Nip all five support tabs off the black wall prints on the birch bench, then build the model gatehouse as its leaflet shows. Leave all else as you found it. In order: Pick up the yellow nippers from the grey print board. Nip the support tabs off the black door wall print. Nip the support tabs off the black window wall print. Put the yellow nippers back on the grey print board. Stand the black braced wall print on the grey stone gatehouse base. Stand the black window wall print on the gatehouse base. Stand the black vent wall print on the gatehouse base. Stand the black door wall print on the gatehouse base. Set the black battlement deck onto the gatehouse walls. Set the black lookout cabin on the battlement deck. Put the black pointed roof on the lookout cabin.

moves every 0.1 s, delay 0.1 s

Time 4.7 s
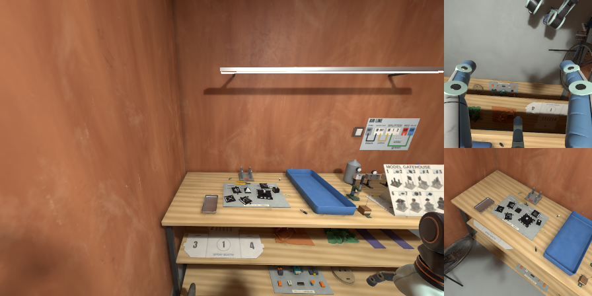C517 R609621302500600499410500543142t500418647i571541647m429541647e567525233 E526517

hold
E490506
E466520
E433539
E401559
E378572
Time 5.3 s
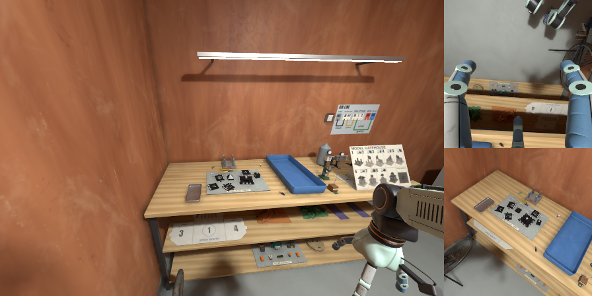C523 R595618319500600499404500527142t500418647i571541647m429541647e565523245 E516523

E370577
E379571
E402557
E437537
hold
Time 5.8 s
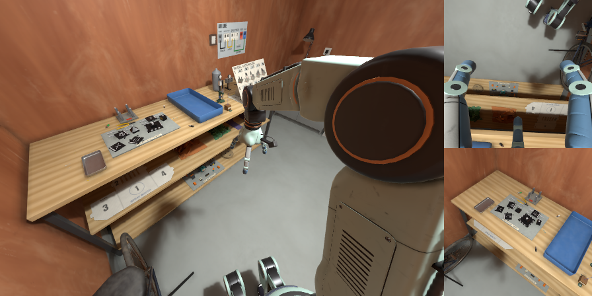C544 R523610359500600499406500465142t500418647i571541647m429541647e542515281 E480545

hold
hold
hold
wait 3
R500497500
R500492500e500492500
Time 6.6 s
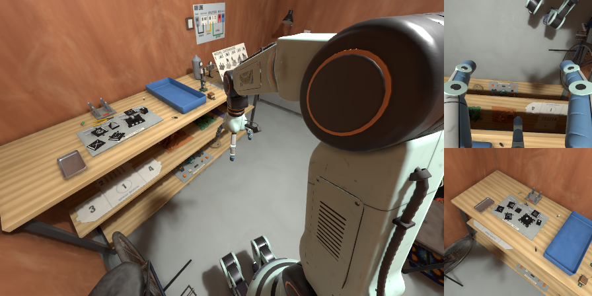C547 R514609361500600499409500459142t500418647i571541647m429541647e539514284 E476547

R500486500e500485500
R500481500e500480500
R500477500e501479499
R500472500e501478498
R500475501e501479499
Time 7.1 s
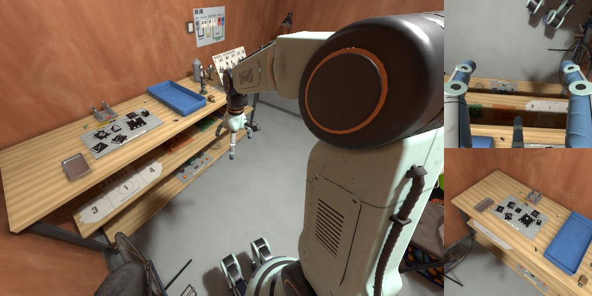C547 R513608362500600500409500459142t500418647i571541647m429541647e538514285 E476547

R500479501e500480500
R500480501e500480500
R499478500e500479500
R499478500e500478500
R500479501e500478500
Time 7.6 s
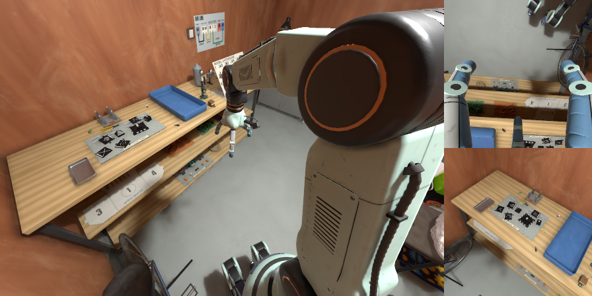C547 R513606363500600500409500459142t500418647i571541647m429541647e538514285 E476547

R500479501e500478500
R500480501e500477500
R500480500501500500500e500476501
R500480501e500475501
R500480501e500475502
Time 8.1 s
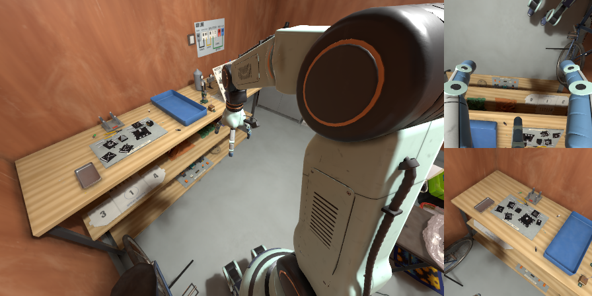C547 R513606363500600500409500459142t500418647i571541647m429541647e538513286 E476547

R500482500e499475503
R500485499499500500500e499475504
R500492499e499481505
R501499499
R501502498
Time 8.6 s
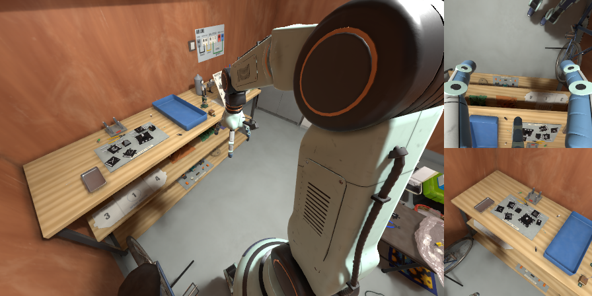C547 R512609364500600500409500459142t500418647i571541647m429541647e537512288 E476547

hold
hold
hold
hold
B504500502
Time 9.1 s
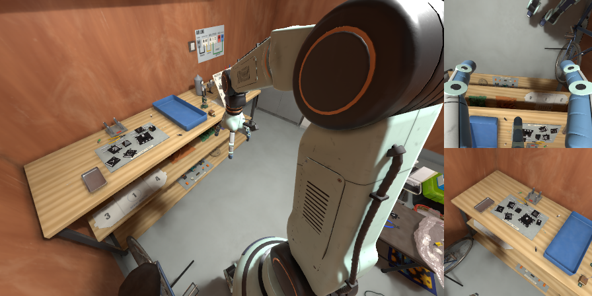C547 R512610364500600500409500459142t500418647i571541647m429541647e537512288 E476547

B510501504
B518502507
B526504511
B533505514
B539505516
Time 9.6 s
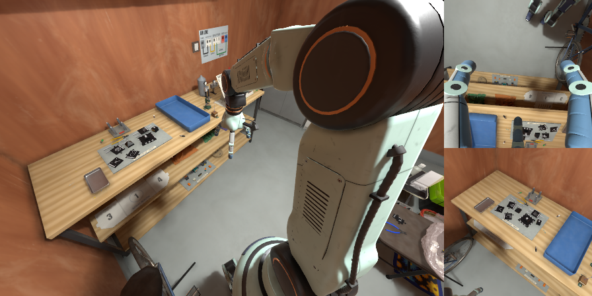C547 R512610364500600500409500459142t500418647i571541647m429541647e537512289 E476547

B544505518
B549506521
B554508523
B559509525
B564509527
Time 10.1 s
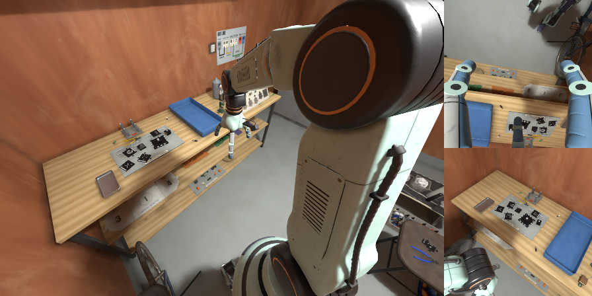C547 R512610364500600500409500459142t500418647i571541647m429541647e537512288 E476547

B566509528
B569509529
B570510529
R499500500 B571510530
B570510530
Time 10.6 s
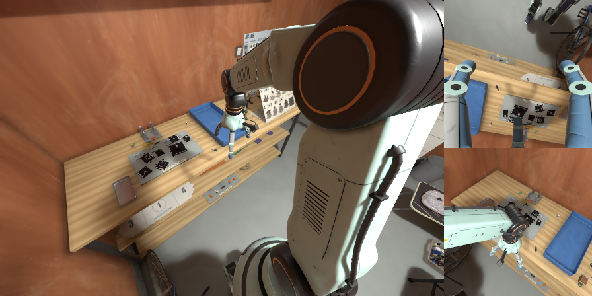C547 R512610364500600500409500459142t500418647i571541647m429541647e537512288 E476547

B569510529
B568510528
B566510528
B562509527
B559508525
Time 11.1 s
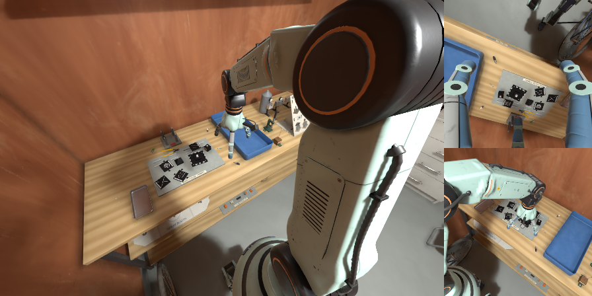C547 R512610364500600500409500459142t500418647i571541647m429541647e537512288 E476547

B554507523
B549507521
B543506518
B537505515
B531504513
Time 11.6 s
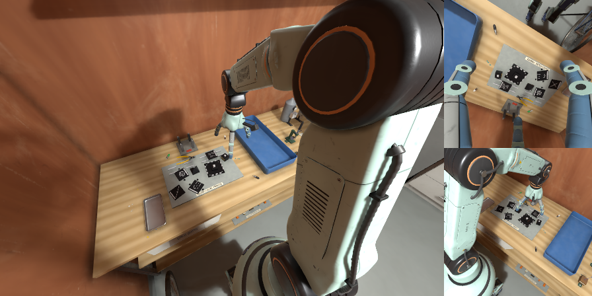C547 R513610364500600499409500459142t500418647i571541647m429541647e537512288 E476547

B524503510
B517502507
B510501504
hold
hold
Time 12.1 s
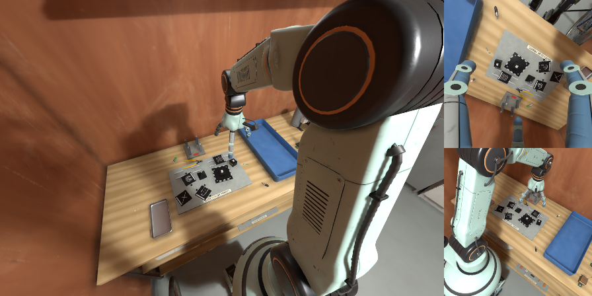C547 R513610364500600499409500459142t500418647i571541647m429541647e537512288 E476547

hold
hold
hold
hold
hold
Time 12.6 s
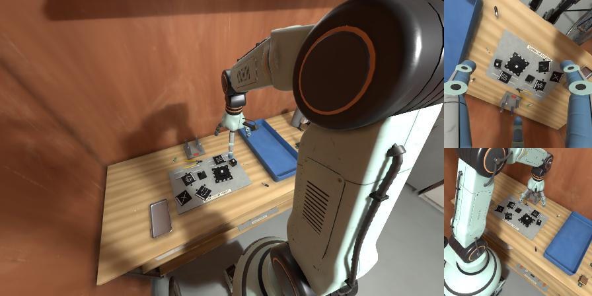C547 R512610364500600500409500459142t500418647i571541647m429541647e537512288 E476547

hold
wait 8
R484514506500511499500t500503500i497498500m503498500
R467529511499522499500t500512500i490494500m510494500
R460535514499526499500i490494500m510494500
R461534514500527499500t500510499i491495499m509495499
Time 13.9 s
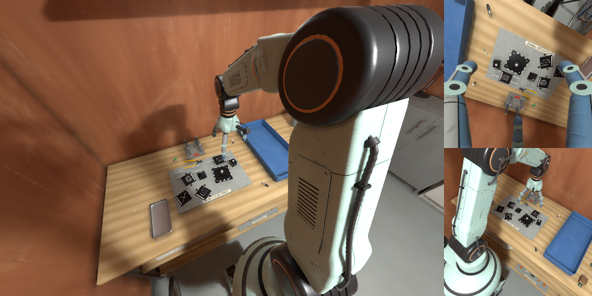C547 R505616366501600499403501474138t500423647i567538647m433538647e533514294 E476547

R462533513500526499500t500507499i491495499m509495499
R462533513500526499500t500506500i490495500m510495500
R462533513500526499500t500505500i489494500m511494500
R462534513500526499500t500506500i489494500m511494500
R461534514499527499500t500507500i490494500m510494500
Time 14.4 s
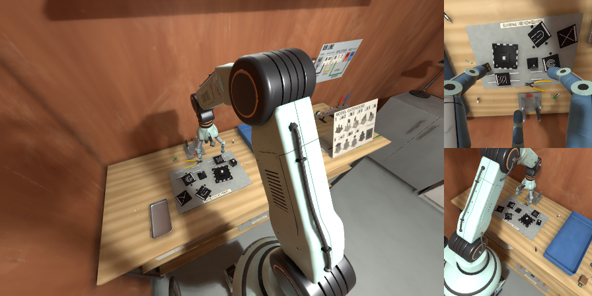C547 R485634373504600497403505524106t500436646i551530647m449530647e519527310 E476547

R462533514499527499500t500508500i490494499m510494499
R462534513500526499500t500509500i490494495m510494495
R462534513500526499500t500509500i490494491m510494491
R462534514500526499500t500509500i488493487m512493487
R464534514500526499500t500512496i490494491m510494491
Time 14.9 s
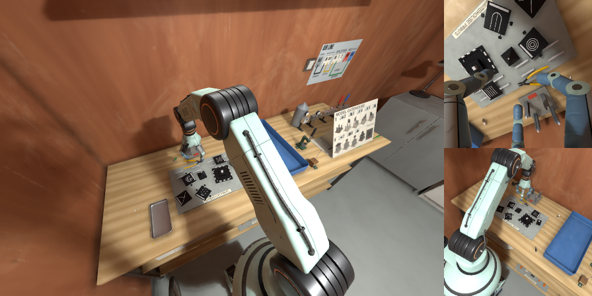C547 R464653380506600493427509567072t500448646i535520642m465520642e504548322 E476547

R471533510501523500500t500512493i490494495m510494495
R479530507501519500500t500512489i497498498m503498498
R488525504500511500500t500511489i495497499m505497499
R496520502500505500500t500510493
R500516501t500508497
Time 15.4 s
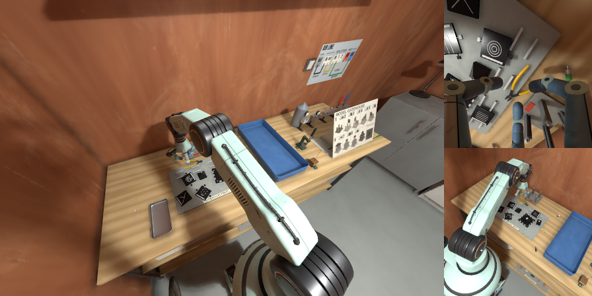C547 R450670385505599490457511590042t500467636i523513633m477513633e495570329 E476547

R500513501t500506499
R500507500t500498502i494497497m506497497
Rt500494501i500500501m500500501
R500500500t500502500i501501501m499501501
hold
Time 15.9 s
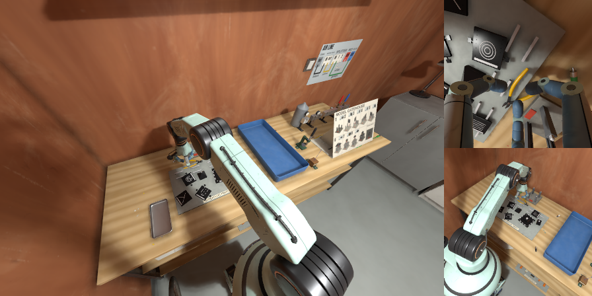C547 R450675385505599491458510590031t500471634i518510631m482510631e494573329 E476547

hold
hold
hold
hold
R501510501
R501520502
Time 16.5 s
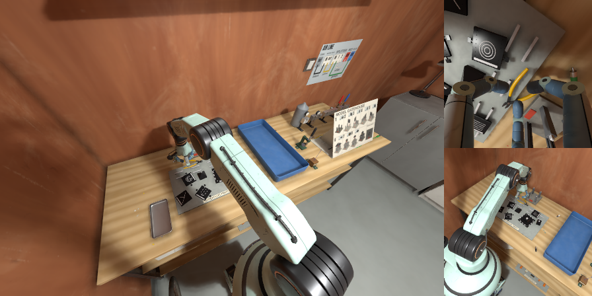C547 R450675385505599491458510590032t500476633i521512633m480512633e494573330 E476547

R501523502
R501520502
R501516501
R500512500
R500509500
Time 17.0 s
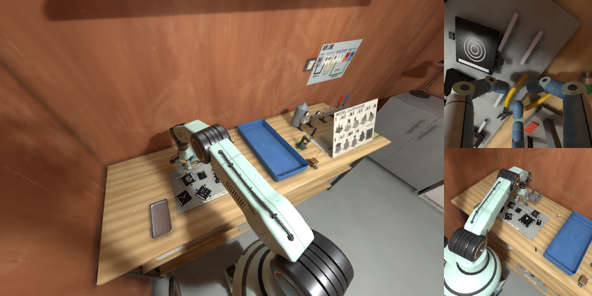C547 R450686386505599491458511590032t500476633i521512633m480512633e493581331 E476547

R500507500
R500504500
hold
hold
R500501500t500505500i496497500m504497500
hold
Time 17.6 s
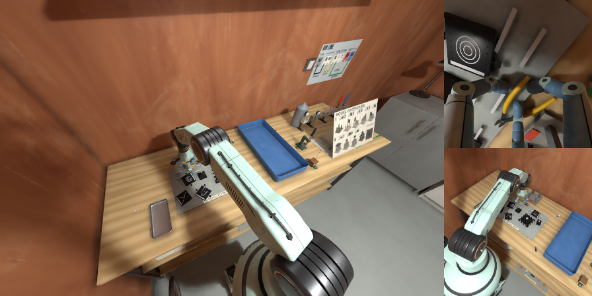C547 R450689386505599491458510590032t500476633i520512633m480512633e493583332 E476547

Rt500505500i496497500m504497500
Rt500504500i496498500m504498500
Rt500503500i496498500m504498500
Rt500504500i496498500m504498500
Rt500499499i496498500m504498500
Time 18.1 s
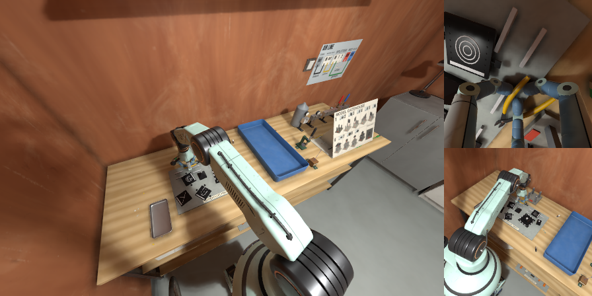C547 R450689386505599491458510590018t500483633i515509633m485508632e493583332 E476547

Ri496497500m504498500
Ri496497500m504498500
Ri496497500m504497500
Ri496497500m504497500
Ri496497500m504497500
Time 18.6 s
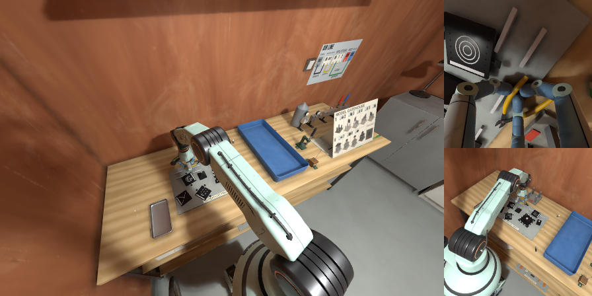C547 R450689386505599491458510590011t500482632i510506633m491506633e493583332 E476547

Rt500501500i495497500m505497500
Rt500502500i499499499m501499499
Rt500504498i497498496m503498496
Rt500506497i494497494m506497494
Rt500506497
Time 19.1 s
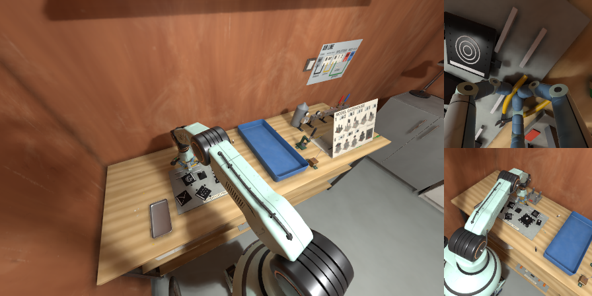C547 R450689386505599491458510590007t500482633i507504632m493504632e493583332 E476547

Rt500506497i493496495m507496495
hold
R500501500
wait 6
R500497500
R500493500
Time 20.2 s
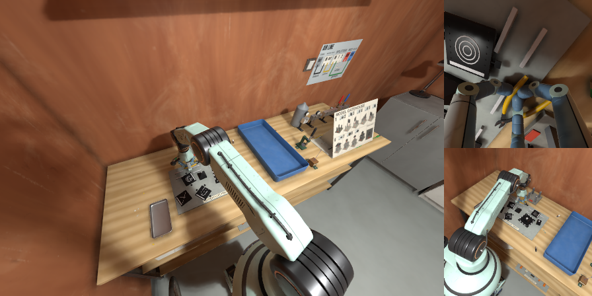C547 R450689386505599491458510590006t500483632i507504632m493504632e493583332 E476547

R500489500
R500486500
R499483500
R500484500
R500490500
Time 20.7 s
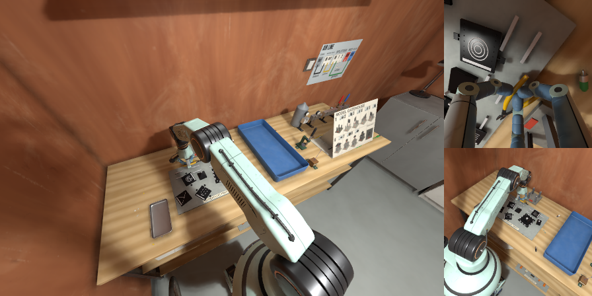C547 R450682386504599491458510590006t500483632i507504632m493504632e494578331 E476547

R500496500
hold
hold
R500494500
R500488500
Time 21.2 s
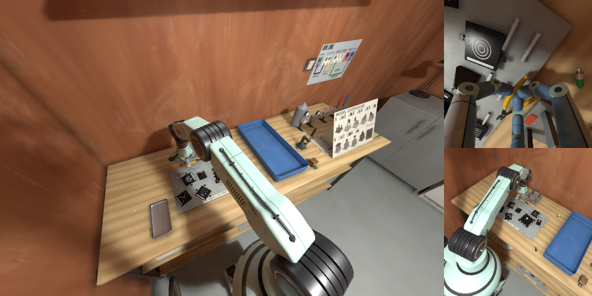C547 R450680386505599491458510590006t500483632i507504632m493504632e494577331 E476547

R500482500
R501479499500499500500
R503475498500496501500
R506472498500492501500
R512477496500489501500
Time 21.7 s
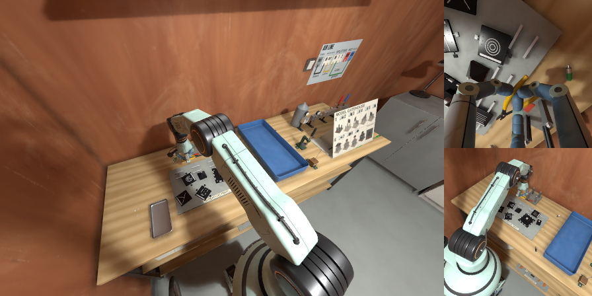C547 R451669386504600491454510588006t500483632i507504632m493504633e495569329 E476547

R519483493500487501500
R524491492500486502500
R525496492500485502500
R526499492500485501500
R526500492501486501500
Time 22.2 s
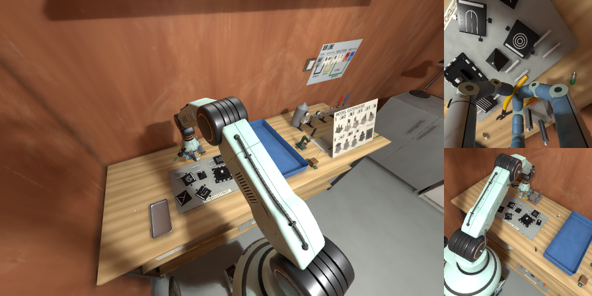C547 R462662382502600492433507573006t500483632i507504632m493504633e502555326 E476547

R526500491500486502500
R526500491500486502500
R526501492500486501500
R526501491500486501500
R526501491500486501500
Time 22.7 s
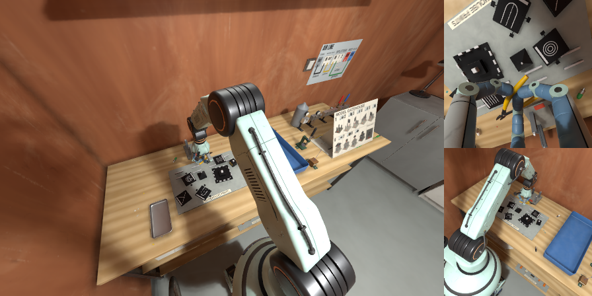C547 R477663377501600494415504553006t500483632i507504632m493504633e509545324 E476547

R526501491501486501500
R527501491501486502500
R527500492500486502500
R527501492500486501500
R526501491500486501500
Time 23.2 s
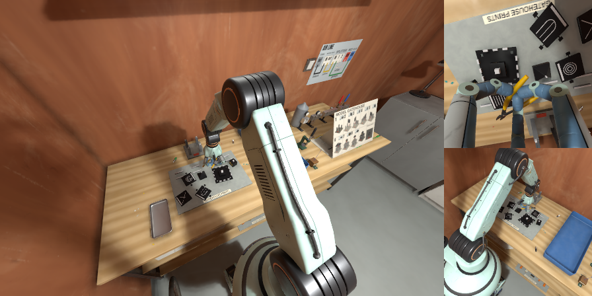C547 R491663373499600494404500528006t500483632i507504632m493504633e517538322 E476547

R526501491500486501500
R526501491500486501500
R527502491500486501500
R527501492501485502500
R527501491500485502500
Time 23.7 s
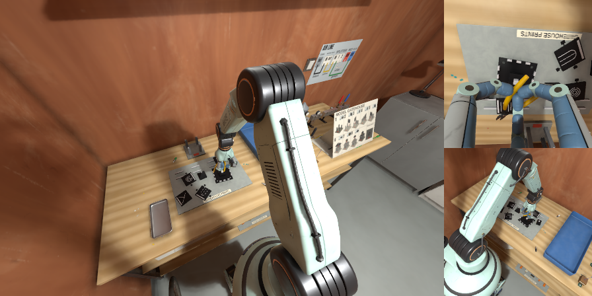C547 R506664368497600494400497502006t500483632i507504632m493504633e524534320 E476547

R528501491500486501500
R527501492500486501500
R527501491500486501500
R527501491500486501500
R527500492501486502500
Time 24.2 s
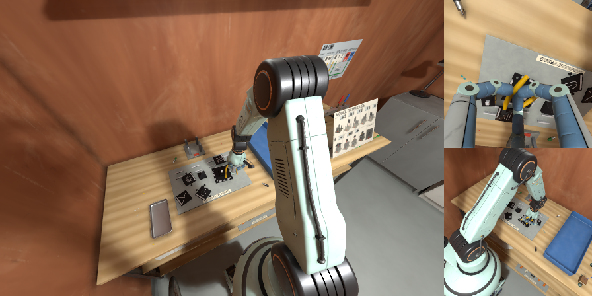C547 R520665363495600494403494475006t500483632i507504632m493504633e532530319 E476547

R527500492501486502500
R527500491500486501500
R527501492500486501500
R526503492500486501500
R524509493500486501500
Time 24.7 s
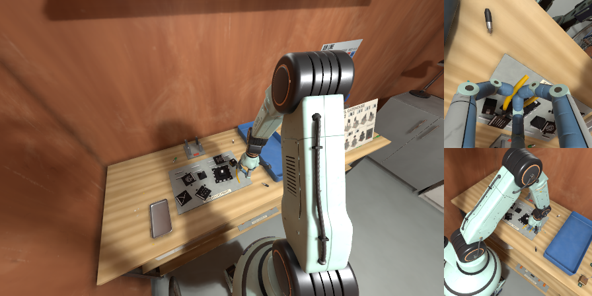C547 R535665359493600493414491450006t500483632i507504632m493504633e540528318 E476547

R521516493500486501500
R514523496500487501500
R507527498500489501500
R503528499501494501500
R501526499
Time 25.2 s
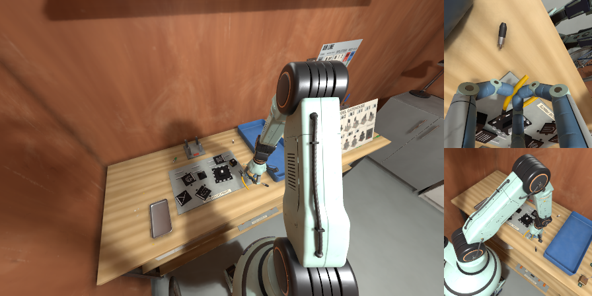C547 R543676356492599491428488431006t500483632i507504632m493504633e545534324 E476547

R500521500500500500500
R500515500
R500511500
R500509500
hold
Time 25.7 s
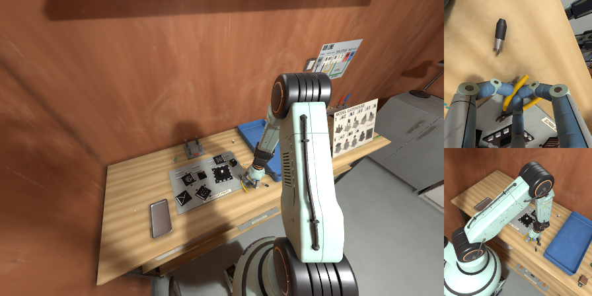C547 R543686356492599491429488431006t500483632i507504632m493504632e546541331 E476547

hold
R500500500
R500501500
hold
R499502500
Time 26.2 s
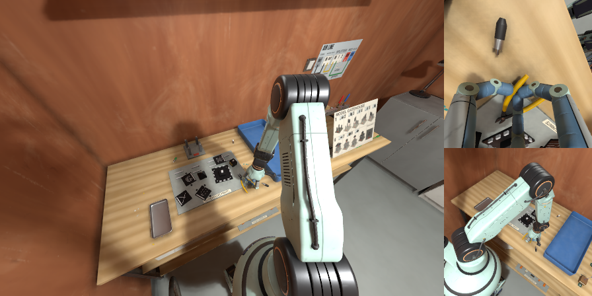C547 R543687356492599491429488431006t500483632i507504632m493504632e546542332 E476547

R498504499
hold
hold
hold
Rt500505497i495497495m506497495
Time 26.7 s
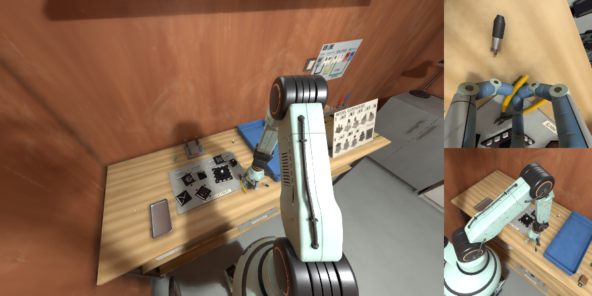C547 R543688356492599491429488431006t500483633i507504632m493504632e545543332 E476547

Rt500503498i500500498m500500498
Rt500500499i507504500m494504500
Rt500499500i509504501m491505501
Ri509504501m491505501
Rm495503501
Ri502501500m498501500
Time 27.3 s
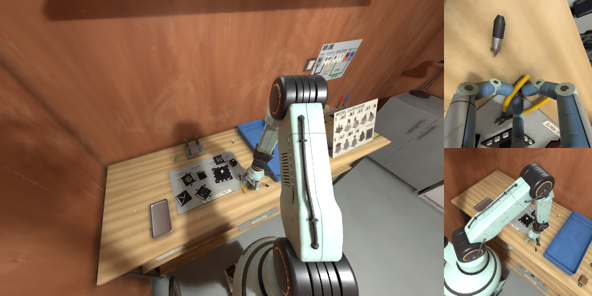C547 R543688356492599491429488431017t500482632i514508632m486508633e545543332 E476547

hold
R500498500
R500495500
R500490500
R500484500
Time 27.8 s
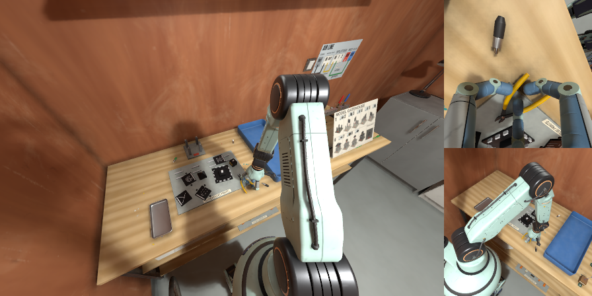C547 R543686356492599492429488431021t500482633i516509632m484509633e545542332 E476547

R500479500
R500475500
R500479499
R500490500
hold
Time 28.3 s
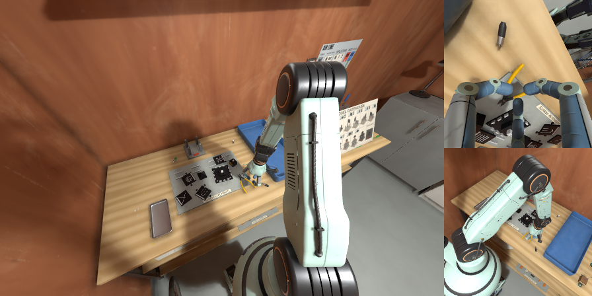C547 R543675356492599492429489431021t500482633i516509632m484509633e545534325 E476547

hold
hold
Rt500498502i502501502m498501502
Rt500484511i513508511m486508511
Rt500462517i533520517m466519517
Rt500450512i547528512m452527512
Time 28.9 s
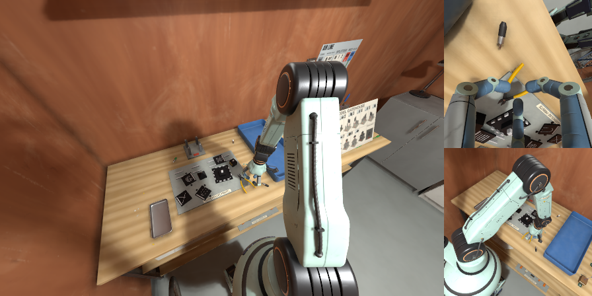C547 R543675356492599491429488431037t500473640i523513639m477513640e545534324 E476547

Rt500457504i542524503m458524503
Rt500471497
Ri511506497
hold
hold
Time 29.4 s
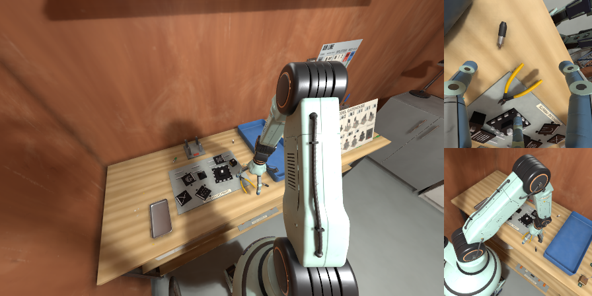C547 R543675356492599491429488431142t500419647i570540647m430540647e545534324 E476547

Rt500499500
R499497499505502498500t500512501i490494500m510495500
R497491498512506493500t500513500
R495490497514508493500t500511500i490494500m509495500
R495495498510506497500t500507499i491495499m508495499
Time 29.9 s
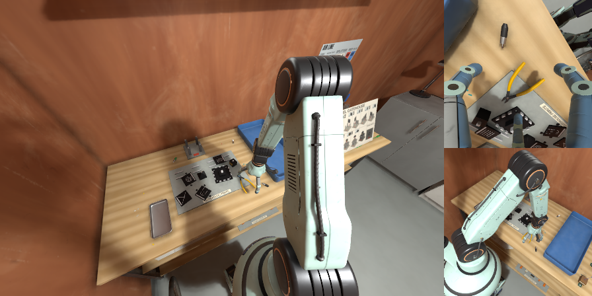C547 R542673356498600503424501435125t500430647i561535647m439536647e543531321 E476547

R497500499507505500500t500505500i490494500m509495500
R498501500506505501500t500505500i496498500m508495500
R497501500505505501500t500506500i496497500m504498500
R496500500505504501500t500503500i499499500m500500499
R498499500504504500500t500504501i487492500m511494500
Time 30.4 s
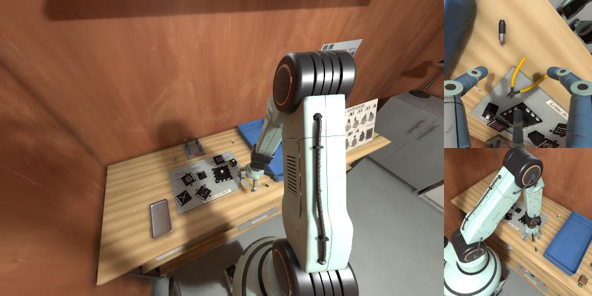C547 R540673356499599516418508443105t500438647i552530647m448530647e541528318 E476547

Rt500501500i498499500m501499500
Rt500503500i496498500m504497500
R501500500i505503500m496502500
hold
Ri503502500
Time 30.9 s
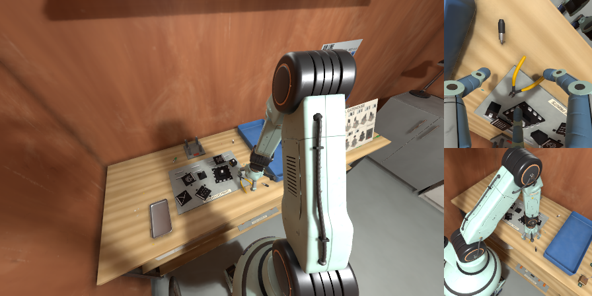C547 R540672356500598518417510446097t500442647i548528647m451528647e541528317 E476547

hold
hold
R499501499504503499500
R497503498509506499500
R496503498511508503500
R496502498511509507500
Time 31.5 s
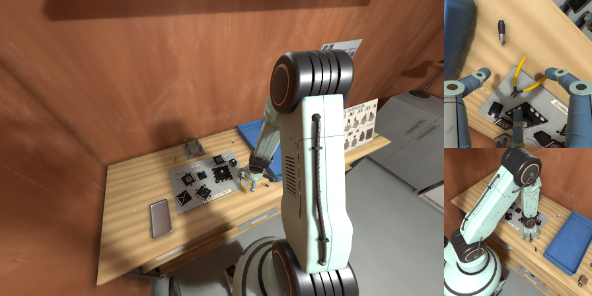C547 R540673355502597524415514450100t500442647i550529647m450529647e539528317 E476547

R498502498508510509500
R498502499506510511500
R498502499505509511500
R499502499504509512500
R499502499503509513500
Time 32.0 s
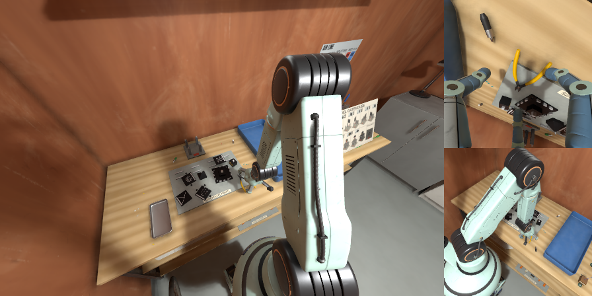C547 R538674355492592538405505468100t500442647i550529647m450529647e542530320 E476547

R499502499502509513500
R499502499501509513500
R500502499500508513500
R500503499500507511500
R500505500500506509500
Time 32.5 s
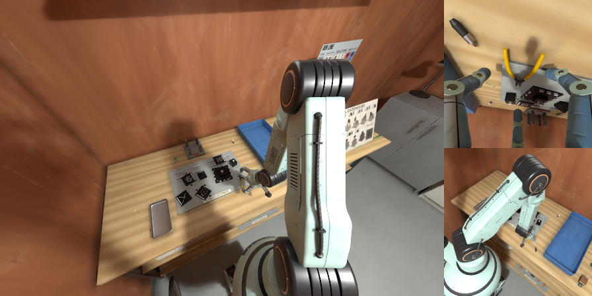C547 R537675355477587544403483484100t500442647i550529647m450529647e548533324 E476547

R500504500500504506500
hold
hold
hold
R500506500
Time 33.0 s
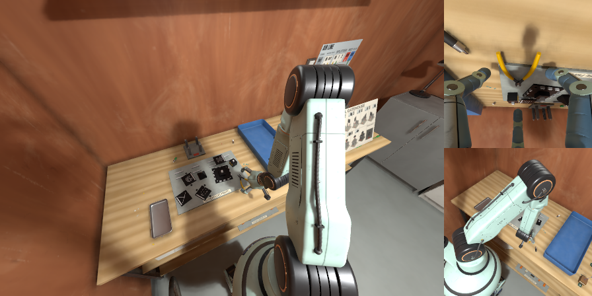C547 R537676355472585545404474490100t500442647i550529647m450529647e551536326 E476547

R500512500500499500500
R499513501
R500510501
R500508500
R500507500
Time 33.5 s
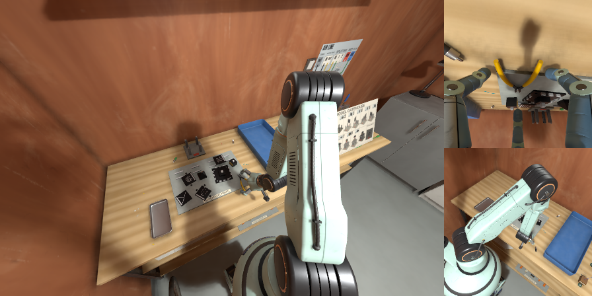C547 R537681355472585545404474489100t500442647i550529647m450529647e551541330 E476547

hold
hold
hold
Rt500506500i496498500m504498500
R500501499
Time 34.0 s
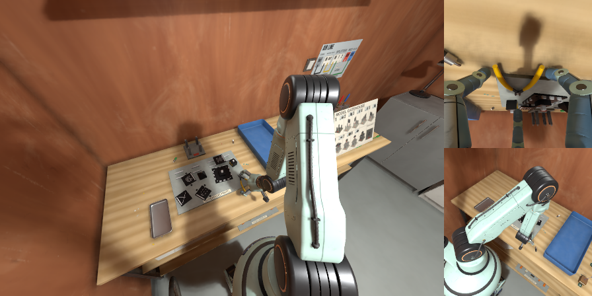C547 R537683355472585545404474490100t500442647i550529647m450529647e551543332 E476547

Ri496498500
Ri496498500m504498500
Ri497498500m504498500
Rt500496500i499499500m501500500
Rt500502500i494497500m505497500
Ri499499500m501499500
Ri496498500m504497500
Ri501501500m499500500
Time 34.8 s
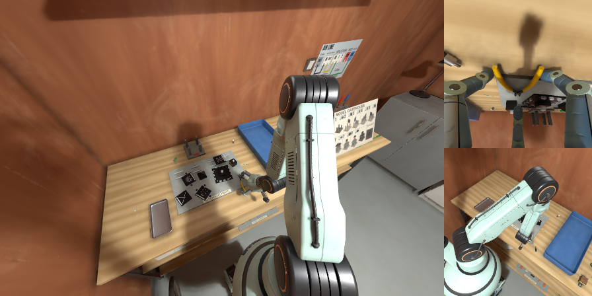C547 R537683354472585545404474490084t500448647i542524647m457525647e551543332 E476547

R501500500t500503499i495497499m505497499
R501500499t500504499i493496499m507496499
R501501499t500504499
R501501499t500505500i494496500m506497500
R501501499t500506500i495496500m505498500
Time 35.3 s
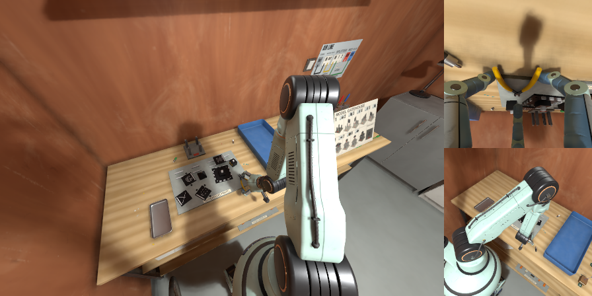C547 R537683354472585545404474490073t500452646i537522646m463521646e552543332 E476547

Rt500506500i495496500m504498500
R500501499t500506499i495496499m504498499
R501501498t500506499i495496499m504498499
Rt500506499i495496499m504498499
R501500499t500505500m503498500
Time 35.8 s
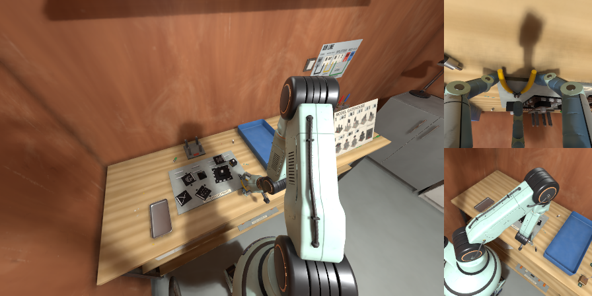C547 R537684353472585545404474490060t500459646i532519646m470518645e552544333 E476547

R501499499t500504500i496496499
Rt500504500i496496499m502498500
R500499499t500504500i495496499m503498500
R500498498t500504500
R501498499t500504500m503499500
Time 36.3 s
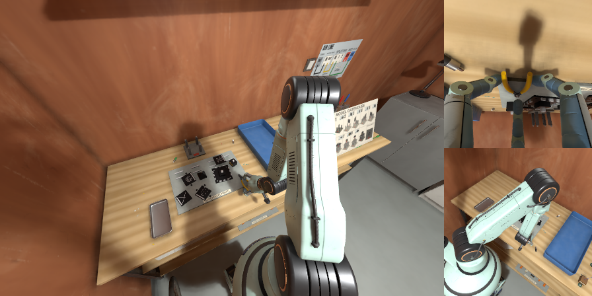C547 R538684353472585545404474490051t500463646i529516646m473515645e553543333 E476547

Rt500505500i496497500m502499500
Rt500505499m502499499
Ri495496499m502498499
Rt500504499i495496499m503498500
hold
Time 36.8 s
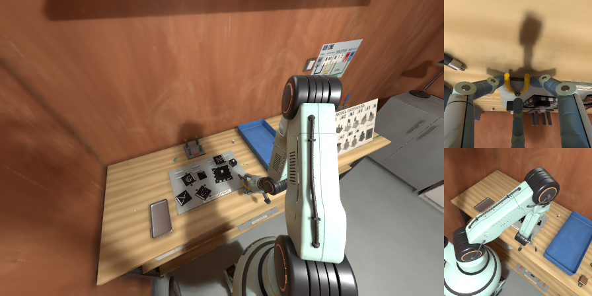C547 R538683353472585545404474490044t500467646i526515646m477514645e553543332 E476547

Rt500505499i495496498m504498499
R500501499t500508497i491494496m507496497
R501501498t500509498i490493496m508495497
Rt500510497i490493496m508496497
Ri492492497
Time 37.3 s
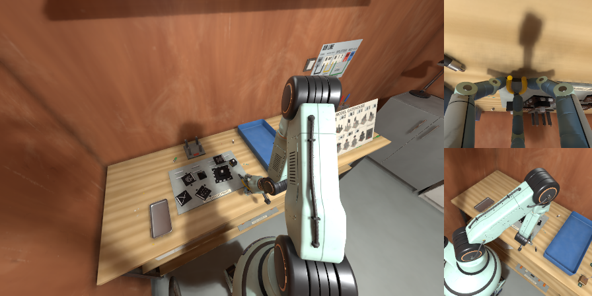C547 R538683352472585545404474490032t500471645i520513645m484509643e553543332 E476547

Rt500510498i492490497m504498499
hold
R499499500498500499500t500510497i492488496
R498496501494500495500t500506498i496490497m497501502
R496492502490500490500t500504499i500492499m493504504
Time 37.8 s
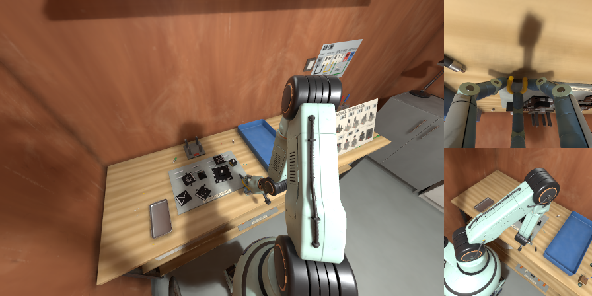C547 R538683352472586544404474490026t500472646i519514646m489506641e553543332 E476547

R495489503488500488500m494503503
R495487503487501489500t500506498i497491498m498501501
R494487504487501489500t500507497i493492496m502499498
R495488506488501488500t500509497i491491495m504498498
R496490507490501489500t500509497i490490495m505497498
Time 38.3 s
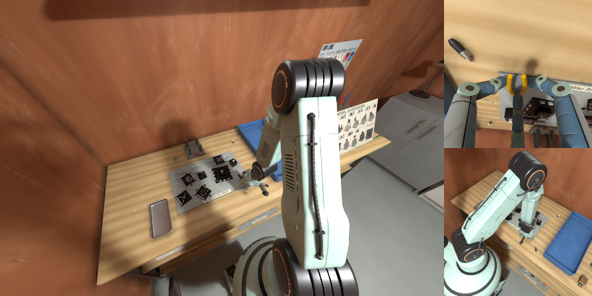C547 R536678353491597524401492494032t500472646i522512647m485509644e541532322 E476547

R494492504491501492500t500508498i492491496m502499500
R493492504490501493500t500506498i495492497m498501501
R492492506489502491500t500505499i498493498m495503502
R492492507488502489500
R492492507488502488500
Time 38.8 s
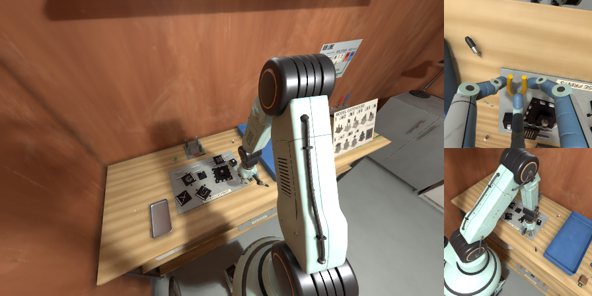C547 R534673355509599506400509496030t500472646i521513646m486508643e534530319 E476547

R491492508488502489500t500505498i497494498
R491493508488502489500i495494498m501500500
R492494507489502490500i496494498m499500500
R496497504494501494500t500506498i494493497m501499499
R499499501t500504499i496494498m499500500
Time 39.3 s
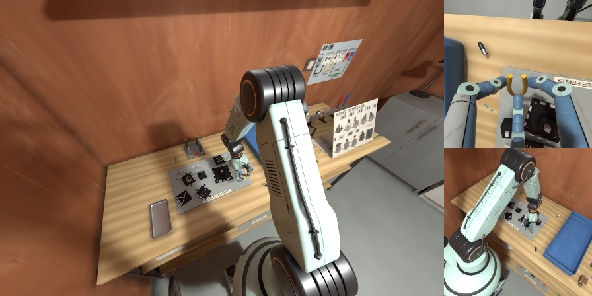C547 R530669359529594483404529496032t500472646i522513646m484509644e526537323 E476547

hold
hold
hold
R500495500
R500489500
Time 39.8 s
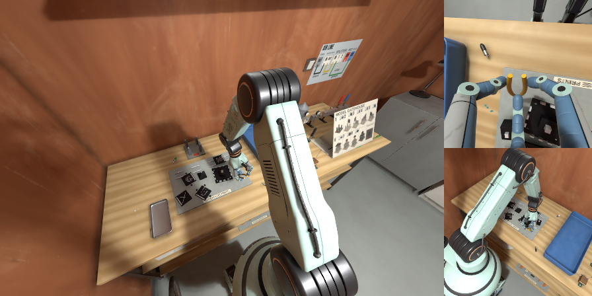C547 R529668359531593482405530496033t500471646i522512646m483509644e525537324 E476547

R500484499
R498482499499500499500
R491479496494496497500
R484479493490492494500
R478484490488490493500t500505498m501500500
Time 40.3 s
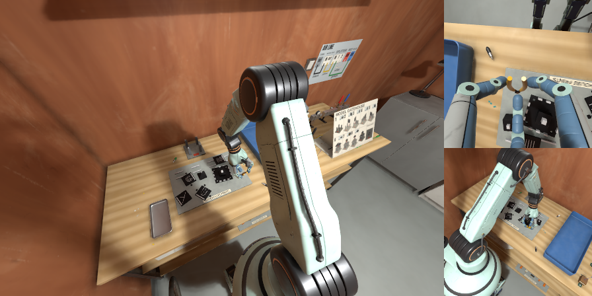C547 R528660358533592480406532492033t500471646i522512646m483509644e525533320 E476547

R474491487488490492500t500506498i494493497m502499500
R472496486488490492500t500507498i492492496m503498499
R472497486487490492500t500508497i491491495m504498498
R472498486487490492500t500509497i490490495m505498498
R471499486488490493500t500510496i489489494m505498497
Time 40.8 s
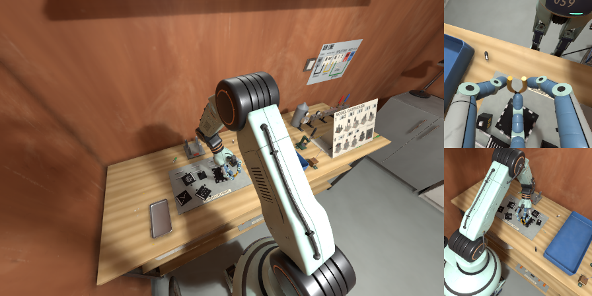C547 R515654351551580468415541467030t500472646i521513646m486508643e513539320 E476547

R471499485488491493500m503498499
R471501485487491492500t500508497i493490496m499500500
R474509488488491492500t500505499i498492498m494503503
R478515492490491494500t500506498i497491497m496502502
R487518496493494496500t500507498i495490497m499501501
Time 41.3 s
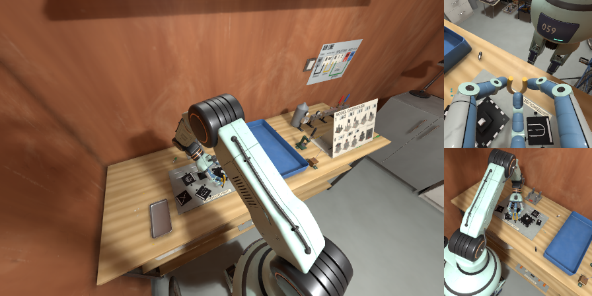C547 R500654343568563463429542443028t500472646i520513646m488507642e497552321 E476547

R495518498t500505498i498494498m497502501
R500515500
R501512500
R500507500t500504499
hold
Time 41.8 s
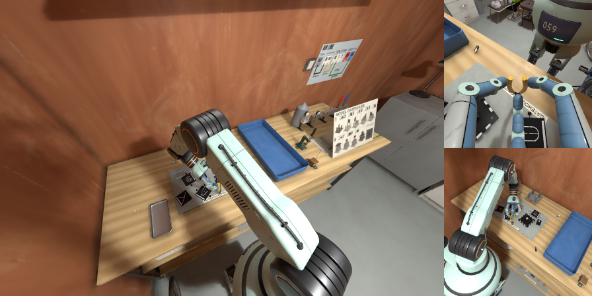C547 R496663342572558462434541437032t500472646i522513646m484510644e492562322 E476547

hold
hold
Rt500502499i498497499
Rt500501500i500501500
Rt500498500i502501500m498501500
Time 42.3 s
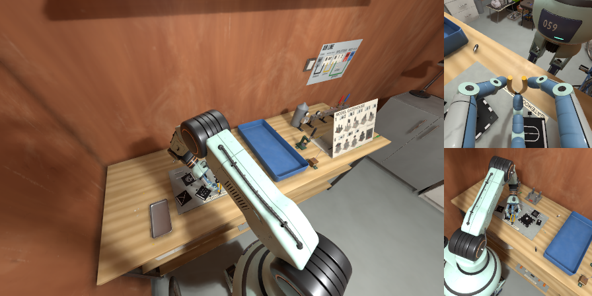C547 R496663342572559462434541437033t500471646i522513646m483510644e492562322 E476547

Rt500496500i504502500m496502500
Rt500490500i510504500m488507501
Rt500490500i510504500m487507502
Rt500491500i509503500m489506502
Ri506502499m493504501
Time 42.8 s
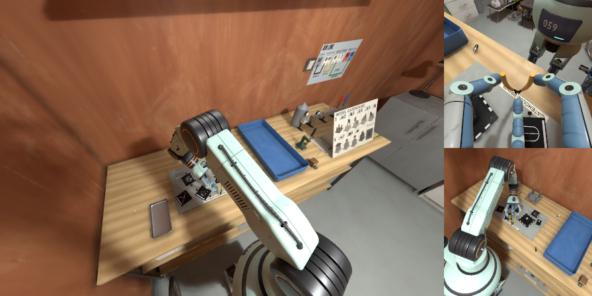C547 R496663342572559462434541437058t500460647i533520647m472516645e492562322 E476547

hold
Rt500503499i496497499m503498500
Ri494496500
Rt500504500
hold
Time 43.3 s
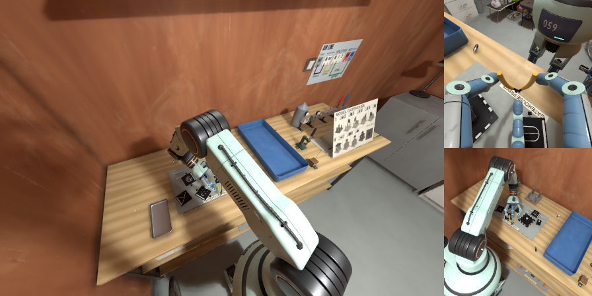C547 R496663342572559462434541437060t500458646i534520646m471516646e492562322 E476547

Rt500503500m501499500
Rt500504500i498498500m502499500
hold
R498497499501500502500
R494493498502500503500i498497500
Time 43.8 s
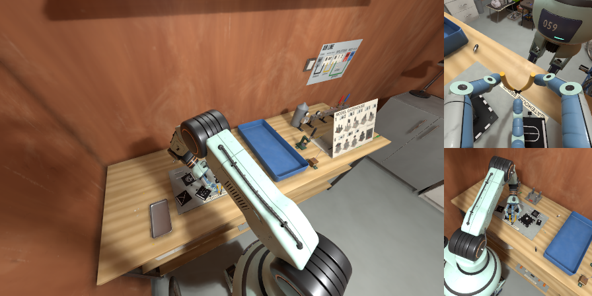C547 R496663342572559463434540437055t500461647i532519647m474515646e492562322 E476547

R489492498502500504500
R486495497502500504500t500501500i499498500
R484498497502501504500m499501501
R484499498502501504500
R486499498502500504500
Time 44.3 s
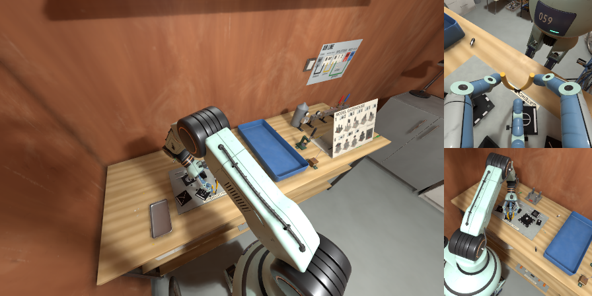C547 R489661341567566465430538439055t500461647i531519647m473515646e491558319 E476547

R487499497502500503500
R490500498501500503500i500499500
R493501499501500502500
R496502500501501502500
R498503500
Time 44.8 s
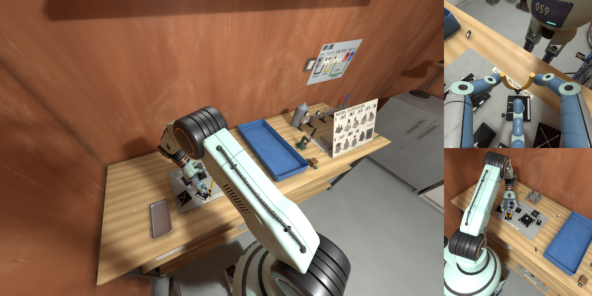C547 R484661340563570467429536440055t500461647i531519647m473516647e490557317 E476547

hold
R500501499
hold
R500500500
hold
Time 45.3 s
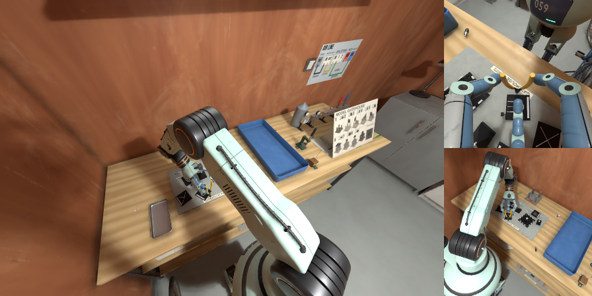C547 R483662340562571466428535441055t500461647i532519647m473516647e490557317 E476547

R499500501
R497500503
R497501503
R499502501
R500502500
hold
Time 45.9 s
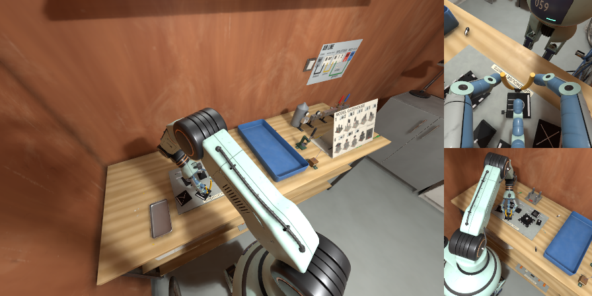C547 R482662340562570466428535440055t500461647i532519647m473516647e489558318 E476547

hold
R499498501
hold
R499500500
hold
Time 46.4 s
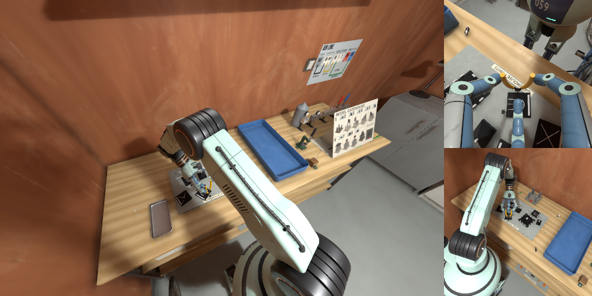C547 R482662341562570466428535441055t500461647i532519647m473516647e489558318 E476547

R500501500
hold
hold
hold
R501499500
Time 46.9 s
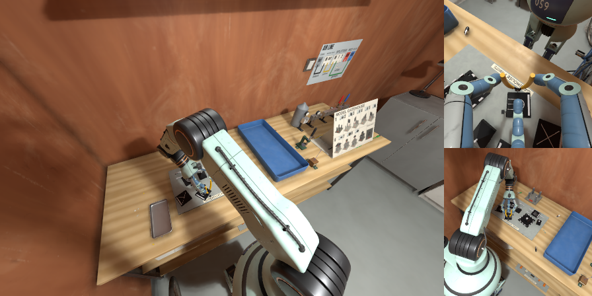C547 R482663341562570466428535441055t500461647i532519647m473516647e489559318 E476547

R501499499
R501500499
R500502500
hold
hold
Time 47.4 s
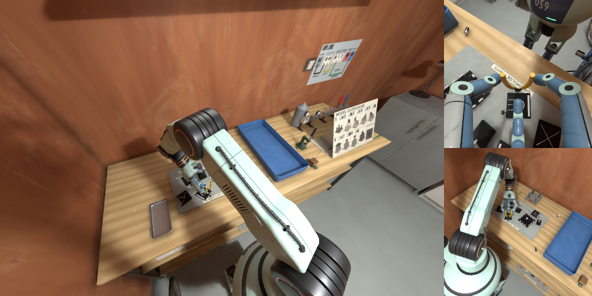C547 R482663341562571466428535441056t500461647i532519647m473516647e489559318 E476547

hold
R500498500
R500497500
R500499500
R500501500
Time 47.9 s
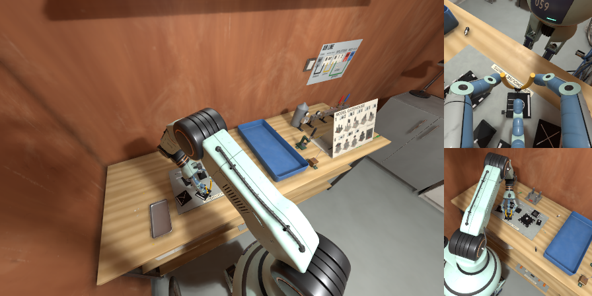C547 R482662341562571466428535441056t500461647i532519647m473516647e489558318 E476547

hold
hold
hold
R500502500
R499504500
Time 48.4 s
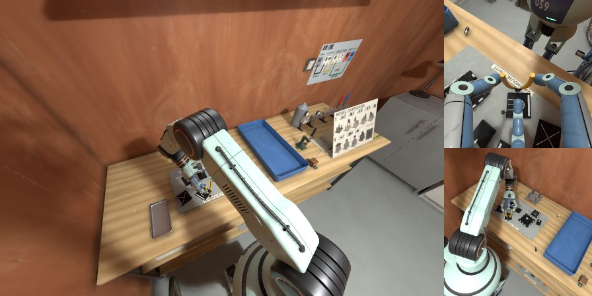C547 R482663341562570466428535441056t500461647i532519647m473516647e489559318 E476547

R499505500
R500505500
R500503500
Ri497497499m502499499
R501500500t500504499i494496498m505497498
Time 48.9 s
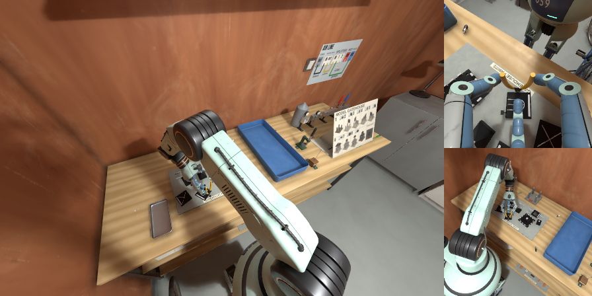C547 R482665341562570466428535440056t500461647i532519647m473516647e489560318 E476547

R501499499t500505499i493495498
R502499499t500506499m505497499
R502499499t500505499
Rt500505499i496497499m503498499
Rt500505499i496497499
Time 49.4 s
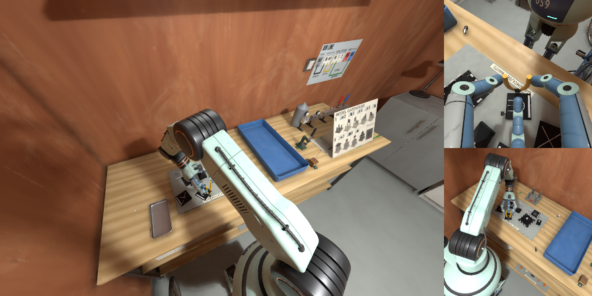C547 R483664340562570466428535440045t500465646i527516646m478513645e489559318 E476547

Ri496497499
Ri496497499m502499500
Ri496497499
Rt500504499i496497499m502499500
Rt500508498i491494497m506497498
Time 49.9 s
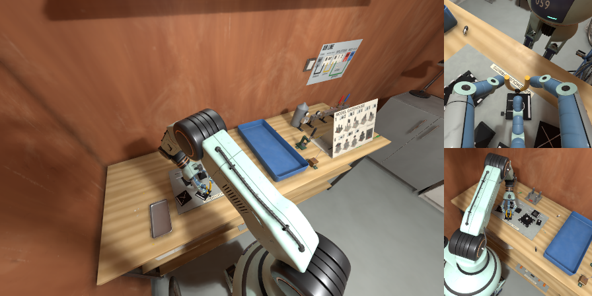C547 R483664340562570466428535440040t500467646i526515646m481511644e489559318 E476547

R501500499t500512497i486491495m511494495
hold
Rt500513496i486489494m508495496
Ri487488494m504498499
Ri487487494
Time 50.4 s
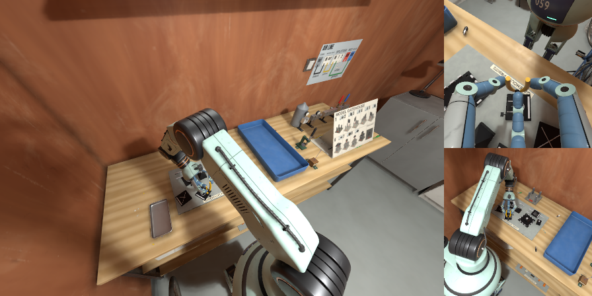C547 R483664340563570466428535440029t500470646i523516645m492505640e489559318 E476547

Ri487486494
Rt500518493i480482489m507496495
R501501500t500519493i479481488m508495495
Rt500520492i478481488m508495495
Ri479480488m503498498
Ri480479488m501499500
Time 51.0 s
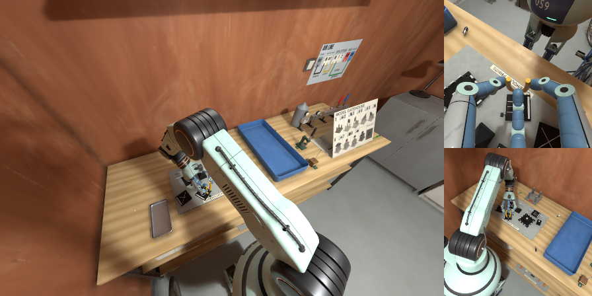C547 R483664340563570466428535440022t500471646i521517645m500500635e489559318 E476547

Ri480478488
Rt500520492i480477487
Rt500522491i477476485m503499498
Rm503498498
Rt500522491i478476485
Ri479476485m501499499
hold
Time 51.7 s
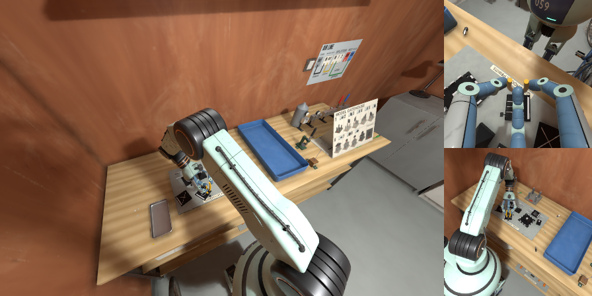C547 R483664340563570466428535440021t500473645i519516645m504498634e489559318 E476547

hold
Rt500522490i478476484m501500499
Rt500523489i478475483m502499499
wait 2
R500499501t500519492i483477488m496502503
R500496501t500515494i487479491m492504506
R500496500t500513495i490480492m491505506
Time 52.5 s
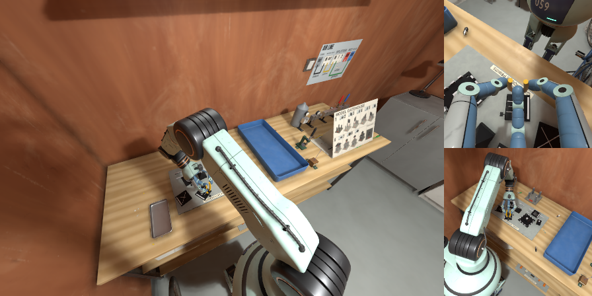C547 R483663340563570466428535440022t500473645i519515645m505497633e489558318 E476547

Rt500512496i493481494m492505505
Rt499511496i494482494m494504503
Rt499510496i495484495
R500499500i495485496m497502502
R500495500t499510497i494487496m497501502
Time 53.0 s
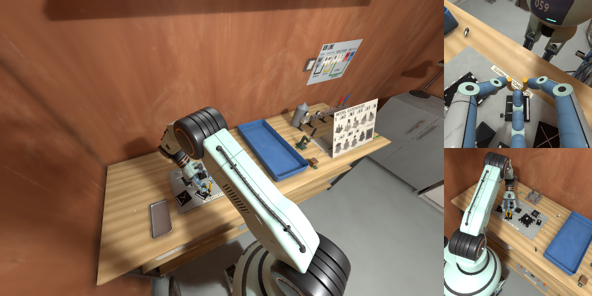C547 R483662340562570466428535440024t500472646i521513646m494503640e490558318 E476547

R499491499m498501501
R494491498500500499500t499509497i492488495
R487493496499500498500
R477496492497500496500i492489495m499501500
R469499489497501495500
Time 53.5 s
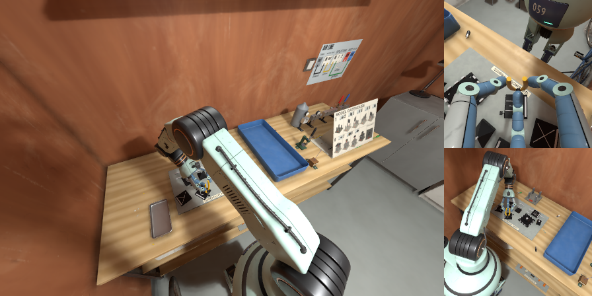C547 R480659339563570466428536440027t500471646i523513646m492504641e489557316 E476547

R469502489497501495500
R472503489497501495500
R479506492497501496500
R486508495498500497500
R493510497
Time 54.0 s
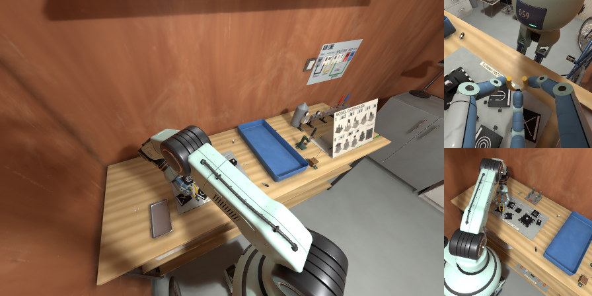C547 R466659334569562462431539439028t500471646i523513646m491505641e479571314 E476547

R498510499
R500507500
hold
hold
hold
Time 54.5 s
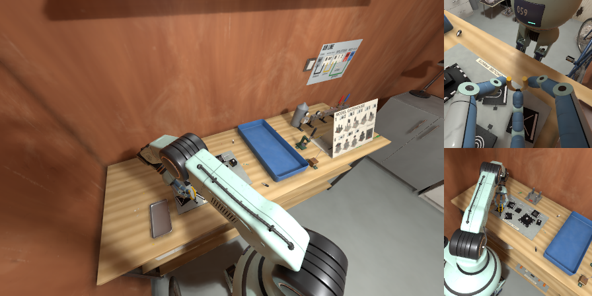C547 R464663333570560461432540439028t500471646i523513646m491505641e477575314 E476547

Rt500505498i496495498
Rt500501500i499500500
Rt500498500i502501500m498501500
Rt500496500i504501500m496502500
Rt500489500i509504500m484509503
Rt500489500i510504500m481511505
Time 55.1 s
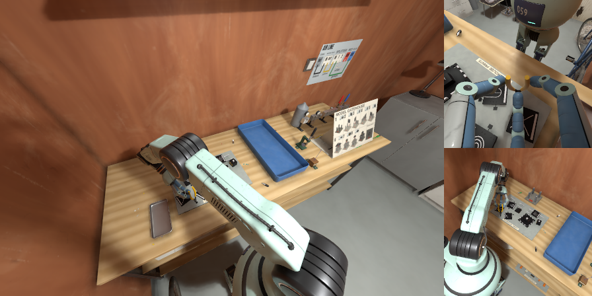C547 R464663333570560461432540439035t500467647i527516647m489507641e477575314 E476547

Rt500490499i508503499m483510504
Rt500494500i505501499m489506503
Rm494503501
Rt500503500i497498499m503498500
Rt500505500i495497500
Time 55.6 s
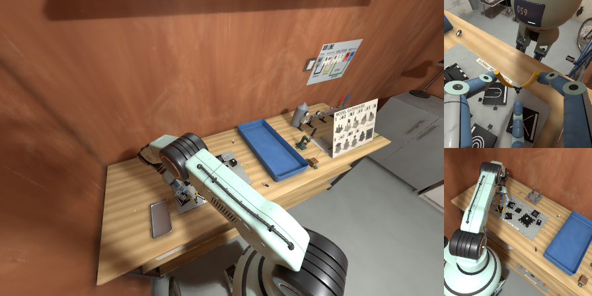C547 R464663333570560461432540439067t500454647i537521646m469518646e477575314 E476547

hold
hold
Rt500503500i497497500m502499500
Rt500503500
Rm502499500
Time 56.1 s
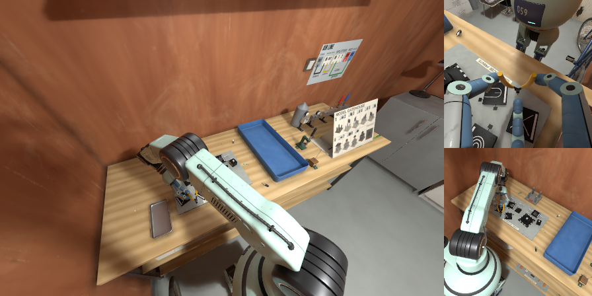C547 R464663333570560461432540439057t500458647i532520647m474515646e477575314 E476547

Rt500503499
hold
R500499502t500502500
R500497508t500501500m499501500
R499496513
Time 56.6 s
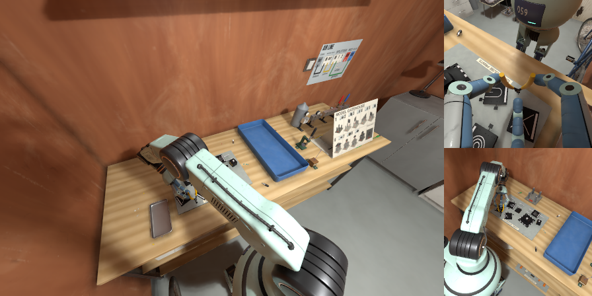C547 R464663333570560461432540439054t500460646i532519647m476514646e477575314 E476547

R499498517
R499500518501499501500
R499500519t500501500
R499499519t500501500i500498500
R499500517t500501500
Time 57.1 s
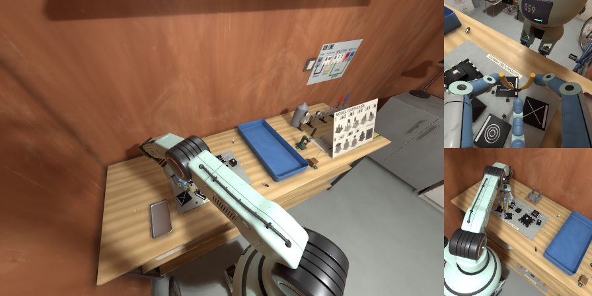C547 R463662343569561462432540439055t500460647i532519647m475515646e478581318 E476547

R499500514t500501500
R499500510t500500499i499499500m500500501
R500500507
R500502505500499500500
R500503504t500501501
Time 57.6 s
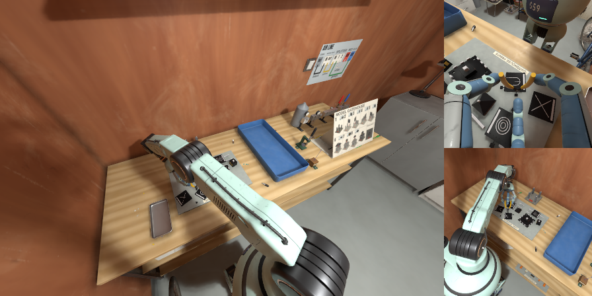C547 R463662349569561462432540439056t500459646i532519647m474515647e479588320 E476547

hold
hold
Rt500501500
hold
hold
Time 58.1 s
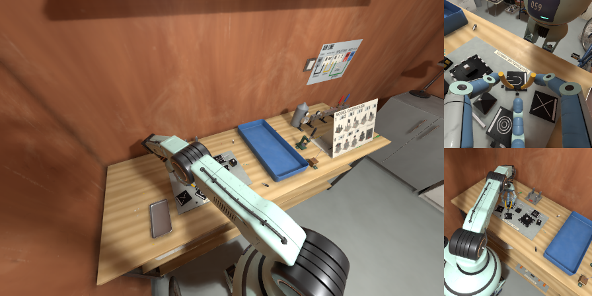C547 R463663350570561463432539438056t500459647i532519647m474515647e479590320 E476547

R499500500
R499500501
R499501501
R500502500
hold
hold
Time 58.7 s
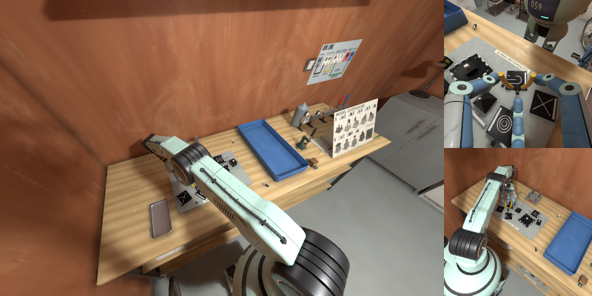C547 R462663350570561463432540438056t500459647i532519647m475515647e479591320 E476547

R500501500
R500503500
R501504500
R501505500
R501504500
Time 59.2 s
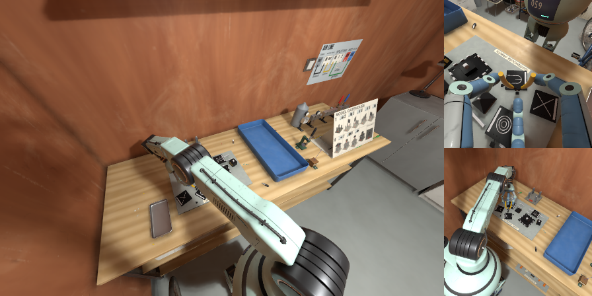C547 R463664350570561463432540438056t500459647i532519647m475515647e479592320 E476547

R500503499
Rt500503499i498497499m501499499
R501499499t500506498i495495498m505497498
Ri494495498
R502499500t500505499m504497499
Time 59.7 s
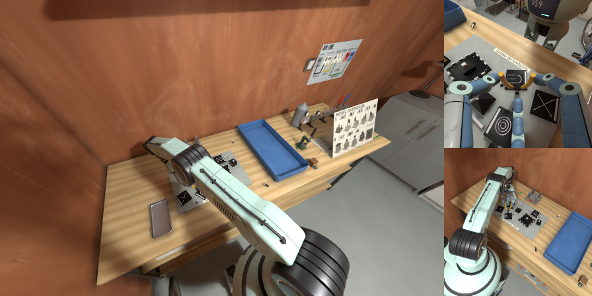C547 R463666350570561463432540438053t500460646i531518646m476514646e479592320 E476547

R502499499t500504500i496496500m503498500
R501499499t500504500i496497500m502499500
Rt500504500m502499500
Rt500505499i495497499m503499499
Ri495496499
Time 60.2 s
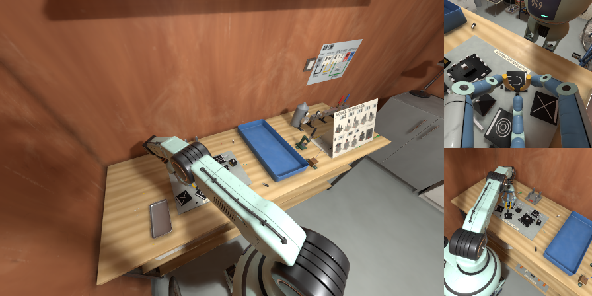C547 R463665349570561463432540438043t500465646i527516646m481511645e479590320 E476547

Rm502499500
Rt500504500m502499500
Rt500507499i492495497m506496498
Rt500512497i486492495m511494495
R501500500t500512496i486491494m510494495
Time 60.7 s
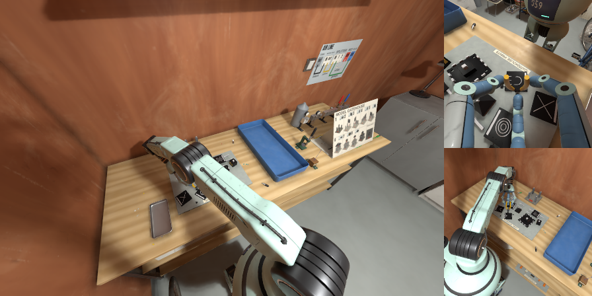C547 R463665349570561463432540438037t500467646i525514646m484509644e479590320 E476547

Rt500513496i485489494m508495496
R500501500
Ri487487494
Rm501500500
Rt500518494i480483490m506497496
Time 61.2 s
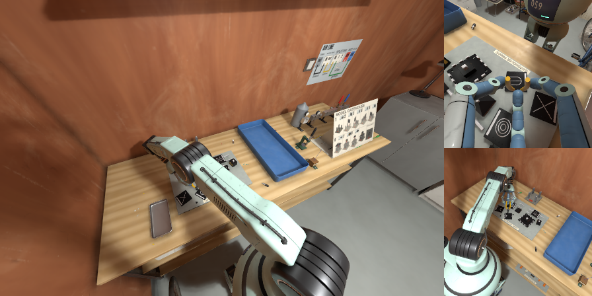C547 R463665349570561463432539438026t500470645i522516645m495503639e479590321 E476547

R501501500t500519493i479482488m507496495
Rt500520493i478481488m508495495
R501501500i479479488m504497498
Rm501499500
Ri480478488
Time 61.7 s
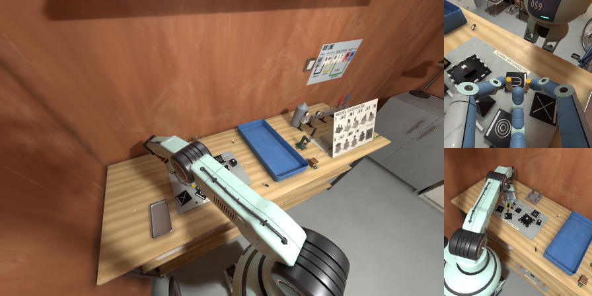C547 R464664349570561463432539438024t500471646i521517645m503498634e479589321 E476547

R500502501501500500500t500519492
Rt500521491i478476485m502499499
Rt500522491i477475485m503499498
Rt500522490i477475484
hold
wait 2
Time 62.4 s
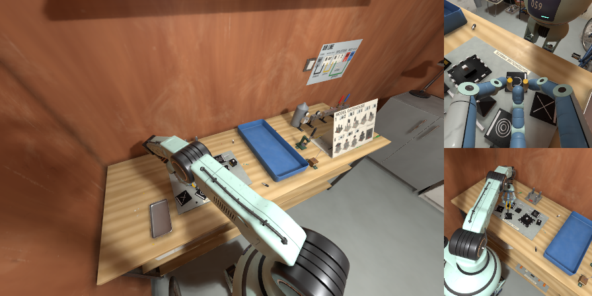C547 R464664349570561463432540438023t500473645i519515645m505497633e479589321 E476547

R501499500t500518493i482478488m498501502
R501496500t500515494i486480490m495503504
R500496500t500513495i489481492m493504505
Rt500511496i493482494m493504505
Rt500510496i495483495m494503503
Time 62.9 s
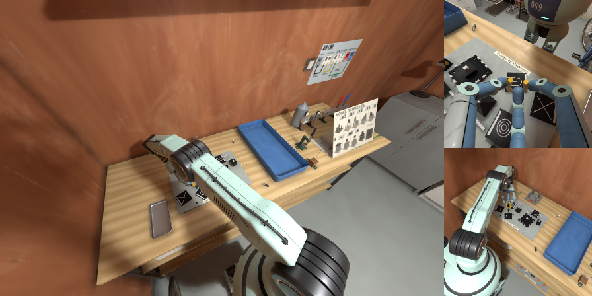C547 R464663349570561463432540438019t500472645i518515645m502499636e479588320 E476547

Rt500510497i496483496m495502503
Rt500510497i496485496
Rm497501502
Rt499510497i494488496m498501501
Ri493488495
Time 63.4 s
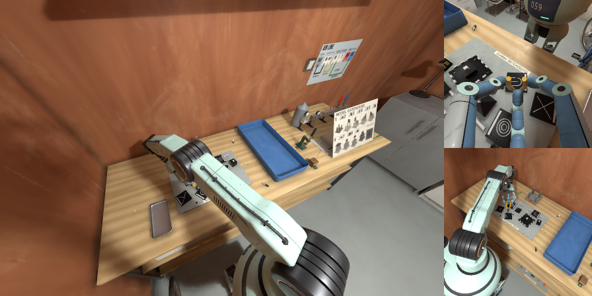C547 R464663349570561463432540438024t500471646i522512646m495503640e479588320 E476547

hold
R500497500i493489495
R501491500
R501486500
R501482500501500501500
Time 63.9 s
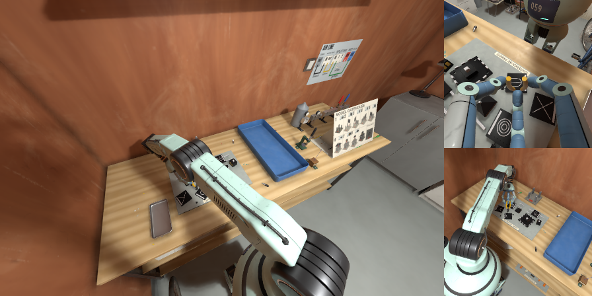C547 R464661349570561463432540438026t500471646i523513646m494503641e480586320 E476547

R503483501501504502500
R506485502501511503500
R508489504501515504500
R510491506501517505500
R511493507501518505500
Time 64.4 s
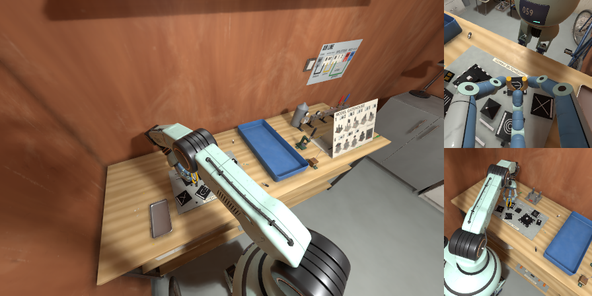C547 R466653350562565456423538449026t500471646i523513646m494503641e484576322 E476547

R511494507500518504500
R511496507500518503500
R511497507500518502500
R511498507500518502500
R510498508500518502500
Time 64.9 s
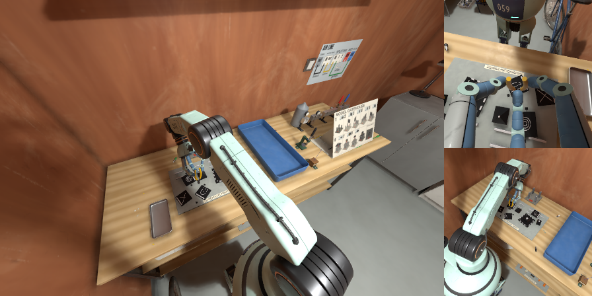C547 R471651353539569439408533478026t500471646i523513646m494503641e495570329 E476547

R510499507499517502500
R510500507499517502500
R510500507498518501500
R510500508498518501500
R510502508498518500500
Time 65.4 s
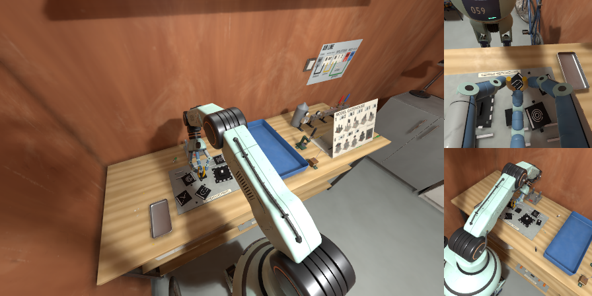C547 R476650357515569429405530510026t500471646i523513646m494503641e505567334 E476547

R509502507498518500500i492490496m499501500
R509503507497517500500
R509503507496517500500
R509504507496518500500
R508505507496518500500
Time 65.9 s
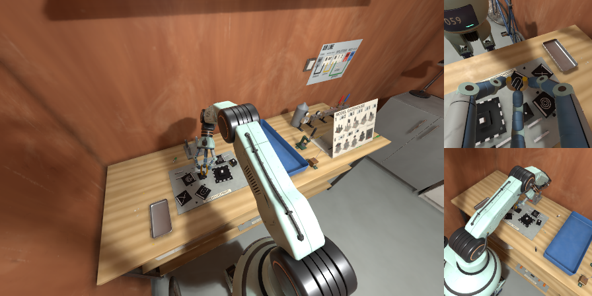C547 R480652361490565425413532539026t500471646i523513646m493504641e515566338 E476547

R508506507496517500500
R507507506495517499500
R506508506494516499500
R505511505495514499500
R503514504496511499500
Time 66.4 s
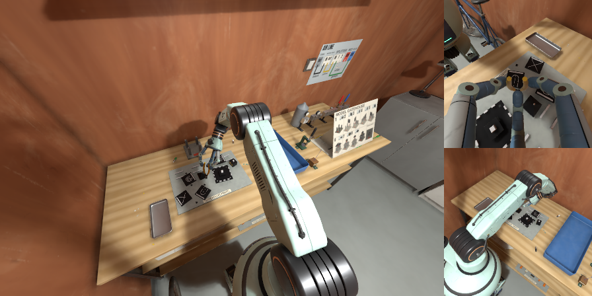C547 R483655364467559426430537561026t500471646i523513646m493504641e523567342 E476547

R501516502497505500500
R500517502
R500515501499500500500
R500511500
hold
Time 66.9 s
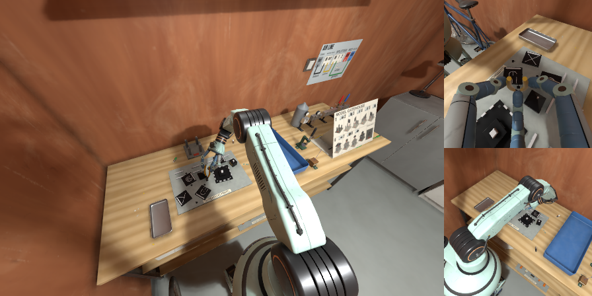C547 R484663365460555427437541566026t500471646i523513646m493504641e525574345 E476547

hold
hold
hold
Rt500504498i496495498
Rt500500499i499500500
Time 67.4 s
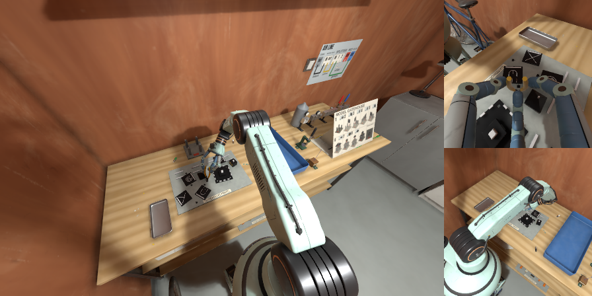C547 R484664365460555427437541566026t500471646i523513646m493504641e525575345 E476547

Rt500498500i502501500m498501500
Rt500496500i504501500m496502500
Rt500490501i510504500m484510503
Rt500488500i511504499m480512504
Rt500490500i510503499m481511504
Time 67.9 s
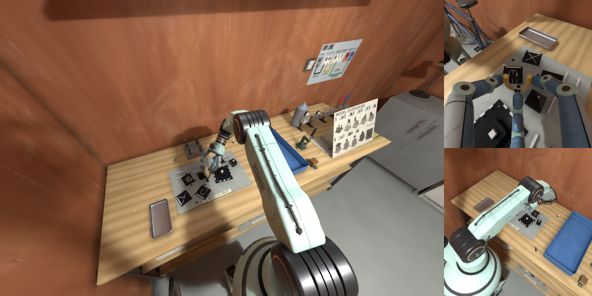C547 R484664365460555427437541566044t500463647i529518647m484509643e525575345 E476547

Rt500493500m488507503
Rt500498500i501499500m498501502
Rt500504500i495497500m504497500
Rt500506500i494497500
hold
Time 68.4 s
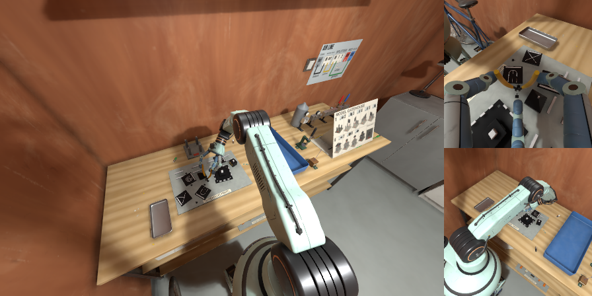C547 R484664365460555427437541566062t500455647i535521646m473516646e525575345 E476547

hold
Rt500503499i498497499m502499500
Rt500503499
R499499500i499497500
R497497497499499500500t500501500i499498500
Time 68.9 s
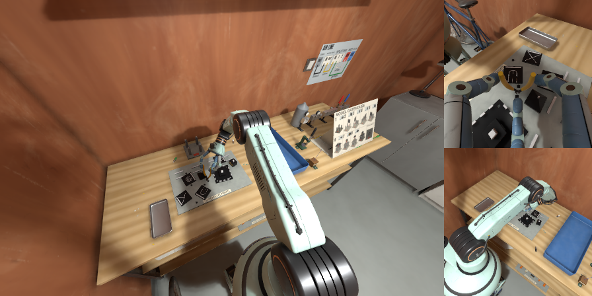C547 R484664365460555427437541566054t500459646i532519646m476513646e525575345 E476547

R495495494m499501500
R494497493499499500500i499499500
R494499493i500499500m499501501
R495500494499500501500
R496500496499500501500
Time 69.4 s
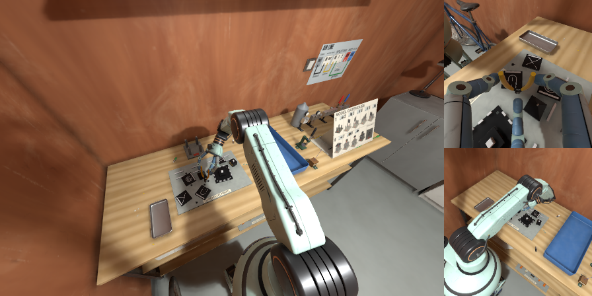C547 R481663362461554426436542564055t500459646i532519646m475514646e523574344 E476547

R497502498
R498502498499500500500
Rm499500500
hold
hold
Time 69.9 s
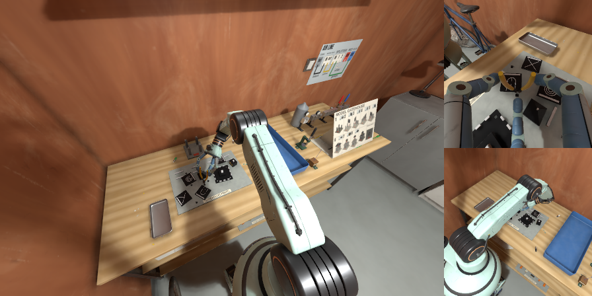C547 R480663361461553425436543564056t500459646i532520646m475514647e523574344 E476547

R501500499
R501501498
R500502499
hold
R500501500
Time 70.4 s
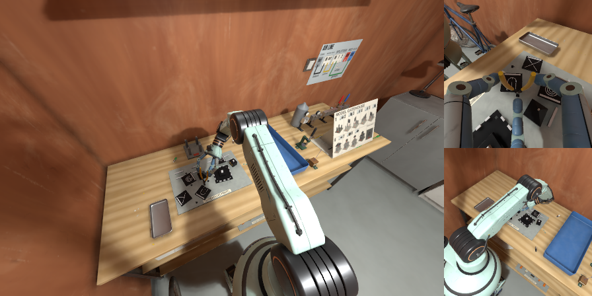C547 R480664361461553425436543564056t500459646i532520646m474514647e523574344 E476547

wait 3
R499500499
hold
R499500499
R500501499
R500502499
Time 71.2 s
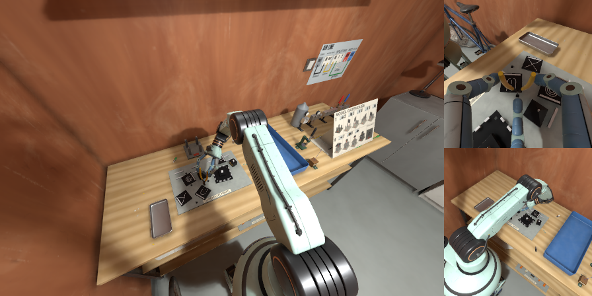C547 R480664360461553425436543564056t500459646i532520646m474514647e522574344 E476547

R500501500
hold
hold
R500502499
R500503499
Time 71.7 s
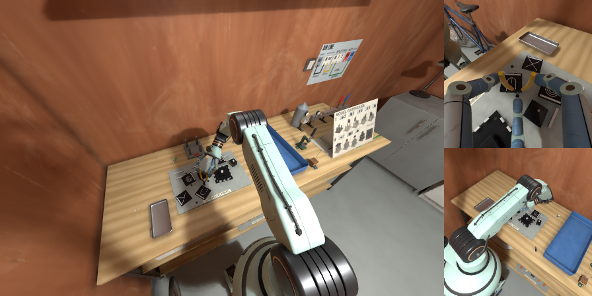C547 R480665360461553425436543564056t500459646i532520646m474514647e522574344 E476547

R500504499
R500504500
hold
Rt500502500i498497499m502499499
R499499499t500504500i495496499m505498499
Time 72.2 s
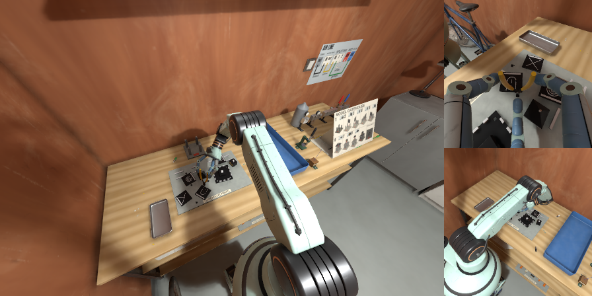C547 R480666360461553425436543564056t500459646i532520646m474514647e522575344 E476547

Rt500505499m505497498
R499499498t500505499i495496499m505498499
R499499498t500505499i495496499m504498499
R499499499
Rt500504499i496496499
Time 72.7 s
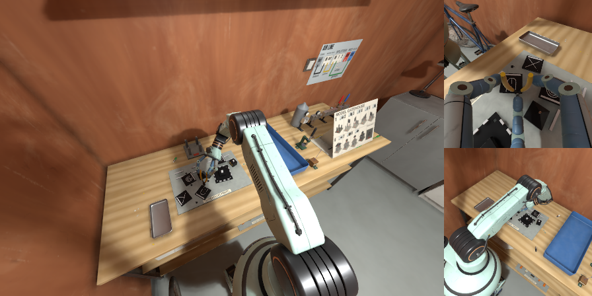C547 R479666359461553425436543564047t500463646i529517646m480512645e522574344 E476547

Rt500504500m502499500
Rt500504500i496497499
Rt500504500
Rt500504499i496497499m502499499
Rt500508498i491494497m506496497
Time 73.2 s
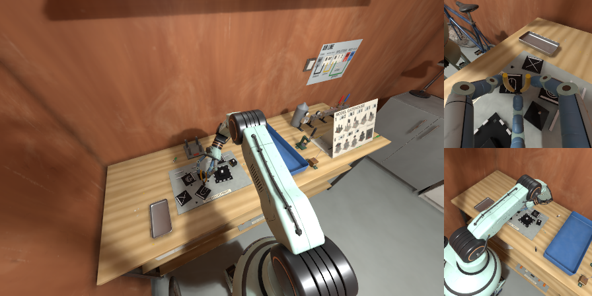C547 R479666359461553425436543564041t500465646i526516646m483510645e522574344 E476547

R500500499t500512497i486491495m511493495
Ri486492495m510494495
Rt500512497i486491495m508495497
Rt500512497i487489495
Rm502499500
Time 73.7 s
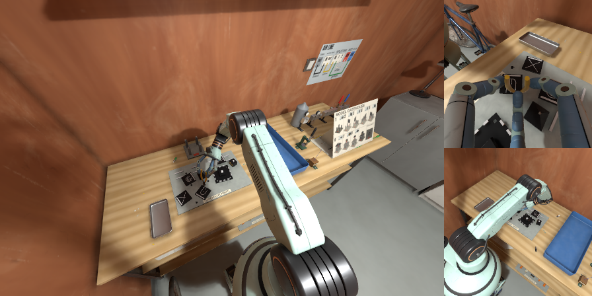C547 R479665359460553425436543564028t500469646i523516645m493504640e522574344 E476547

hold
Rt500517494i480484490m507497496
R499501499t500518493i479483489m508496495
Rt500521492i477482488m509495494
Ri478481488m505497497
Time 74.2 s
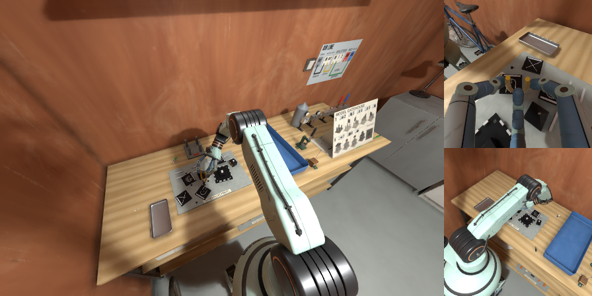C547 R479665359460553425436542564023t500470646i521517645m501500636e522574344 E476547

Ri479480488
Ri480479488m500500501
Ri480478488
Rt500521491i477476485m502499499
Rt500522491m503498498
Rm503498497
Ri477476485
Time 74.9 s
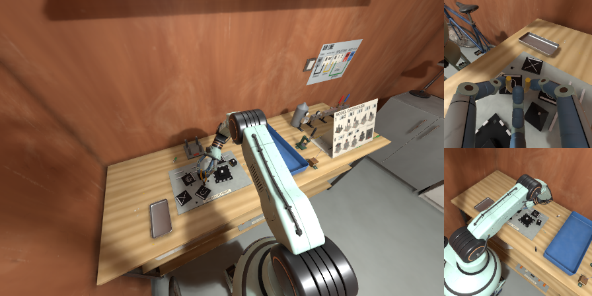C547 R479665359460553425435542564025t500471646i520517645m505497634e522574344 E476547

Rm500500499
hold
hold
Rt500523489i477476483m501499499
Rm502499499
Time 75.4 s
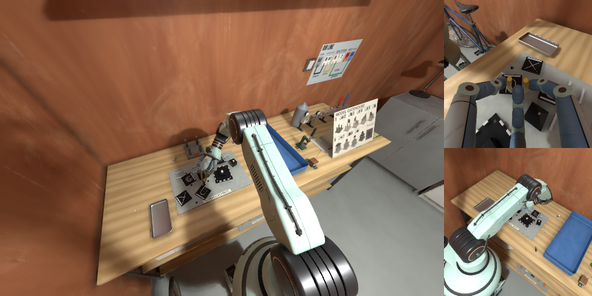C547 R479665359460552425435542564024t500472646i519515645m506496632e522574344 E476547

Ri477476483
Rt500523489i477475483
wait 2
R500499499t500521490i480476485m498501502
R500496499t500517493i485478489m494503505
Rt500514495i489479492m491505507
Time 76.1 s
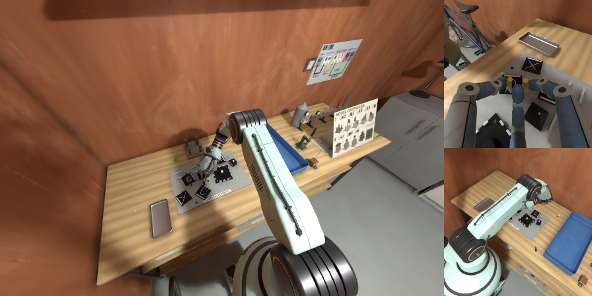C547 R479665359460553425436542564024t500473645i519515645m508496631e522573344 E476547

R500498500t500512495i493480493m491505506
Rt500511496i495481495m493504504
Rt499511496i495483495
R500499500t499510497i496485496m496502502
R500494500
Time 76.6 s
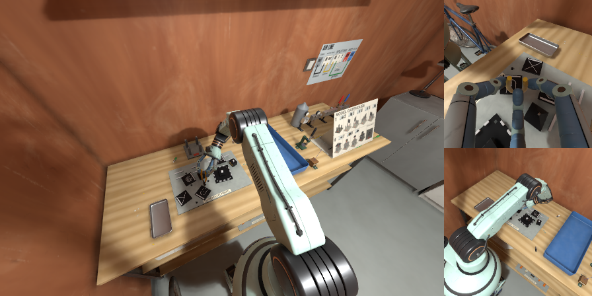C547 R479664359461553425436543564022t500471646i521514646m498501639e522572343 E476547

R500489499501500500500i494487495
R500484498502500500500t499510496i493488495
R498481498503501498500m499501501
R493483497504503493500
R488487495506506488500
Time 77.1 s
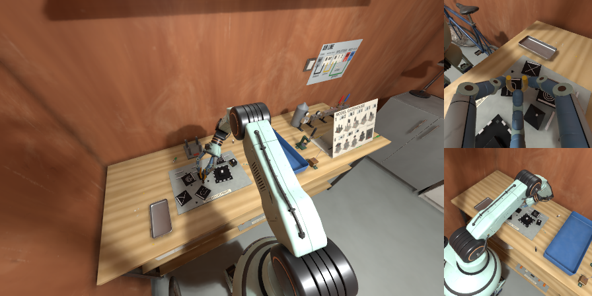C547 R479657358461556427437541565025t500471646i523513646m495503640e522565341 E476547

R484490495508508487500t500509497i492489495
R482491495509509487500
R482494496509510488500
R482496497509511488500
R482497498509511489500
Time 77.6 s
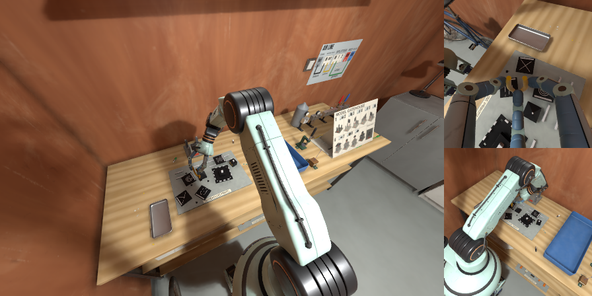C547 R470653356466574442458543580025t500471646i523513646m495503641e517550331 E476547

R481498498510511490500
R481500498510512491500
R482501499510513492500
R483501500510514493500
R483501500510515495500
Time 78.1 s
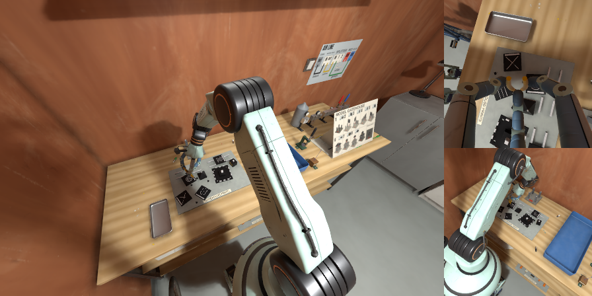C547 R461653356470588464484533593025t500471646i523513646m495503641e512541321 E476547

R485502500510515496500
R486501501510515497500
R486500502510515498500
R487501502509516500500
R487500503509516501500
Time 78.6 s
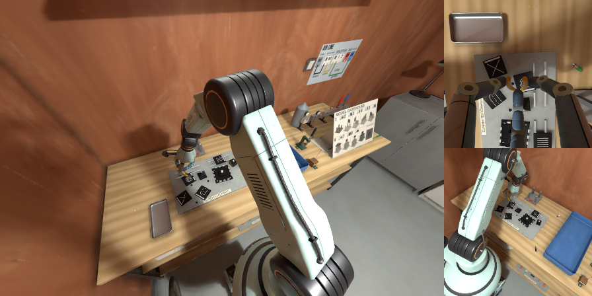C547 R452654357471595489514515598025t500471646i523513646m495503641e509535313 E476547

R488500503509516502500
R489500503508516503500
R490499504508516504500i491489495m499500500
R491499504508516505500
R492499503507516507500
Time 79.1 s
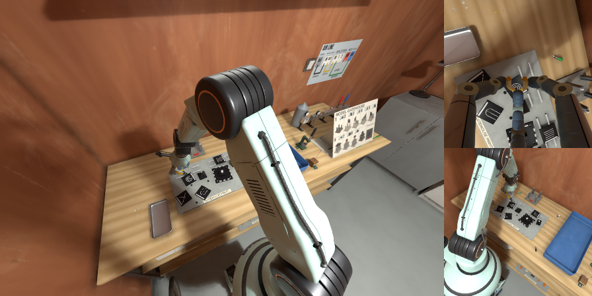C547 R445654360467593514543502590025t500471646i523513646m495503641e507531307 E476547

R493499503506515508500
R495499505506515508500
R495498505506515508500
R494498504505514510500
R495498504505513511500
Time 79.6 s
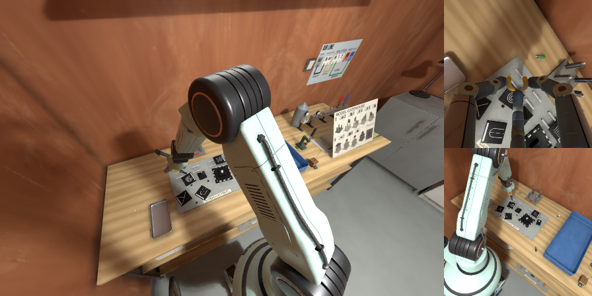C547 R442653362462585535568500574026t500471646i523513646m494503641e505530304 E476547

R496499503504513512500
R497499503504513513500t500508497i490490495
R498500504503513513500
R499501504502512514500
R499502504502512514500
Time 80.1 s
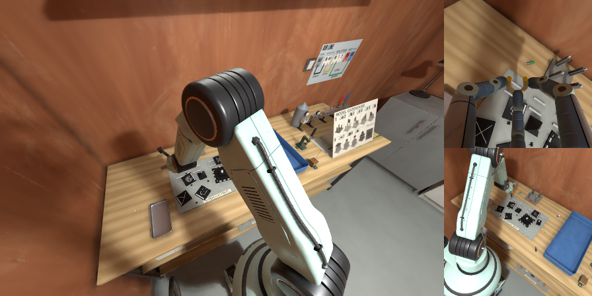C547 R439652365455573551583512555025t500471646i522514646m494503641e502532303 E476547

R501504503502511514500
R502507503501511514500
R503510503500511515500i493489495
R504512503499510514500
R503515502499506509500
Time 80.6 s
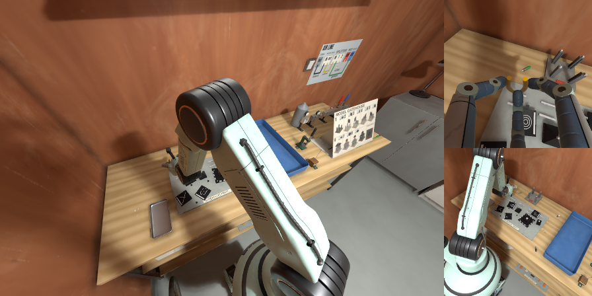C547 R440655367449559563586535537025t500471646i521514646m494503641e498537307 E476547

R500517501
R499516501499501500500
R499513501
R500507501500500499500
Rt500509497i494488496
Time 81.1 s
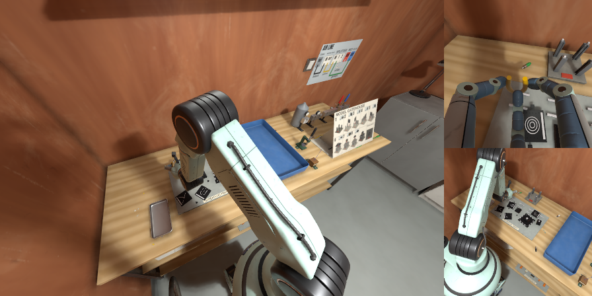C547 R440662368449556565585542531025t500471646i521514646m494503641e494544311 E476547

hold
R500500499
hold
hold
Rt500505499i496494498
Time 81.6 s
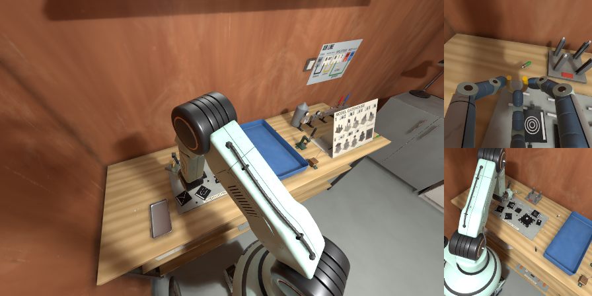C547 R440663368449556565586542531025t500471646i521513646m494503641e493545311 E476547

Rt500501500i499500500
Rt500498500i502501500m498501500
Rt500496500i504502500m496502501
Rt500489500i510504500m484510503
Rt500488500i511504500m479512505
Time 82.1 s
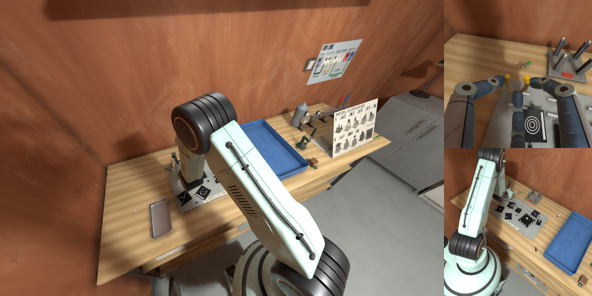C547 R440663368449556565586542531033t500466646i525517646m491505641e493545311 E476547

Rt500490500i510502500m480512504
Rt500494500i507501500m487508503
Rt500498500i502499500m499500501
Rt500504500i495497499m505497500
Ri493496499
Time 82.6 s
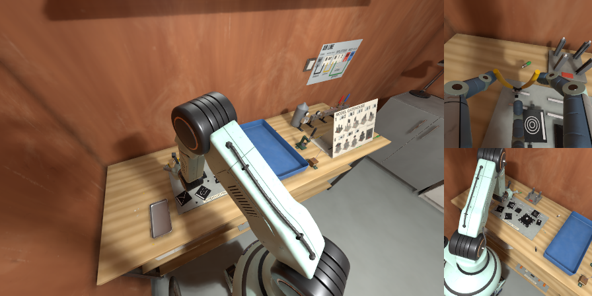C547 R440663368449556565586542531065t500453647i536521647m471516646e493545311 E476547

Rt500505499i494497499
hold
Rt500504500i498498500m502499500
Rt500503500
R501499500i498497500
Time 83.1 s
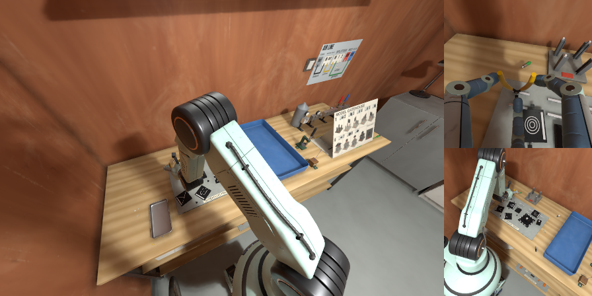C547 R440663368449556565586542531054t500458646i531520646m477513646e493545311 E476547

R503494500
R507490500500499499500
R512492499i500498500
R516497498500499499500t500501500
R517500498i500499500m499501500
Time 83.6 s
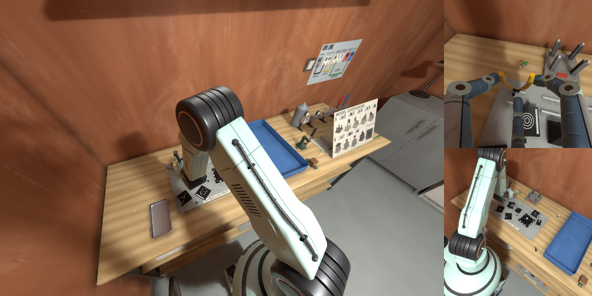C547 R444660368449557564586541532053t500459646i530519646m477513646e496542310 E476547

R517500499500499500500
R515500499
R512500498500499499500i500499500
R509500499
R507501499
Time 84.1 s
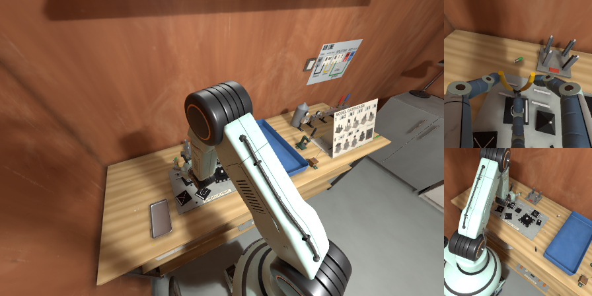C547 R452660367448557564585540534054t500459646i531519647m477514646e500540312 E476547

R505501500
R504501500500499500500
R502501500
hold
hold
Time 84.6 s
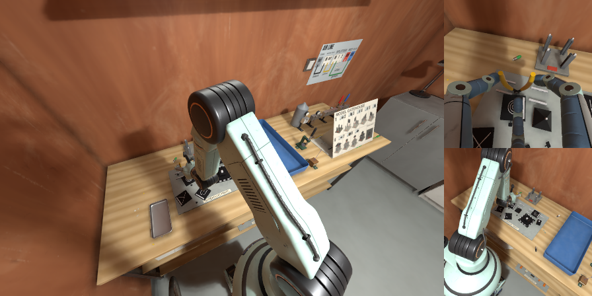C547 R454661367448558563585540534054t500459646i531519647m477514646e502540313 E476547

hold
R499500501t500501500
R499501501
R500502500
R500502500
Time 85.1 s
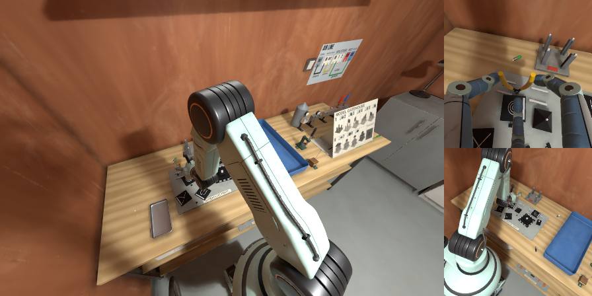C547 R454661367448558563585540534054t500459646i531519647m477514646e501540313 E476547

hold
hold
hold
hold
R501500499
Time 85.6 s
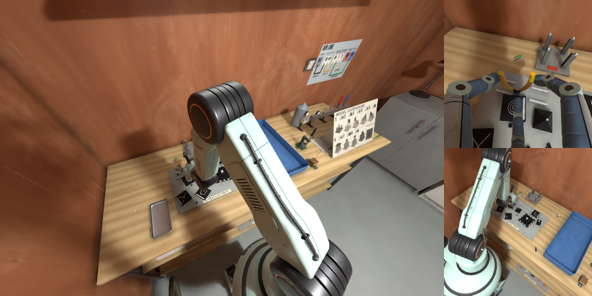C547 R454661367448558563585540534054t500459646i531519647m477514646e501541313 E476547

R501501499
R500502499
hold
R500500500
hold
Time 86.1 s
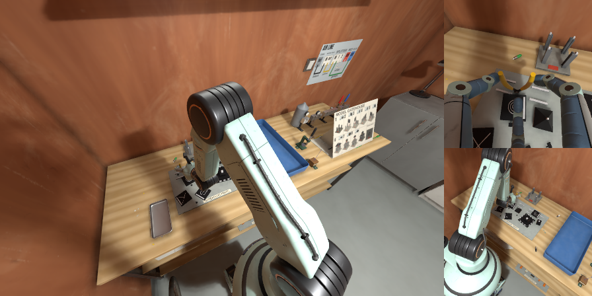C547 R454662367448558563585540534054t500459646i531519647m477514646e501541314 E476547

hold
R500499501
hold
hold
R500501500
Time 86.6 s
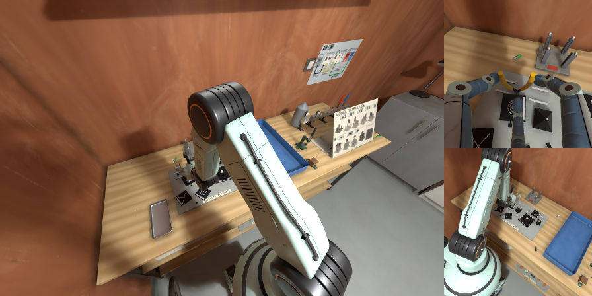C547 R454662367448558563585540534054t500459646i531519647m477514646e501541314 E476547

R500502500
hold
hold
hold
R500498500
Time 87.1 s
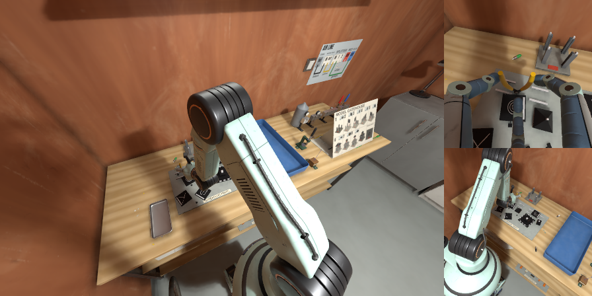C547 R454662367448558563585540534054t500459646i531519647m477514646e501541314 E476547

R500497499
R500499499
R500502500
hold
hold
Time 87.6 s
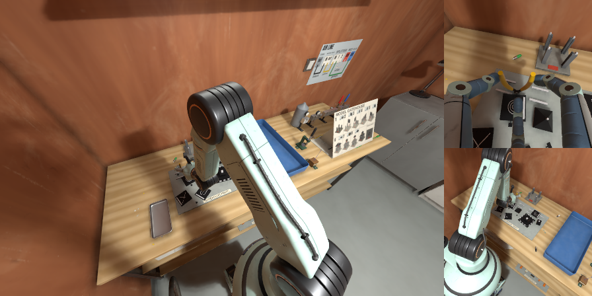C547 R454662367448558563585540534054t500459646i531519647m477514646e501541314 E476547

hold
R500498499
R500497499
R500499499
R500502500
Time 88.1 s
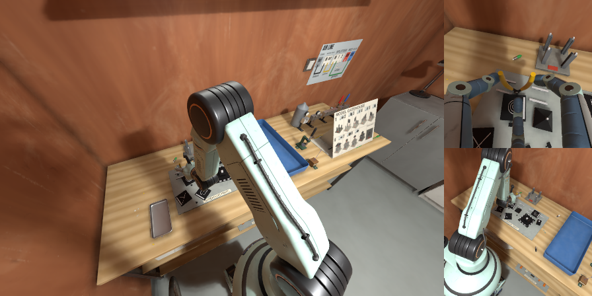C547 R454661367448557563585540534054t500459646i531519647m477514646e501541313 E476547

hold
hold
hold
R500502500
R500505500
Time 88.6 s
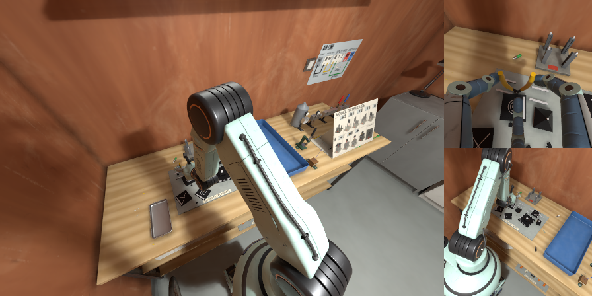C547 R454662367448558563585540534054t500459646i531519647m477514646e501541314 E476547

R500506500
R500505500
hold
Rt500502500i498498499m501499500
R500499501t500505500i494496499m504497499
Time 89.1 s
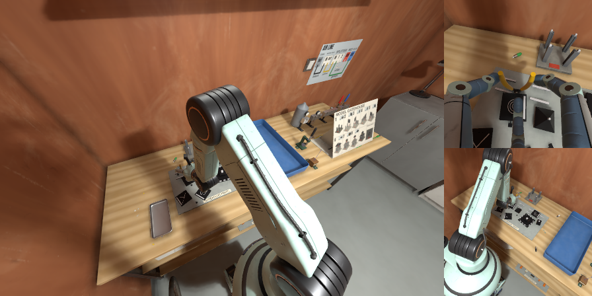C547 R454664367448558563585540534054t500459646i531519647m477514646e500543315 E476547

R499499502t500505499i494496498m505497498
R499499502t500505499i494496499m505497499
R499499501t500505499i495496499m504498499
hold
R500499500t500504500m503499500
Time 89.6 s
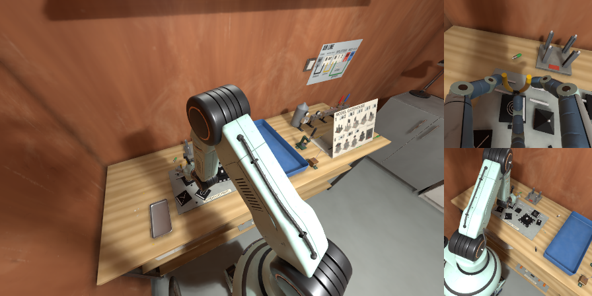C547 R453664368448557563585540534042t500463646i525517646m482510644e500543315 E476547

Rt500504500i498496500m502499500
Rt500504499i498496499m502499500
Rt500504499i497496499m502498500
Rm502499500
Rt500507499i492494498m506497498
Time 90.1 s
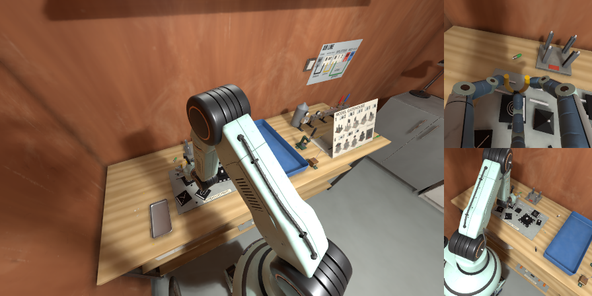C547 R453664368448558563585540534037t500466646i524515646m485509644e500543315 E476547

R499500500t500512497i487491495m511494495
Rt500513496i486490494m511494494
R500500500t500513496i486487494m509495496
Rt500513496i489485494
Rt500513496i491484494
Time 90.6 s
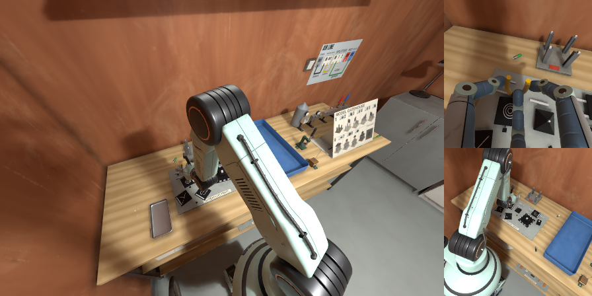C547 R453664368448558563585540534024t500469646i518518645m497502639e500543315 E476547

Rt500514496i491483494
Rt500520493i484479489m507496495
R499499501t500521492i483478488m507495494
Rt500522492i482476488m508495495
Ri484475488m503498498
hold
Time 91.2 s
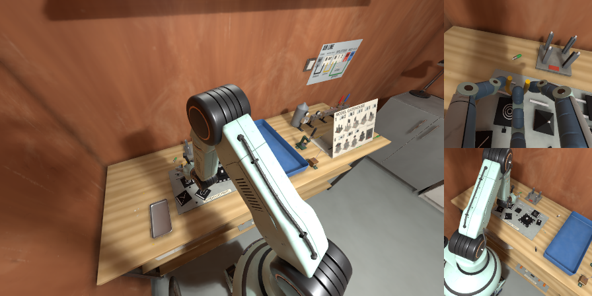C547 R453664368448558563585539534022t500471646i515517645m505497634e500543315 E476547

Rt500519492i487476489m500500501
Rt500516494i487481490
R500497500t500508497i494490496
R500494500t500501500i499500500m500500499
R500495500t500501500
hold
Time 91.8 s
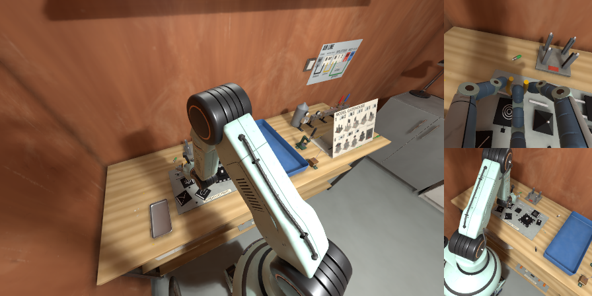C547 R453662368448558563585539534023t500471646i514518645m506496634e501541314 E476547

hold
hold
Ri499496499
hold
Rt500503499i499495499
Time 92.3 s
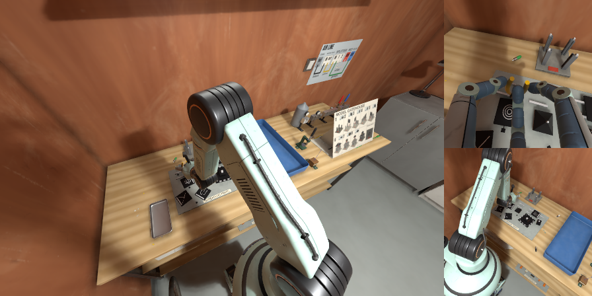C547 R453662368448558563585540534024t500471646i514519645m506496633e501541314 E476547

hold
R500497499t500504498i499495499
R499493497501501500500i499495499
R497492492i499494499
R495495486501502501500
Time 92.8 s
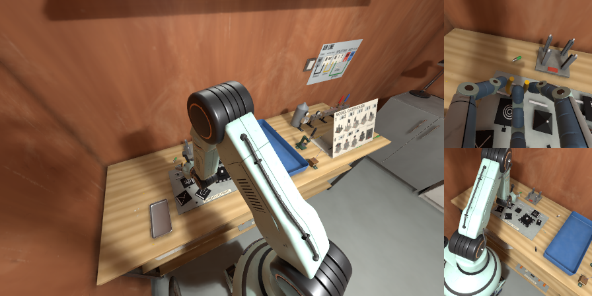C547 R453660367448557564585539534024t500471646i515518645m506496633e501540313 E476547

R491497477501502501500t500505498i498494498
R487499468502503501500i497494498
R485501464503504502500t500505499
R486502464503504502500t500502500i502491500m485509512
R489503470502504502500t500505499i498490498m489507510
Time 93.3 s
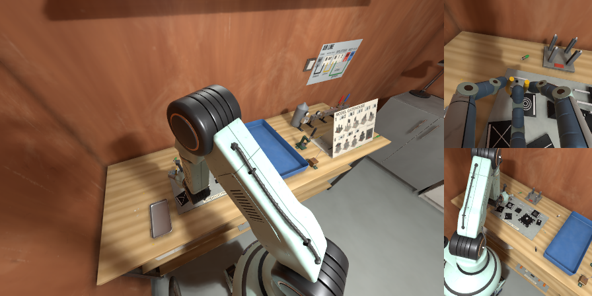C547 R448659354450554568586540531024t500471646i515518645m506496633e493539304 E476547

R492505478501503501500t500509497i493488496m495503505
R494508486501502501500t500508498i492492496m501499500
R497511494t500506498i494494497m500499500
R499510498t500505499i497494499m498501502
Rt500503499i500494499m496503502
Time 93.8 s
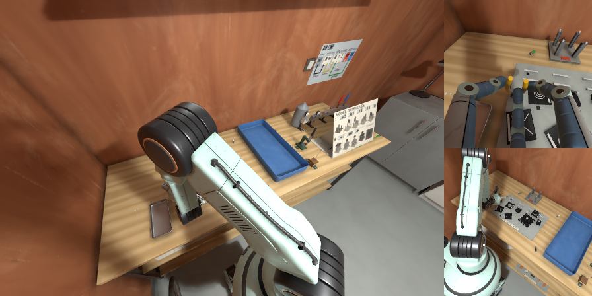C547 R444662343452551572587541528021t500471646i515516645m497501642e484544297 E476547

Rt500502499i501495499m495503502
Rt500501500i501495500m496503502
Ri501496500m497502502
Rt500501500i500498500m500500501
Rt500501500i498501500m502499499
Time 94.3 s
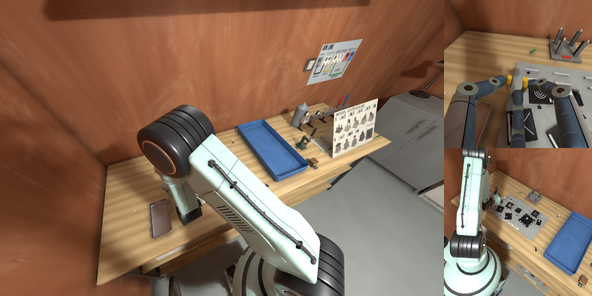C547 R444663343452551572587542528027t500469647i519515646m492505645e483545298 E476547

Rt500499499i500502499m500500498
Rt500496500i503502500m498501499
Rt500490499i511503499m485508501
Rt500487500i515504500m477513503
Rt500488499i514503499m479512502
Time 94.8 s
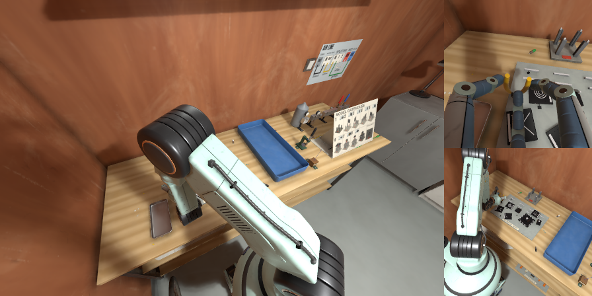C547 R444663343452551571587542528036t500463647i522520647m490506644e483545298 E476547

Rt500492499i511500499m486508501
Rt500498500i504496500m502499500
Rt500505500i495495500m508496499
Ri492496500
hold
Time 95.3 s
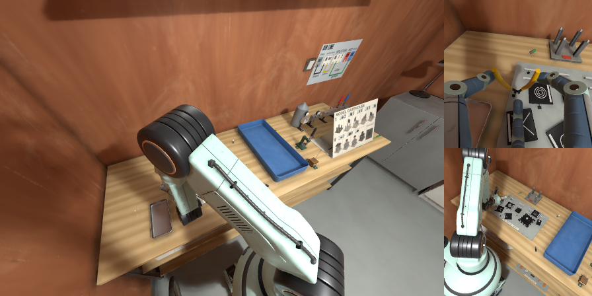C547 R444663343452551571587542528064t500452646i536521646m474515646e483545298 E476547

Rt500503500i496498500
Rt500503500m501499500
Ri498498500
Rt500503500i498498499m501499500
hold
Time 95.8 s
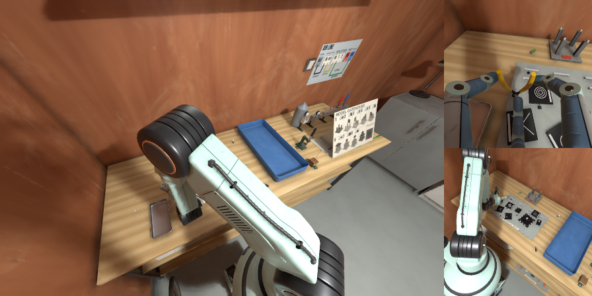C547 R444663343452551571587542528054t500456646i530520646m479513645e483545298 E476547

Ri499498500
Rt500501500m500500501
R501500500i500499500m499501501
R505498501501499500500i500498500
R511496502502499500500
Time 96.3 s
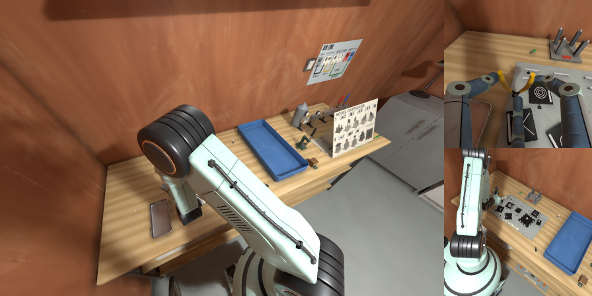C547 R444663343452551571587542528053t500457647i529520646m479512646e483545298 E476547

R517496503502499501500i501498500m499500500
R520499503502499501500t500500499
R520501504503499501500t500500499
R520501504503499501500t500501500i500499500
R518501503502500501500t500501501
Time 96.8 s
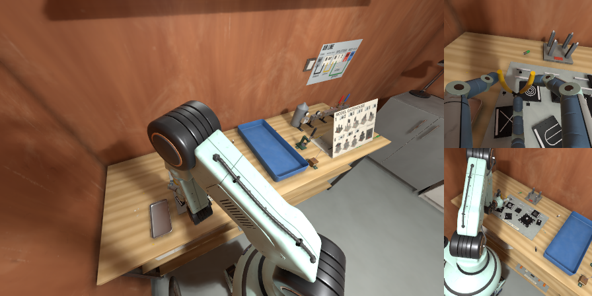C547 R452662345450548572585541532054t500456646i530519647m478513646e486545302 E476547

R516501503502500501500
R513501502502499501500
R510501502
R506503501501500501500
R503505500
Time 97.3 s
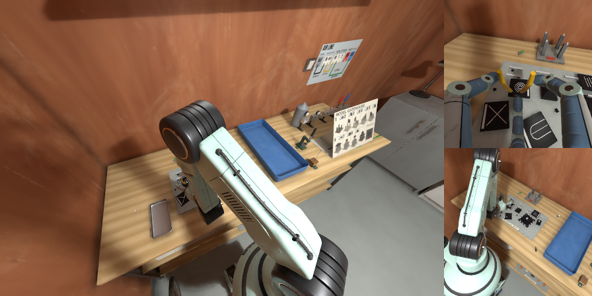C547 R460663346448545573584542534054t500456647i531519647m478513646e488548308 E476547

R500504500501500500500
R500501500
hold
hold
R499500499
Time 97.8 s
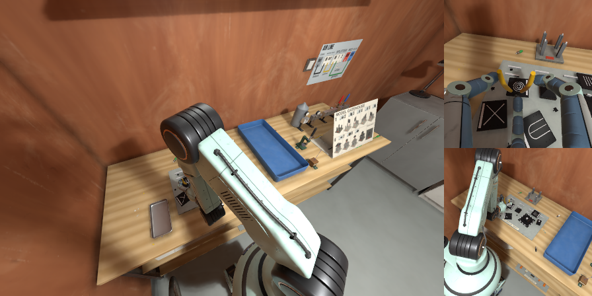C547 R461664346448543574584542534054t500456647i531519647m478513646e487550309 E476547

R498500499
R498501499
R499502500
R500502500
hold
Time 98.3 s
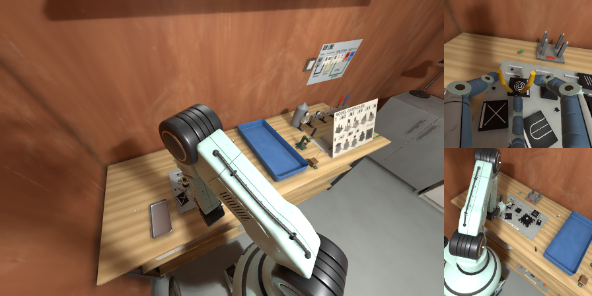C547 R460665346448544574584542534054t500456647i531519647m478513646e487551309 E476547

hold
hold
R500499501
hold
R500500501
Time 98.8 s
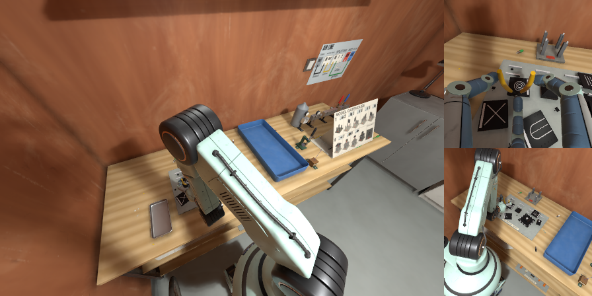C547 R461665346448544574584542534054t500456647i531519647m478513646e487551309 E476547

R499502501
hold
R500501500
hold
hold
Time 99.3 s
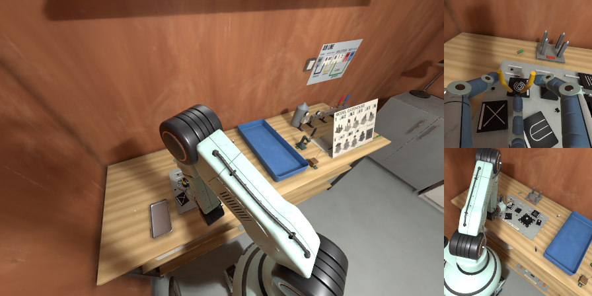C547 R460665346448544574584542534054t500456647i531519647m478513646e486551309 E476547

R500498499
hold
hold
R500501500
hold
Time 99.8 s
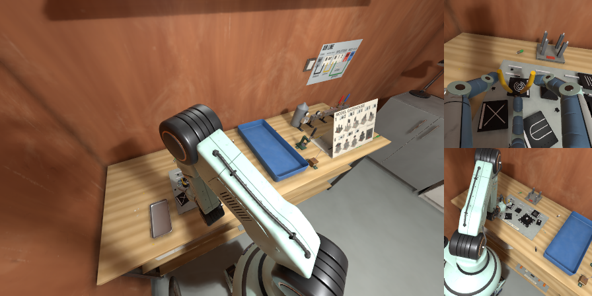C547 R460665346448544574584542534054t500456647i531519647m478513646e486551309 E476547

R500501500
hold
hold
R500502500
R500503501
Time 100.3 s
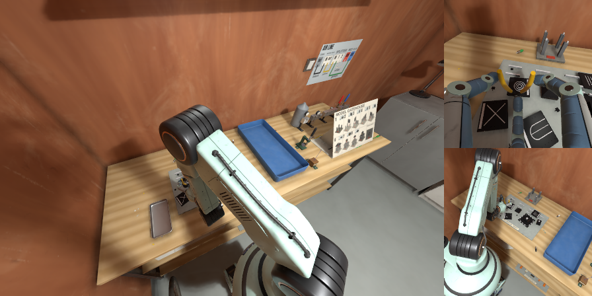C547 R460665346448544574584542534054t500456647i531519647m478513646e486551309 E476547

R500504501
R500504501
hold
Rt500502499i496498499m501499499
R499500500t500505498i492497498m504498498
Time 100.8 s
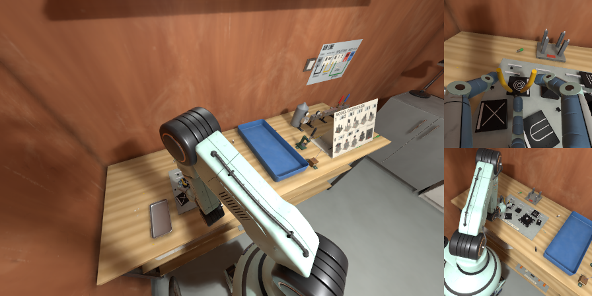C547 R460667347448543574584542534055t500456647i532519647m478513646e486553310 E476547

R499499501t500506499m505498498
R499499502m504498499
R499499502t500504500i495498499
Rt500504500i495497499m502498500
Ri495497499m502499500
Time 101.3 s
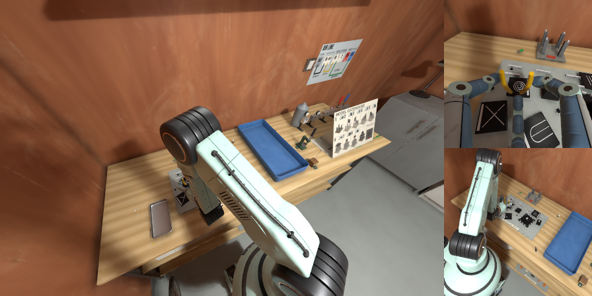C547 R460666347448543574584542534046t500460646i527519646m482510644e486553310 E476547

Rt500504499i495497499m502499500
Rt500504499i495497499m502499500
Ri495497499
Rm502499500
Rt500508499i491496498m506497498
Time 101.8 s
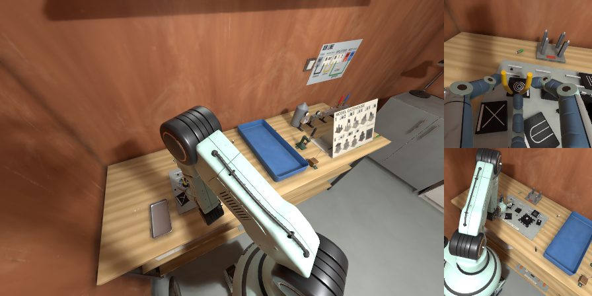C547 R460666347448543574584542534041t500462646i525517645m485509644e486552310 E476547

R499500501t500513497i486493495m511494494
Ri486493495
Rt500512497i488492496m509495496
Rt500510498i492492497
Ri492491497m504498500
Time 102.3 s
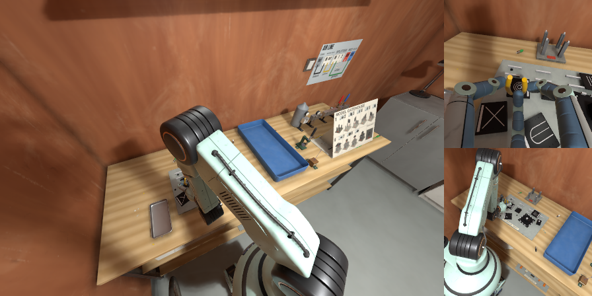C547 R460666347448543574584542534022t500470645i516516643m496503639e486552310 E476547

Rt500510497i491489496m503498500
R500499500t500510497
R499496501t500509497i492490496m500499500
R499495501t500507498i496491498m497501502
Rt500505499i500491499m495503503
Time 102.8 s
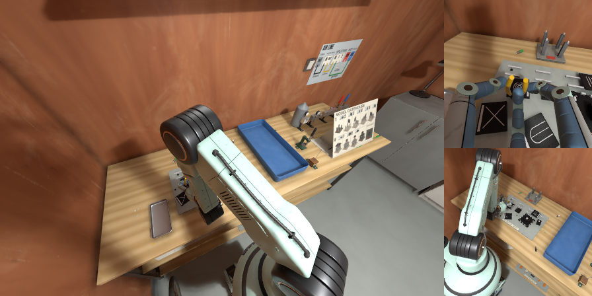C547 R460665347448544574584542534018t500471645i514516644m500500639e487551309 E476547

Rt500503499i503492500m494504504
Rt500502499i503493500m494504503
Rt500503499i500496499
Rt500502500i499498500m500500501
Rt500501500i498501499m503498498
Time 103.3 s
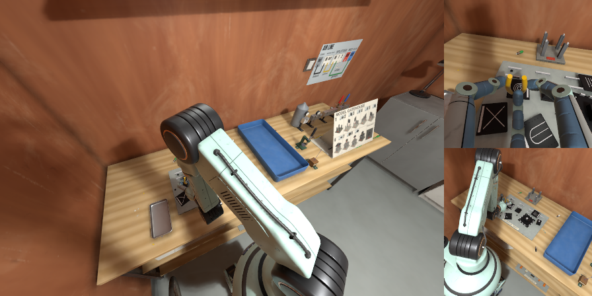C547 R460665347448544574584542534026t500469646i518515646m493504643e487551309 E476547

Rt500498500i500502499m501499498
Rt500496500i502502500m498501499
Rt500488500i512504500m482510502
Rt500487500i515504500m477514504
Rt500488500i515503500m479513504
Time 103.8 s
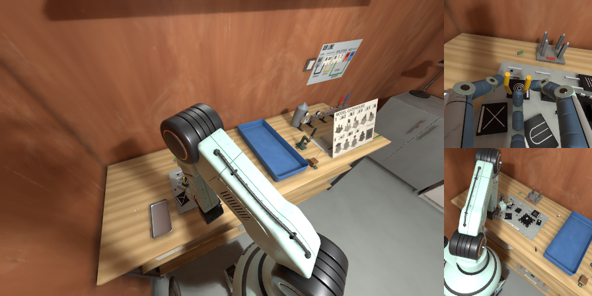C547 R460665347448544574584542534035t500463646i521520646m490505642e487551309 E476547

Rt500493500i512501500m486508503
Rt500499500i503496500m500500501
Rt500505500i495495500m506496500
Ri492496500m507496499
hold
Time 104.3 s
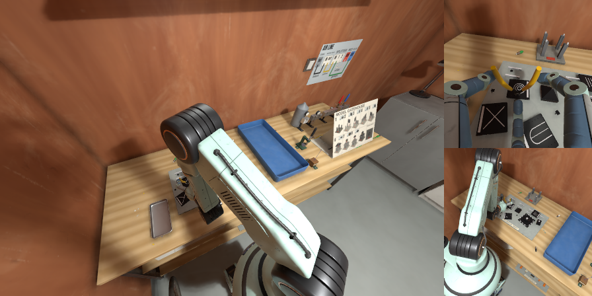C547 R460665347448544574584542534065t500452646i536521646m473516646e487551309 E476547

hold
Rt500503500i497498500m501499500
hold
R500500499m501499500
R501500498t500503500
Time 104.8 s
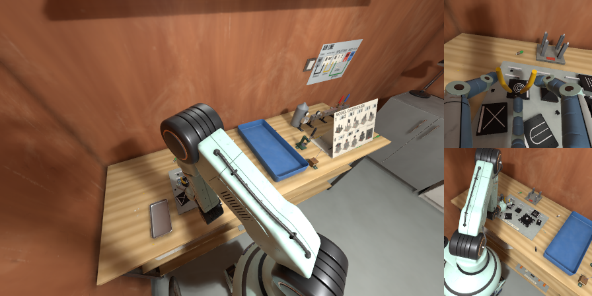C547 R460665347448544574584542534055t500456647i529520646m477513646e487551309 E476547

R502500497t500502500i499497500
R501502498
Ri500498500
R500501501m499501501
hold
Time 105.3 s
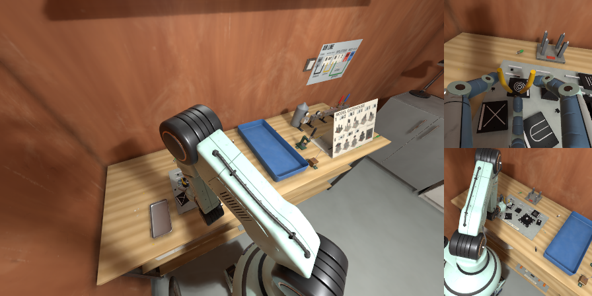C547 R460665347448543574584542534053t500457647i529520647m478513646e486551309 E476547

Ri501498500
Rt500501500
R500501500
R500503500
R500504500
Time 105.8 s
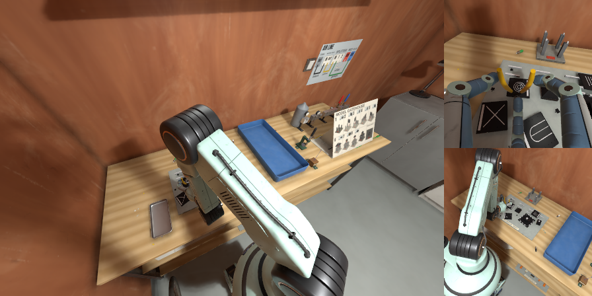C547 R460665347448544574584542534054t500457647i530519647m477513647e486551309 E476547

R500504500
R499503500
R499503500
R500503500t500500499
R500502501
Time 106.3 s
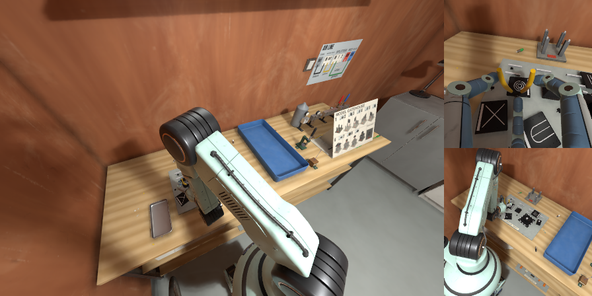C547 R460667347448544574584542534055t500457647i530519647m477513647e485554310 E476547

Rt500503500i496498499m503498499
Rt500506500i493497498m505497498
R499499501
R499498502t500506499i494496498m504498498
Rt500505499i495496499m503498499
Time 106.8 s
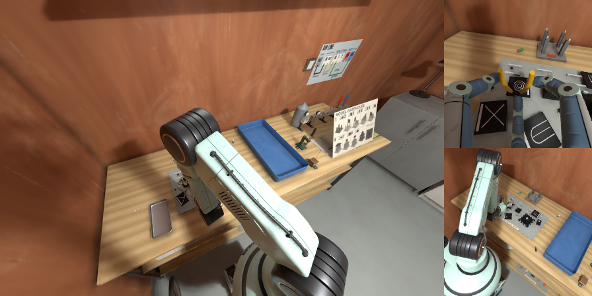C547 R460668347448543574584542534048t500459647i527519646m480511645e485554310 E476547

Rt500505499
R499500500i496497499m502499500
Rm502499500
Rt500504499i496497499
Ri495497499
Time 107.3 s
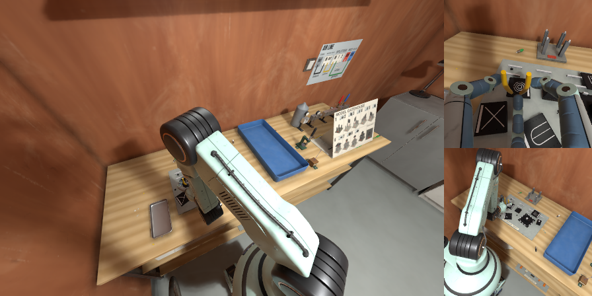C547 R459667348448543574584542534041t500462646i524517645m484509644e486553310 E476547

Rt500507499i492496498m504498499
R500500501t500511498i487494496m509495496
Rt500512497i486493495m510494495
Rt500512497i486492495m510494495
Rt500512497i487490495
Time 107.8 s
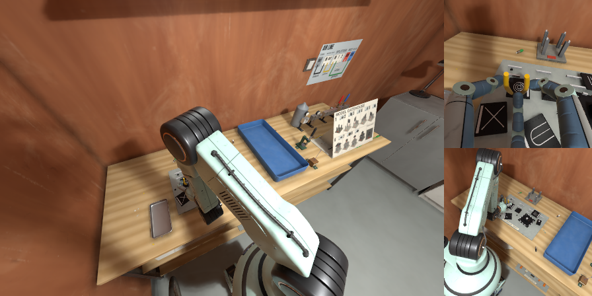C547 R459667348448543574584542534030t500467646i519517645m491505641e486553310 E476547

Ri488489495m504498499
hold
Rt500516495i483485491m505497497
R499501501t500519494i480483489m508496495
Rt500520493i479482488m508495495
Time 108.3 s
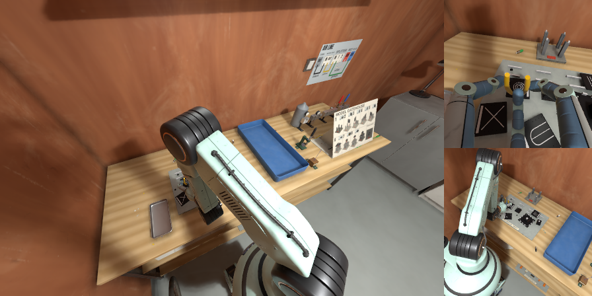C547 R459667348448543574584542534022t500468646i518518645m500500637e486553310 E476547

Ri480481488
Ri481479488m502499499
hold
hold
Rt500521492i480478487m501499500
Rt500522491i479477486m502499499
Ri479476485m502498498
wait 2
Rt500524489i477474483m502499498
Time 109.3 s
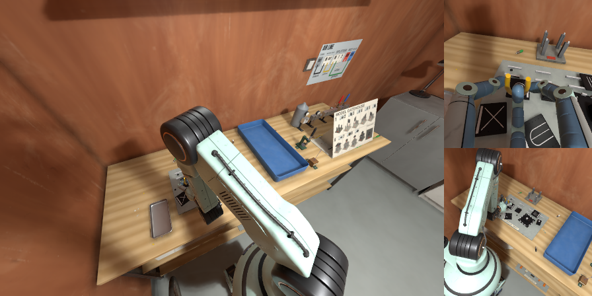C547 R459666348448543574584542534027t500469646i516519644m508495632e486553310 E476547

Rt500525489
hold
Rm501500500
hold
Ri479474483
Rt500524489i479473482m501499499
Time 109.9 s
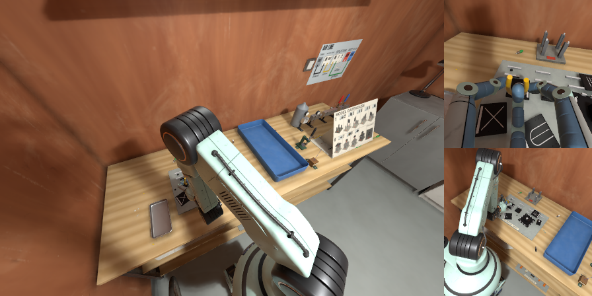C547 R459666348448543574584542534026t500471645i514518644m510495631e486553310 E476547

Ri478473481m502499498
Rt500524489
Ri478472482
Ri479472482
hold
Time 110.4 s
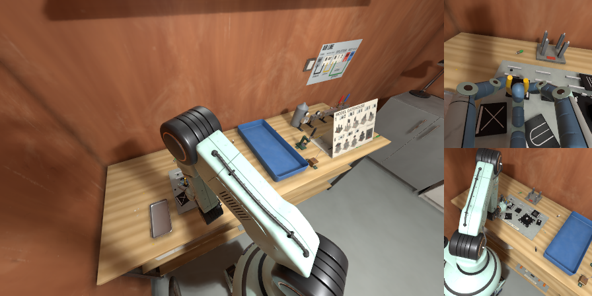C547 R459666348448543574584542534026t500471645i514517644m511494630e486553310 E476547

hold
R499499501t500523490i483473485m498501502
R499496500t500517493i489476490m493504506
Rt500513495i496478494m490506508
Rt500510496i503481498m490508508
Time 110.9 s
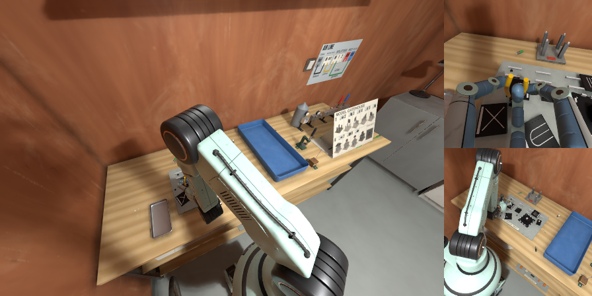C547 R459665348448543574584542534024t500470646i512517643m508495632e487552310 E476547

Rt500508497i504485499m493506505
Rt500508497m492505505
R500499500t500509497i495488496m495502503
R500494500i492489495
R501489500501500501500
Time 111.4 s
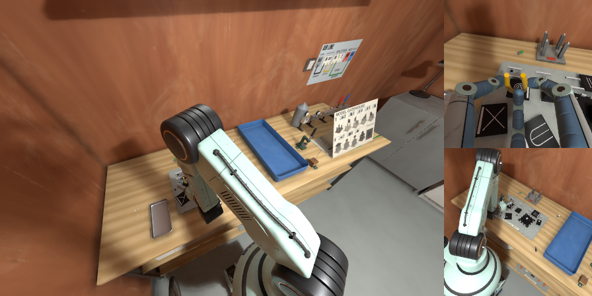C547 R459665348448544574584542534025t500468646i521513646m496503641e487551310 E476547

R502484499501500502500i491490495
R501482499501499501500
R497481502501497495500
R494482504500496489500
R492485507499494486500
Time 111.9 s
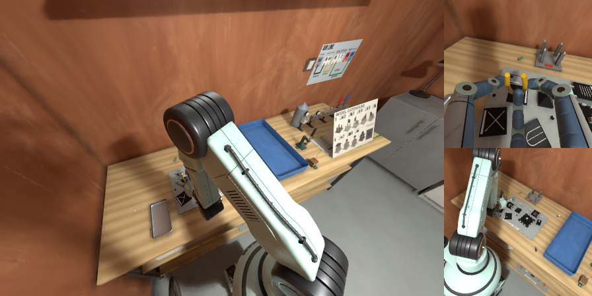C547 R459656348448544573585538537024t500468646i520514646m496503641e492543306 E476547

R492488509498493484500
R493491511497493483500
R494493512496492484500i492490496
R495495512495491485500
R495497513495490485500
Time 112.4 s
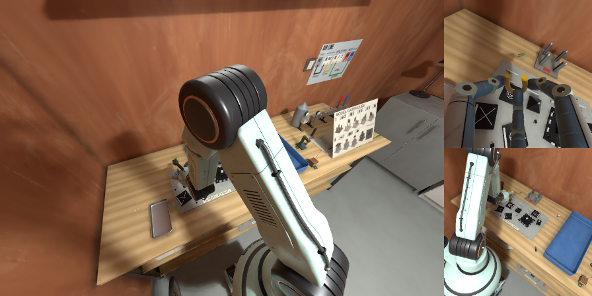C547 R455651354454562564586514548024t500468646i519514646m496503641e503529300 E476547

R495499514494490486500
R496500513494490486500
R497501513494489487500
R497501512493488489500
R498501511493489490500
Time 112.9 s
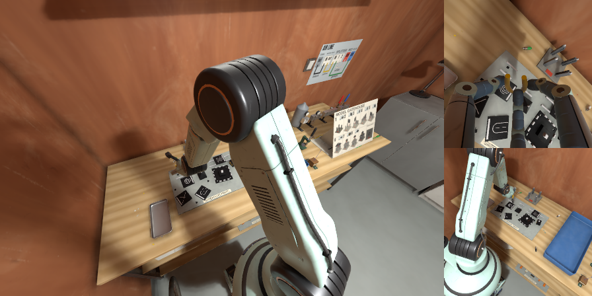C547 R453652360461579548576499564024t500468646i518514646m496503641e508526301 E476547

R501502510494491491500
R500502509494491492500
R498501509493488493500i493491496
R499502510492486493500
R500502510491486493500
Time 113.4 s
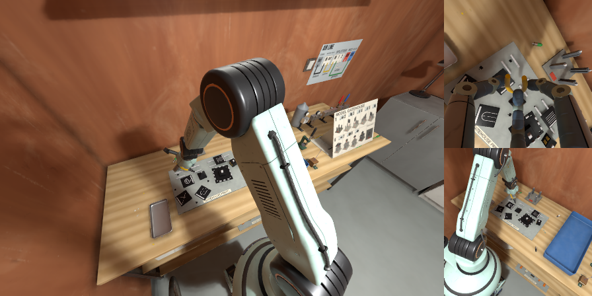C547 R453653365467590529561497579024t500469646i518515646m496503641e510528305 E476547

R502502511491486493500
R503501510491485495500
R503501510491485496500
R503501510491485497500
R505501509490485498500
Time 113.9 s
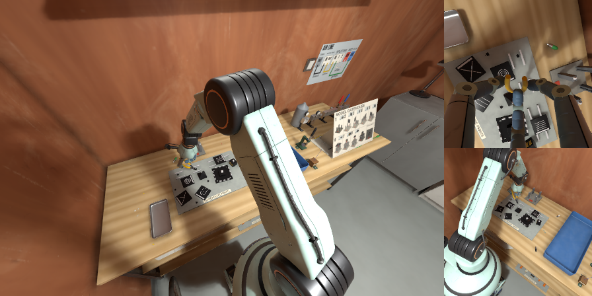C547 R454654370472596505536506593024t500469646i518515646m496503641e509535313 E476547

R505500509490484499500
R505500508492486499500
hold
R501500501499498500500
hold
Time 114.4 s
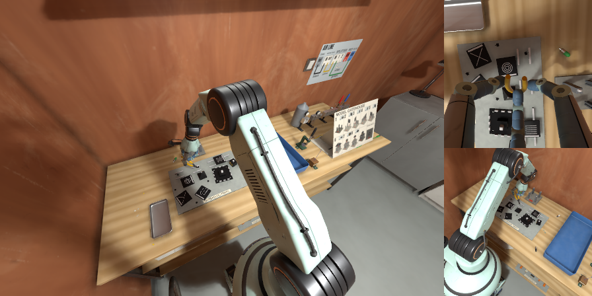C547 R456654373475596486516518597024t500469646i518515646m496503641e509543321 E476547

hold
hold
B502499500
B504498500
B506496500
B507496500
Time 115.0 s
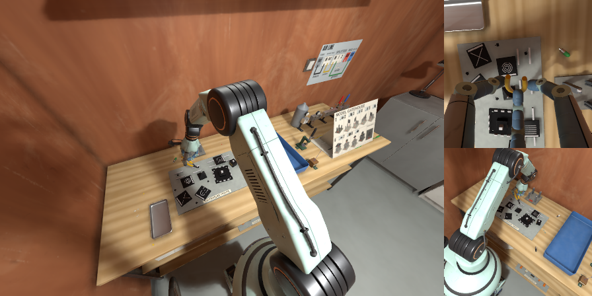C547 R456654373475596486516518597024t500469646i518515646m496503641e509543322 E476547

B507497500
B504498500
hold
R500499499
hold
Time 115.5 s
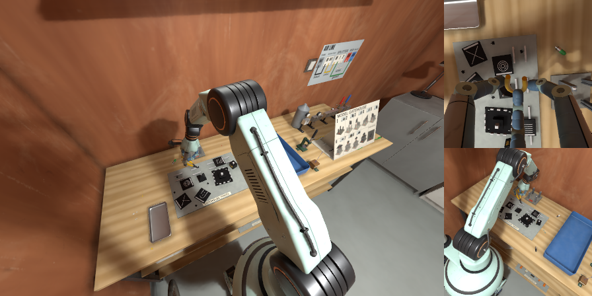C547 R456654373475596486516518597024t500469646i518515646m496503641e510543321 E476547

hold
hold
hold
hold
hold
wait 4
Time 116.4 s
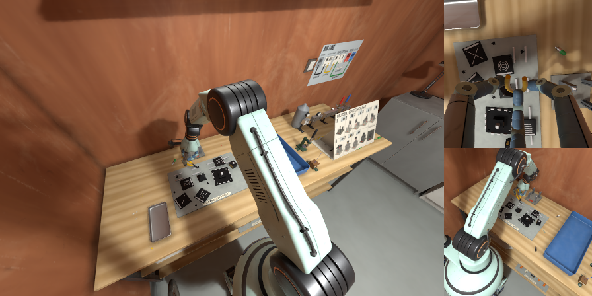C547 R456654373475596486516518597024t500469646i518515646m496503641e509543321 E476547

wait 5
Ri492490496
hold
hold
hold
hold
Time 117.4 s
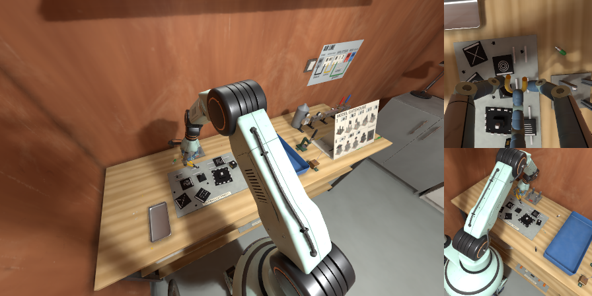C547 R456654373475596486516518597023t500469646i517515646m496503641e509543321 E476547

R500501505500500499500
R500502511
R500503516501499498500
R500503519501499497500i495489496
R500506524502499496500
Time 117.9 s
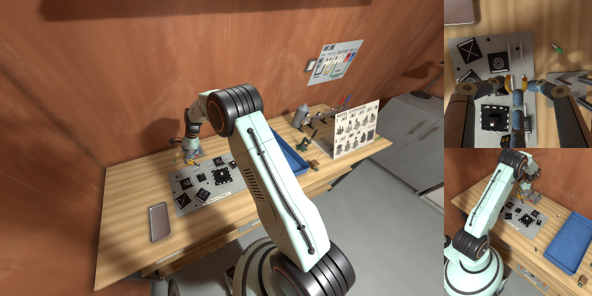C547 R456655378477596487515517597023t500469646i517515646m496503641e509546324 E476547

R500510526502499496500
R500516523501499496500
R499521516501499497500
R499520508
R500516503
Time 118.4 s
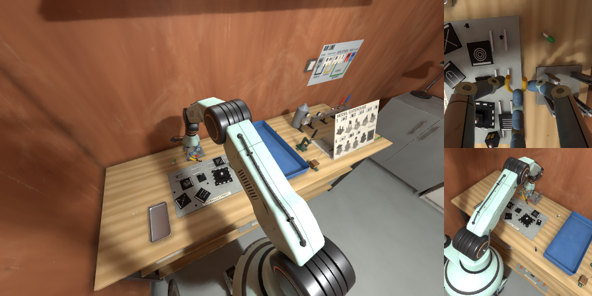C547 R456663389484598488515514598023t500469646i517515646m496503641e506559330 E476547

R501513500
R500511500501500500500
R500506500
hold
R500500500
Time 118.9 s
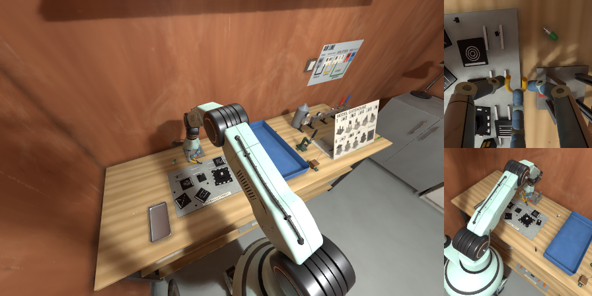C547 R456669390484598489515513598023t500469646i517515646m496503641e505563332 E476547

hold
R499501500500500499500
R496504499501500496500i495488496
R492507498502500493500
R490508497502500491500
R490508497502500491500
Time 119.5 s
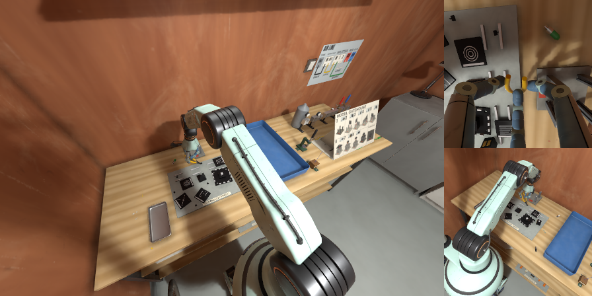C547 R454670389489599490515511598023t500469646i517515646m496503641e502565331 E476547

R491509498502500491500
R492509498503501491500
R492510498503500491500
R493510498502500492500
R493510498502500492500
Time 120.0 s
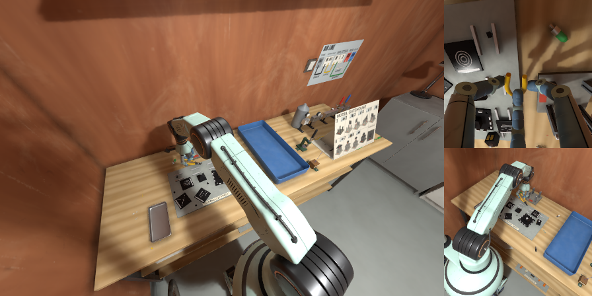C547 R450675388507600495517504598023t500469646i517515646m496503641e494574330 E476547

R494511499502500491500
R494511499502500491500
R495511499503500491500
R496512499503500491500
R497511499502500492500
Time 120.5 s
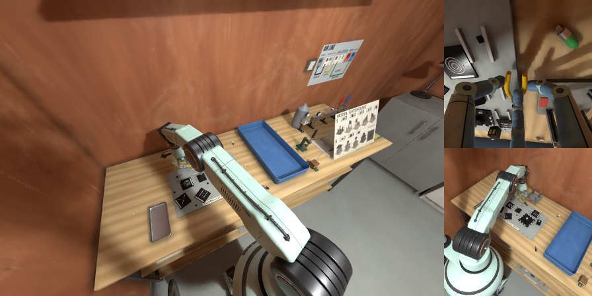C547 R448681388523597499517497599023t500469646i517515646m496503641e487588328 E476547

R498507499501500495500
R499503499i495487495
hold
hold
R501499499t500507498i496491497
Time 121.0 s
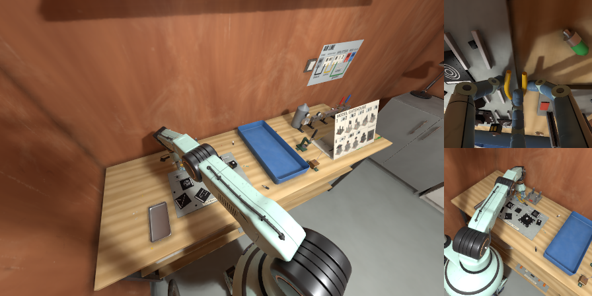C547 R447684387531595501517494598023t500468646i517514645m496503641e484598327 E476547

R503498498t500502499i499497499
R503498499t500499500i501501500m499501500
hold
R502500500t500498500i502501500m497502500
R502499500t500500499i500499500m498501500
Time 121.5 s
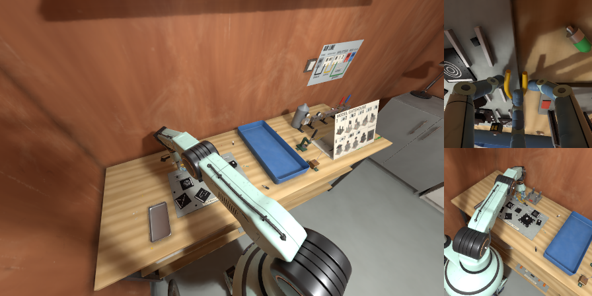C547 R448684387531595501517494598027t500466646i519516646m495503641e485594327 E476547

R501499501t500493500i509503500m487507503
R501499501t500493500i511502500m480511504
Rt500482500i521507500m472516505
R501499501t500489500i514502500m482510503
R502500501t500484499i518505499m482510502
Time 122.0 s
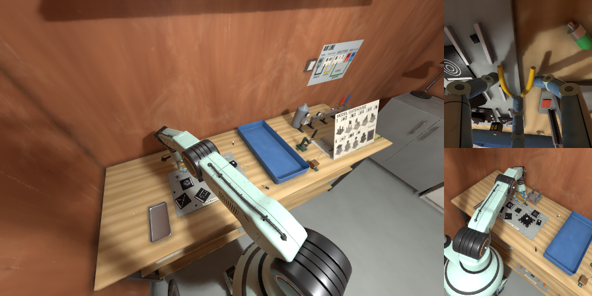C547 R449683387531595501517494598058t500455646i532521646m477513645e485593327 E476547

Rt500488500i513504499m487507501
R502499500t500498500i505503500m490506500
Ri501502501m492505500
R501499501t500507501i498501501
R501500501t500503500i500501500m495503500
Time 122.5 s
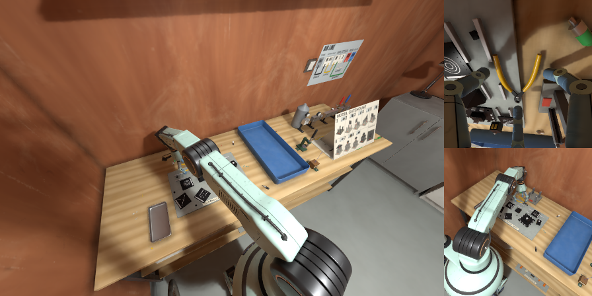C547 R450683387530595501517494598092t500442646i548526646m457525647e486592327 E476547

R502500501t500501500i500501500
R502499500
R501495500
R500492500
R500487500
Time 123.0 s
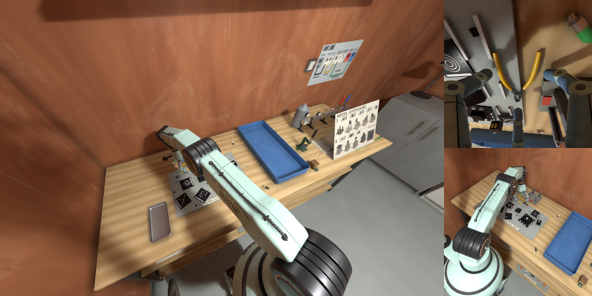C547 R450682388530595501517494598094t500445646i547528647m452528647e486591327 E476547

R500482500
R500478500
R501480500
R500488500
hold
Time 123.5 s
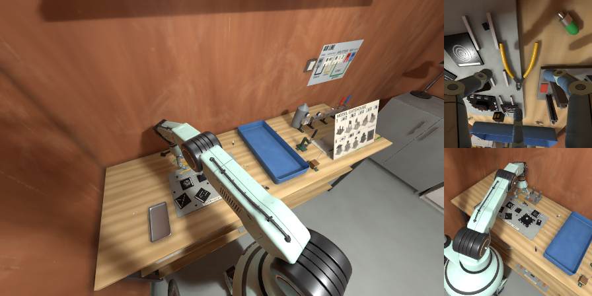C547 R451673388530595501517494598094t500445646i547528647m452528647e487584327 E476547

hold
R500500500
R500497500500499500500t500494500i505503500m495503500
R500484500501495500500t500487500i511506500m489506500
R501472501501489501500i511506500
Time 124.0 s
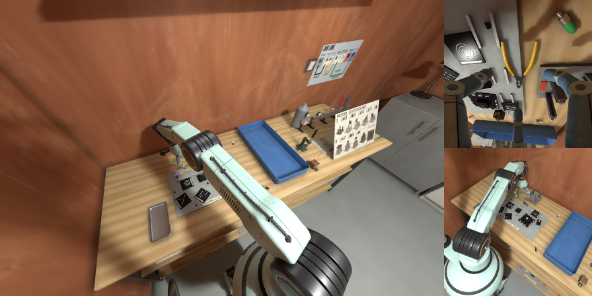C547 R450671388530595501516494599096t500444647i548528647m452528647e487583326 E476547

R502472505501481501500
R503481509501474501500
R503488514501470501500m499501500
R503492517501470501500
R504495519501470501500
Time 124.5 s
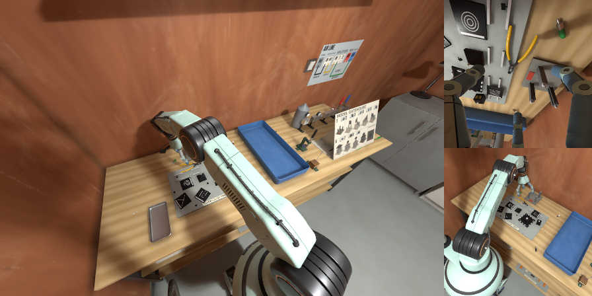C547 R451660392525596514478492597119t500432647i559534647m442533647e490567324 E476547

R504497520502470502500
R505498520502470502500
R505498520502470502500
R505499520501470502500
R504500520501470502500
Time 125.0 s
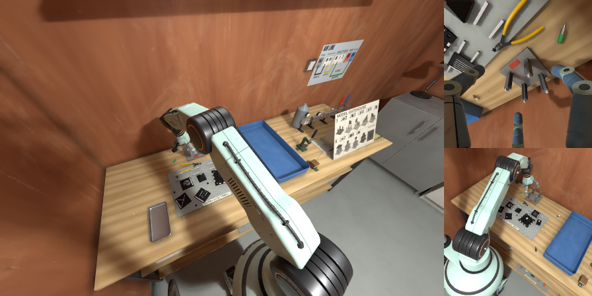C547 R453658403511596527429489569120t500432647i559534647m441534647e496561325 E476547

R504502520502470501500
R503504520502470501500
R502509517502471502500
R501513515502474502500
R500515511501484501500
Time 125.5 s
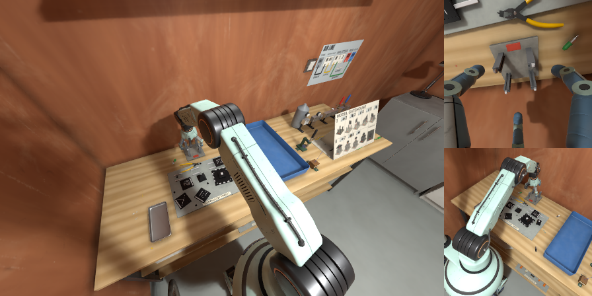C547 R454660414492595529403485521120t500432647i559534647m441534647e502561330 E476547

R499516507
R497514504500499500500
R498512503
R499507502
hold
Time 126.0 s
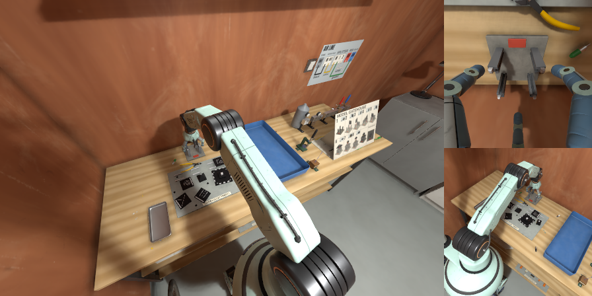C547 R453668418487595528401484506120t500432647i559534647m441534647e502569333 E476547

hold
hold
R500507500
R501515500
R501517500
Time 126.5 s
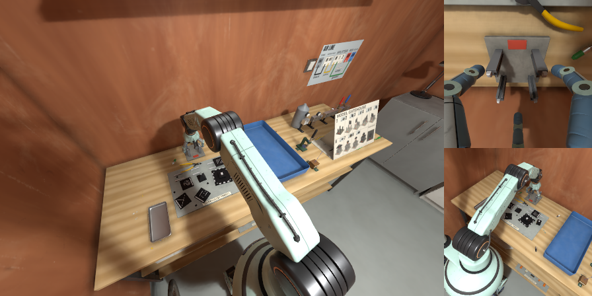C547 R453671418487595528401484507120t500432647i559534647m441534647e502570334 E476547

R501515500
R501512500
R500509500
R500508500
R500507500t500507500i495497500m505497500
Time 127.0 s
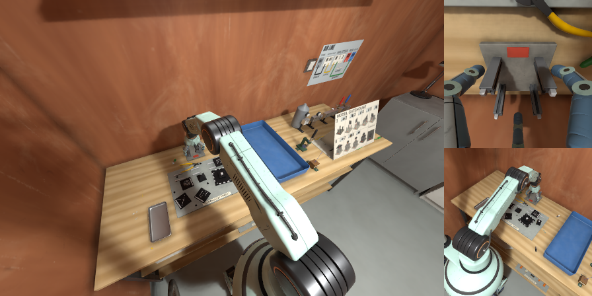C547 R454677418487595528401484507120t500432647i559534647m441534647e502575335 E476547

R500504499t500513500i490494500m510494500
R501501498i490494500m510494500
R501501498t500507500i490495500m509494500
Rt500496500i498499500m502499500
R500500499t500501501i492494500m507496500
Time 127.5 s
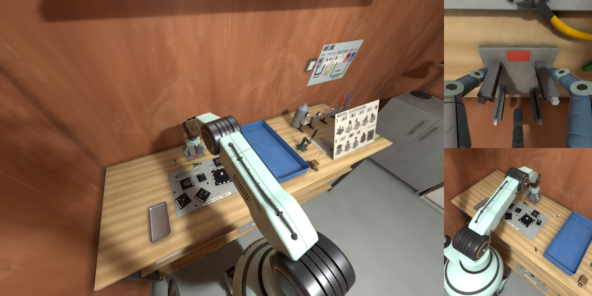C547 R454679417487595529401484506098t500442647i550530647m452527647e501575335 E476547

R500500499t500508501i485490500m513493500
Rt500510500i484490499m514492499
R501500500t500517498i479487497m516491497
Rt500519498i478485497m512493497
Rt500516498i482484497m506496498
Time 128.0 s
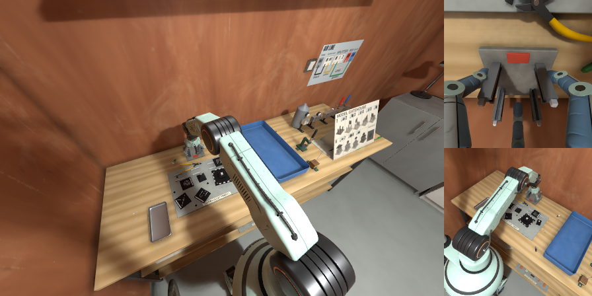C547 R454679417487595528401484506082t500444647i545531647m469518645e501575335 E476547

Rt500511500i489483499m497501501
Rt500508500i493484499m492504502
Rt500506500i495485499m491506502
Rt500506500i496488499m492505501
R500499499t500505500i496490500m494504501
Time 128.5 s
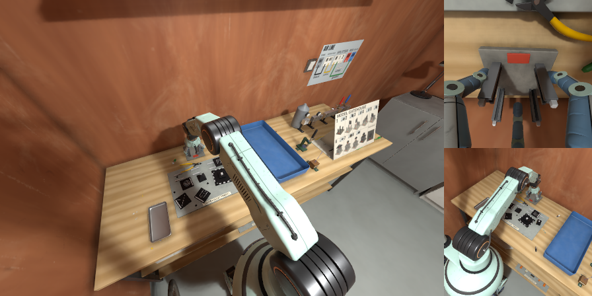C547 R454679417487595529401484507086t500443646i545531647m465520646e501575335 E476547

Rt500505500i496491500m495503500
Rt500506500i495490500m499501500
Rt500510500i490487499m504498499
Rt500514500i485484498m510494499
Rt500515499i484483497m510494498
R501499499t500514499i487484498m505497499
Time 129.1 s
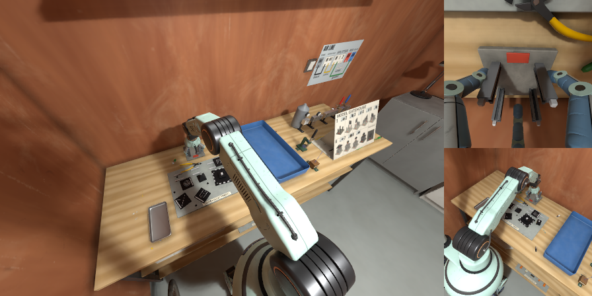C547 R454679417487595529401484507087t500442646i546530647m464521646e502575335 E476547

R501499497t500510500i491486499m498501501
R502499496t500508500i494488499m494504501
R502499495t500507500i495489499m492504501
R502499496t500506500i496491500m493504501
Rt500505500i496492500
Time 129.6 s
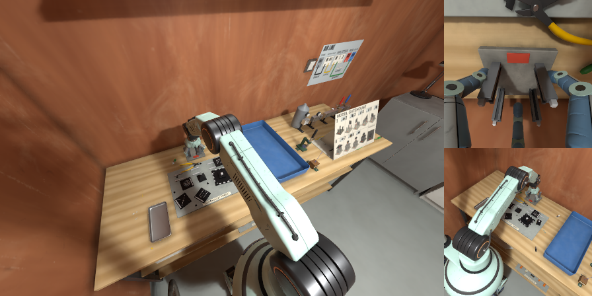C547 R455679415487595529401484507086t500443646i546530647m465521646e502573334 E476547

Rt500506500i495491500
Rt500509500i491488499m503498499
Rt500513500i486485499m508495499
R501499499500501500500t500514500i485484498m509495498
R503499499500502500500t500512499i487485498m505497499
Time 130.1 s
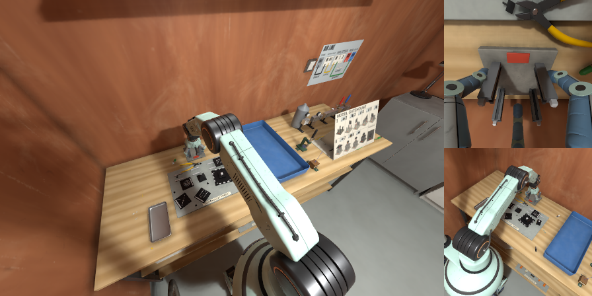C547 R455679415487595529401484507086t500443646i546530647m465520646e502572334 E476547

R505499498500504500500t500509500i490486499m499501500
R507499497500506500500t500507500i493488499m495503501
R508499497500507500500t500506500i494490500m493504501
R508499497500507500500t500505500i495491500m494504501
R508499497499507500500i494492500m495503500
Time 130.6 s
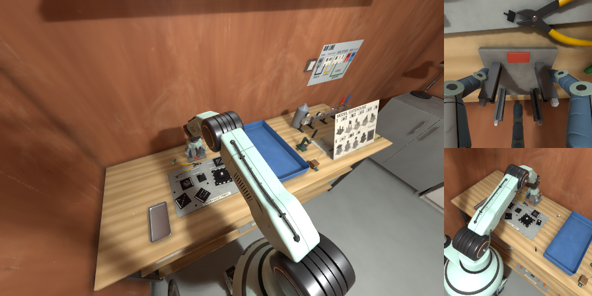C547 R458679414489595530403484516088t500443646i548530646m463521646e502570334 E476547

R508500497499507499500t500506500i491490500m499500500
R507500498500506499500t500509500i485487499m505497499
R505499498500505500500t500513499i480484497m511494498
R504499498t500514499i479484497m511494498
Rt500512499i484485498m505497499
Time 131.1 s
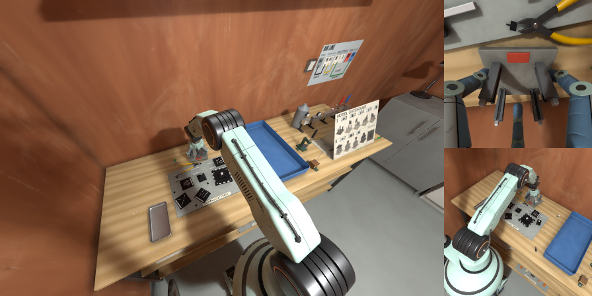C547 R462679413492595531405484526084t500444646i547530646m467519645e503568333 E476547

R500499500t500509500i489486499m497502501
Rt500507500i492487499m493504501
Rt500506501i494488500m492505502
R500499501t500503500i496495500m498501500
R499498502t500501500i499501500m505497499
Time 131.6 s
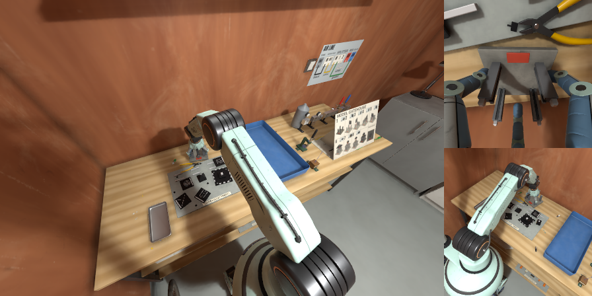C547 R462679413493595531405484526088t500442647i547530647m464521646e503568333 E476547

R499498502t500499500i501502500m504498499
R499498502t500497500i503503500m500500499
R499498502t500491500i509504500m487507501
R500497502t500484500i514506500m475514502
R500493501t500491500i509502500m477513501
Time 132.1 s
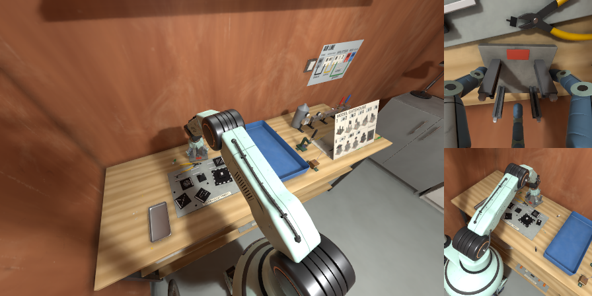C547 R461678414492595531405484526099t500436647i553534647m461523646e503568334 E476547

R500488501t500499500i504499500
R500482500
R500477500
R500474500m499501500
R500473500
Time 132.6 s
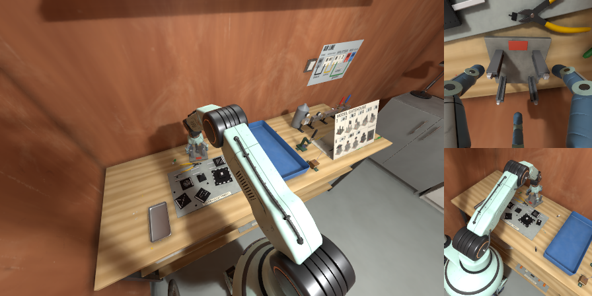C547 R461669414492595531405484526120t500432647i559535647m442533646e504564332 E476547

R500479500
R500490500
hold
hold
hold
hold
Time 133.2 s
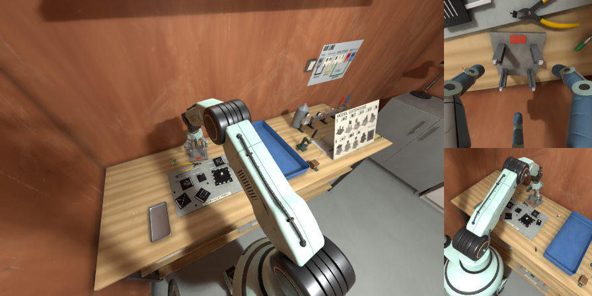C547 R461662414492595531405484526121t500432647i559535647m441534646e505559330 E476547

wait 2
R497496482500507500500t500512500i490494500m511494500
R494492462499514500500
R493493451499517500500i490494500m510494500
R493498448499519500500t500505500i496498500
R493500448498519500500i497498500
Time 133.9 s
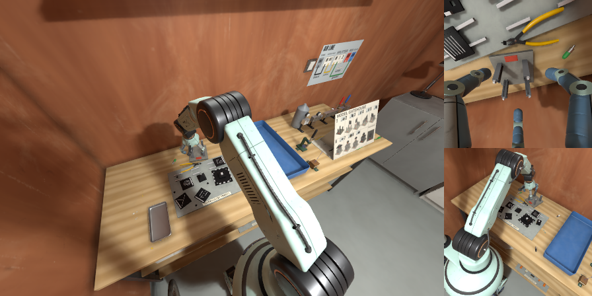C547 R459659398498595531412484545097t500443647i549529647m452528646e503550323 E476547

R493501448498519500500t500501500i490494499m511493499
R493501448498519500500t500499500i498499500m501500500
R493501447498519500500t500504500i493496500m506496500
R493501447498519500500t500501499i504502500m495503500
R493501448498519500500t500501500m496502500
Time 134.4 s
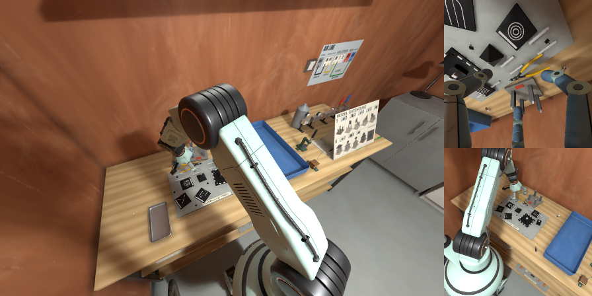C547 R456660369509596528434484573085t500446647i543525647m458524646e498540310 E476547

R493501449498519500500t500499500
R493501449498519500500i502501500
R493502448498519500500
R493504451498518500500
R495514463499515501500
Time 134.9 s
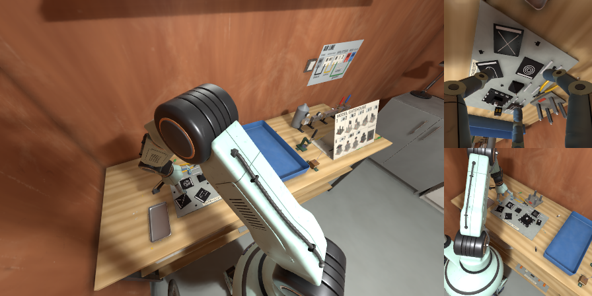C547 R453660341517596522464485592092t500446647i547527647m453527646e493536298 E476547

R497523477499511500500
R498523490498506500500
R499520497
R500516500
R500513500500500500500
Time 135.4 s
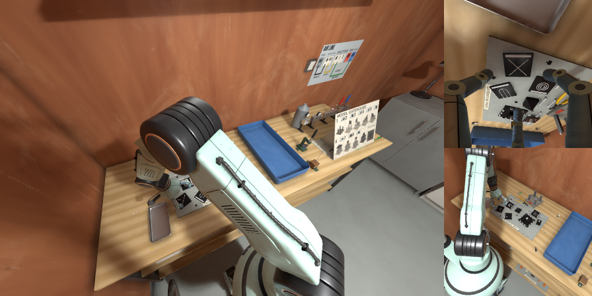C547 R451671332520596518477487596092t500446647i547527647m453527646e486540296 E476547

R500508500
hold
hold
hold
R501507501
R501514501
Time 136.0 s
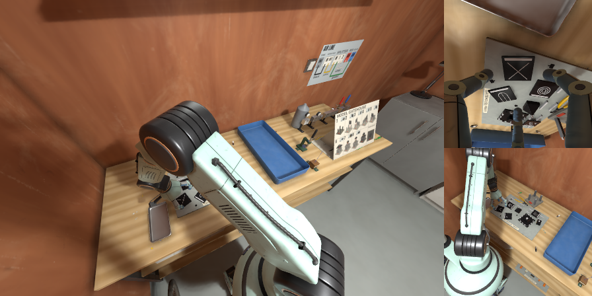C547 R451674332520596518477487596092t500446647i547527647m453527646e485543297 E476547

R501516501
R501513501
R501510501
R501508500
R500507500
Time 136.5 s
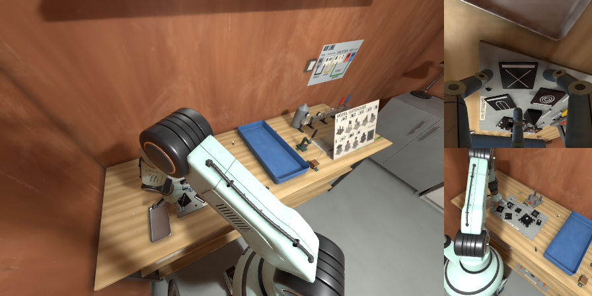C547 R452681332520596518477487596092t500446647i547527647m453527646e482547299 E476547

R500506500
hold
hold
hold
R499501500t500512500i490494500m511494500
R498501499
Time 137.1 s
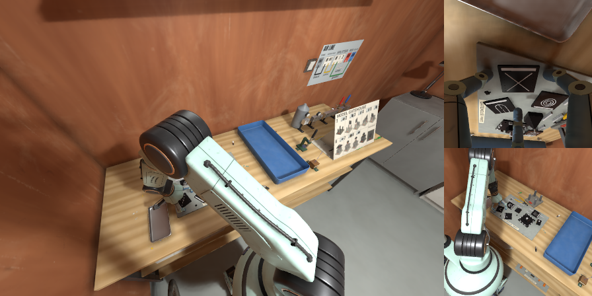C547 R452683332520596518477487596092t500446647i547527647m453527646e481549300 E476547

Rt500512500i490494500m511494500
R499500499t500503500i494497500
R499500499t500504499i495497499m505497499
R499501499t500508498i490494498m509495498
Rt500509498
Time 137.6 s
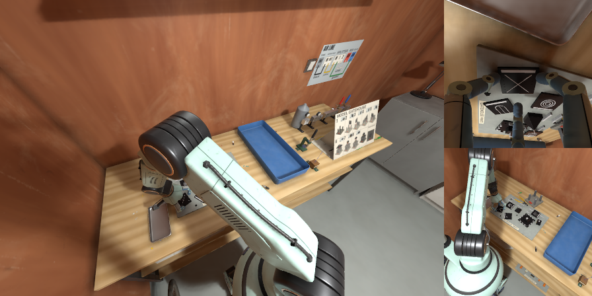C547 R451683332520596518477487596066t500459647i536521647m466520646e481549300 E476547

hold
R500500500
hold
hold
R501496500
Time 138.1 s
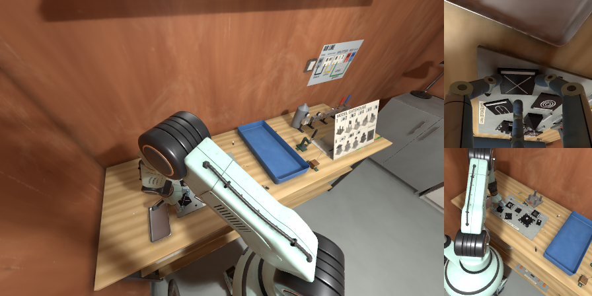C547 R451683332520596518477487596056t500462646i532522646m473516645e481549300 E476547

R501490501
R501486502
R502484502500501500500
R503483502
R505481503
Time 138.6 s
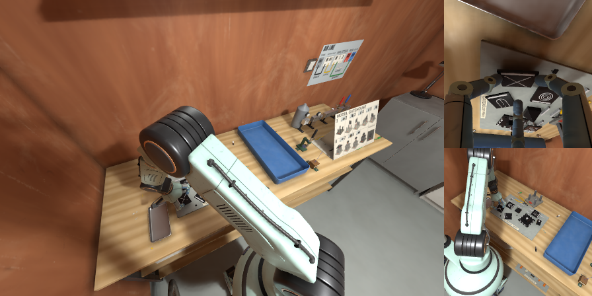C547 R452678332520596518478487597056t500462646i532522646m473516645e483545299 E476547

R505481504
R505482505
R503490503
hold
R500500500
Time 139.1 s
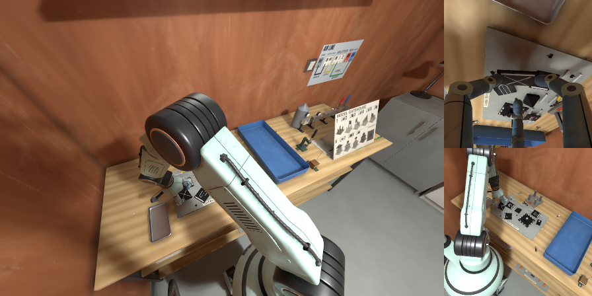C547 R454669334520596518478487597056t500462646i532522646m473516645e488539298 E476547

hold
R500498500
R500491499501500501500
R501482500502500503500
R502477503501504506500
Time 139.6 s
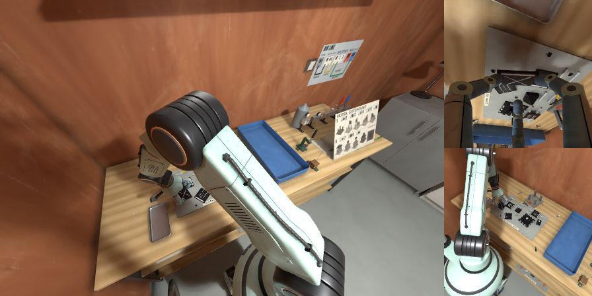C547 R454666334519596519478486596056t500462646i532522646m473516645e489538297 E476547

R503478507500508508500
R504481513500511510500
R503485517500513511500
R504489520499514510500
R503491522499515510500
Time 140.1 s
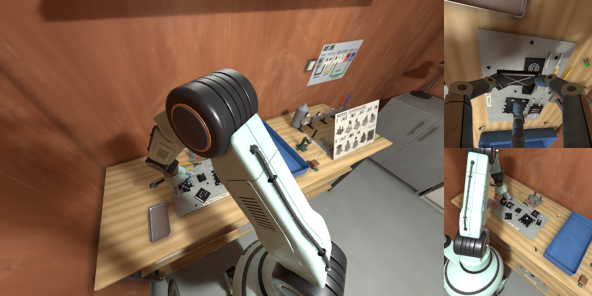C547 R455656340505598517499483599056t500462646i532522646m473516645e499530296 E476547

R503493522500515511500
R504495522501515511500
R504495522501514510500
R504496523500515510500
R504496524501515511500
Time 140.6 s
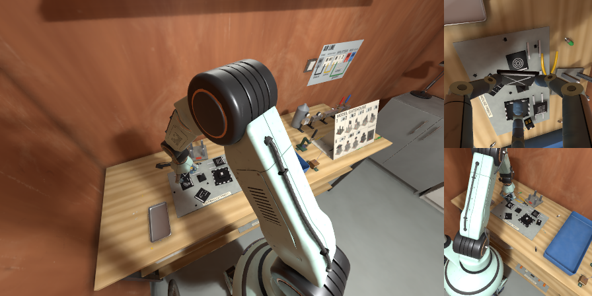C547 R457653353490598518530486594056t500462646i532522646m473516645e506528301 E476547

R504497523501515510500
R504498523501515510500
R503499523502515510500
R504498524502515510500
R504498524502515510500
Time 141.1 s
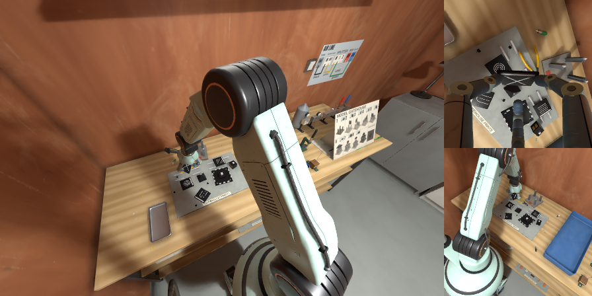C547 R458651366478595524558493581056t500462646i532522646m473516645e510528305 E476547

R504499524503515510500
R503499523503515509500
R503499524503516509500
R503500524503516509500
R503500524503515509500
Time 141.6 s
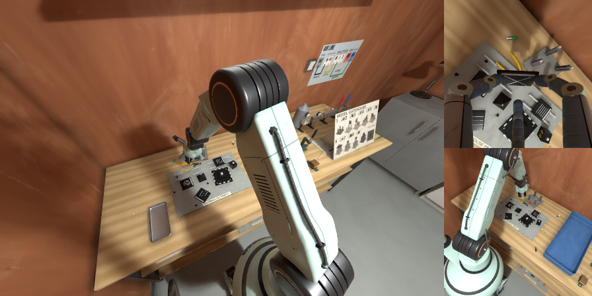C547 R460651379470589536579502561056t500462646i532522646m473516645e513530309 E476547

R503499525504515509500
R502500525505515509500
R501501524505515509500
R501500525505516508500
R502500525505516508500
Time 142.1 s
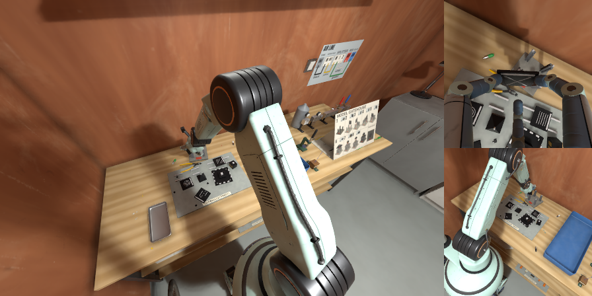C547 R461651393468580551592514536056t500462646i532522646m473516645e512533314 E476547

R501501525505516508500
R500501525505516508500
R499501525506516507500
R499501525506515507500
R499502524506515507500
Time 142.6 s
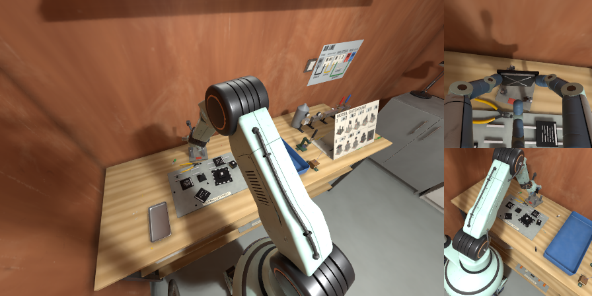C547 R461651408475570567596525509056t500462646i532522646m473516645e509540318 E476547

R499504523505514507500
R499506518504511505500
R499507513503508503500
R499509507502505501500
R500510502
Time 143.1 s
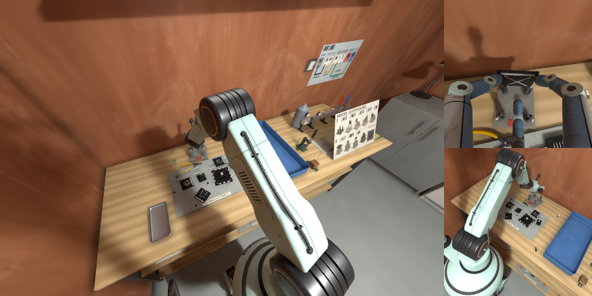C547 R461654418484564575593534491056t500462646i532522646m473516645e505548323 E476547

R500506500500500500500
hold
hold
R499505500502500500500
R499510501503500500500
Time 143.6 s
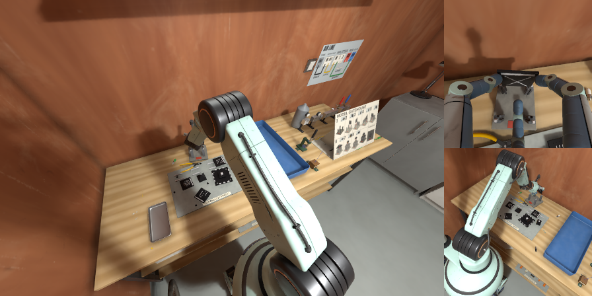C547 R461656418484563576593535490056t500462646i532522646m473516645e504550324 E476547

R499509501502500500500
R499504500
hold
hold
R500500500
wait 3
R501500501
R501501501
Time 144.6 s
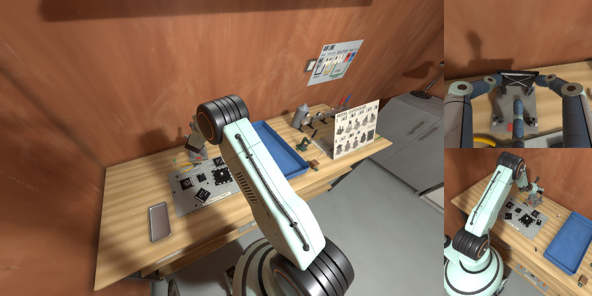C547 R460659418484561578593535491056t500462646i532522646m473516645e502553325 E476547

R500503500
hold
hold
hold
R500502501
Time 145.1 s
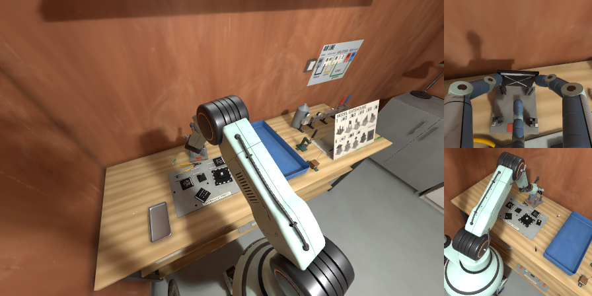C547 R461660419484561578593535491056t500462646i532522646m473516645e502554325 E476547

R500504501
R500506500
R500507500
R500509500
R500511500
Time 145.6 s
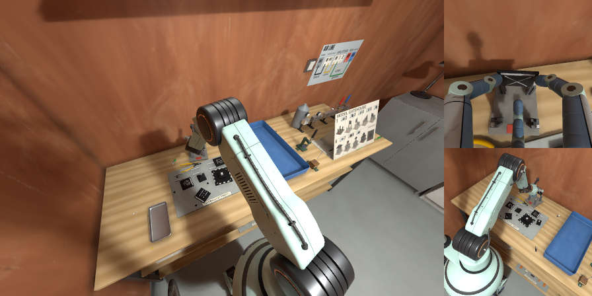C547 R461663419485561577593535491056t500462646i532522646m473516645e502555326 E476547

R500512500
R500512500
R500512500
R500511500
R500507500
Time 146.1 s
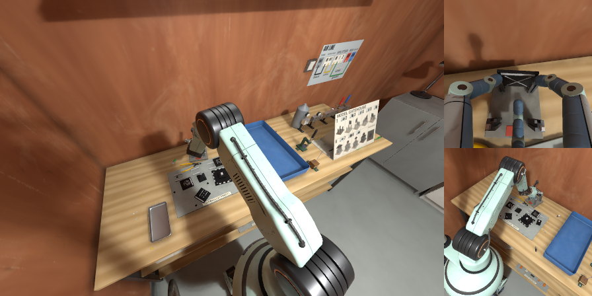C547 R461669419485561578593535491056t500462646i532522646m473516645e500560328 E476547

R500502500
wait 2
Rt500504500i496495499m499500501
Rt500497500i502498500m493504501
Rt500490501i509502501m486508502
Rt500488500i511504500m485509501
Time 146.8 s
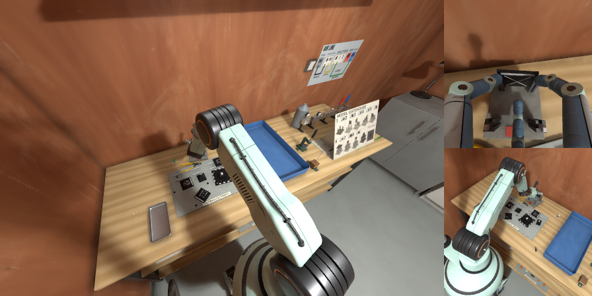C547 R461670419484561578593535491057t500462646i532521646m472516645e500561328 E476547

Ri511505500
Rt500496500i506503500
Ri502501500m498501500
hold
R500498500
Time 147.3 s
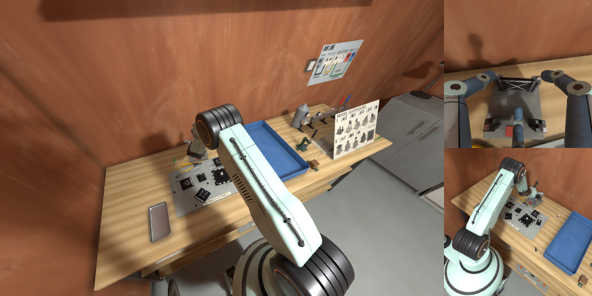C547 R461670419484561578593535491084t500450647i543525647m457525646e500561328 E476547

R500494500
R500489500
R500485500
R500481500
R500478500
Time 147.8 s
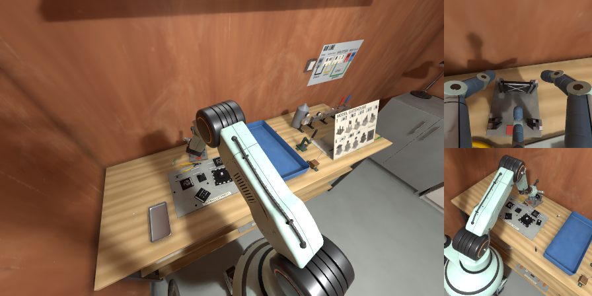C547 R461665419484561578593535491084t500450647i543525647m457525646e501558327 E476547

R500483500
R500492500
hold
hold
R500487497501495495500t500496500i504502500m496502500
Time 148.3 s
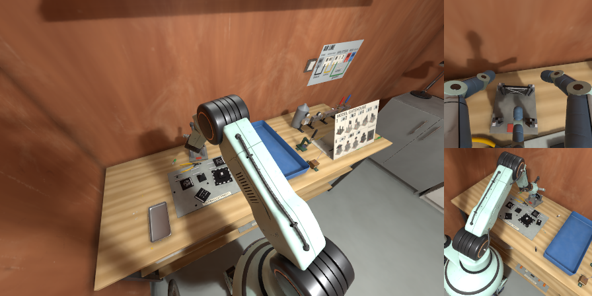C547 R461659419484561577593535491084t500450647i543525647m457525646e502553325 E476547

R500476494502488489500
R499479490502482483500
R499490487501478479500
R497496486501476478500
R498498485501476478500
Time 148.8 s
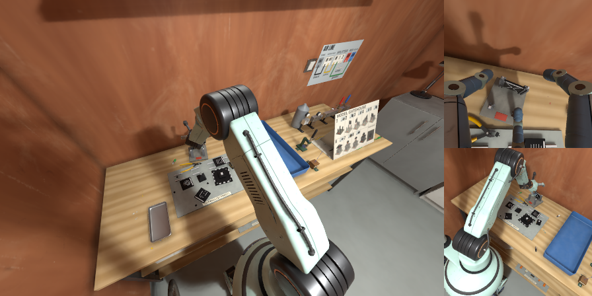C547 R460651414479564574597508521092t500446647i547527647m453527646e505545321 E476547

R498499485501476479500
R498499485501475479500
R498501485501475480500
R498501485501475481500
R498501485502474481500
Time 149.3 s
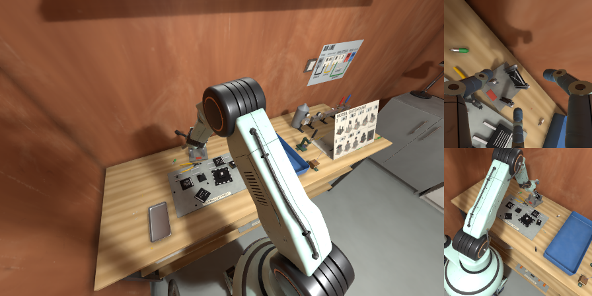C547 R459651405473572565573471562092t500446647i547527647m453527646e508540318 E476547

R498502485503473481500
R498503486503474482500
R497503486502474483500
R497503486503473483500
R498504486503472483500
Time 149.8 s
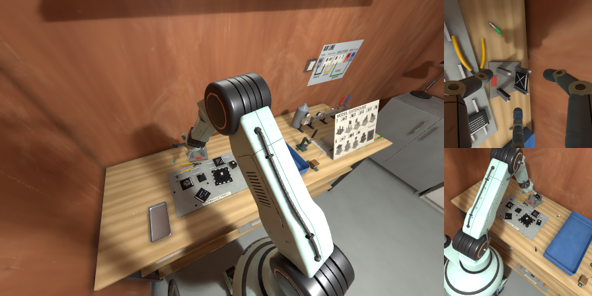C547 R457653397469578554520450584092t500446647i547527647m453527646e509538316 E476547

R498504485503472484500
R498504486503472485500
R498504487503474487500
R498504489503476489500
R498504488503476489500
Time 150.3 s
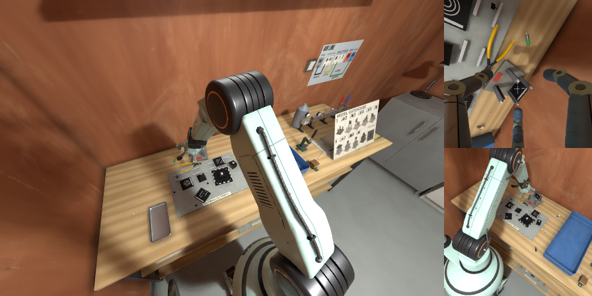C547 R456655389467584543463447576092t500446647i547527647m453527646e510536315 E476547

R498504487504473489500
R498504486504471489500
R498505486504470489500
R498505486504469489500
R498504486504469490500
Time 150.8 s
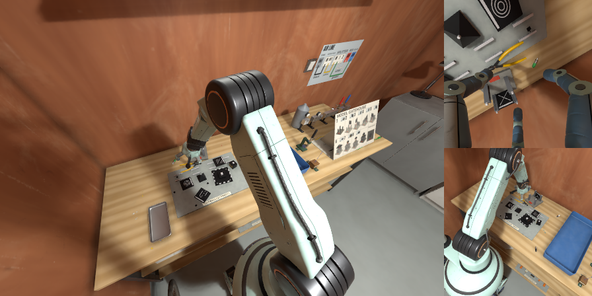C547 R455657381465589531420455540092t500446647i547527647m453527646e510536315 E476547

R498503486504469490500
R497503485505469491500
R497503485505470492500
R498503485504469493500
R498502485504468493500
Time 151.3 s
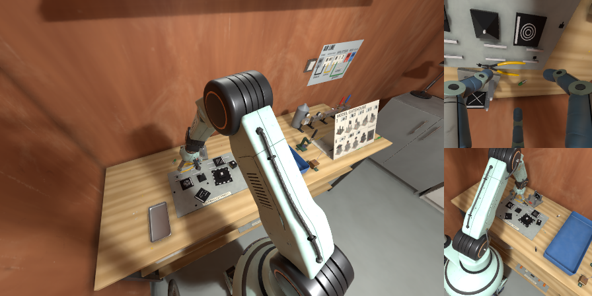C547 R454659373466592519406469483092t500446647i547527647m453527646e509536314 E476547

R497501486504469494500
R497501486504469495500
R498501486504469495500
R498501486504468496500
R497502486504467497500
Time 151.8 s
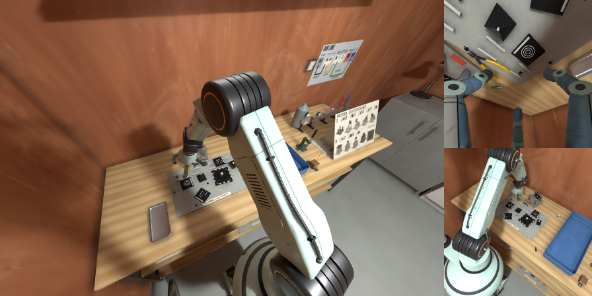C547 R452660364468595506431481431092t500446647i547527647m453527646e508536314 E476547

R497504486504468497500
R497507487503468497500
R498510489502469498500
R499514493502471499500
R499517496501477499500
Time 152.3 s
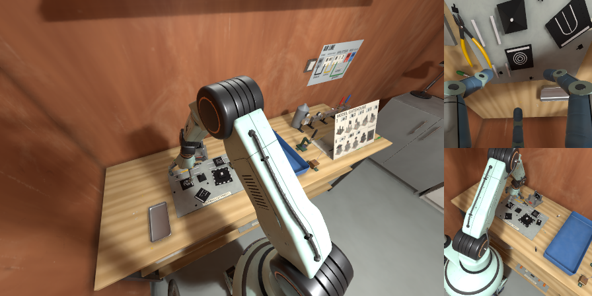C547 R451664357473596493482488402092t500446647i547527647m453527646e506538315 E476547

R499519499499489498500
R500518500
R500516500499500499500
R500511500499500499500
hold
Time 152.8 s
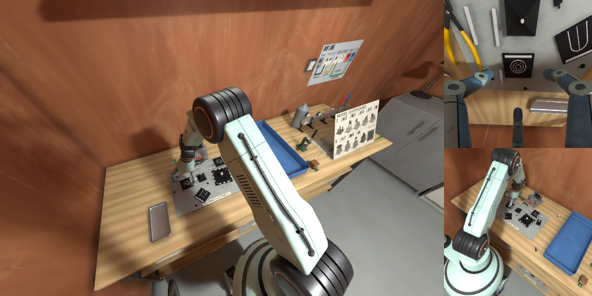C547 R451673356476596488498487401092t500446647i547527647m453527646e502546319 E476547

R500501500
hold
hold
R500507500
R500515501
R500516501500499500500
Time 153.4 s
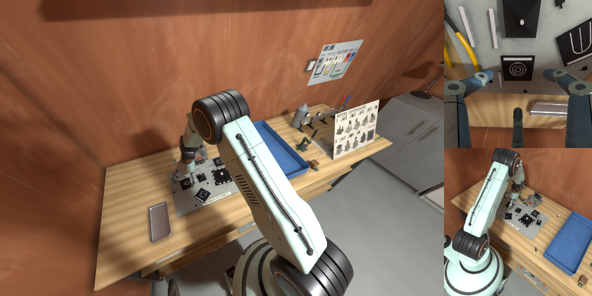C547 R451676356477596488497487401092t500446647i547527647m453527646e501548320 E476547

R500513501
R501510500
R501508500
R500507499
R500506499
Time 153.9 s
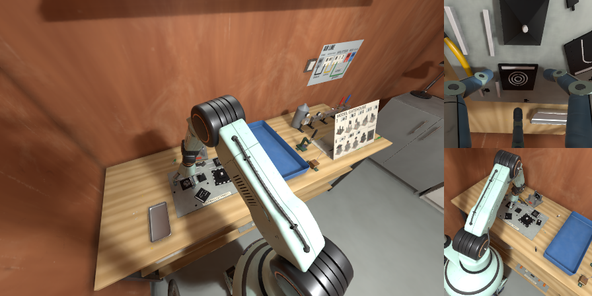C547 R451682356477596488498487401092t500446647i547527647m453527646e500552322 E476547

R500504500
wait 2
Ri500499500
Rt500506500i495496500m505497500
Rt500512500i490493500m511494500
R501501501t500512500i490494500
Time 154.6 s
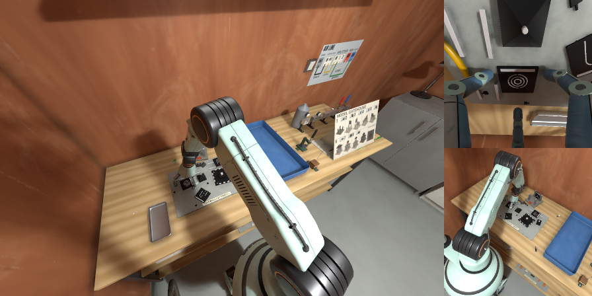C547 R451683356477597488498487401091t500447647i546527646m454526646e499553323 E476547

R502501501t500512500i489494500m510494500
R502500501t500502500i497499500m503498500
R501500501t500506499i492495499m507496499
Rt500508498i490494498m509495498
Ri491494498
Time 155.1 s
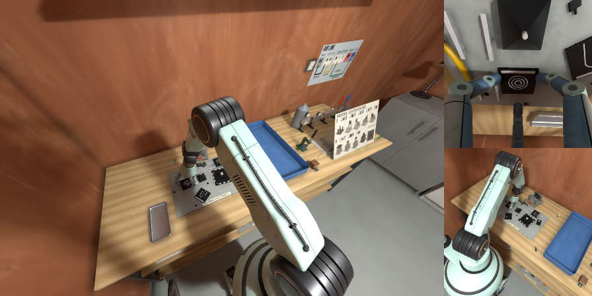C547 R452683357477596488498487401064t500460647i535521646m466520646e499553323 E476547

hold
hold
R500496499
R500490499
R499486499
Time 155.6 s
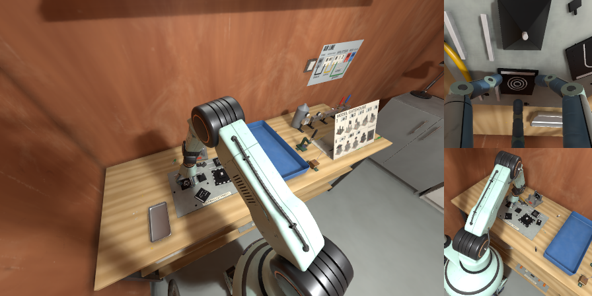C547 R452683357477596488498487401055t500462646i532522646m474515645e500553323 E476547

R497484499
R496482498
R495481498
R494481497
R495483497499500500500
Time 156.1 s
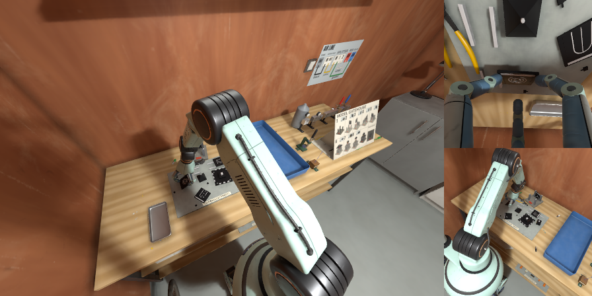C547 R451674356477596488498487401055t500462646i532522646m474515645e501547319 E476547

R496489498
hold
R500500500
hold
R500498500
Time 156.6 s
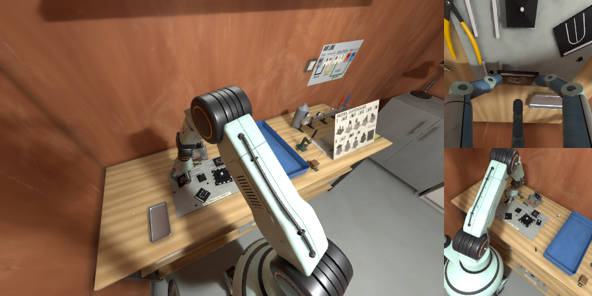C547 R449669355477596487498486401055t500462646i532522646m474515645e502544318 E476547

R500491500501500501500
R501483499502501502500
R502481500500505501500
R502483501497509500500
R502487503495513500500
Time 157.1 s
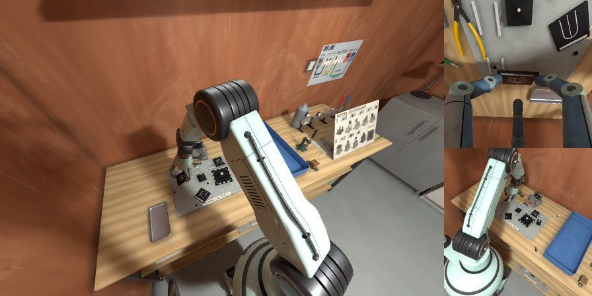C547 R449662355475596489493487401055t500462646i532522646m474515645e504540315 E476547

R502490505494516500500
R502492506494517500500
R503494507494517500500
R503495507494517500500
R502496508493517500500
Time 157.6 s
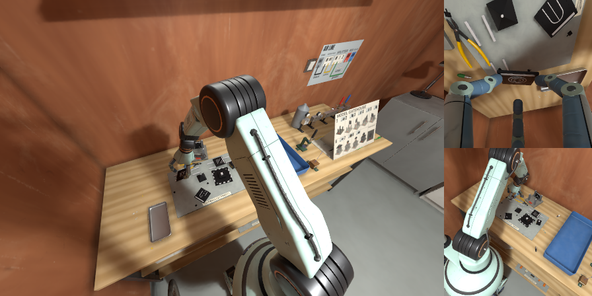C547 R451657358471595487464476410055t500462646i532522646m474515645e507538315 E476547

R502496508493517500500
R502497508493516500500
R502497509494516500500
R502497509494516499500
R502497509493516499500
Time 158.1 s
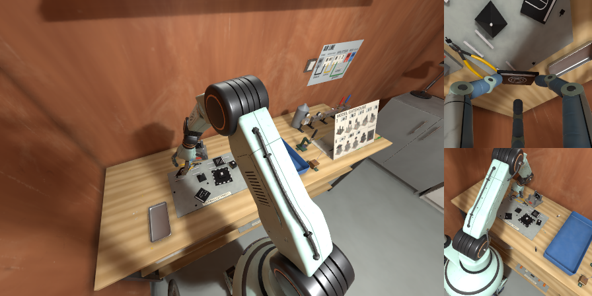C547 R452656363467593485438467429055t500462646i532522646m474515645e509539318 E476547

R502498509493517500500
R502498509493517500500
R502498510492516500500
R501498510492516500500
R501498510492516500500
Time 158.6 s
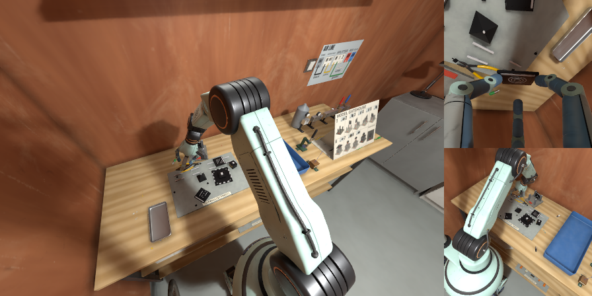C547 R452654368463591483419459457055t500462646i532522646m474515645e511541321 E476547

R502497510493516500500
R502498510492516500500
R501498510492516500500
R501499511492516499500
R501498511492516500500
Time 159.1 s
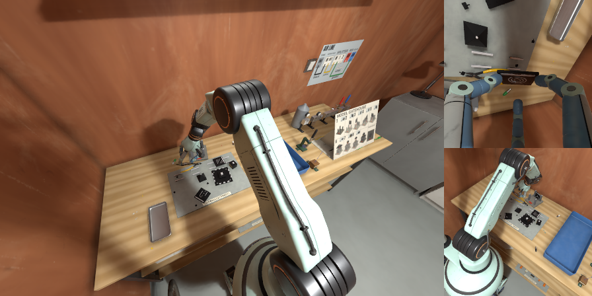C547 R453653373458589482411456490055t500462646i532522646m474515645e512544324 E476547

R501498511492516500500
R501499511491515500500
R501499512491515500500
R502499512491516500500
R502499512491516500500
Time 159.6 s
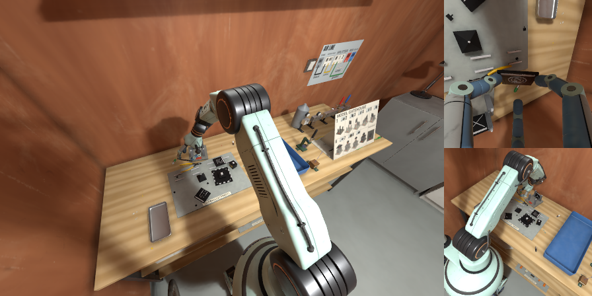C547 R453652379453586481413458524055t500462646i532522646m474515645e514547327 E476547

R501499512491515500500
R501498512491515500500
R501498513491515500500
R501499513491515500500
R501499513490515501500
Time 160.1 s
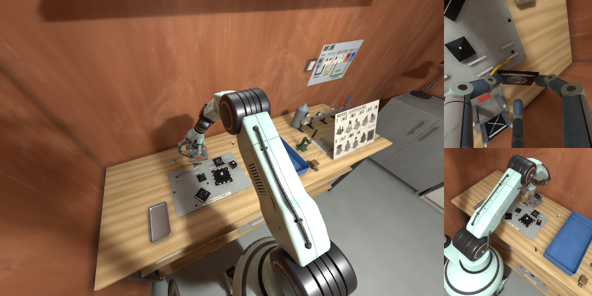C547 R454651386448583480424466555055t500462646i532522646m474515645e516551331 E476547

R502499513490515501500
R502499513491515500500
R502499513490515500500
R502500514490515501500
R502500514490515501500
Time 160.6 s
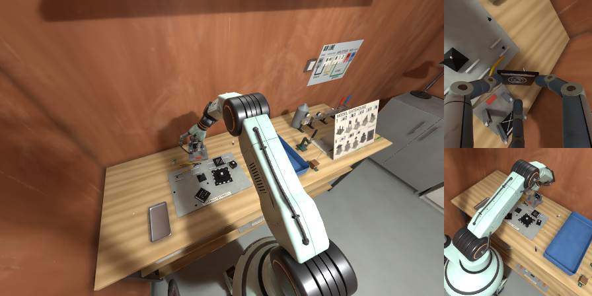C547 R455651393442579480444479580055t500462646i532522646m474515645e518556335 E476547

R502499514489514501500
R502499514489514501500
R503500515489515501500
R503500515490514501500
R503500515489514501500
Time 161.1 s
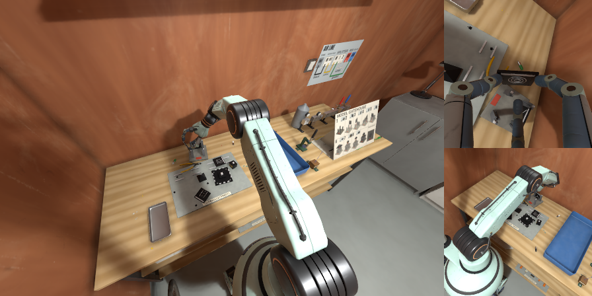C547 R456650401436575482469496595055t500462646i531522646m474515645e520563339 E476547

R502501515489514501500
R503501515489514501500
R503501515488513501500
R503502515488513502500
R504503516489513502500
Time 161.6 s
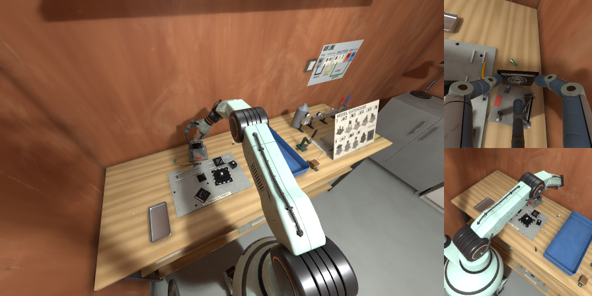C547 R457651410431570483493518598055t500462646i531522646m474515645e522571343 E476547

R504505515489513502500
R503508512490511502500
R501510507494506501500
R500510503498502500500
R500506500
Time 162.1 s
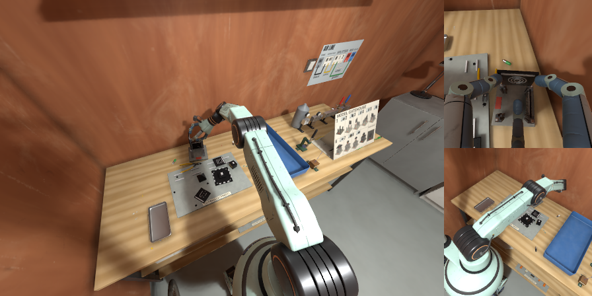C547 R458654416426566484510534594055t500462646i531522646m474515645e525582346 E476547

hold
hold
hold
R501506501499500502500
R501511501499500503500
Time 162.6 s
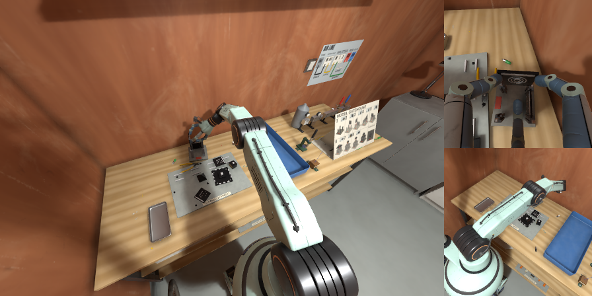C547 R458655416426565484510534594055t500462646i531522646m474515645e525583347 E476547

R501510501
R500504500
hold
R500501500
hold
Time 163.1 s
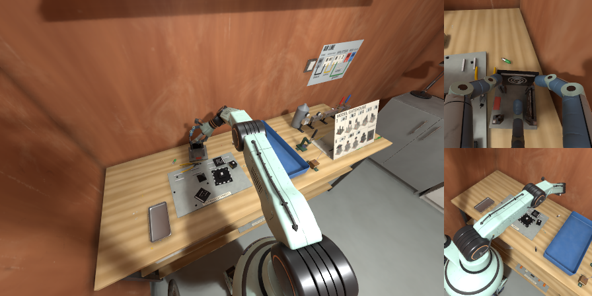C547 R458659416425564484509535593055t500462646i531522646m474515645e525587348 E476547

R500500500
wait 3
R500501500
R500502500
hold
hold
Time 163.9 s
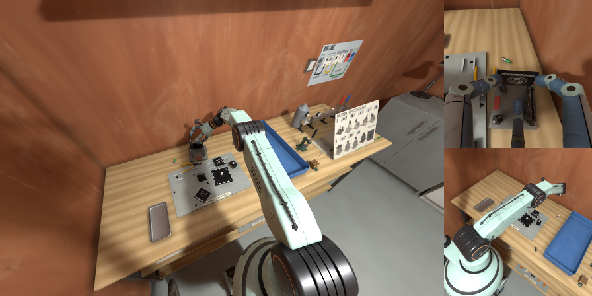C547 R458659416425564484509535593055t500462646i531522646m474515645e525587348 E476547

R500500500
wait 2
R500502500
R500504500
R500506500
R500507500
R500510500
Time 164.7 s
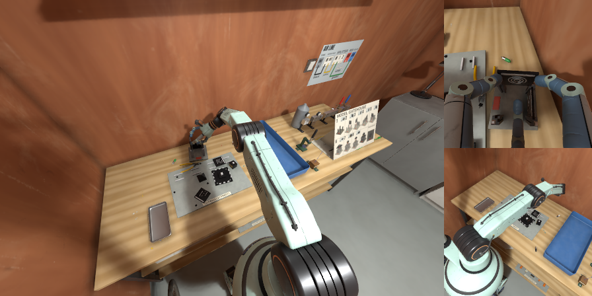C547 R458661416425564484509535593055t500462646i531522646m474515645e525588348 E476547

R500512500
R500512500
R500512500
R500513500
R500511500
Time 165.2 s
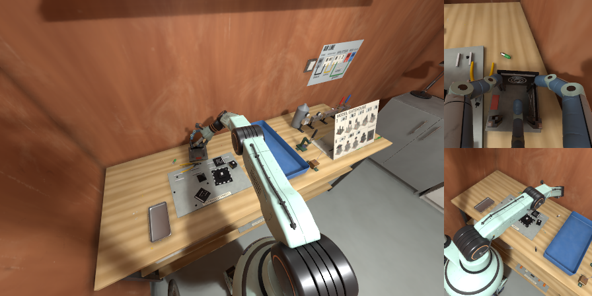C547 R458667416425564484509535593055t500462646i531522646m474515645e525593348 E476547

R500507500
hold
hold
hold
Rt500504499i496494498m499501500
Rt500498500i502498500m493504502
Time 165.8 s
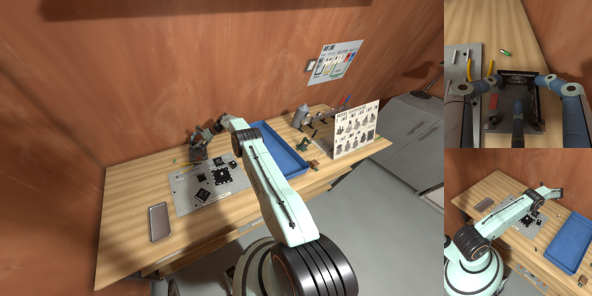C547 R458670416425564484509535593055t500462646i531522646m474515645e525596348 E476547

Rt500490500i509502500m485508502
Rt500488501i512504501m484509502
Rt500490500
Rt500496500
hold
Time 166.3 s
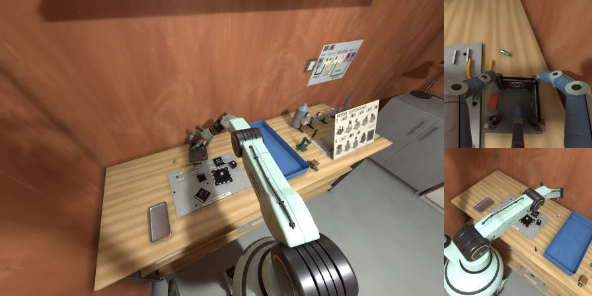C547 R458670416425564484509535593082t500450647i542525647m458524647e525596348 E476547

hold
R500498500
R500494500
R500489500
R500485500
R500481499
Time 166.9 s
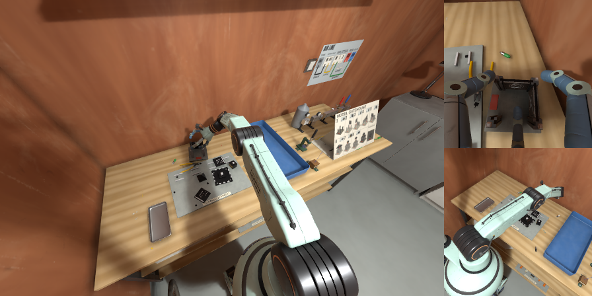C547 R458667416425564484509535593084t500450646i543525647m457525647e525593348 E476547

R500478500
R500483500
R500493500
R500498500
hold
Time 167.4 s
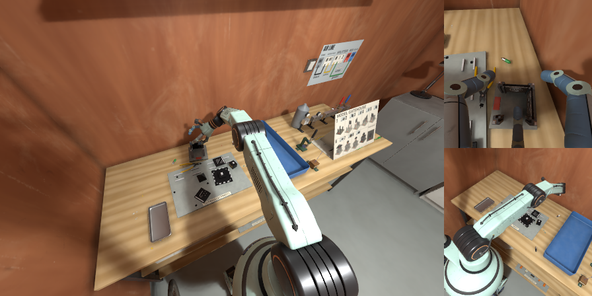C547 R458659416425564484510535593084t500450646i543525647m457525647e525587347 E476547

hold
R502488498507495499500t500496500i503502500m497502500
R505477496515489498500
R510479494520484497500
R513490492522480496500
R514497492523478495500
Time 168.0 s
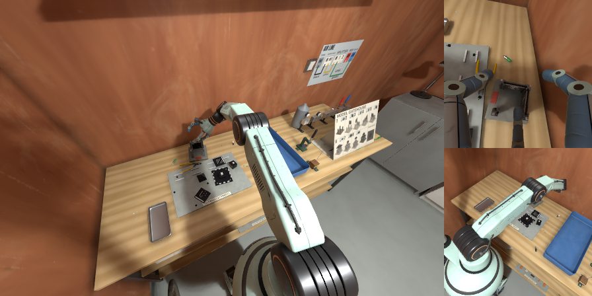C547 R461652414428568486496516599090t500447646i546527647m454526647e525576346 E476547

R514498492522477495500
R514499492521476495500
R514500492521475495500
R513502492520475495500
R513503491519474495500
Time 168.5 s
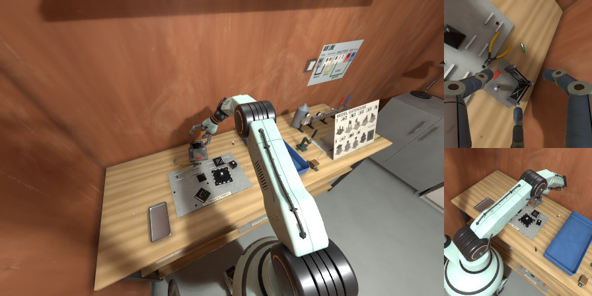C547 R469652410440579488453478586091t500446646i546527647m454527647e526564342 E476547

R513504492519473495500
R512505493518473495500
R511508493517472495500
R510509493516472495500
R510509493515472495500
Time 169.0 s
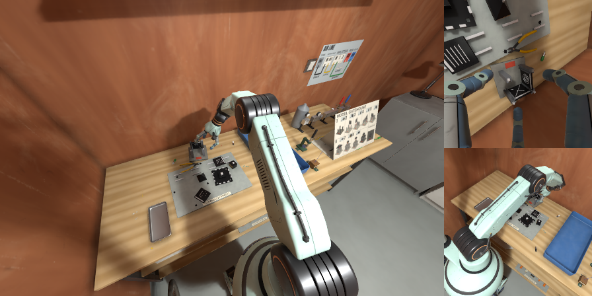C547 R476655406452587490418460540091t500446646i546527647m454527647e526558339 E476547

R511508493514471496500
R512507493514471496500
R512505493514471495500
R512503492513470495500
R513502492512470495500
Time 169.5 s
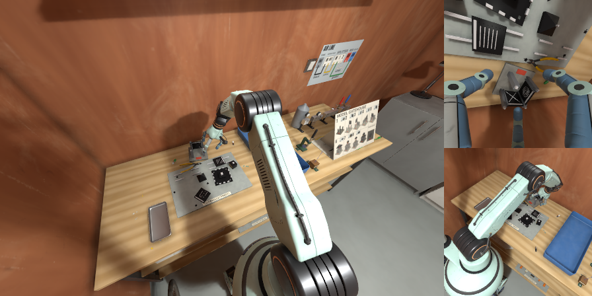C547 R483659402464593492409463480091t500446646i546527647m454527647e525554336 E476547

R514502492511470495500
R513501492510469495500
R512501492510469495500
R512503492509469495500
R512505493508469495500
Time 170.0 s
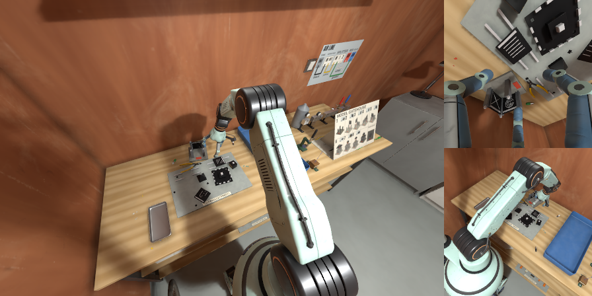C547 R490660398476597494435480427091t500446646i546527647m454527647e525549333 E476547

R511507494508469495500
R508510495507469496500
R505513496505472496500
R503517498502483497500
R501519499499494498500
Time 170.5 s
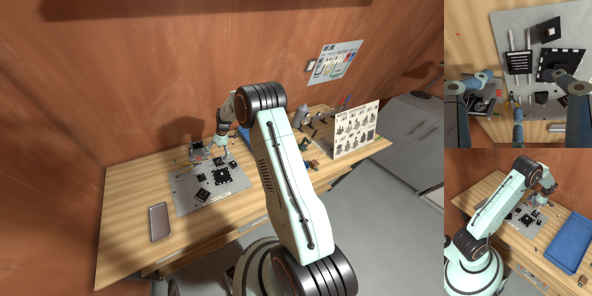C547 R496665395486599497486495401091t500446646i546527647m454527647e524548332 E476547

R500517500
R500514500
R500507500499501500500
hold
hold
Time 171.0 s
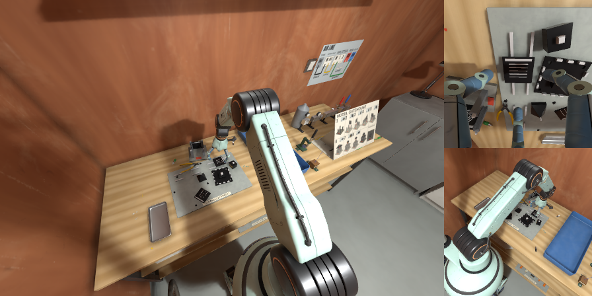C547 R496672395488599494491493401091t500446646i546527647m454527647e523553335 E476547

R501508500
R501515500
R501516501
R501513501
R501510500
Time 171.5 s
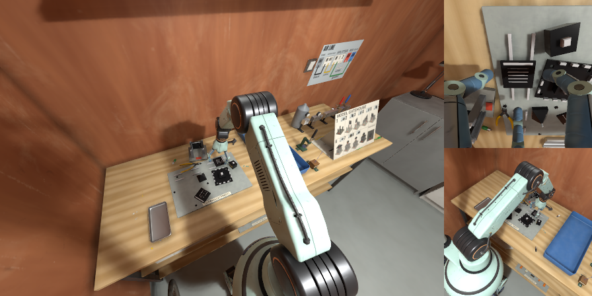C547 R496677395488599494490493401091t500446646i546527647m454527647e523556337 E476547

R500508499
R500507499
R500506500
R500504500
hold
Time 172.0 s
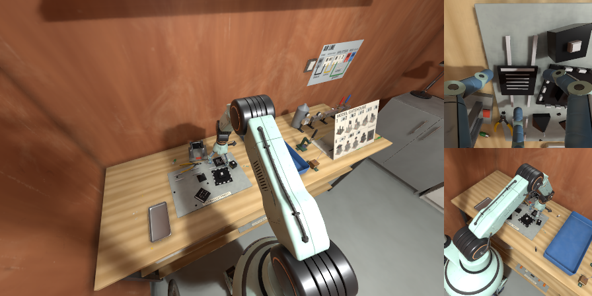C547 R496682395488599494490493401091t500446646i546527647m454527647e522559338 E476547

hold
hold
R501500501t500512500i491494500m510494500
Ri490494500
R502500501t500512500i490494500m510494500
R502500501t500503500i497498500m502499500
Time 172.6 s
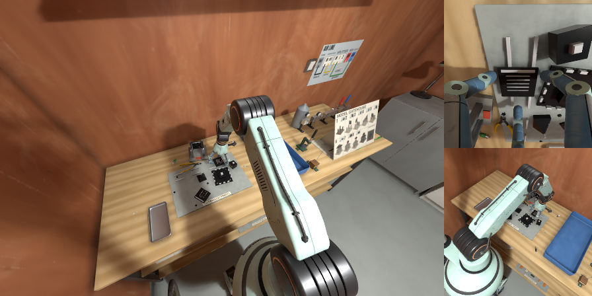C547 R497682395488599494490493401076t500455647i540523647m460523647e522559338 E476547

Rt500504500i494497499m506497499
R501501500t500507499i491494498m509495498
Rt500508499i491494498m510494498
Rt500508498i492494498m508495498
hold
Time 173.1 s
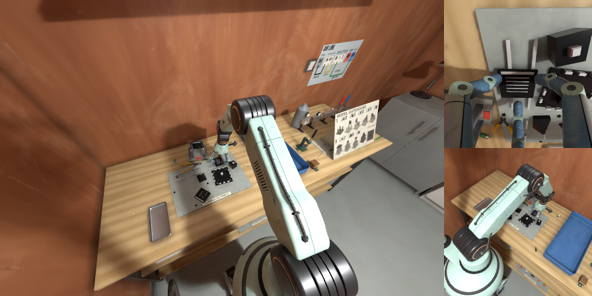C547 R497682395488599494490493401058t500462646i533521646m471517646e523559339 E476547

hold
R499496500t500506499
R499490499
R498486499
R497484499
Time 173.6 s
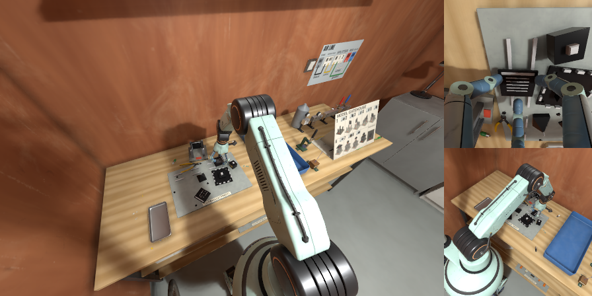C547 R497680395488599494490493401054t500462646i532522646m475514644e523558338 E476547

R496483499
R495481498
R495481497m499501501
R495482498
R496489498
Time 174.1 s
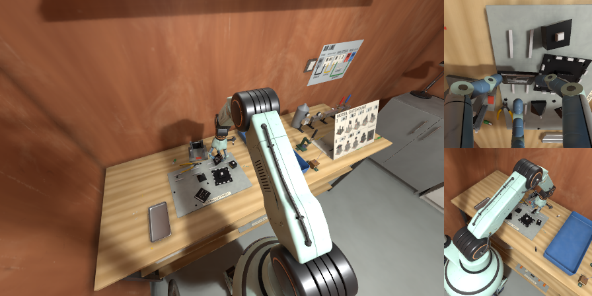C547 R495671394488599495490493401054t500462646i532522646m475514644e523552334 E476547

hold
hold
hold
R501490500501500500500
R501481499502501501500m501499499
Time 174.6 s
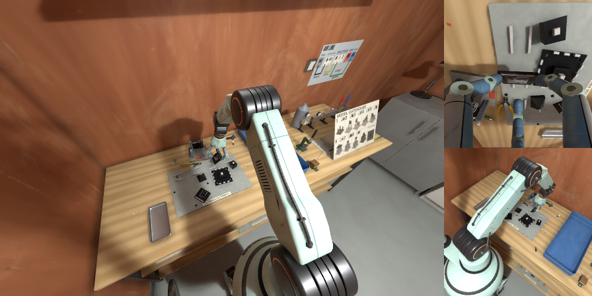C547 R494668394488599494490493401055t500462646i532522646m474515645e522550333 E476547

R500482499501505501500
R500487499499510501500
R500491500497514502500
R500494501495517502500
R500496501495518502500
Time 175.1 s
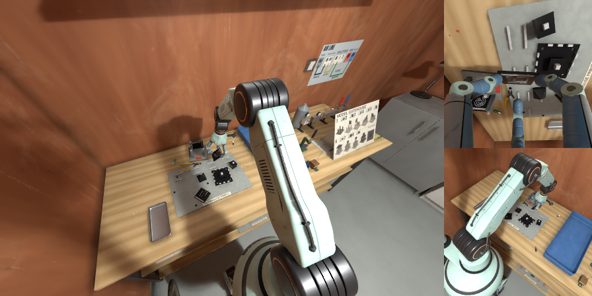C547 R494660393485599496477493403054t500462646i532522646m475514644e524545330 E476547

R500496501495518502500
R499496501495518502500
R498496502495518501500
R498497503495517501500
R498497502495518502500
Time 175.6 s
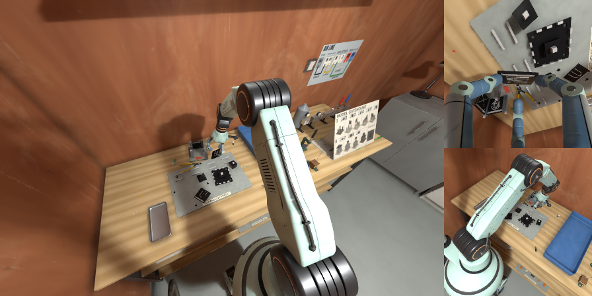C547 R493658394481598493446483418054t500462646i532522646m475514644e525545330 E476547

R497497503495518502500
R497497503494517502500
R497498503494517502500
R497498504494517502500
R497498504494517501500
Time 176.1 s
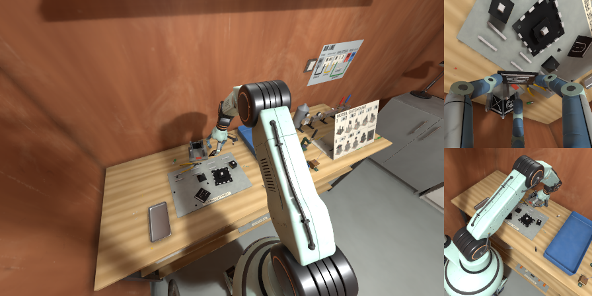C547 R492656395475596490423474442054t500462646i532522646m475514644e527547332 E476547

R497499503494517501500
R496499503494517502500
R496498504493517502500
R496498504493517502500
R496499505493517502500
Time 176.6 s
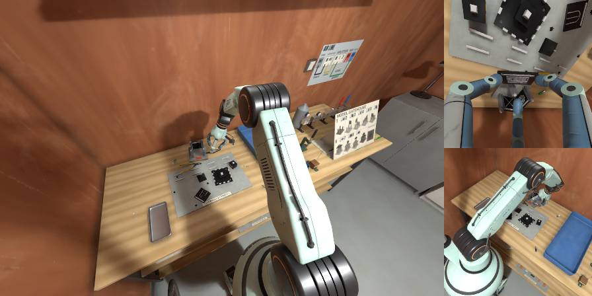C547 R490655397469594488409467474054t500462646i532522646m475514644e527549334 E476547

R496499505493517501500
R496499504492517501500
R496498505492517502500
R496498505492517502500
R496498505492516502500
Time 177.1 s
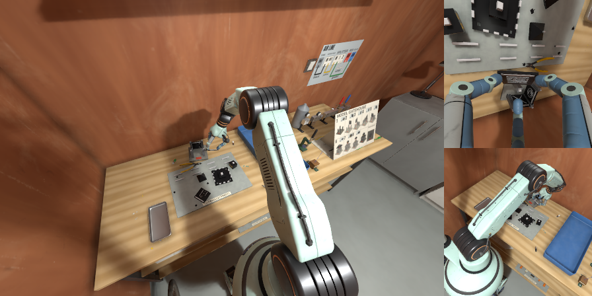C547 R487654400462592486407463509054t500462646i532522646m475514644e528552336 E476547

R496499505492516501500
R496498506492516501500
R495498506492516502500
R496499506491516502500
R496499506491516502500
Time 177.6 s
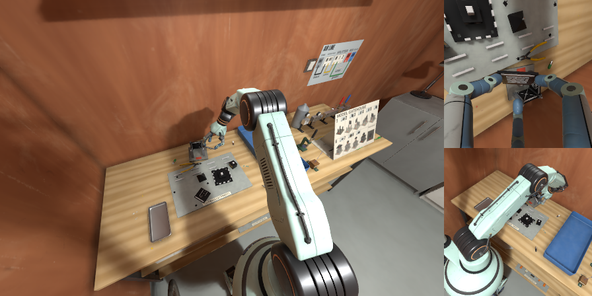C547 R484653403456588485416465543054t500462646i532522646m475514644e529555338 E476547

R496498506491516502500
R496498506491516501500
R496498507490516501500
R496498507490516502500
R497499507490515502500
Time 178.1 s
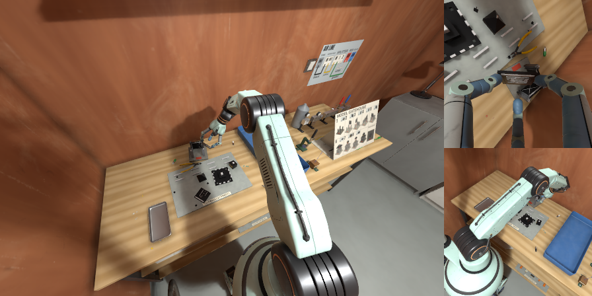C547 R482652406449584484435475571054t500462646i532522646m475514644e530559340 E476547

R496499507490515502500
R496499508490515502500
R496499507489515502500
R497499507489515502500
R497498508489515502500
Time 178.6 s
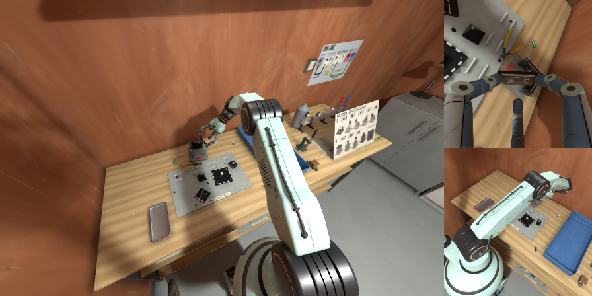C547 R480651410442580483459490591054t500462646i532522646m475514644e531565343 E476547

R497500508489514502500
R497500508489514502500
R497500509488514502500
R497500509488514502500
R497501508488514502500
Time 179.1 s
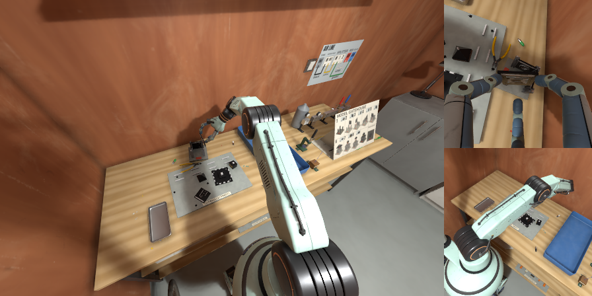C547 R478651415435574483486510599054t500462646i532522646m475514644e532571345 E476547

R497501508488513503500
R498504508488513503500
R498505508488512502500
R499508505493507501500
R500510502
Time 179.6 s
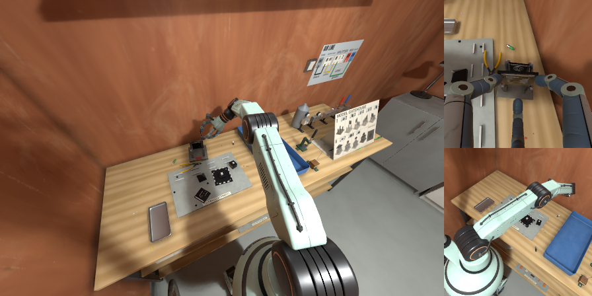C547 R476652419429568484509532594054t500462646i532522646m475514644e533580348 E476547

hold
R500502500500500500500
hold
hold
R500506500499500502500
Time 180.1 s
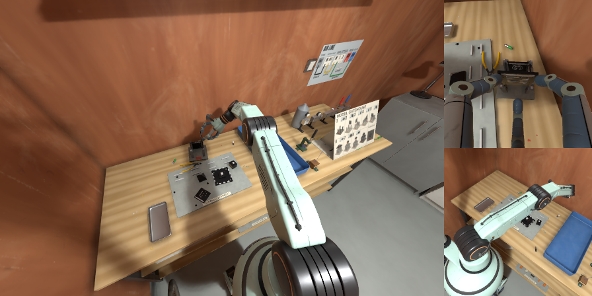C547 R476655419428567484511534593054t500462646i532522646m475514644e533583349 E476547

R500510500499500503500
R501509500
R500504500
R500502500
hold
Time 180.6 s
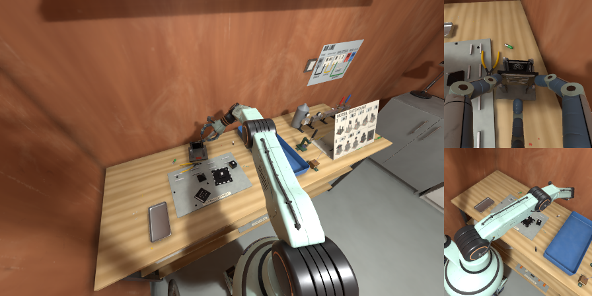C547 R476658419426565483510535593054t500462646i532522646m475514644e534586349 E476547

hold
hold
R500502500
R500505500
R500507501
R500508501
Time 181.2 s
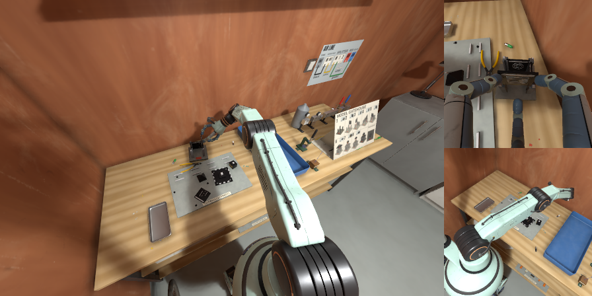C547 R476659419426565483510535593054t500462646i532522646m475514644e534587349 E476547

R500511500
R499513500
R499513500
R500513500
R501514500
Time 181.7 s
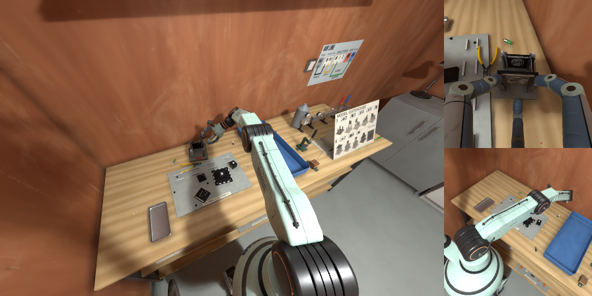C547 R476665420426565483510535593054t500462646i532522646m475514644e534592350 E476547

R500512500
R500508500
hold
hold
hold
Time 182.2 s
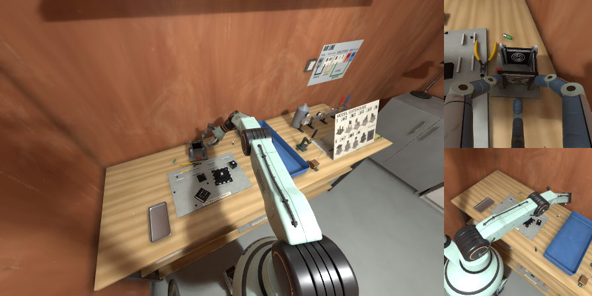C547 R476670420426565483510535593054t500462646i532522646m475514644e534597350 E476547

Rt500505499i495494499m498501501
Rt500498500i502498500m492505502
Rt500491500i509502500m485509502
Rt500488500i512504500m484510501
hold
hold
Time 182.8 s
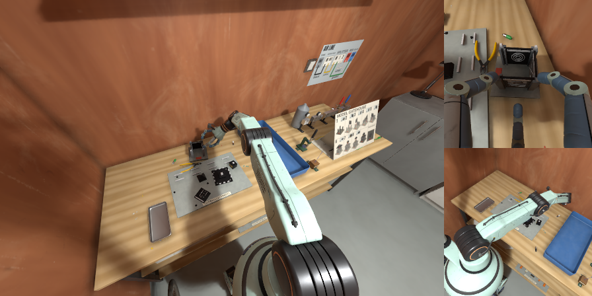C547 R476670420426565483510535593077t500453646i540524646m461523646e534596350 E476547

Ri502501500
hold
R500498500
R500494500
R500489500
R500484500
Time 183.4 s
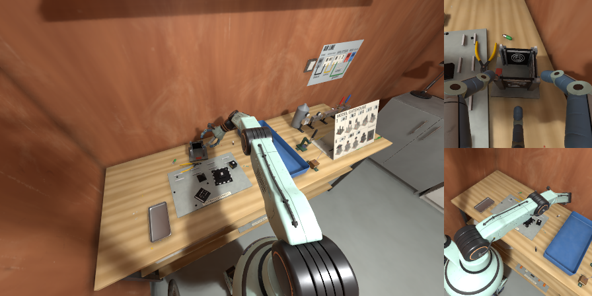C547 R476669420426565483510535593084t500450646i543525646m457525646e534595350 E476547

R500481499
R500478499
R500483500
R500492500
hold
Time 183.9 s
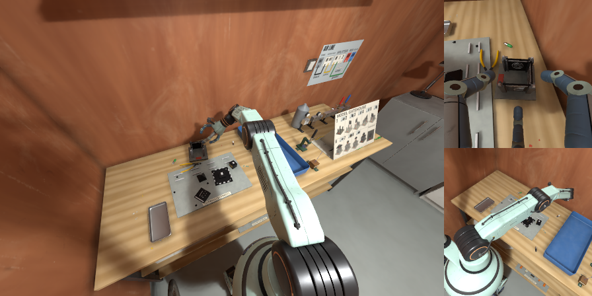C547 R476659420426565483510535593084t500450646i543525646m457525646e534587350 E476547

hold
R500486488502496496500t500496500i504502500m496502500
R499474474506493491500
R498480460509490488500
R498495450509488485500
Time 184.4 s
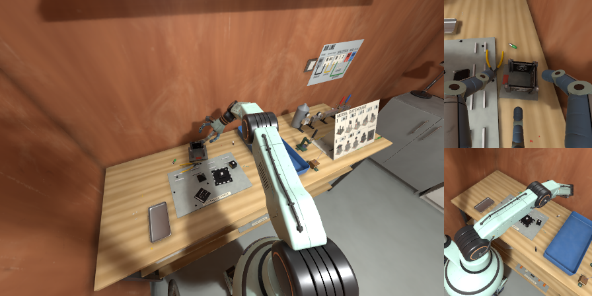C547 R476653414431570483508531595089t500447646i546527646m455526646e532574346 E476547

R499503447510487484500
R499505447510486484500
R498507446510486483500
R498508447510487484500
R498509447510487484500
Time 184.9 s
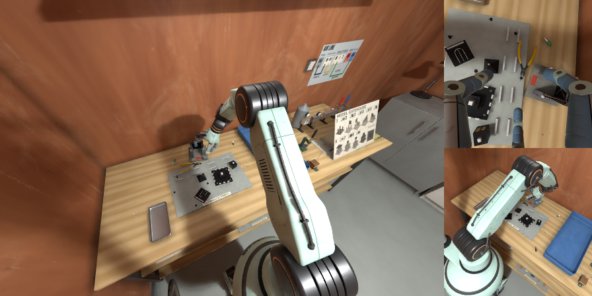C547 R476655386457589485490512599092t500446646i547527646m453527646e524545330 E476547

R498509446510486484500
R498508447510486484500
R498507446511487484500
R498506446510488484500
R498507449510488485500
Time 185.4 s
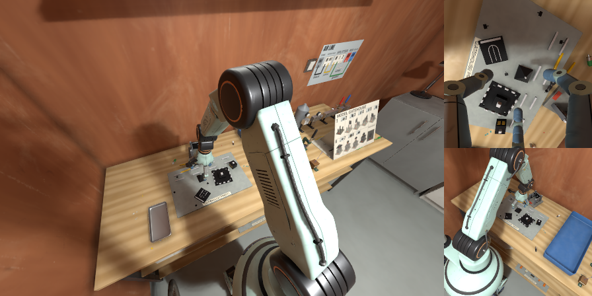C547 R476660357487599498467497594092t500446646i547527646m453527646e515530311 E476547

R498516462508489487500
R498524477506492490500
R499525490503496494500
R500521497
R501516500
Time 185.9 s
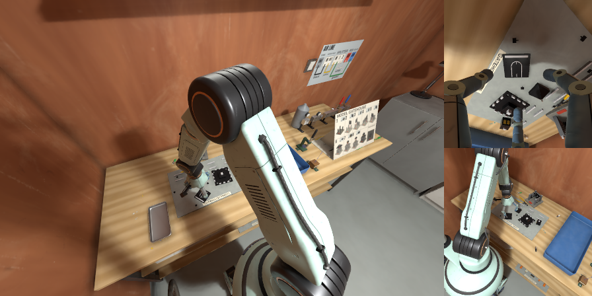C547 R476669340506599511451493587092t500446646i547527646m453527646e504531304 E476547

R501513501
hold
R500502500
R500500500
hold
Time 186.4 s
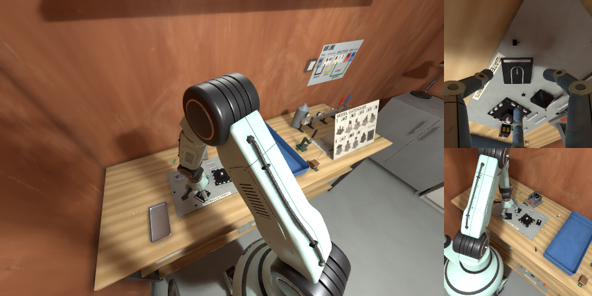C547 R476674340507599511451493587092t500446646i547527646m453527646e502534307 E476547

R500501500
R500508500
R501514500500499500500
R501515500
R500513500
R500511500
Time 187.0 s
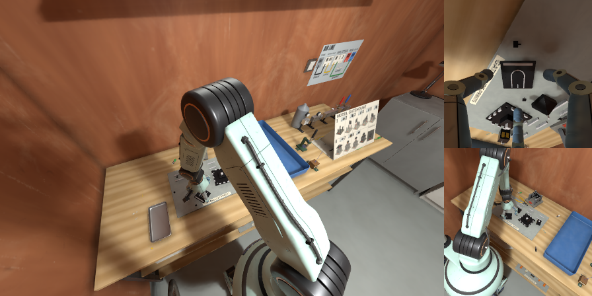C547 R477679340507599511450494586092t500446646i547527646m453527646e500538309 E476547

R500508500
R500507500
R500506500
R500504500
hold
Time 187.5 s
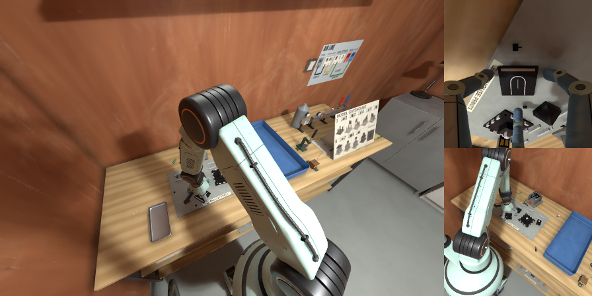C547 R477684340507599511450494586092t500446646i547527646m453527646e498541311 E476547

hold
Rt500506500i495497500m505497500
R499500499t500512500i489494500m511494500
R499500498t500512500m511494500
R499500498t500512500i490494500m510494500
R499500499t500502500i497498500m502498500
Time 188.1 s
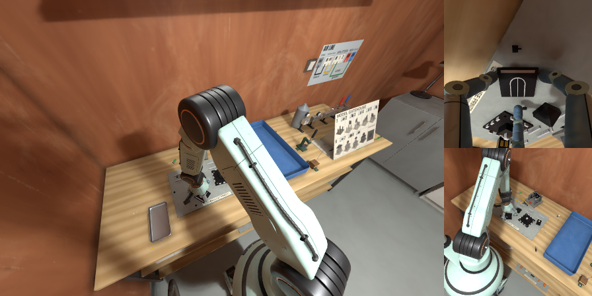C547 R477684340507599511450494586073t500456646i539523646m462523646e497541311 E476547

Rt500506499i493495499m507496499
Rt500508498i490494498m509495498
hold
Rt500505499
hold
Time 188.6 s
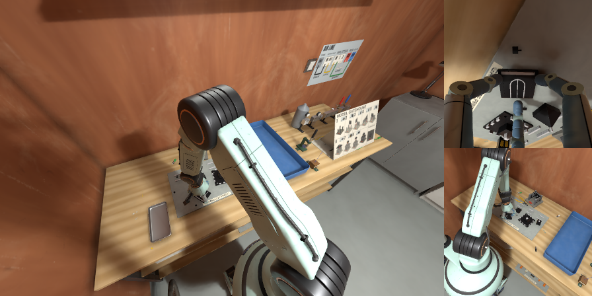C547 R476684339507599511450494586057t500462646i532522646m472516645e497541311 E476547

hold
R500496500
R500491501
R501486502
R502484502
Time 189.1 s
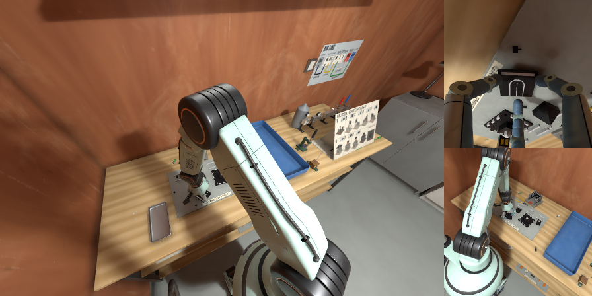C547 R476682340507599511450493586055t500462646i531522646m474515644e498540310 E476547

R502482503
R503482505
R504481506
R503483505
R502489503
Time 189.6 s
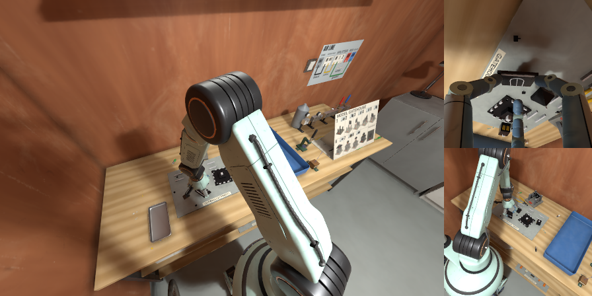C547 R478672342506599511450493586055t500462646i531522646m474515644e503533307 E476547

hold
hold
Ri496494498m499500500
R500499500
R500491499501500501500
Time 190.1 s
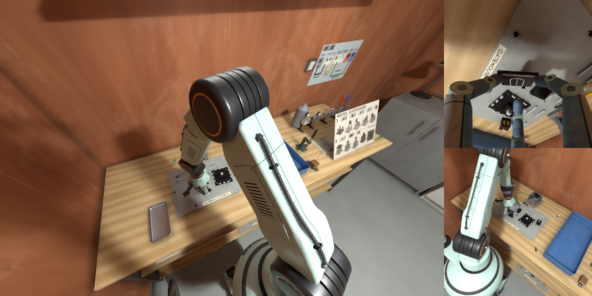C547 R478670343507599511450494586055t500462646i531522646m474515644e505532306 E476547

R501482499502500503500
R501479501503504505500
R501481503503509506500
R500485506502513508500
R499488509502515509500
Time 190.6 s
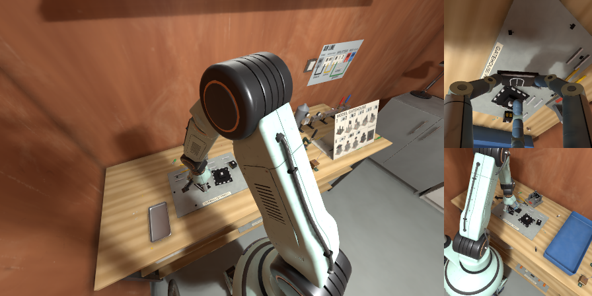C547 R478661344500599515459486590056t500462646i531522646m473515644e510525301 E476547

R498490511502516509500
R498491512501516509500
R498492513502515509500
R497493515502515509500
R497494514502516509500
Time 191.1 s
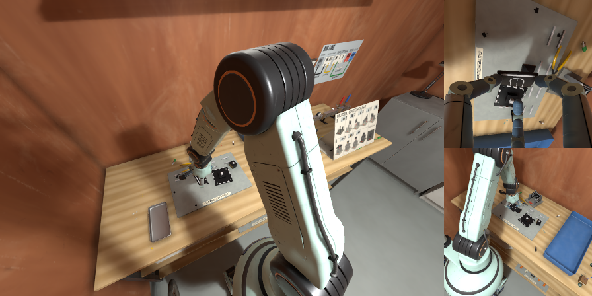C547 R477656350488597521490478597056t500462646i531522646m473515644e516522300 E476547

R498495514502516509500
R498496515501515509500
R497496515501515509500
R497496515502516509500
R497496515502516510500
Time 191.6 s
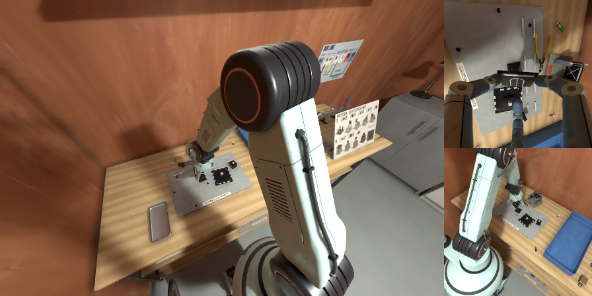C547 R475653358479594528523477594056t500462646i531522646m473515644e518522301 E476547

R497496515502516510500
R497497516502516509500
R497498516501515509500
R497498516501516509500
R497498516502516510500
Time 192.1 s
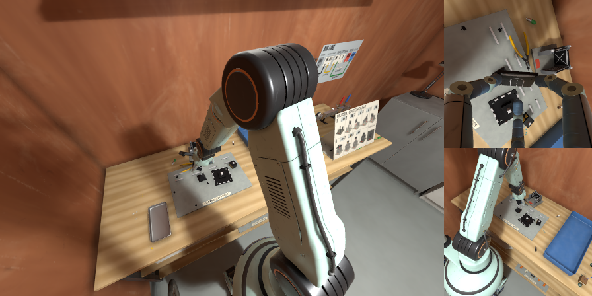C547 R473651367473589537554482582056t500462646i531522646m473515644e518523303 E476547

R497498516502516509500
R497499516502515509500
R497499516502515509500
R496499516502515510500
R496499516502516510500
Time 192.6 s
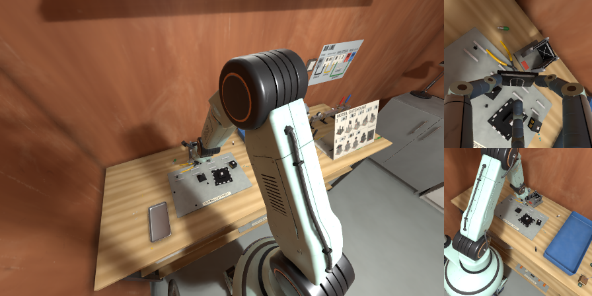C547 R471650377471582549578492561056t500462646i531522646m473515644e517526306 E476547

R496499516502516509500
R496499516502516509500
R496500516502515510500
R496500516503515510500
R496500516503515510500
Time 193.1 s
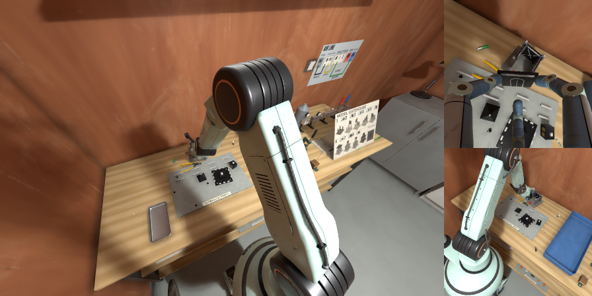C547 R469650386472575560593506536056t500462646i531522646m473515644e514529309 E476547

R495501516503515510500
R495501515503515510500
R495502515503515510500
R494502516503515510500
R495504515503515510500
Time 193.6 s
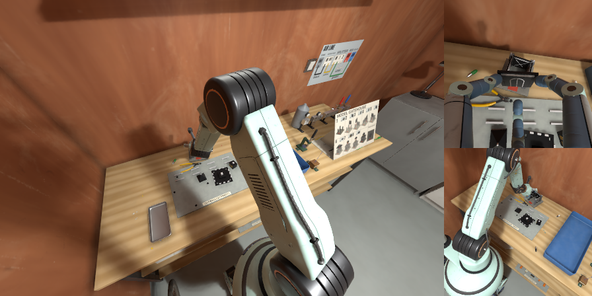C547 R466650395478567570597523508056t500462646i531522646m473515644e510534313 E476547

R496505513503513508500
R496507511503511506500
R497509506501506504500
R498509502500502501500
R500506500
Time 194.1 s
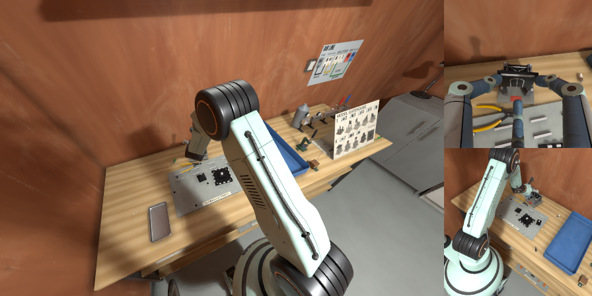C547 R464654401484563576593535491056t500462646i531522646m473515644e504541316 E476547

hold
hold
hold
R501506501502499500500
R502511502503499501500
R501510501502499501500
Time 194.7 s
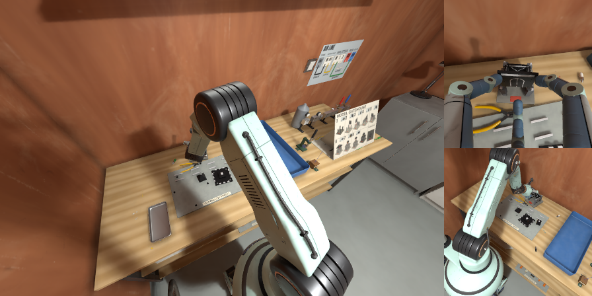C547 R464656401484562577594534492056t500462646i531522646m473515644e503543317 E476547

R500505500
hold
hold
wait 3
R500501500
R500502500
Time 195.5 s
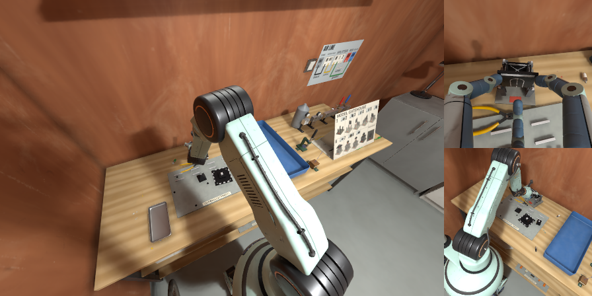C547 R465659401483560578593535493056t500462646i531522646m473515644e503545319 E476547

hold
hold
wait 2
R499499501
R499500501
R500502500
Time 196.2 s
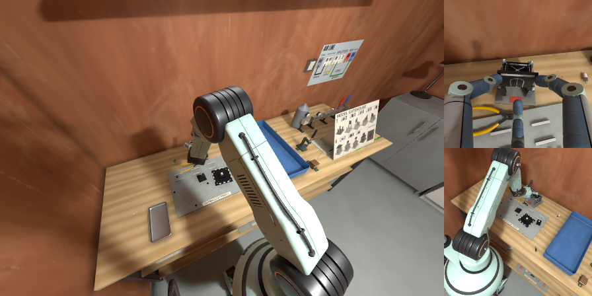C547 R464659401483560578593535493056t500462646i531522646m473515644e502545319 E476547

hold
hold
hold
R500502500
R500504500
R500506500
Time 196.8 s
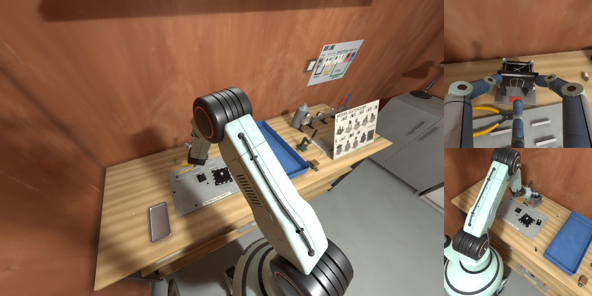C547 R464660401483560578593535493056t500462646i531522646m473515644e502546319 E476547

R500507500
R500510500
R500512500
R500512500
R500512500
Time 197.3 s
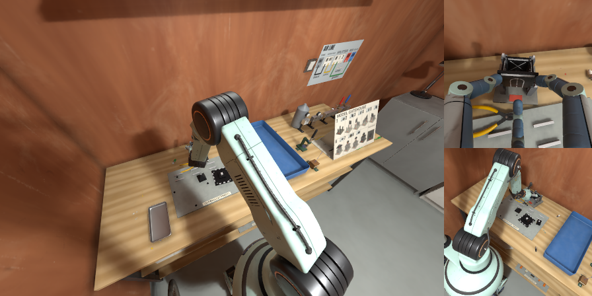C547 R464665401483560578593535493056t500462646i531522646m473515644e501549321 E476547

R500512500
R500511500
R500507500
hold
hold
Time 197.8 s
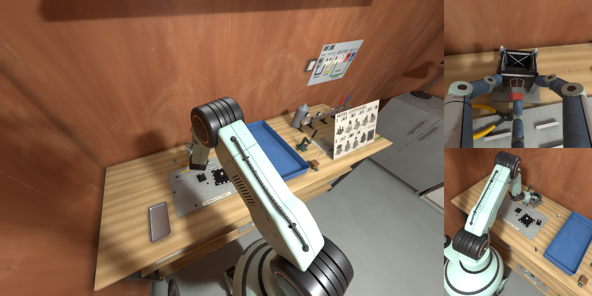C547 R464670401483560578593535493056t500462646i531522646m473515644e499554323 E476547

hold
Rt500501500i499496500m496502501
Rt500494501i506500501m489506502
Rt500489501i511503501m485509502
R500500500t500489500i512504500m487508501
Ri510504500
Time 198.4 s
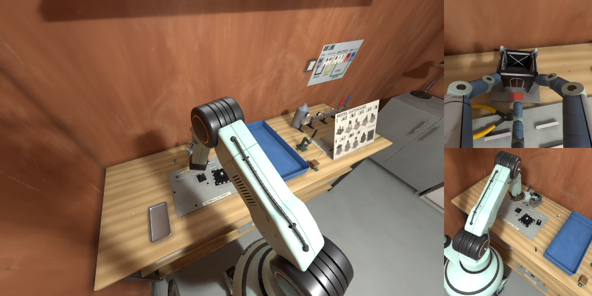C547 R464670401483560578593535493068t500457647i535522646m464520646e499554323 E476547

Ri504502500
Rt500499500
hold
R500496500
R500492500
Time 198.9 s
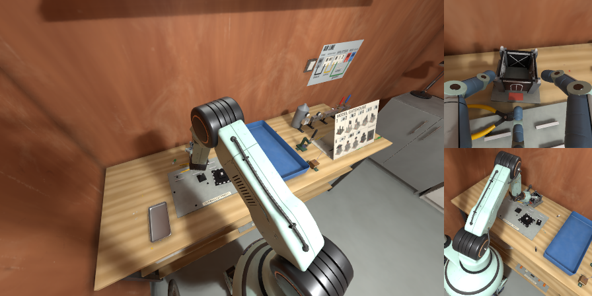C547 R464670401483560578593535493085t500450646i544525647m457525646e499554323 E476547

R500486500
R500482500
R500480500
R500480500
R500487500
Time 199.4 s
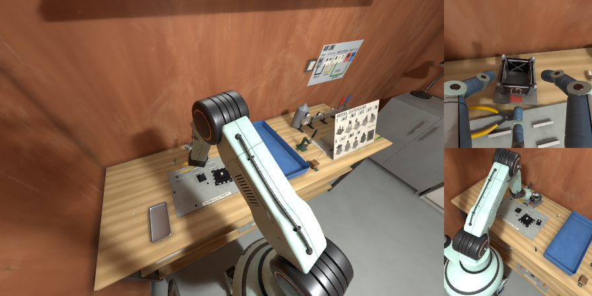C547 R464662401483560578593535493085t500450646i544525647m457525646e501548320 E476547

hold
R500500500
hold
R501497500t500506500i495497500m504497500
R504482497499495497500t500510500i491495500
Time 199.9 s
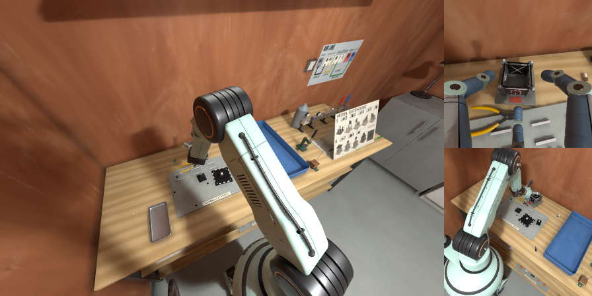C547 R464659401483560578593535493084t500450646i544525647m457525646e502545319 E476547

R509469492498489494500t500505500i495497500m504497500
R518474485495484489500t500505500i496497500m504498500
R525488481491479484500i497498500m504498500
R527497479489477481500t500501500i499500500m501500500
R527501478490477481500t500507499i491495498m509495499
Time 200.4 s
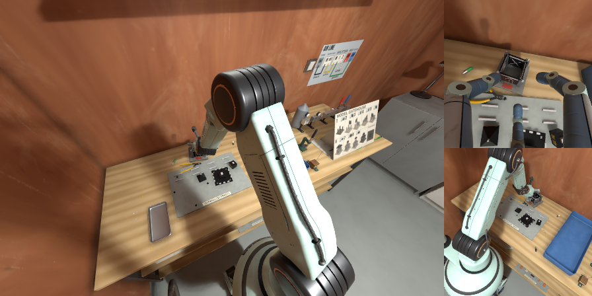C547 R473649394475571566597517518068t500459647i536521647m463521646e513533313 E476547

R526503478490476482500t500501500i499499500m503499500
R525505479490476482500t500507499i492495499m508495499
R524508480489476481500t500498501i503501501m498501501
R523510481489475481500
R523512482489476482500
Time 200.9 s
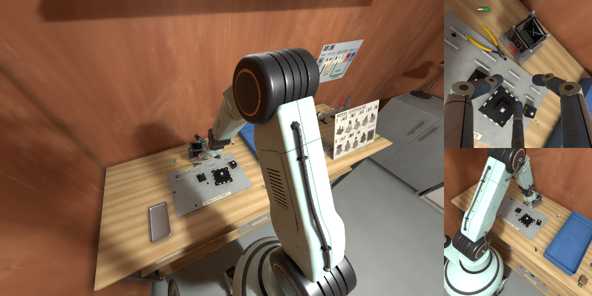C547 R486652382479589541581492559058t500463646i532518646m468518646e522526310 E476547

R521513482489476483500t500498500
R520514484489476483500
R518516485488476483500i500501500
R514518487488476483500
R511520490489478484500
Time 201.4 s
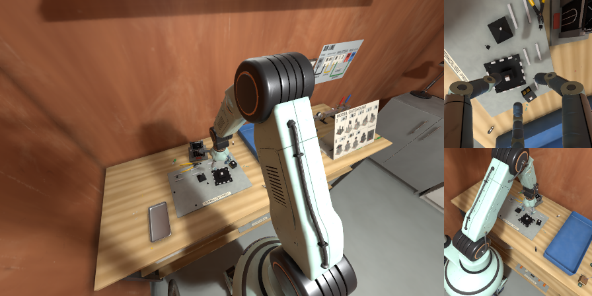C547 R498660372497599515541488590064t500460647i534520647m465520647e523528313 E476547

R507520495491485489500
R502519498494493494500
R500516499497497497500
R500513500
R500507500499500500500
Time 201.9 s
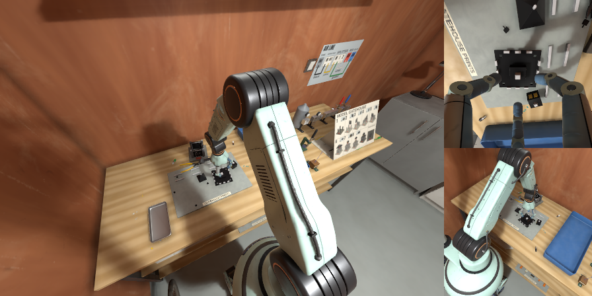C547 R501669369510599503521495598064t500460647i534520647m465520647e518536320 E476547

R500502500
hold
hold
R499510500
R499519500
R499520500
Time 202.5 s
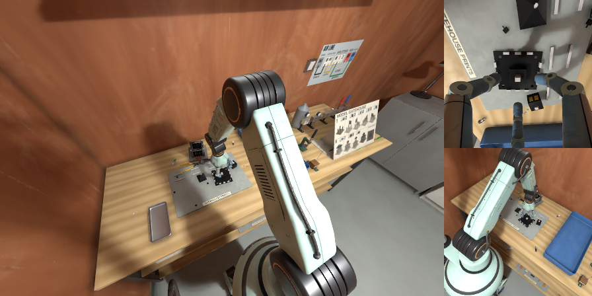C547 R501672369509600503521495598064t500460647i534520647m465520647e517539322 E476547

R499517500
R500513500
R500510500
R500508501
R500507500
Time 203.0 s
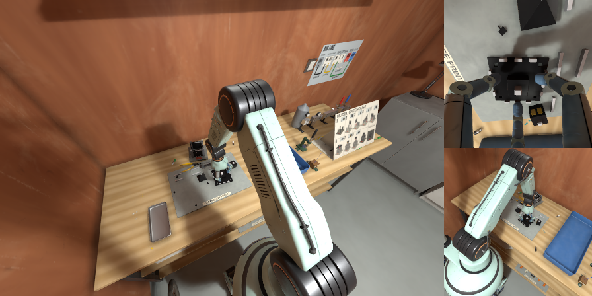C547 R501681369510600503521495598064t500460647i534520647m465520647e515544326 E476547

R500504500
hold
hold
Rt500506500i495497500m506497500
Rt500512500i490494500m511494500
Rt500512500i490494500m511494500
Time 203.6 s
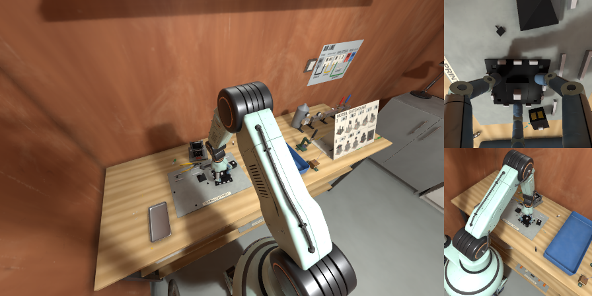C547 R501683369509600503521495598062t500461647i534520647m466519647e515546327 E476547

Rt500508500
Rt500504499i495497499m506497498
Rt500507497i491494496m510494495
Rt500511495i486492493m515491493
Ri486492494m513492494
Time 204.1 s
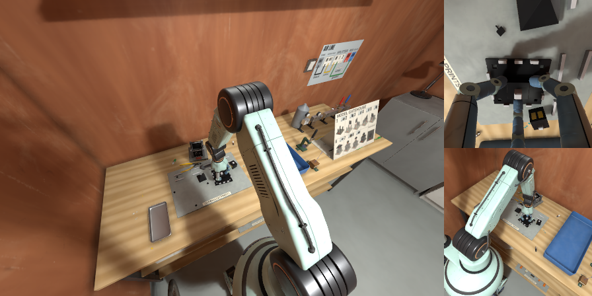C547 R501683369509600503521495598042t500471647i526515647m476514647e515546327 E476547

Ri487493495
Rm512493495
hold
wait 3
R500496500
R500491500
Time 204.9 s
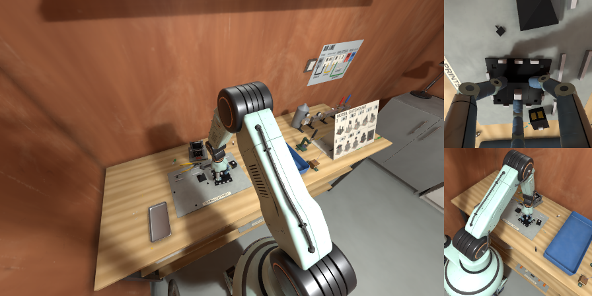C547 R501683369509600503521495598040t500472646i525515646m476514646e515546327 E476547

R500487499
R500485499
R500480500
R500478500
R500485500i488492495
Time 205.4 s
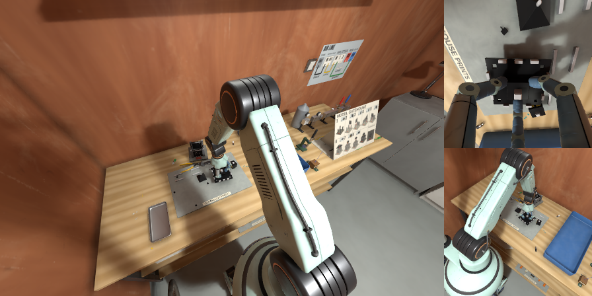C547 R501674369509600503521495598040t500472646i525515646m476514646e516541323 E476547

R500495500
hold
hold
R498485503500496500500
R495472506500491500500
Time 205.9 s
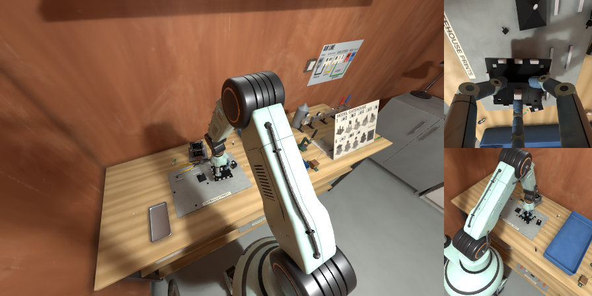C547 R501671369510600503521495598040t500472646i525514646m476514646e517538321 E476547

R490472510500486500500
R487480514500483500500
R485484518500482500500
R484487519500482500500
R484489519500482500500
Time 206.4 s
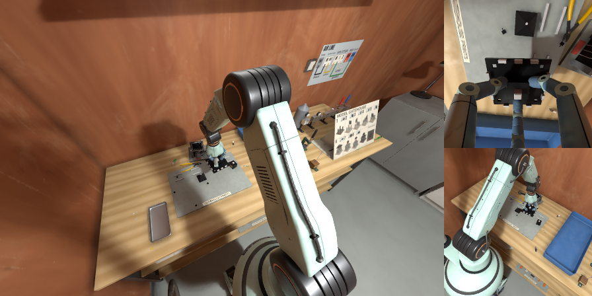C547 R494658377508600505492495600040t500472646i525514646m476514646e518534318 E476547

R484490519500483500500
R483492519500483500500
R482494520500482500500
R483496520500482500500
R483498520500483500500
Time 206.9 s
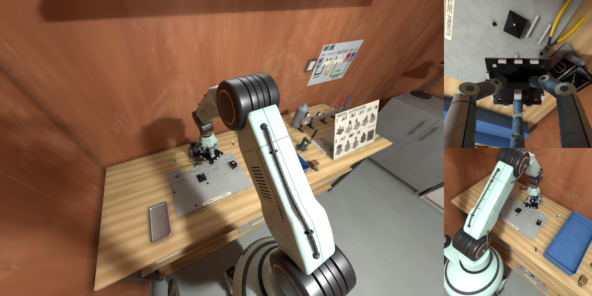C547 R485654387506600507459496591040t500472646i525514646m476514646e515539321 E476547

R482498520500483500500
R482498521500482500500
R483498521500482500500
R483499521500483500500
R483499521500483501500i488491495
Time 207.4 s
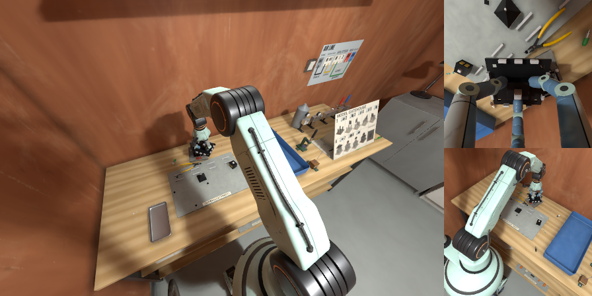C547 R475653399504600508431497573040t500472646i525514646m476514646e510548326 E476547

R482499521500482501500
R483499521501482500500
R482501521501483500500
R482503520500483500500
R484506519500483501500
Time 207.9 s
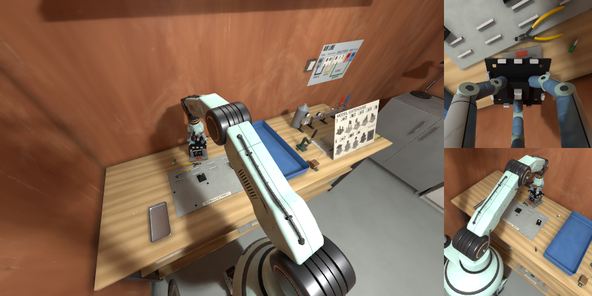C547 R465653410501600508411497546040t500472646i525514646m476514646e506562332 E476547

R489510514501487501500m511493496
R494513508501492500500
R497513503500496500500
R499512501
R500507500
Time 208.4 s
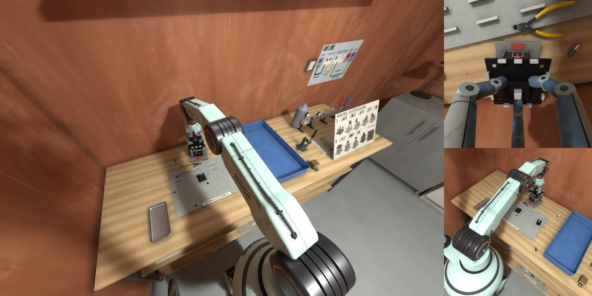C547 R461659415499600508405497530040t500472646i525514646m476514646e503577337 E476547

hold
R500500500
hold
R500501500
R500503500
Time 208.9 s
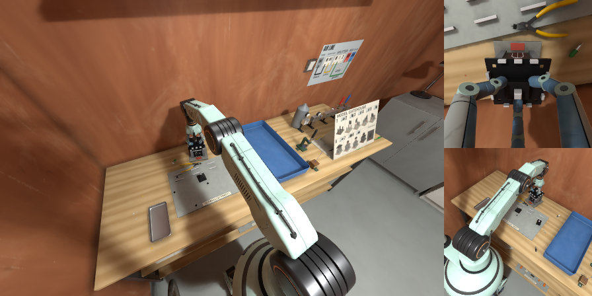C547 R461660415499600508405496530040t500472646i525514646m476514646e503577337 E476547

R500505500
R500507500
R501506500501501500500
R501504500
hold
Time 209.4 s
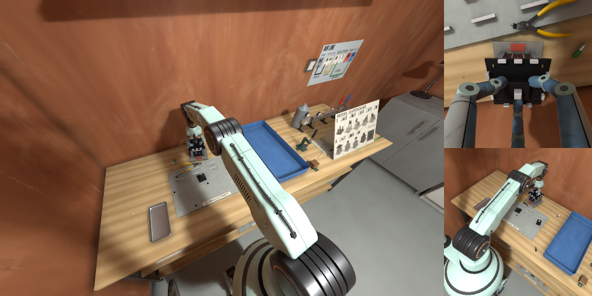C547 R461663415499600508405496530040t500472646i525514646m476514646e503578337 E476547

Rm510492496
hold
hold
R500501500
R500503500
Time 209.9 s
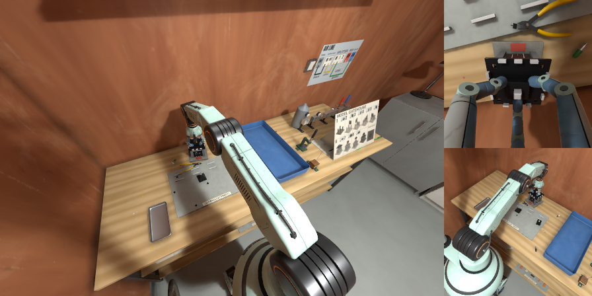C547 R461664415499600509405496531040t500472646i525514646m476513646e503578337 E476547

R500505500
R500505500
R500505500
R500504500
hold
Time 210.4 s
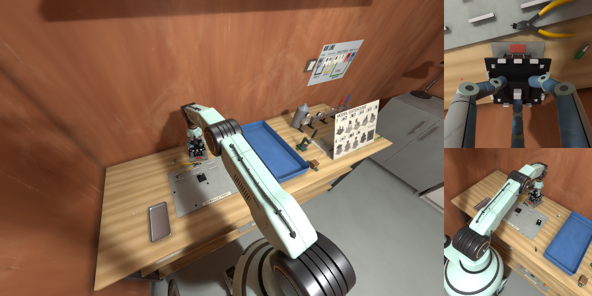C547 R461666415499600509405496530040t500471646i525513646m476513646e503579337 E476547

hold
R500501500t500519492i479487489m520488490
R500500500t500518493
Rt500506498i493495497m507496497
Rt500498500i501500500m499501500
Rt500496500i503502500m497502500
Rt500495500i505502500m495503500
Rt500493500i507504500m492505500
Ri505503501
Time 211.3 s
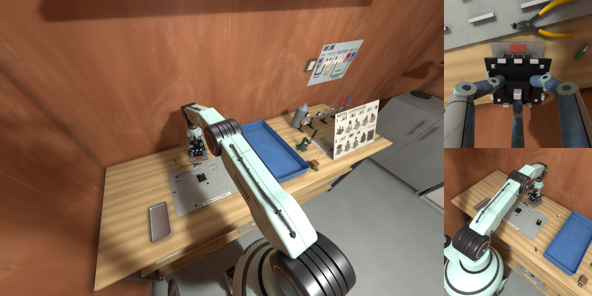C547 R461666415499600509405496531048t500467646i528516646m473515646e503579337 E476547

Rt500497501m496502501
Rm499501500
R500496500
R500492500
R500486500
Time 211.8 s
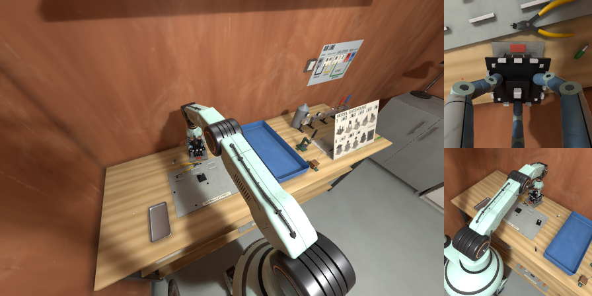C547 R461665415499600509405496531058t500463647i532518647m468518646e503579337 E476547

R500482500
R500479500
R500480500
R499487500
R500496499
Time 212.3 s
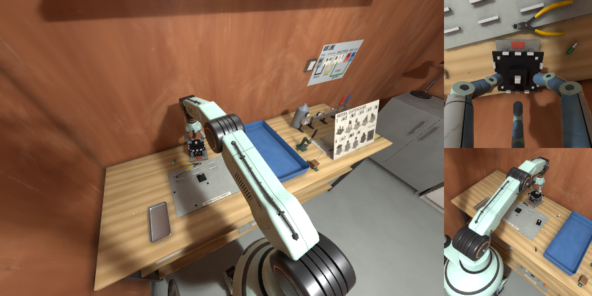C547 R461655415499600509405496531058t500463647i532518647m468518646e504574336 E476547

hold
hold
R507482497500504500500t500495500i504503500m496502501
R516466493500510500500
R529473486500516500500m496502500
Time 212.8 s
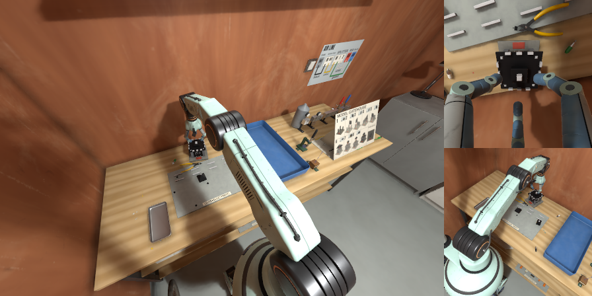C547 R463650414499600509406496535062t500461647i534519647m466519647e505570335 E476547

R541492479500521500500
R546502478500524500500
R547506477500524500500
R546510477499524500500
R545511478499524500500
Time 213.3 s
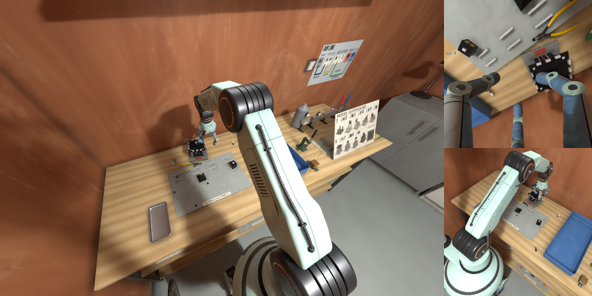C547 R486647403502600510428495569068t500458647i536521647m464521647e515546327 E476547

R544513479500523499500
R544516479500523499500
R543520479499524500500
R540523480500523500500
R531524485500520499500
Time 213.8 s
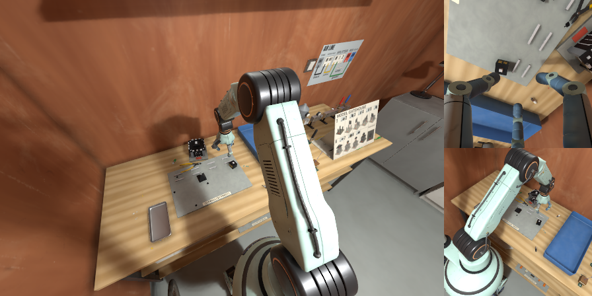C547 R510656392506600507466495594068t500458647i536521647m464521646e525537324 E476547

R523524489500516499500
R512522494500510500500
R504519498
R501517500
R500513500500500500500
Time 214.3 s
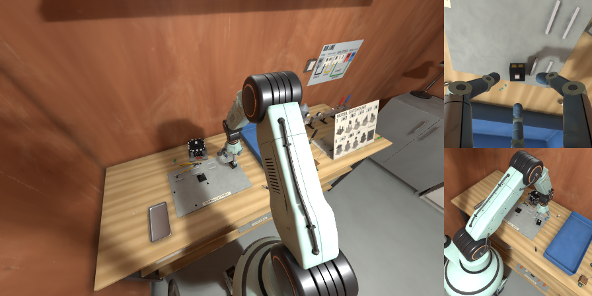C547 R518668388508600506486495599068t500458647i536521647m464521646e528540327 E476547

R500507500
hold
hold
R499510499
R499519499
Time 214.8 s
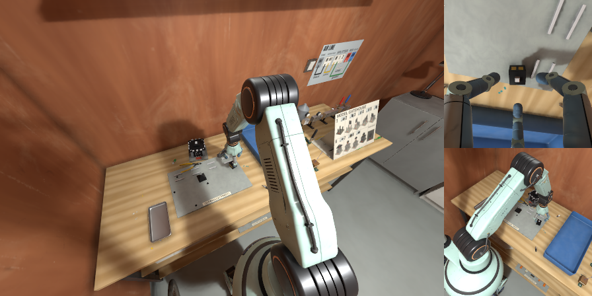C547 R518671388508600507486495599068t500458647i536521647m464521646e528542329 E476547

R499520499500499500500
R500516500
R500513500
R500510500
R500508500
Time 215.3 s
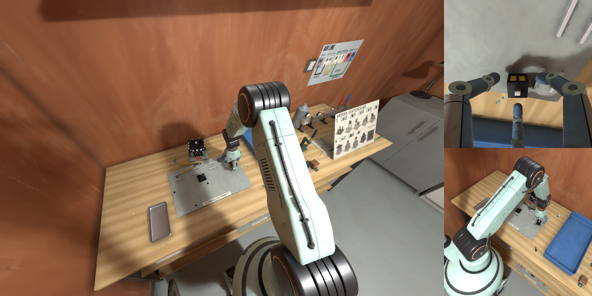C547 R518680387508600506485495599068t500458647i536521647m464521646e527548333 E476547

R500507500
R500504500
hold
hold
Rt500513500i490494500m510494500
hold
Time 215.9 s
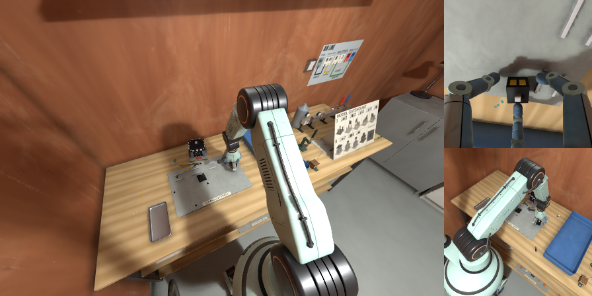C547 R518683387508600506485495599068t500458647i536521647m464521646e526550334 E476547

Rt500513500i489494500m510494500
Ri491495500m509495500
Rt500506500i495497500m504498500
Rt500502499i498499499m501500499
Rt500506498i495497498m505497498
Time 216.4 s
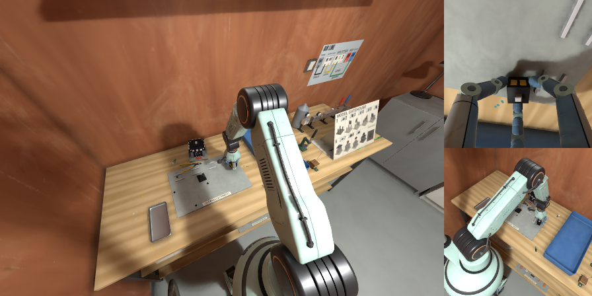C547 R518683387508600507485495599041t500472647i525515647m474514647e526549334 E476547

Rt500508497i490494496m510494496
Rt500510496i488492495m512493495
Rm511494496
hold
hold
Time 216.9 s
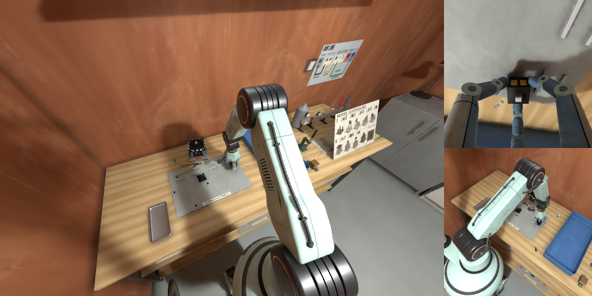C547 R518683387508600506485495599039t500474646i524515647m476514646e526549334 E476547

hold
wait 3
R500495500
R500491500
R500487500
R500485500
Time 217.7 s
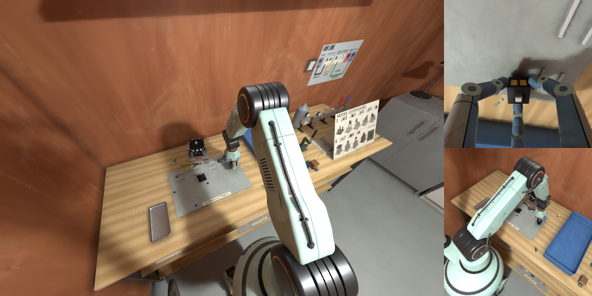C547 R518680387508600507485495599039t500474646i524515647m476514646e526548333 E476547

R500481500
R500478500
R500485499
hold
hold
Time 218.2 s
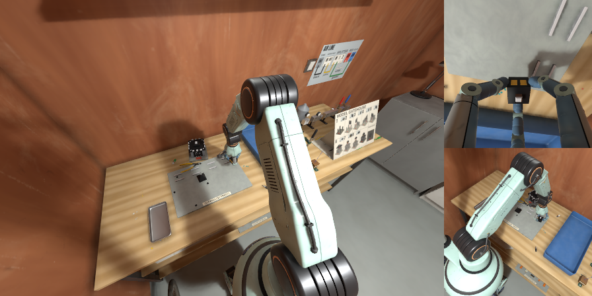C547 R518671387507600507485495599039t500474646i524515647m476514646e528542329 E476547

hold
R496483502500496500500
R491466504500491500500
R484464507500487500500
R479471510499484500500
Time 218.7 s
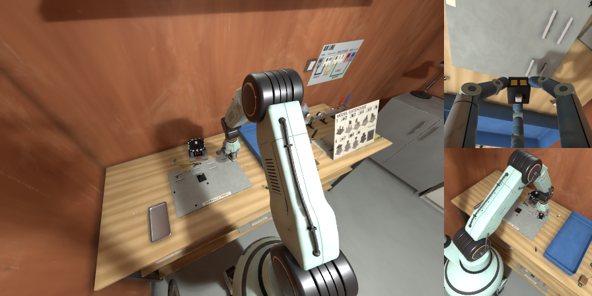C547 R515662388507599507476494597039t500474646i524515647m476514646e528538326 E476547

R475475513499483500500
R472478513500483500500
R471482513500483500500
R469486515500483500500
R468490516500483501500
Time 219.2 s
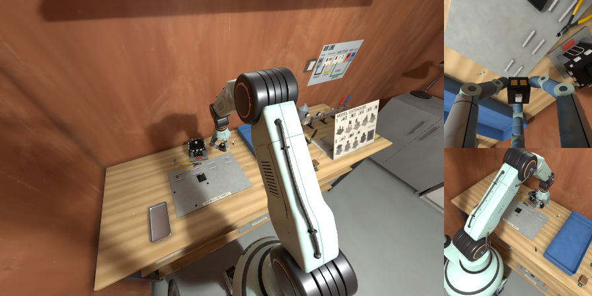C547 R501650395505600508447495584039t500474646i524515647m476514646e524537323 E476547

R467494516500483501500
R467496516500483501500
R466497516500483500500
R467498517500483500500
R467498517500483501500
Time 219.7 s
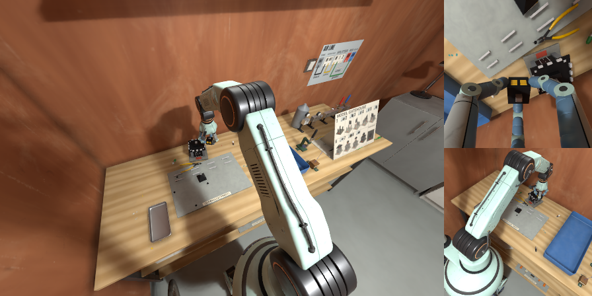C547 R482647404501600508422496563039t500474646i524515647m476514646e516546327 E476547

R466499516501483501500
R467500516501483501500
R470503515500485501500
R474506513500487501500
R483510509500490500500
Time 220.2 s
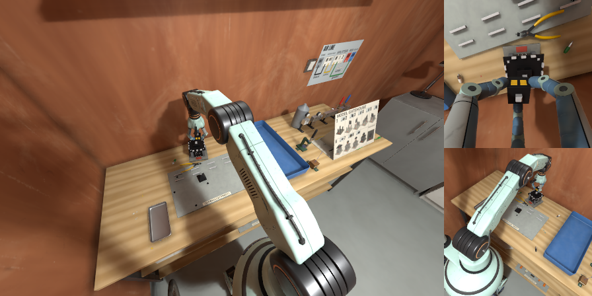C547 R465647412498600508407495536039t500474646i524515647m476514646e508561333 E476547

R492513505501494500500
R497514502
R499512500t500508497i489491494
R500507500
hold
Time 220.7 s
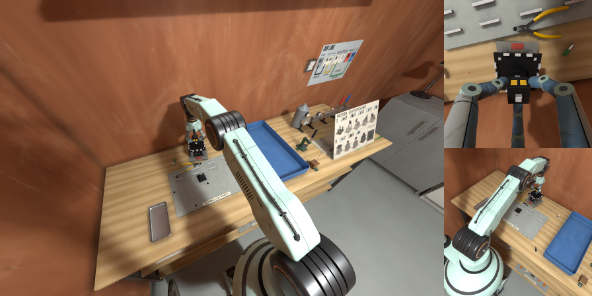C547 R461654414497600508404495529039t500474646i524514646m476514646e505571335 E476547

hold
hold
R500503500
R500505500501501500500
R500506500502502500500i489493496m509495497
R500506500502502500500
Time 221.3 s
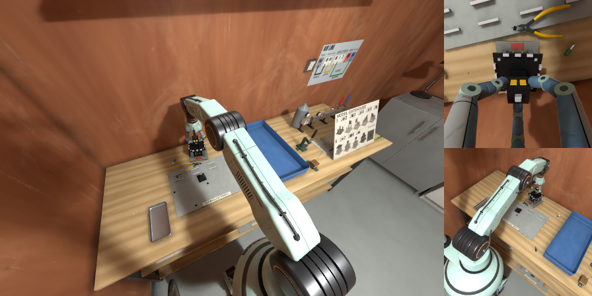C547 R461655414497600509405494530039t500473646i524514646m476514646e505571335 E476547

hold
R500501501
hold
hold
R500502500
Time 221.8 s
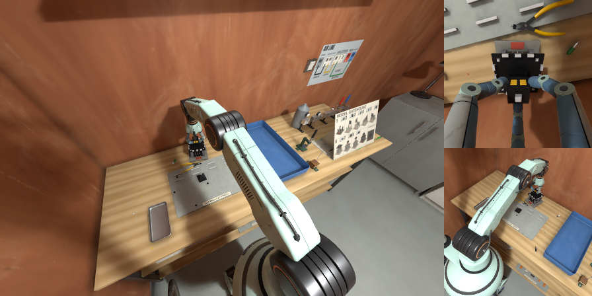C547 R461657415497599511405494531039t500474646i524514646m476514646e504570335 E476547

R500504500
R500504500
R500504500
R500505499
R500505499
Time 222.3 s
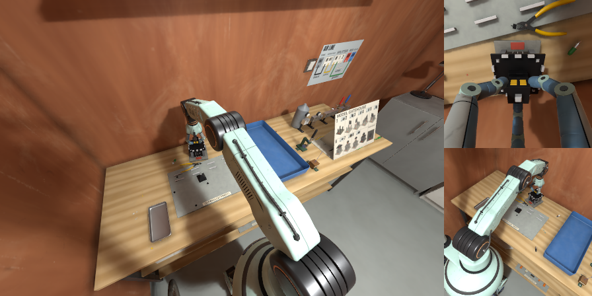C547 R461659415497599511405494531039t500474646i524514646m476514646e504571335 E476547

R500505500
R500505500
hold
hold
R500501500t500516494i480487490m519489491
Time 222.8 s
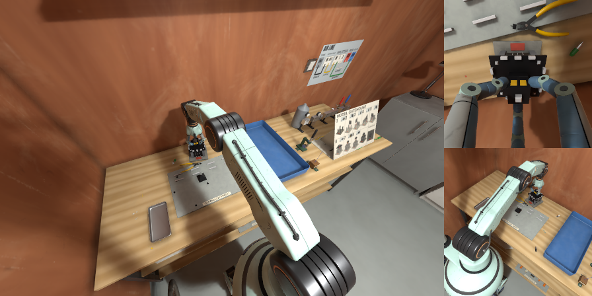C547 R461661415497599511405494531039t500474646i524514646m476514646e504572336 E476547

R500500500
Rt500505499i493496498m506496498
Rt500498500i501501500m498501500
Rt500496500i503502500m497502500
Rt500495500i505502500m495503500
Rt500487500i510505500m490506500
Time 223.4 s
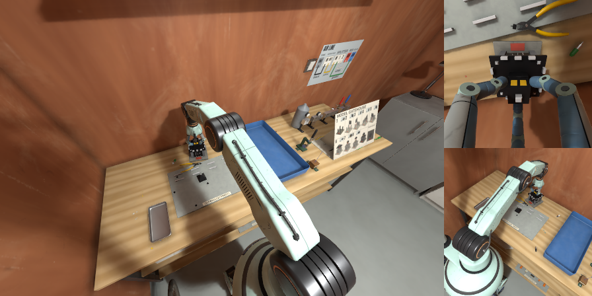C547 R461661415497599510405494531044t500471646i526516646m474515646e504572336 E476547

Rt500490500i508504500m493504500
Ri505502500
Rt500499500
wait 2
R500496500
R500492500
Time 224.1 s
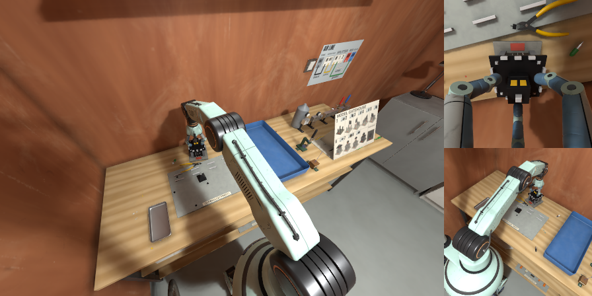C547 R461661415497599511405494531062t500461647i534519646m466519646e504572336 E476547

R500487500
R500483499
R500479499
R500479500
R500487500
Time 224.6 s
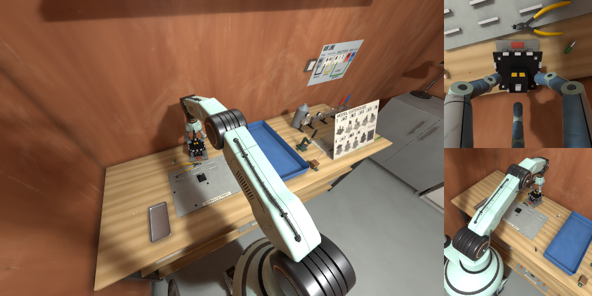C547 R461653415497599511405494531062t500461647i534519646m466519646e505568335 E476547

hold
hold
hold
R502483495500493499500t500493500i506504500m494504500
R503468489500485499500
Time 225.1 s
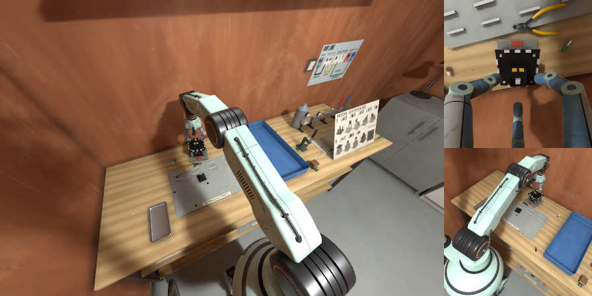C547 R461649414497599510405494530062t500461647i534519646m466520646e505567334 E476547

R505473478500478499500
R507490469499472499500
R508501466499468499500
R508507466499467499500
R508512468499468499500
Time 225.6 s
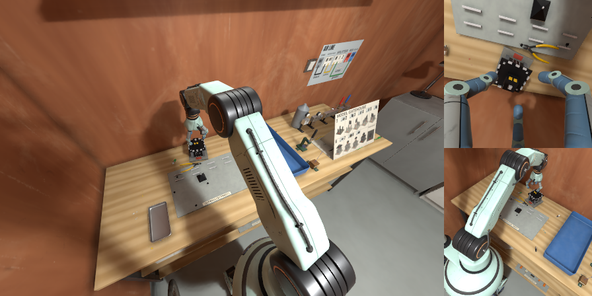C547 R465641400494599508402495481075t500454647i540523646m461523646e509548326 E476547

R508517470500468499500
R507521471500468499500
R506522472499468498500
R507521472499468498500
R507521471500468499500
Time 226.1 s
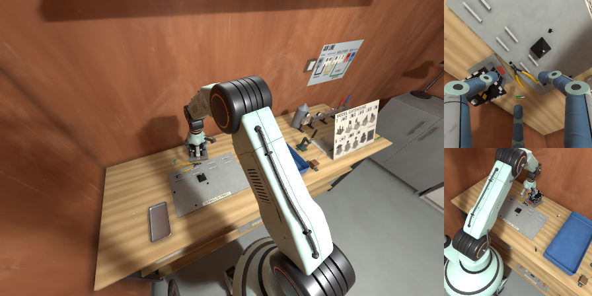C547 R469651384493600503430497428076t500454647i540523646m461523646e511540320 E476547

R506521471500468499500
R506521472499468499500
R506523476499469499500
R505525480500472499500
R503523488500481499500
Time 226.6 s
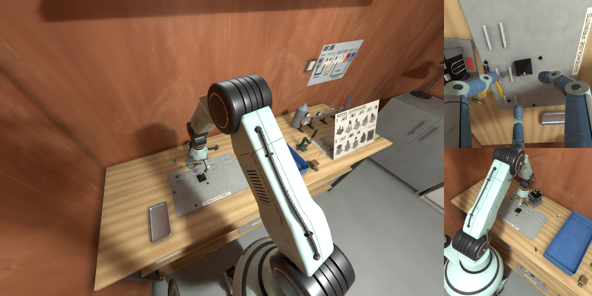C547 R472663369494600498483497402076t500454647i540523646m461523646e510539318 E476547

R501520495500490499500
R500517499
R500513500
R500507500
hold
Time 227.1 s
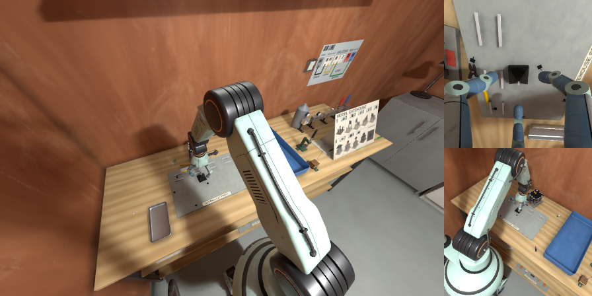C547 R473673366495600497496497400076t500454647i540523646m461523646e508543321 E476547

R500500500
hold
R500502500
R501509500
R502517500
R502519500
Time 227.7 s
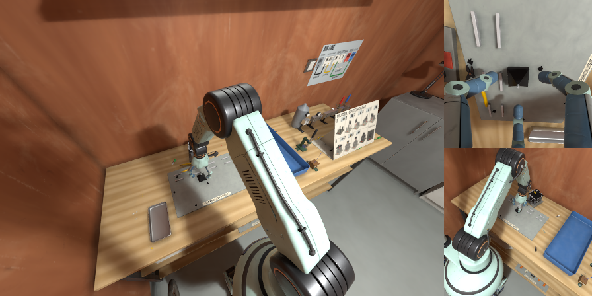C547 R473675367495600497496497400076t500454647i540523646m461523646e507545322 E476547

R501517500
R500513500
R500510500
R500508500
R500507500
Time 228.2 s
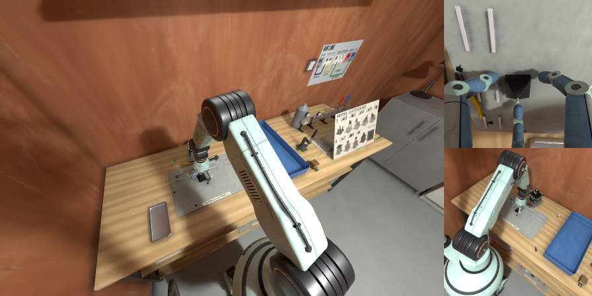C547 R473683366495600497496497400076t500454647i540523646m461523646e505550325 E476547

R500505500
hold
hold
Rt500506500i495497500m505497500
Rt500512500i490494500m510494500
Rt500512500i490494500
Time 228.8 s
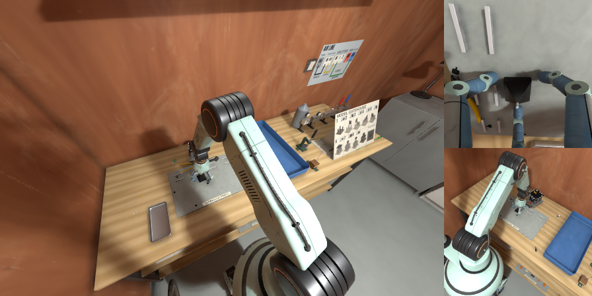C547 R473685366495600497496497400074t500455647i539523646m461523646e505551326 E476547

Rt500512500i490494500m510494500
Rt500502500i498499500m502499500
Rt500504499i494497499m505497499
Rt500507497i490494497m509495497
Ri491494497
Rt500509498i490493497m509494498
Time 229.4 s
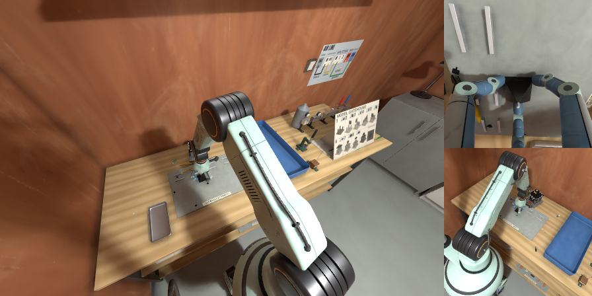C547 R473685366495600497496497400050t500468646i529518646m472517646e505551325 E476547

Rm508495498
hold
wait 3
R500495500i491492497
R500491500
R500487500
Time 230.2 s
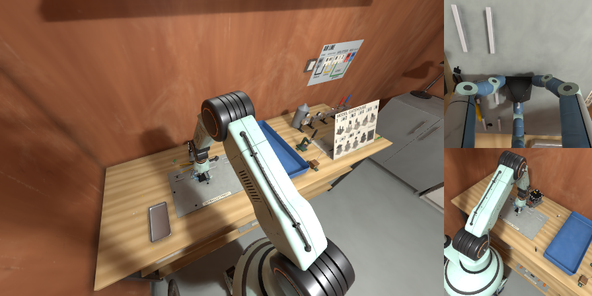C547 R473683366495600497496497400048t500468647i529518646m474515646e505551325 E476547

R500485500t500508497i492490497m503499499
R500480500
R500478499
R500486499
hold
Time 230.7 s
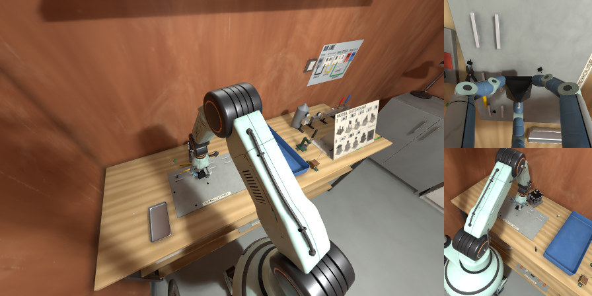C547 R473674366495600498496497400047t500468646i529517646m476515645e507545322 E476547

Ri493490497
hold
R500498500t500510497i490488495m504498498
R500494500t500512496i486486494m507496497
R500489500t500513496
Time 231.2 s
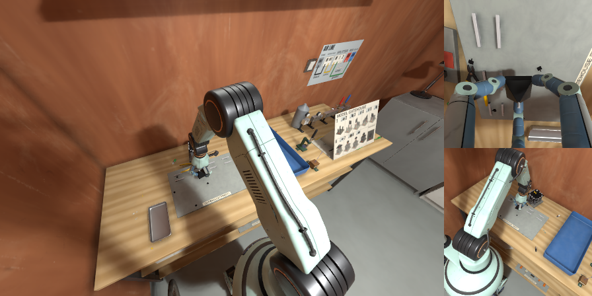C547 R473673366495600497496497400047t500468646i530517646m476515645e508544321 E476547

R500484501500504501500i486486494
R500482503500509501500
R499480507500514501500
R498480509501517502500
R498481511501518502500m505497499
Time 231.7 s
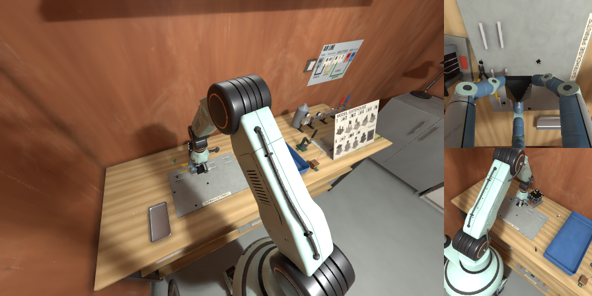C547 R473664369493600499481498402046t500468646i529516646m477514645e510539318 E476547

R498482511501519502500
R498482512501519502500
R498481512501518502500
R497482512501518502500i487485494m504497499
R497482513501518502500
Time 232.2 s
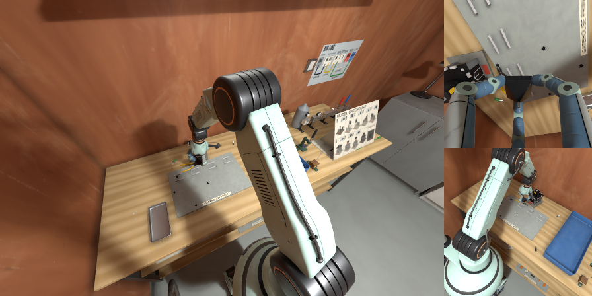C547 R472653375490599504448498415046t500468646i529516646m477514645e513535316 E476547

R497483513501518502500
R496483514501519502500
R496485515500518502500
R496487517501518502500
R496490518501518502500
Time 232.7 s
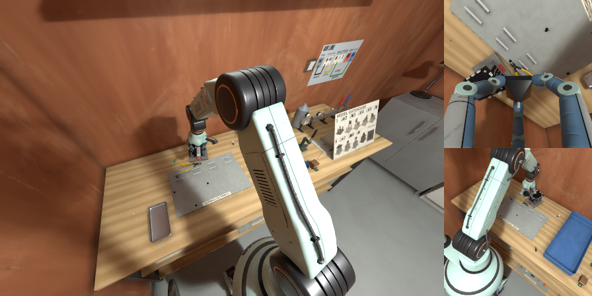C547 R470644383488599509422497438046t500468646i530516646m477514645e514534315 E476547

R495492519501518502500t501513496m503497499
R495494520501518501500
R495496520501518502500
R494498520501519502500
R494498521501519502500
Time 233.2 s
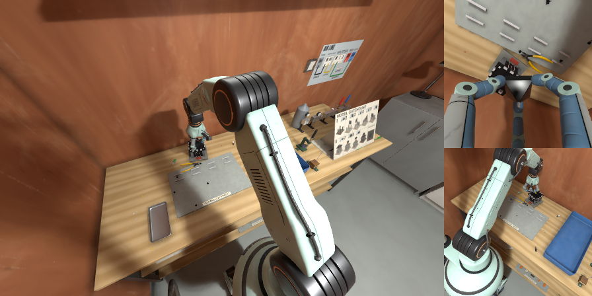C547 R467641394490598515405495468046t500468646i530516646m476514646e513537318 E476547

R494499521502518502500
R495499521502518502500
R494499520501518502500
R494500521501518502500t501513496
R494502521501518502500t501513496
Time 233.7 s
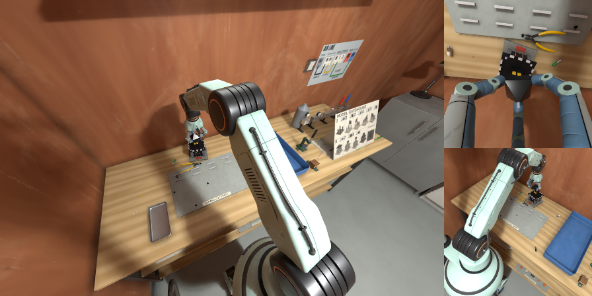C547 R464640406493598520400492503046t500468646i530516646m476514646e510545323 E476547

R494505520501518502500t501513496
R496510515502515501500t501513496
R497514510501510501500
R498514505501505501500
R500513501
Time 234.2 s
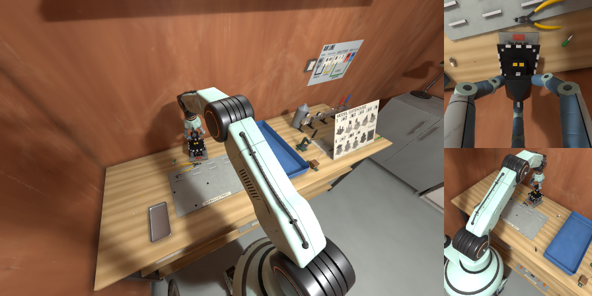C547 R461645414496597523405489529046t500468646i530516646m476514646e506555329 E476547

R500507499
R500502500
hold
hold
R500503500501500500500
R500506500502500501500
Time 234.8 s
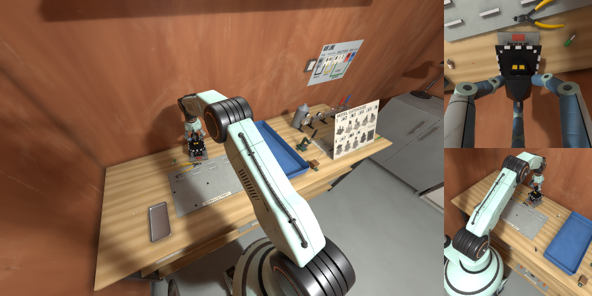C547 R461648414496597524405489529046t500468646i530516646m476514646e506556329 E476547

R500508500502500501500
R500507500502501501500
hold
hold
R500500500
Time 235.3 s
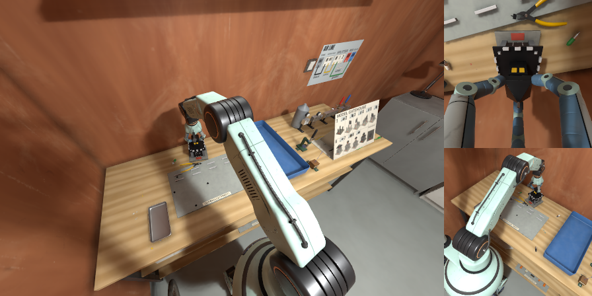C547 R461651414495596527406487530046t500468646i530516646m476514646e506556329 E476547

hold
hold
R500500500501499500500
R500500500502499500500
hold
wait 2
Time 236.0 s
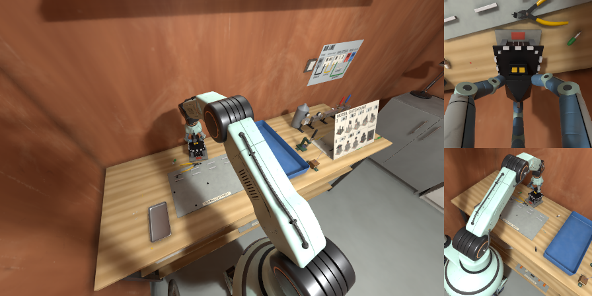C547 R461651414495596528405486529046t500468646i530516646m476514646e506555329 E476547

R500501501
R500501501499501500500
hold
R500500500500500500500
hold
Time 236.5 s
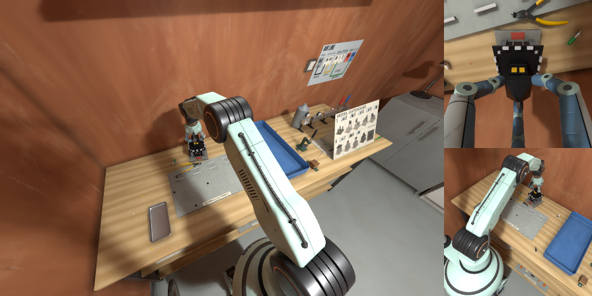C547 R461652414495596527405486530046t500468646i530516646m476514646e506556329 E476547

hold
R500502500t501513496m502497499
R500504500
R500505500
R500504500
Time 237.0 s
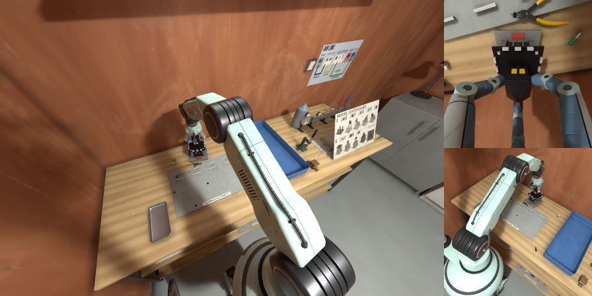C547 R461653414495596528405486529046t500468646i530516646m476514646e506556329 E476547

R500504500
R500504500
R500503500
hold
hold
R500501500t501522491i476479486m513492494
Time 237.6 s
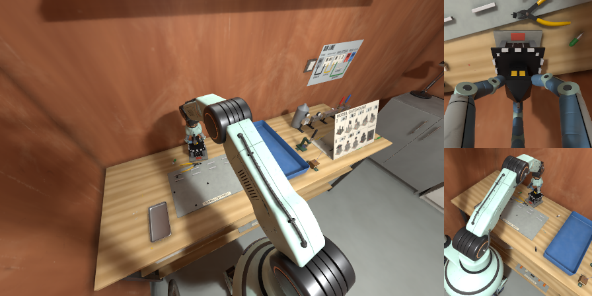C547 R461654414495596528405486529046t500468646i530516646m476514646e505557330 E476547

R500500500t501521492i476483488m515491493
Rt500507498i492493497m505497498
Rt500498501i502500501m498501501
Rt500496500i504501500m496502500
Rt500495500i505502500m494503500
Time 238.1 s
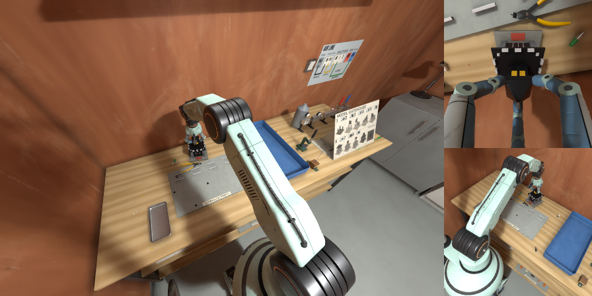C547 R461654414495596528405486529048t500467647i530518646m476514646e505557329 E476547

Rt500489500i510505500m487507501
Rt500491500i507504500m489506501
Rt500495500i503502500m492505501
hold
hold
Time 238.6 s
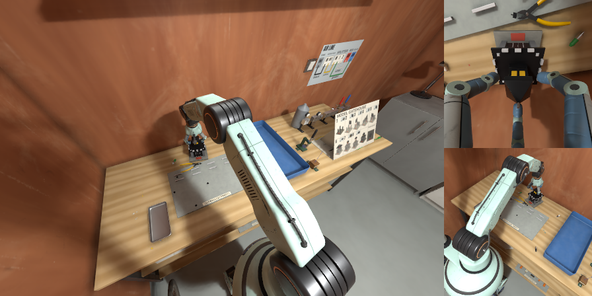C547 R461654414495596528405486529070t500457647i538522646m463521646e505557329 E476547

R500499500
R500496500
R500492500
R500487500
R500482500
R500479500
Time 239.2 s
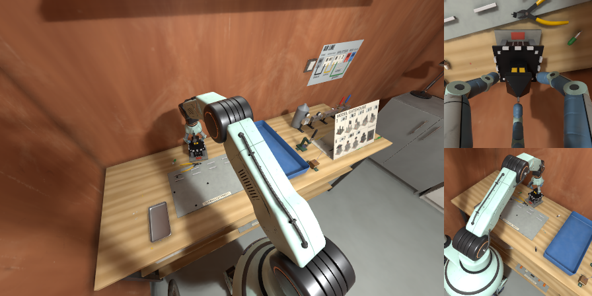C547 R461651414495596528405486529070t500457647i538522646m463521647e506555329 E476547

R500480500
R501487500
R500495500
R500500500
hold
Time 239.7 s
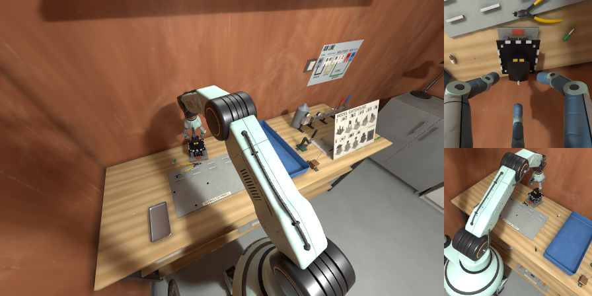C547 R461643414495596528405486529070t500457647i538522646m463521647e507552327 E476547

R501498498t500494500i505503500m494503500
R506488487t500482500i515509500m484509500
R512477473t500471500i525515500m475515500
R516477464t500467500i525514501m475515501
R518483460t500479499i521512499m480512499
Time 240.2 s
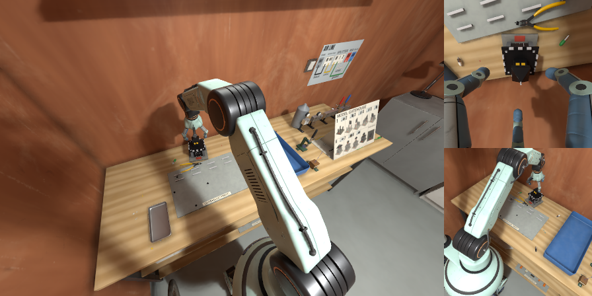C547 R465637407495596528405486529113t500434647i555532647m445532648e509544322 E476547

R518486459t500490499
R517487461t500497499
R511493476t500499500i501501500
R504498492
hold
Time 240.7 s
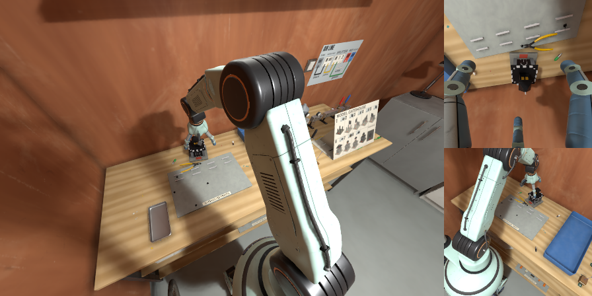C547 R473631389494596528405486529142t500418646i571541646m430541647e517527308 E476547

hold
hold
hold
hold
hold
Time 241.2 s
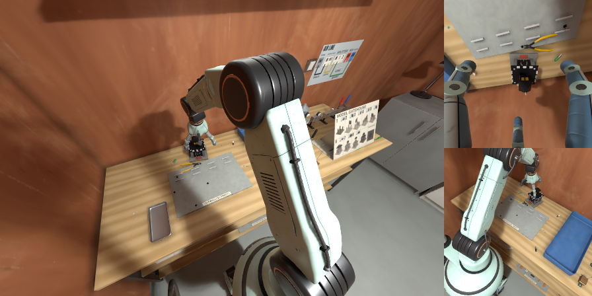C547 R473631389495596528405486529142t500418647i571541646m430541646e517527308 E476547

hold
hold
hold
hold
hold
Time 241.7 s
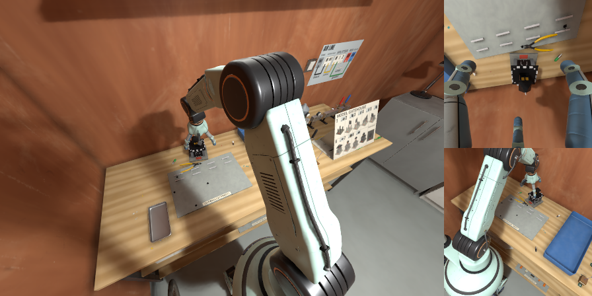C547 R473631389495596528405486529142t500418647i571541646m430541647e517527308 E476547

done
